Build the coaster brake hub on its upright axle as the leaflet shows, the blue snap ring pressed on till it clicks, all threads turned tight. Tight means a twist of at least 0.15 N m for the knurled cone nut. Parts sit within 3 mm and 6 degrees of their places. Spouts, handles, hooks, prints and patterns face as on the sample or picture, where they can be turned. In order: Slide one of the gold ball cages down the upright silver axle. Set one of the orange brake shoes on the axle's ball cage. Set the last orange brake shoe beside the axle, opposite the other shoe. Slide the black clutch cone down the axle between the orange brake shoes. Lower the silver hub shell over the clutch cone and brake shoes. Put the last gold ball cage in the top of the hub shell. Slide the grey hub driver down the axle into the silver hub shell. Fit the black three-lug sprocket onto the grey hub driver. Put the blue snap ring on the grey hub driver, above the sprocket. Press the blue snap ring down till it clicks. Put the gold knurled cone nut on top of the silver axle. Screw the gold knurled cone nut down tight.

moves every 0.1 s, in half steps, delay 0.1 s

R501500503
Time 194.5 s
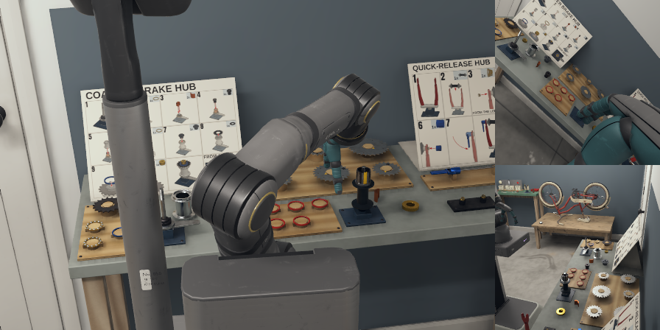C527 R533653537500600500495500600080t513490603i518589604m503590605e492611448

B503499500
B511496500
B524491500
B536487500
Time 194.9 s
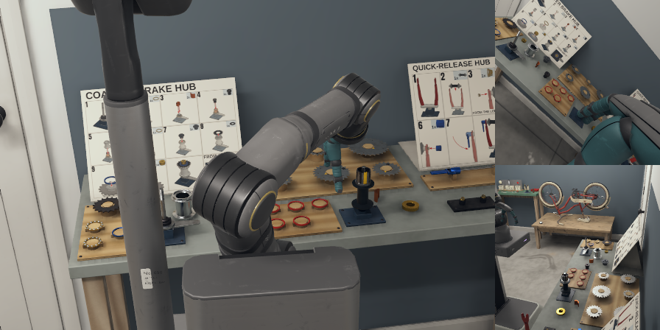C527 R533653539500600500495500600080t513490603i518589604m503590605e492611449

B546483500
B554480500
B561477500
B565476500
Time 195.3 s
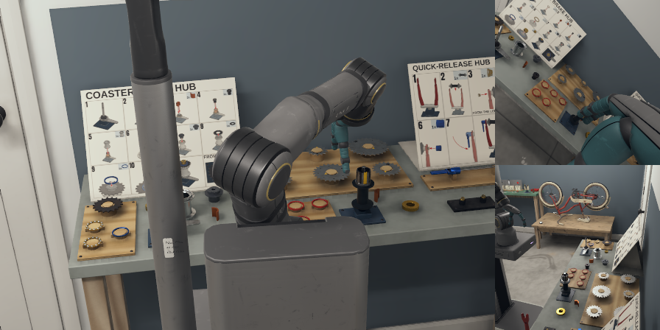C527 R539653559500600500495500600080t513490603i518589604m503590605e498611467

B567475501
B565476501
B562477500
B556479500
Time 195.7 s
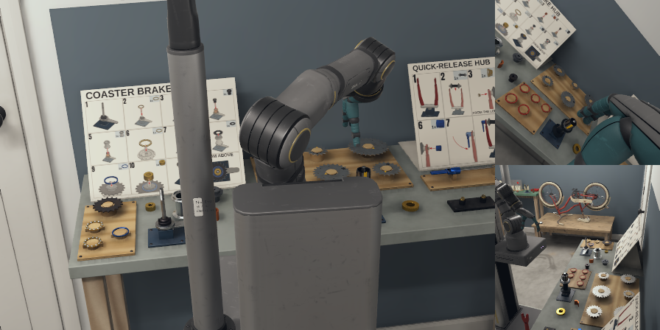C527 R548654586500600500494500600080t513490603i518589604m503590605e506611493

B548482500
B538486500
B526491500
B514495500
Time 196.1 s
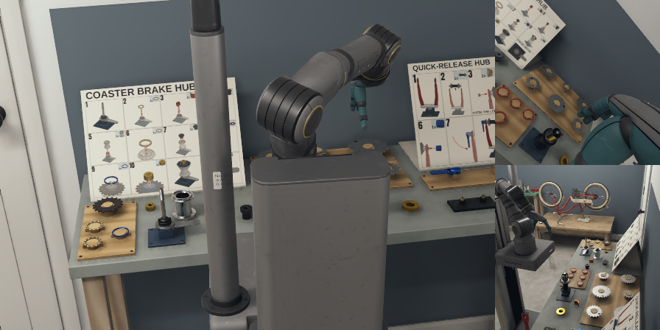C527 R554654606500600500494500600080t513490603i518589604m503590605e513611516

hold
hold
hold
hold
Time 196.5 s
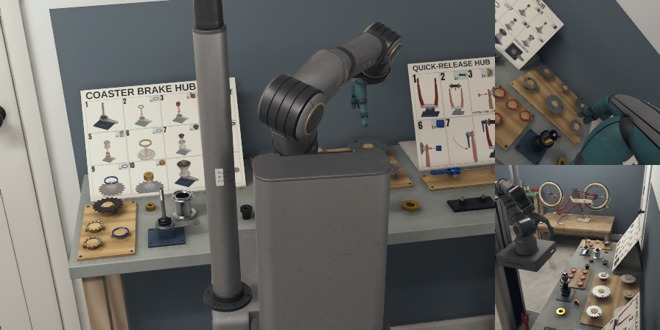C527 R554653606500600500494500600080t513490603i518589604m503590605e513611517

hold
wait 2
R501504503
R501514503e500514500
R501524503e500524500
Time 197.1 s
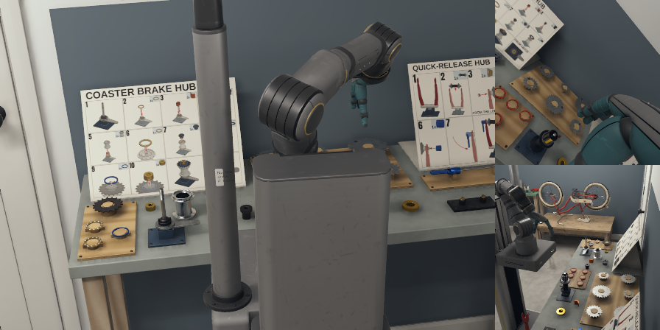C527 R554653606500600500494500600080t513490603i518589604m503590605e513611517

R501524503e500528500
R501516503
hold
hold
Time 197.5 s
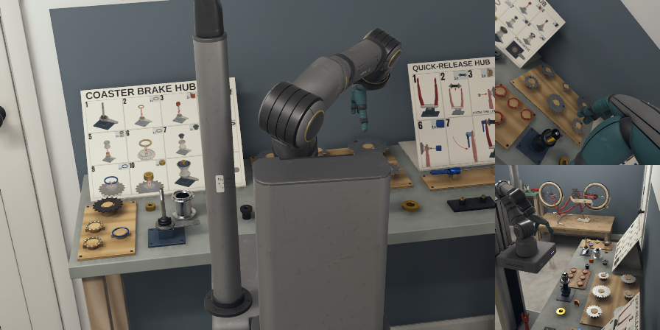C527 R554657606500600500495500600080t513490603i518589604m503590605e513615517

hold
hold
Ri499500500m500496500
Ri498500500m500476497
Ri496500500m501455480
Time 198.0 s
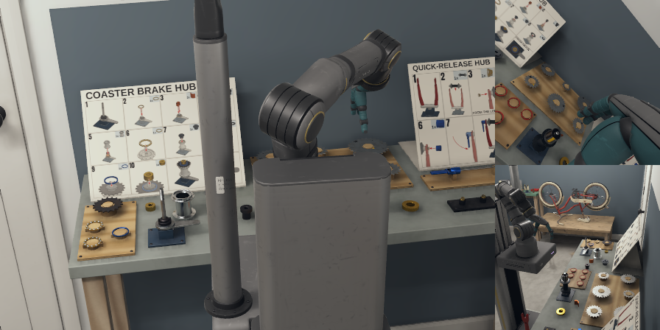C527 R554657606500600500494500600080t513490603i517589604m503587605e513615517

Ri496500500m501455466
Rm501473462
Rm501490476
hold
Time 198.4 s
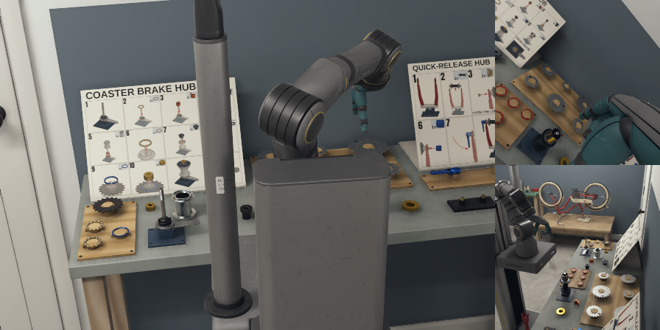C527 R554657606500600500494500600061t513490603i513588604m505538569e513615517

Rm500499496
R501496503
R501478503m500500499
R501454503
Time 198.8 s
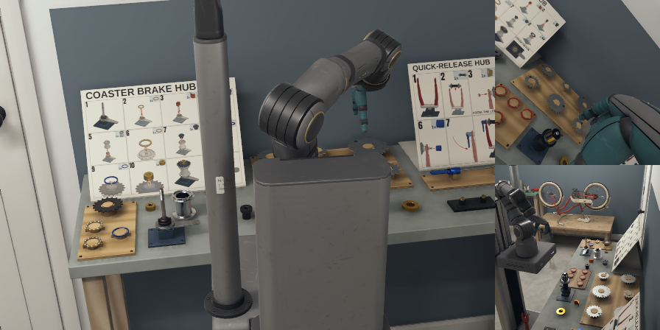C527 R554657606500600500495500600060t513489603i513588604m505537562e513615517

R501422503
R501400503
R497398501
R492414503t500502501i500498501
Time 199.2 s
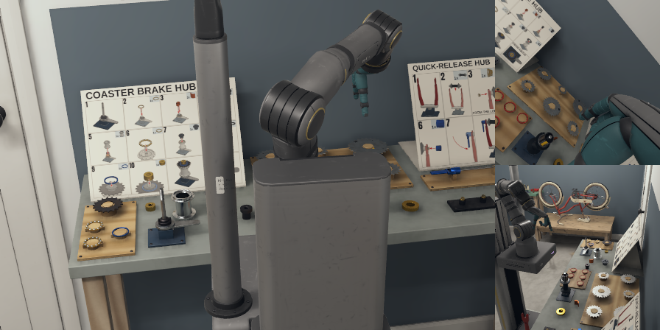C527 R554646606500600500494500600060t513489603i513588604m505537562e514614518

R467444508499496502500t500507501i500492501
R434474513500492504500t500512501i500488501
R395506520499488506500t500512501i500488500
R364528524500484509500i500491500e468518479
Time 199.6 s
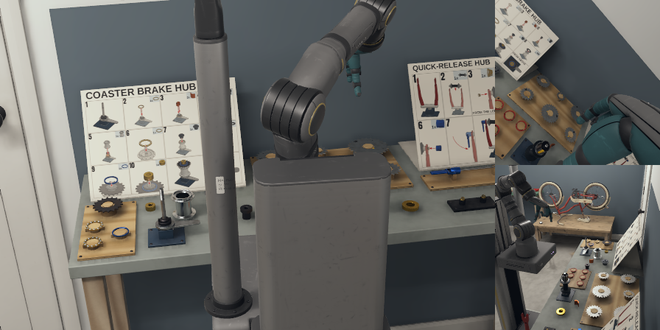C527 R549637607499600500492500600048t513497604i513577606m505537562e514613519

R344546527499482511500t500506499i500496500e444520487
R336556530498478512500t500503498i500498500e430518495
R333562530498476512500t500499500i500495500e442516499
R333568530497474514500t500515499i501480497m500500498e468510497
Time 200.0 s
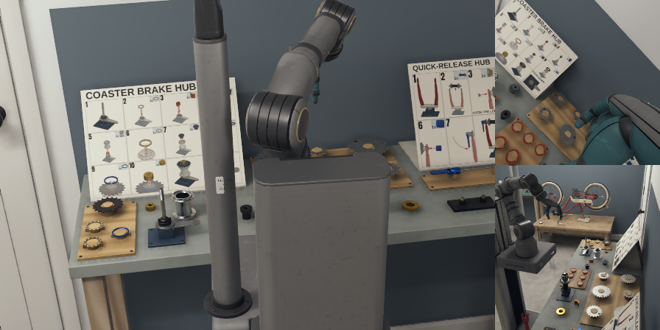C527 R525643611495600499483500598036t513506605i513571606m505537562e508616516

R335570531496472516500t500503500i499500500m500500501e496502500
R335572531495470518500m500500501
R335572531495468518500i499511501m500500501
R335572531493466519500i500504500
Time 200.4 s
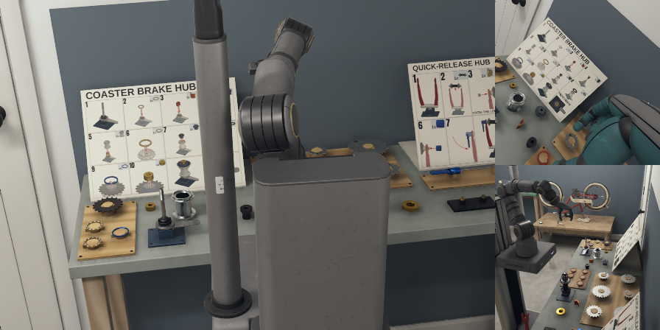C527 R499653615488599496468500595030t513510605i512568606m505537563e504617516

R334574529493464519500
R336576530493462519500
R336578530493462519500
R335580531490462520500
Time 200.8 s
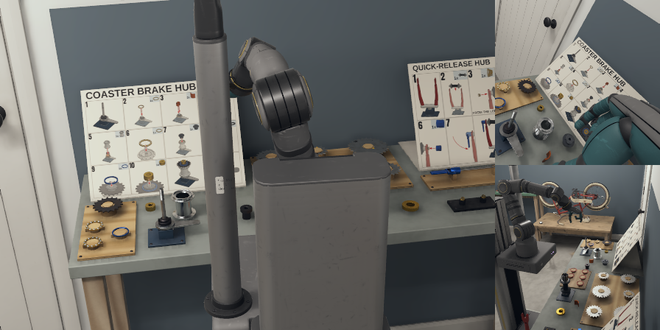C527 R474665619481597488451501587032t513509605i513570606m505537563e510611525

R335582531488464519500
R337582532489466517500
R338584531490468515500
R338582531490468515500
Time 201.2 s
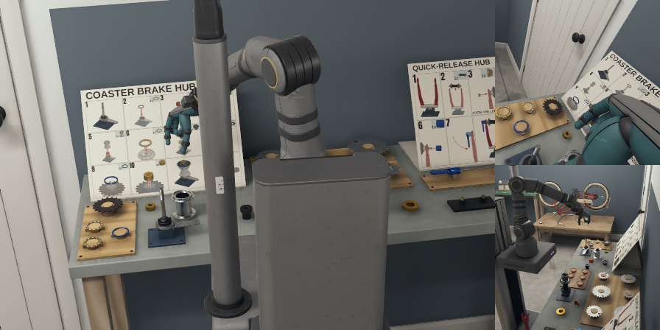C527 R449677623477595478435502576032t513509605i513570605m505537563e515604548

R338584531490470515500
R338588531491472513500
R339594531492476511500
R343602529493478510500
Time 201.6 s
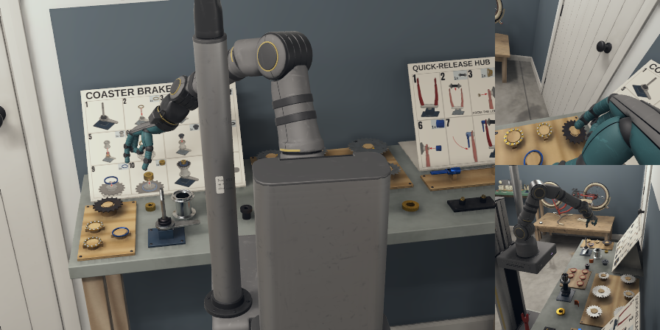C527 R421691627475591467422501563032t513509605i513570605m505537563e510614585

R355606528494482508500
R371610523495484506500
R405606518495488504500
R440602512498490504500
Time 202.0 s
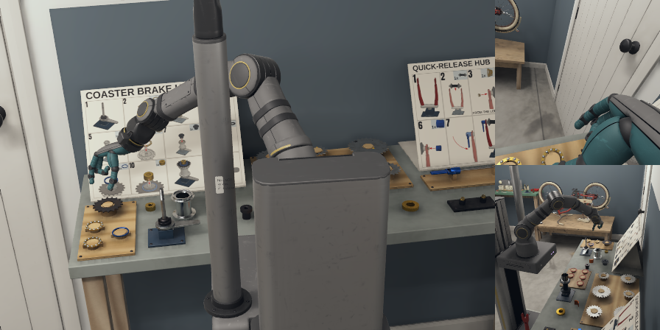C527 R402705630475589462417501556032t513509605i513570605m505537563e499627597

R471596508
R489590503
R498578504
R501566503
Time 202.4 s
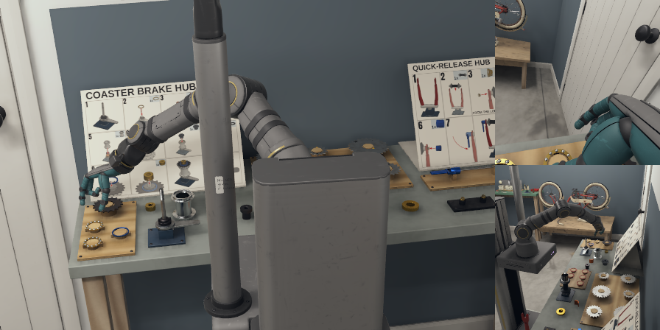C527 R396719631476588460415500553032t513509605i513570605m505537563e491641603

R502544501
R503526499
hold
R502502501
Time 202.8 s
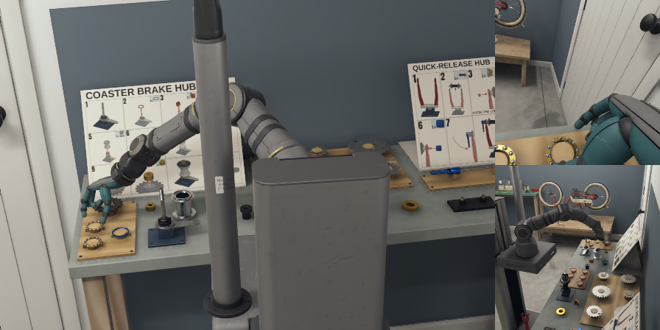C527 R396727631475588460415500553032t513509605i513570605m505537563e490646606

hold
hold
R501508498
R502516496497500501500
R501524494
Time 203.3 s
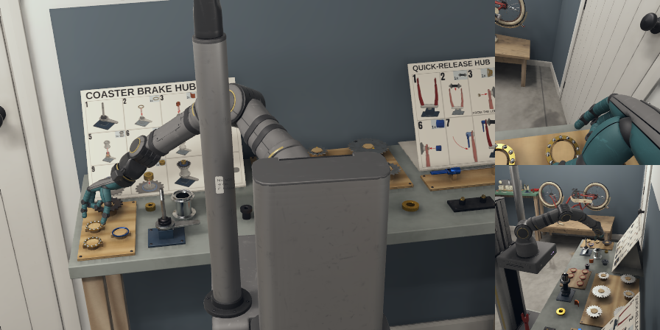C527 R396727631475589461415500553032t513509605i513570605m505537563e490647606

R502524496
R501520498
R502512501
hold
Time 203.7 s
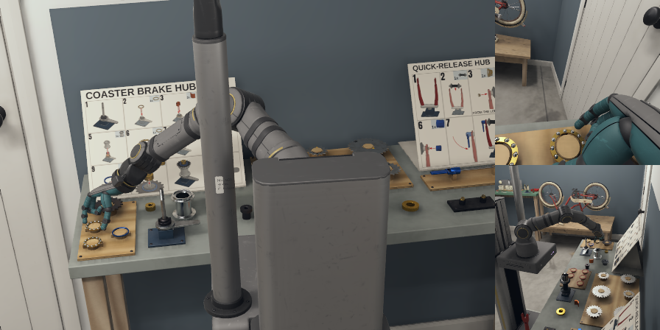C527 R396731631475588460415500553032t513509605i513570605m505537563e490649607

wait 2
Rt500503500i500498500
Rt500505500i500492500
Ri500493500
Rt500504500
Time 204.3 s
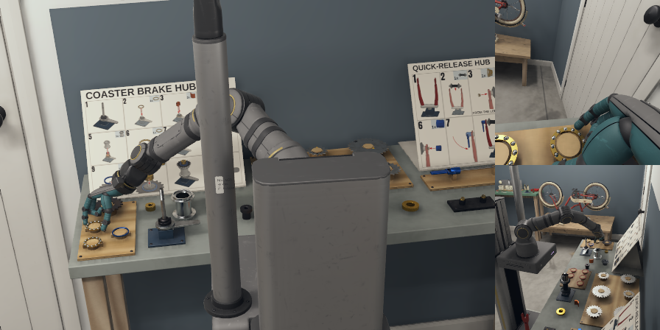C527 R396732631475588460415500553029t513511605i513568606m505537563e490650607

Rt500501500
Rt500504499i501495499m500500498
Rm500500497
Rt500505499i500494499
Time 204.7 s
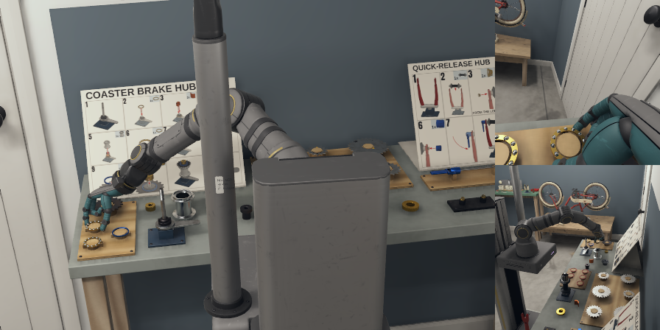C527 R396732631475588460415500553026t513512605i513564605m505537562e490650607

Rm500500497
hold
Rm500500497
hold
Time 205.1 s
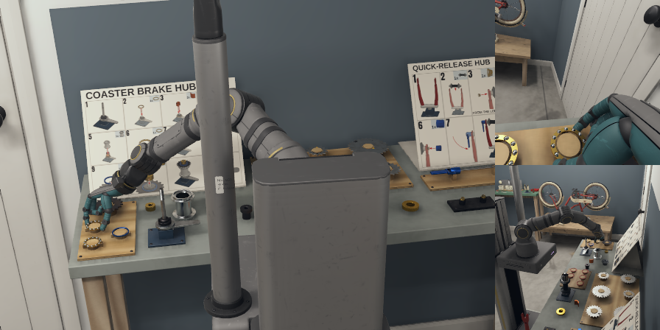C527 R396732631475588460415500553025t513512604i512563605m505537558e490650607

hold
hold
R503498499
hold
R504496500
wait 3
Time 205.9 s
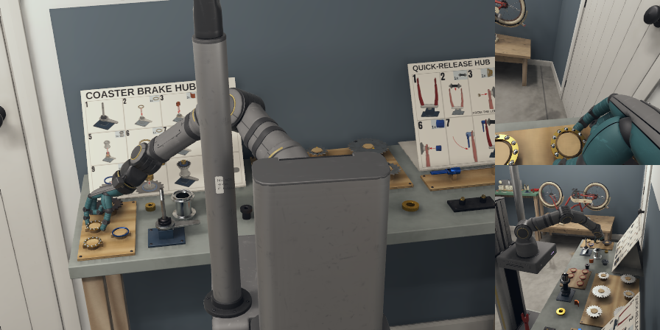C527 R396731631475588460415500553025t513512604i512563605m505537557e490650607

hold
R502480501
R506460501
R521428504
R541404508500498500500
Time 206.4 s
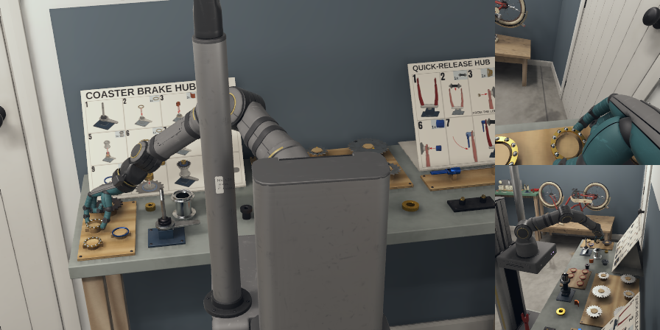C527 R396729631475588460415500553025t513512604i512563605m505537557e491648607

R567384510500496500500
R590376509500492500500
R611376504500492500500
R624384495500490500500
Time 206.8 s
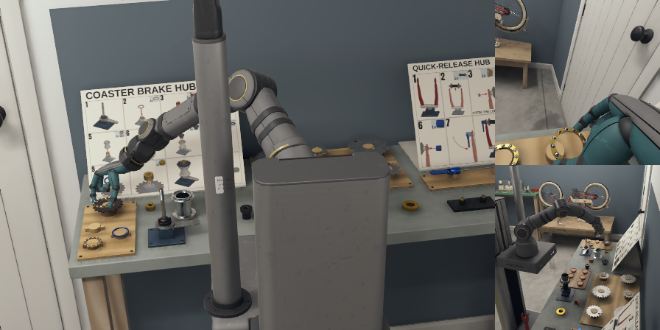C527 R404714632475588460415500552025t513512604i512563605m505537557e498636604

R636396481500490500500
R640414469500490500500
R635446457498492499500
R620480452498492499500
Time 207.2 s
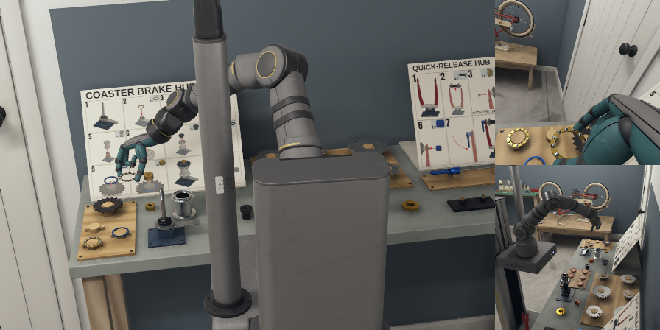C527 R423697631477588459412499548025t513512604i512563605m505537557e515622597

R592524458
R562560467
R535586480
R517598489
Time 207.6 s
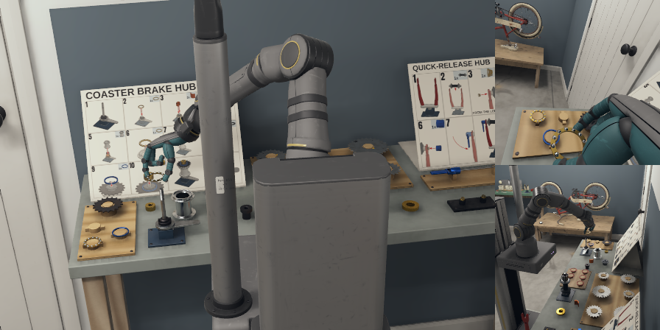C527 R439697624478588458411500545025t513512604i512563605m505537557e525617591

R508600497
R504598497501498498500
R502584501
R500568500
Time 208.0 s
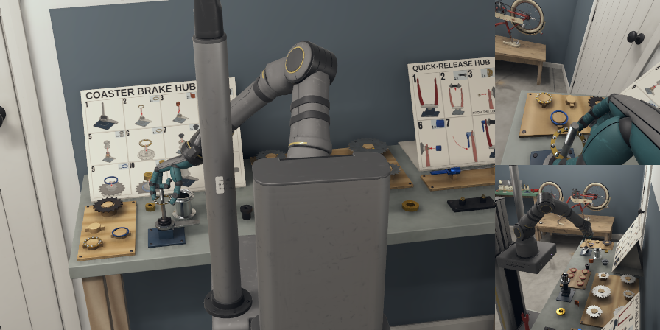C527 R441712623479588458411500545025t513512604i512563605m505537557e527624599

R502542501
hold
hold
hold
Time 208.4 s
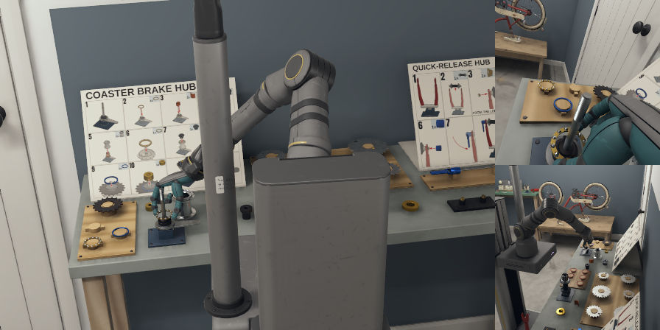C527 R441721623479588458410500544025t513512604i512563605m505537557e527630604

hold
R500502500497500501500
R500504500496500500500
R501514498
R501522498496500500500
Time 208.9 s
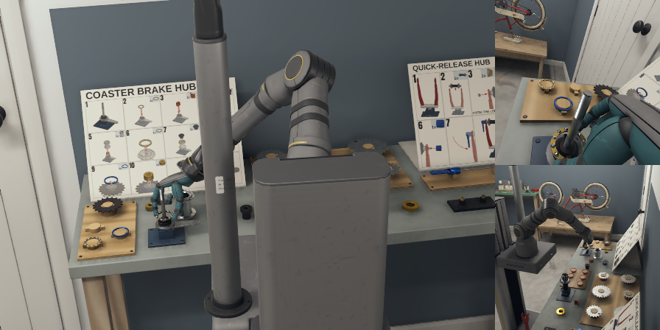C527 R441722623479588457410501544025t513512604i512563605m505537557e527631605

R501522498
R502516501t499504500i501496500
Rt499500500i500501500
Rt500497500i499504500
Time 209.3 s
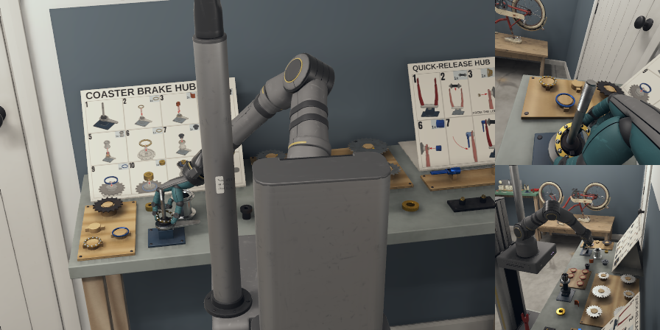C527 R441724623479587456410501544021t513515604i513560605m505537557e527633606

Rt500496500i499505500
Rt501496500i499506500
R500504500t500496500i499507501
Rt500496500i499509501
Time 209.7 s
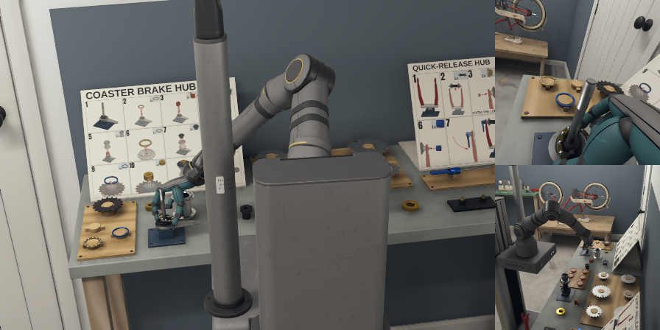C527 R441724623479587456410501544025t513511604i513561604m505537557e527633606

Rt500498500i499510501
Ri498510500m500500501
Ri500502500m500500503
Rm500500504
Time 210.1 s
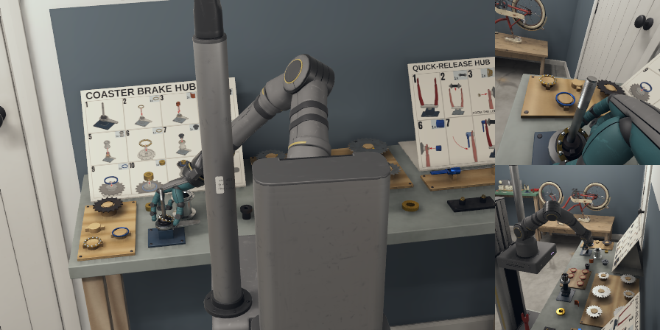C527 R441725623479587455410501544033t513508604i512571605m505537557e527633606

Rm500500504
Rm500500503
hold
hold
R504498502498504504500t500498500i500502500
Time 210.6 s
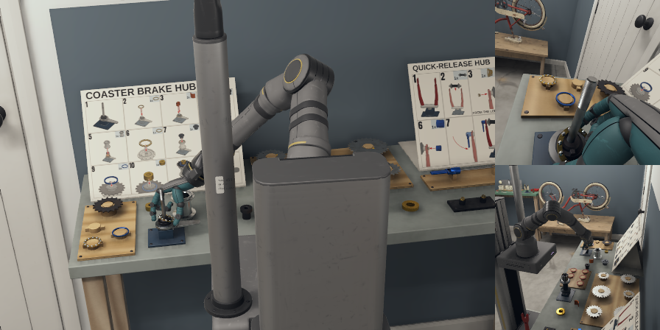C527 R441725623480587455410502544033t513508604i512571605m505536562e527633606

R505498503495506509500
R507498504494508512500i500501500
R507496504493508514500
R507496504493508514500
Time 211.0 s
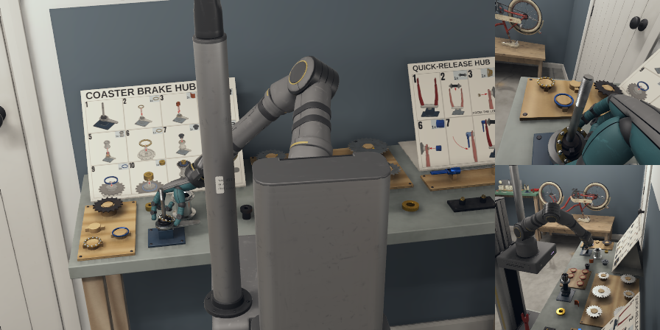C527 R441725623475585454412499547035t513507604i512572605m505536562e529635607

R505496503493508514500
R505496503493506514500
R506498505493506514500
R507498504494506512500
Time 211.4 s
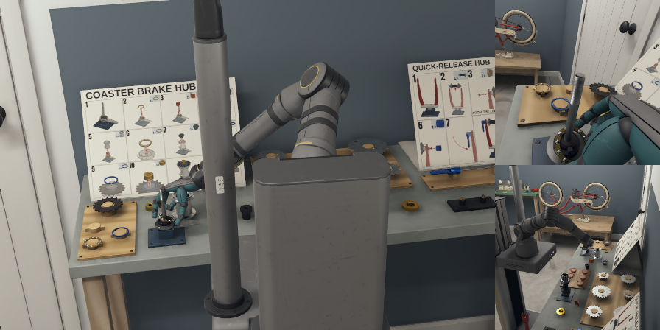C527 R442724623467581452414494550035t513507604i512572605m505536562e535639608

R507498504494506512500
R505498503494506512500
R505498503494506512500
R505500503494506512500
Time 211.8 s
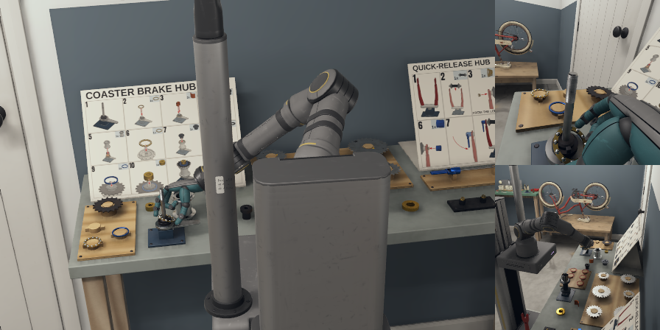C527 R442724624459577450416490554035t513507604i512572605m505536562e541644609

R505500503494506511500
R504500502495504509500
hold
hold
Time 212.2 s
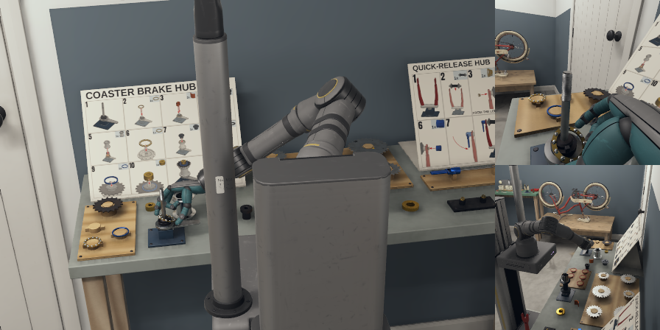C527 R443724624455573449418488556035t513507604i512572605m505536562e544648609

hold
hold
Rt500507500i500494500
Rt500511500i500489500
Rt500505500i500496500
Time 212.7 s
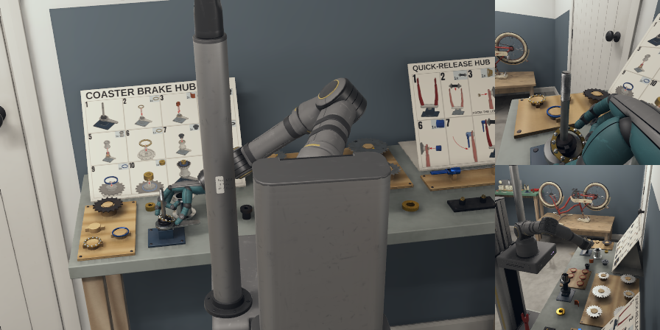C527 R443724624454573449418487556031t513509604i512569605m505536562e544648610

Rt500500501i500499500
Rt500501500i501497500
Rt501504500i501494500m500500498
Rm500500497
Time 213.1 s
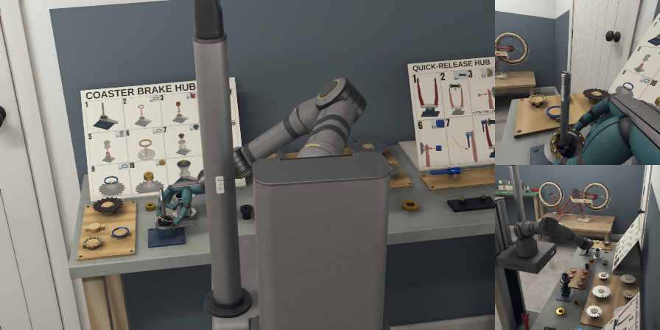C527 R443724624454573449418487556025t513513605i513565605m505537562e544648610

Rt500505499i500495499
Rt500506499i500495499m500500497
hold
Rm500500498
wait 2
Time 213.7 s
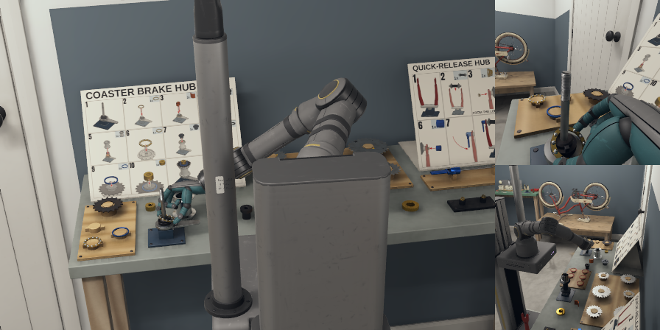C527 R443724624454573449418487556024t513513604i512564605m505537557e544648610

hold
hold
R500500500
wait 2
R500496500504500497500
R499490497505500494500
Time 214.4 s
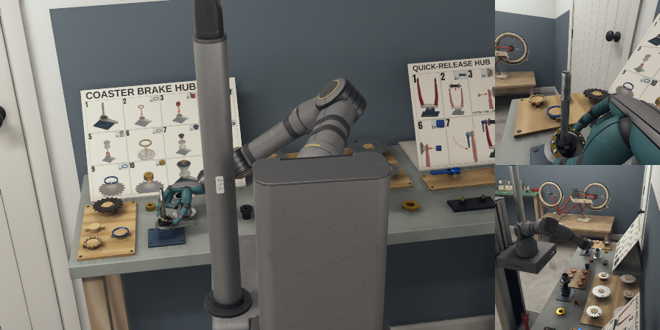C527 R443724624454573449418487556024t513513604i512564605m505537557e544649610

R497488496507498490500
R497490496508498489500
R496492498509496487500
R496494498512498486500
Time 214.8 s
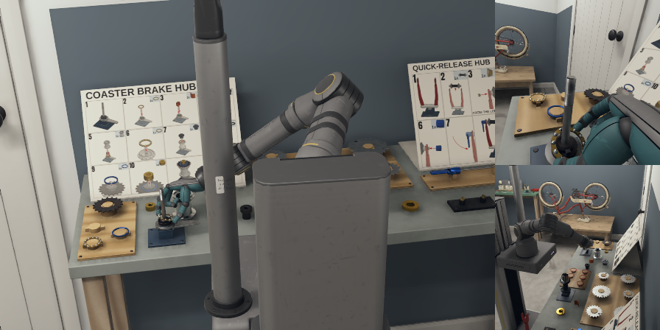C527 R442723624458577452417489555024t513513604i512564605m505537557e543645609

R496494495513496484500
R496494495513498484500
R496494495510496485500
R496494498510496485500
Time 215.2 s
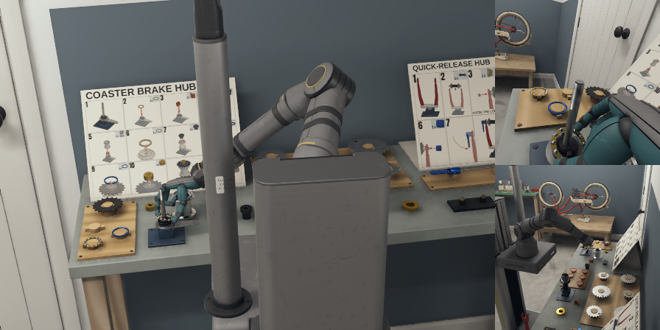C527 R442722623465583456416493553024t513513604i512564605m505537557e538639607

R497494496510496485500
R497496496512496486500
R496496495512496486500
R496494495512496486500
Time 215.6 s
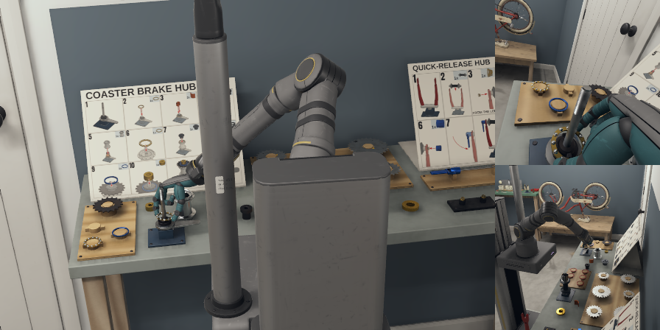C527 R441722623474588461414497551024t513513604i512564605m505537557e531632605

R497494496512496486500
R497494496512496486500
hold
hold
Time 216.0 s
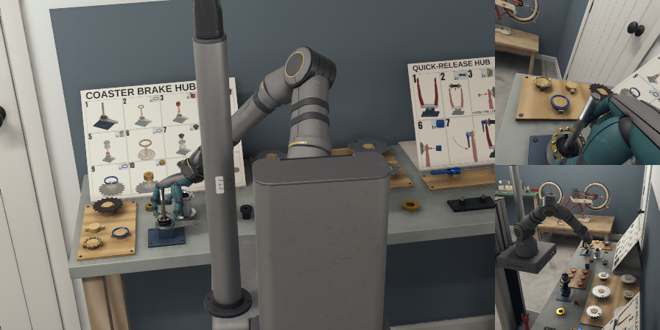C527 R441721622480592466413500549024t513513604i512564605m505537557e527628602

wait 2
R502500501
R501504503502500501500
R501506503
R502510501
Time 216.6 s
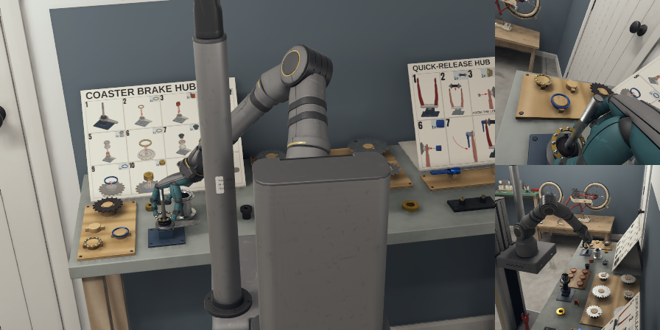C527 R441721622482593467413500549024t513513604i512564605m505537557e525626601

R500512500500500500500
R500512500
R502514501
R502512501
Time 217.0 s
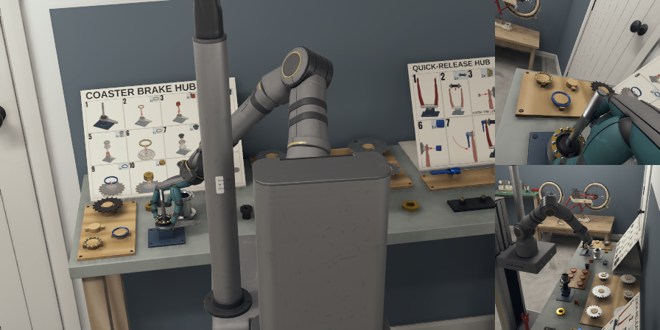C527 R441723622482593467413500548024t513513604i512564605m505537557e526628602

R502510501
hold
hold
hold
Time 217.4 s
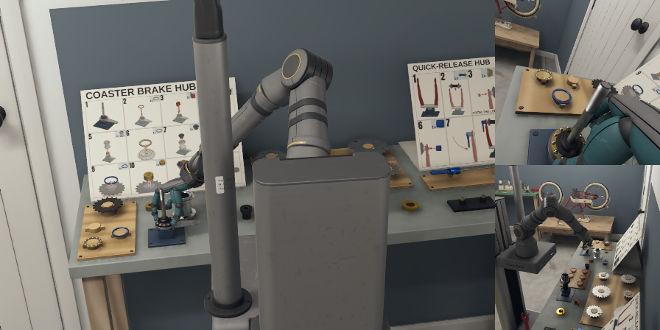C527 R441725623482593467413500549024t513513604i512564605m505537557e526629603

Rt499504500i500496500
Rt500501500i500499500
Rt500499500i500501500
Rt500499500i500501500
Rt500498500i500502500
Rt500497500i500502500
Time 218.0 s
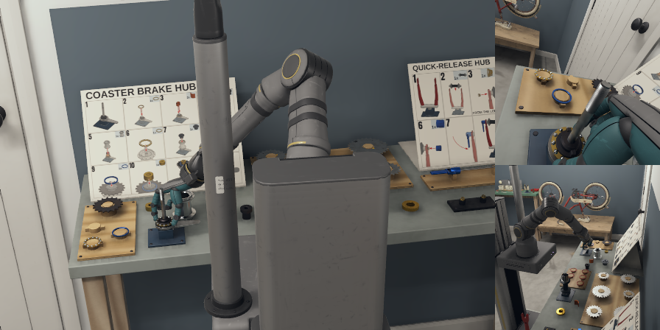C527 R441725623482593467413500549026t513512604i512566605m505537557e526629603

Rt500496500i500504500
Rt500497500m500500501
Rt500499500m500500503
Rm500500504
Rm500500504
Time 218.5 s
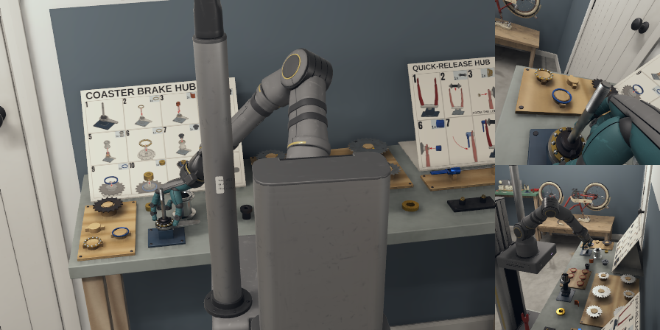C527 R441725623482593467413500549032t512508604i512570605m505536558e526629603

hold
hold
R504484505501504498500
R509470509504510497500t500503500i500497500
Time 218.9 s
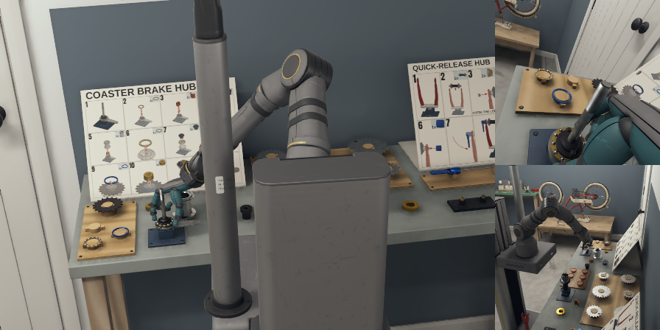C527 R441725623482593467413500549032t512508604i512570605m505536562e526629603

R515458515507526495500t500509500i500492500
R520454517512544490500t500512500i500488500
R526456520515560488500t500511500i500488500
R531460523518570482500t500510500i500489500
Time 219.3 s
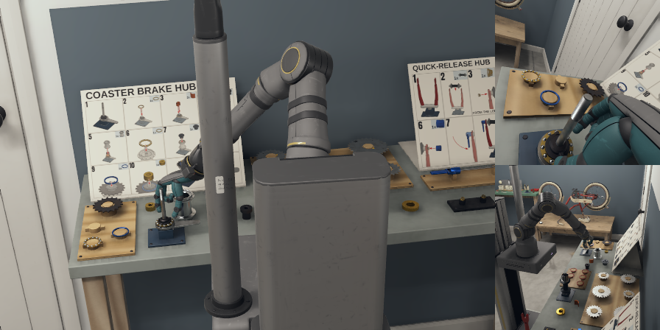C527 R443719625481594474420501560019t513517604i512561605m505536562e525623598

R534468522517574480500t500505500i500494500
R534472525517576480500t500503500i500496500e408442387
R533472524516576479500i500498500e421462405
R533478524514578478500t500503499i501494499m500500499e446480436
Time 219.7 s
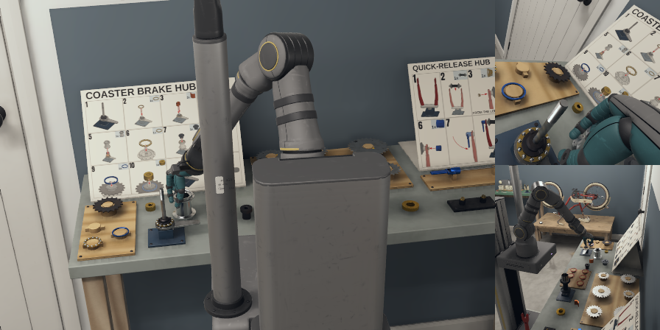C527 R447715629483598489449501586008t513524605i513553606m505536562e514612583

R535486520508578475500t500501500i500499500m500500501
R535496516503578472500t500502500i500501500
R535500516501578471500m500500501
R533502515497578471500
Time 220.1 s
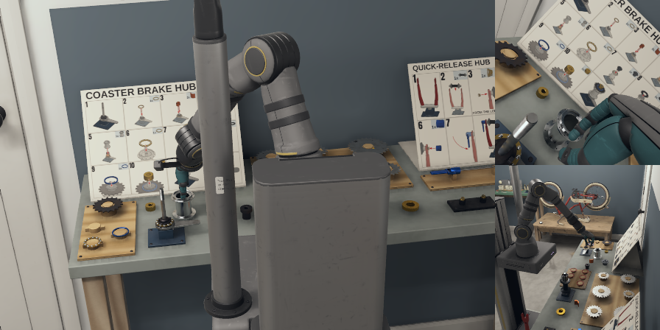C527 R453713633493600500488500599005t513526604i513551605m505536563e507610575

R531504514495578470500
R530504516492578471500
R531506518491578473500
R533508519489578474500
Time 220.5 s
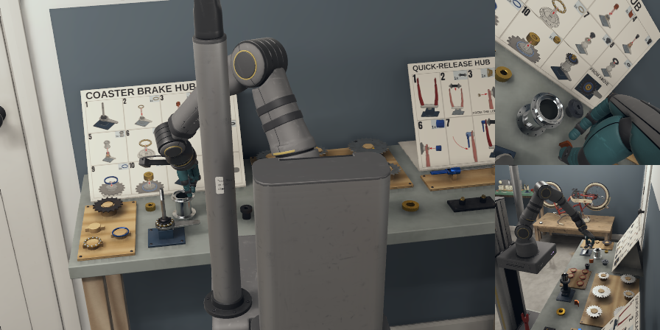C527 R458713635508600497529501596005t513526604i513552605m505536563e501614580

R535510520486578475500
R535512520484578478500
R535516523482578479500
R539520525481578481500
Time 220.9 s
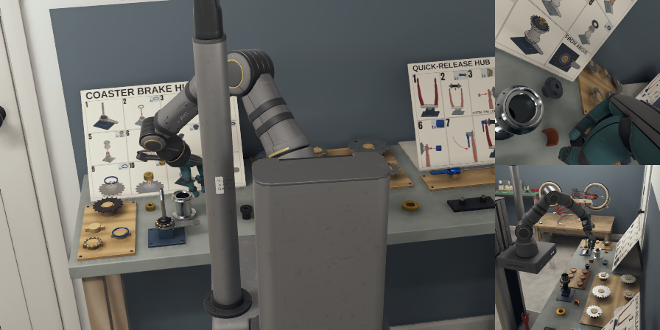C527 R463715638517597485566500575005t513526604i513552605m505536563e495621589

R541526526477578484500
R542532524478578486500
R539538520476572490500
R534542518480564492500
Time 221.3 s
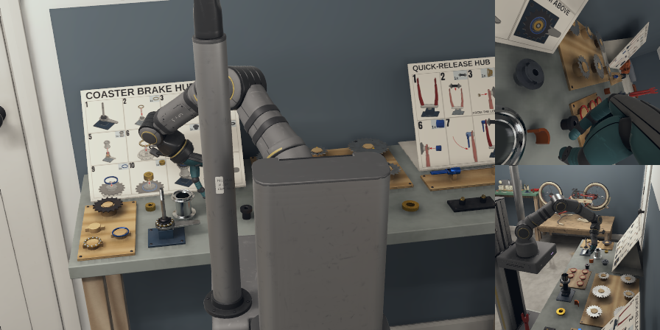C527 R468719641515593467591500542005t513526604i513552605m505536563e491633598

R523542512484548496500
R514538507488532496500
R508528502494518499500
hold
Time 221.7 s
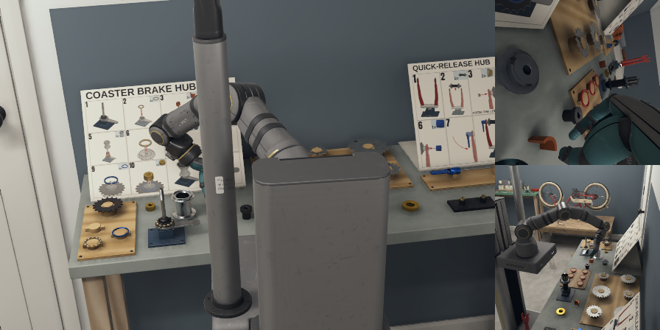C527 R472725642508589455599500517005t513526604i513552605m505536563e491646606

hold
hold
hold
R502508501
R502516501
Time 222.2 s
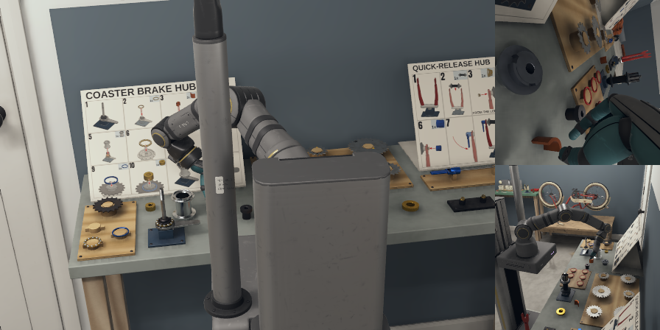C527 R472726642507589455599500515005t513526604i513552605m505536563e491647606

R502524501
R500524500
R500518500
R502512501
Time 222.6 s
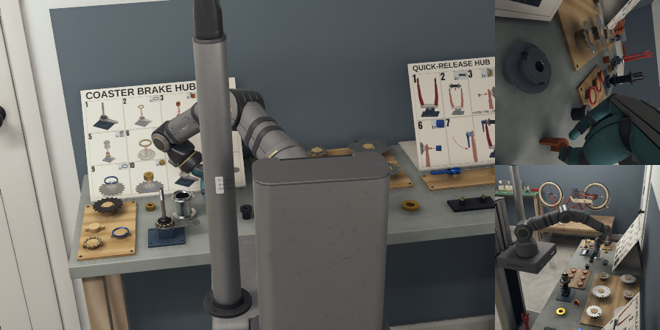C527 R472730642507589455599500515005t513526604i513552605m505536563e490649607

R502506501
hold
hold
Rt500503500i500497500
Rt500505500i501495500
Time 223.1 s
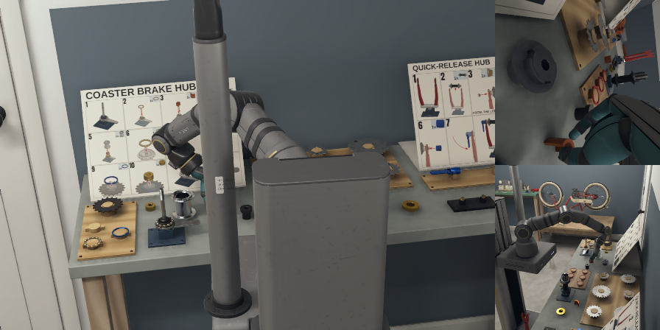C527 R472731642507589455599500515005t513526604i513552605m505536563e490650607

Rt500505500i501495500
Rt500505500i501494500
Rt500504500i500495500
Rt500505500i500495499
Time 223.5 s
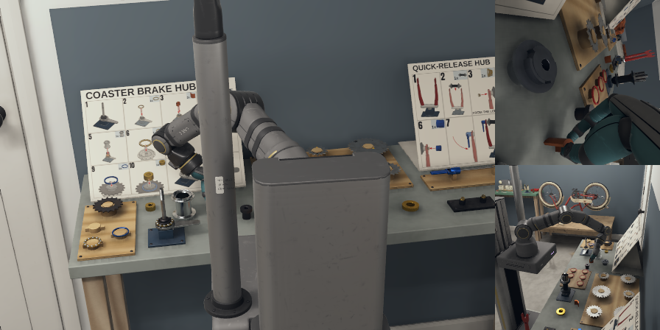C527 R472731642507589455599500515000t513531605i514547606m505536563e490650607

Rt500503499
Rt500506498i501494498m500500498
Rm500500497
Rt500507498i501492498
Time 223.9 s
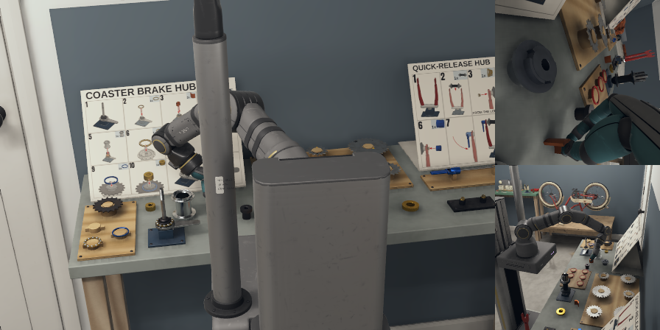C527 R472731642507589455599500515000t513533605i514545606m505537562e490650607

Rt501507498m500500497
hold
hold
R501480498500494500500m500500498
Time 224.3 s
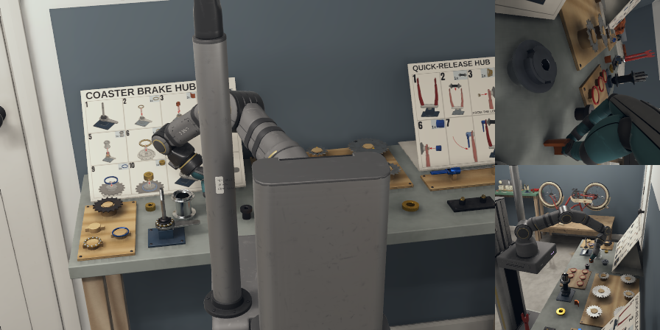C527 R472731642507589455599500515000t512533605i514545606m505537558e490650607

R498460499499484502500
R488434496496468503500
R476420494495452506500
R460420490493440505500e488440462
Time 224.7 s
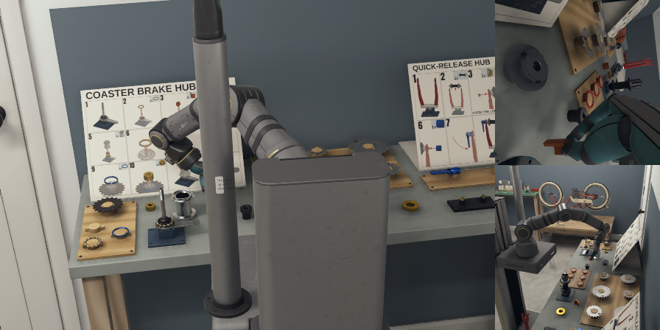C527 R471725642510589455597501524000t513533605i514545606m505537557e490646606

R448430487492432507500
R439446484491428504500
R433460481491426504500
R430474479489424503500
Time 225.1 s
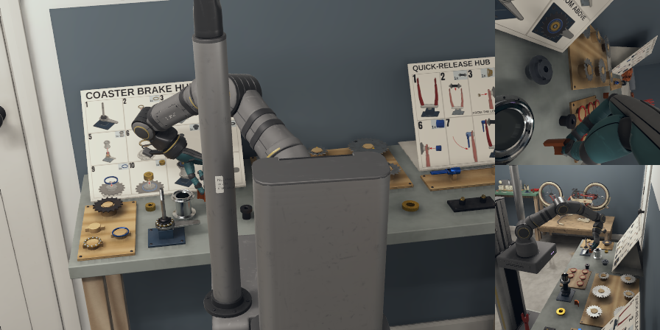C527 R463715640523587457582506556000t513533605i514545606m505537557e489638600

R427484476489424503500
R422494473489424503500
R417502468490428502500
R420512463490434502500
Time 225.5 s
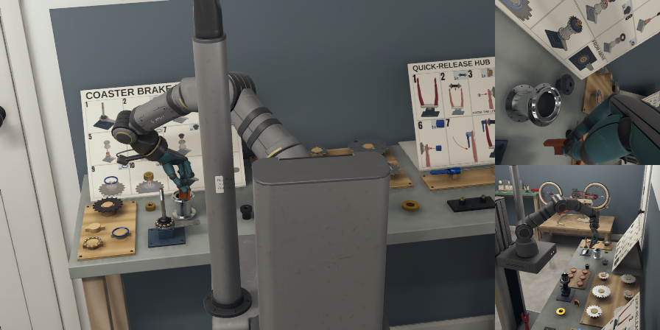C527 R452712637538586465553511584000t513533605i514545606m505537557e486635596

R426520459493442501500
R447524459494458499500
R470522462497472501500
R487516473
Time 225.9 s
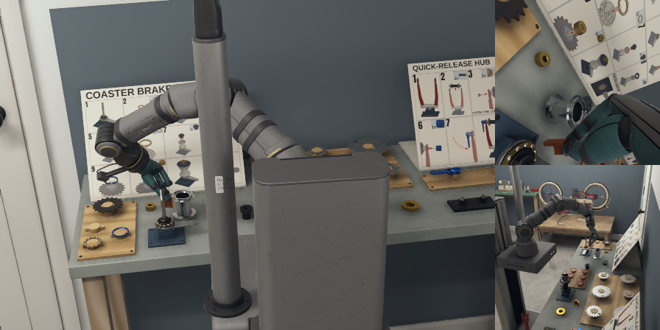C527 R442715631547584474527514595000t513533605i514545606m505537557e482636593

hold
hold
hold
hold
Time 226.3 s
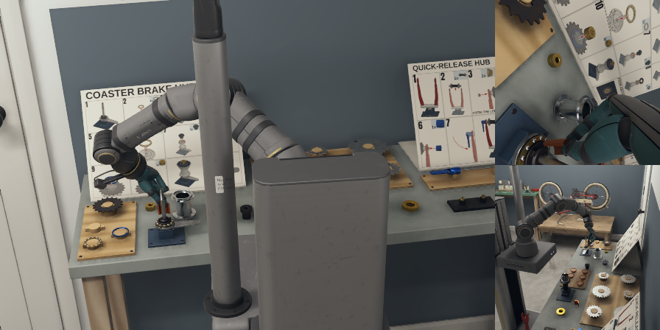C527 R440717628548584476523515596000t513533605i514545606m505537557e481635592

R502500496503496504500
R501502494504492505500
R499504493506490505500
R501506494506492505500
R499508497
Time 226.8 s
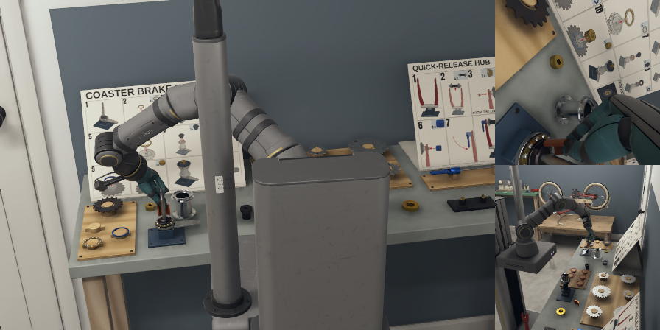C527 R440717628547586479519513597000t513533605i514545606m505537557e482634591

R501510498504498502500t501505498i501495498m500500499
R502508501t500502500i500498500
Rt500499500i500501500m500500501
R503502504t500499500i500501500m500500501
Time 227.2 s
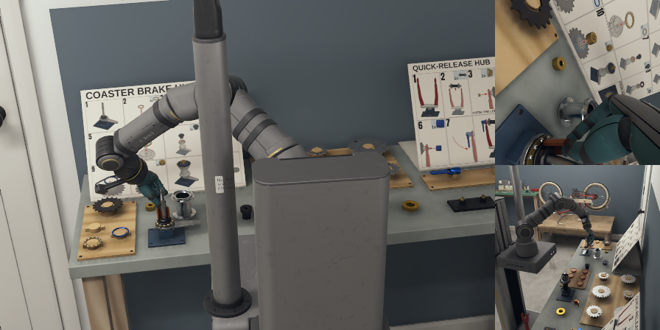C527 R440719627546587482517512598000t512532605i514545606m505537556e482634591

Rt500498500i500502500
Rt500497500i500502500
R502498501t500496500i499504500
Rt500498500i499504500m500500501
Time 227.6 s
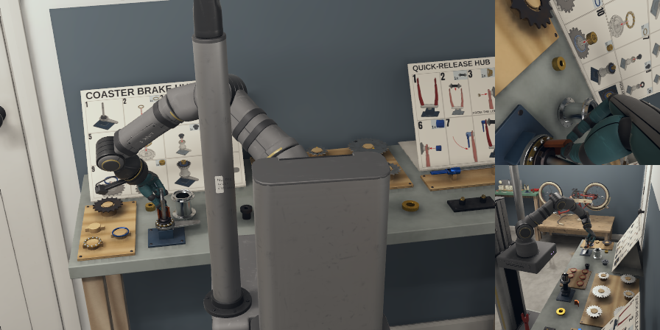C527 R440719628546587482517511598000t512530605i514547606m505537557e481634591

Rt500500499i499502500m500500502
Ri500501500
Rt500501500m500500502
R501492503m500500502
R502480505i500499499m500500502
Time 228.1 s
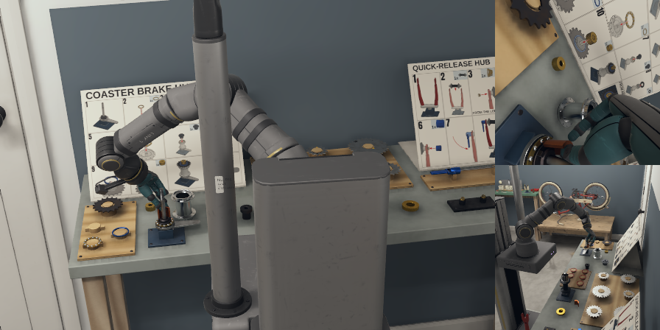C527 R440719628546587482517511598001t512529605i513550606m505537560e481634591

R511468513500502500500t501497500i500502500m500500502
R526460525500506500500t500497500m500500502
R555462542500512500500
R590466560501520498500t500499500i500501500
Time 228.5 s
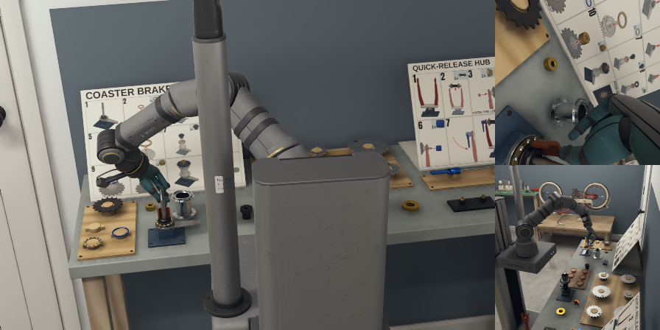C527 R442715630546587481519511598004t513527605i513551606m505537562e483632591

R625474572502528496500e556466509
R649482577502536496500
R663490576502542496500
R671496573503546495500
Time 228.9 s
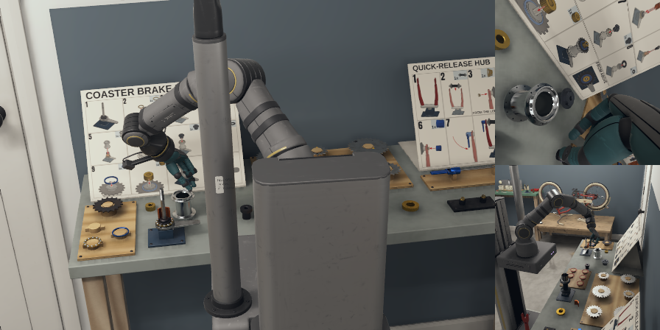C527 R460711640544586475533510594005t513527605i513552606m505537562e491627593

R674500568501552494500
R678502561502556492500
R679506555502560492500
R682508549502562492500
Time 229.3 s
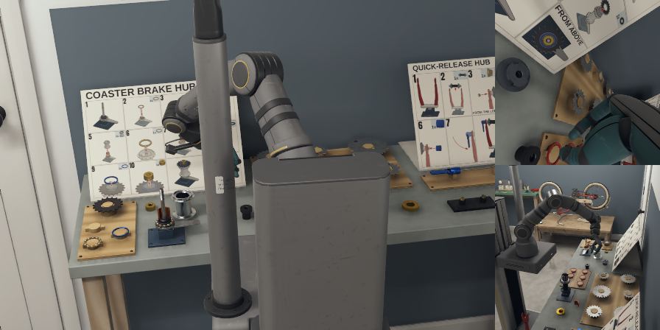C527 R486711651538585465557508582005t513527605i513552606m505537562e500625596

R683510543499564493500
R685512538499566493500
R686514532499564493500
R686518524499562493500e555538538
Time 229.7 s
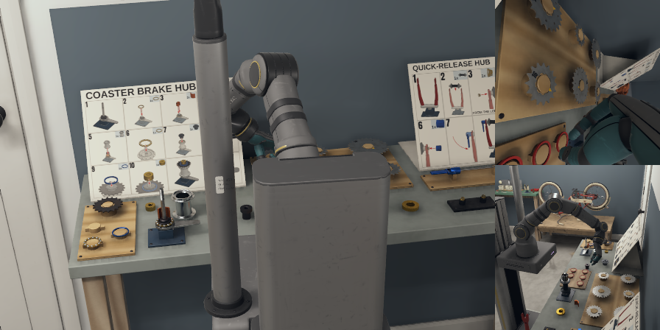C527 R513712657527584453582505557005t513527605i513552606m505537562e509628601

R687520518499558493500
R686522511499552493500
R684526506498548495500
R682530500498542495500
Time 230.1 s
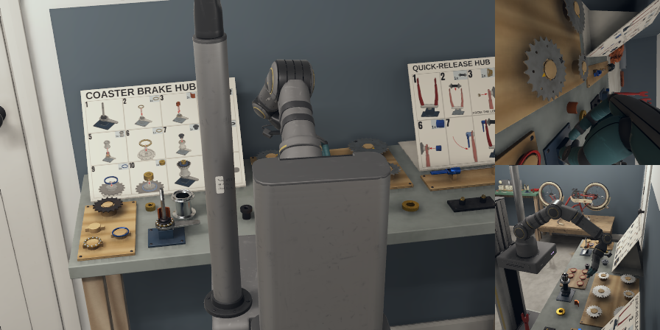C527 R541715660515583446595503530005t513527605i513552606m505537562e518634607

R670534494497538496500
R650538488497530496500
R617540487499524497500
R577542490
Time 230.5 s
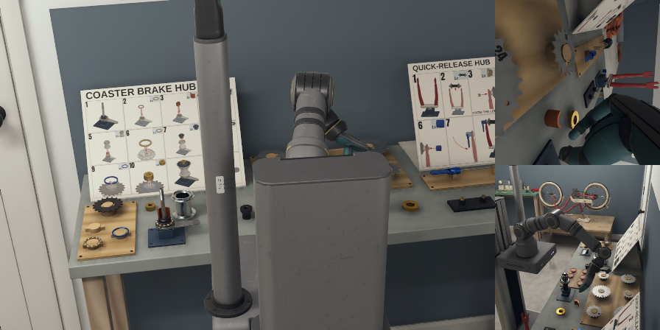C527 R566721659505582443600501510005t513527605i513552606m505537562e529643612

R543536495501508498500
hold
R507510499
hold
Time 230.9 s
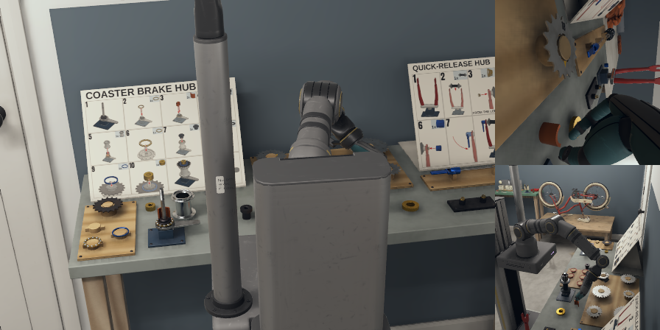C527 R574726658502582443600500505005t513527605i513552606m505537562e534649613

hold
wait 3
R499510497
R497518496
R497526496
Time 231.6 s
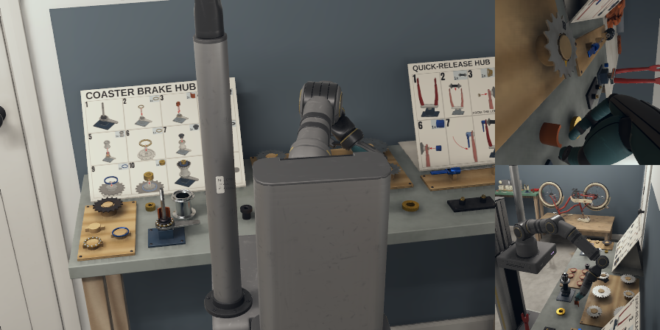C527 R574726658503582443600500505005t513527605i513552606m505537562e534649613

R498524499
R500520500
R500514500
hold
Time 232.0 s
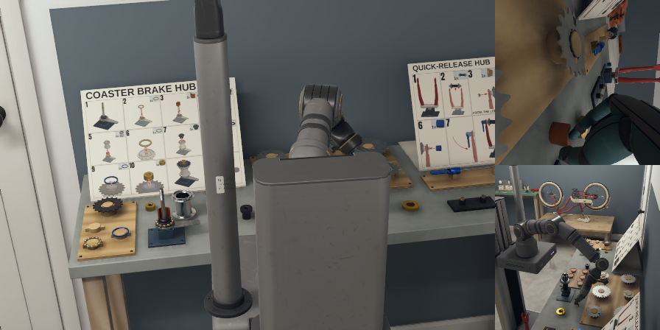C527 R573730658503582443600500505005t513527605i513552606m505537562e534652614

hold
hold
Rt500506500i500494500
hold
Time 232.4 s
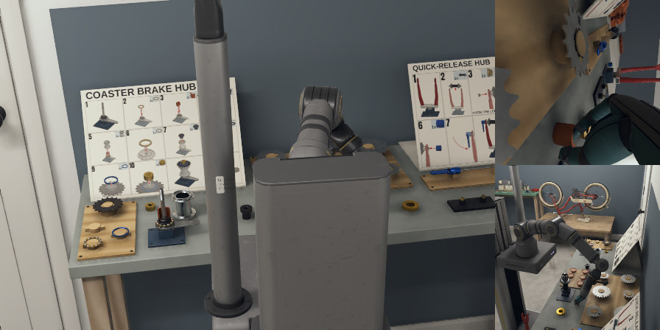C527 R573731658503582443600500505005t513527605i513552606m505537562e534652614

Rt500506500i501493500
Rt500506500i501494499
hold
Rt501505498i501494498m500500499
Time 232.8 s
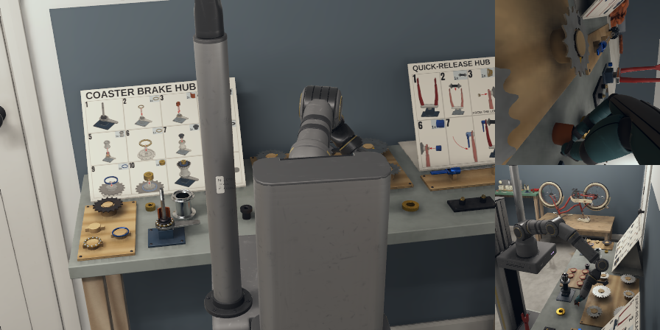C527 R573731658503582443600500505000t513532605i514546606m505537562e534652614

Rt501506497i501494498m500500497
hold
Rm500500497
Rm500500497
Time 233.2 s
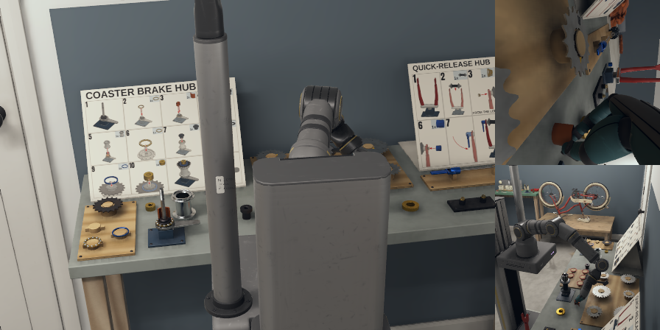C527 R573731658503582443600500505000t513533604i514545606m505537560e534652614

hold
R496490495498498499500
R487474491498494499500
R459458479499484497500m500500498e467430481
R424448460499474497500
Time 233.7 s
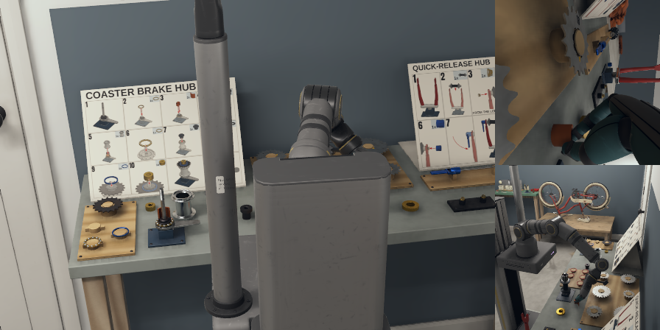C527 R573730658503582442600500506000t513533604i514545606m505537557e533651614

R386446441498462495500
R359446424499452493500
R343450416499442493500
R333456413500434491500
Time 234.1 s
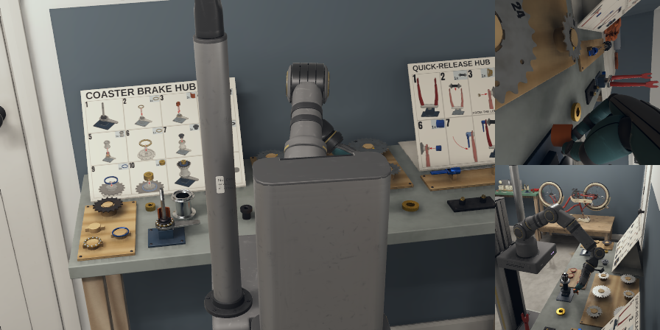C527 R559722651515581444597497522000t513533604i514545606m505537555e525634607

R333460413500428491500
R334466416501422489500
R339470419501420489500
R345474422503418490500
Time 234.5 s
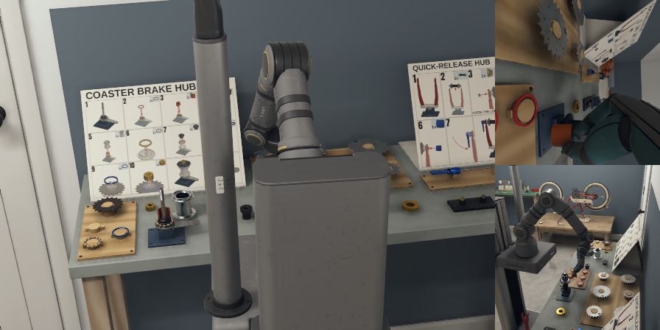C527 R535716638538581454583493556000t513533604i514545606m505537555e514619594

R352476425503418490500
R357478428505418491500
R358480431506418492500
R358482431508418493500
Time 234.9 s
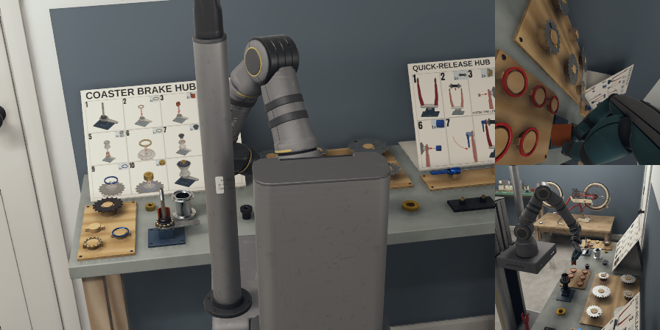C527 R512712627558578477551487585000t513533604i514545606m505537555e507613582

R353484432510418494500
R346486431509420496500
R338490434508422497500
R332494437508424497500
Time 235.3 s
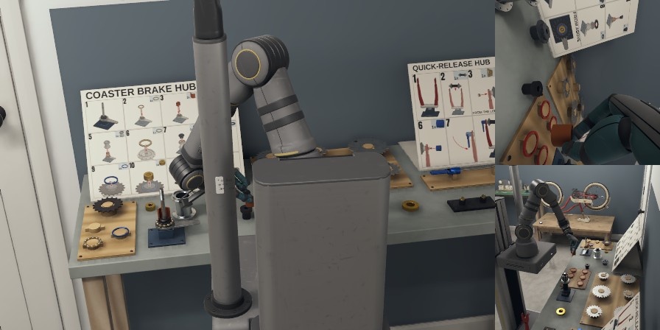C527 R489709617564576509509482598000t513533604i514545606m505537555e501611574

R327500446509428500500
R325510459509434500500
R337522483506444501500
R361536511506452501500
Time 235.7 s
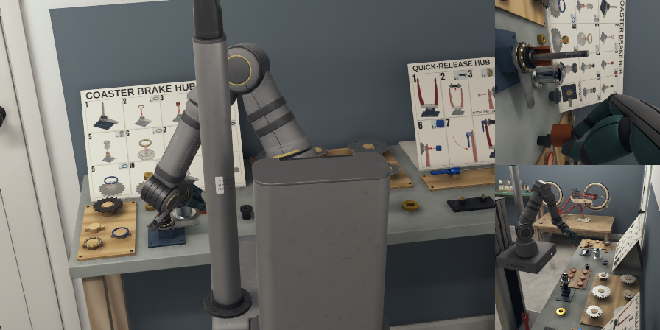C527 R463709609556575536471477593000t513533604i514545606m505537555e492614573

R398544535504464502500
R439542547504474502500
R471532543502484501500
R491520531
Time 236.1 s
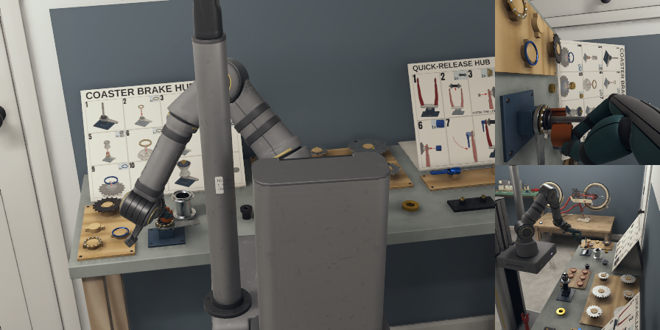C527 R444714611547573549451475584000t513533604i514545606m505537555e483622577

hold
hold
Rt502505498
hold
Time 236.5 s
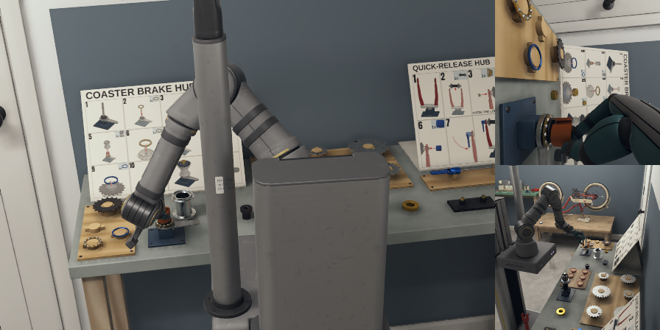C527 R442717615545573551448474582000t513533604i514545606m505537555e482624579

hold
hold
R503500504503506506500
R502500505506512510500
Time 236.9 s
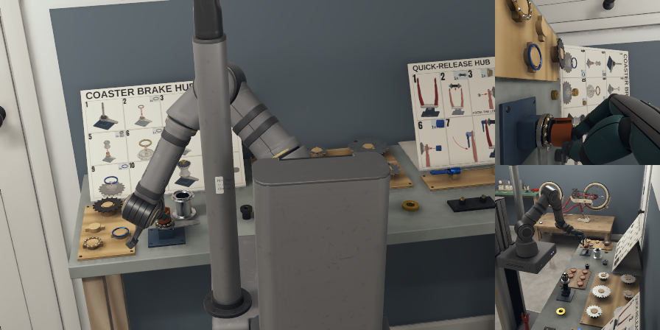C527 R442717615545573551448474582000t513532604i514545606m505537555e482624579

R501502507509516514500
R501504507510516512500
R502508505
R503510504t501504499i501496499
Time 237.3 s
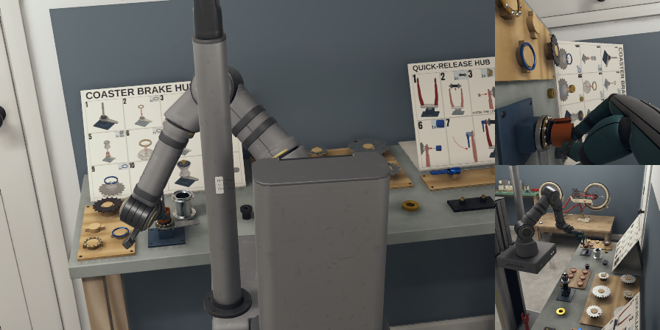C527 R442717616544574551455469584000t513532604i514545606m505537555e480625579

R502508501501502503500t500501500i500499500
R503506499t500499500i500501500
Rt500499500
Rt500498500i500502500
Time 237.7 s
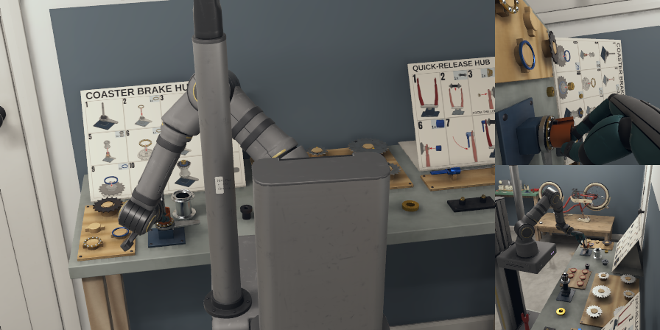C527 R442719616544574551458466584000t513531604i514545606m505537555e479627580

Rt500498500i499504500
Ri499505500
Ri499506499
Ri500505500
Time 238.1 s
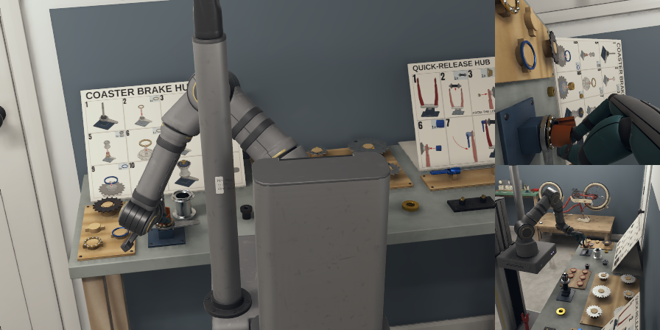C527 R442719616544574551458466584000t513529605i514545606m505537555e479627580

Ri500504499m500500503
Rt500501500m500500504
Rm500500504
R501498503m500500504
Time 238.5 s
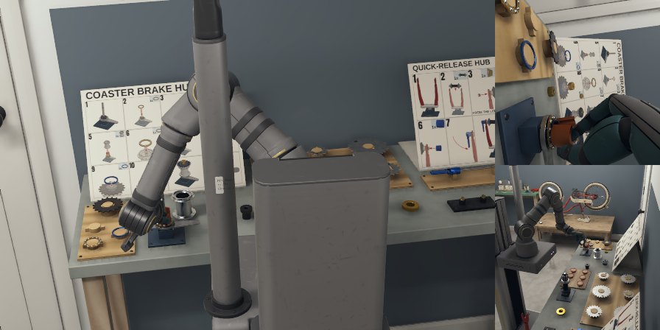C527 R442719616544574551458466584002t513529605i514549605m505537558e479627580

R500498504
R501498507
Rt500499500m500500501
hold
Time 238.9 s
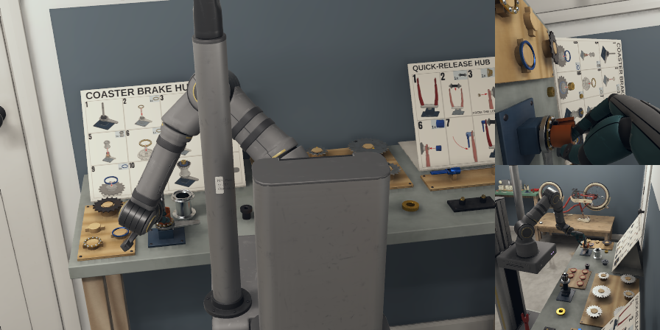C527 R442719616544574551458466584001t513529605i514550605m505536561e479627580

R501498503
hold
Ri499501501
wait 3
Ri499502500
R504498502
hold
hold
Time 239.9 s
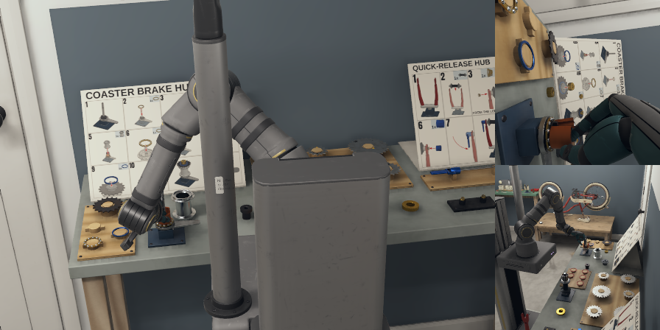C527 R442719617544574551458466584002t513528605i513549605m505536562e479627580

Ri499503500
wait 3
R502486501
R501474498498502499500t500497500i499507501
R489462490494508495500t500491500i499514500
R473458486487518491500t500486500i499521500
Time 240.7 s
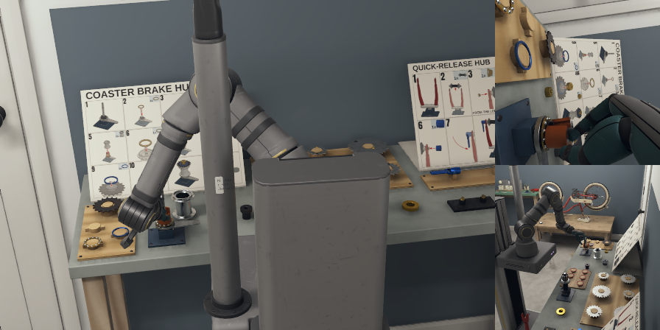C527 R442716616545574550459467585006t513526605i513552605m506537562e480625579

R453466491476530485500t500483500i499528498
R441480505465540482500t500487500i499527498
R450502526458544481500i500511499
R470518545459542483500i501496501
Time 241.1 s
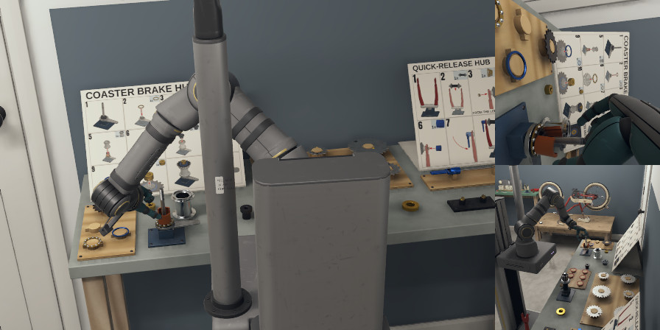C527 R435712615557575534470480593035t513510605i512579603m506537562e479627580

R497528548468532488500i501491502
R515532540478522491500
R518524523i500496501
hold
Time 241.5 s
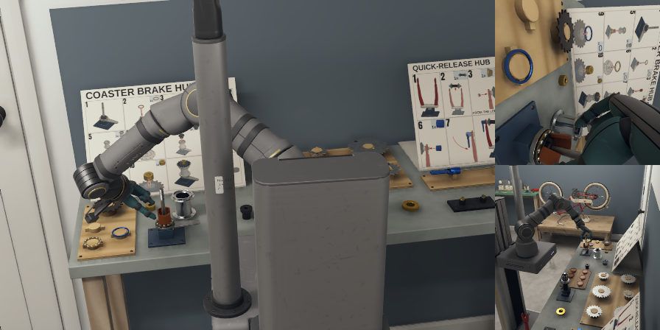C527 R435717621566574509487499599033t513508605i513572605m506537562e475637586

hold
R504500502
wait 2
R512510504
R522520505499500502500
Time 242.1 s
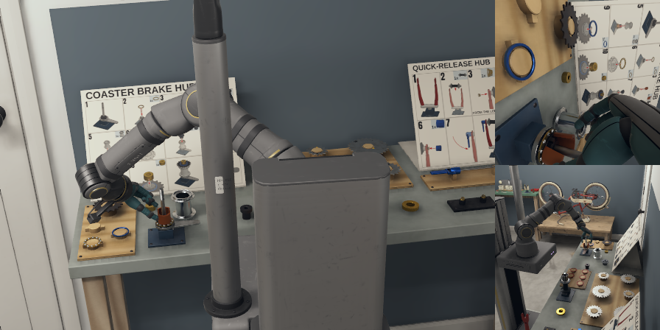C527 R435717621567574509487500599033t513508605i513571606m506537562e475637586

R529528506
R529528506
R522520505
hold
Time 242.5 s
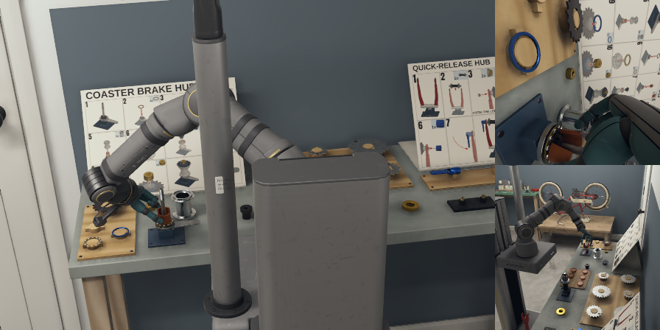C527 R438721622566574508487500599033t513508605i513571606m506537562e476637588

R508504502
Rt500501500i500498500
Rt500507500i500492500
Rt500499500i500499500
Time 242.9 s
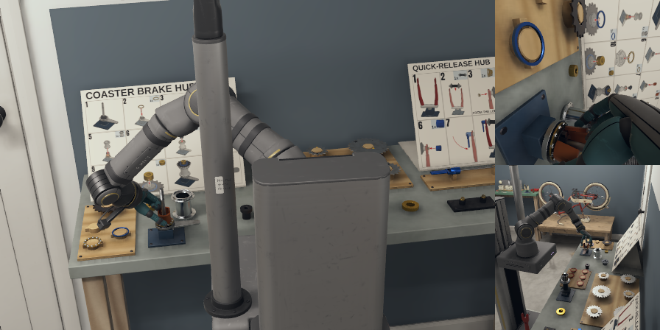C527 R440722622566574508487500599032t513509605i513569606m506537562e476637588

Rt500504500i500496500m500500499
Rt500501500i500497500m500500501
Rt500504500i500495500
Rt500505500i500495500m500500501
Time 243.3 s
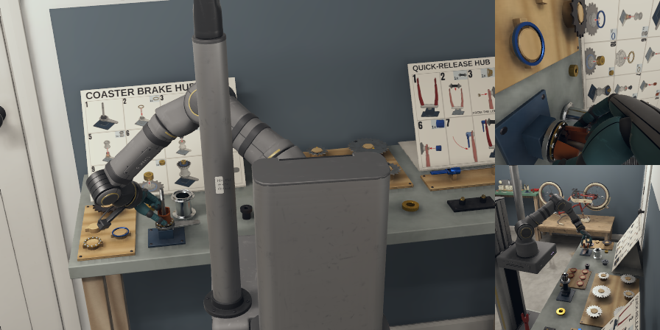C527 R440722622566574508487500599026t513512605i513565606m506536562e476637588

hold
Rt500501500
Rt500504499i500495499m500500498
Rt500502500i500500499m499500500
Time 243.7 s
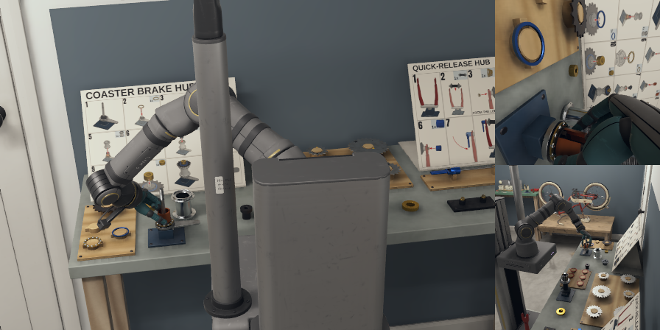C527 R440722622566574508487500599020t513516605i513561606m506536563e476637588

Rt500502500i500501500
Rm500500501
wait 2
R500498500t500498500i500502500
R497496501t500493500i500507500
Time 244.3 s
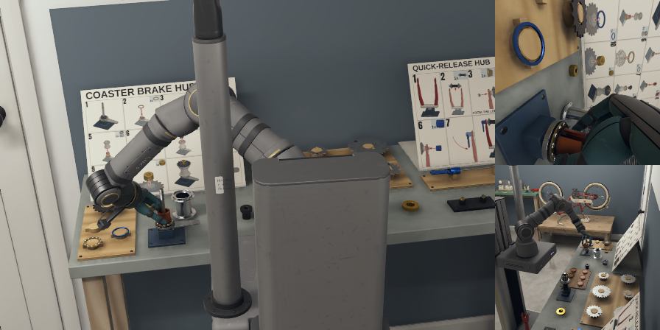C527 R440722622566574508487500599018t513518605i513561606m505536562e476637588

R494490499
R489484499
R477470497
R465458498
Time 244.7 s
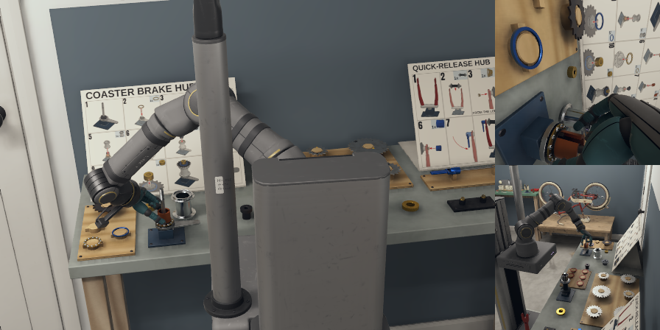C527 R439721622566574508487500599028t513511605i513567605m505536563e476637588

R461454498
R466458496
R479472498
hold
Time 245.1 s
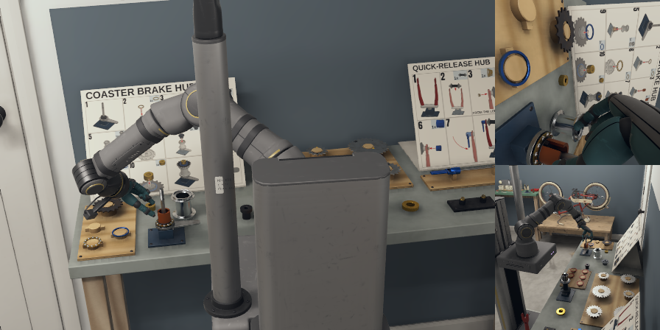C527 R433715621566574508487500599028t513511605i513568605m505536563e475637586

R497494501
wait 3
Ri500501500
Rt500495501i501507501m499501510
Rt500487501i504514501m499512529
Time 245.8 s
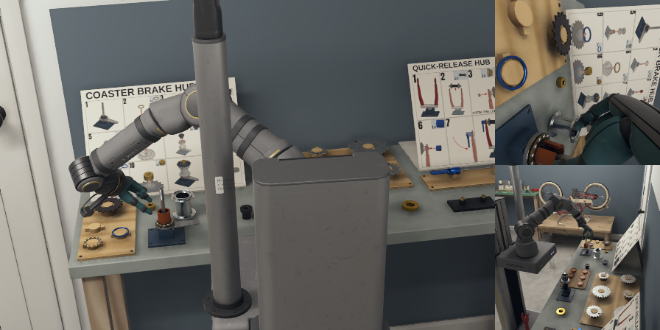C527 R432713621566574508487500599029t513511605i513568606m505536563e474637586

Rt500482499i505516499m499531539
Rt500484497i506514497m501549531
Ri504508498m501542515
Rm501526503
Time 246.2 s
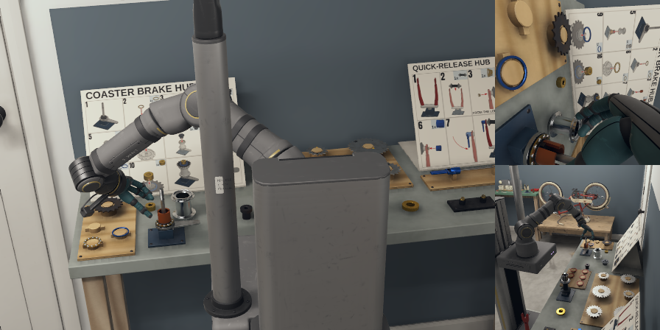C527 R432713621566574508487500599074t513493604i519586605m505573605e474637586

hold
Rt500499500m500503499
Rm500501499
hold
R503496499502496501500
R501482498505482503500
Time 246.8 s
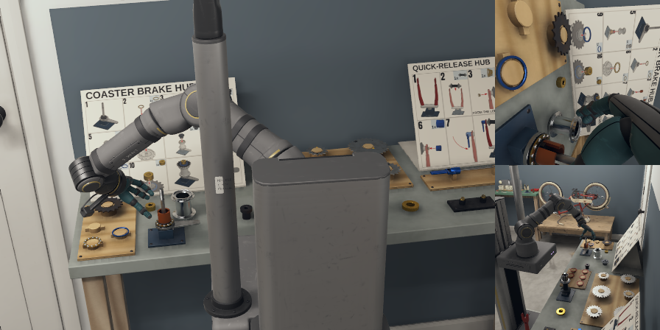C527 R432713621566574508487500599080t513489603i520589604m505589605e474637586

R500464496508466506500
R499446493513452509500
R501434494516444513500
R502426496517440515500
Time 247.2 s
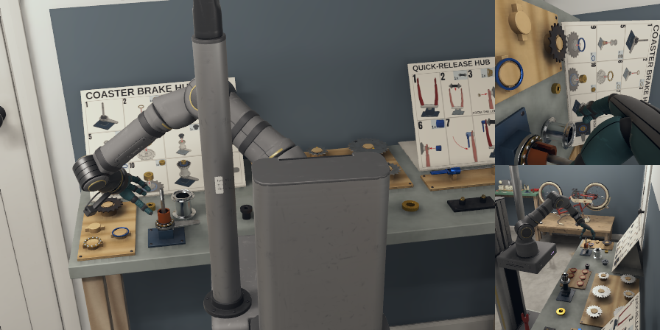C527 R432710621563576520474496597080t513489603i520589604m505590605e478631584

R508422502515440519500t500508501i500497501m500496500
R520424517510446519500t500513501i500492501m500491500
R537434533507452517500t500515501i500488501m500487500
R554454553501460516500t500513500i500489500m500488500
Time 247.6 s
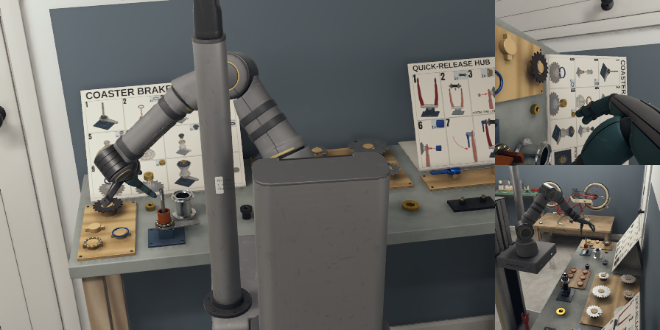C527 R431698622545578543447485583077t513496604i520585605m505586605e490617578

R565474565495466513500t500513500i500490499m500488500
R574490575488472514500t500507500i500490500m500488500
R578500579482476513500i500498500m500499500
R579504582479480514500t500507500i500499500m500499500
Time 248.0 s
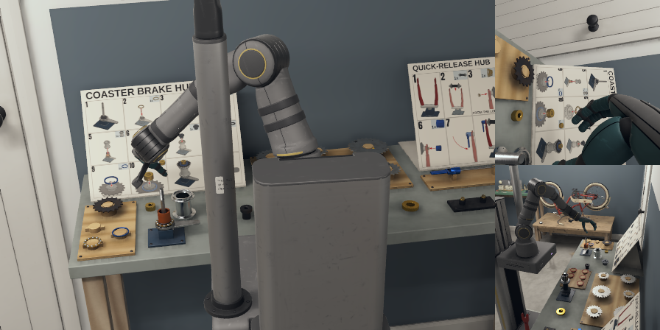C527 R439693631529581550432481571047t513511604i520571605m505570605e504609571

R582504581477482515500t500502500i500497500m500497500
R587504572475484514500t500502500i500495500
R596504559473484513500i500495500m500496500
R601502539471482512500t500504500i500499500m500499500
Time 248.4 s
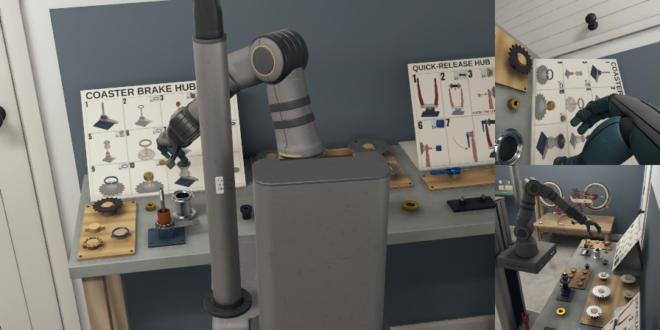C527 R453694644517589541426484565039t513514605i520567605m505566605e512606567

R604500520471482512500i500499500m500499500
R603498502469482511500t500499500i500499500
R600500489469484508500
R595502482467486508500
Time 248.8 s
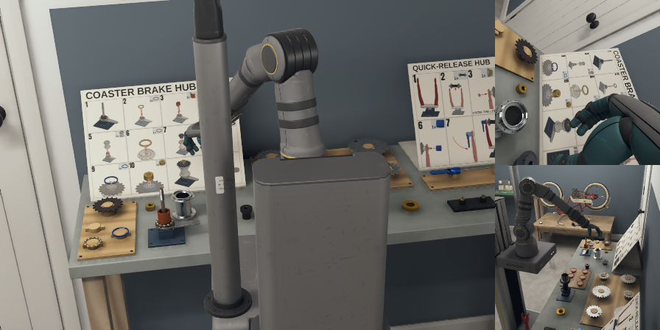C527 R466694648509595530422488561036t513517605i520565605m505565605e516605565

R591502482467486508500
R583502484469488507500
R577500486471488508500
R569500489472490506500
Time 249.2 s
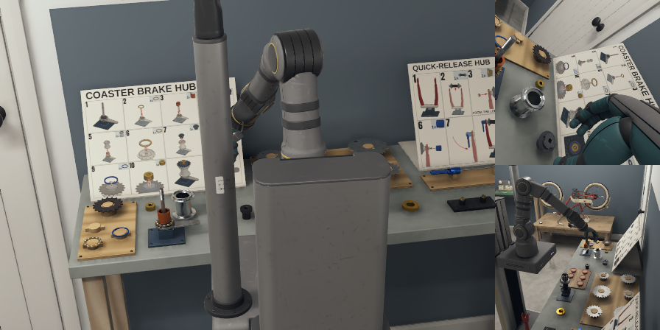C527 R480694644504599515417495556038t513514605i520565605m505565605e518605563

R559500490475492505500e501502516
R539500493483494502500
hold
hold
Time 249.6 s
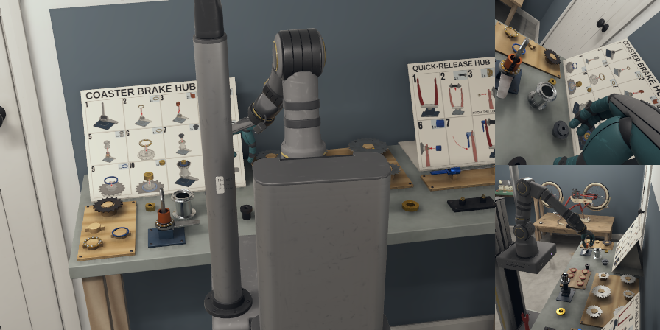C527 R489694642500600501415500552038t513514605i520565605m505565605e519605565

R504500500
hold
hold
R502502501
R500508500e500510500
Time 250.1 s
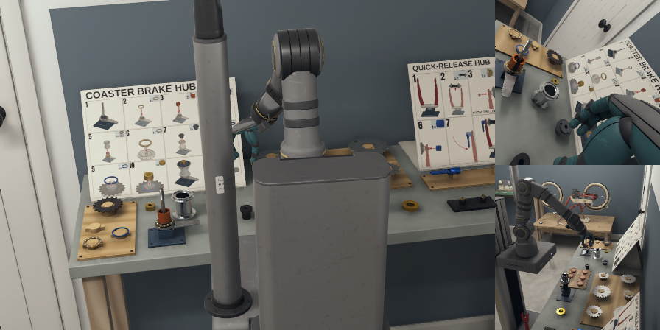C527 R490694642500600500414500552038t513514605i520565605m505565605e519605565

R500522500e500524500
R500540500e500540500
R502558501e500552504
R502566501e499558506
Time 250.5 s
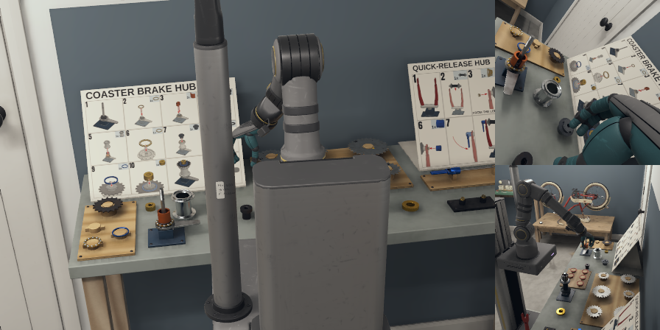C527 R490698642500600500414500552038t513514605i520565605m505565605e519608565

R502568501e499560506
R501564503e500560504
R501560503e499560502
R501558503e500560500
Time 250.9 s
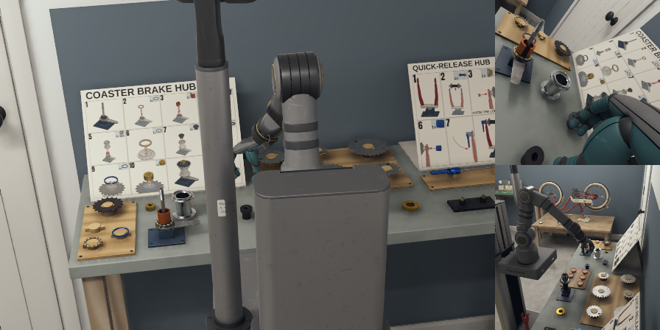C527 R490709642500600500414500552038t513514605i520565605m505565605e519617566

R500558500e500560500
R500556500e501558498
R500556500e501558498
R502552501e501558498
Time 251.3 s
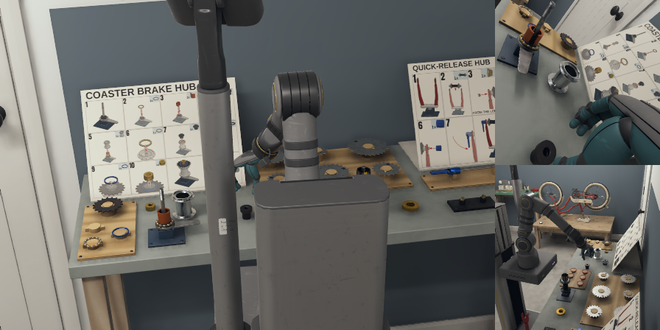C527 R490718642500600500414500552038t513514605i520565605m505565605e519626566

R502544501e502556492
R502528501e501540494
hold
hold
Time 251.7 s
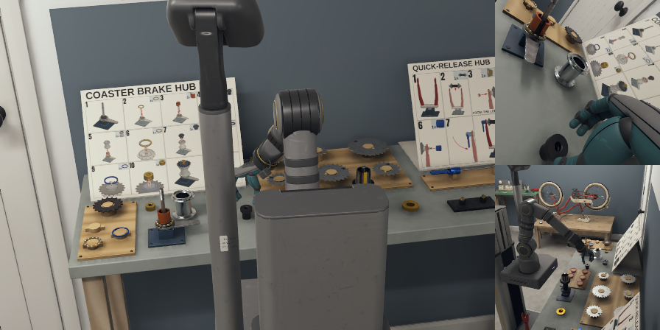C527 R490724642500600500414500552038t513514605i520565605m505565605e519634565

hold
hold
R500514500
R499524497499500502500
R499532497
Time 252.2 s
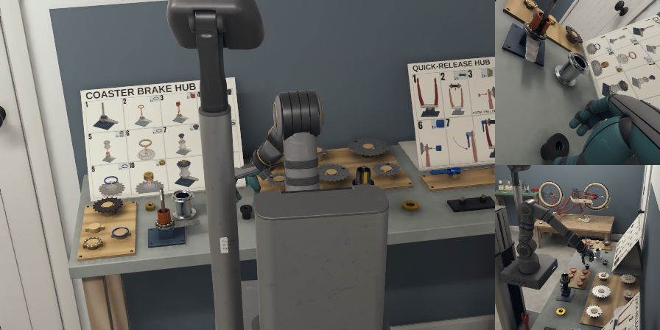C527 R490725642500600500414500552038t513514605i520565605m505565605e519635565

R501532498
R500524500
R502516501
hold
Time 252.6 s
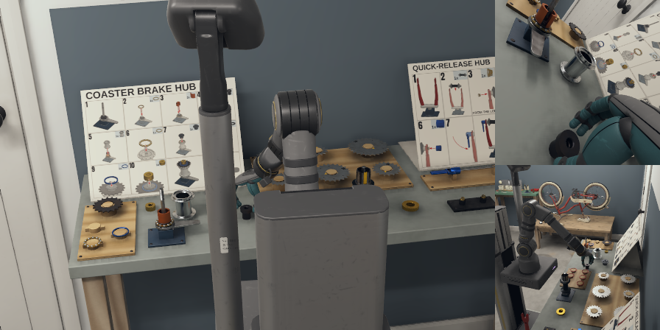C527 R490730642500600500414500552038t513514605i520565605m505565605e518636568

hold
hold
R500500500t500503500i500497500m500497500
Rt500505500i500495500m500492500
Ri500495500m500495500
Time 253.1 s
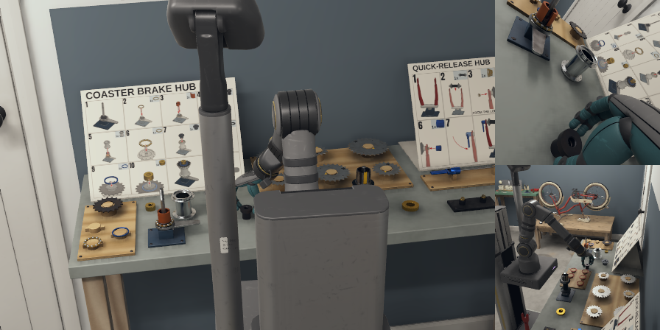C527 R490730642500600500414500552035t513515605i520563605m505563605e518636569

Rt500504500i500495500m500495500
Rt500504500i500495500m500495500
Rt500501500i500499500m500499500
Rt500505499i500499499m500498499
Rt500509498i499497499m500497498
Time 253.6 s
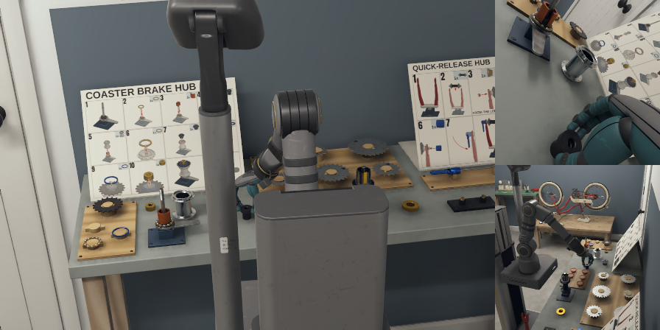C527 R490730642500600500414500552027t513519605i520558605m505558606e518636569

Rt501511497i499496499m500496498
Rm500495498
Rt501510498i500494499m500494498
hold
hold
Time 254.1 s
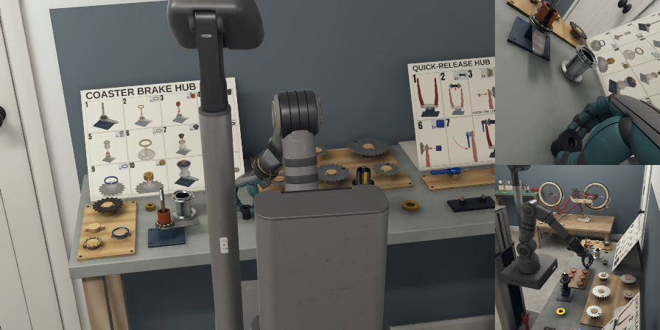C527 R490730642500600500414500552025t513521604i520558605m505558605e518636569

R494480499500498500500
R485460494500496500500
R463430485500492500500
R440408476500490500500
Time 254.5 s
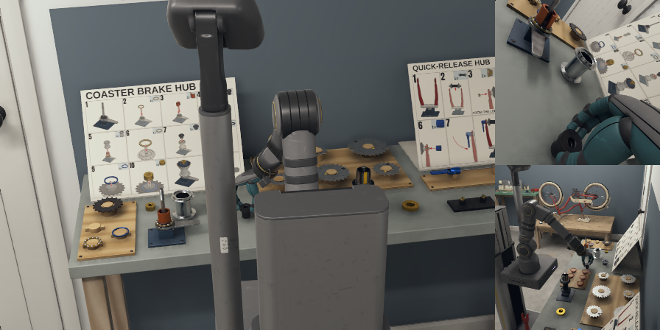C527 R489728641500600500414500551024t513520604i520557605m505558605e518636567

R417390468500484500500t500509498i499496499m500496499
R402382463500480500500t500510498m500495499
R393382458500474500500i499495499
R388384455500472500500
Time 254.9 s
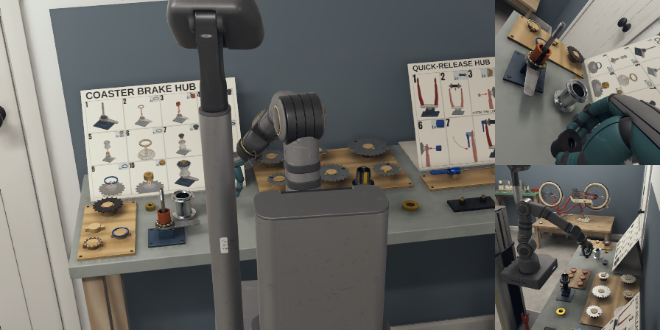C527 R478713637500600500411500545025t513520604i520557605m505558605e519634559

R383390453499472502500
R379398451499472502500
R379414451499476502500
R384436453500480500500
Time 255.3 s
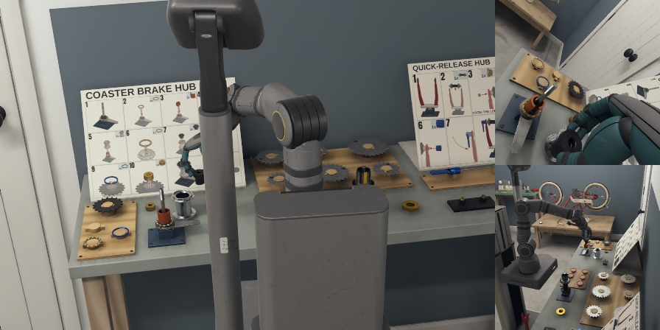C527 R460696630500600500405500532024t513520604i520557605m505558605e519634555

R401472460500484500500
R424506469499488502500
R452532480499492502500
R473540491499494502500t502511498
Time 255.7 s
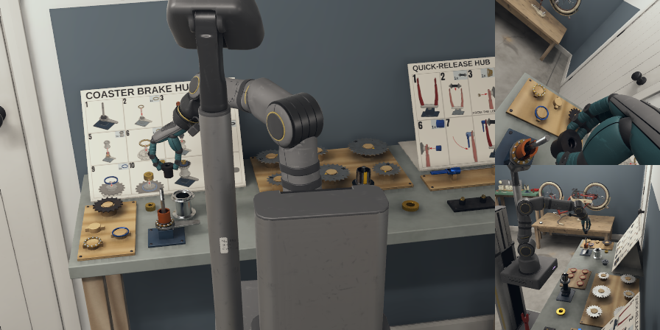C527 R444689623500600500402500522024t513520604i520557605m505558605e516634558

R488532496
hold
hold
hold
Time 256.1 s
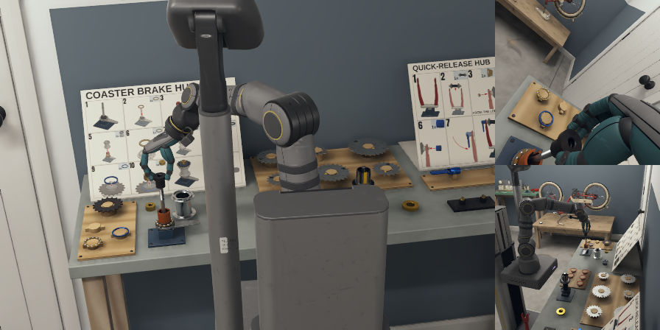C527 R440695622500600499402500519024t513520605i520557605m505558605e515635559

R504500502
hold
R504500502
R504506502
R504516502499500502500
R504530502
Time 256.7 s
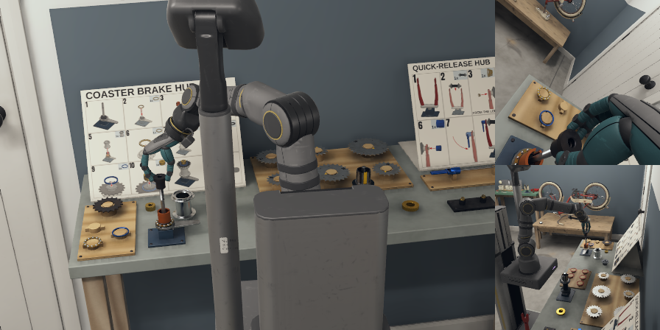C527 R441695622500600500402500519024t514520605i520557605m505558605e515635559

R504544502
R502562501
R502576501
R502576501
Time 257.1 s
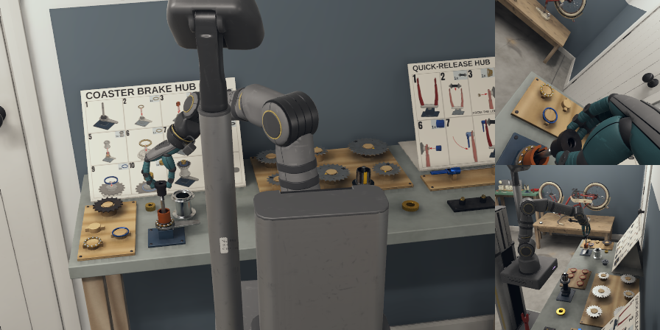C527 R441701622499600499402499519024t514520605i520557605m505558605e514635561

R502566501
R502554501
R502544501t500507498i499496499m500496498
R502532501
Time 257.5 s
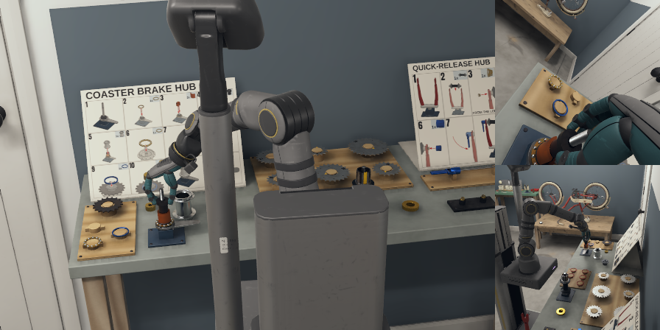C527 R441712622499600499402499519024t514520605i520557605m505558605e513635564

R502520501t500505499i499497499m500497499
Rt500502500i500499500m500499500
Rt500500501i500501500m500501500
Rt500499500i500501500m500501500
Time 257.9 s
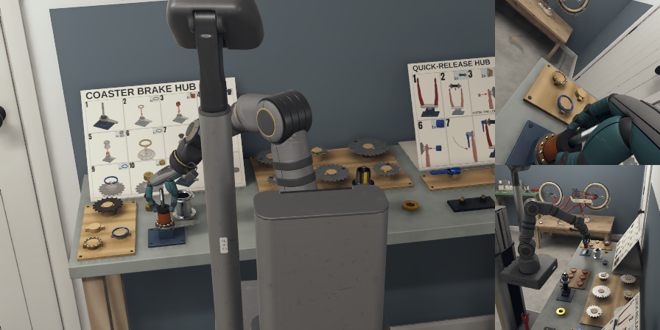C527 R441716622499600499402499519026t513519605i520557605m505558605e512636565

Rt500499500i500502500m500502500
Rt500498499i500503500m500503500
Rt500495500i500505500m500505500
Rt500496500
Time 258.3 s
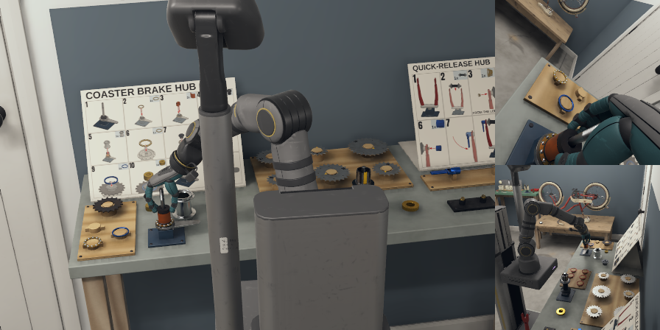C527 R441716622499600499402499519031t513518605i520561605m505561605e512636565

hold
hold
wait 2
R502484501
R503470504t500498500i500502500m500502500
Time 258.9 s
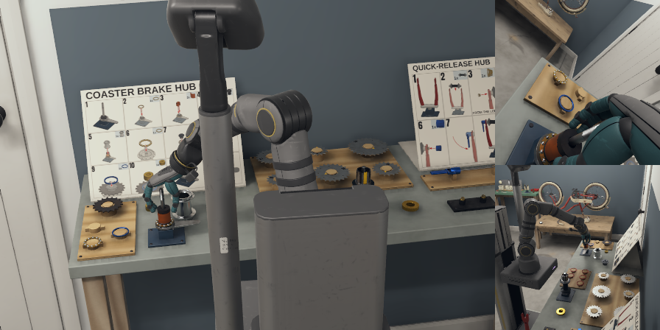C527 R441716622499600499402499519037t513514605i520564605m505564605e512636565

R508454520t500493500i500508500m500507500
R516448542500502500500t500487500i500513500m500513500
R528444576t500486500i500514500m500513500
R538448601500504500500m500509500
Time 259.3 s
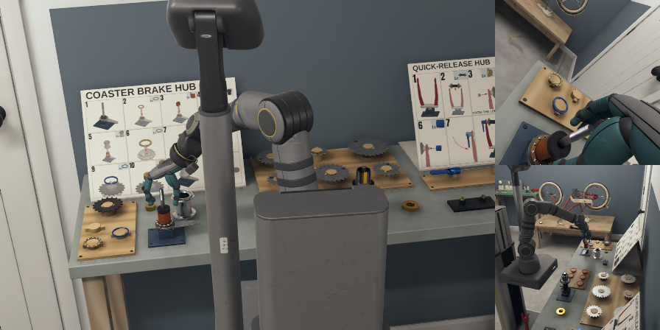C527 R441711624499600499402499519050t513508605i520571606m505571605e513636565

R541472612501504498500
R541502607501504498500
R533542585501504498500
R523568559
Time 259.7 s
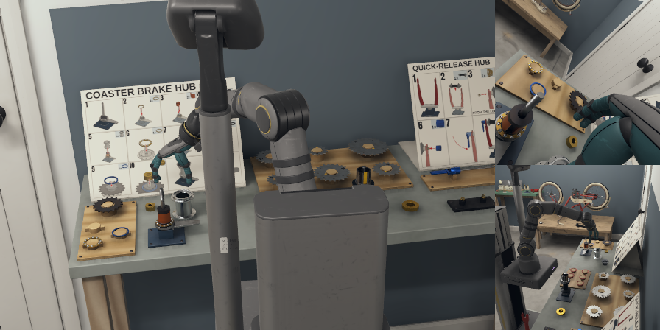C527 R447706639500600499402500521069t513498605i520580606m505580605e511638572

R514574534
R507564517
R503542506
hold
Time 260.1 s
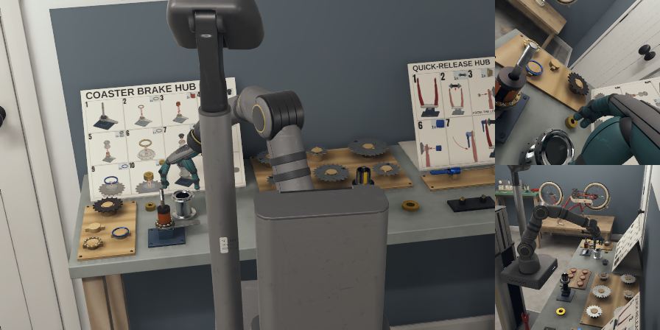C527 R450717647500600499403500522069t513498605i520580606m505580605e509641580

hold
hold
hold
hold
hold
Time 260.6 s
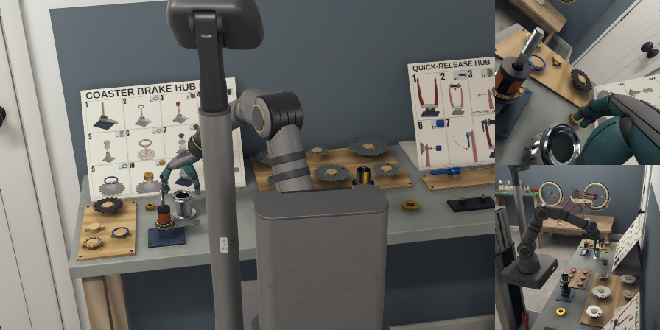C527 R450719647500600500403500523069t513498605i520580606m505580605e509641580

R501498498
hold
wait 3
R502518501
R502536501500502500500
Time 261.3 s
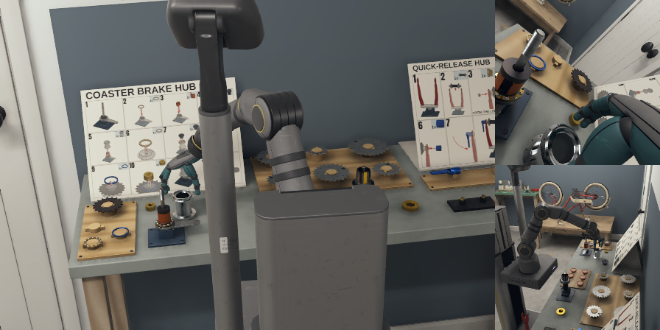C527 R450719647500600500403500523069t513498605i520580606m505580605e509641580

R502552501
R500552500
R501540498
R502524501
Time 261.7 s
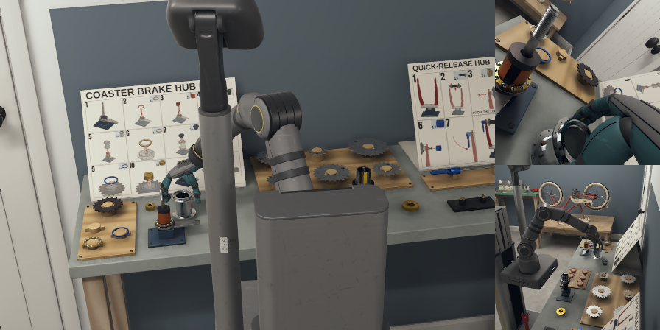C527 R449726647500600500403500523069t513498605i520580606m505580605e509642582

hold
hold
R502500501
Rt500502500i500498500m500498500
Rt500508500i500493500m500492500
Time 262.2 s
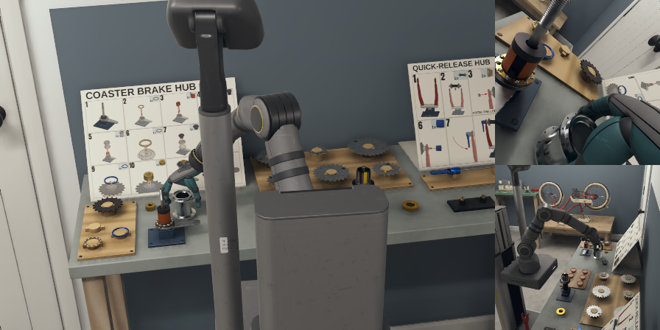C527 R450728647500600500403500523069t513498605i520580606m505580605e509643584

Rt500511500i500489500m500488500
Rt500511500i500489500m500488500
Rt500510500i500489500m500490500
Rt500498500i500496500m500495500
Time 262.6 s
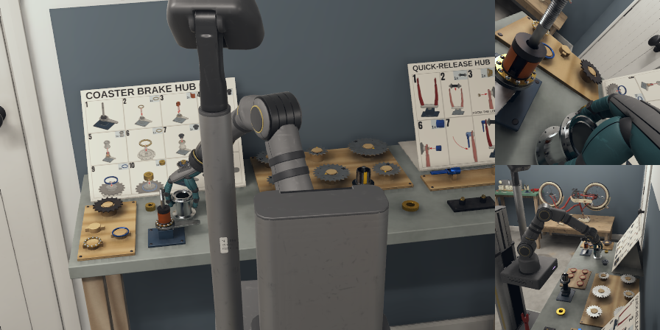C527 R450728647500600500403500523046t513509605i520569606m505567606e509643584

Rt500499500i500500499m500499500
Rt500505499i500499499m500499499
Rt500513499i499496500m500496499
Rt500514498i499494499m500494498
Rt500510499
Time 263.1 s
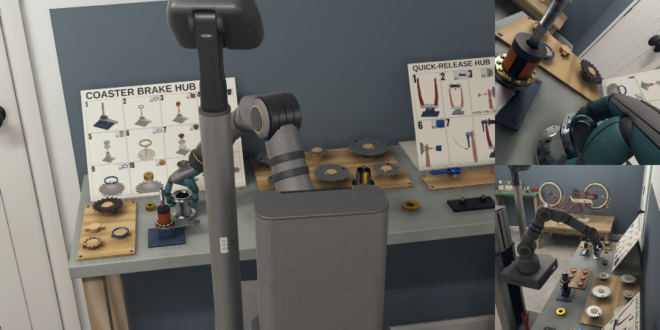C527 R450728647500600500403500523039t513513604i520566605m505564605e509643584

Rt501511499i499491499m500491498
Rm500491498
Ri500492500
hold
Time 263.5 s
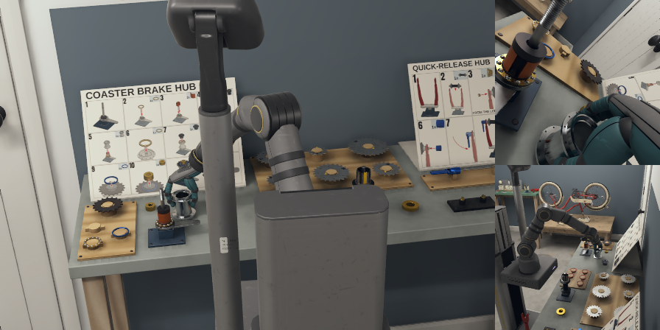C527 R450728647500600500403500523037t513514604i520564605m505563605e509643584

hold
R501478498
R499452497
R497414489500498500500
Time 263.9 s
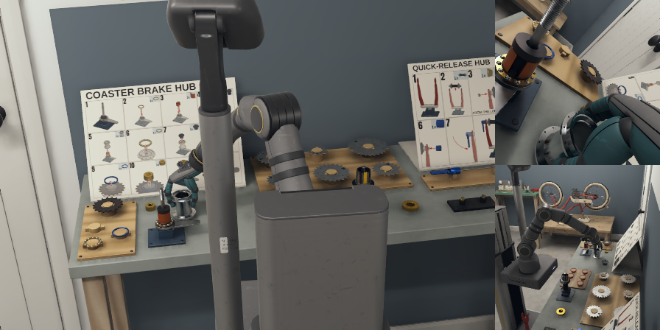C527 R450728647500600500403500523037t513513604i520564605m505562605e509643584

R494382477
R487360460500496500500
R481350441
R474356424500496500500
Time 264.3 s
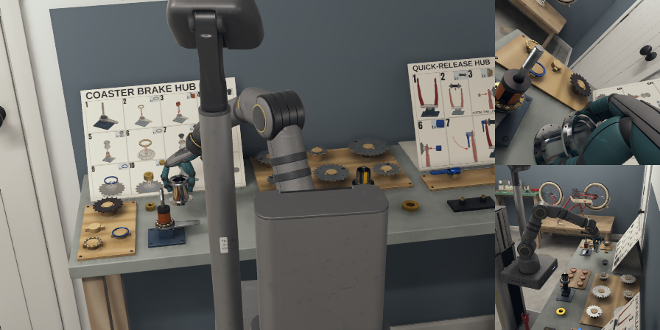C527 R448713644500600500403500522037t513513604i521564605m505561605e510639577

R471370413500496500500
R470400410
R471436413
R478486430497498501500
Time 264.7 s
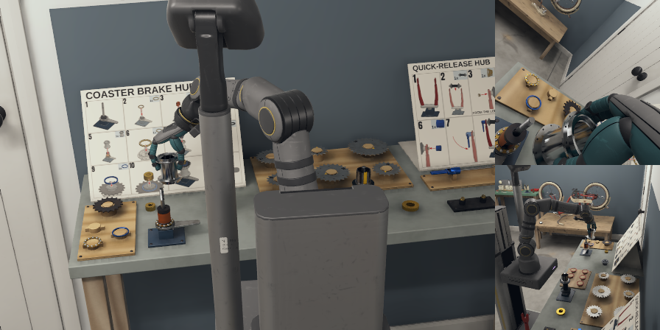C527 R444692632500600500402500520037t513513604i521564605m505561605e513635565

R484530449
R491566473
R496582487
R498580495
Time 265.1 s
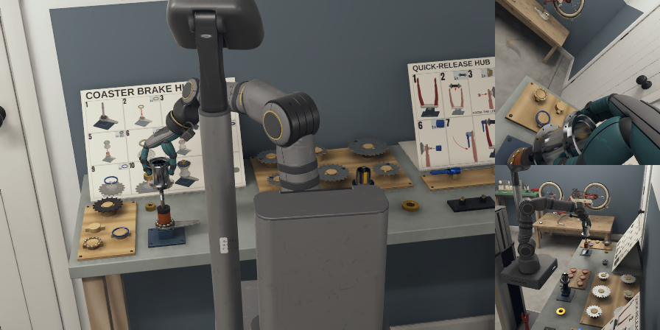C527 R441693622500600499402500520037t513513604i521564605m505561605e515635559

R501564498
R502542501
hold
hold
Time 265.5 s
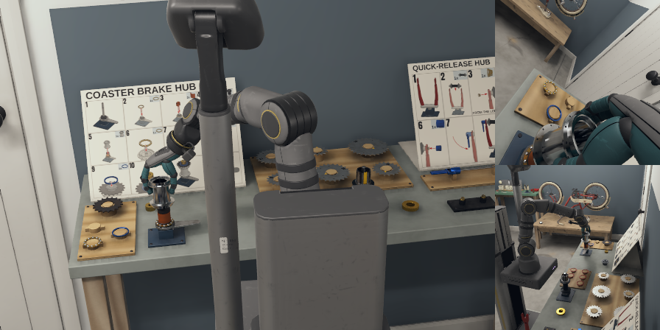C527 R441704622500600499402500520037t513513604i521564605m505561605e514635561

hold
hold
R502498501508500502500
R504498502514500503500
R504498502521500504500
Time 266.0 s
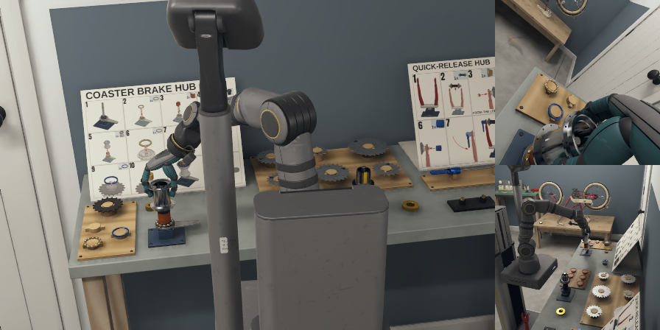C527 R441706622500600500402500520037t513513604i521564605m505561605e514635562

R504500500521500504500
R502510501t501512499m500494499
R502522501510500503500
R502536501
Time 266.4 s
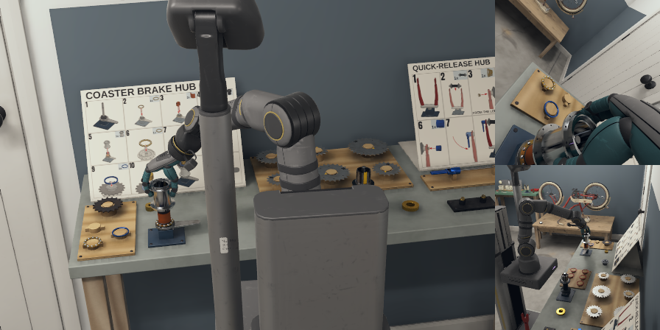C527 R441706622498599510402496519037t513513604i521564605m505561605e515634558

R502544501
R502548501
R502544501
R502534501
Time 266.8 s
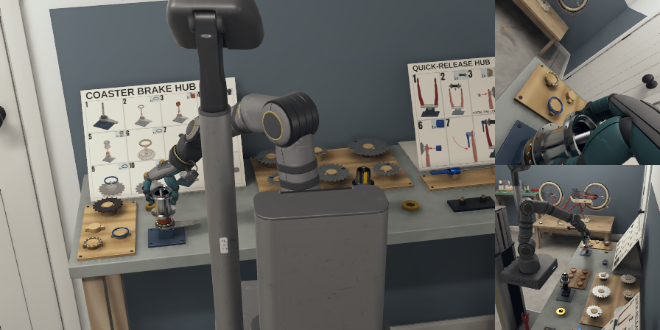C527 R441712622497599512402495519037t513513604i521564605m506561605e514635560

R502522501t501509499i499494499m500496499
Rt500503500i500498500m500499500
Rt500499500i500501500m500501500
Rt500499500i500501500m500501500
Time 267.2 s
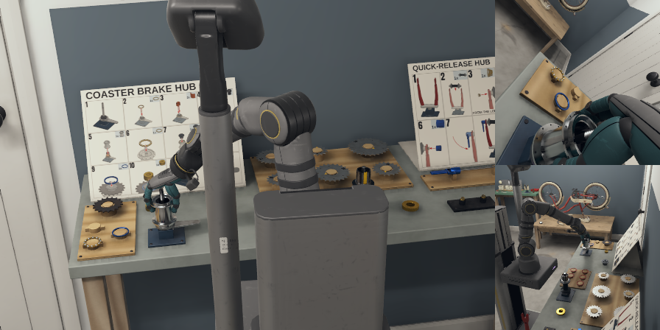C527 R441717622497599512402495519038t513512604i521565605m506562606e513635562

Rt500499500i500502500m500502500
Rt500498500i500502500m500502500
Rt500495500i500505500m500507500
Rt500488500i499511500m500513500
Rt500487500i499513500m500515499
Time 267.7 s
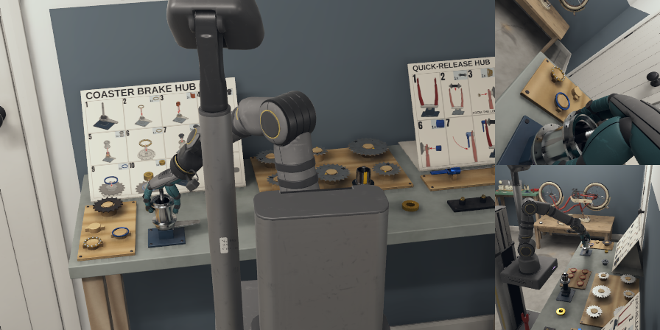C527 R441717622497599512402495519045t513509604i521569605m506566606e513635562

Rt500492500i499508500
hold
hold
hold
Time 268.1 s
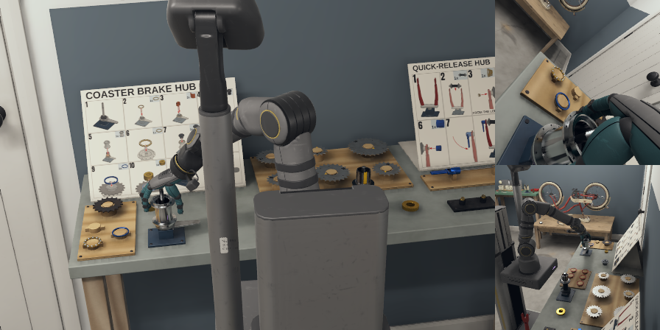C527 R441717622497599512402495519070t513498604i520580605m506580605e513635562

hold
R502476501
R500450500t500504500i500497500m500497500
R496414500498508499500t500506500i500495500m500494500
R488390498498516499500t500506500i500495500
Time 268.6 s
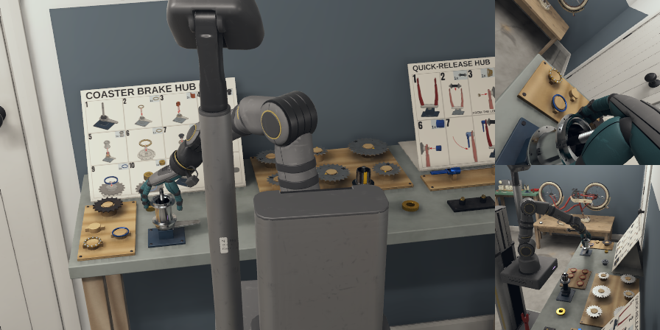C527 R441713622497599512402495519066t513500604i520578605m506579605e514635561

R462392491496528498500t500506500i500495500m500495500
R434410484494540499500t500505500i500495500m500495500
R404452477492552498500t500504500i500498500m500498500
R381492472491564500500t500508500i500497500m500496500
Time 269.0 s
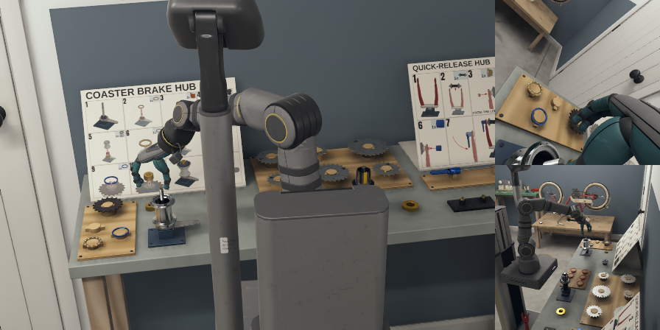C527 R435698620500600510406497533053t513506604i520572605m506572605e516634557

R374532473490574502500t500502500i500499500m500499500
R376558474493578505500t500499500
R382582475494580508500
R387600475494578508500t500498500
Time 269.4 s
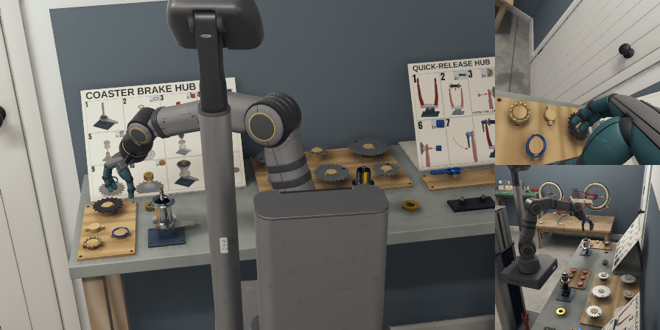C527 R416702616503600504424500565049t513509604i520571605m506571605e507636564

R399610477495568506500
R418610480497556505500
R444596487498540504500e414552500
R468574492500526504500
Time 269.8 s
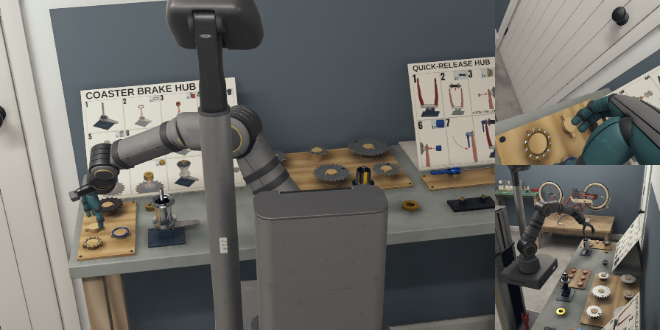C527 R401718612501600500451501587050t513508604i520571605m506571605e489645570

R486546497
hold
hold
hold
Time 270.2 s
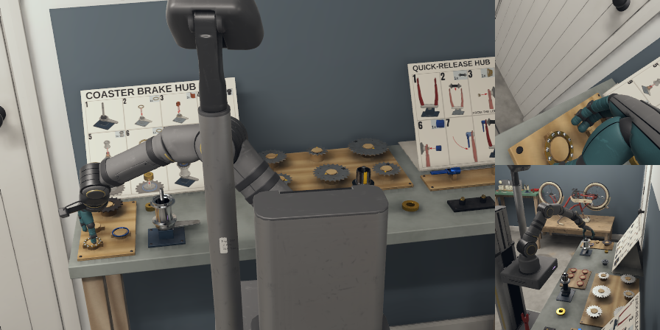C527 R398726611500600500459500591050t513508604i520571605m506571605e482649569

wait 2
R502508501
R504518502
R504526502498500499500
R504526502
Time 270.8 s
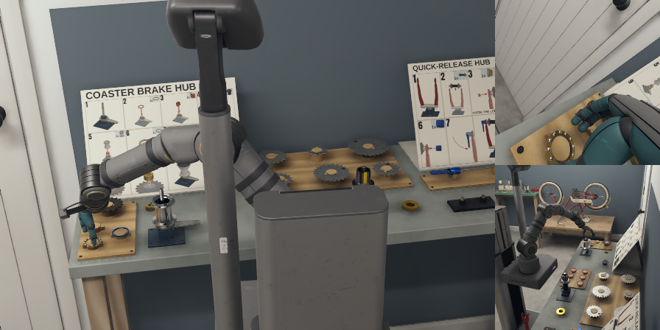C527 R398727611500600500459500591050t513508604i520571605m506571605e481650569

R502520501
R502514501
hold
hold
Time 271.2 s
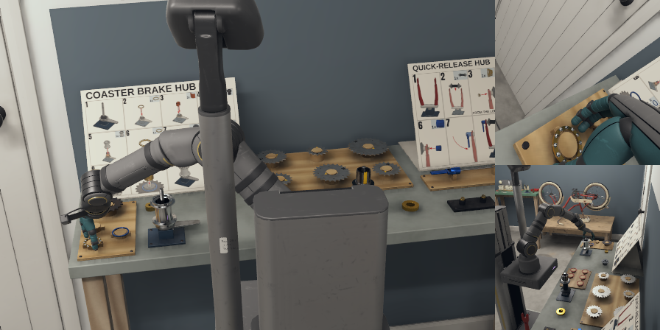C527 R398731611500600499459501591050t513508604i520571605m506571605e480651569

hold
Rt500503500i500497500m500498500
Rt500505500i500492500m500492500
Rt500505500i500493500m500490500
Rt500505500m500495500
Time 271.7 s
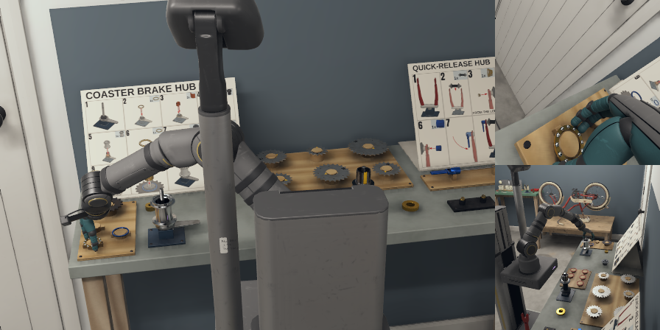C527 R398731611500600499459501591045t513510604i520568605m506568605e480651569

Rt500501500i500496500
Rt500504500i500498500
Rt500505500m500498500
Rm500497500
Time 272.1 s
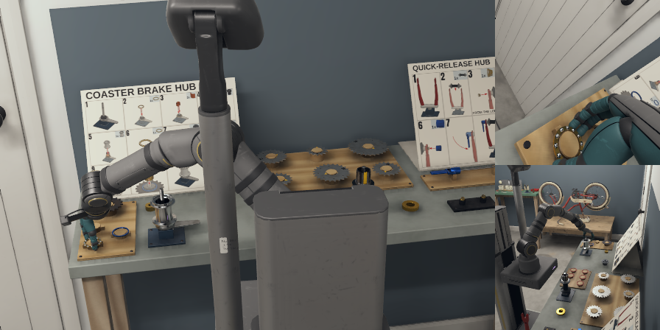C527 R398731611500600499459501591039t513512605i520563606m506564605e480651569

Ri500498500
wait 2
R504482502
R510462503
R528432508500502500500
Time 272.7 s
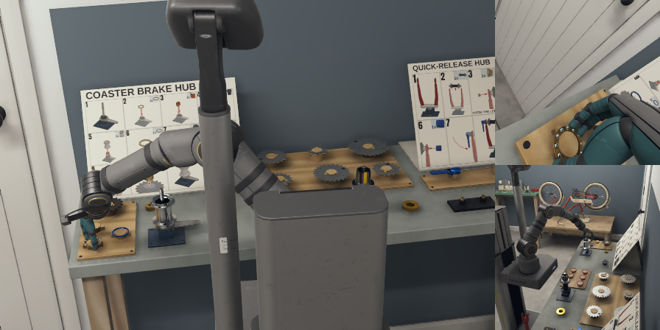C527 R398729611500600499459501591038t513512605i520563606m506564606e481650569

R548408511
R572386517500506500500
R590372522500506500500
R606368526500508500500
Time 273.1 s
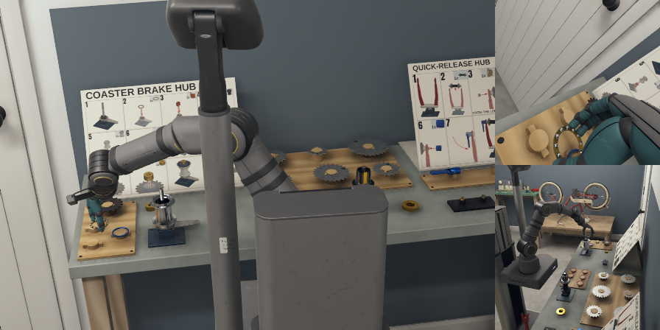C527 R405717613500600499460500592038t513512605i520563606m506564606e487645568

R615374526500508500500t501505499m500497499
R625388529500508500500t501506499i500497499
R631408530500508500500
R625446529500508500500
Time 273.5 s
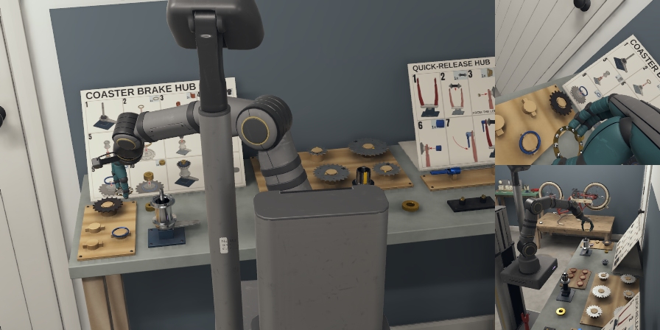C527 R422698617499600500464500593038t513513604i520563605m506563605e503637562

R613486525
R583534518
R554566512498504499500
R529576509
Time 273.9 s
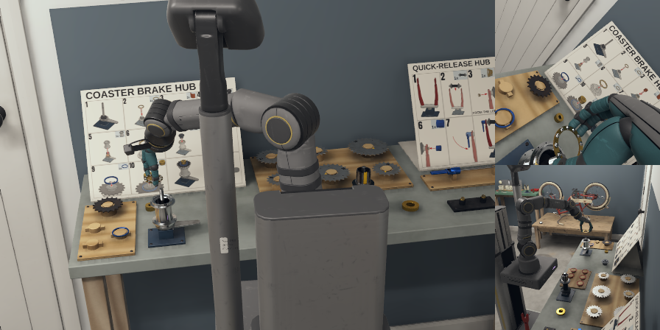C527 R439697621499600500467500594038t513513604i520563605m506563605e515634555

R513568505
R507544504
hold
R502508501
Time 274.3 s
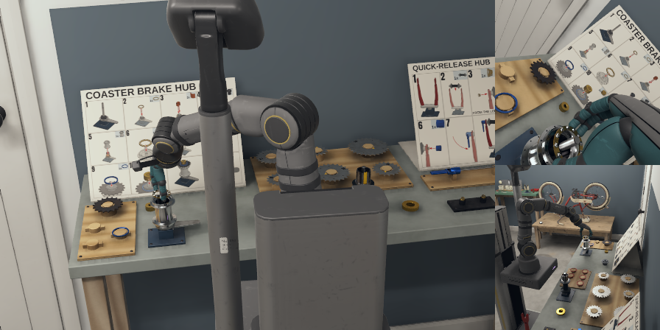C527 R441706622499600499468501595038t513513604i520563605m506563605e514634556

hold
hold
hold
R501500503502500496500
hold
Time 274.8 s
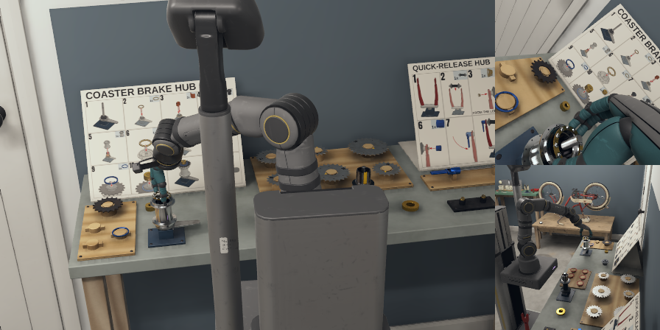C527 R441706621500600499468500595038t513513604i520563605m506563605e514634556

R500504504501500494500
R498506504
R498506504500500496500
R501506503t500504500i499498500
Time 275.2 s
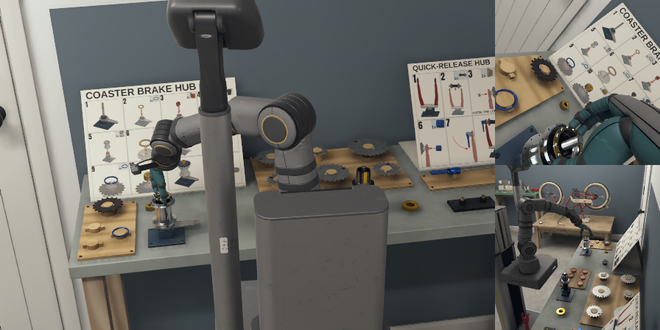C527 R440707622502600500468501595038t513513604i520563605m506563605e513635557

R502504501t500501500i500499500m500499500
Rt500499500i500501500m500501500
Rt500499500m500502500
Rt500498500i500502500m500503500
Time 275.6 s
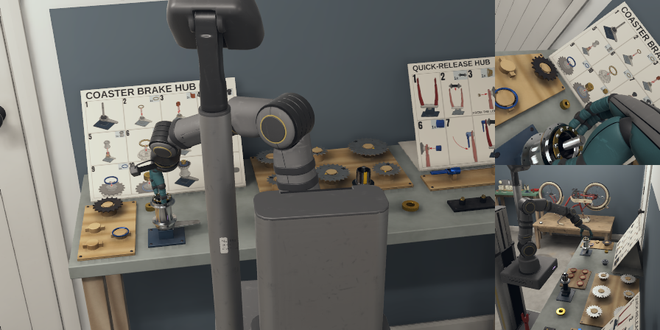C527 R440708622503600500468501595040t513511605i520564605m506564605e512635558

Rt500498500i500503500m500503500
Rt500496500i500504500m500505500
Rt500498500m500505500
Ri500503500
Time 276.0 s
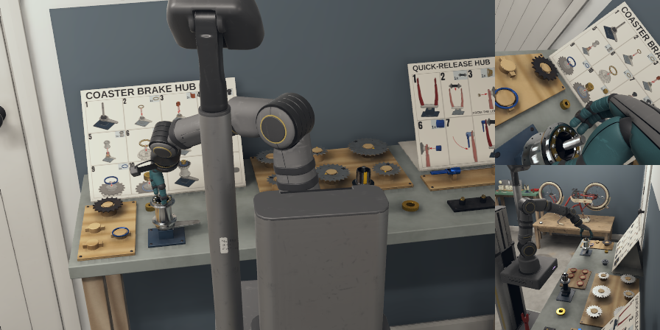C527 R440708622503600500468501595046t513509605i520567605m506568605e512635558

Ri500503500
Ri500502500
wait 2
R503484506500502500500t500497500i500504500m500503500
R511472514500504500500
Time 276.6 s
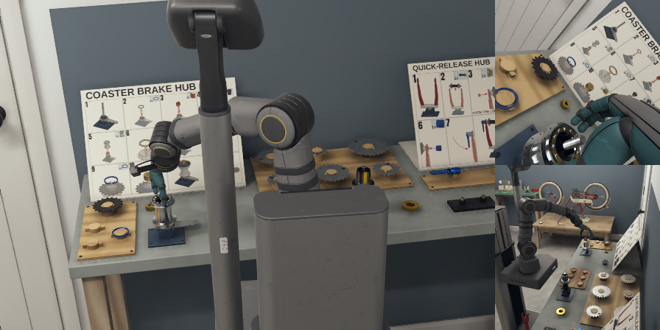C527 R440708622503600500468501595050t513508605i520570605m506571605e512635558

R525470538500510500500
R542482562499518502500
R560502592499530502500
R574524613501542503500
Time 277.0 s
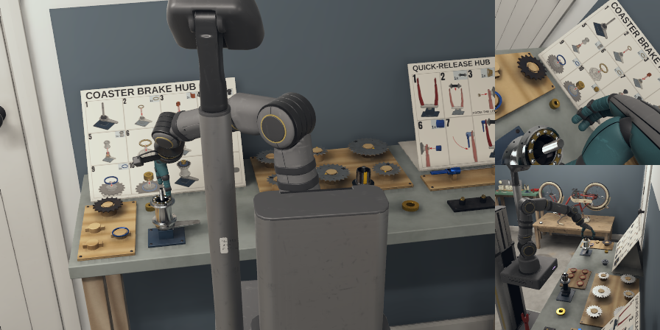C527 R444704628503600500474501596055t513505605i520574605m506573605e513635558

R583542627501552503500
R586554630501558503500
R585562627501556503500
R581568621501552503500
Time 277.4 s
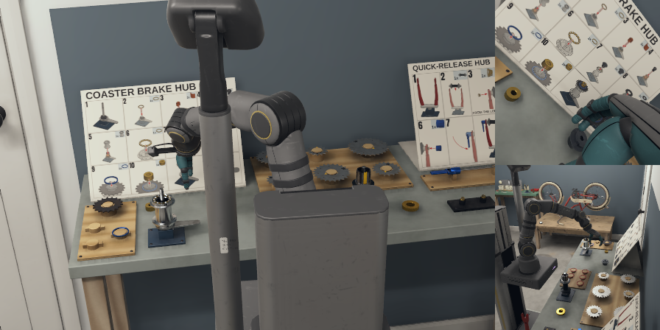C527 R456710646501600499500501600055t513505605i520574605m506573605e509636565

R572568605501542503500
R559566587502532501500
R541558560502522501500
R524548535
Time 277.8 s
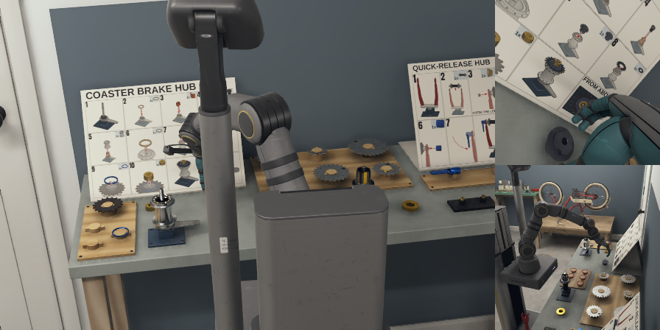C527 R466720662500600499522501598055t513505605i520574605m506573605e503641575

R511532517502506501500
hold
hold
hold
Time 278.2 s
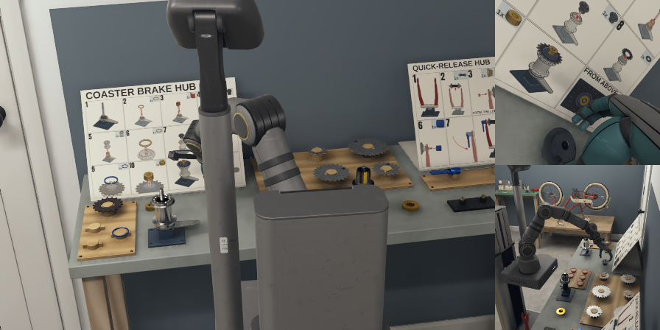C527 R468726665500600499526501597055t513505605i520574605m506573605e500643580

hold
R502508501
R502518501
R503524499
R503526499
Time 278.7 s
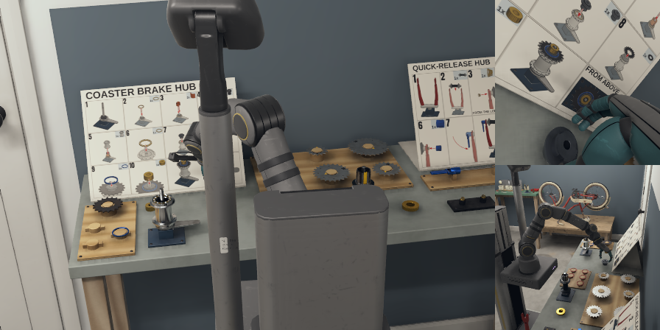C527 R468727666500600500526501597055t513505605i520574605m506573605e500644580

R502520501
hold
R502506501
hold
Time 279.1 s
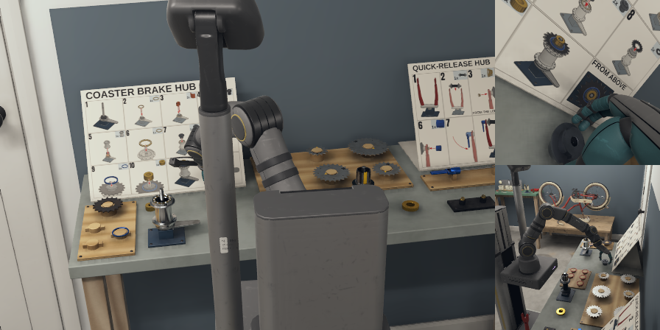C527 R468730666500600499526501597055t513505605i520574605m506573605e499645581

hold
Rt500503500i500497500m500497500
Rt500505500i500495500m500495500
Rt500505500i500495500
Rt500505500i500495500m500495500
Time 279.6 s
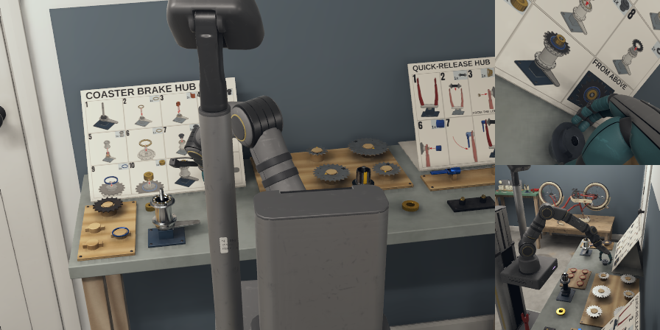C527 R468731665500600499526501597051t513507605i520571605m506571605e499645581

Rt500504500i500495500m500495500
Rt499500500i500498500m500498500
Rt500504500
Rt500509499i499497500m500497499
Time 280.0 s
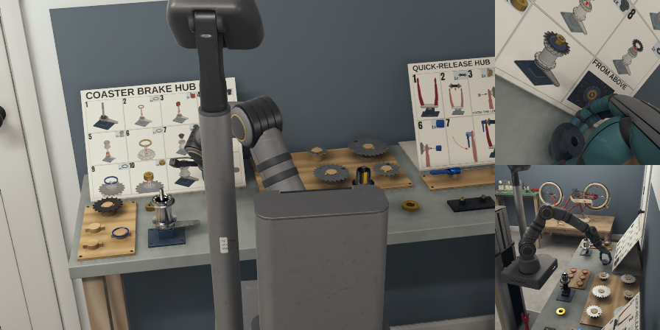C527 R468731665500600499526501597044t513510605i520567605m506567605e499645581

Rt501512499i499496500m499496499
hold
Rt501512499i500494499m500494499
hold
Rm500493499
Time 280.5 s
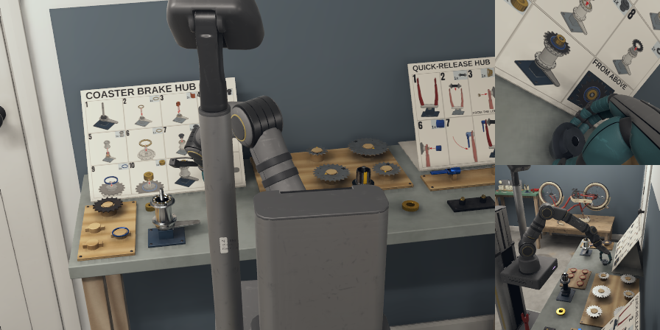C527 R468731665500600499526501597042t513512605i520566605m505567605e499645581

hold
hold
R497480494500502500500
R491458486
R479428467500504500500
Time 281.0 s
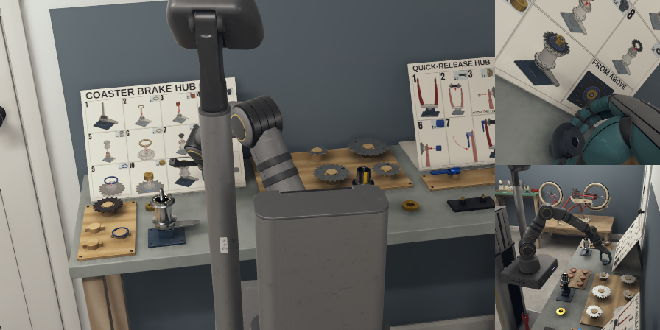C527 R468730665500600499526501596042t513512605i521566605m505567605e499644581

R467406447500506500500
R453390426500508500500
R447382411500510500500
R440380403500512500500
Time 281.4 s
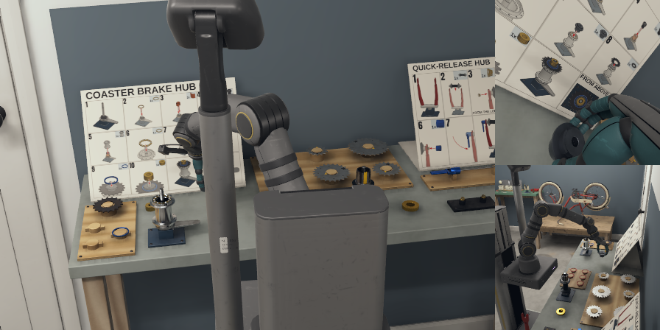C527 R463716657500600500529500596042t513512605i521566605m505567605e502641574

R436382397500512500500
R434388393500514500500
R432396388500512500500
R434414389498512499500
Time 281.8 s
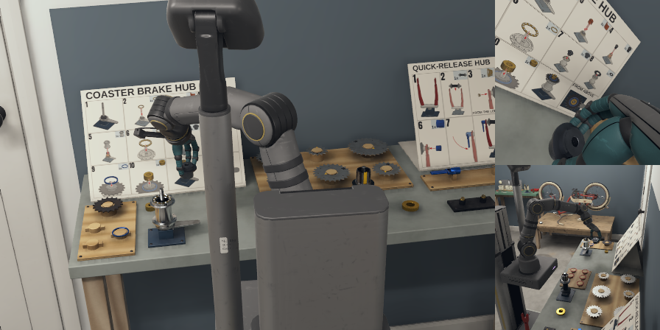C527 R453698642500600500536500593042t513512605i521566605m505567605e505637566

R437434395497510501500
R447472411
R457506430499506502500
R473532457500504500500
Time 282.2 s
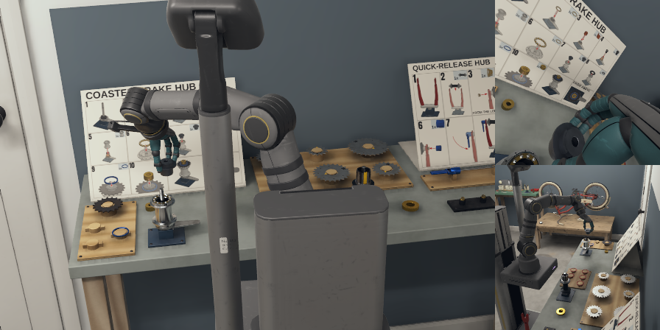C527 R443689626499600500540500592042t513512605i521566605m505567605e504637562

R485540477t499512499i499494500
R496532491
hold
hold
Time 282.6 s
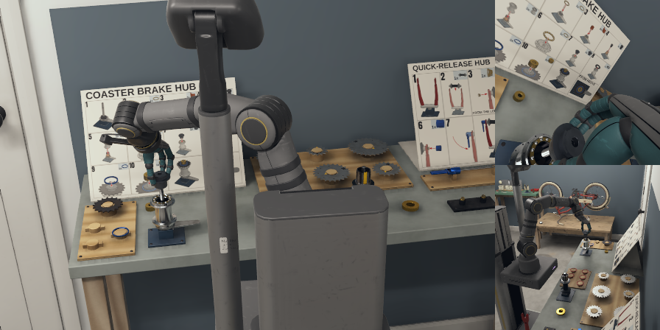C527 R440695621500600500542500591042t512511605i520566606m505567605e503637562

hold
Rt501512498i499495499
hold
hold
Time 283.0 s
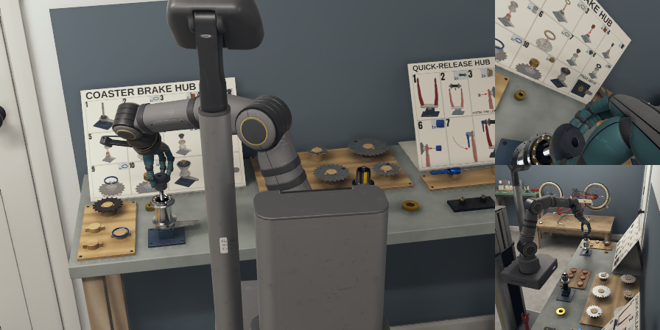C527 R440695621500600500541500591042t512511605i520566605m505567605e502637562

hold
R504498502
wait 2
R503498504498502499500
R502500505498504499500
R501500507
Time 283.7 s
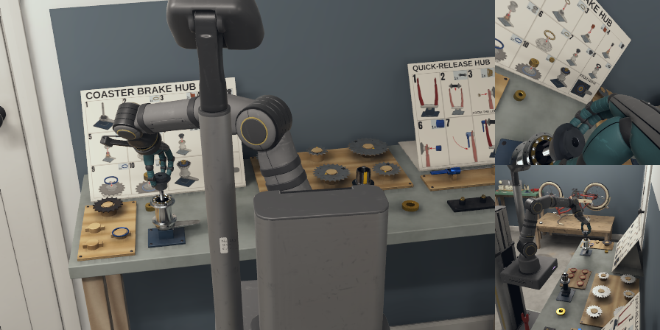C527 R441695621500600500542500591042t512512605i520566605m505567605e503637562

R501502507499504497500
R502512505499504497500t502512499m501494499
R503526504
R502542501
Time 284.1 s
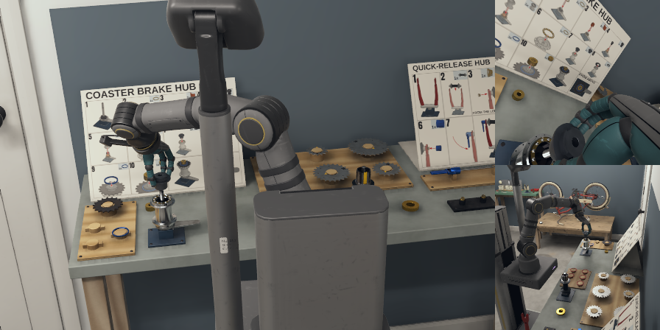C527 R440696622501600499544500590042t512511605i520566605m505567605e501638563

R502554501
R502556501
R502552501
R502538501
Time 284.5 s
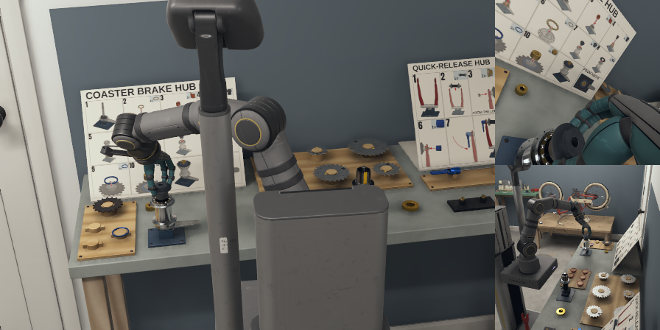C527 R440703622501600499544500590042t513511605i520566605m506566605e500638564

R502524501t501509499i499496500m500496499
Rt500503500i500499500m500499500
Rt500499500i500501500m500501500
Rt500499500i500501500m500501500
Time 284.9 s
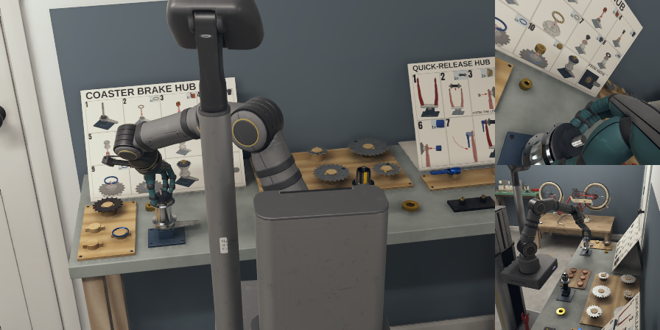C527 R440708622501600499544500590043t513511605i520566605m506567606e499639565

Rt500498500i500502500m500502500
Rt500498500i500502500m500502500
Rt500495500i500505500m500505500
Rt500496500
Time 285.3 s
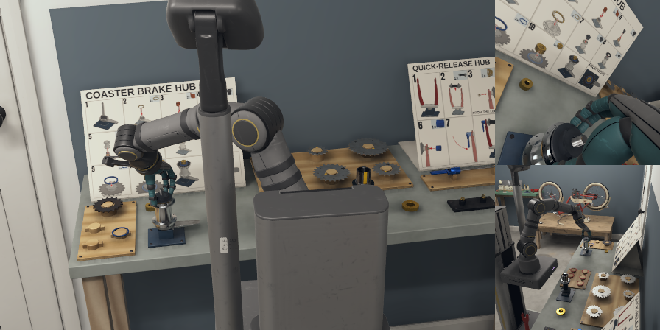C527 R440708622501600499544500590050t513508605i520570605m506570606e499639565

Rt500498500
Rm499501500
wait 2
R502480501
R500462504500498500500t500497500i500504500m500504500
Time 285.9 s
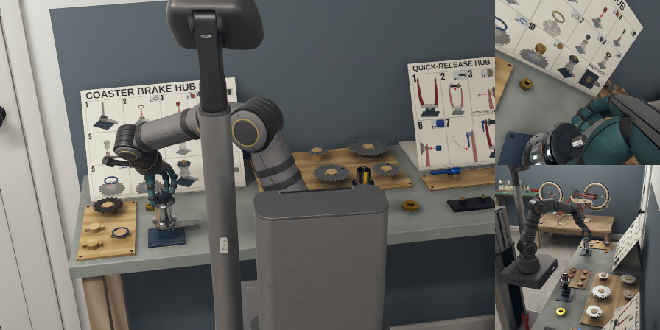C527 R440708622501600499544500590055t513505605i520573605m505573606e499639565

R485452515499490502500t500491500i500510500m500509500
R467456528499480502500t500486499i500511500m500514500
R438478546499462502500i500511499
R416500562502448501500
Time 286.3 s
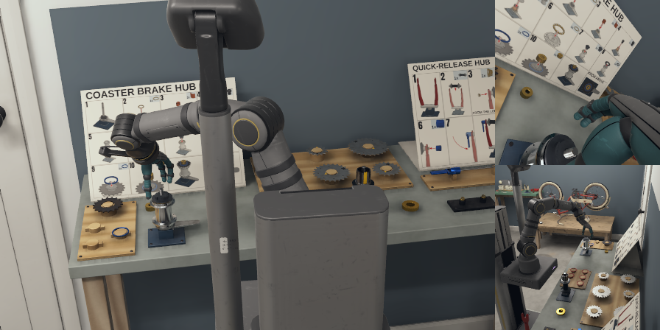C527 R438702624501600499539501592076t513495605i520583606m505584606e499639565

R408520569502436501500
R408530569502428501500
R411536567501424503500
R414542566501422503500
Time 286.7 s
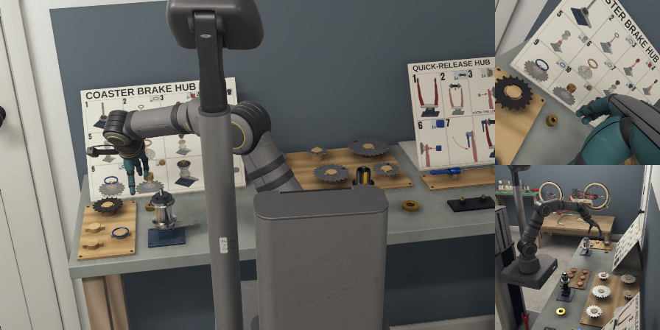C527 R424705634502600499507501600080t513491604i520588605m505587606e493643570

R414548566500422504500
R411554567500424504500
R415560564500434504500
R422564559503444504500
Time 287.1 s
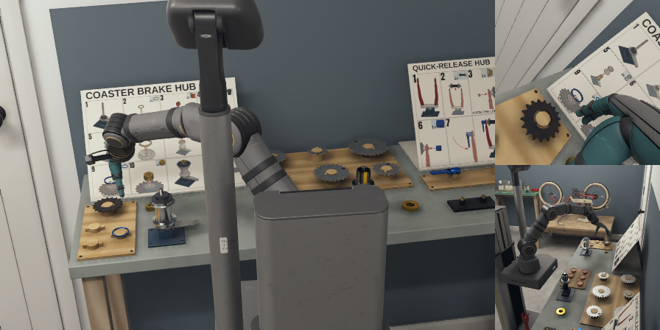C527 R410712644501600499467501595080t513491604i520588605m505587606e488649579

R443560545503460504500
R465552529501474503500
R484534514
hold
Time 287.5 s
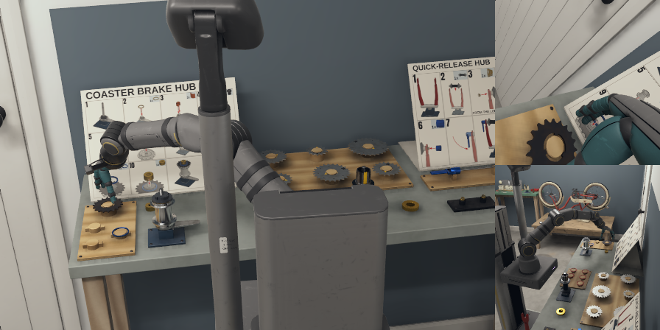C527 R401721650500600499448501585080t513491604i520588605m505587606e483659588

hold
hold
hold
R502512501
R502522501502498501500
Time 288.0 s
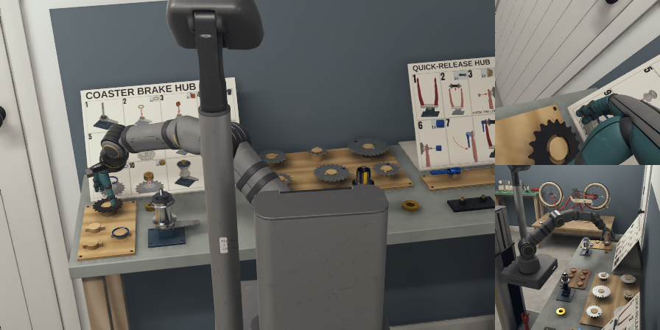C527 R400723651500600499447501585080t513491604i520588605m505587606e482661589

R502532501
R502532501
R502526501
hold
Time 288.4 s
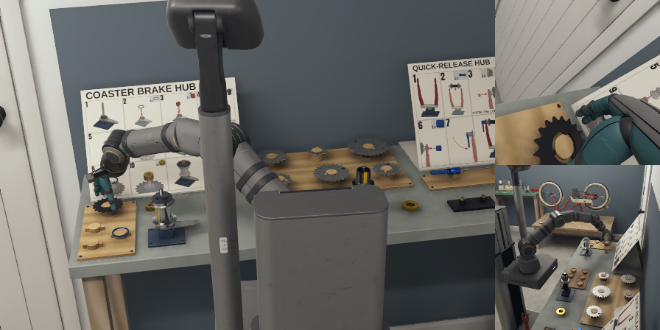C527 R400726651500600500446500584080t513491604i520588605m505587606e482661589

hold
R503502499
hold
Rt500507501i500493501m500495500
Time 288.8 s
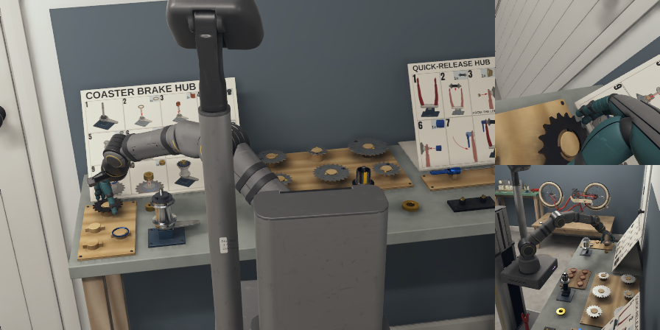C527 R400729651500600500446500584080t513491604i520588605m505587606e481662589

Ri500488501m500490500
Rt500506500i500494500m500489499
Rt500499500i500502500m500496500
Rt500504501i499500500m500501500
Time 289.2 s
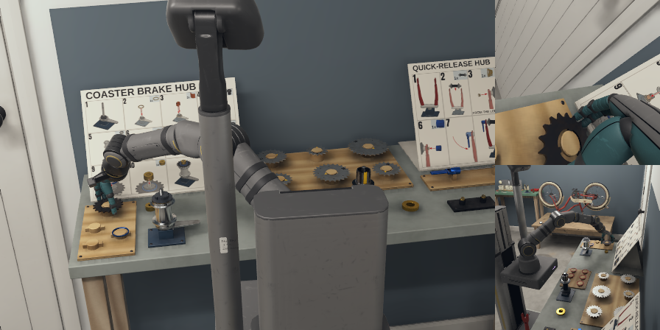C527 R400729651500600500446500584072t513495604i520580605m505580605e481662589

Rt500510502i500497501m501500500
Rt500515502i500493501m500497500
Rt500512502m500495500
hold
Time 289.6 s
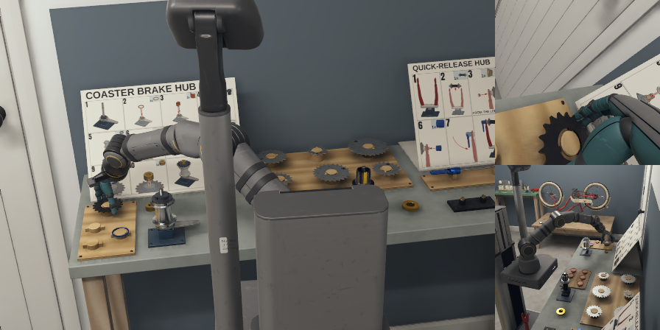C527 R400729651500600500446500584072t513497605i520581606m506582605e481662589

Rt500510501i499494501m500494500
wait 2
R503480499500502500500
R506460497
R520426488500508500500
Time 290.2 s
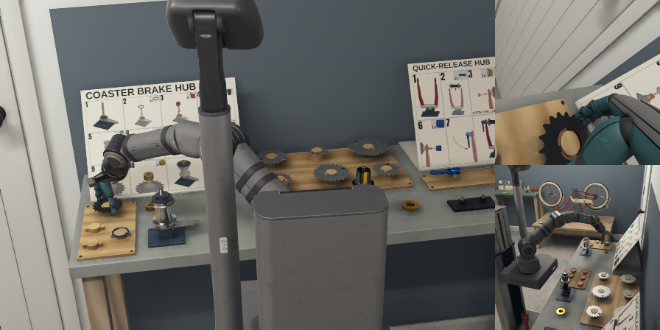C527 R401729651500600500446500584071t513497605i520581606m505581605e481662589

R535400476500512500500
R559380461500520500500
R575370447498526499500
R592372435498532499500
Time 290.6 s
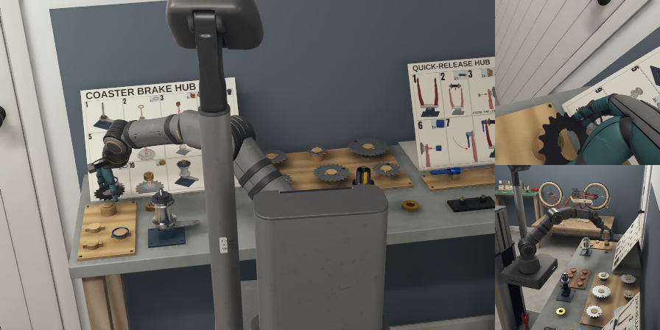C527 R404716648500600500451500587071t513497605i520581606m505581605e486655585

R604380426498538499500
R615396418498540499500t502510501m500495500
R624418413498540499500
R623454415498534499500
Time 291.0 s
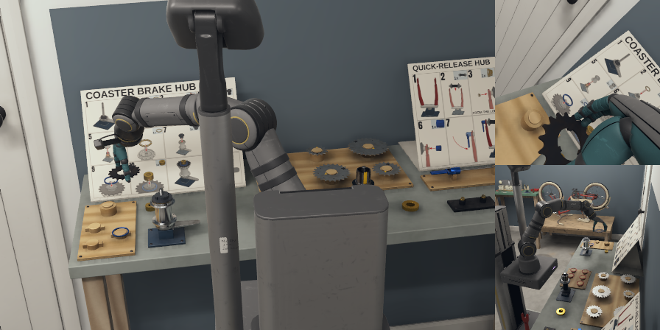C527 R419697638499600500467500594071t513497605i520581606m505581605e497642573

R613494421498530499500
R590538439498524499500
R563568456498518499500
R538576475499512497500t499510501
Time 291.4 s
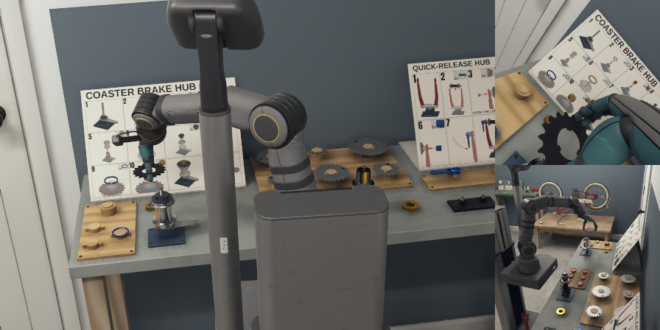C527 R436693625499600500483500599071t514497605i520581606m505581605e510635560

R520566488
R509542496
R503522499500502500500
hold
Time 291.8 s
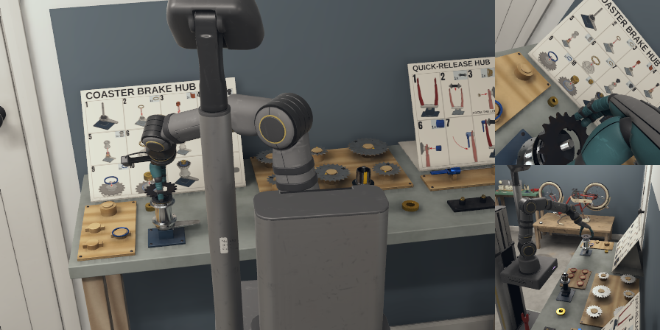C527 R441704622500600500488500599071t513497605i520581606m505581605e512635558

hold
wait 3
R503500504499500502500
R503500504501500503500
hold
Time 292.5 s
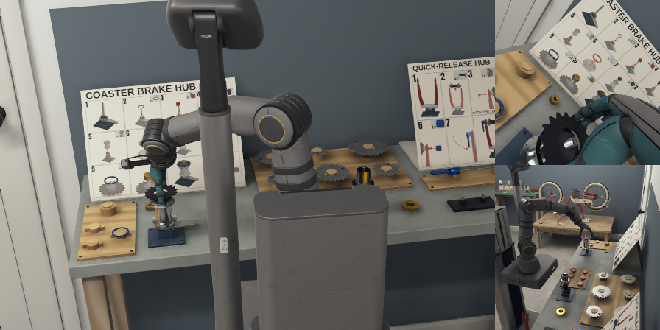C527 R440705622500600500489500599071t513497605i520581606m505581605e511635558

R504502502501498503500
R502504501
R504510502
R502512501499500502500
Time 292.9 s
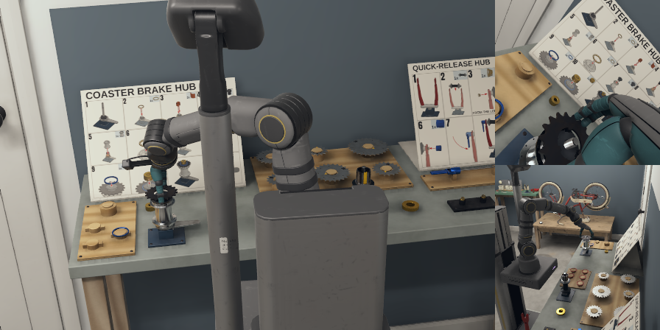C527 R441705622499600500488500599071t513497605i520581606m505581605e512635558

R502512501
R502510501
R502508501t500506501i500497500m500497500
Rt500501500i500499500m500499500
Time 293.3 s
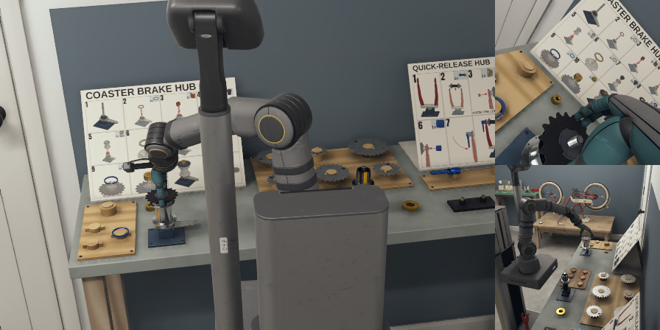C527 R441707622498600500488500599071t513497605i520581606m505581605e511635558

Rt500499500i500501500m500501500
Rt500499500i500502500m500502500
Rt500498500i500502500m500503500
Rt500498500i500503500m500503500
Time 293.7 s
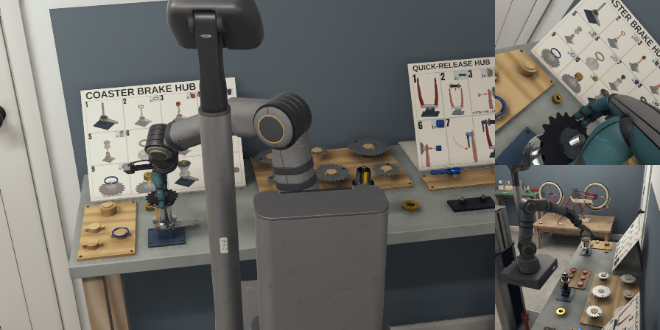C527 R441708622498600500488500599076t513495604i520583605m505583605e511635558

Rt500497500m500503500
Ri500502500m500503500
Ri500501500
Rt500499500i500501500
Rm500501500
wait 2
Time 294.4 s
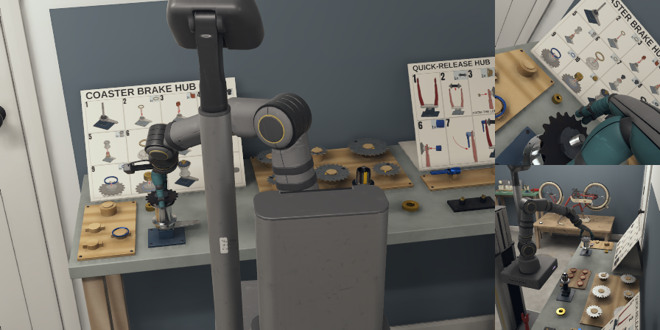C527 R441708622498600500488500599080t513492604i520587605m505587605e511635558

R502480501
R499464502t500504500i500498500m500497500
R484456501500498500500t500510500i500492500m500492500
R462464500500496500500t500513500i500490500m500488500
R429494502501490498500t500512500i500492499m500488500
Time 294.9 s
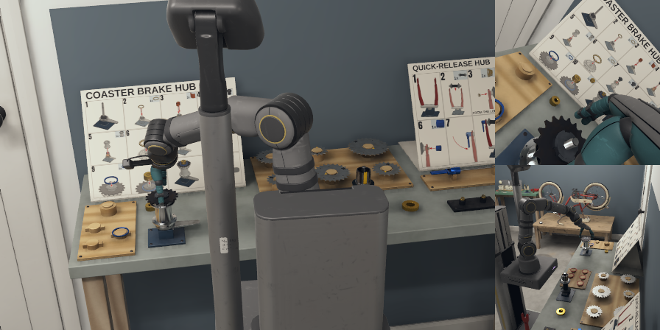C527 R440704622498600500488500599075t513496604i520583606m505584605e512635558

R404528502501484498500t500506500i500492499m500490500
R391566502501480498500t500504500i500496500m500495500
R391594502500478500500i500499500m500499500
R405604500500480500500t500507500i500499500m500498500
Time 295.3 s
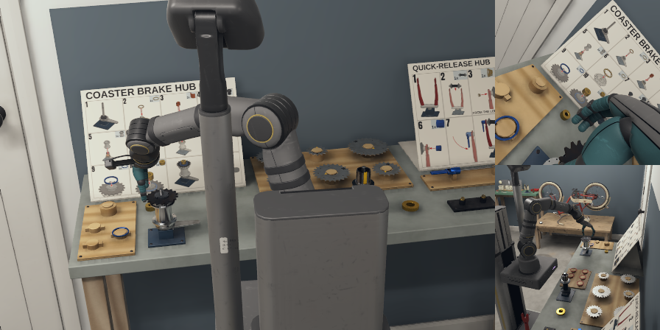C527 R426708622499600500480500598052t513507604i520572605m505571605e500639566

R424602499500482500500t500501500i500498500m500499500
R450584501t500503500m500497500
R470564500500492500500t500498500m500499500
R488538501
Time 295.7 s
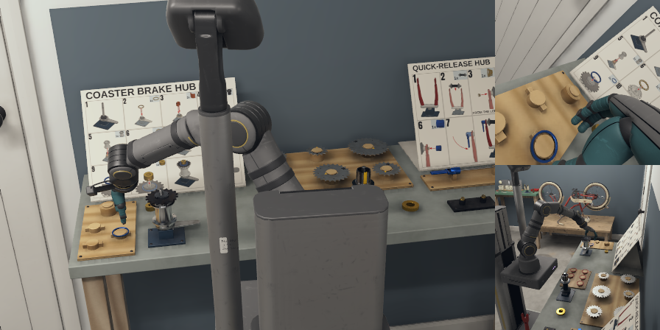C527 R415721622500600500472500596048t513510604i520571605m505570605e492643571

R497520501m500501500
hold
R502502501
hold
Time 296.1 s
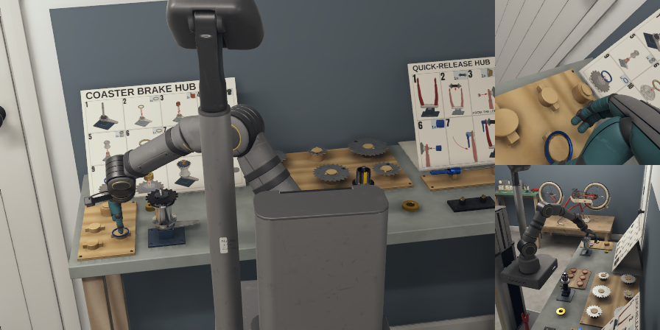C527 R413726622500600500471500596049t513509604i520571605m505570605e490645572

hold
R502508501
R502518501
R502526501
R502526501
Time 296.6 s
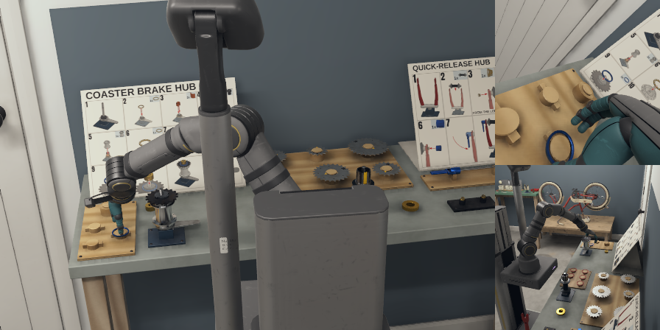C527 R413728622500600500471500596049t513509604i520571605m505570605e489646573

R502520501
R504512502
hold
R502502501
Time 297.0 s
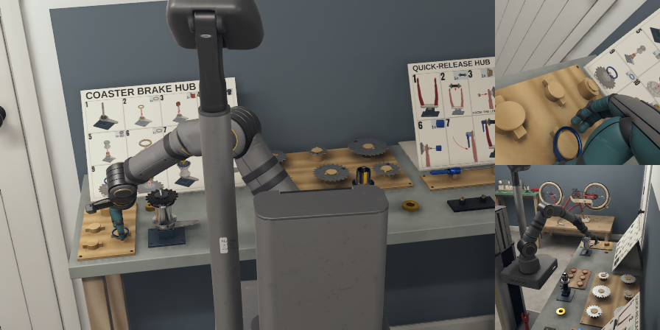C527 R413731622500600500471500596049t513509604i520571605m505570605e488646573

hold
Rt500503500i500497500m500497500
Rt500505500i500492500m500491500
Ri500490500m500493500
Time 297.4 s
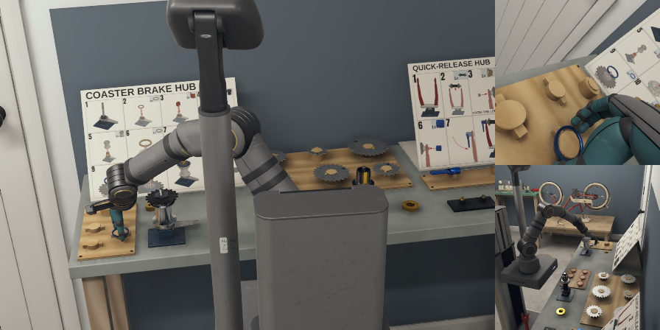C527 R413731622500600500471500596046t513510604i520569605m505569605e488647573

Rt500505500i500495500m500495500
Rt499500500i500496500m500496500
Rt500504500i500499500m500498500
Rt500506499i500498499m500498499
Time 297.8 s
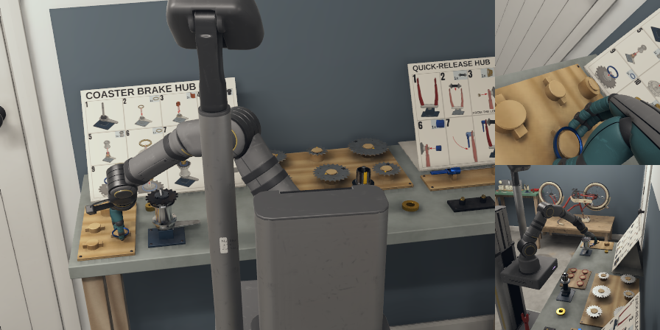C527 R413731622500600500471500596038t513512605i520562606m505562606e488647573

Rt501508499i500498499m500497499
Rt500505499m500497499
Rt500504500
Ri499497500
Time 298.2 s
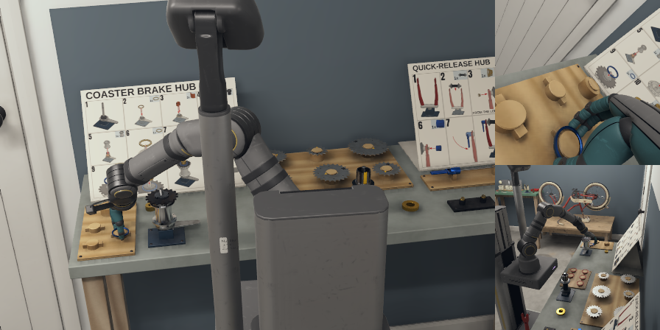C527 R413731622500600500471500596036t513513604i520562605m505563605e488647573

hold
hold
R502482501
R504460502
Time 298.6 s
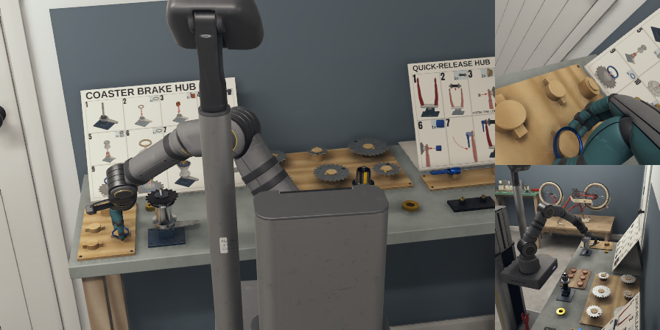C527 R413731622500600500471500596037t513513605i520562605m505562605e488646573

R511426501
R521400502
R540376501500498500500
R559364499
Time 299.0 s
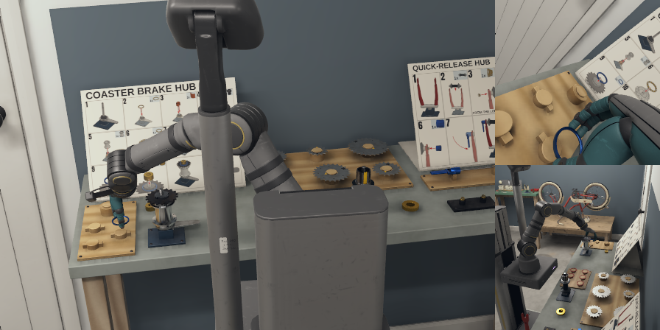C527 R414721622500600500471500596037t513513605i520562605m505562605e491644572

R581366499500496500500
R599378500t501506500i500498500
R608408500498496499500t501507499
R606442499
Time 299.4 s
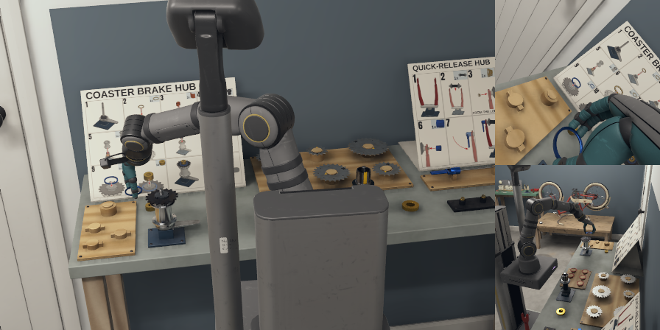C527 R426701622499600500469500595036t513513605i520562605m505562605e504637565

R588488500498498499500i500497499
R565526500t500506499
R539546502
R520550501
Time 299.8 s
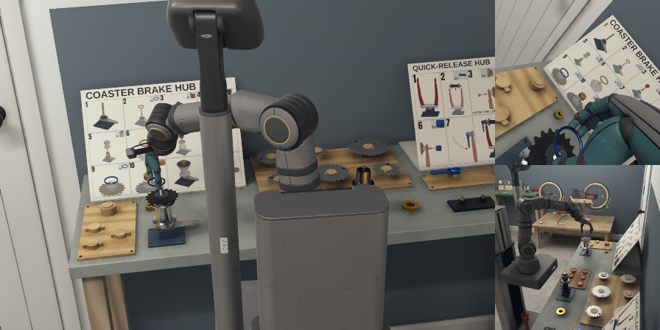C527 R439698622500600500468500595036t513513604i520562605m505562605e514634556

R508534502
R504520500
hold
hold
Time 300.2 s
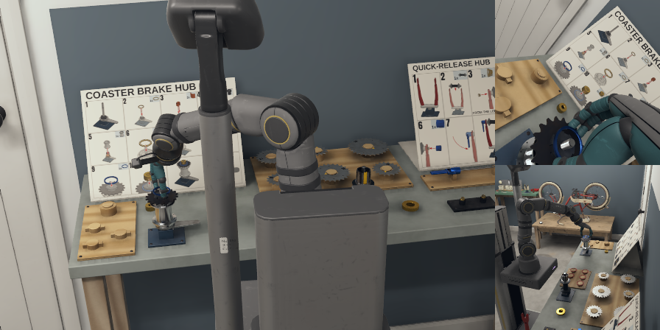C527 R441704622500600500468500595036t513513604i520562605m505562605e514634556

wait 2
R499500502
hold
R499500502501500498500
hold
R501502503499500497500
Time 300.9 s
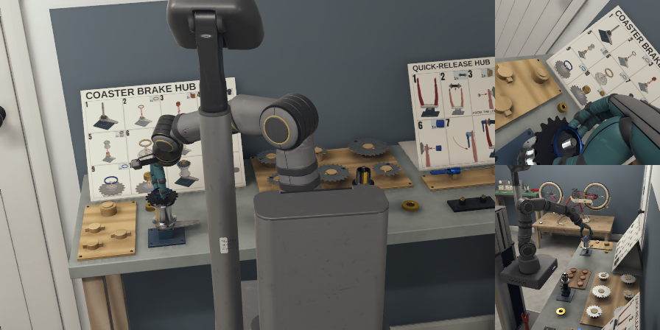C527 R441704622500600500468500595036t513513604i520562605m505562605e514634556

R501504503
R501506503
R502506501t500504500i499498500
Rt500501500i500499500m500499500
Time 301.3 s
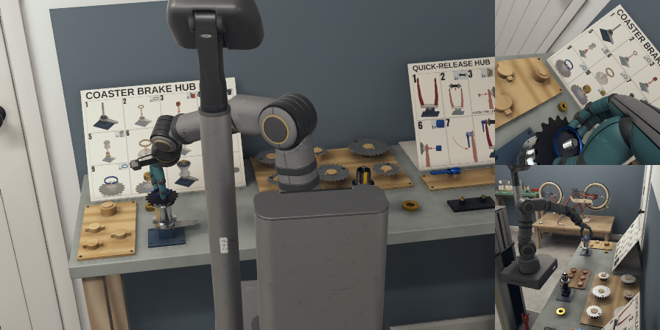C527 R440705622501600499468501595036t513513604i520562605m505562605e513634557

Rt500499500i500501500m500501500
Rt500499500m500502500
Rt500498500i500502500m500502500
Rt500498500i500503500m500503500
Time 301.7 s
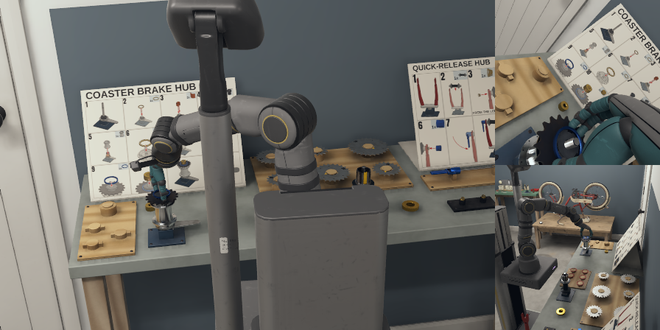C527 R440705622501600499468501595039t513512605i520563605m505563605e513634557

Rt500497500i500504500m500503500
Rt500499500i500504500m500504500
hold
hold
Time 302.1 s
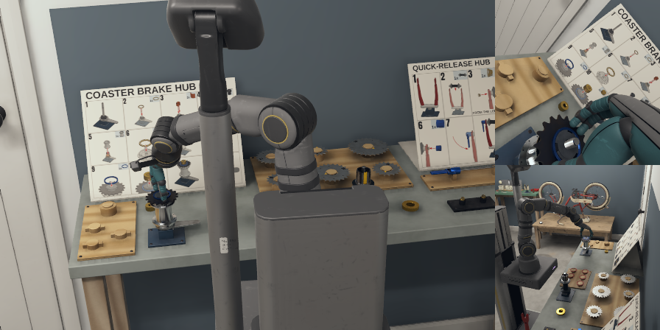C527 R440705622501600499468501595045t513510605i520567605m505568605e513634557

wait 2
R502496501502500501500
R503494499t500504500i500497500m500497500
R503490499501500503500t500507499i499497500m500497499
R503490499t501521496i499490499m500490498
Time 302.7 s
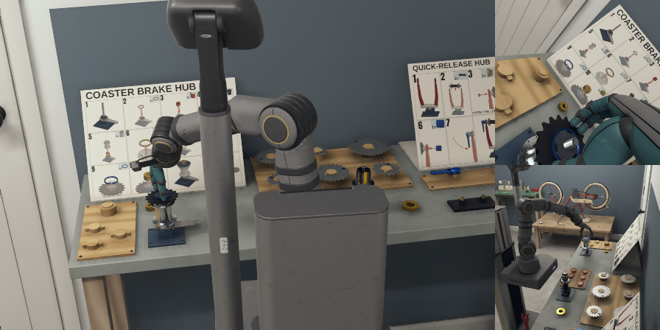C527 R441705622501600500468500595043t513511605i520567605m505567605e514634557

Rt500504500i500498500m500497500
Rt499496501m500500501
Rm500503501
Rt500500501i500498500m500498500
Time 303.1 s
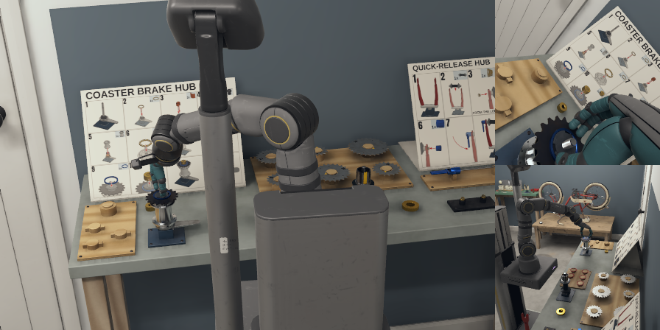C527 R441704622500600500468500595033t513517604i520563605m505563605e514634556

Rt500506499
Rt502521494i499490498m500490497
Rt500502500i500499500m500499500
Rt501512497i499494499m500494498
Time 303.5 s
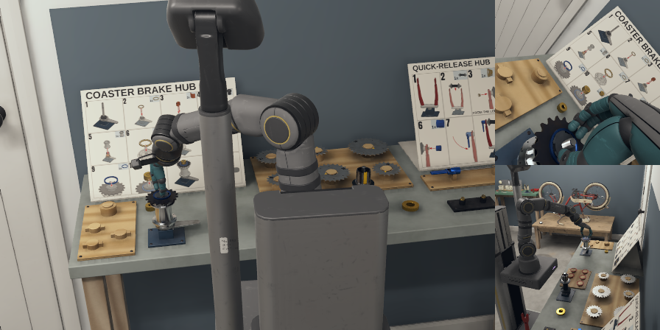C527 R441704622500600500468500595018t513527602i520558604m505558604e514634556

R502502501t499491502i500502501m500502501
R502506501m500502501
R502510501t499490502i501503501
R502510501t500495501
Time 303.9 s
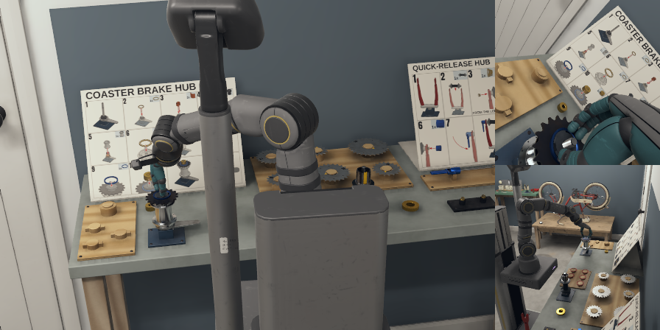C527 R441704622500600500468500595024t513522604i519559605m505559605e514634556

R502512501
R502514501
R502518501
R502520501
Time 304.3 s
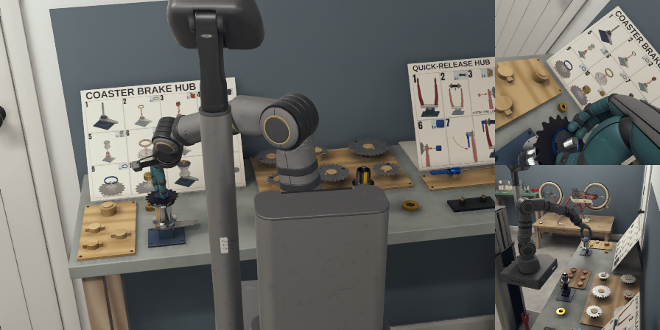C527 R441705622500600501468499595027t513520604i520559605m505559605e514634556

R502524501i500502501m500501501
R502526501
R502526501
hold
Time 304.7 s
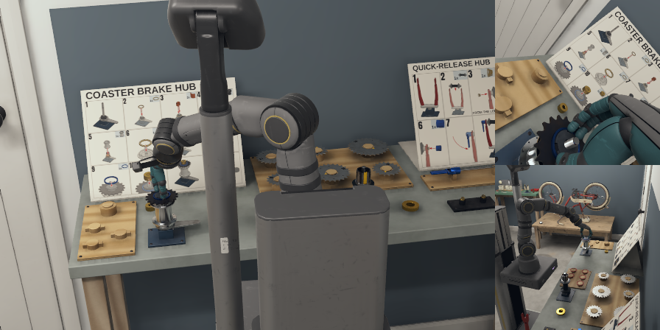C527 R440705622499600501468499595027t513519604i520558605m505559605e514634556

Rt500499501
Ri501503501m500502502
hold
Ri501504501
R502522501t501498500m500503501
R502506501
R501484503496496498500t501496500i501507500m500505501
R499456511496486498500t501495500i501508500m500506502
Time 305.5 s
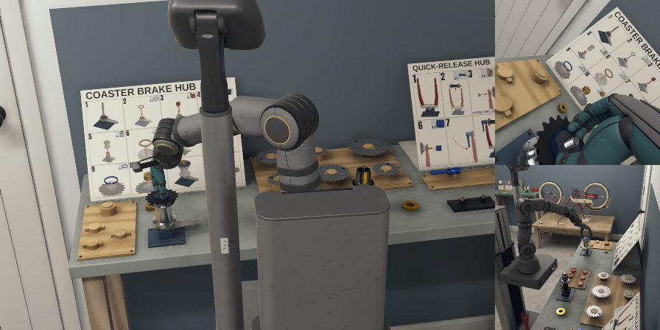C527 R440705622499600501468499595027t513519604i520558605m505559605e514634556

R493432526498474499500t500497500i501508500m500506502
R484440548500462500500t499500500i499500500m500501500
R474470572500452500500i499497500m500498499
R467512589500440500500
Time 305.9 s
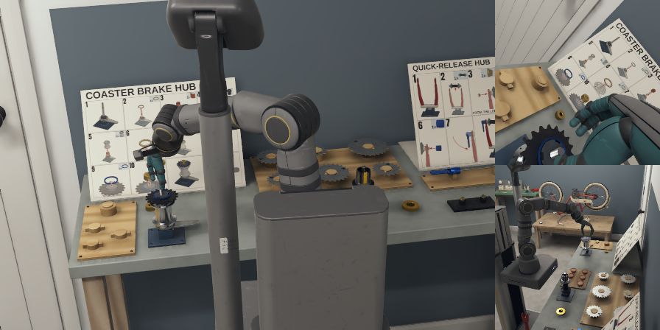C527 R439698625500600500458500591037t513515605i520566605m505565607e515634556

R465540597499428502500i500498500
R467560593501422503500
R469572590501418503500
R471584586503418504500
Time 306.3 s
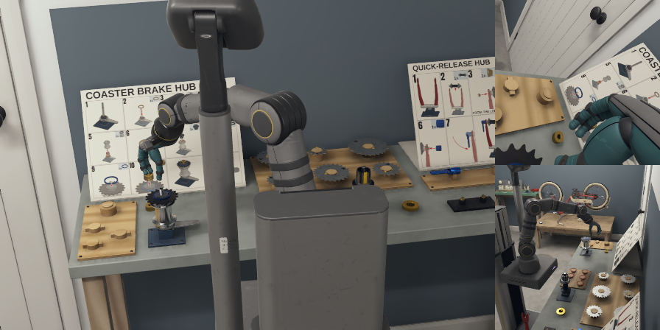C527 R433703639501600499427501568033t512516605i520563605m505563606e507638572

R470594584503418504500
R473604578501424503500
R477606567501434503500
R484596548501452503500
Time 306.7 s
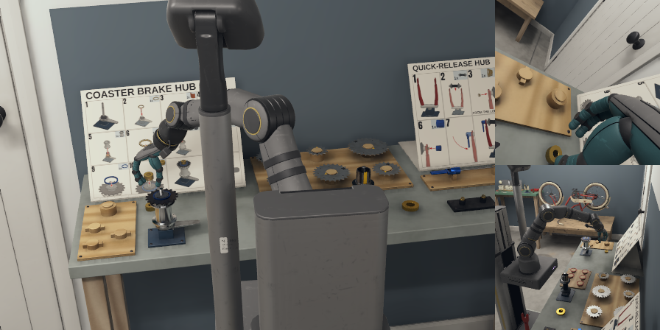C527 R429715650501600499407501536033t512516605i520562605m505563606e505647588

R491576529501468503500
R497548514
R500524504
hold
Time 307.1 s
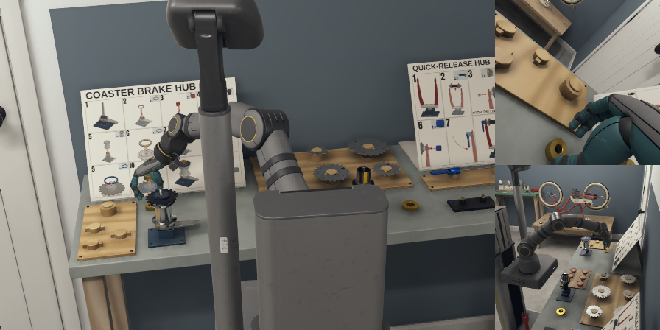C527 R427728657500600499401500515033t512516605i520562605m505563606e503658600

hold
hold
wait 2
R502508501
R503518499
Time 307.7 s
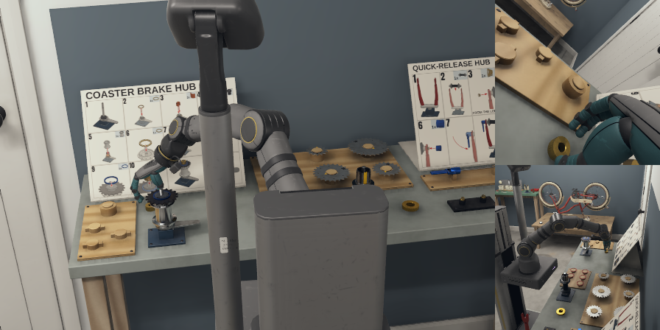C527 R427729657500600500401500514033t512516605i520562605m505563606e503659600

R503524499
R503524499
R502520501
R502514501
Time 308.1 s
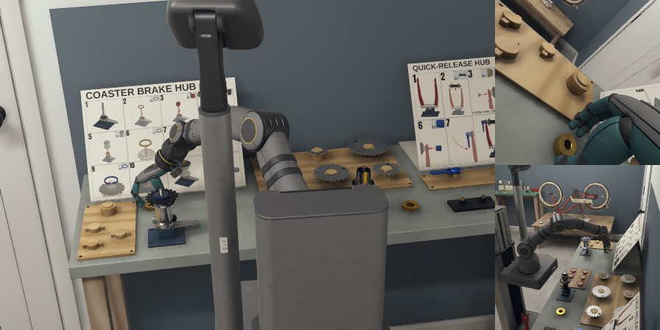C527 R427733657500600500401500514033t512516605i520562605m505563606e503659601

hold
hold
hold
Rt500506500i500494500m500494500
Rt500511500i500489500m500488500
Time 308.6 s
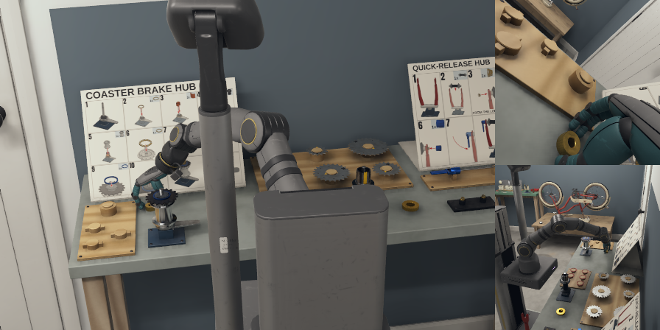C527 R427734657500600500401500514033t512516605i520562605m505563606e503660602

Rm500491500
Rt501505499i500498499m500497499
Rt501509497i499498498m500497497
Rt502514495i499496498m500495497
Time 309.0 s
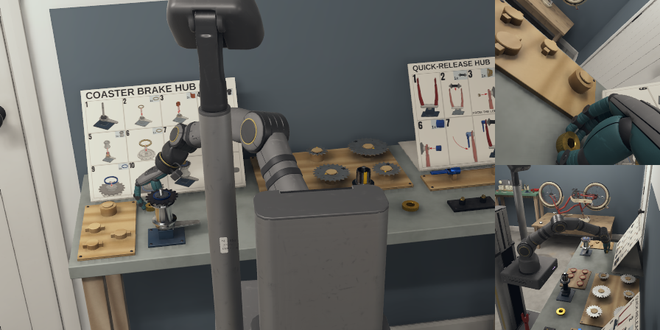C527 R427734657500600500401500514020t512522605i520555606m505555606e503660602

Rt501513496i499495499
Ri499493499m500493498
hold
Ri499493498
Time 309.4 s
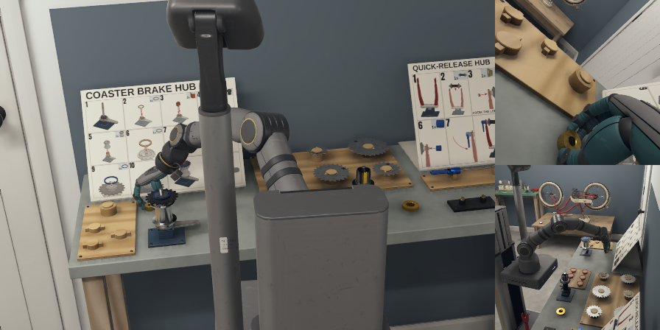C527 R427734657500600500401500514018t513524604i520556605m505556605e503660602

hold
hold
R504478497500492500500
R507456490500484500500
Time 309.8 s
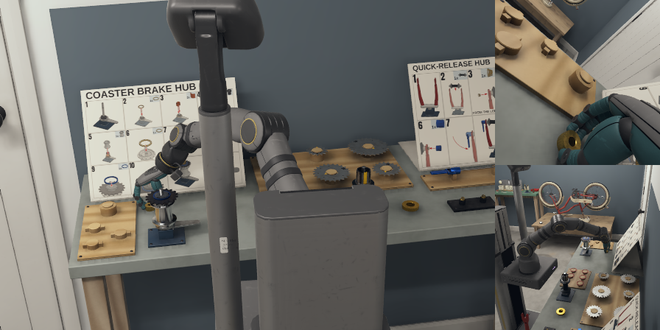C527 R427734657500600500401500514018t513524604i520555605m505555605e503660602

R512426477502468501500
R518408462500452500500
R521402450500438500500
R522406444500430500500
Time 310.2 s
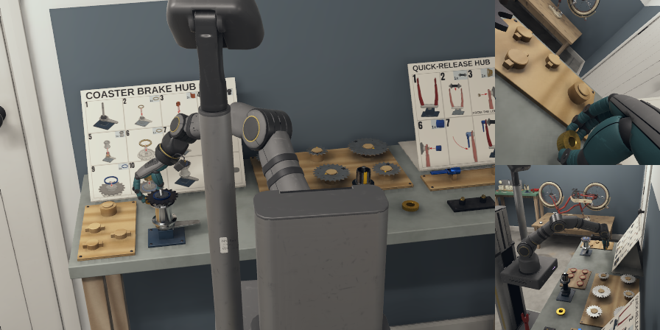C527 R428726654500600500400500501018t513524604i520555605m505555605e505658600

R525414443500426500500
R525422443500424500500
R525428443500424500500
R525434443498424499500
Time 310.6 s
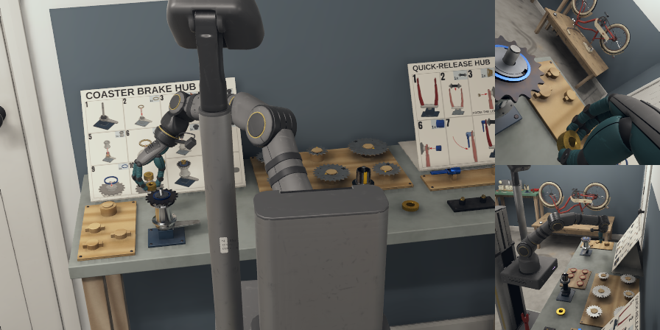C527 R431712646500600500406500465018t513524604i520555605m505555605e507656600

R527434440498422499500
R529436436498424499500
R530436430498428499500
R530442425498434499500
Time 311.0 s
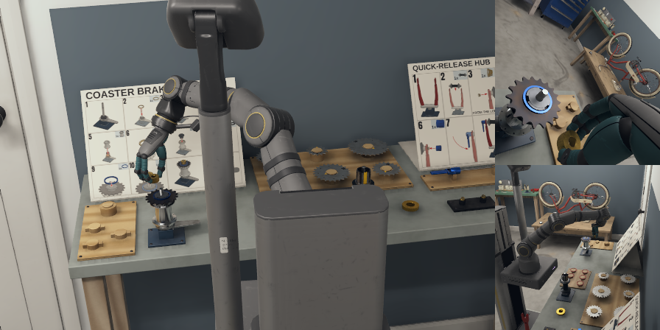C527 R435702637500600500428500431018t513524604i520555605m505555605e505657600

R529462427498444499500
R528486433500454500500
R520510452500466500500
R514526469500474500500
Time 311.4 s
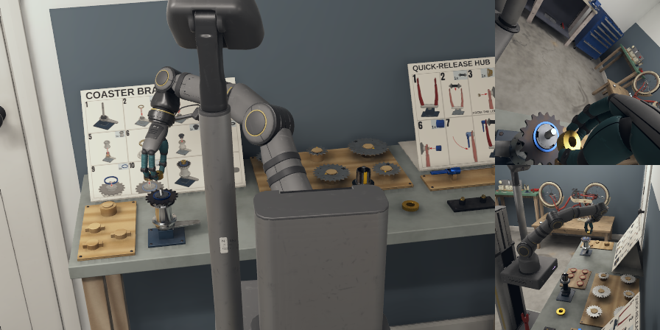C527 R439695626500600500453500412018t513524604i520555605m505555605e505654597

R507524486
hold
R503506499
Rt499512497
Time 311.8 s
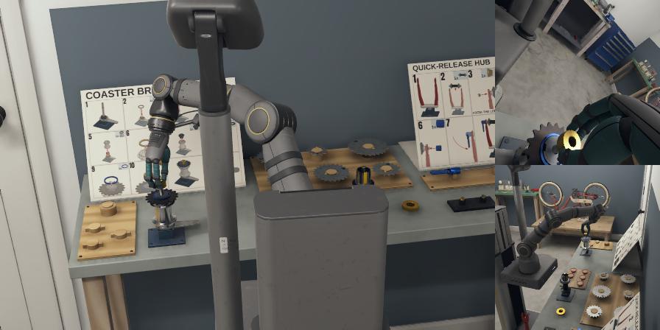C527 R441699622500600500464500407018t513524604i520555605m505555605e506653596

hold
hold
R502504501497500501500
R501510503
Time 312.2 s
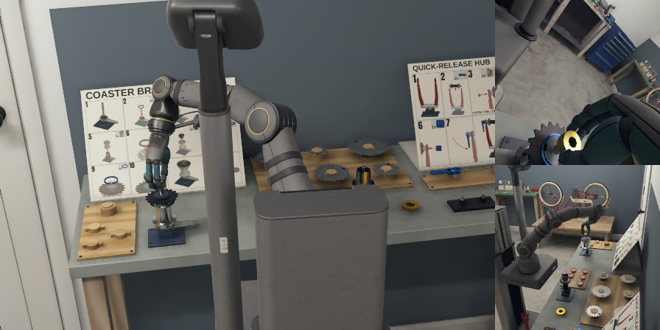C527 R441699622500600500464500407019t511524604i520555605m505555605e506653596

R501520503
R501524503t502512497
R502520501
hold
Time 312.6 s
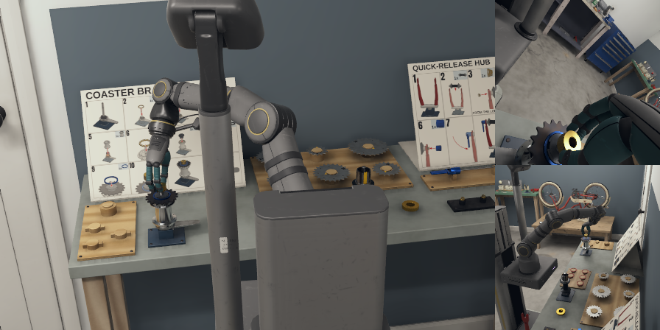C527 R441702622500600499464499407019t511524604i520555605m505555605e506654597

hold
hold
hold
R502500501502526501500t502513496
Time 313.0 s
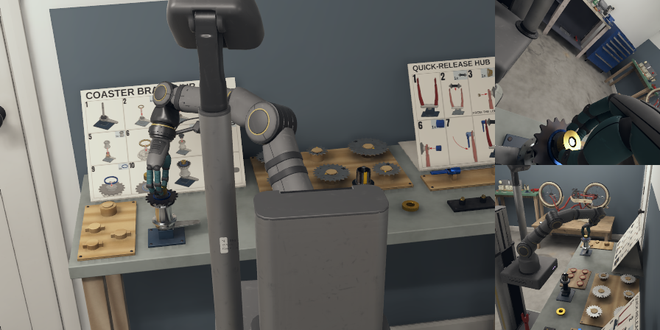C527 R441703622500600499464499407019t512524604i520555605m505555605e506654597

R502500501502556501500
R503500499501594498500
R503500499500622500500
R501500498498640499500
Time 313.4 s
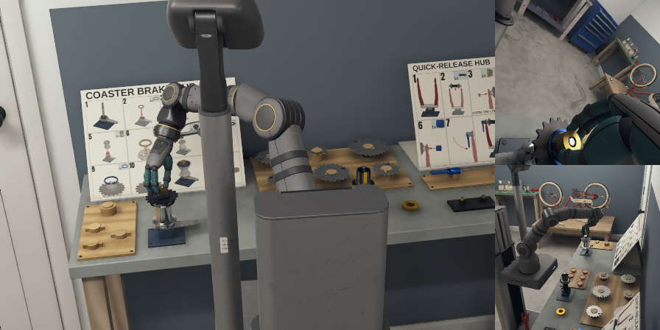C527 R441703622500600500438500421018t512524604i520555605m506555605e510649593

R502500501500648500500
R502502501498650499500
R502502501500650500500
R504502502500644500500
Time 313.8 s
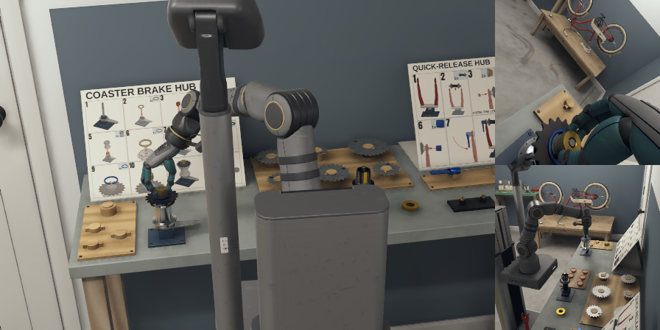C527 R441703622500600500401500487018t512523604i520554605m506555605e516638574

R504500502502638501500
R502500501502630501500
R502500501501624503500
R502502501499618502500
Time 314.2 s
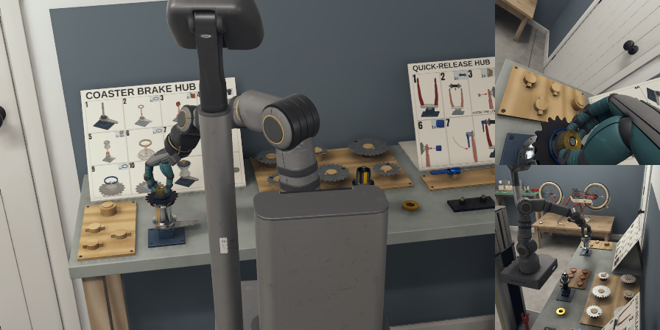C527 R441703622501600499418501557018t512524604i520555605m506555605e515634555

R500502500500610500500e480504483
R502504501501604498500
R502500501501600498500e514504586
R501498503503602499500
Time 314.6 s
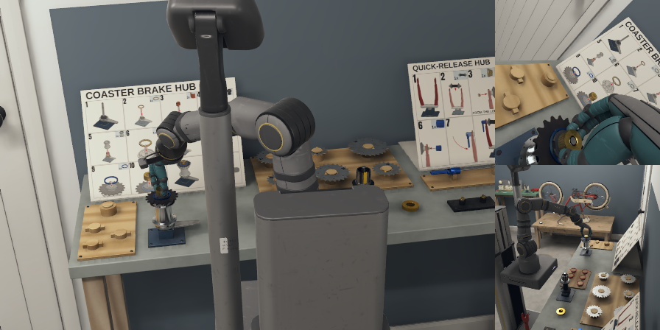C527 R441704622500600498462502593018t512525604i520556605m506556605e512635551

R502496505504604502500
R502498505504612500500i499491498m499491497
R502498505503624499500
R502500505501636498500
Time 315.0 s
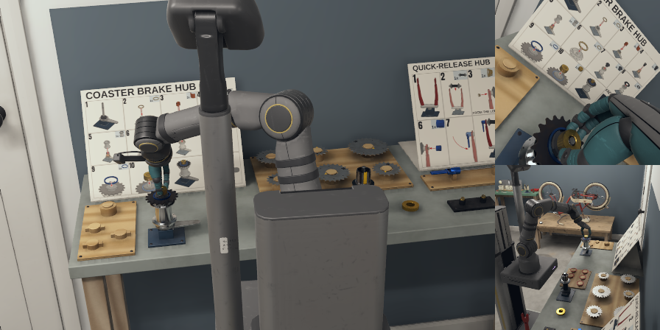C527 R441703622499600498517502599018t513524604i521556605m505555605e514637570

R503500504502646496500t501513496i498493498m500494497
R504500502500646496500t501509498i499496499m500496499
R502500501500634496500t501503500i500499500m500499500e402564537
R502500501500602496500t501500500i501501500m500501500e421544509
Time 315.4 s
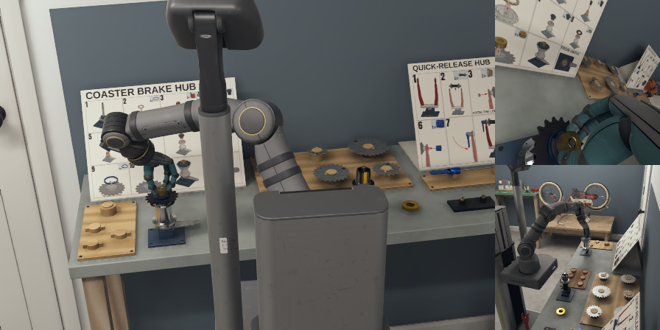C527 R441703622498600499580502561019t512523604i520554605m505554605e500646584

R502500501501540498500t501500500i500502500m500502500e459508479
R502500501500474500500t501499500i500503500m500503500
R502498501501412503500t501499500i500504500m500503500
R502498501502374501500t501497499i500504500m500504500
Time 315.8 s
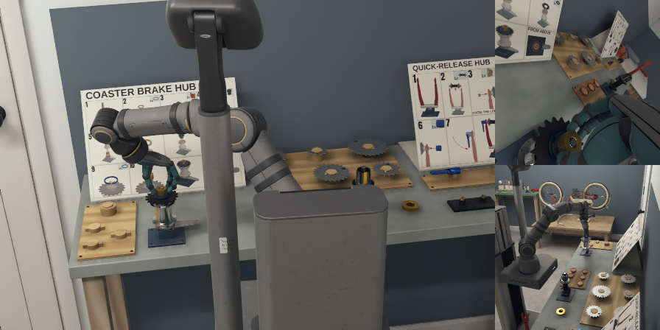C527 R441704622500600499591501542023t512521605i521557605m505557605e491650583

R503498499502354501500
R503498499503346499500
R503498499501344498500t500499500m500501500
R503500499501346498500m500501500
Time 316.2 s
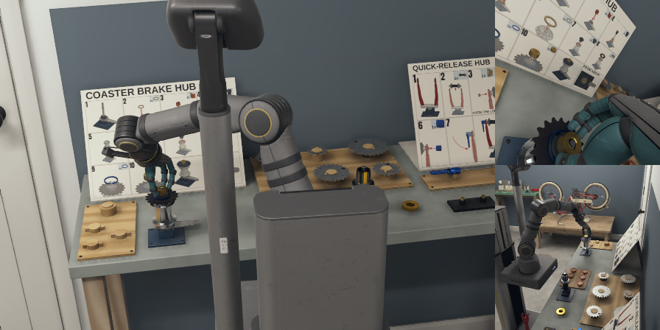C527 R441704622499600499538501593029t513518604i521560605m505560605e504639572

R503500499500356500500t500499501i499501500
R502498501501368503500
R501496503503380504500m501500500
R500494504504386505500
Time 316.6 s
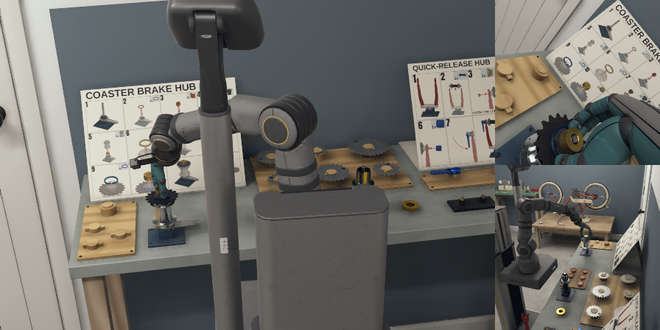C527 R441704621501600497463503593031t513517605i520561605m505561605e513635556

R501494507504390505500
R501496507503386504500
R499496506503380504500
R498496504501370503500
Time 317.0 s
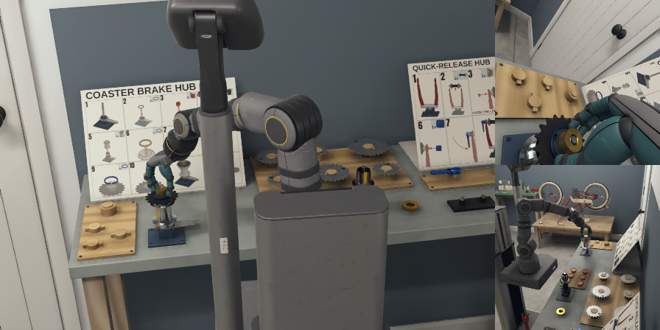C527 R441704622501600499418502557031t513517605i520561605m506561605e516634554

R497496501500360504500
R499496502500350504500
R499498502500344504500
R501498503500342504500
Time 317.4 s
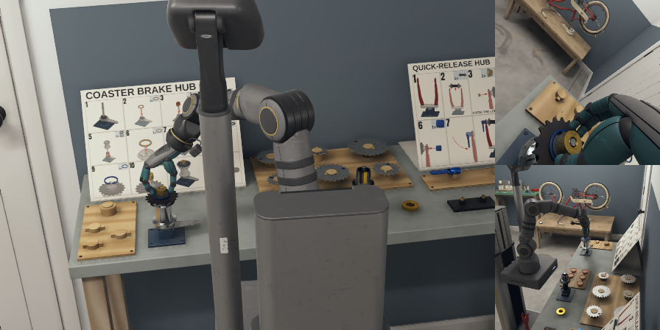C527 R441703622501600499401501488031t513517605i520561605m506561605e513636566

R504500502501342503500
R504500502499348502500t500504500i500497500m500496500
R504500502499362502500t500510500i500491500m500490500
R504500502500386500500t500507500i500493501m500494500
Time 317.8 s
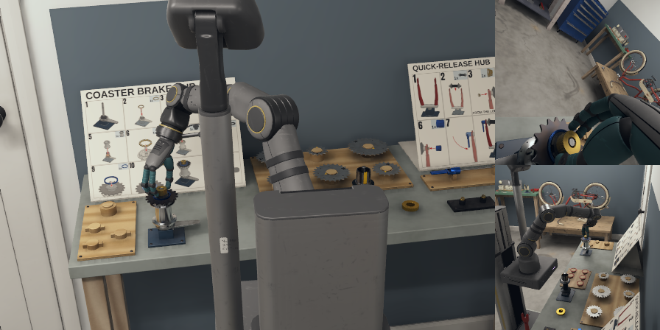C527 R440703622500600500442500418027t513519605i520560605m506559605e507645586

R504500502500424500500t500506499i500498500m499497499
Rt500510497i499498499m499497498
Rt500515495i499495497m500494497
R503498499t500513496i499494498
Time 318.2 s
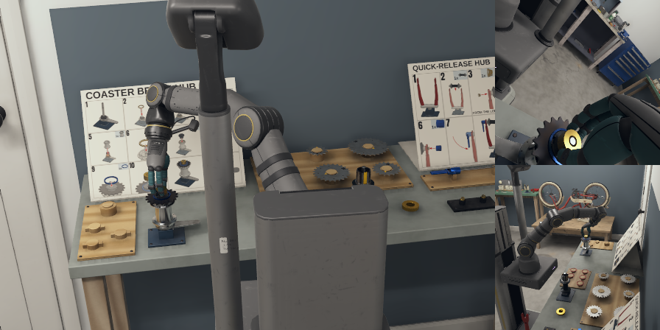C527 R441704622500600500480500402019t514524604i520556605m505556605e500654594

Rt500514496i499492498m500492497
hold
R503498499500508500500
R503498499500534500500
R503498499500566500500
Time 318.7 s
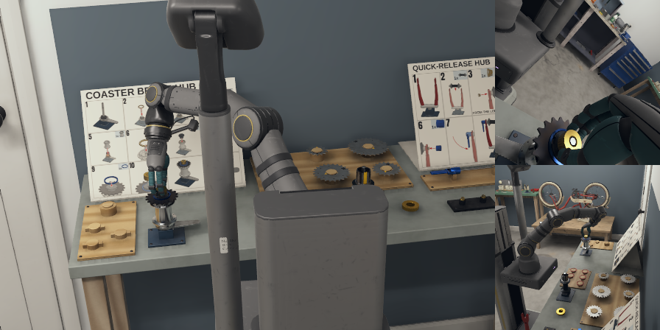C527 R441704622500600500479500402018t513524604i520555605m505555605e500653594

R503498499500602500500
R502498501499630502500
R502498501499648502500
R502498501499654502500
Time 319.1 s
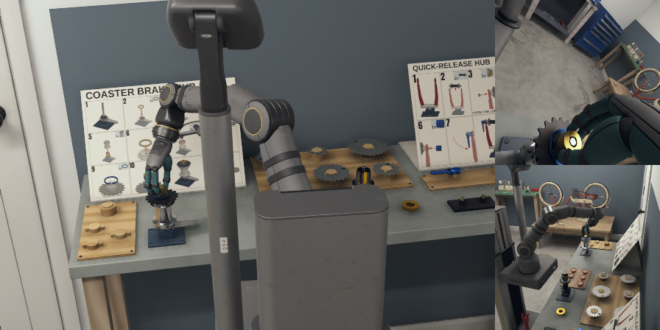C527 R441704622500600500434500425018t512524604i520555605m505555605e509643584

R502498501498656499500
R502498501498654499500
R502498501500648500500
R504500502500642500500
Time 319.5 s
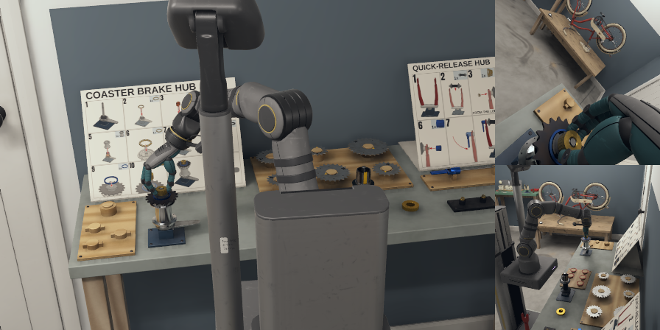C527 R441704622501600499401501488018t512524604i520555605m505555605e513637569

R504500502502630501500
R502500501502620501500
R502500501502612501500
R501500503502610501500
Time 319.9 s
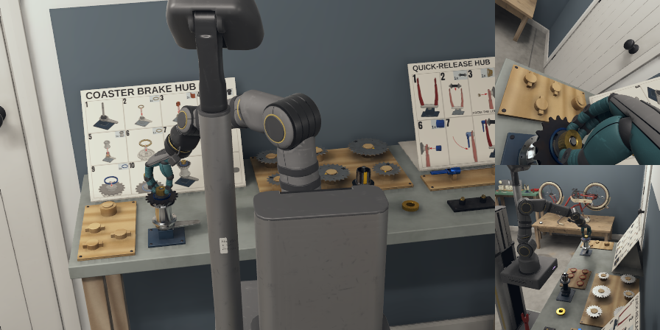C527 R441704622501600499417501556018t512525604i520556605m505556605e515634555

R501500503502612501500
R501498503502618501500
R501498503503632499500
R502498505503644499500
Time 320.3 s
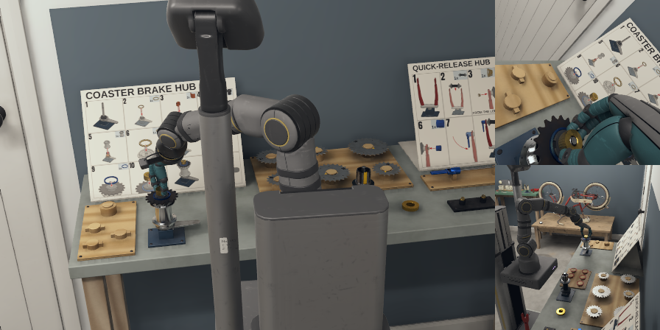C527 R441704622500600498462502593018t512525604i520556605m505556605e514634555

R502498505503654499500
R502498505504658497500
R503498504502658496500
R503498504502654496500t502509498i499495499m500495499
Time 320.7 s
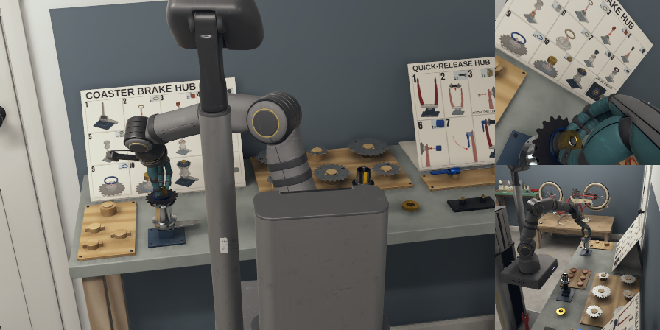C527 R440704622498600498537502593018t512525604i520556605m505555605e506638570

R504498502500640496500t501503500i500499500m500499500
R504500502500608496500t501500500i500501500m500501500
R504500502499544497500t500499500i500502500m500502500e466524509
R504500502501476498500i500503500m500502500
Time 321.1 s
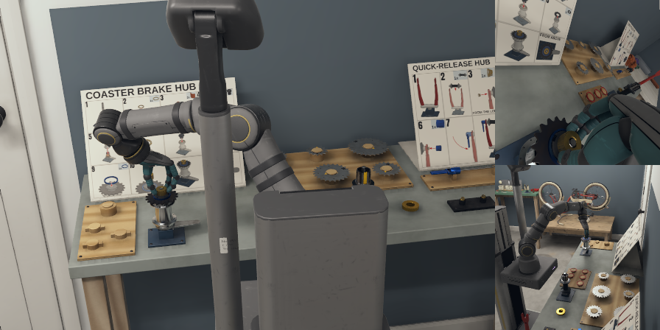C527 R440704622499600499591501542020t511523605i520556605m505556606e492649582

R504498500500414500500t501499500i500503500m500503500
R504498500502376501500t501495499i500504500m500504500
R503498499500354500500t501495499
R503498499502346501500t501495499
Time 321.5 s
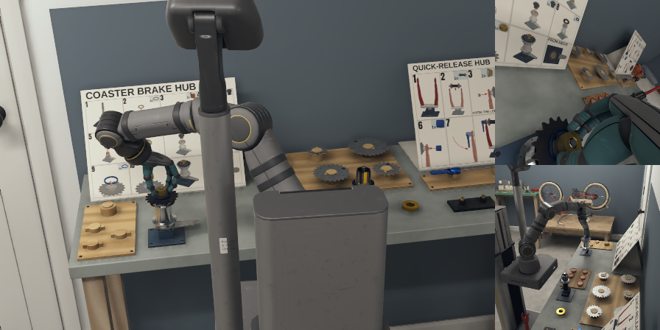C527 R441704622499600499578501563026t512520605i520559605m505559605e496645578

R503498499503344499500t500498500
R503500499502346501500t500500501
R503500499502354501500
R502500501502366501500t500501500
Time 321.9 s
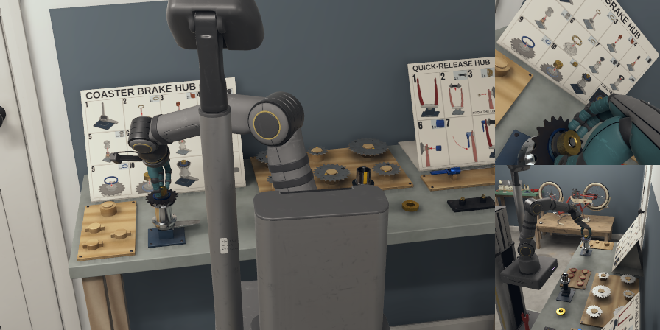C527 R441704622500600498508502600032t513516604i520561605m505561605e510636563

R501496503503376504500
R500494504503384504500
R501494507503388504500
R501494507503386504500
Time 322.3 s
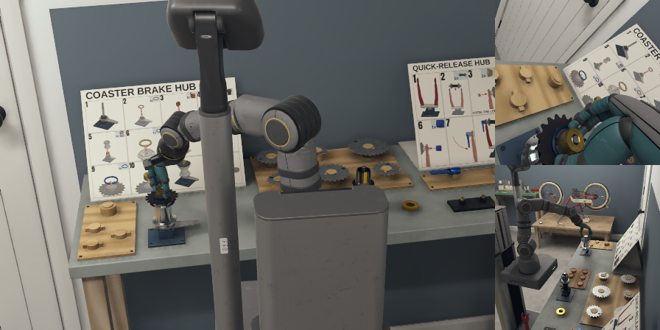C527 R441704621501600498442502582031t513517604i520561605m505561606e515634553

R499496506503380504500
R498496504503370504500
R496496503502358505500
R497496501502350505500
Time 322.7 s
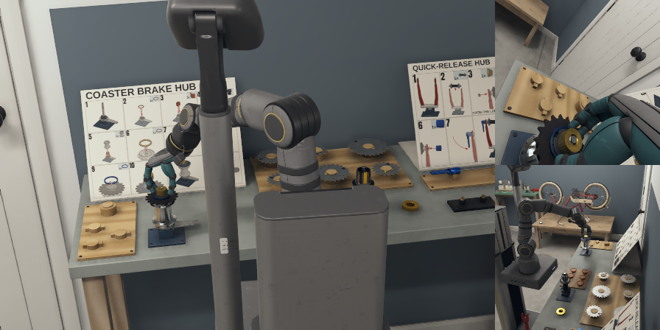C527 R441704622501600499403502525031t513517604i520561605m505561606e514635562

R499498502500344504500
R502498501501342503500
R504500502499342502500
R504500502499348502500t500504500i500496500m500495500
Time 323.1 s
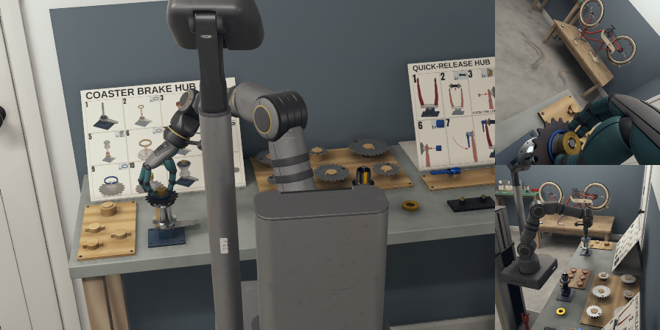C527 R440703622500600500410500456031t513517604i520561605m505561606e510640576

R504500502499362502500t500510500i500490500m500489500
R504500502499388502500t500502500i500499500m500499500
R504498502500428500500t500506498i500497499m500497498
Rt500511497i499496498m500496497
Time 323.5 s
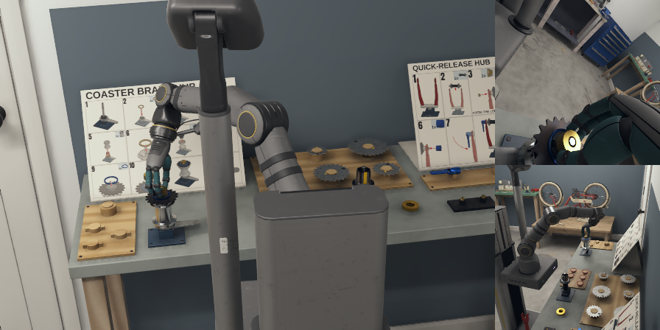C527 R440704622499600500465500406021t513522605i520556606m505555606e501651591

Rt501514496i499493498m500493497
R503498499m500494498
Rm500494498
Rt500511497
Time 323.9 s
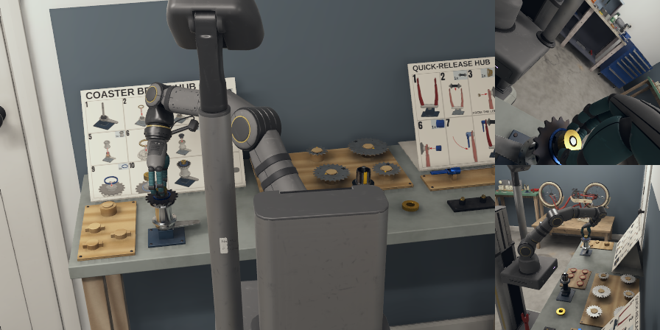C527 R441704622500600500481500402019t514524604i520555605m505556605e498654594

Rt500508498i500496499m500496499
hold
hold
R503498499
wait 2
R503498499500528500500
R503498499500558500500
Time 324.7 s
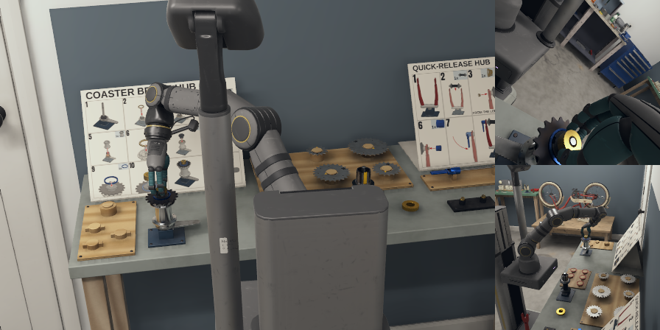C527 R441704622500600500481500402019t514524604i520555605m505556605e498654593

R503498499500598500500
R501498498500626500500
R501498498499646502500t501510498
R501498498499654502500
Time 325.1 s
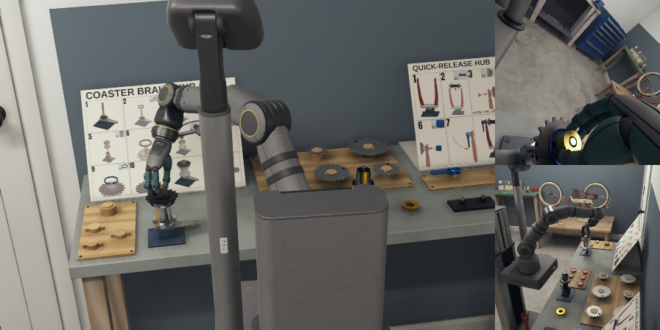C527 R441704622500600500444500417019t512523604i521555605m505556605e504647588

R503498499499656502500t502513496m500495498
R503498499497656501500t502514496i499496499
R502498501499650502500t503514496
R503498499500642500500m500494498
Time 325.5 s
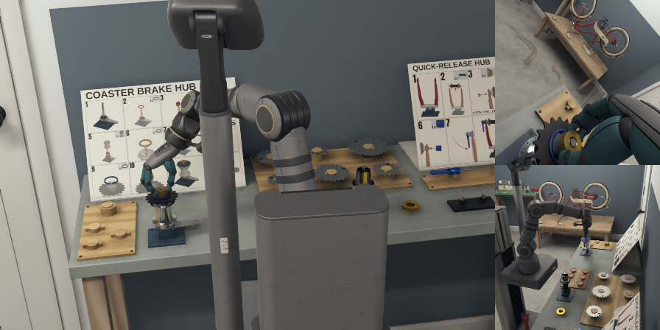C527 R441704622500600500401500484019t512524604i520554604m505555605e512637569

R503498499500632500500
R502498501500620500500i499495499
R500498500502614501500
R500498500502610501500
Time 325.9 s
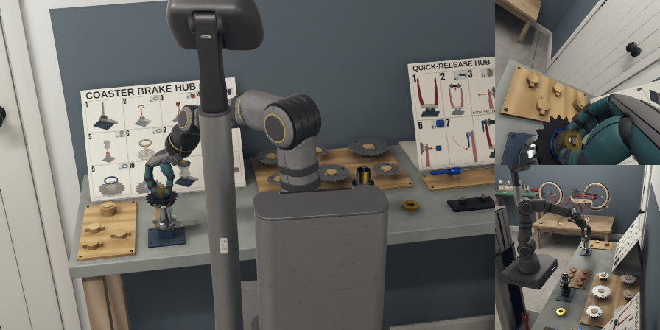C527 R441704622501600498420502560018t512525604i521556605m505556605e516634554

R500498500503612499500t503511497i498493498
R499498502503616499500
R499498502503628499500
R501498503503642499500
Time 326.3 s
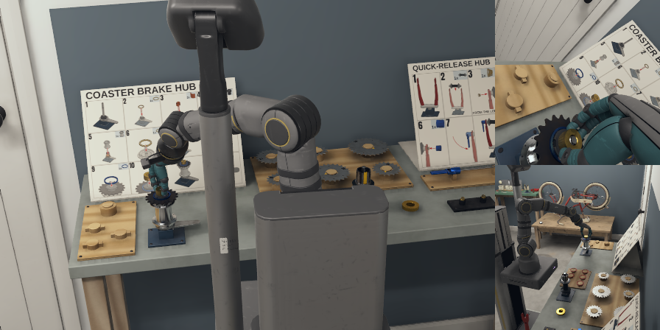C527 R441704621500600498460502591018t513525604i520556605m505556605e514634554

R500496504504652500500
R500496504504656497500
R501498503504658497500
R503498504502656496500t501509498i499495499m500495499
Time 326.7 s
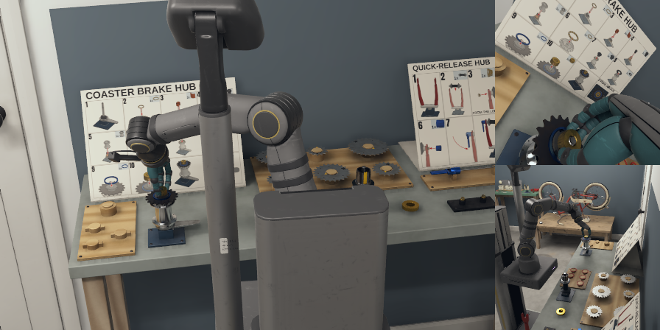C527 R441704622498600498543502590019t514524604i520556605m505555605e503640573

R504498502500644496500t501504499i500499500m500499500
R504498502500620496500t501500500i500501500m500501500
R503498499500558496500t501500500i500502500m500502500
R502498501501490498500t501499500i500503500m500502500
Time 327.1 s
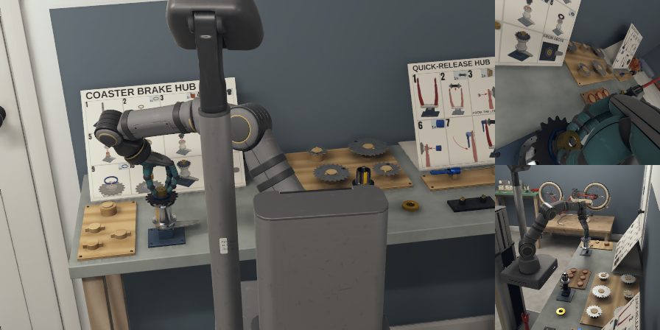C527 R441704622498600499590502544021t513523604i520556605m505556605e492648581

R503498499501424498500t501499500i500503500m500503500
R502498501500380500500t501498500i500503500m500503500
R503498499500358500500i500501500
R503498499500346500500
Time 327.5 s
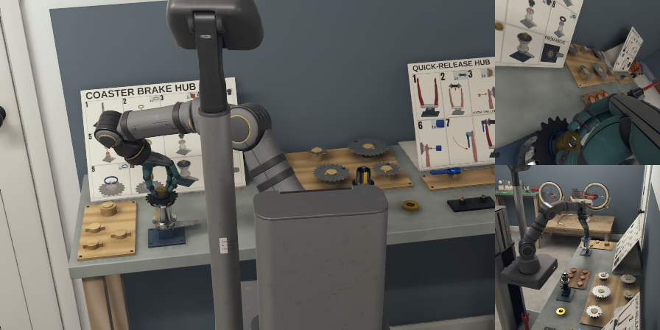C527 R441704622499600500580501560026t514521605i520559605m505559605e495645578

R503500499503344499500t499498500
R503500499503344499500i500501500m500501500
R503500499502354501500t499498500
R502500501502364501500
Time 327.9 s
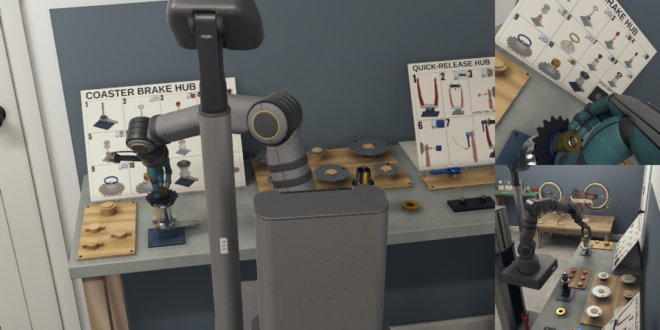C527 R441704622500600498511502599028t514519605i520560605m505560605e509636564

R501496503501374503500
R500496504503382504500
R501494507503388504500
R502496505503388504500
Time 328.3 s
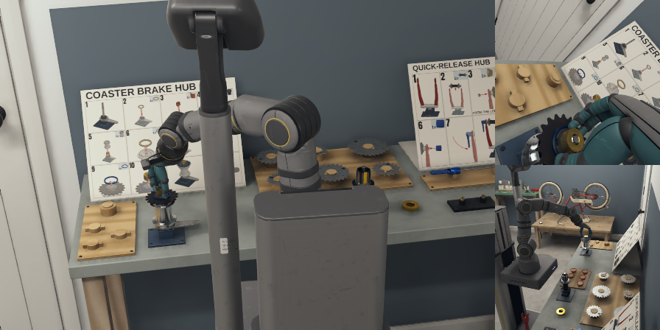C527 R441704621501600498445503583030t513518605i520561605m505561605e515634554

R500496504503382504500
R498496504503372504500
R498496504502360505500
R498496504502350505500
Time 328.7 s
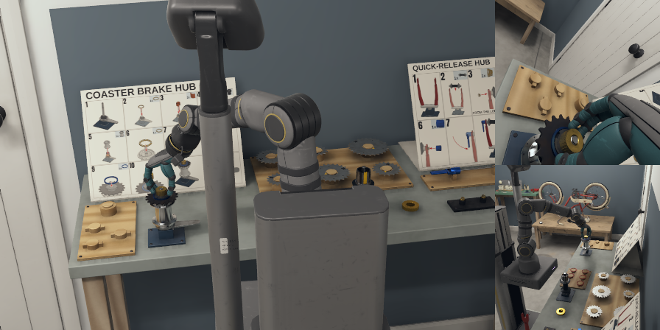C527 R441704622502600499407502537030t513518605i520561605m505561605e515635558

R499496502500344504500
R500498500500342504500
R502500501499342502500
R504500502499346502500t500504500i500498500m500497500
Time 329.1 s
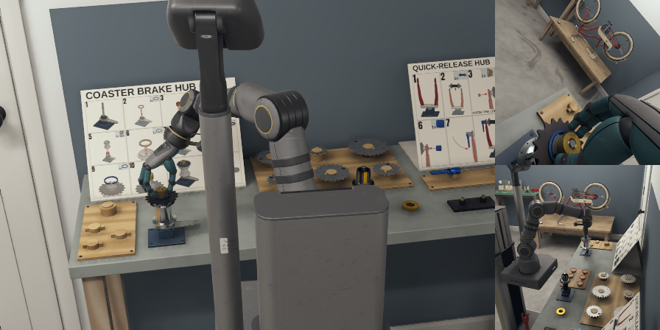C527 R440703622500600500409500459030t513518605i520561605m505561605e510639575

R504500502499360502500t500509500i500492500m500491500
R505500503499382502500t500505500i500495500m500496500
R504500502500422500500t500504499i499500500m500500499
R503500499500456500500t500509497i499500499m500499498
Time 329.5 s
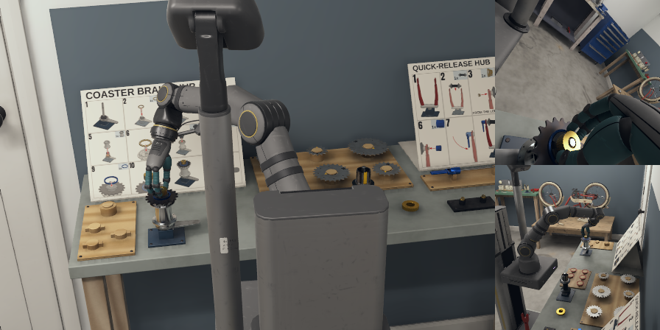C527 R441704622499600500469499405021t514522605i520556605m505556605e500652593

Rt500513496i499497499m500496498
hold
Rt499513497i500494499m500494499
hold
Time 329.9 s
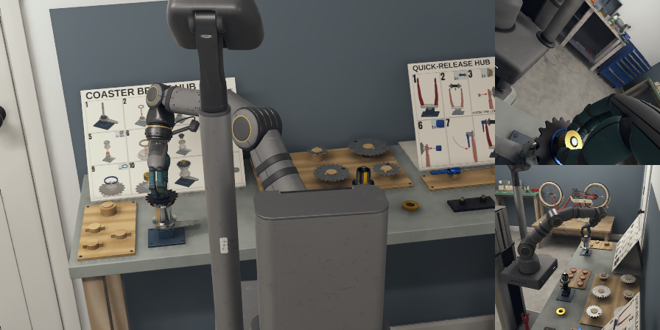C527 R441704622499600499481499402019t515524604i519556605m505556604e498654594

R501496498500508500500t499513496
R501498498500532500500m500495498
R501498498500564500500t500514496
R501498498500600500500
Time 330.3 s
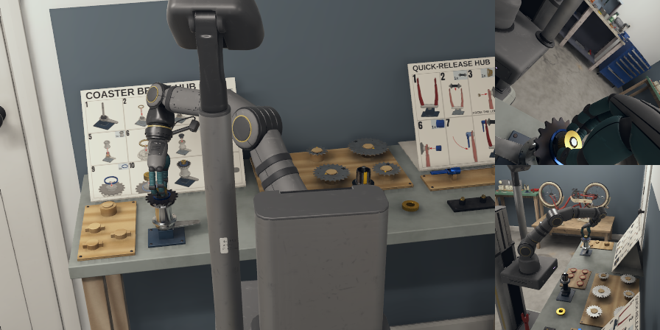C527 R441704622499600499474499403018t514524604i520555605m505556605e500652592

R499498497500628500500t500512496i499497499
R500498500498646499500t500511497m500496499
R500498500498656499500t500513496m500495498
R500498500498658499500t501515495i500497499
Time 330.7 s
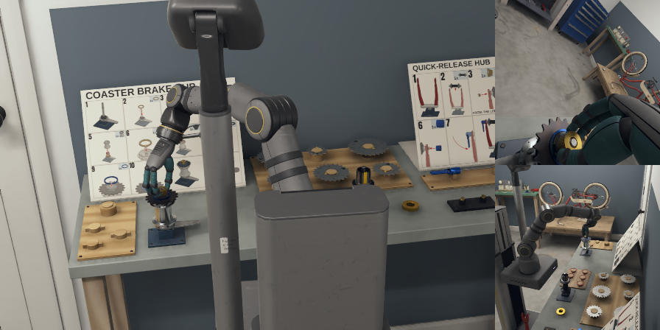C527 R441704622500600500428500430019t514523604i520555605m505555605e507644584

R502498501500658500500
R502498501500652500500
R502498501500646500500t501514496
R502498501502634501500
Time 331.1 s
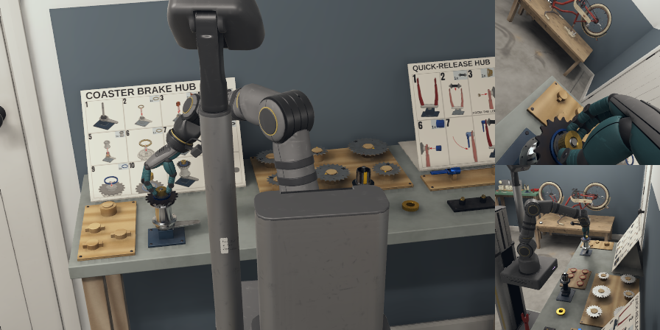C527 R441704622501600499400501506018t514524604i520555605m506556605e513636565

R502498501502624501500
R502498501501614503500t501512497i499495499m499493498
R501498503501612503500t501510497
R501498503502614501500t501511497i499494499m499492498
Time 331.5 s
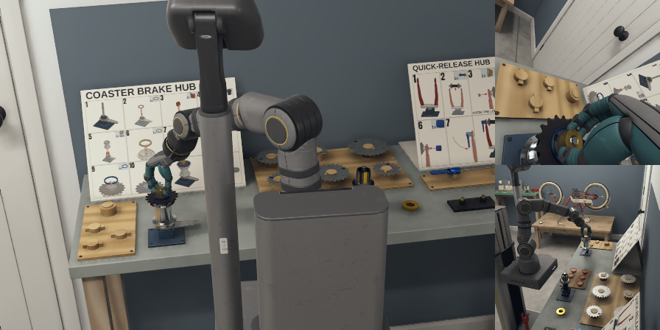C527 R441704621501600499426502567018t514526604i520556605m506557605e516634554

R501498503502620501500
R503498504503634499500
R502498505503646499500m500492497
R503498506503654499500
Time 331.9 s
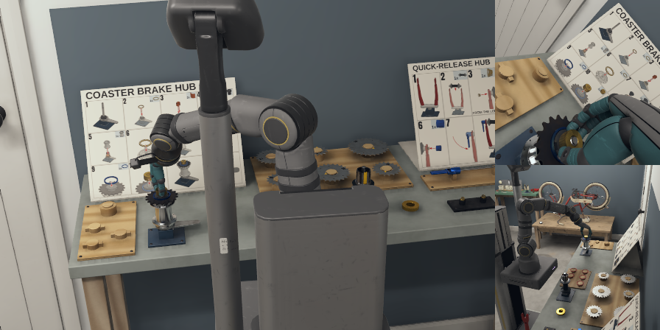C527 R441704621500600498478502597018t514526604i520556605m505557605e513635557

R504498505503658499500
R505498503503660499500
R504498500501654498500t501508498i499497499m500496499
R504498500502640496500t500502500i500499500m500499500
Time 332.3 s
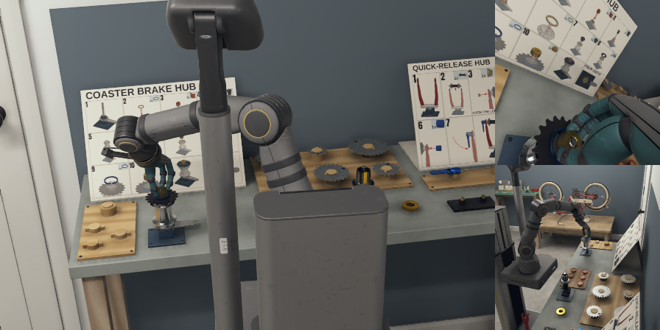C527 R440704622499600499556502583018t514524604i520555605m505556604e502641574

R504498500500608496500t500500499i500501500m500501500
R504500500499544497500t500499500i500502500m500502500
R504500500501476498500t500499500i500503500m500503500
R503498499500414500500t500499500i500504500m500503500
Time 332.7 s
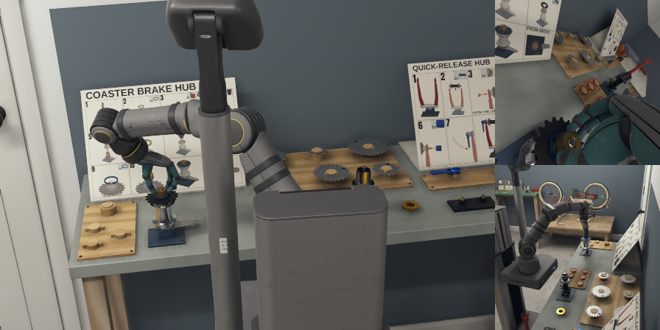C527 R440704622500600500594501534022t514522605i520556605m505557605e490650582

R503498499500374500500t500498500
R503498499500354500500
R503498499502346501500t500498499
R503500499502344501500t500498500
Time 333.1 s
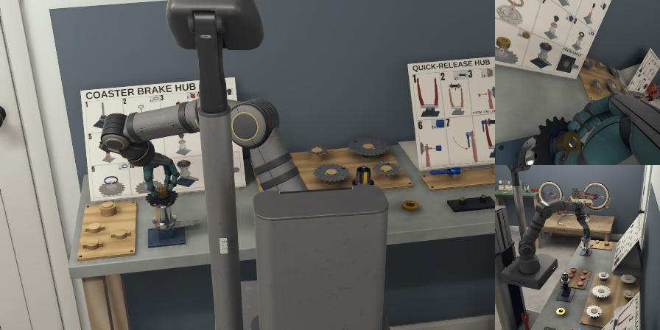C527 R441704622499600499556501583027t514520605i520560605m505560605e503639571

R503500499502346501500t499498500i500501500
R503500499502354501500m500501500
R503498499502366501500
R501496503503376504500
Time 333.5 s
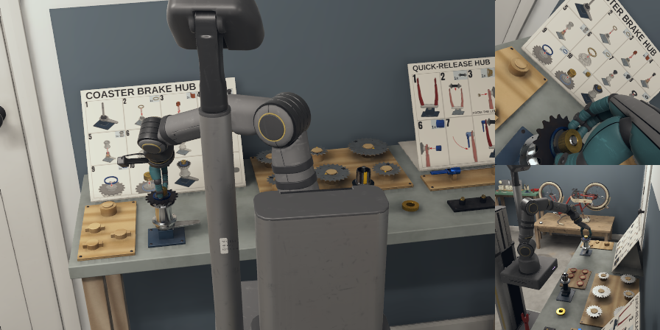C527 R441704621500600498488502599030t513518604i520561605m505560605e512635559

R500494504503384504500
R501494507503388504500
R501494507503386504500
R500496504503380504500
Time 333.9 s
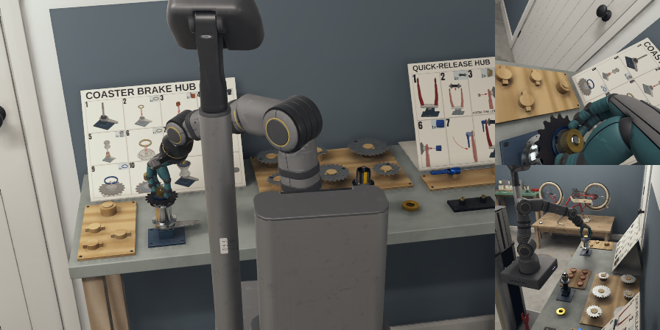C527 R441704621501600498431502573031t513518604i520561605m505561605e516634554

R498496504503370504500
R497496501502358505500
R497496501502350505500
R499498502500344504500
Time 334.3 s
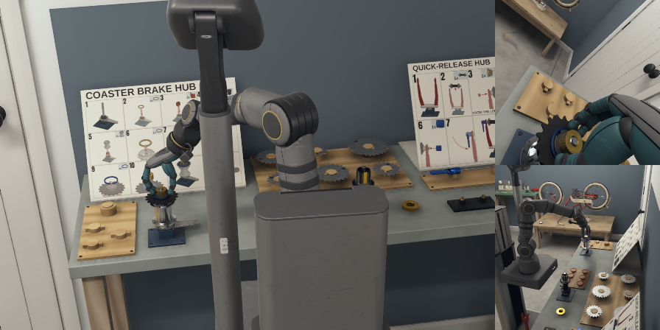C527 R441704622501600499400501506031t513518604i520561605m505561605e513636566

R501498503501342503500
R504500502499342502500
R505500503499348502500t500505500i500496500m500496500
R504500502499362502500t500510500i500491500m500491500
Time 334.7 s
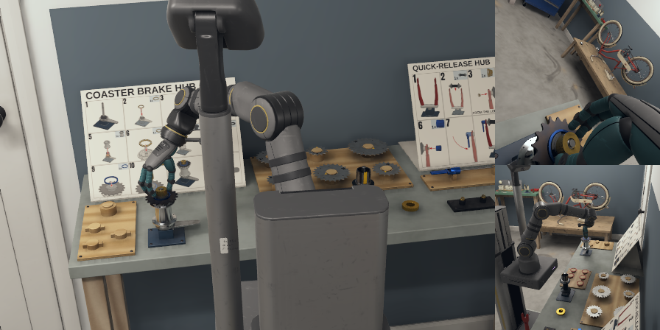C527 R440704622500600500421500438031t513518604i520561605m505561605e508642581

R504500502499388502500t500506500i500493500m500494500
R502500501500428500500t500504499i499500500m500500499
Rt499509497i499500499m500499499
Rt500513495i499497498m500497498
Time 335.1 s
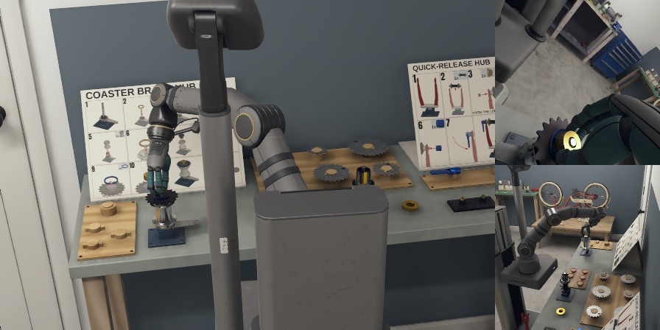C527 R441704622499600500475499403021t514522605i520556605m505556605e499653593

R501498498t499512496i500495498
Rt499513496i500493498m500494498
Ri499494499
R501496498500512500500
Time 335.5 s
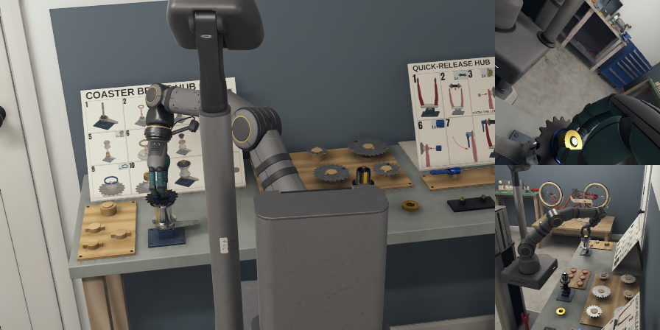C527 R441704622500600500481500402019t514524604i520555604m505556604e498654594

R501496498500538500500i499495499
R501498498500574500500
R501498498500612500500
R501498498500638500500
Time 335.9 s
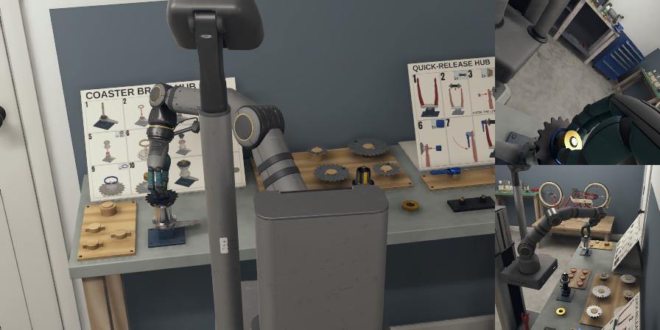C527 R441704622500600500467500405019t514524604i520555605m506556604e501651592

R501498498500656500500
R500498500499662502500
R500498500499666502500
R502498501499660502500
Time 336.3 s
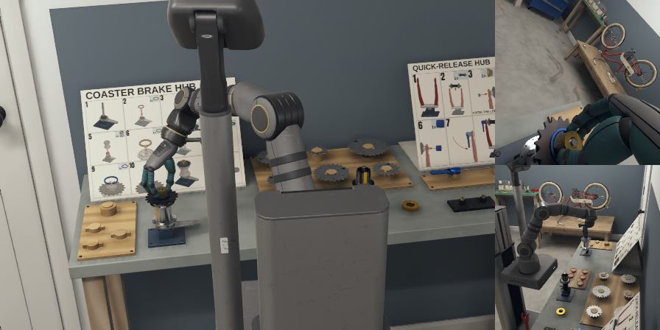C527 R441704622501600500412501453019t513524604i520554605m506556604e510640577

R502498501499650502500
R501498503500636500500
R501498503500626500500
R501498503500618500500
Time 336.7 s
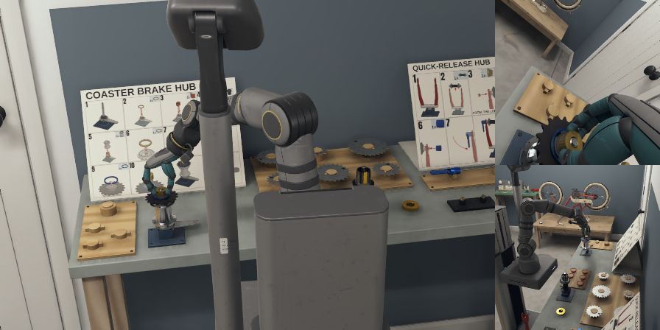C527 R441704622501600499405501532018t512524604i520555605m506556604e515635559

R502498501501612503500
R502500501501614503500
R503498504502618501500t502512497m499493498
R503498504502624501500t502509498i499496499m499494499
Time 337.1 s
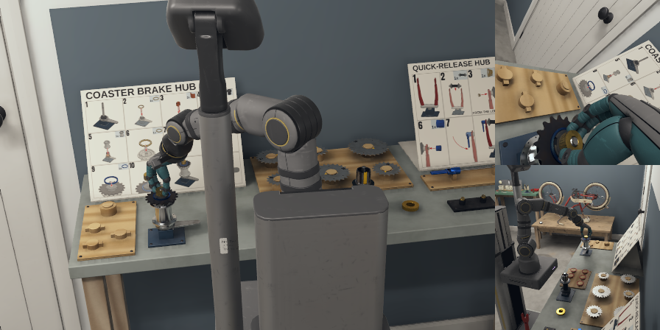C527 R441704621501600498441502580018t512525604i520555605m506557604e515634553

R504498505504624500500t501502500i500498500m500498500
R504498505504610500500t499499500i500500499m501500500
R504498505504556500500t499498500i500501500m501501500
R503498504502490501500t499498500i500502500m500502500
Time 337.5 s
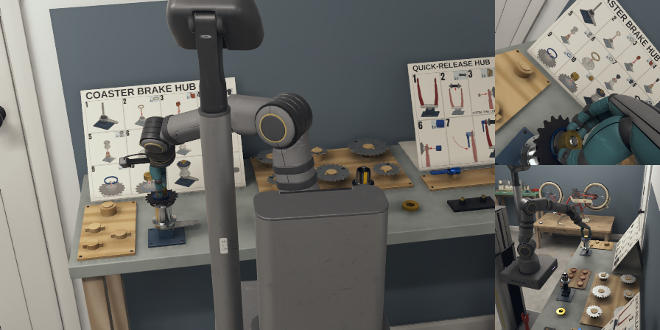C527 R440704621500600499499501600020t513524604i520556605m506558605e511635561

R504498502500430500500t500498499i500503500m500503499
R503500499498394499500i500502500m500502499
R504500500500382500500t500498500m500500499
R504498502501382503500t500497500i500501500m500500501
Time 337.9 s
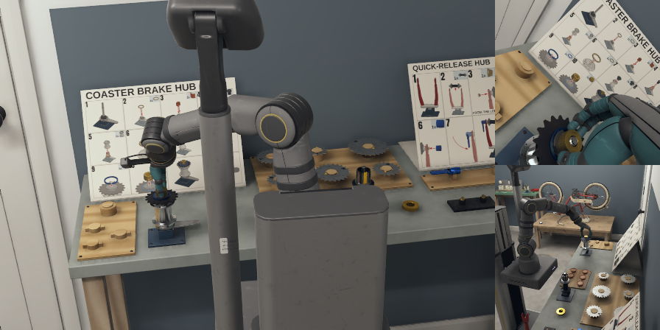C527 R441704621501600498474502597026t512521603i520559605m506560604e514635555

R502496505503386504500
R502494505503388504500
R499496506503388504500
R500496504503384504500t501500501
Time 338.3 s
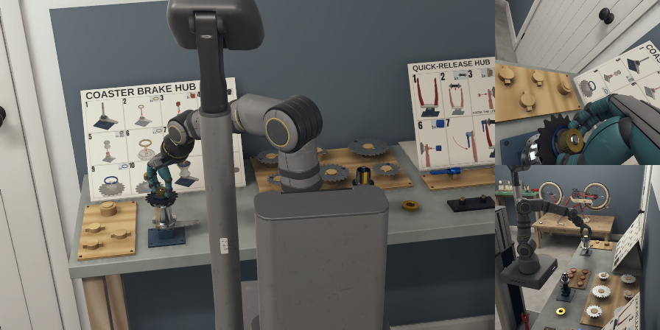C527 R441704621501600498429502570029t512519604i520560605m506561605e516634554

R498496504503372504500t501499501
R497496501503358504500i500501501
R497496501500344504500m500501500
R499498502500338504500
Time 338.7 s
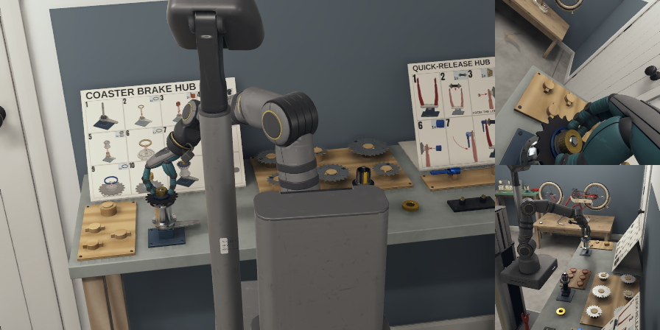C527 R441704622501600499401501514030t513518604i520560605m506560605e514635563

R503498504500336504500
R504500502501336503500t500501500i500497500m500499500
R504500502499348502500t500507500i500493500m500493500
R504500502500364500500t500511500m500489500
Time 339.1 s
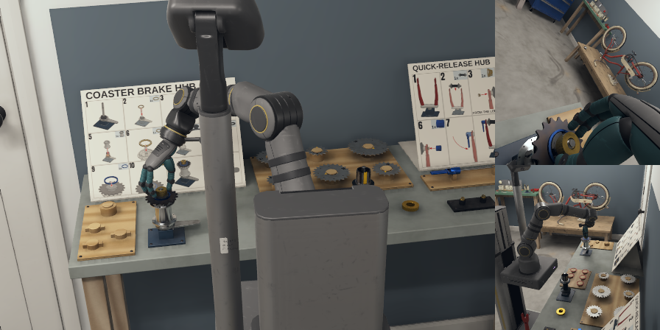C527 R440704622500600500425500434030t513518605i520560606m506561605e508643582

R505500503498402499500t500505500i500493500m500495500
R504498500500440500500t499498500i500494500m499497500
R503500499t500505498i499496498m499497498
Rt500512497i498494498m499495498
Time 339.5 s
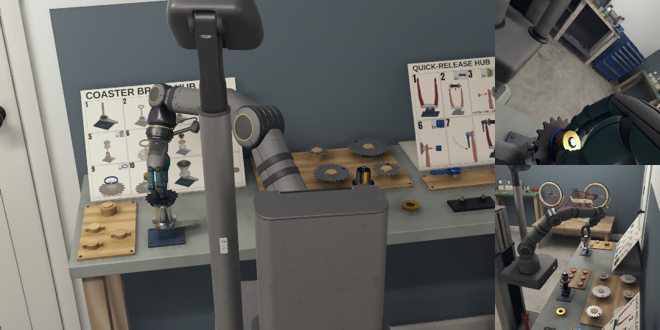C527 R441704622500600499477499403021t513521605i521554606m506555606e499653593

Rt501517495i498493497m500494497
R502498501t500512497i499495498m500496498
R502498501500502500500
R502498501500520500500
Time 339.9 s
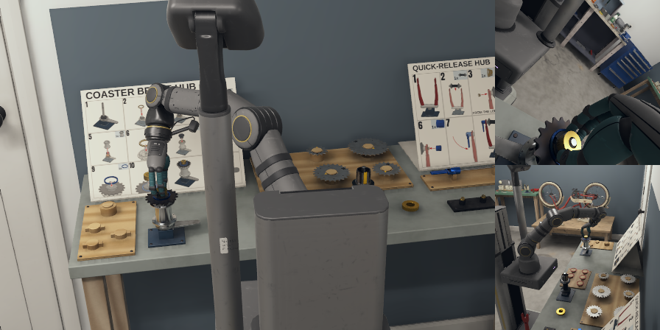C527 R441704622500600500481500402019t513522604i520554605m505554605e499654594

R502498501500546500500
R503498499500584500500
R501498498500616500500
R500498500498638499500
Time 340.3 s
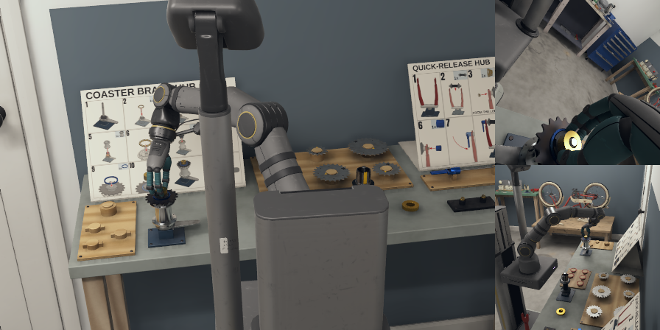C527 R441704622500600500457500410019t513523604i520554605m505555605e502651591

R500498500497648501500
R502498501499654502500
R502498501500654500500t501512497i499494499m500494498
R502498501500650500500t501514496
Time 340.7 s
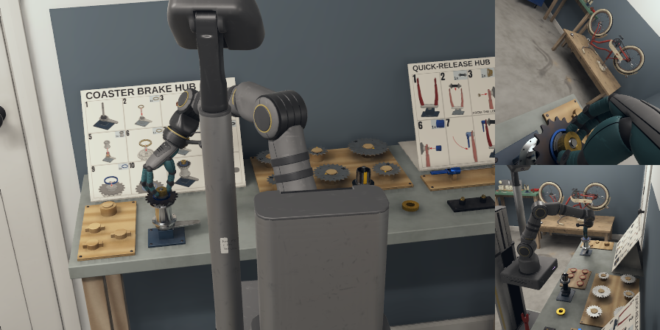C527 R441704622500600500406500466019t512522604i520554605m505555605e510640577

R504500502500644500500t502515496i499493499m500493498
R504500502500636500500i499493498
R504500502502624501500t503515496
R504500502502614501500t503514496m499491497
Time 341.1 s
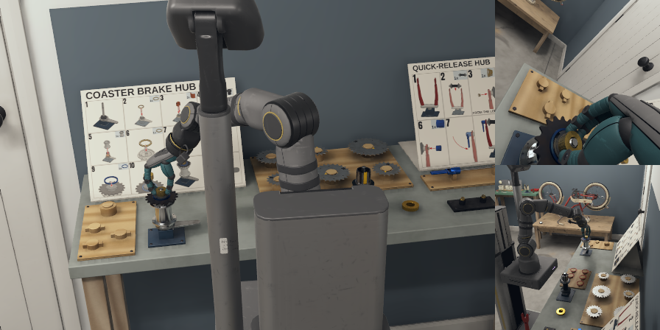C527 R441704622501600499409501541018t512524604i520554606m506556605e515635559

R502500501502610501500
R502500501500610500500
R502500501500614500500
R504500502501624498500
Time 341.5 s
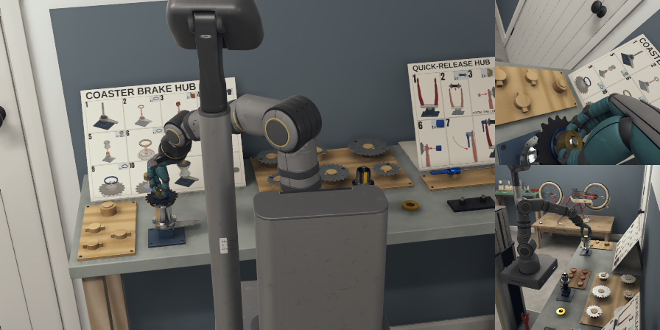C527 R441704621500600498453502588018t513525604i520555606m505556605e515634554

R503498504503636499500t502511497m500492497
R503498504504636497500t501504499i499496499m500496499
R503498504505624498500t499500500i500499500m499500500
R504498502504570497500t499499500i500501500m500501500
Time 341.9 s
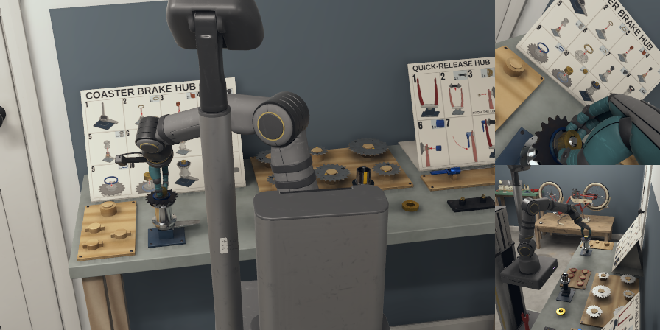C527 R440704622499600498512502599019t513524604i521555606m505556605e511636562

R504498502503504499500t499499500i500502500m500502500
R504498502501436498500t500498500i500503500m500503500
R504498502500390500500t500496500i500505500m500504500
R503500499500372500500t500495500
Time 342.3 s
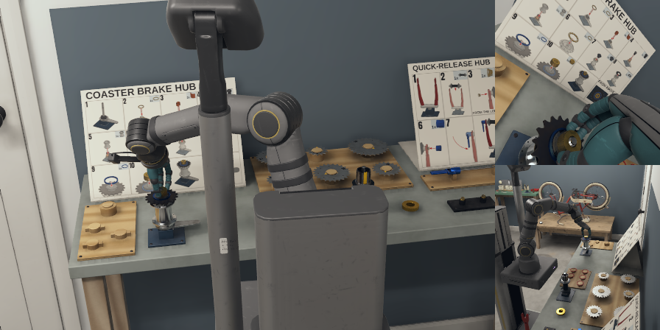C527 R441704622499600499516501599024t512521605i521558606m505559606e508637566

R502498501502372501500t500497500
R502496501504380502500
R502496505503386504500i499500499
R502496505503390504500
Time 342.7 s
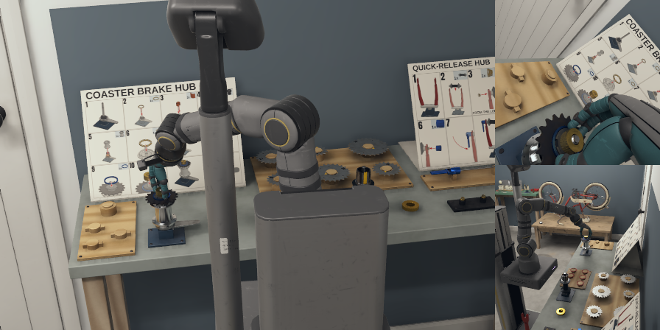C527 R441704621501600498451502587031t512518604i521562606m505562606e514634554

R501496507503390504500
R500496504503382504500
R498496504503374504500
R499496502503362504500
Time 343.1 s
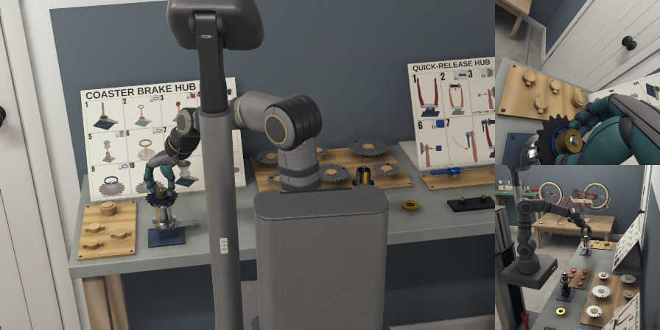C527 R441704622501600499408502538031t512518604i520561605m505562606e515635558

R498496504502354505500
R499496502500348504500
R501498503501346503500
R504500502499344502500
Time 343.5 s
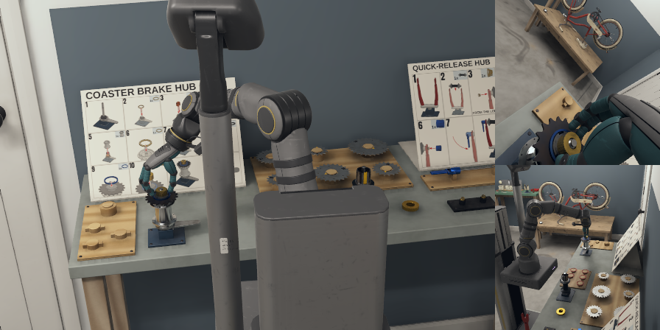C527 R440704622500600500407500462031t512518604i520561605m505562606e511639575

R504500502499346502500t500502500i500499500m501497499
R504500502499358502500t500508500i500493500m501491499
R504500502499378502500t500511500i500489500m500489500
R504500502500416500500t501501500i500498500m499500500
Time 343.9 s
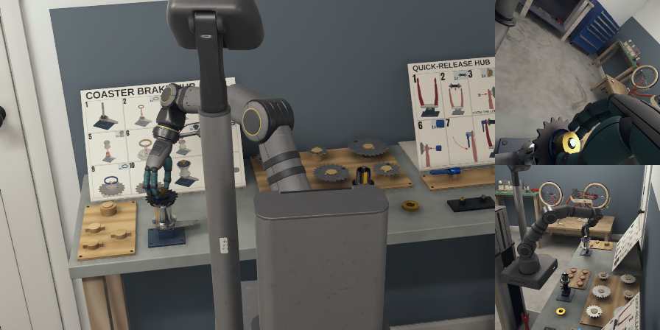C527 R441704622499600500453500411023t512521605i520558605m506556605e505647588

R503500499500452500500t500504499m500501499
Rt501510497i499500499m500498498
R503498499t500509497m500497498
Rt500506498i500499499m500498499
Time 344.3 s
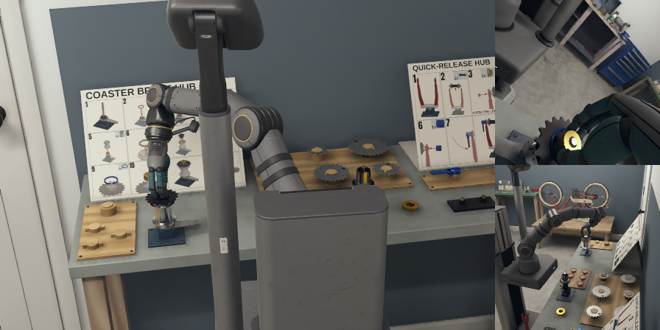C527 R441704622499600500480500402020t513523604i519556605m505556605e499654594

Rt500507498m500497499
R501498498500504500500t500510497i500498499m500496499
R501498498500526500500t501518494i499494499m500492497
R501498498500556500500t502524491i499491498m500490496
R501496498500598500500
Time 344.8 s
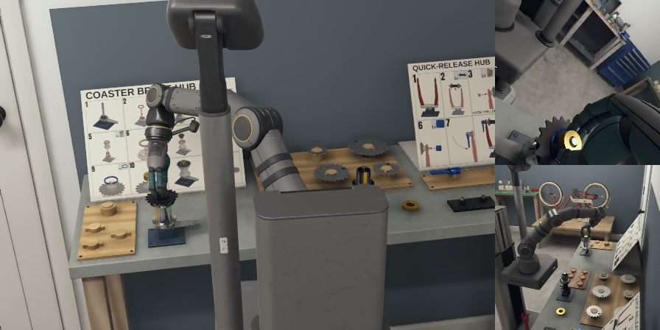C527 R441704622500600500478500402019t514524604i520555604m505556604e499654594

R501496498500630500500t502526490i499490497m499487495
R501498498498652499500
R501498498498662499500
R500498500498666499500t503527489m500489496
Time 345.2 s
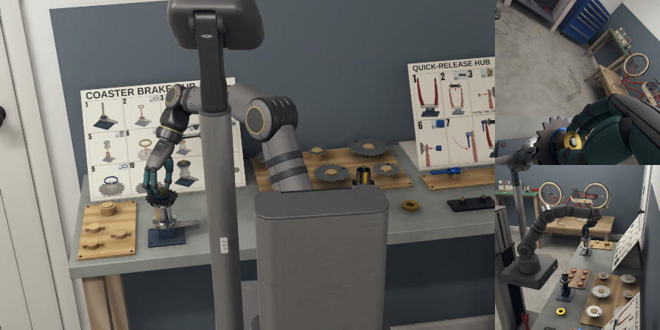C527 R441704622500600500429500429017t513524604i520554604m505554604e508644584

R502498501500666500500
R502498501501656503500
R502498501501642503500
R502498501501630503500
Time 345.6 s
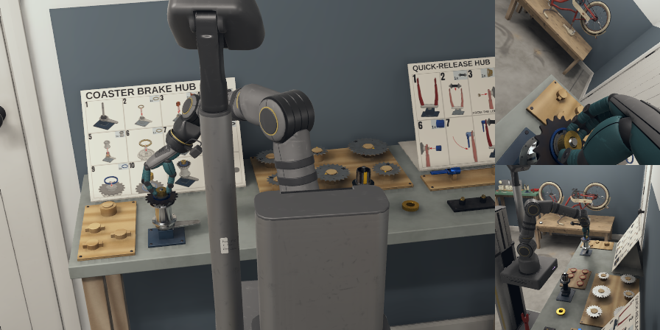C527 R441704622501600499400501507017t513524604i520554604m505555605e514636565

R502498501501620503500
R502498501502614501500
R502500501502610501500t504525490i498489497m500487495
R502500501502614501500
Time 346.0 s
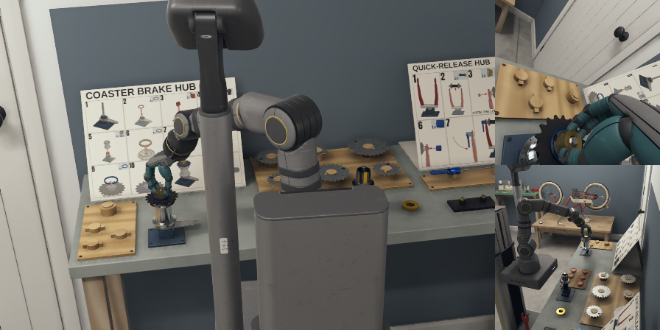C527 R441704622501600499426502567017t513526604i520555604m505556605e516634554

R501498503502620501500
R501498503502630501500
R501498503504644502500m499485494
R501498503504650500500t501514496i499493498m499492497
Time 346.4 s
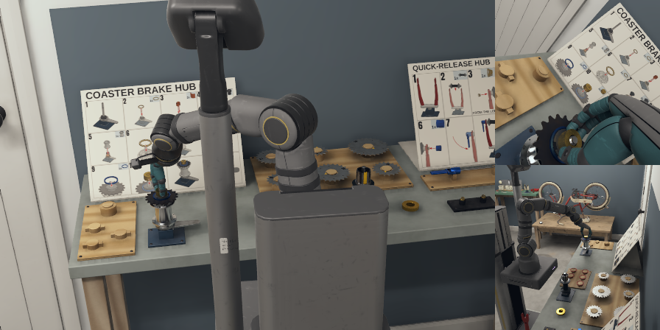C527 R441704621501600498477503597017t514526604i520556605m505556605e513635557

R503498504504642500500t500501500i500499500m500499500
R503498504503602499500t500499500i500501500m501501500
R504498502503534499500t500499499i500502500m501502500
R504498502501460498500t500500499i500503500m500503500
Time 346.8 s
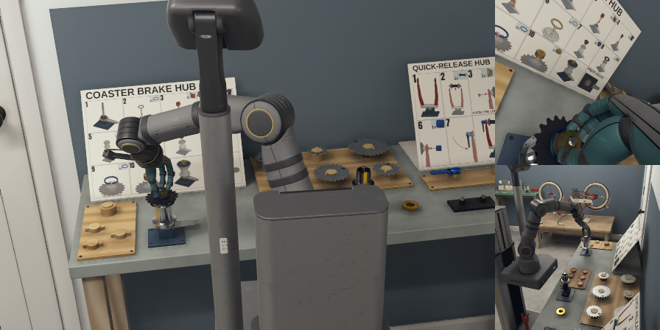C527 R440704622499600499548501588020t513523605i521556605m505557605e503640572

R504498502500400500500t500499500i500503500m500503500
R503498499500368500500t500495500i500504500m500504500
R503500499500358500500t500494500i500502500m500502500
R503500499502360501500
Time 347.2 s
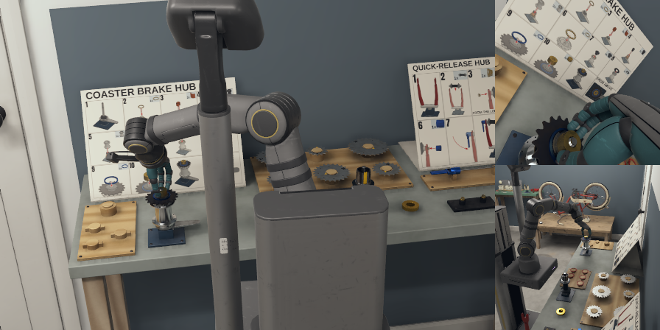C527 R441704622500600498518502598026t513521604i521560605m505560605e509637566

R504498502503370504500t500498500i499500500
R502494505504382505500t500500501
R502494505504388505500t500501500
R501494507504390505500
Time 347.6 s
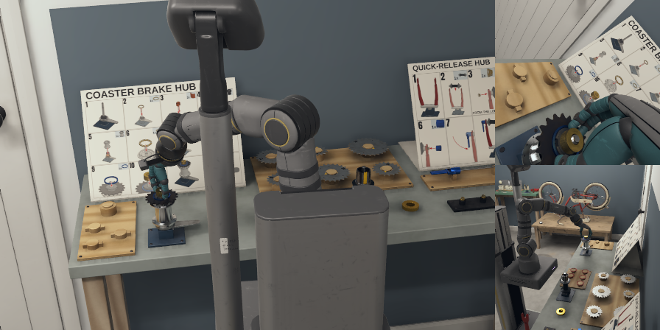C527 R441705621501600497449503586032t513517604i520561605m505562605e515634554

R502496505503386504500
R500496504503382504500
R499498502501368503500
R497496501501352503500
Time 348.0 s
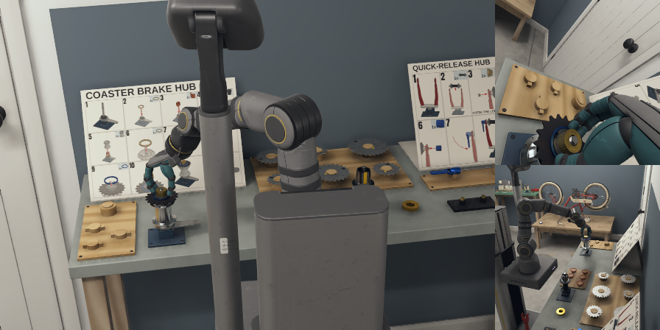C527 R441704622501600499410501544031t513518604i520561605m505561605e515635557

R499498502501340503500
R501498503500336504500
R503500504500334504500
R504500502498338504500
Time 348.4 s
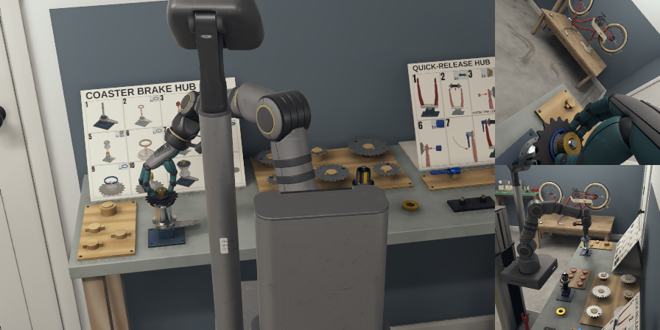C527 R441704622501600500406501466031t513518604i520561605m505561605e511639574

R504500502499350502500
R504500502500372500500t499502500i500498500m500497500
R504498502500412500500t499507500i500493500m500492500
Rt500509500i500491500m500491500
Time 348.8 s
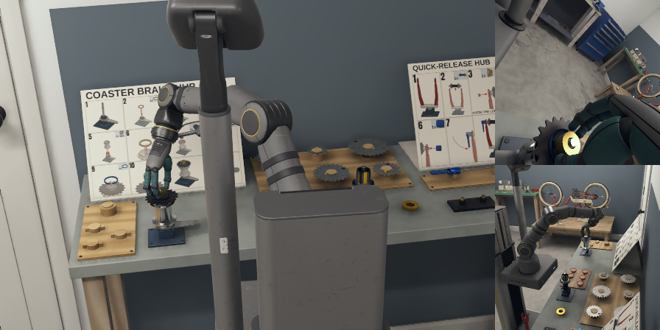C527 R441704622500600500460500408030t513518604i520560605m505561605e503650591

Rt501507499i500498500m500497499
R503498499500494500500t501515495i499496498m500495497
Rt502524490i499490496m499491494
Rt503525490i499489496m499489495
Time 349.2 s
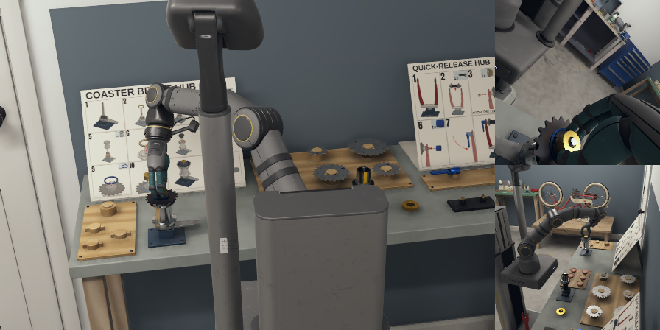C527 R441704622500600500480500402020t513523604i520556605m505555605e499654594

Rt503525490i499488496m499488495
hold
Rm500489496
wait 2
R503498499500522500500
R503498499500544500500
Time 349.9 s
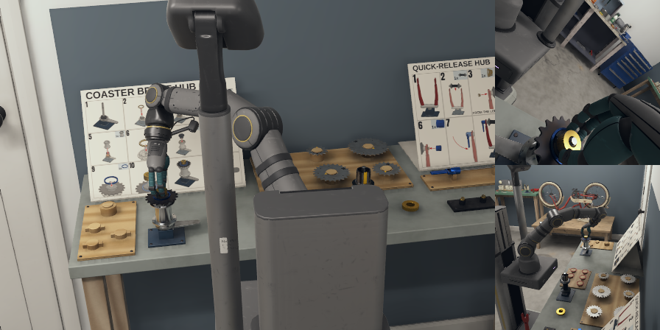C527 R441704622500600500481500402018t512524604i520555604m505554604e499654594

R503496499500572500500
R501496498500592500500t504523492i498489497m500490496
R501496498500604500500t504525490i498488496m500489495
R501498498500612500500
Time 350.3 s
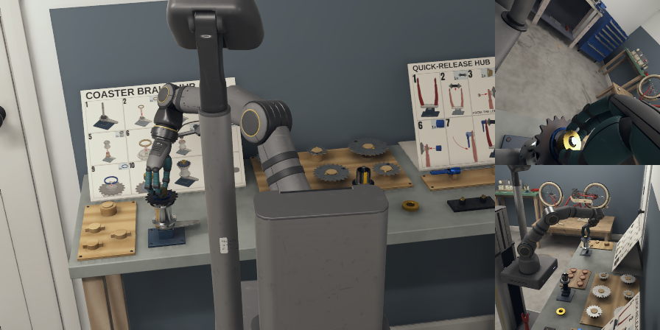C527 R441704622500600500448500415018t512524604i520555605m505554604e504649590

R503498499499614502500
R503498499499614502500
R503498499499614502500
R501498498500614500500
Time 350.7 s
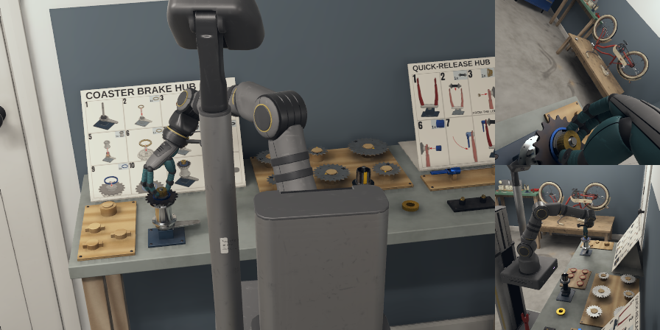C527 R441704622500600500409500458018t512524604i520554604m505554604e510640578

R501498498500614500500
R501498498500614500500
R503498499500614500500
R502498501499614502500
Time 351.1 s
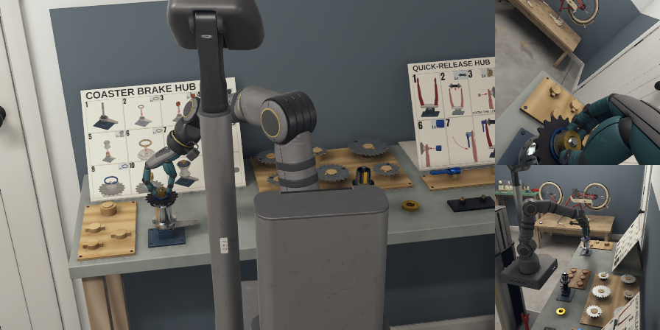C527 R441704622501600500403501524018t511524604i521554604m505555604e515635561

R502498501499612502500
R502498501500610500500t507525490
R502498501500610500500
R502498501502612501500
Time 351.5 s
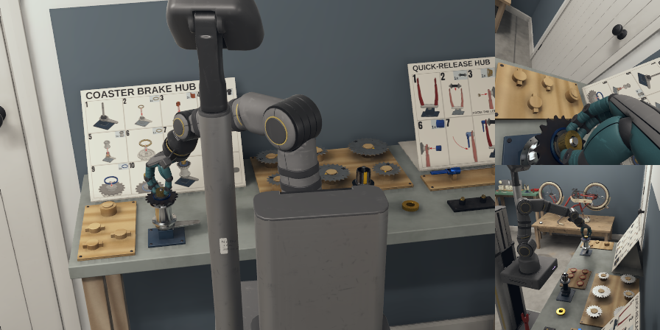C527 R441704621501600498427502568017t511525603i521554604m506556605e516634555

R503498504504614502500
R503496504504616500500
R503496504504616500500i497488496m499485494
R503496504503614499500
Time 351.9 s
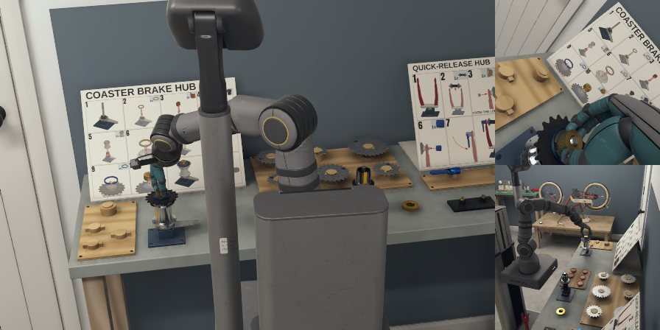C527 R440704621500600498477502597017t510526603i521554604m505557605e514635556

R504496505503596499500t509523491
R507496504503576499500
R507496504503556499500
R502498501500498500500t511524490
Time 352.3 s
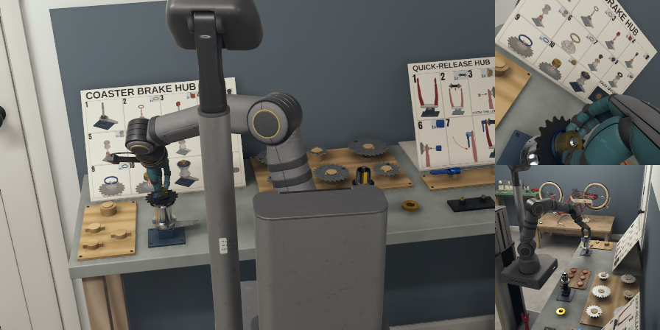C527 R440704622499600499528501596016t508526603i521554604m505556605e507638568

R503498499
hold
Rt512524490i497488496
hold
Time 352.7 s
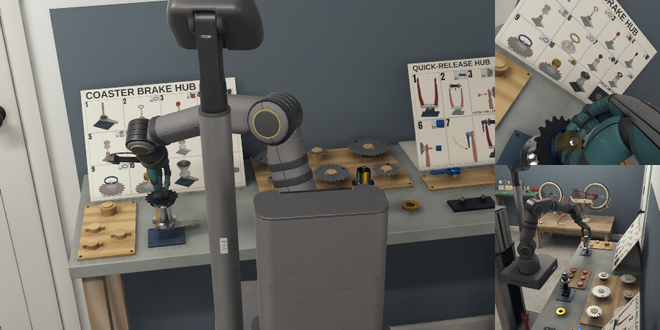C527 R440704622499600499521501598017t510526603i521554605m505556605e508637567

Rt510522491i497489496m500487495
Rt505510497i498495498m500494498
Rt499500500i500500499m499500500
Rt499499500i500501500m500501500
Rt500498500i500501500m500501500
Rt501498500i500502501m500502500
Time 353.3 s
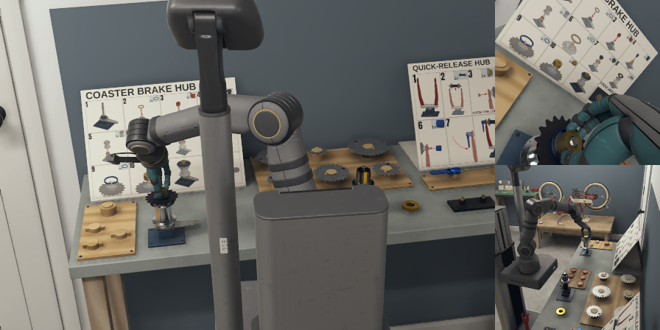C527 R440704621500600499520501598020t509524604i521556604m505558605e508637567

Rt501496500i500503500m500503500
Rt502489500i500511500m500510499
Rt502489501i499513500m500509500
Ri499508500m500505500
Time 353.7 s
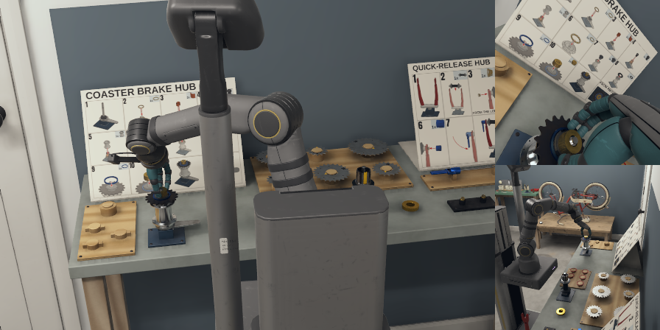C527 R440704621500600499521501598034t511517604i521563605m505565605e508637567

Ri499502500
Rt501498500
hold
R502486501t501494500i500505500m500506500
R502464501t500492500i500508500m500508500
R512436495
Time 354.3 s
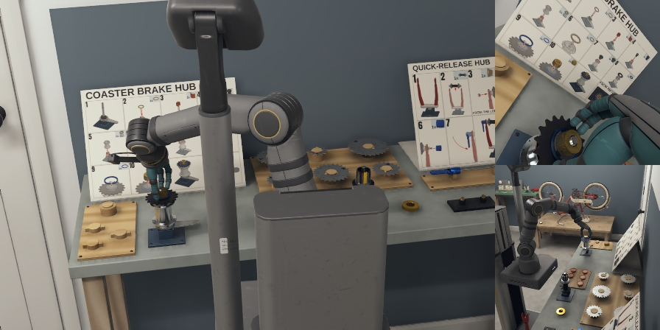C527 R440704621500600499521501598046t513510604i520569605m505568605e508637567

R524414483t500496500
R537402472
R544402462
R541416465
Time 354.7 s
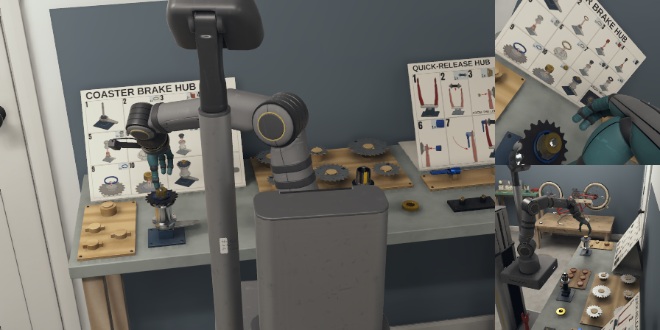C527 R443693620499600499521501598059t512503605i520576605m505575605e511635561

R535434471
R523458482
R514476491
hold
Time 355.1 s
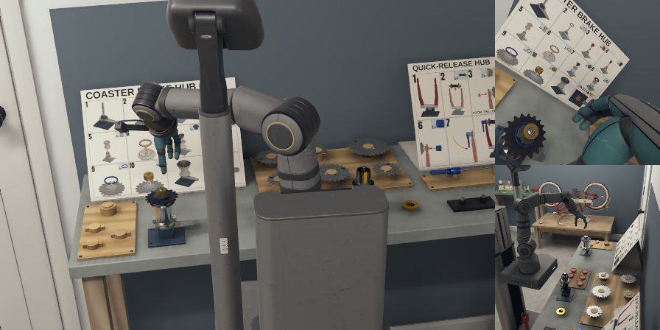C527 R448682615499600499521501598060t512503605i520576605m505575605e515634551

hold
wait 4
R502502505
hold
hold
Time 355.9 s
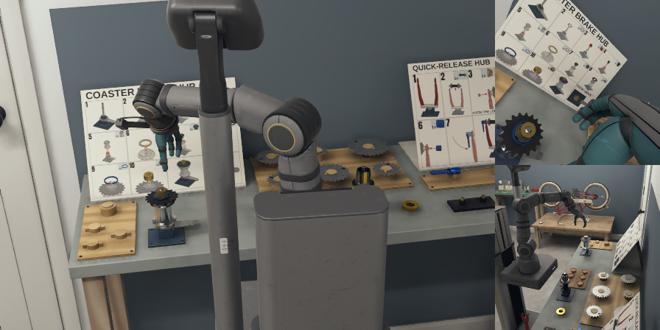C527 R449680614500600499521501598060t512503605i520576605m505575605e515634550

hold
hold
hold
hold
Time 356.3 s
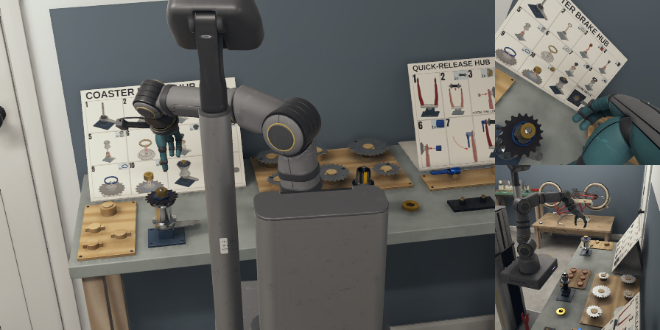C527 R449681615500600499521501598060t512503605i520576605m505575605e515634550

hold
hold
hold
hold
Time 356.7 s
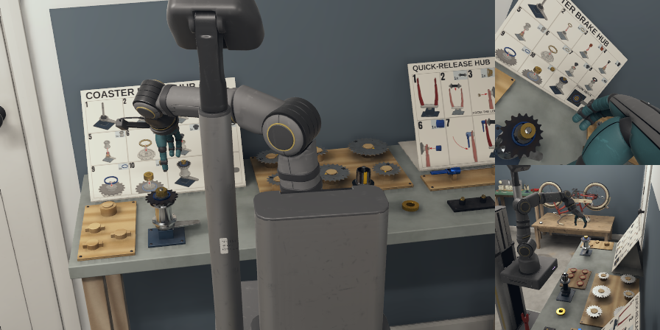C527 R449681615500600499521501598060t512503605i520576605m505575605e515634550

done
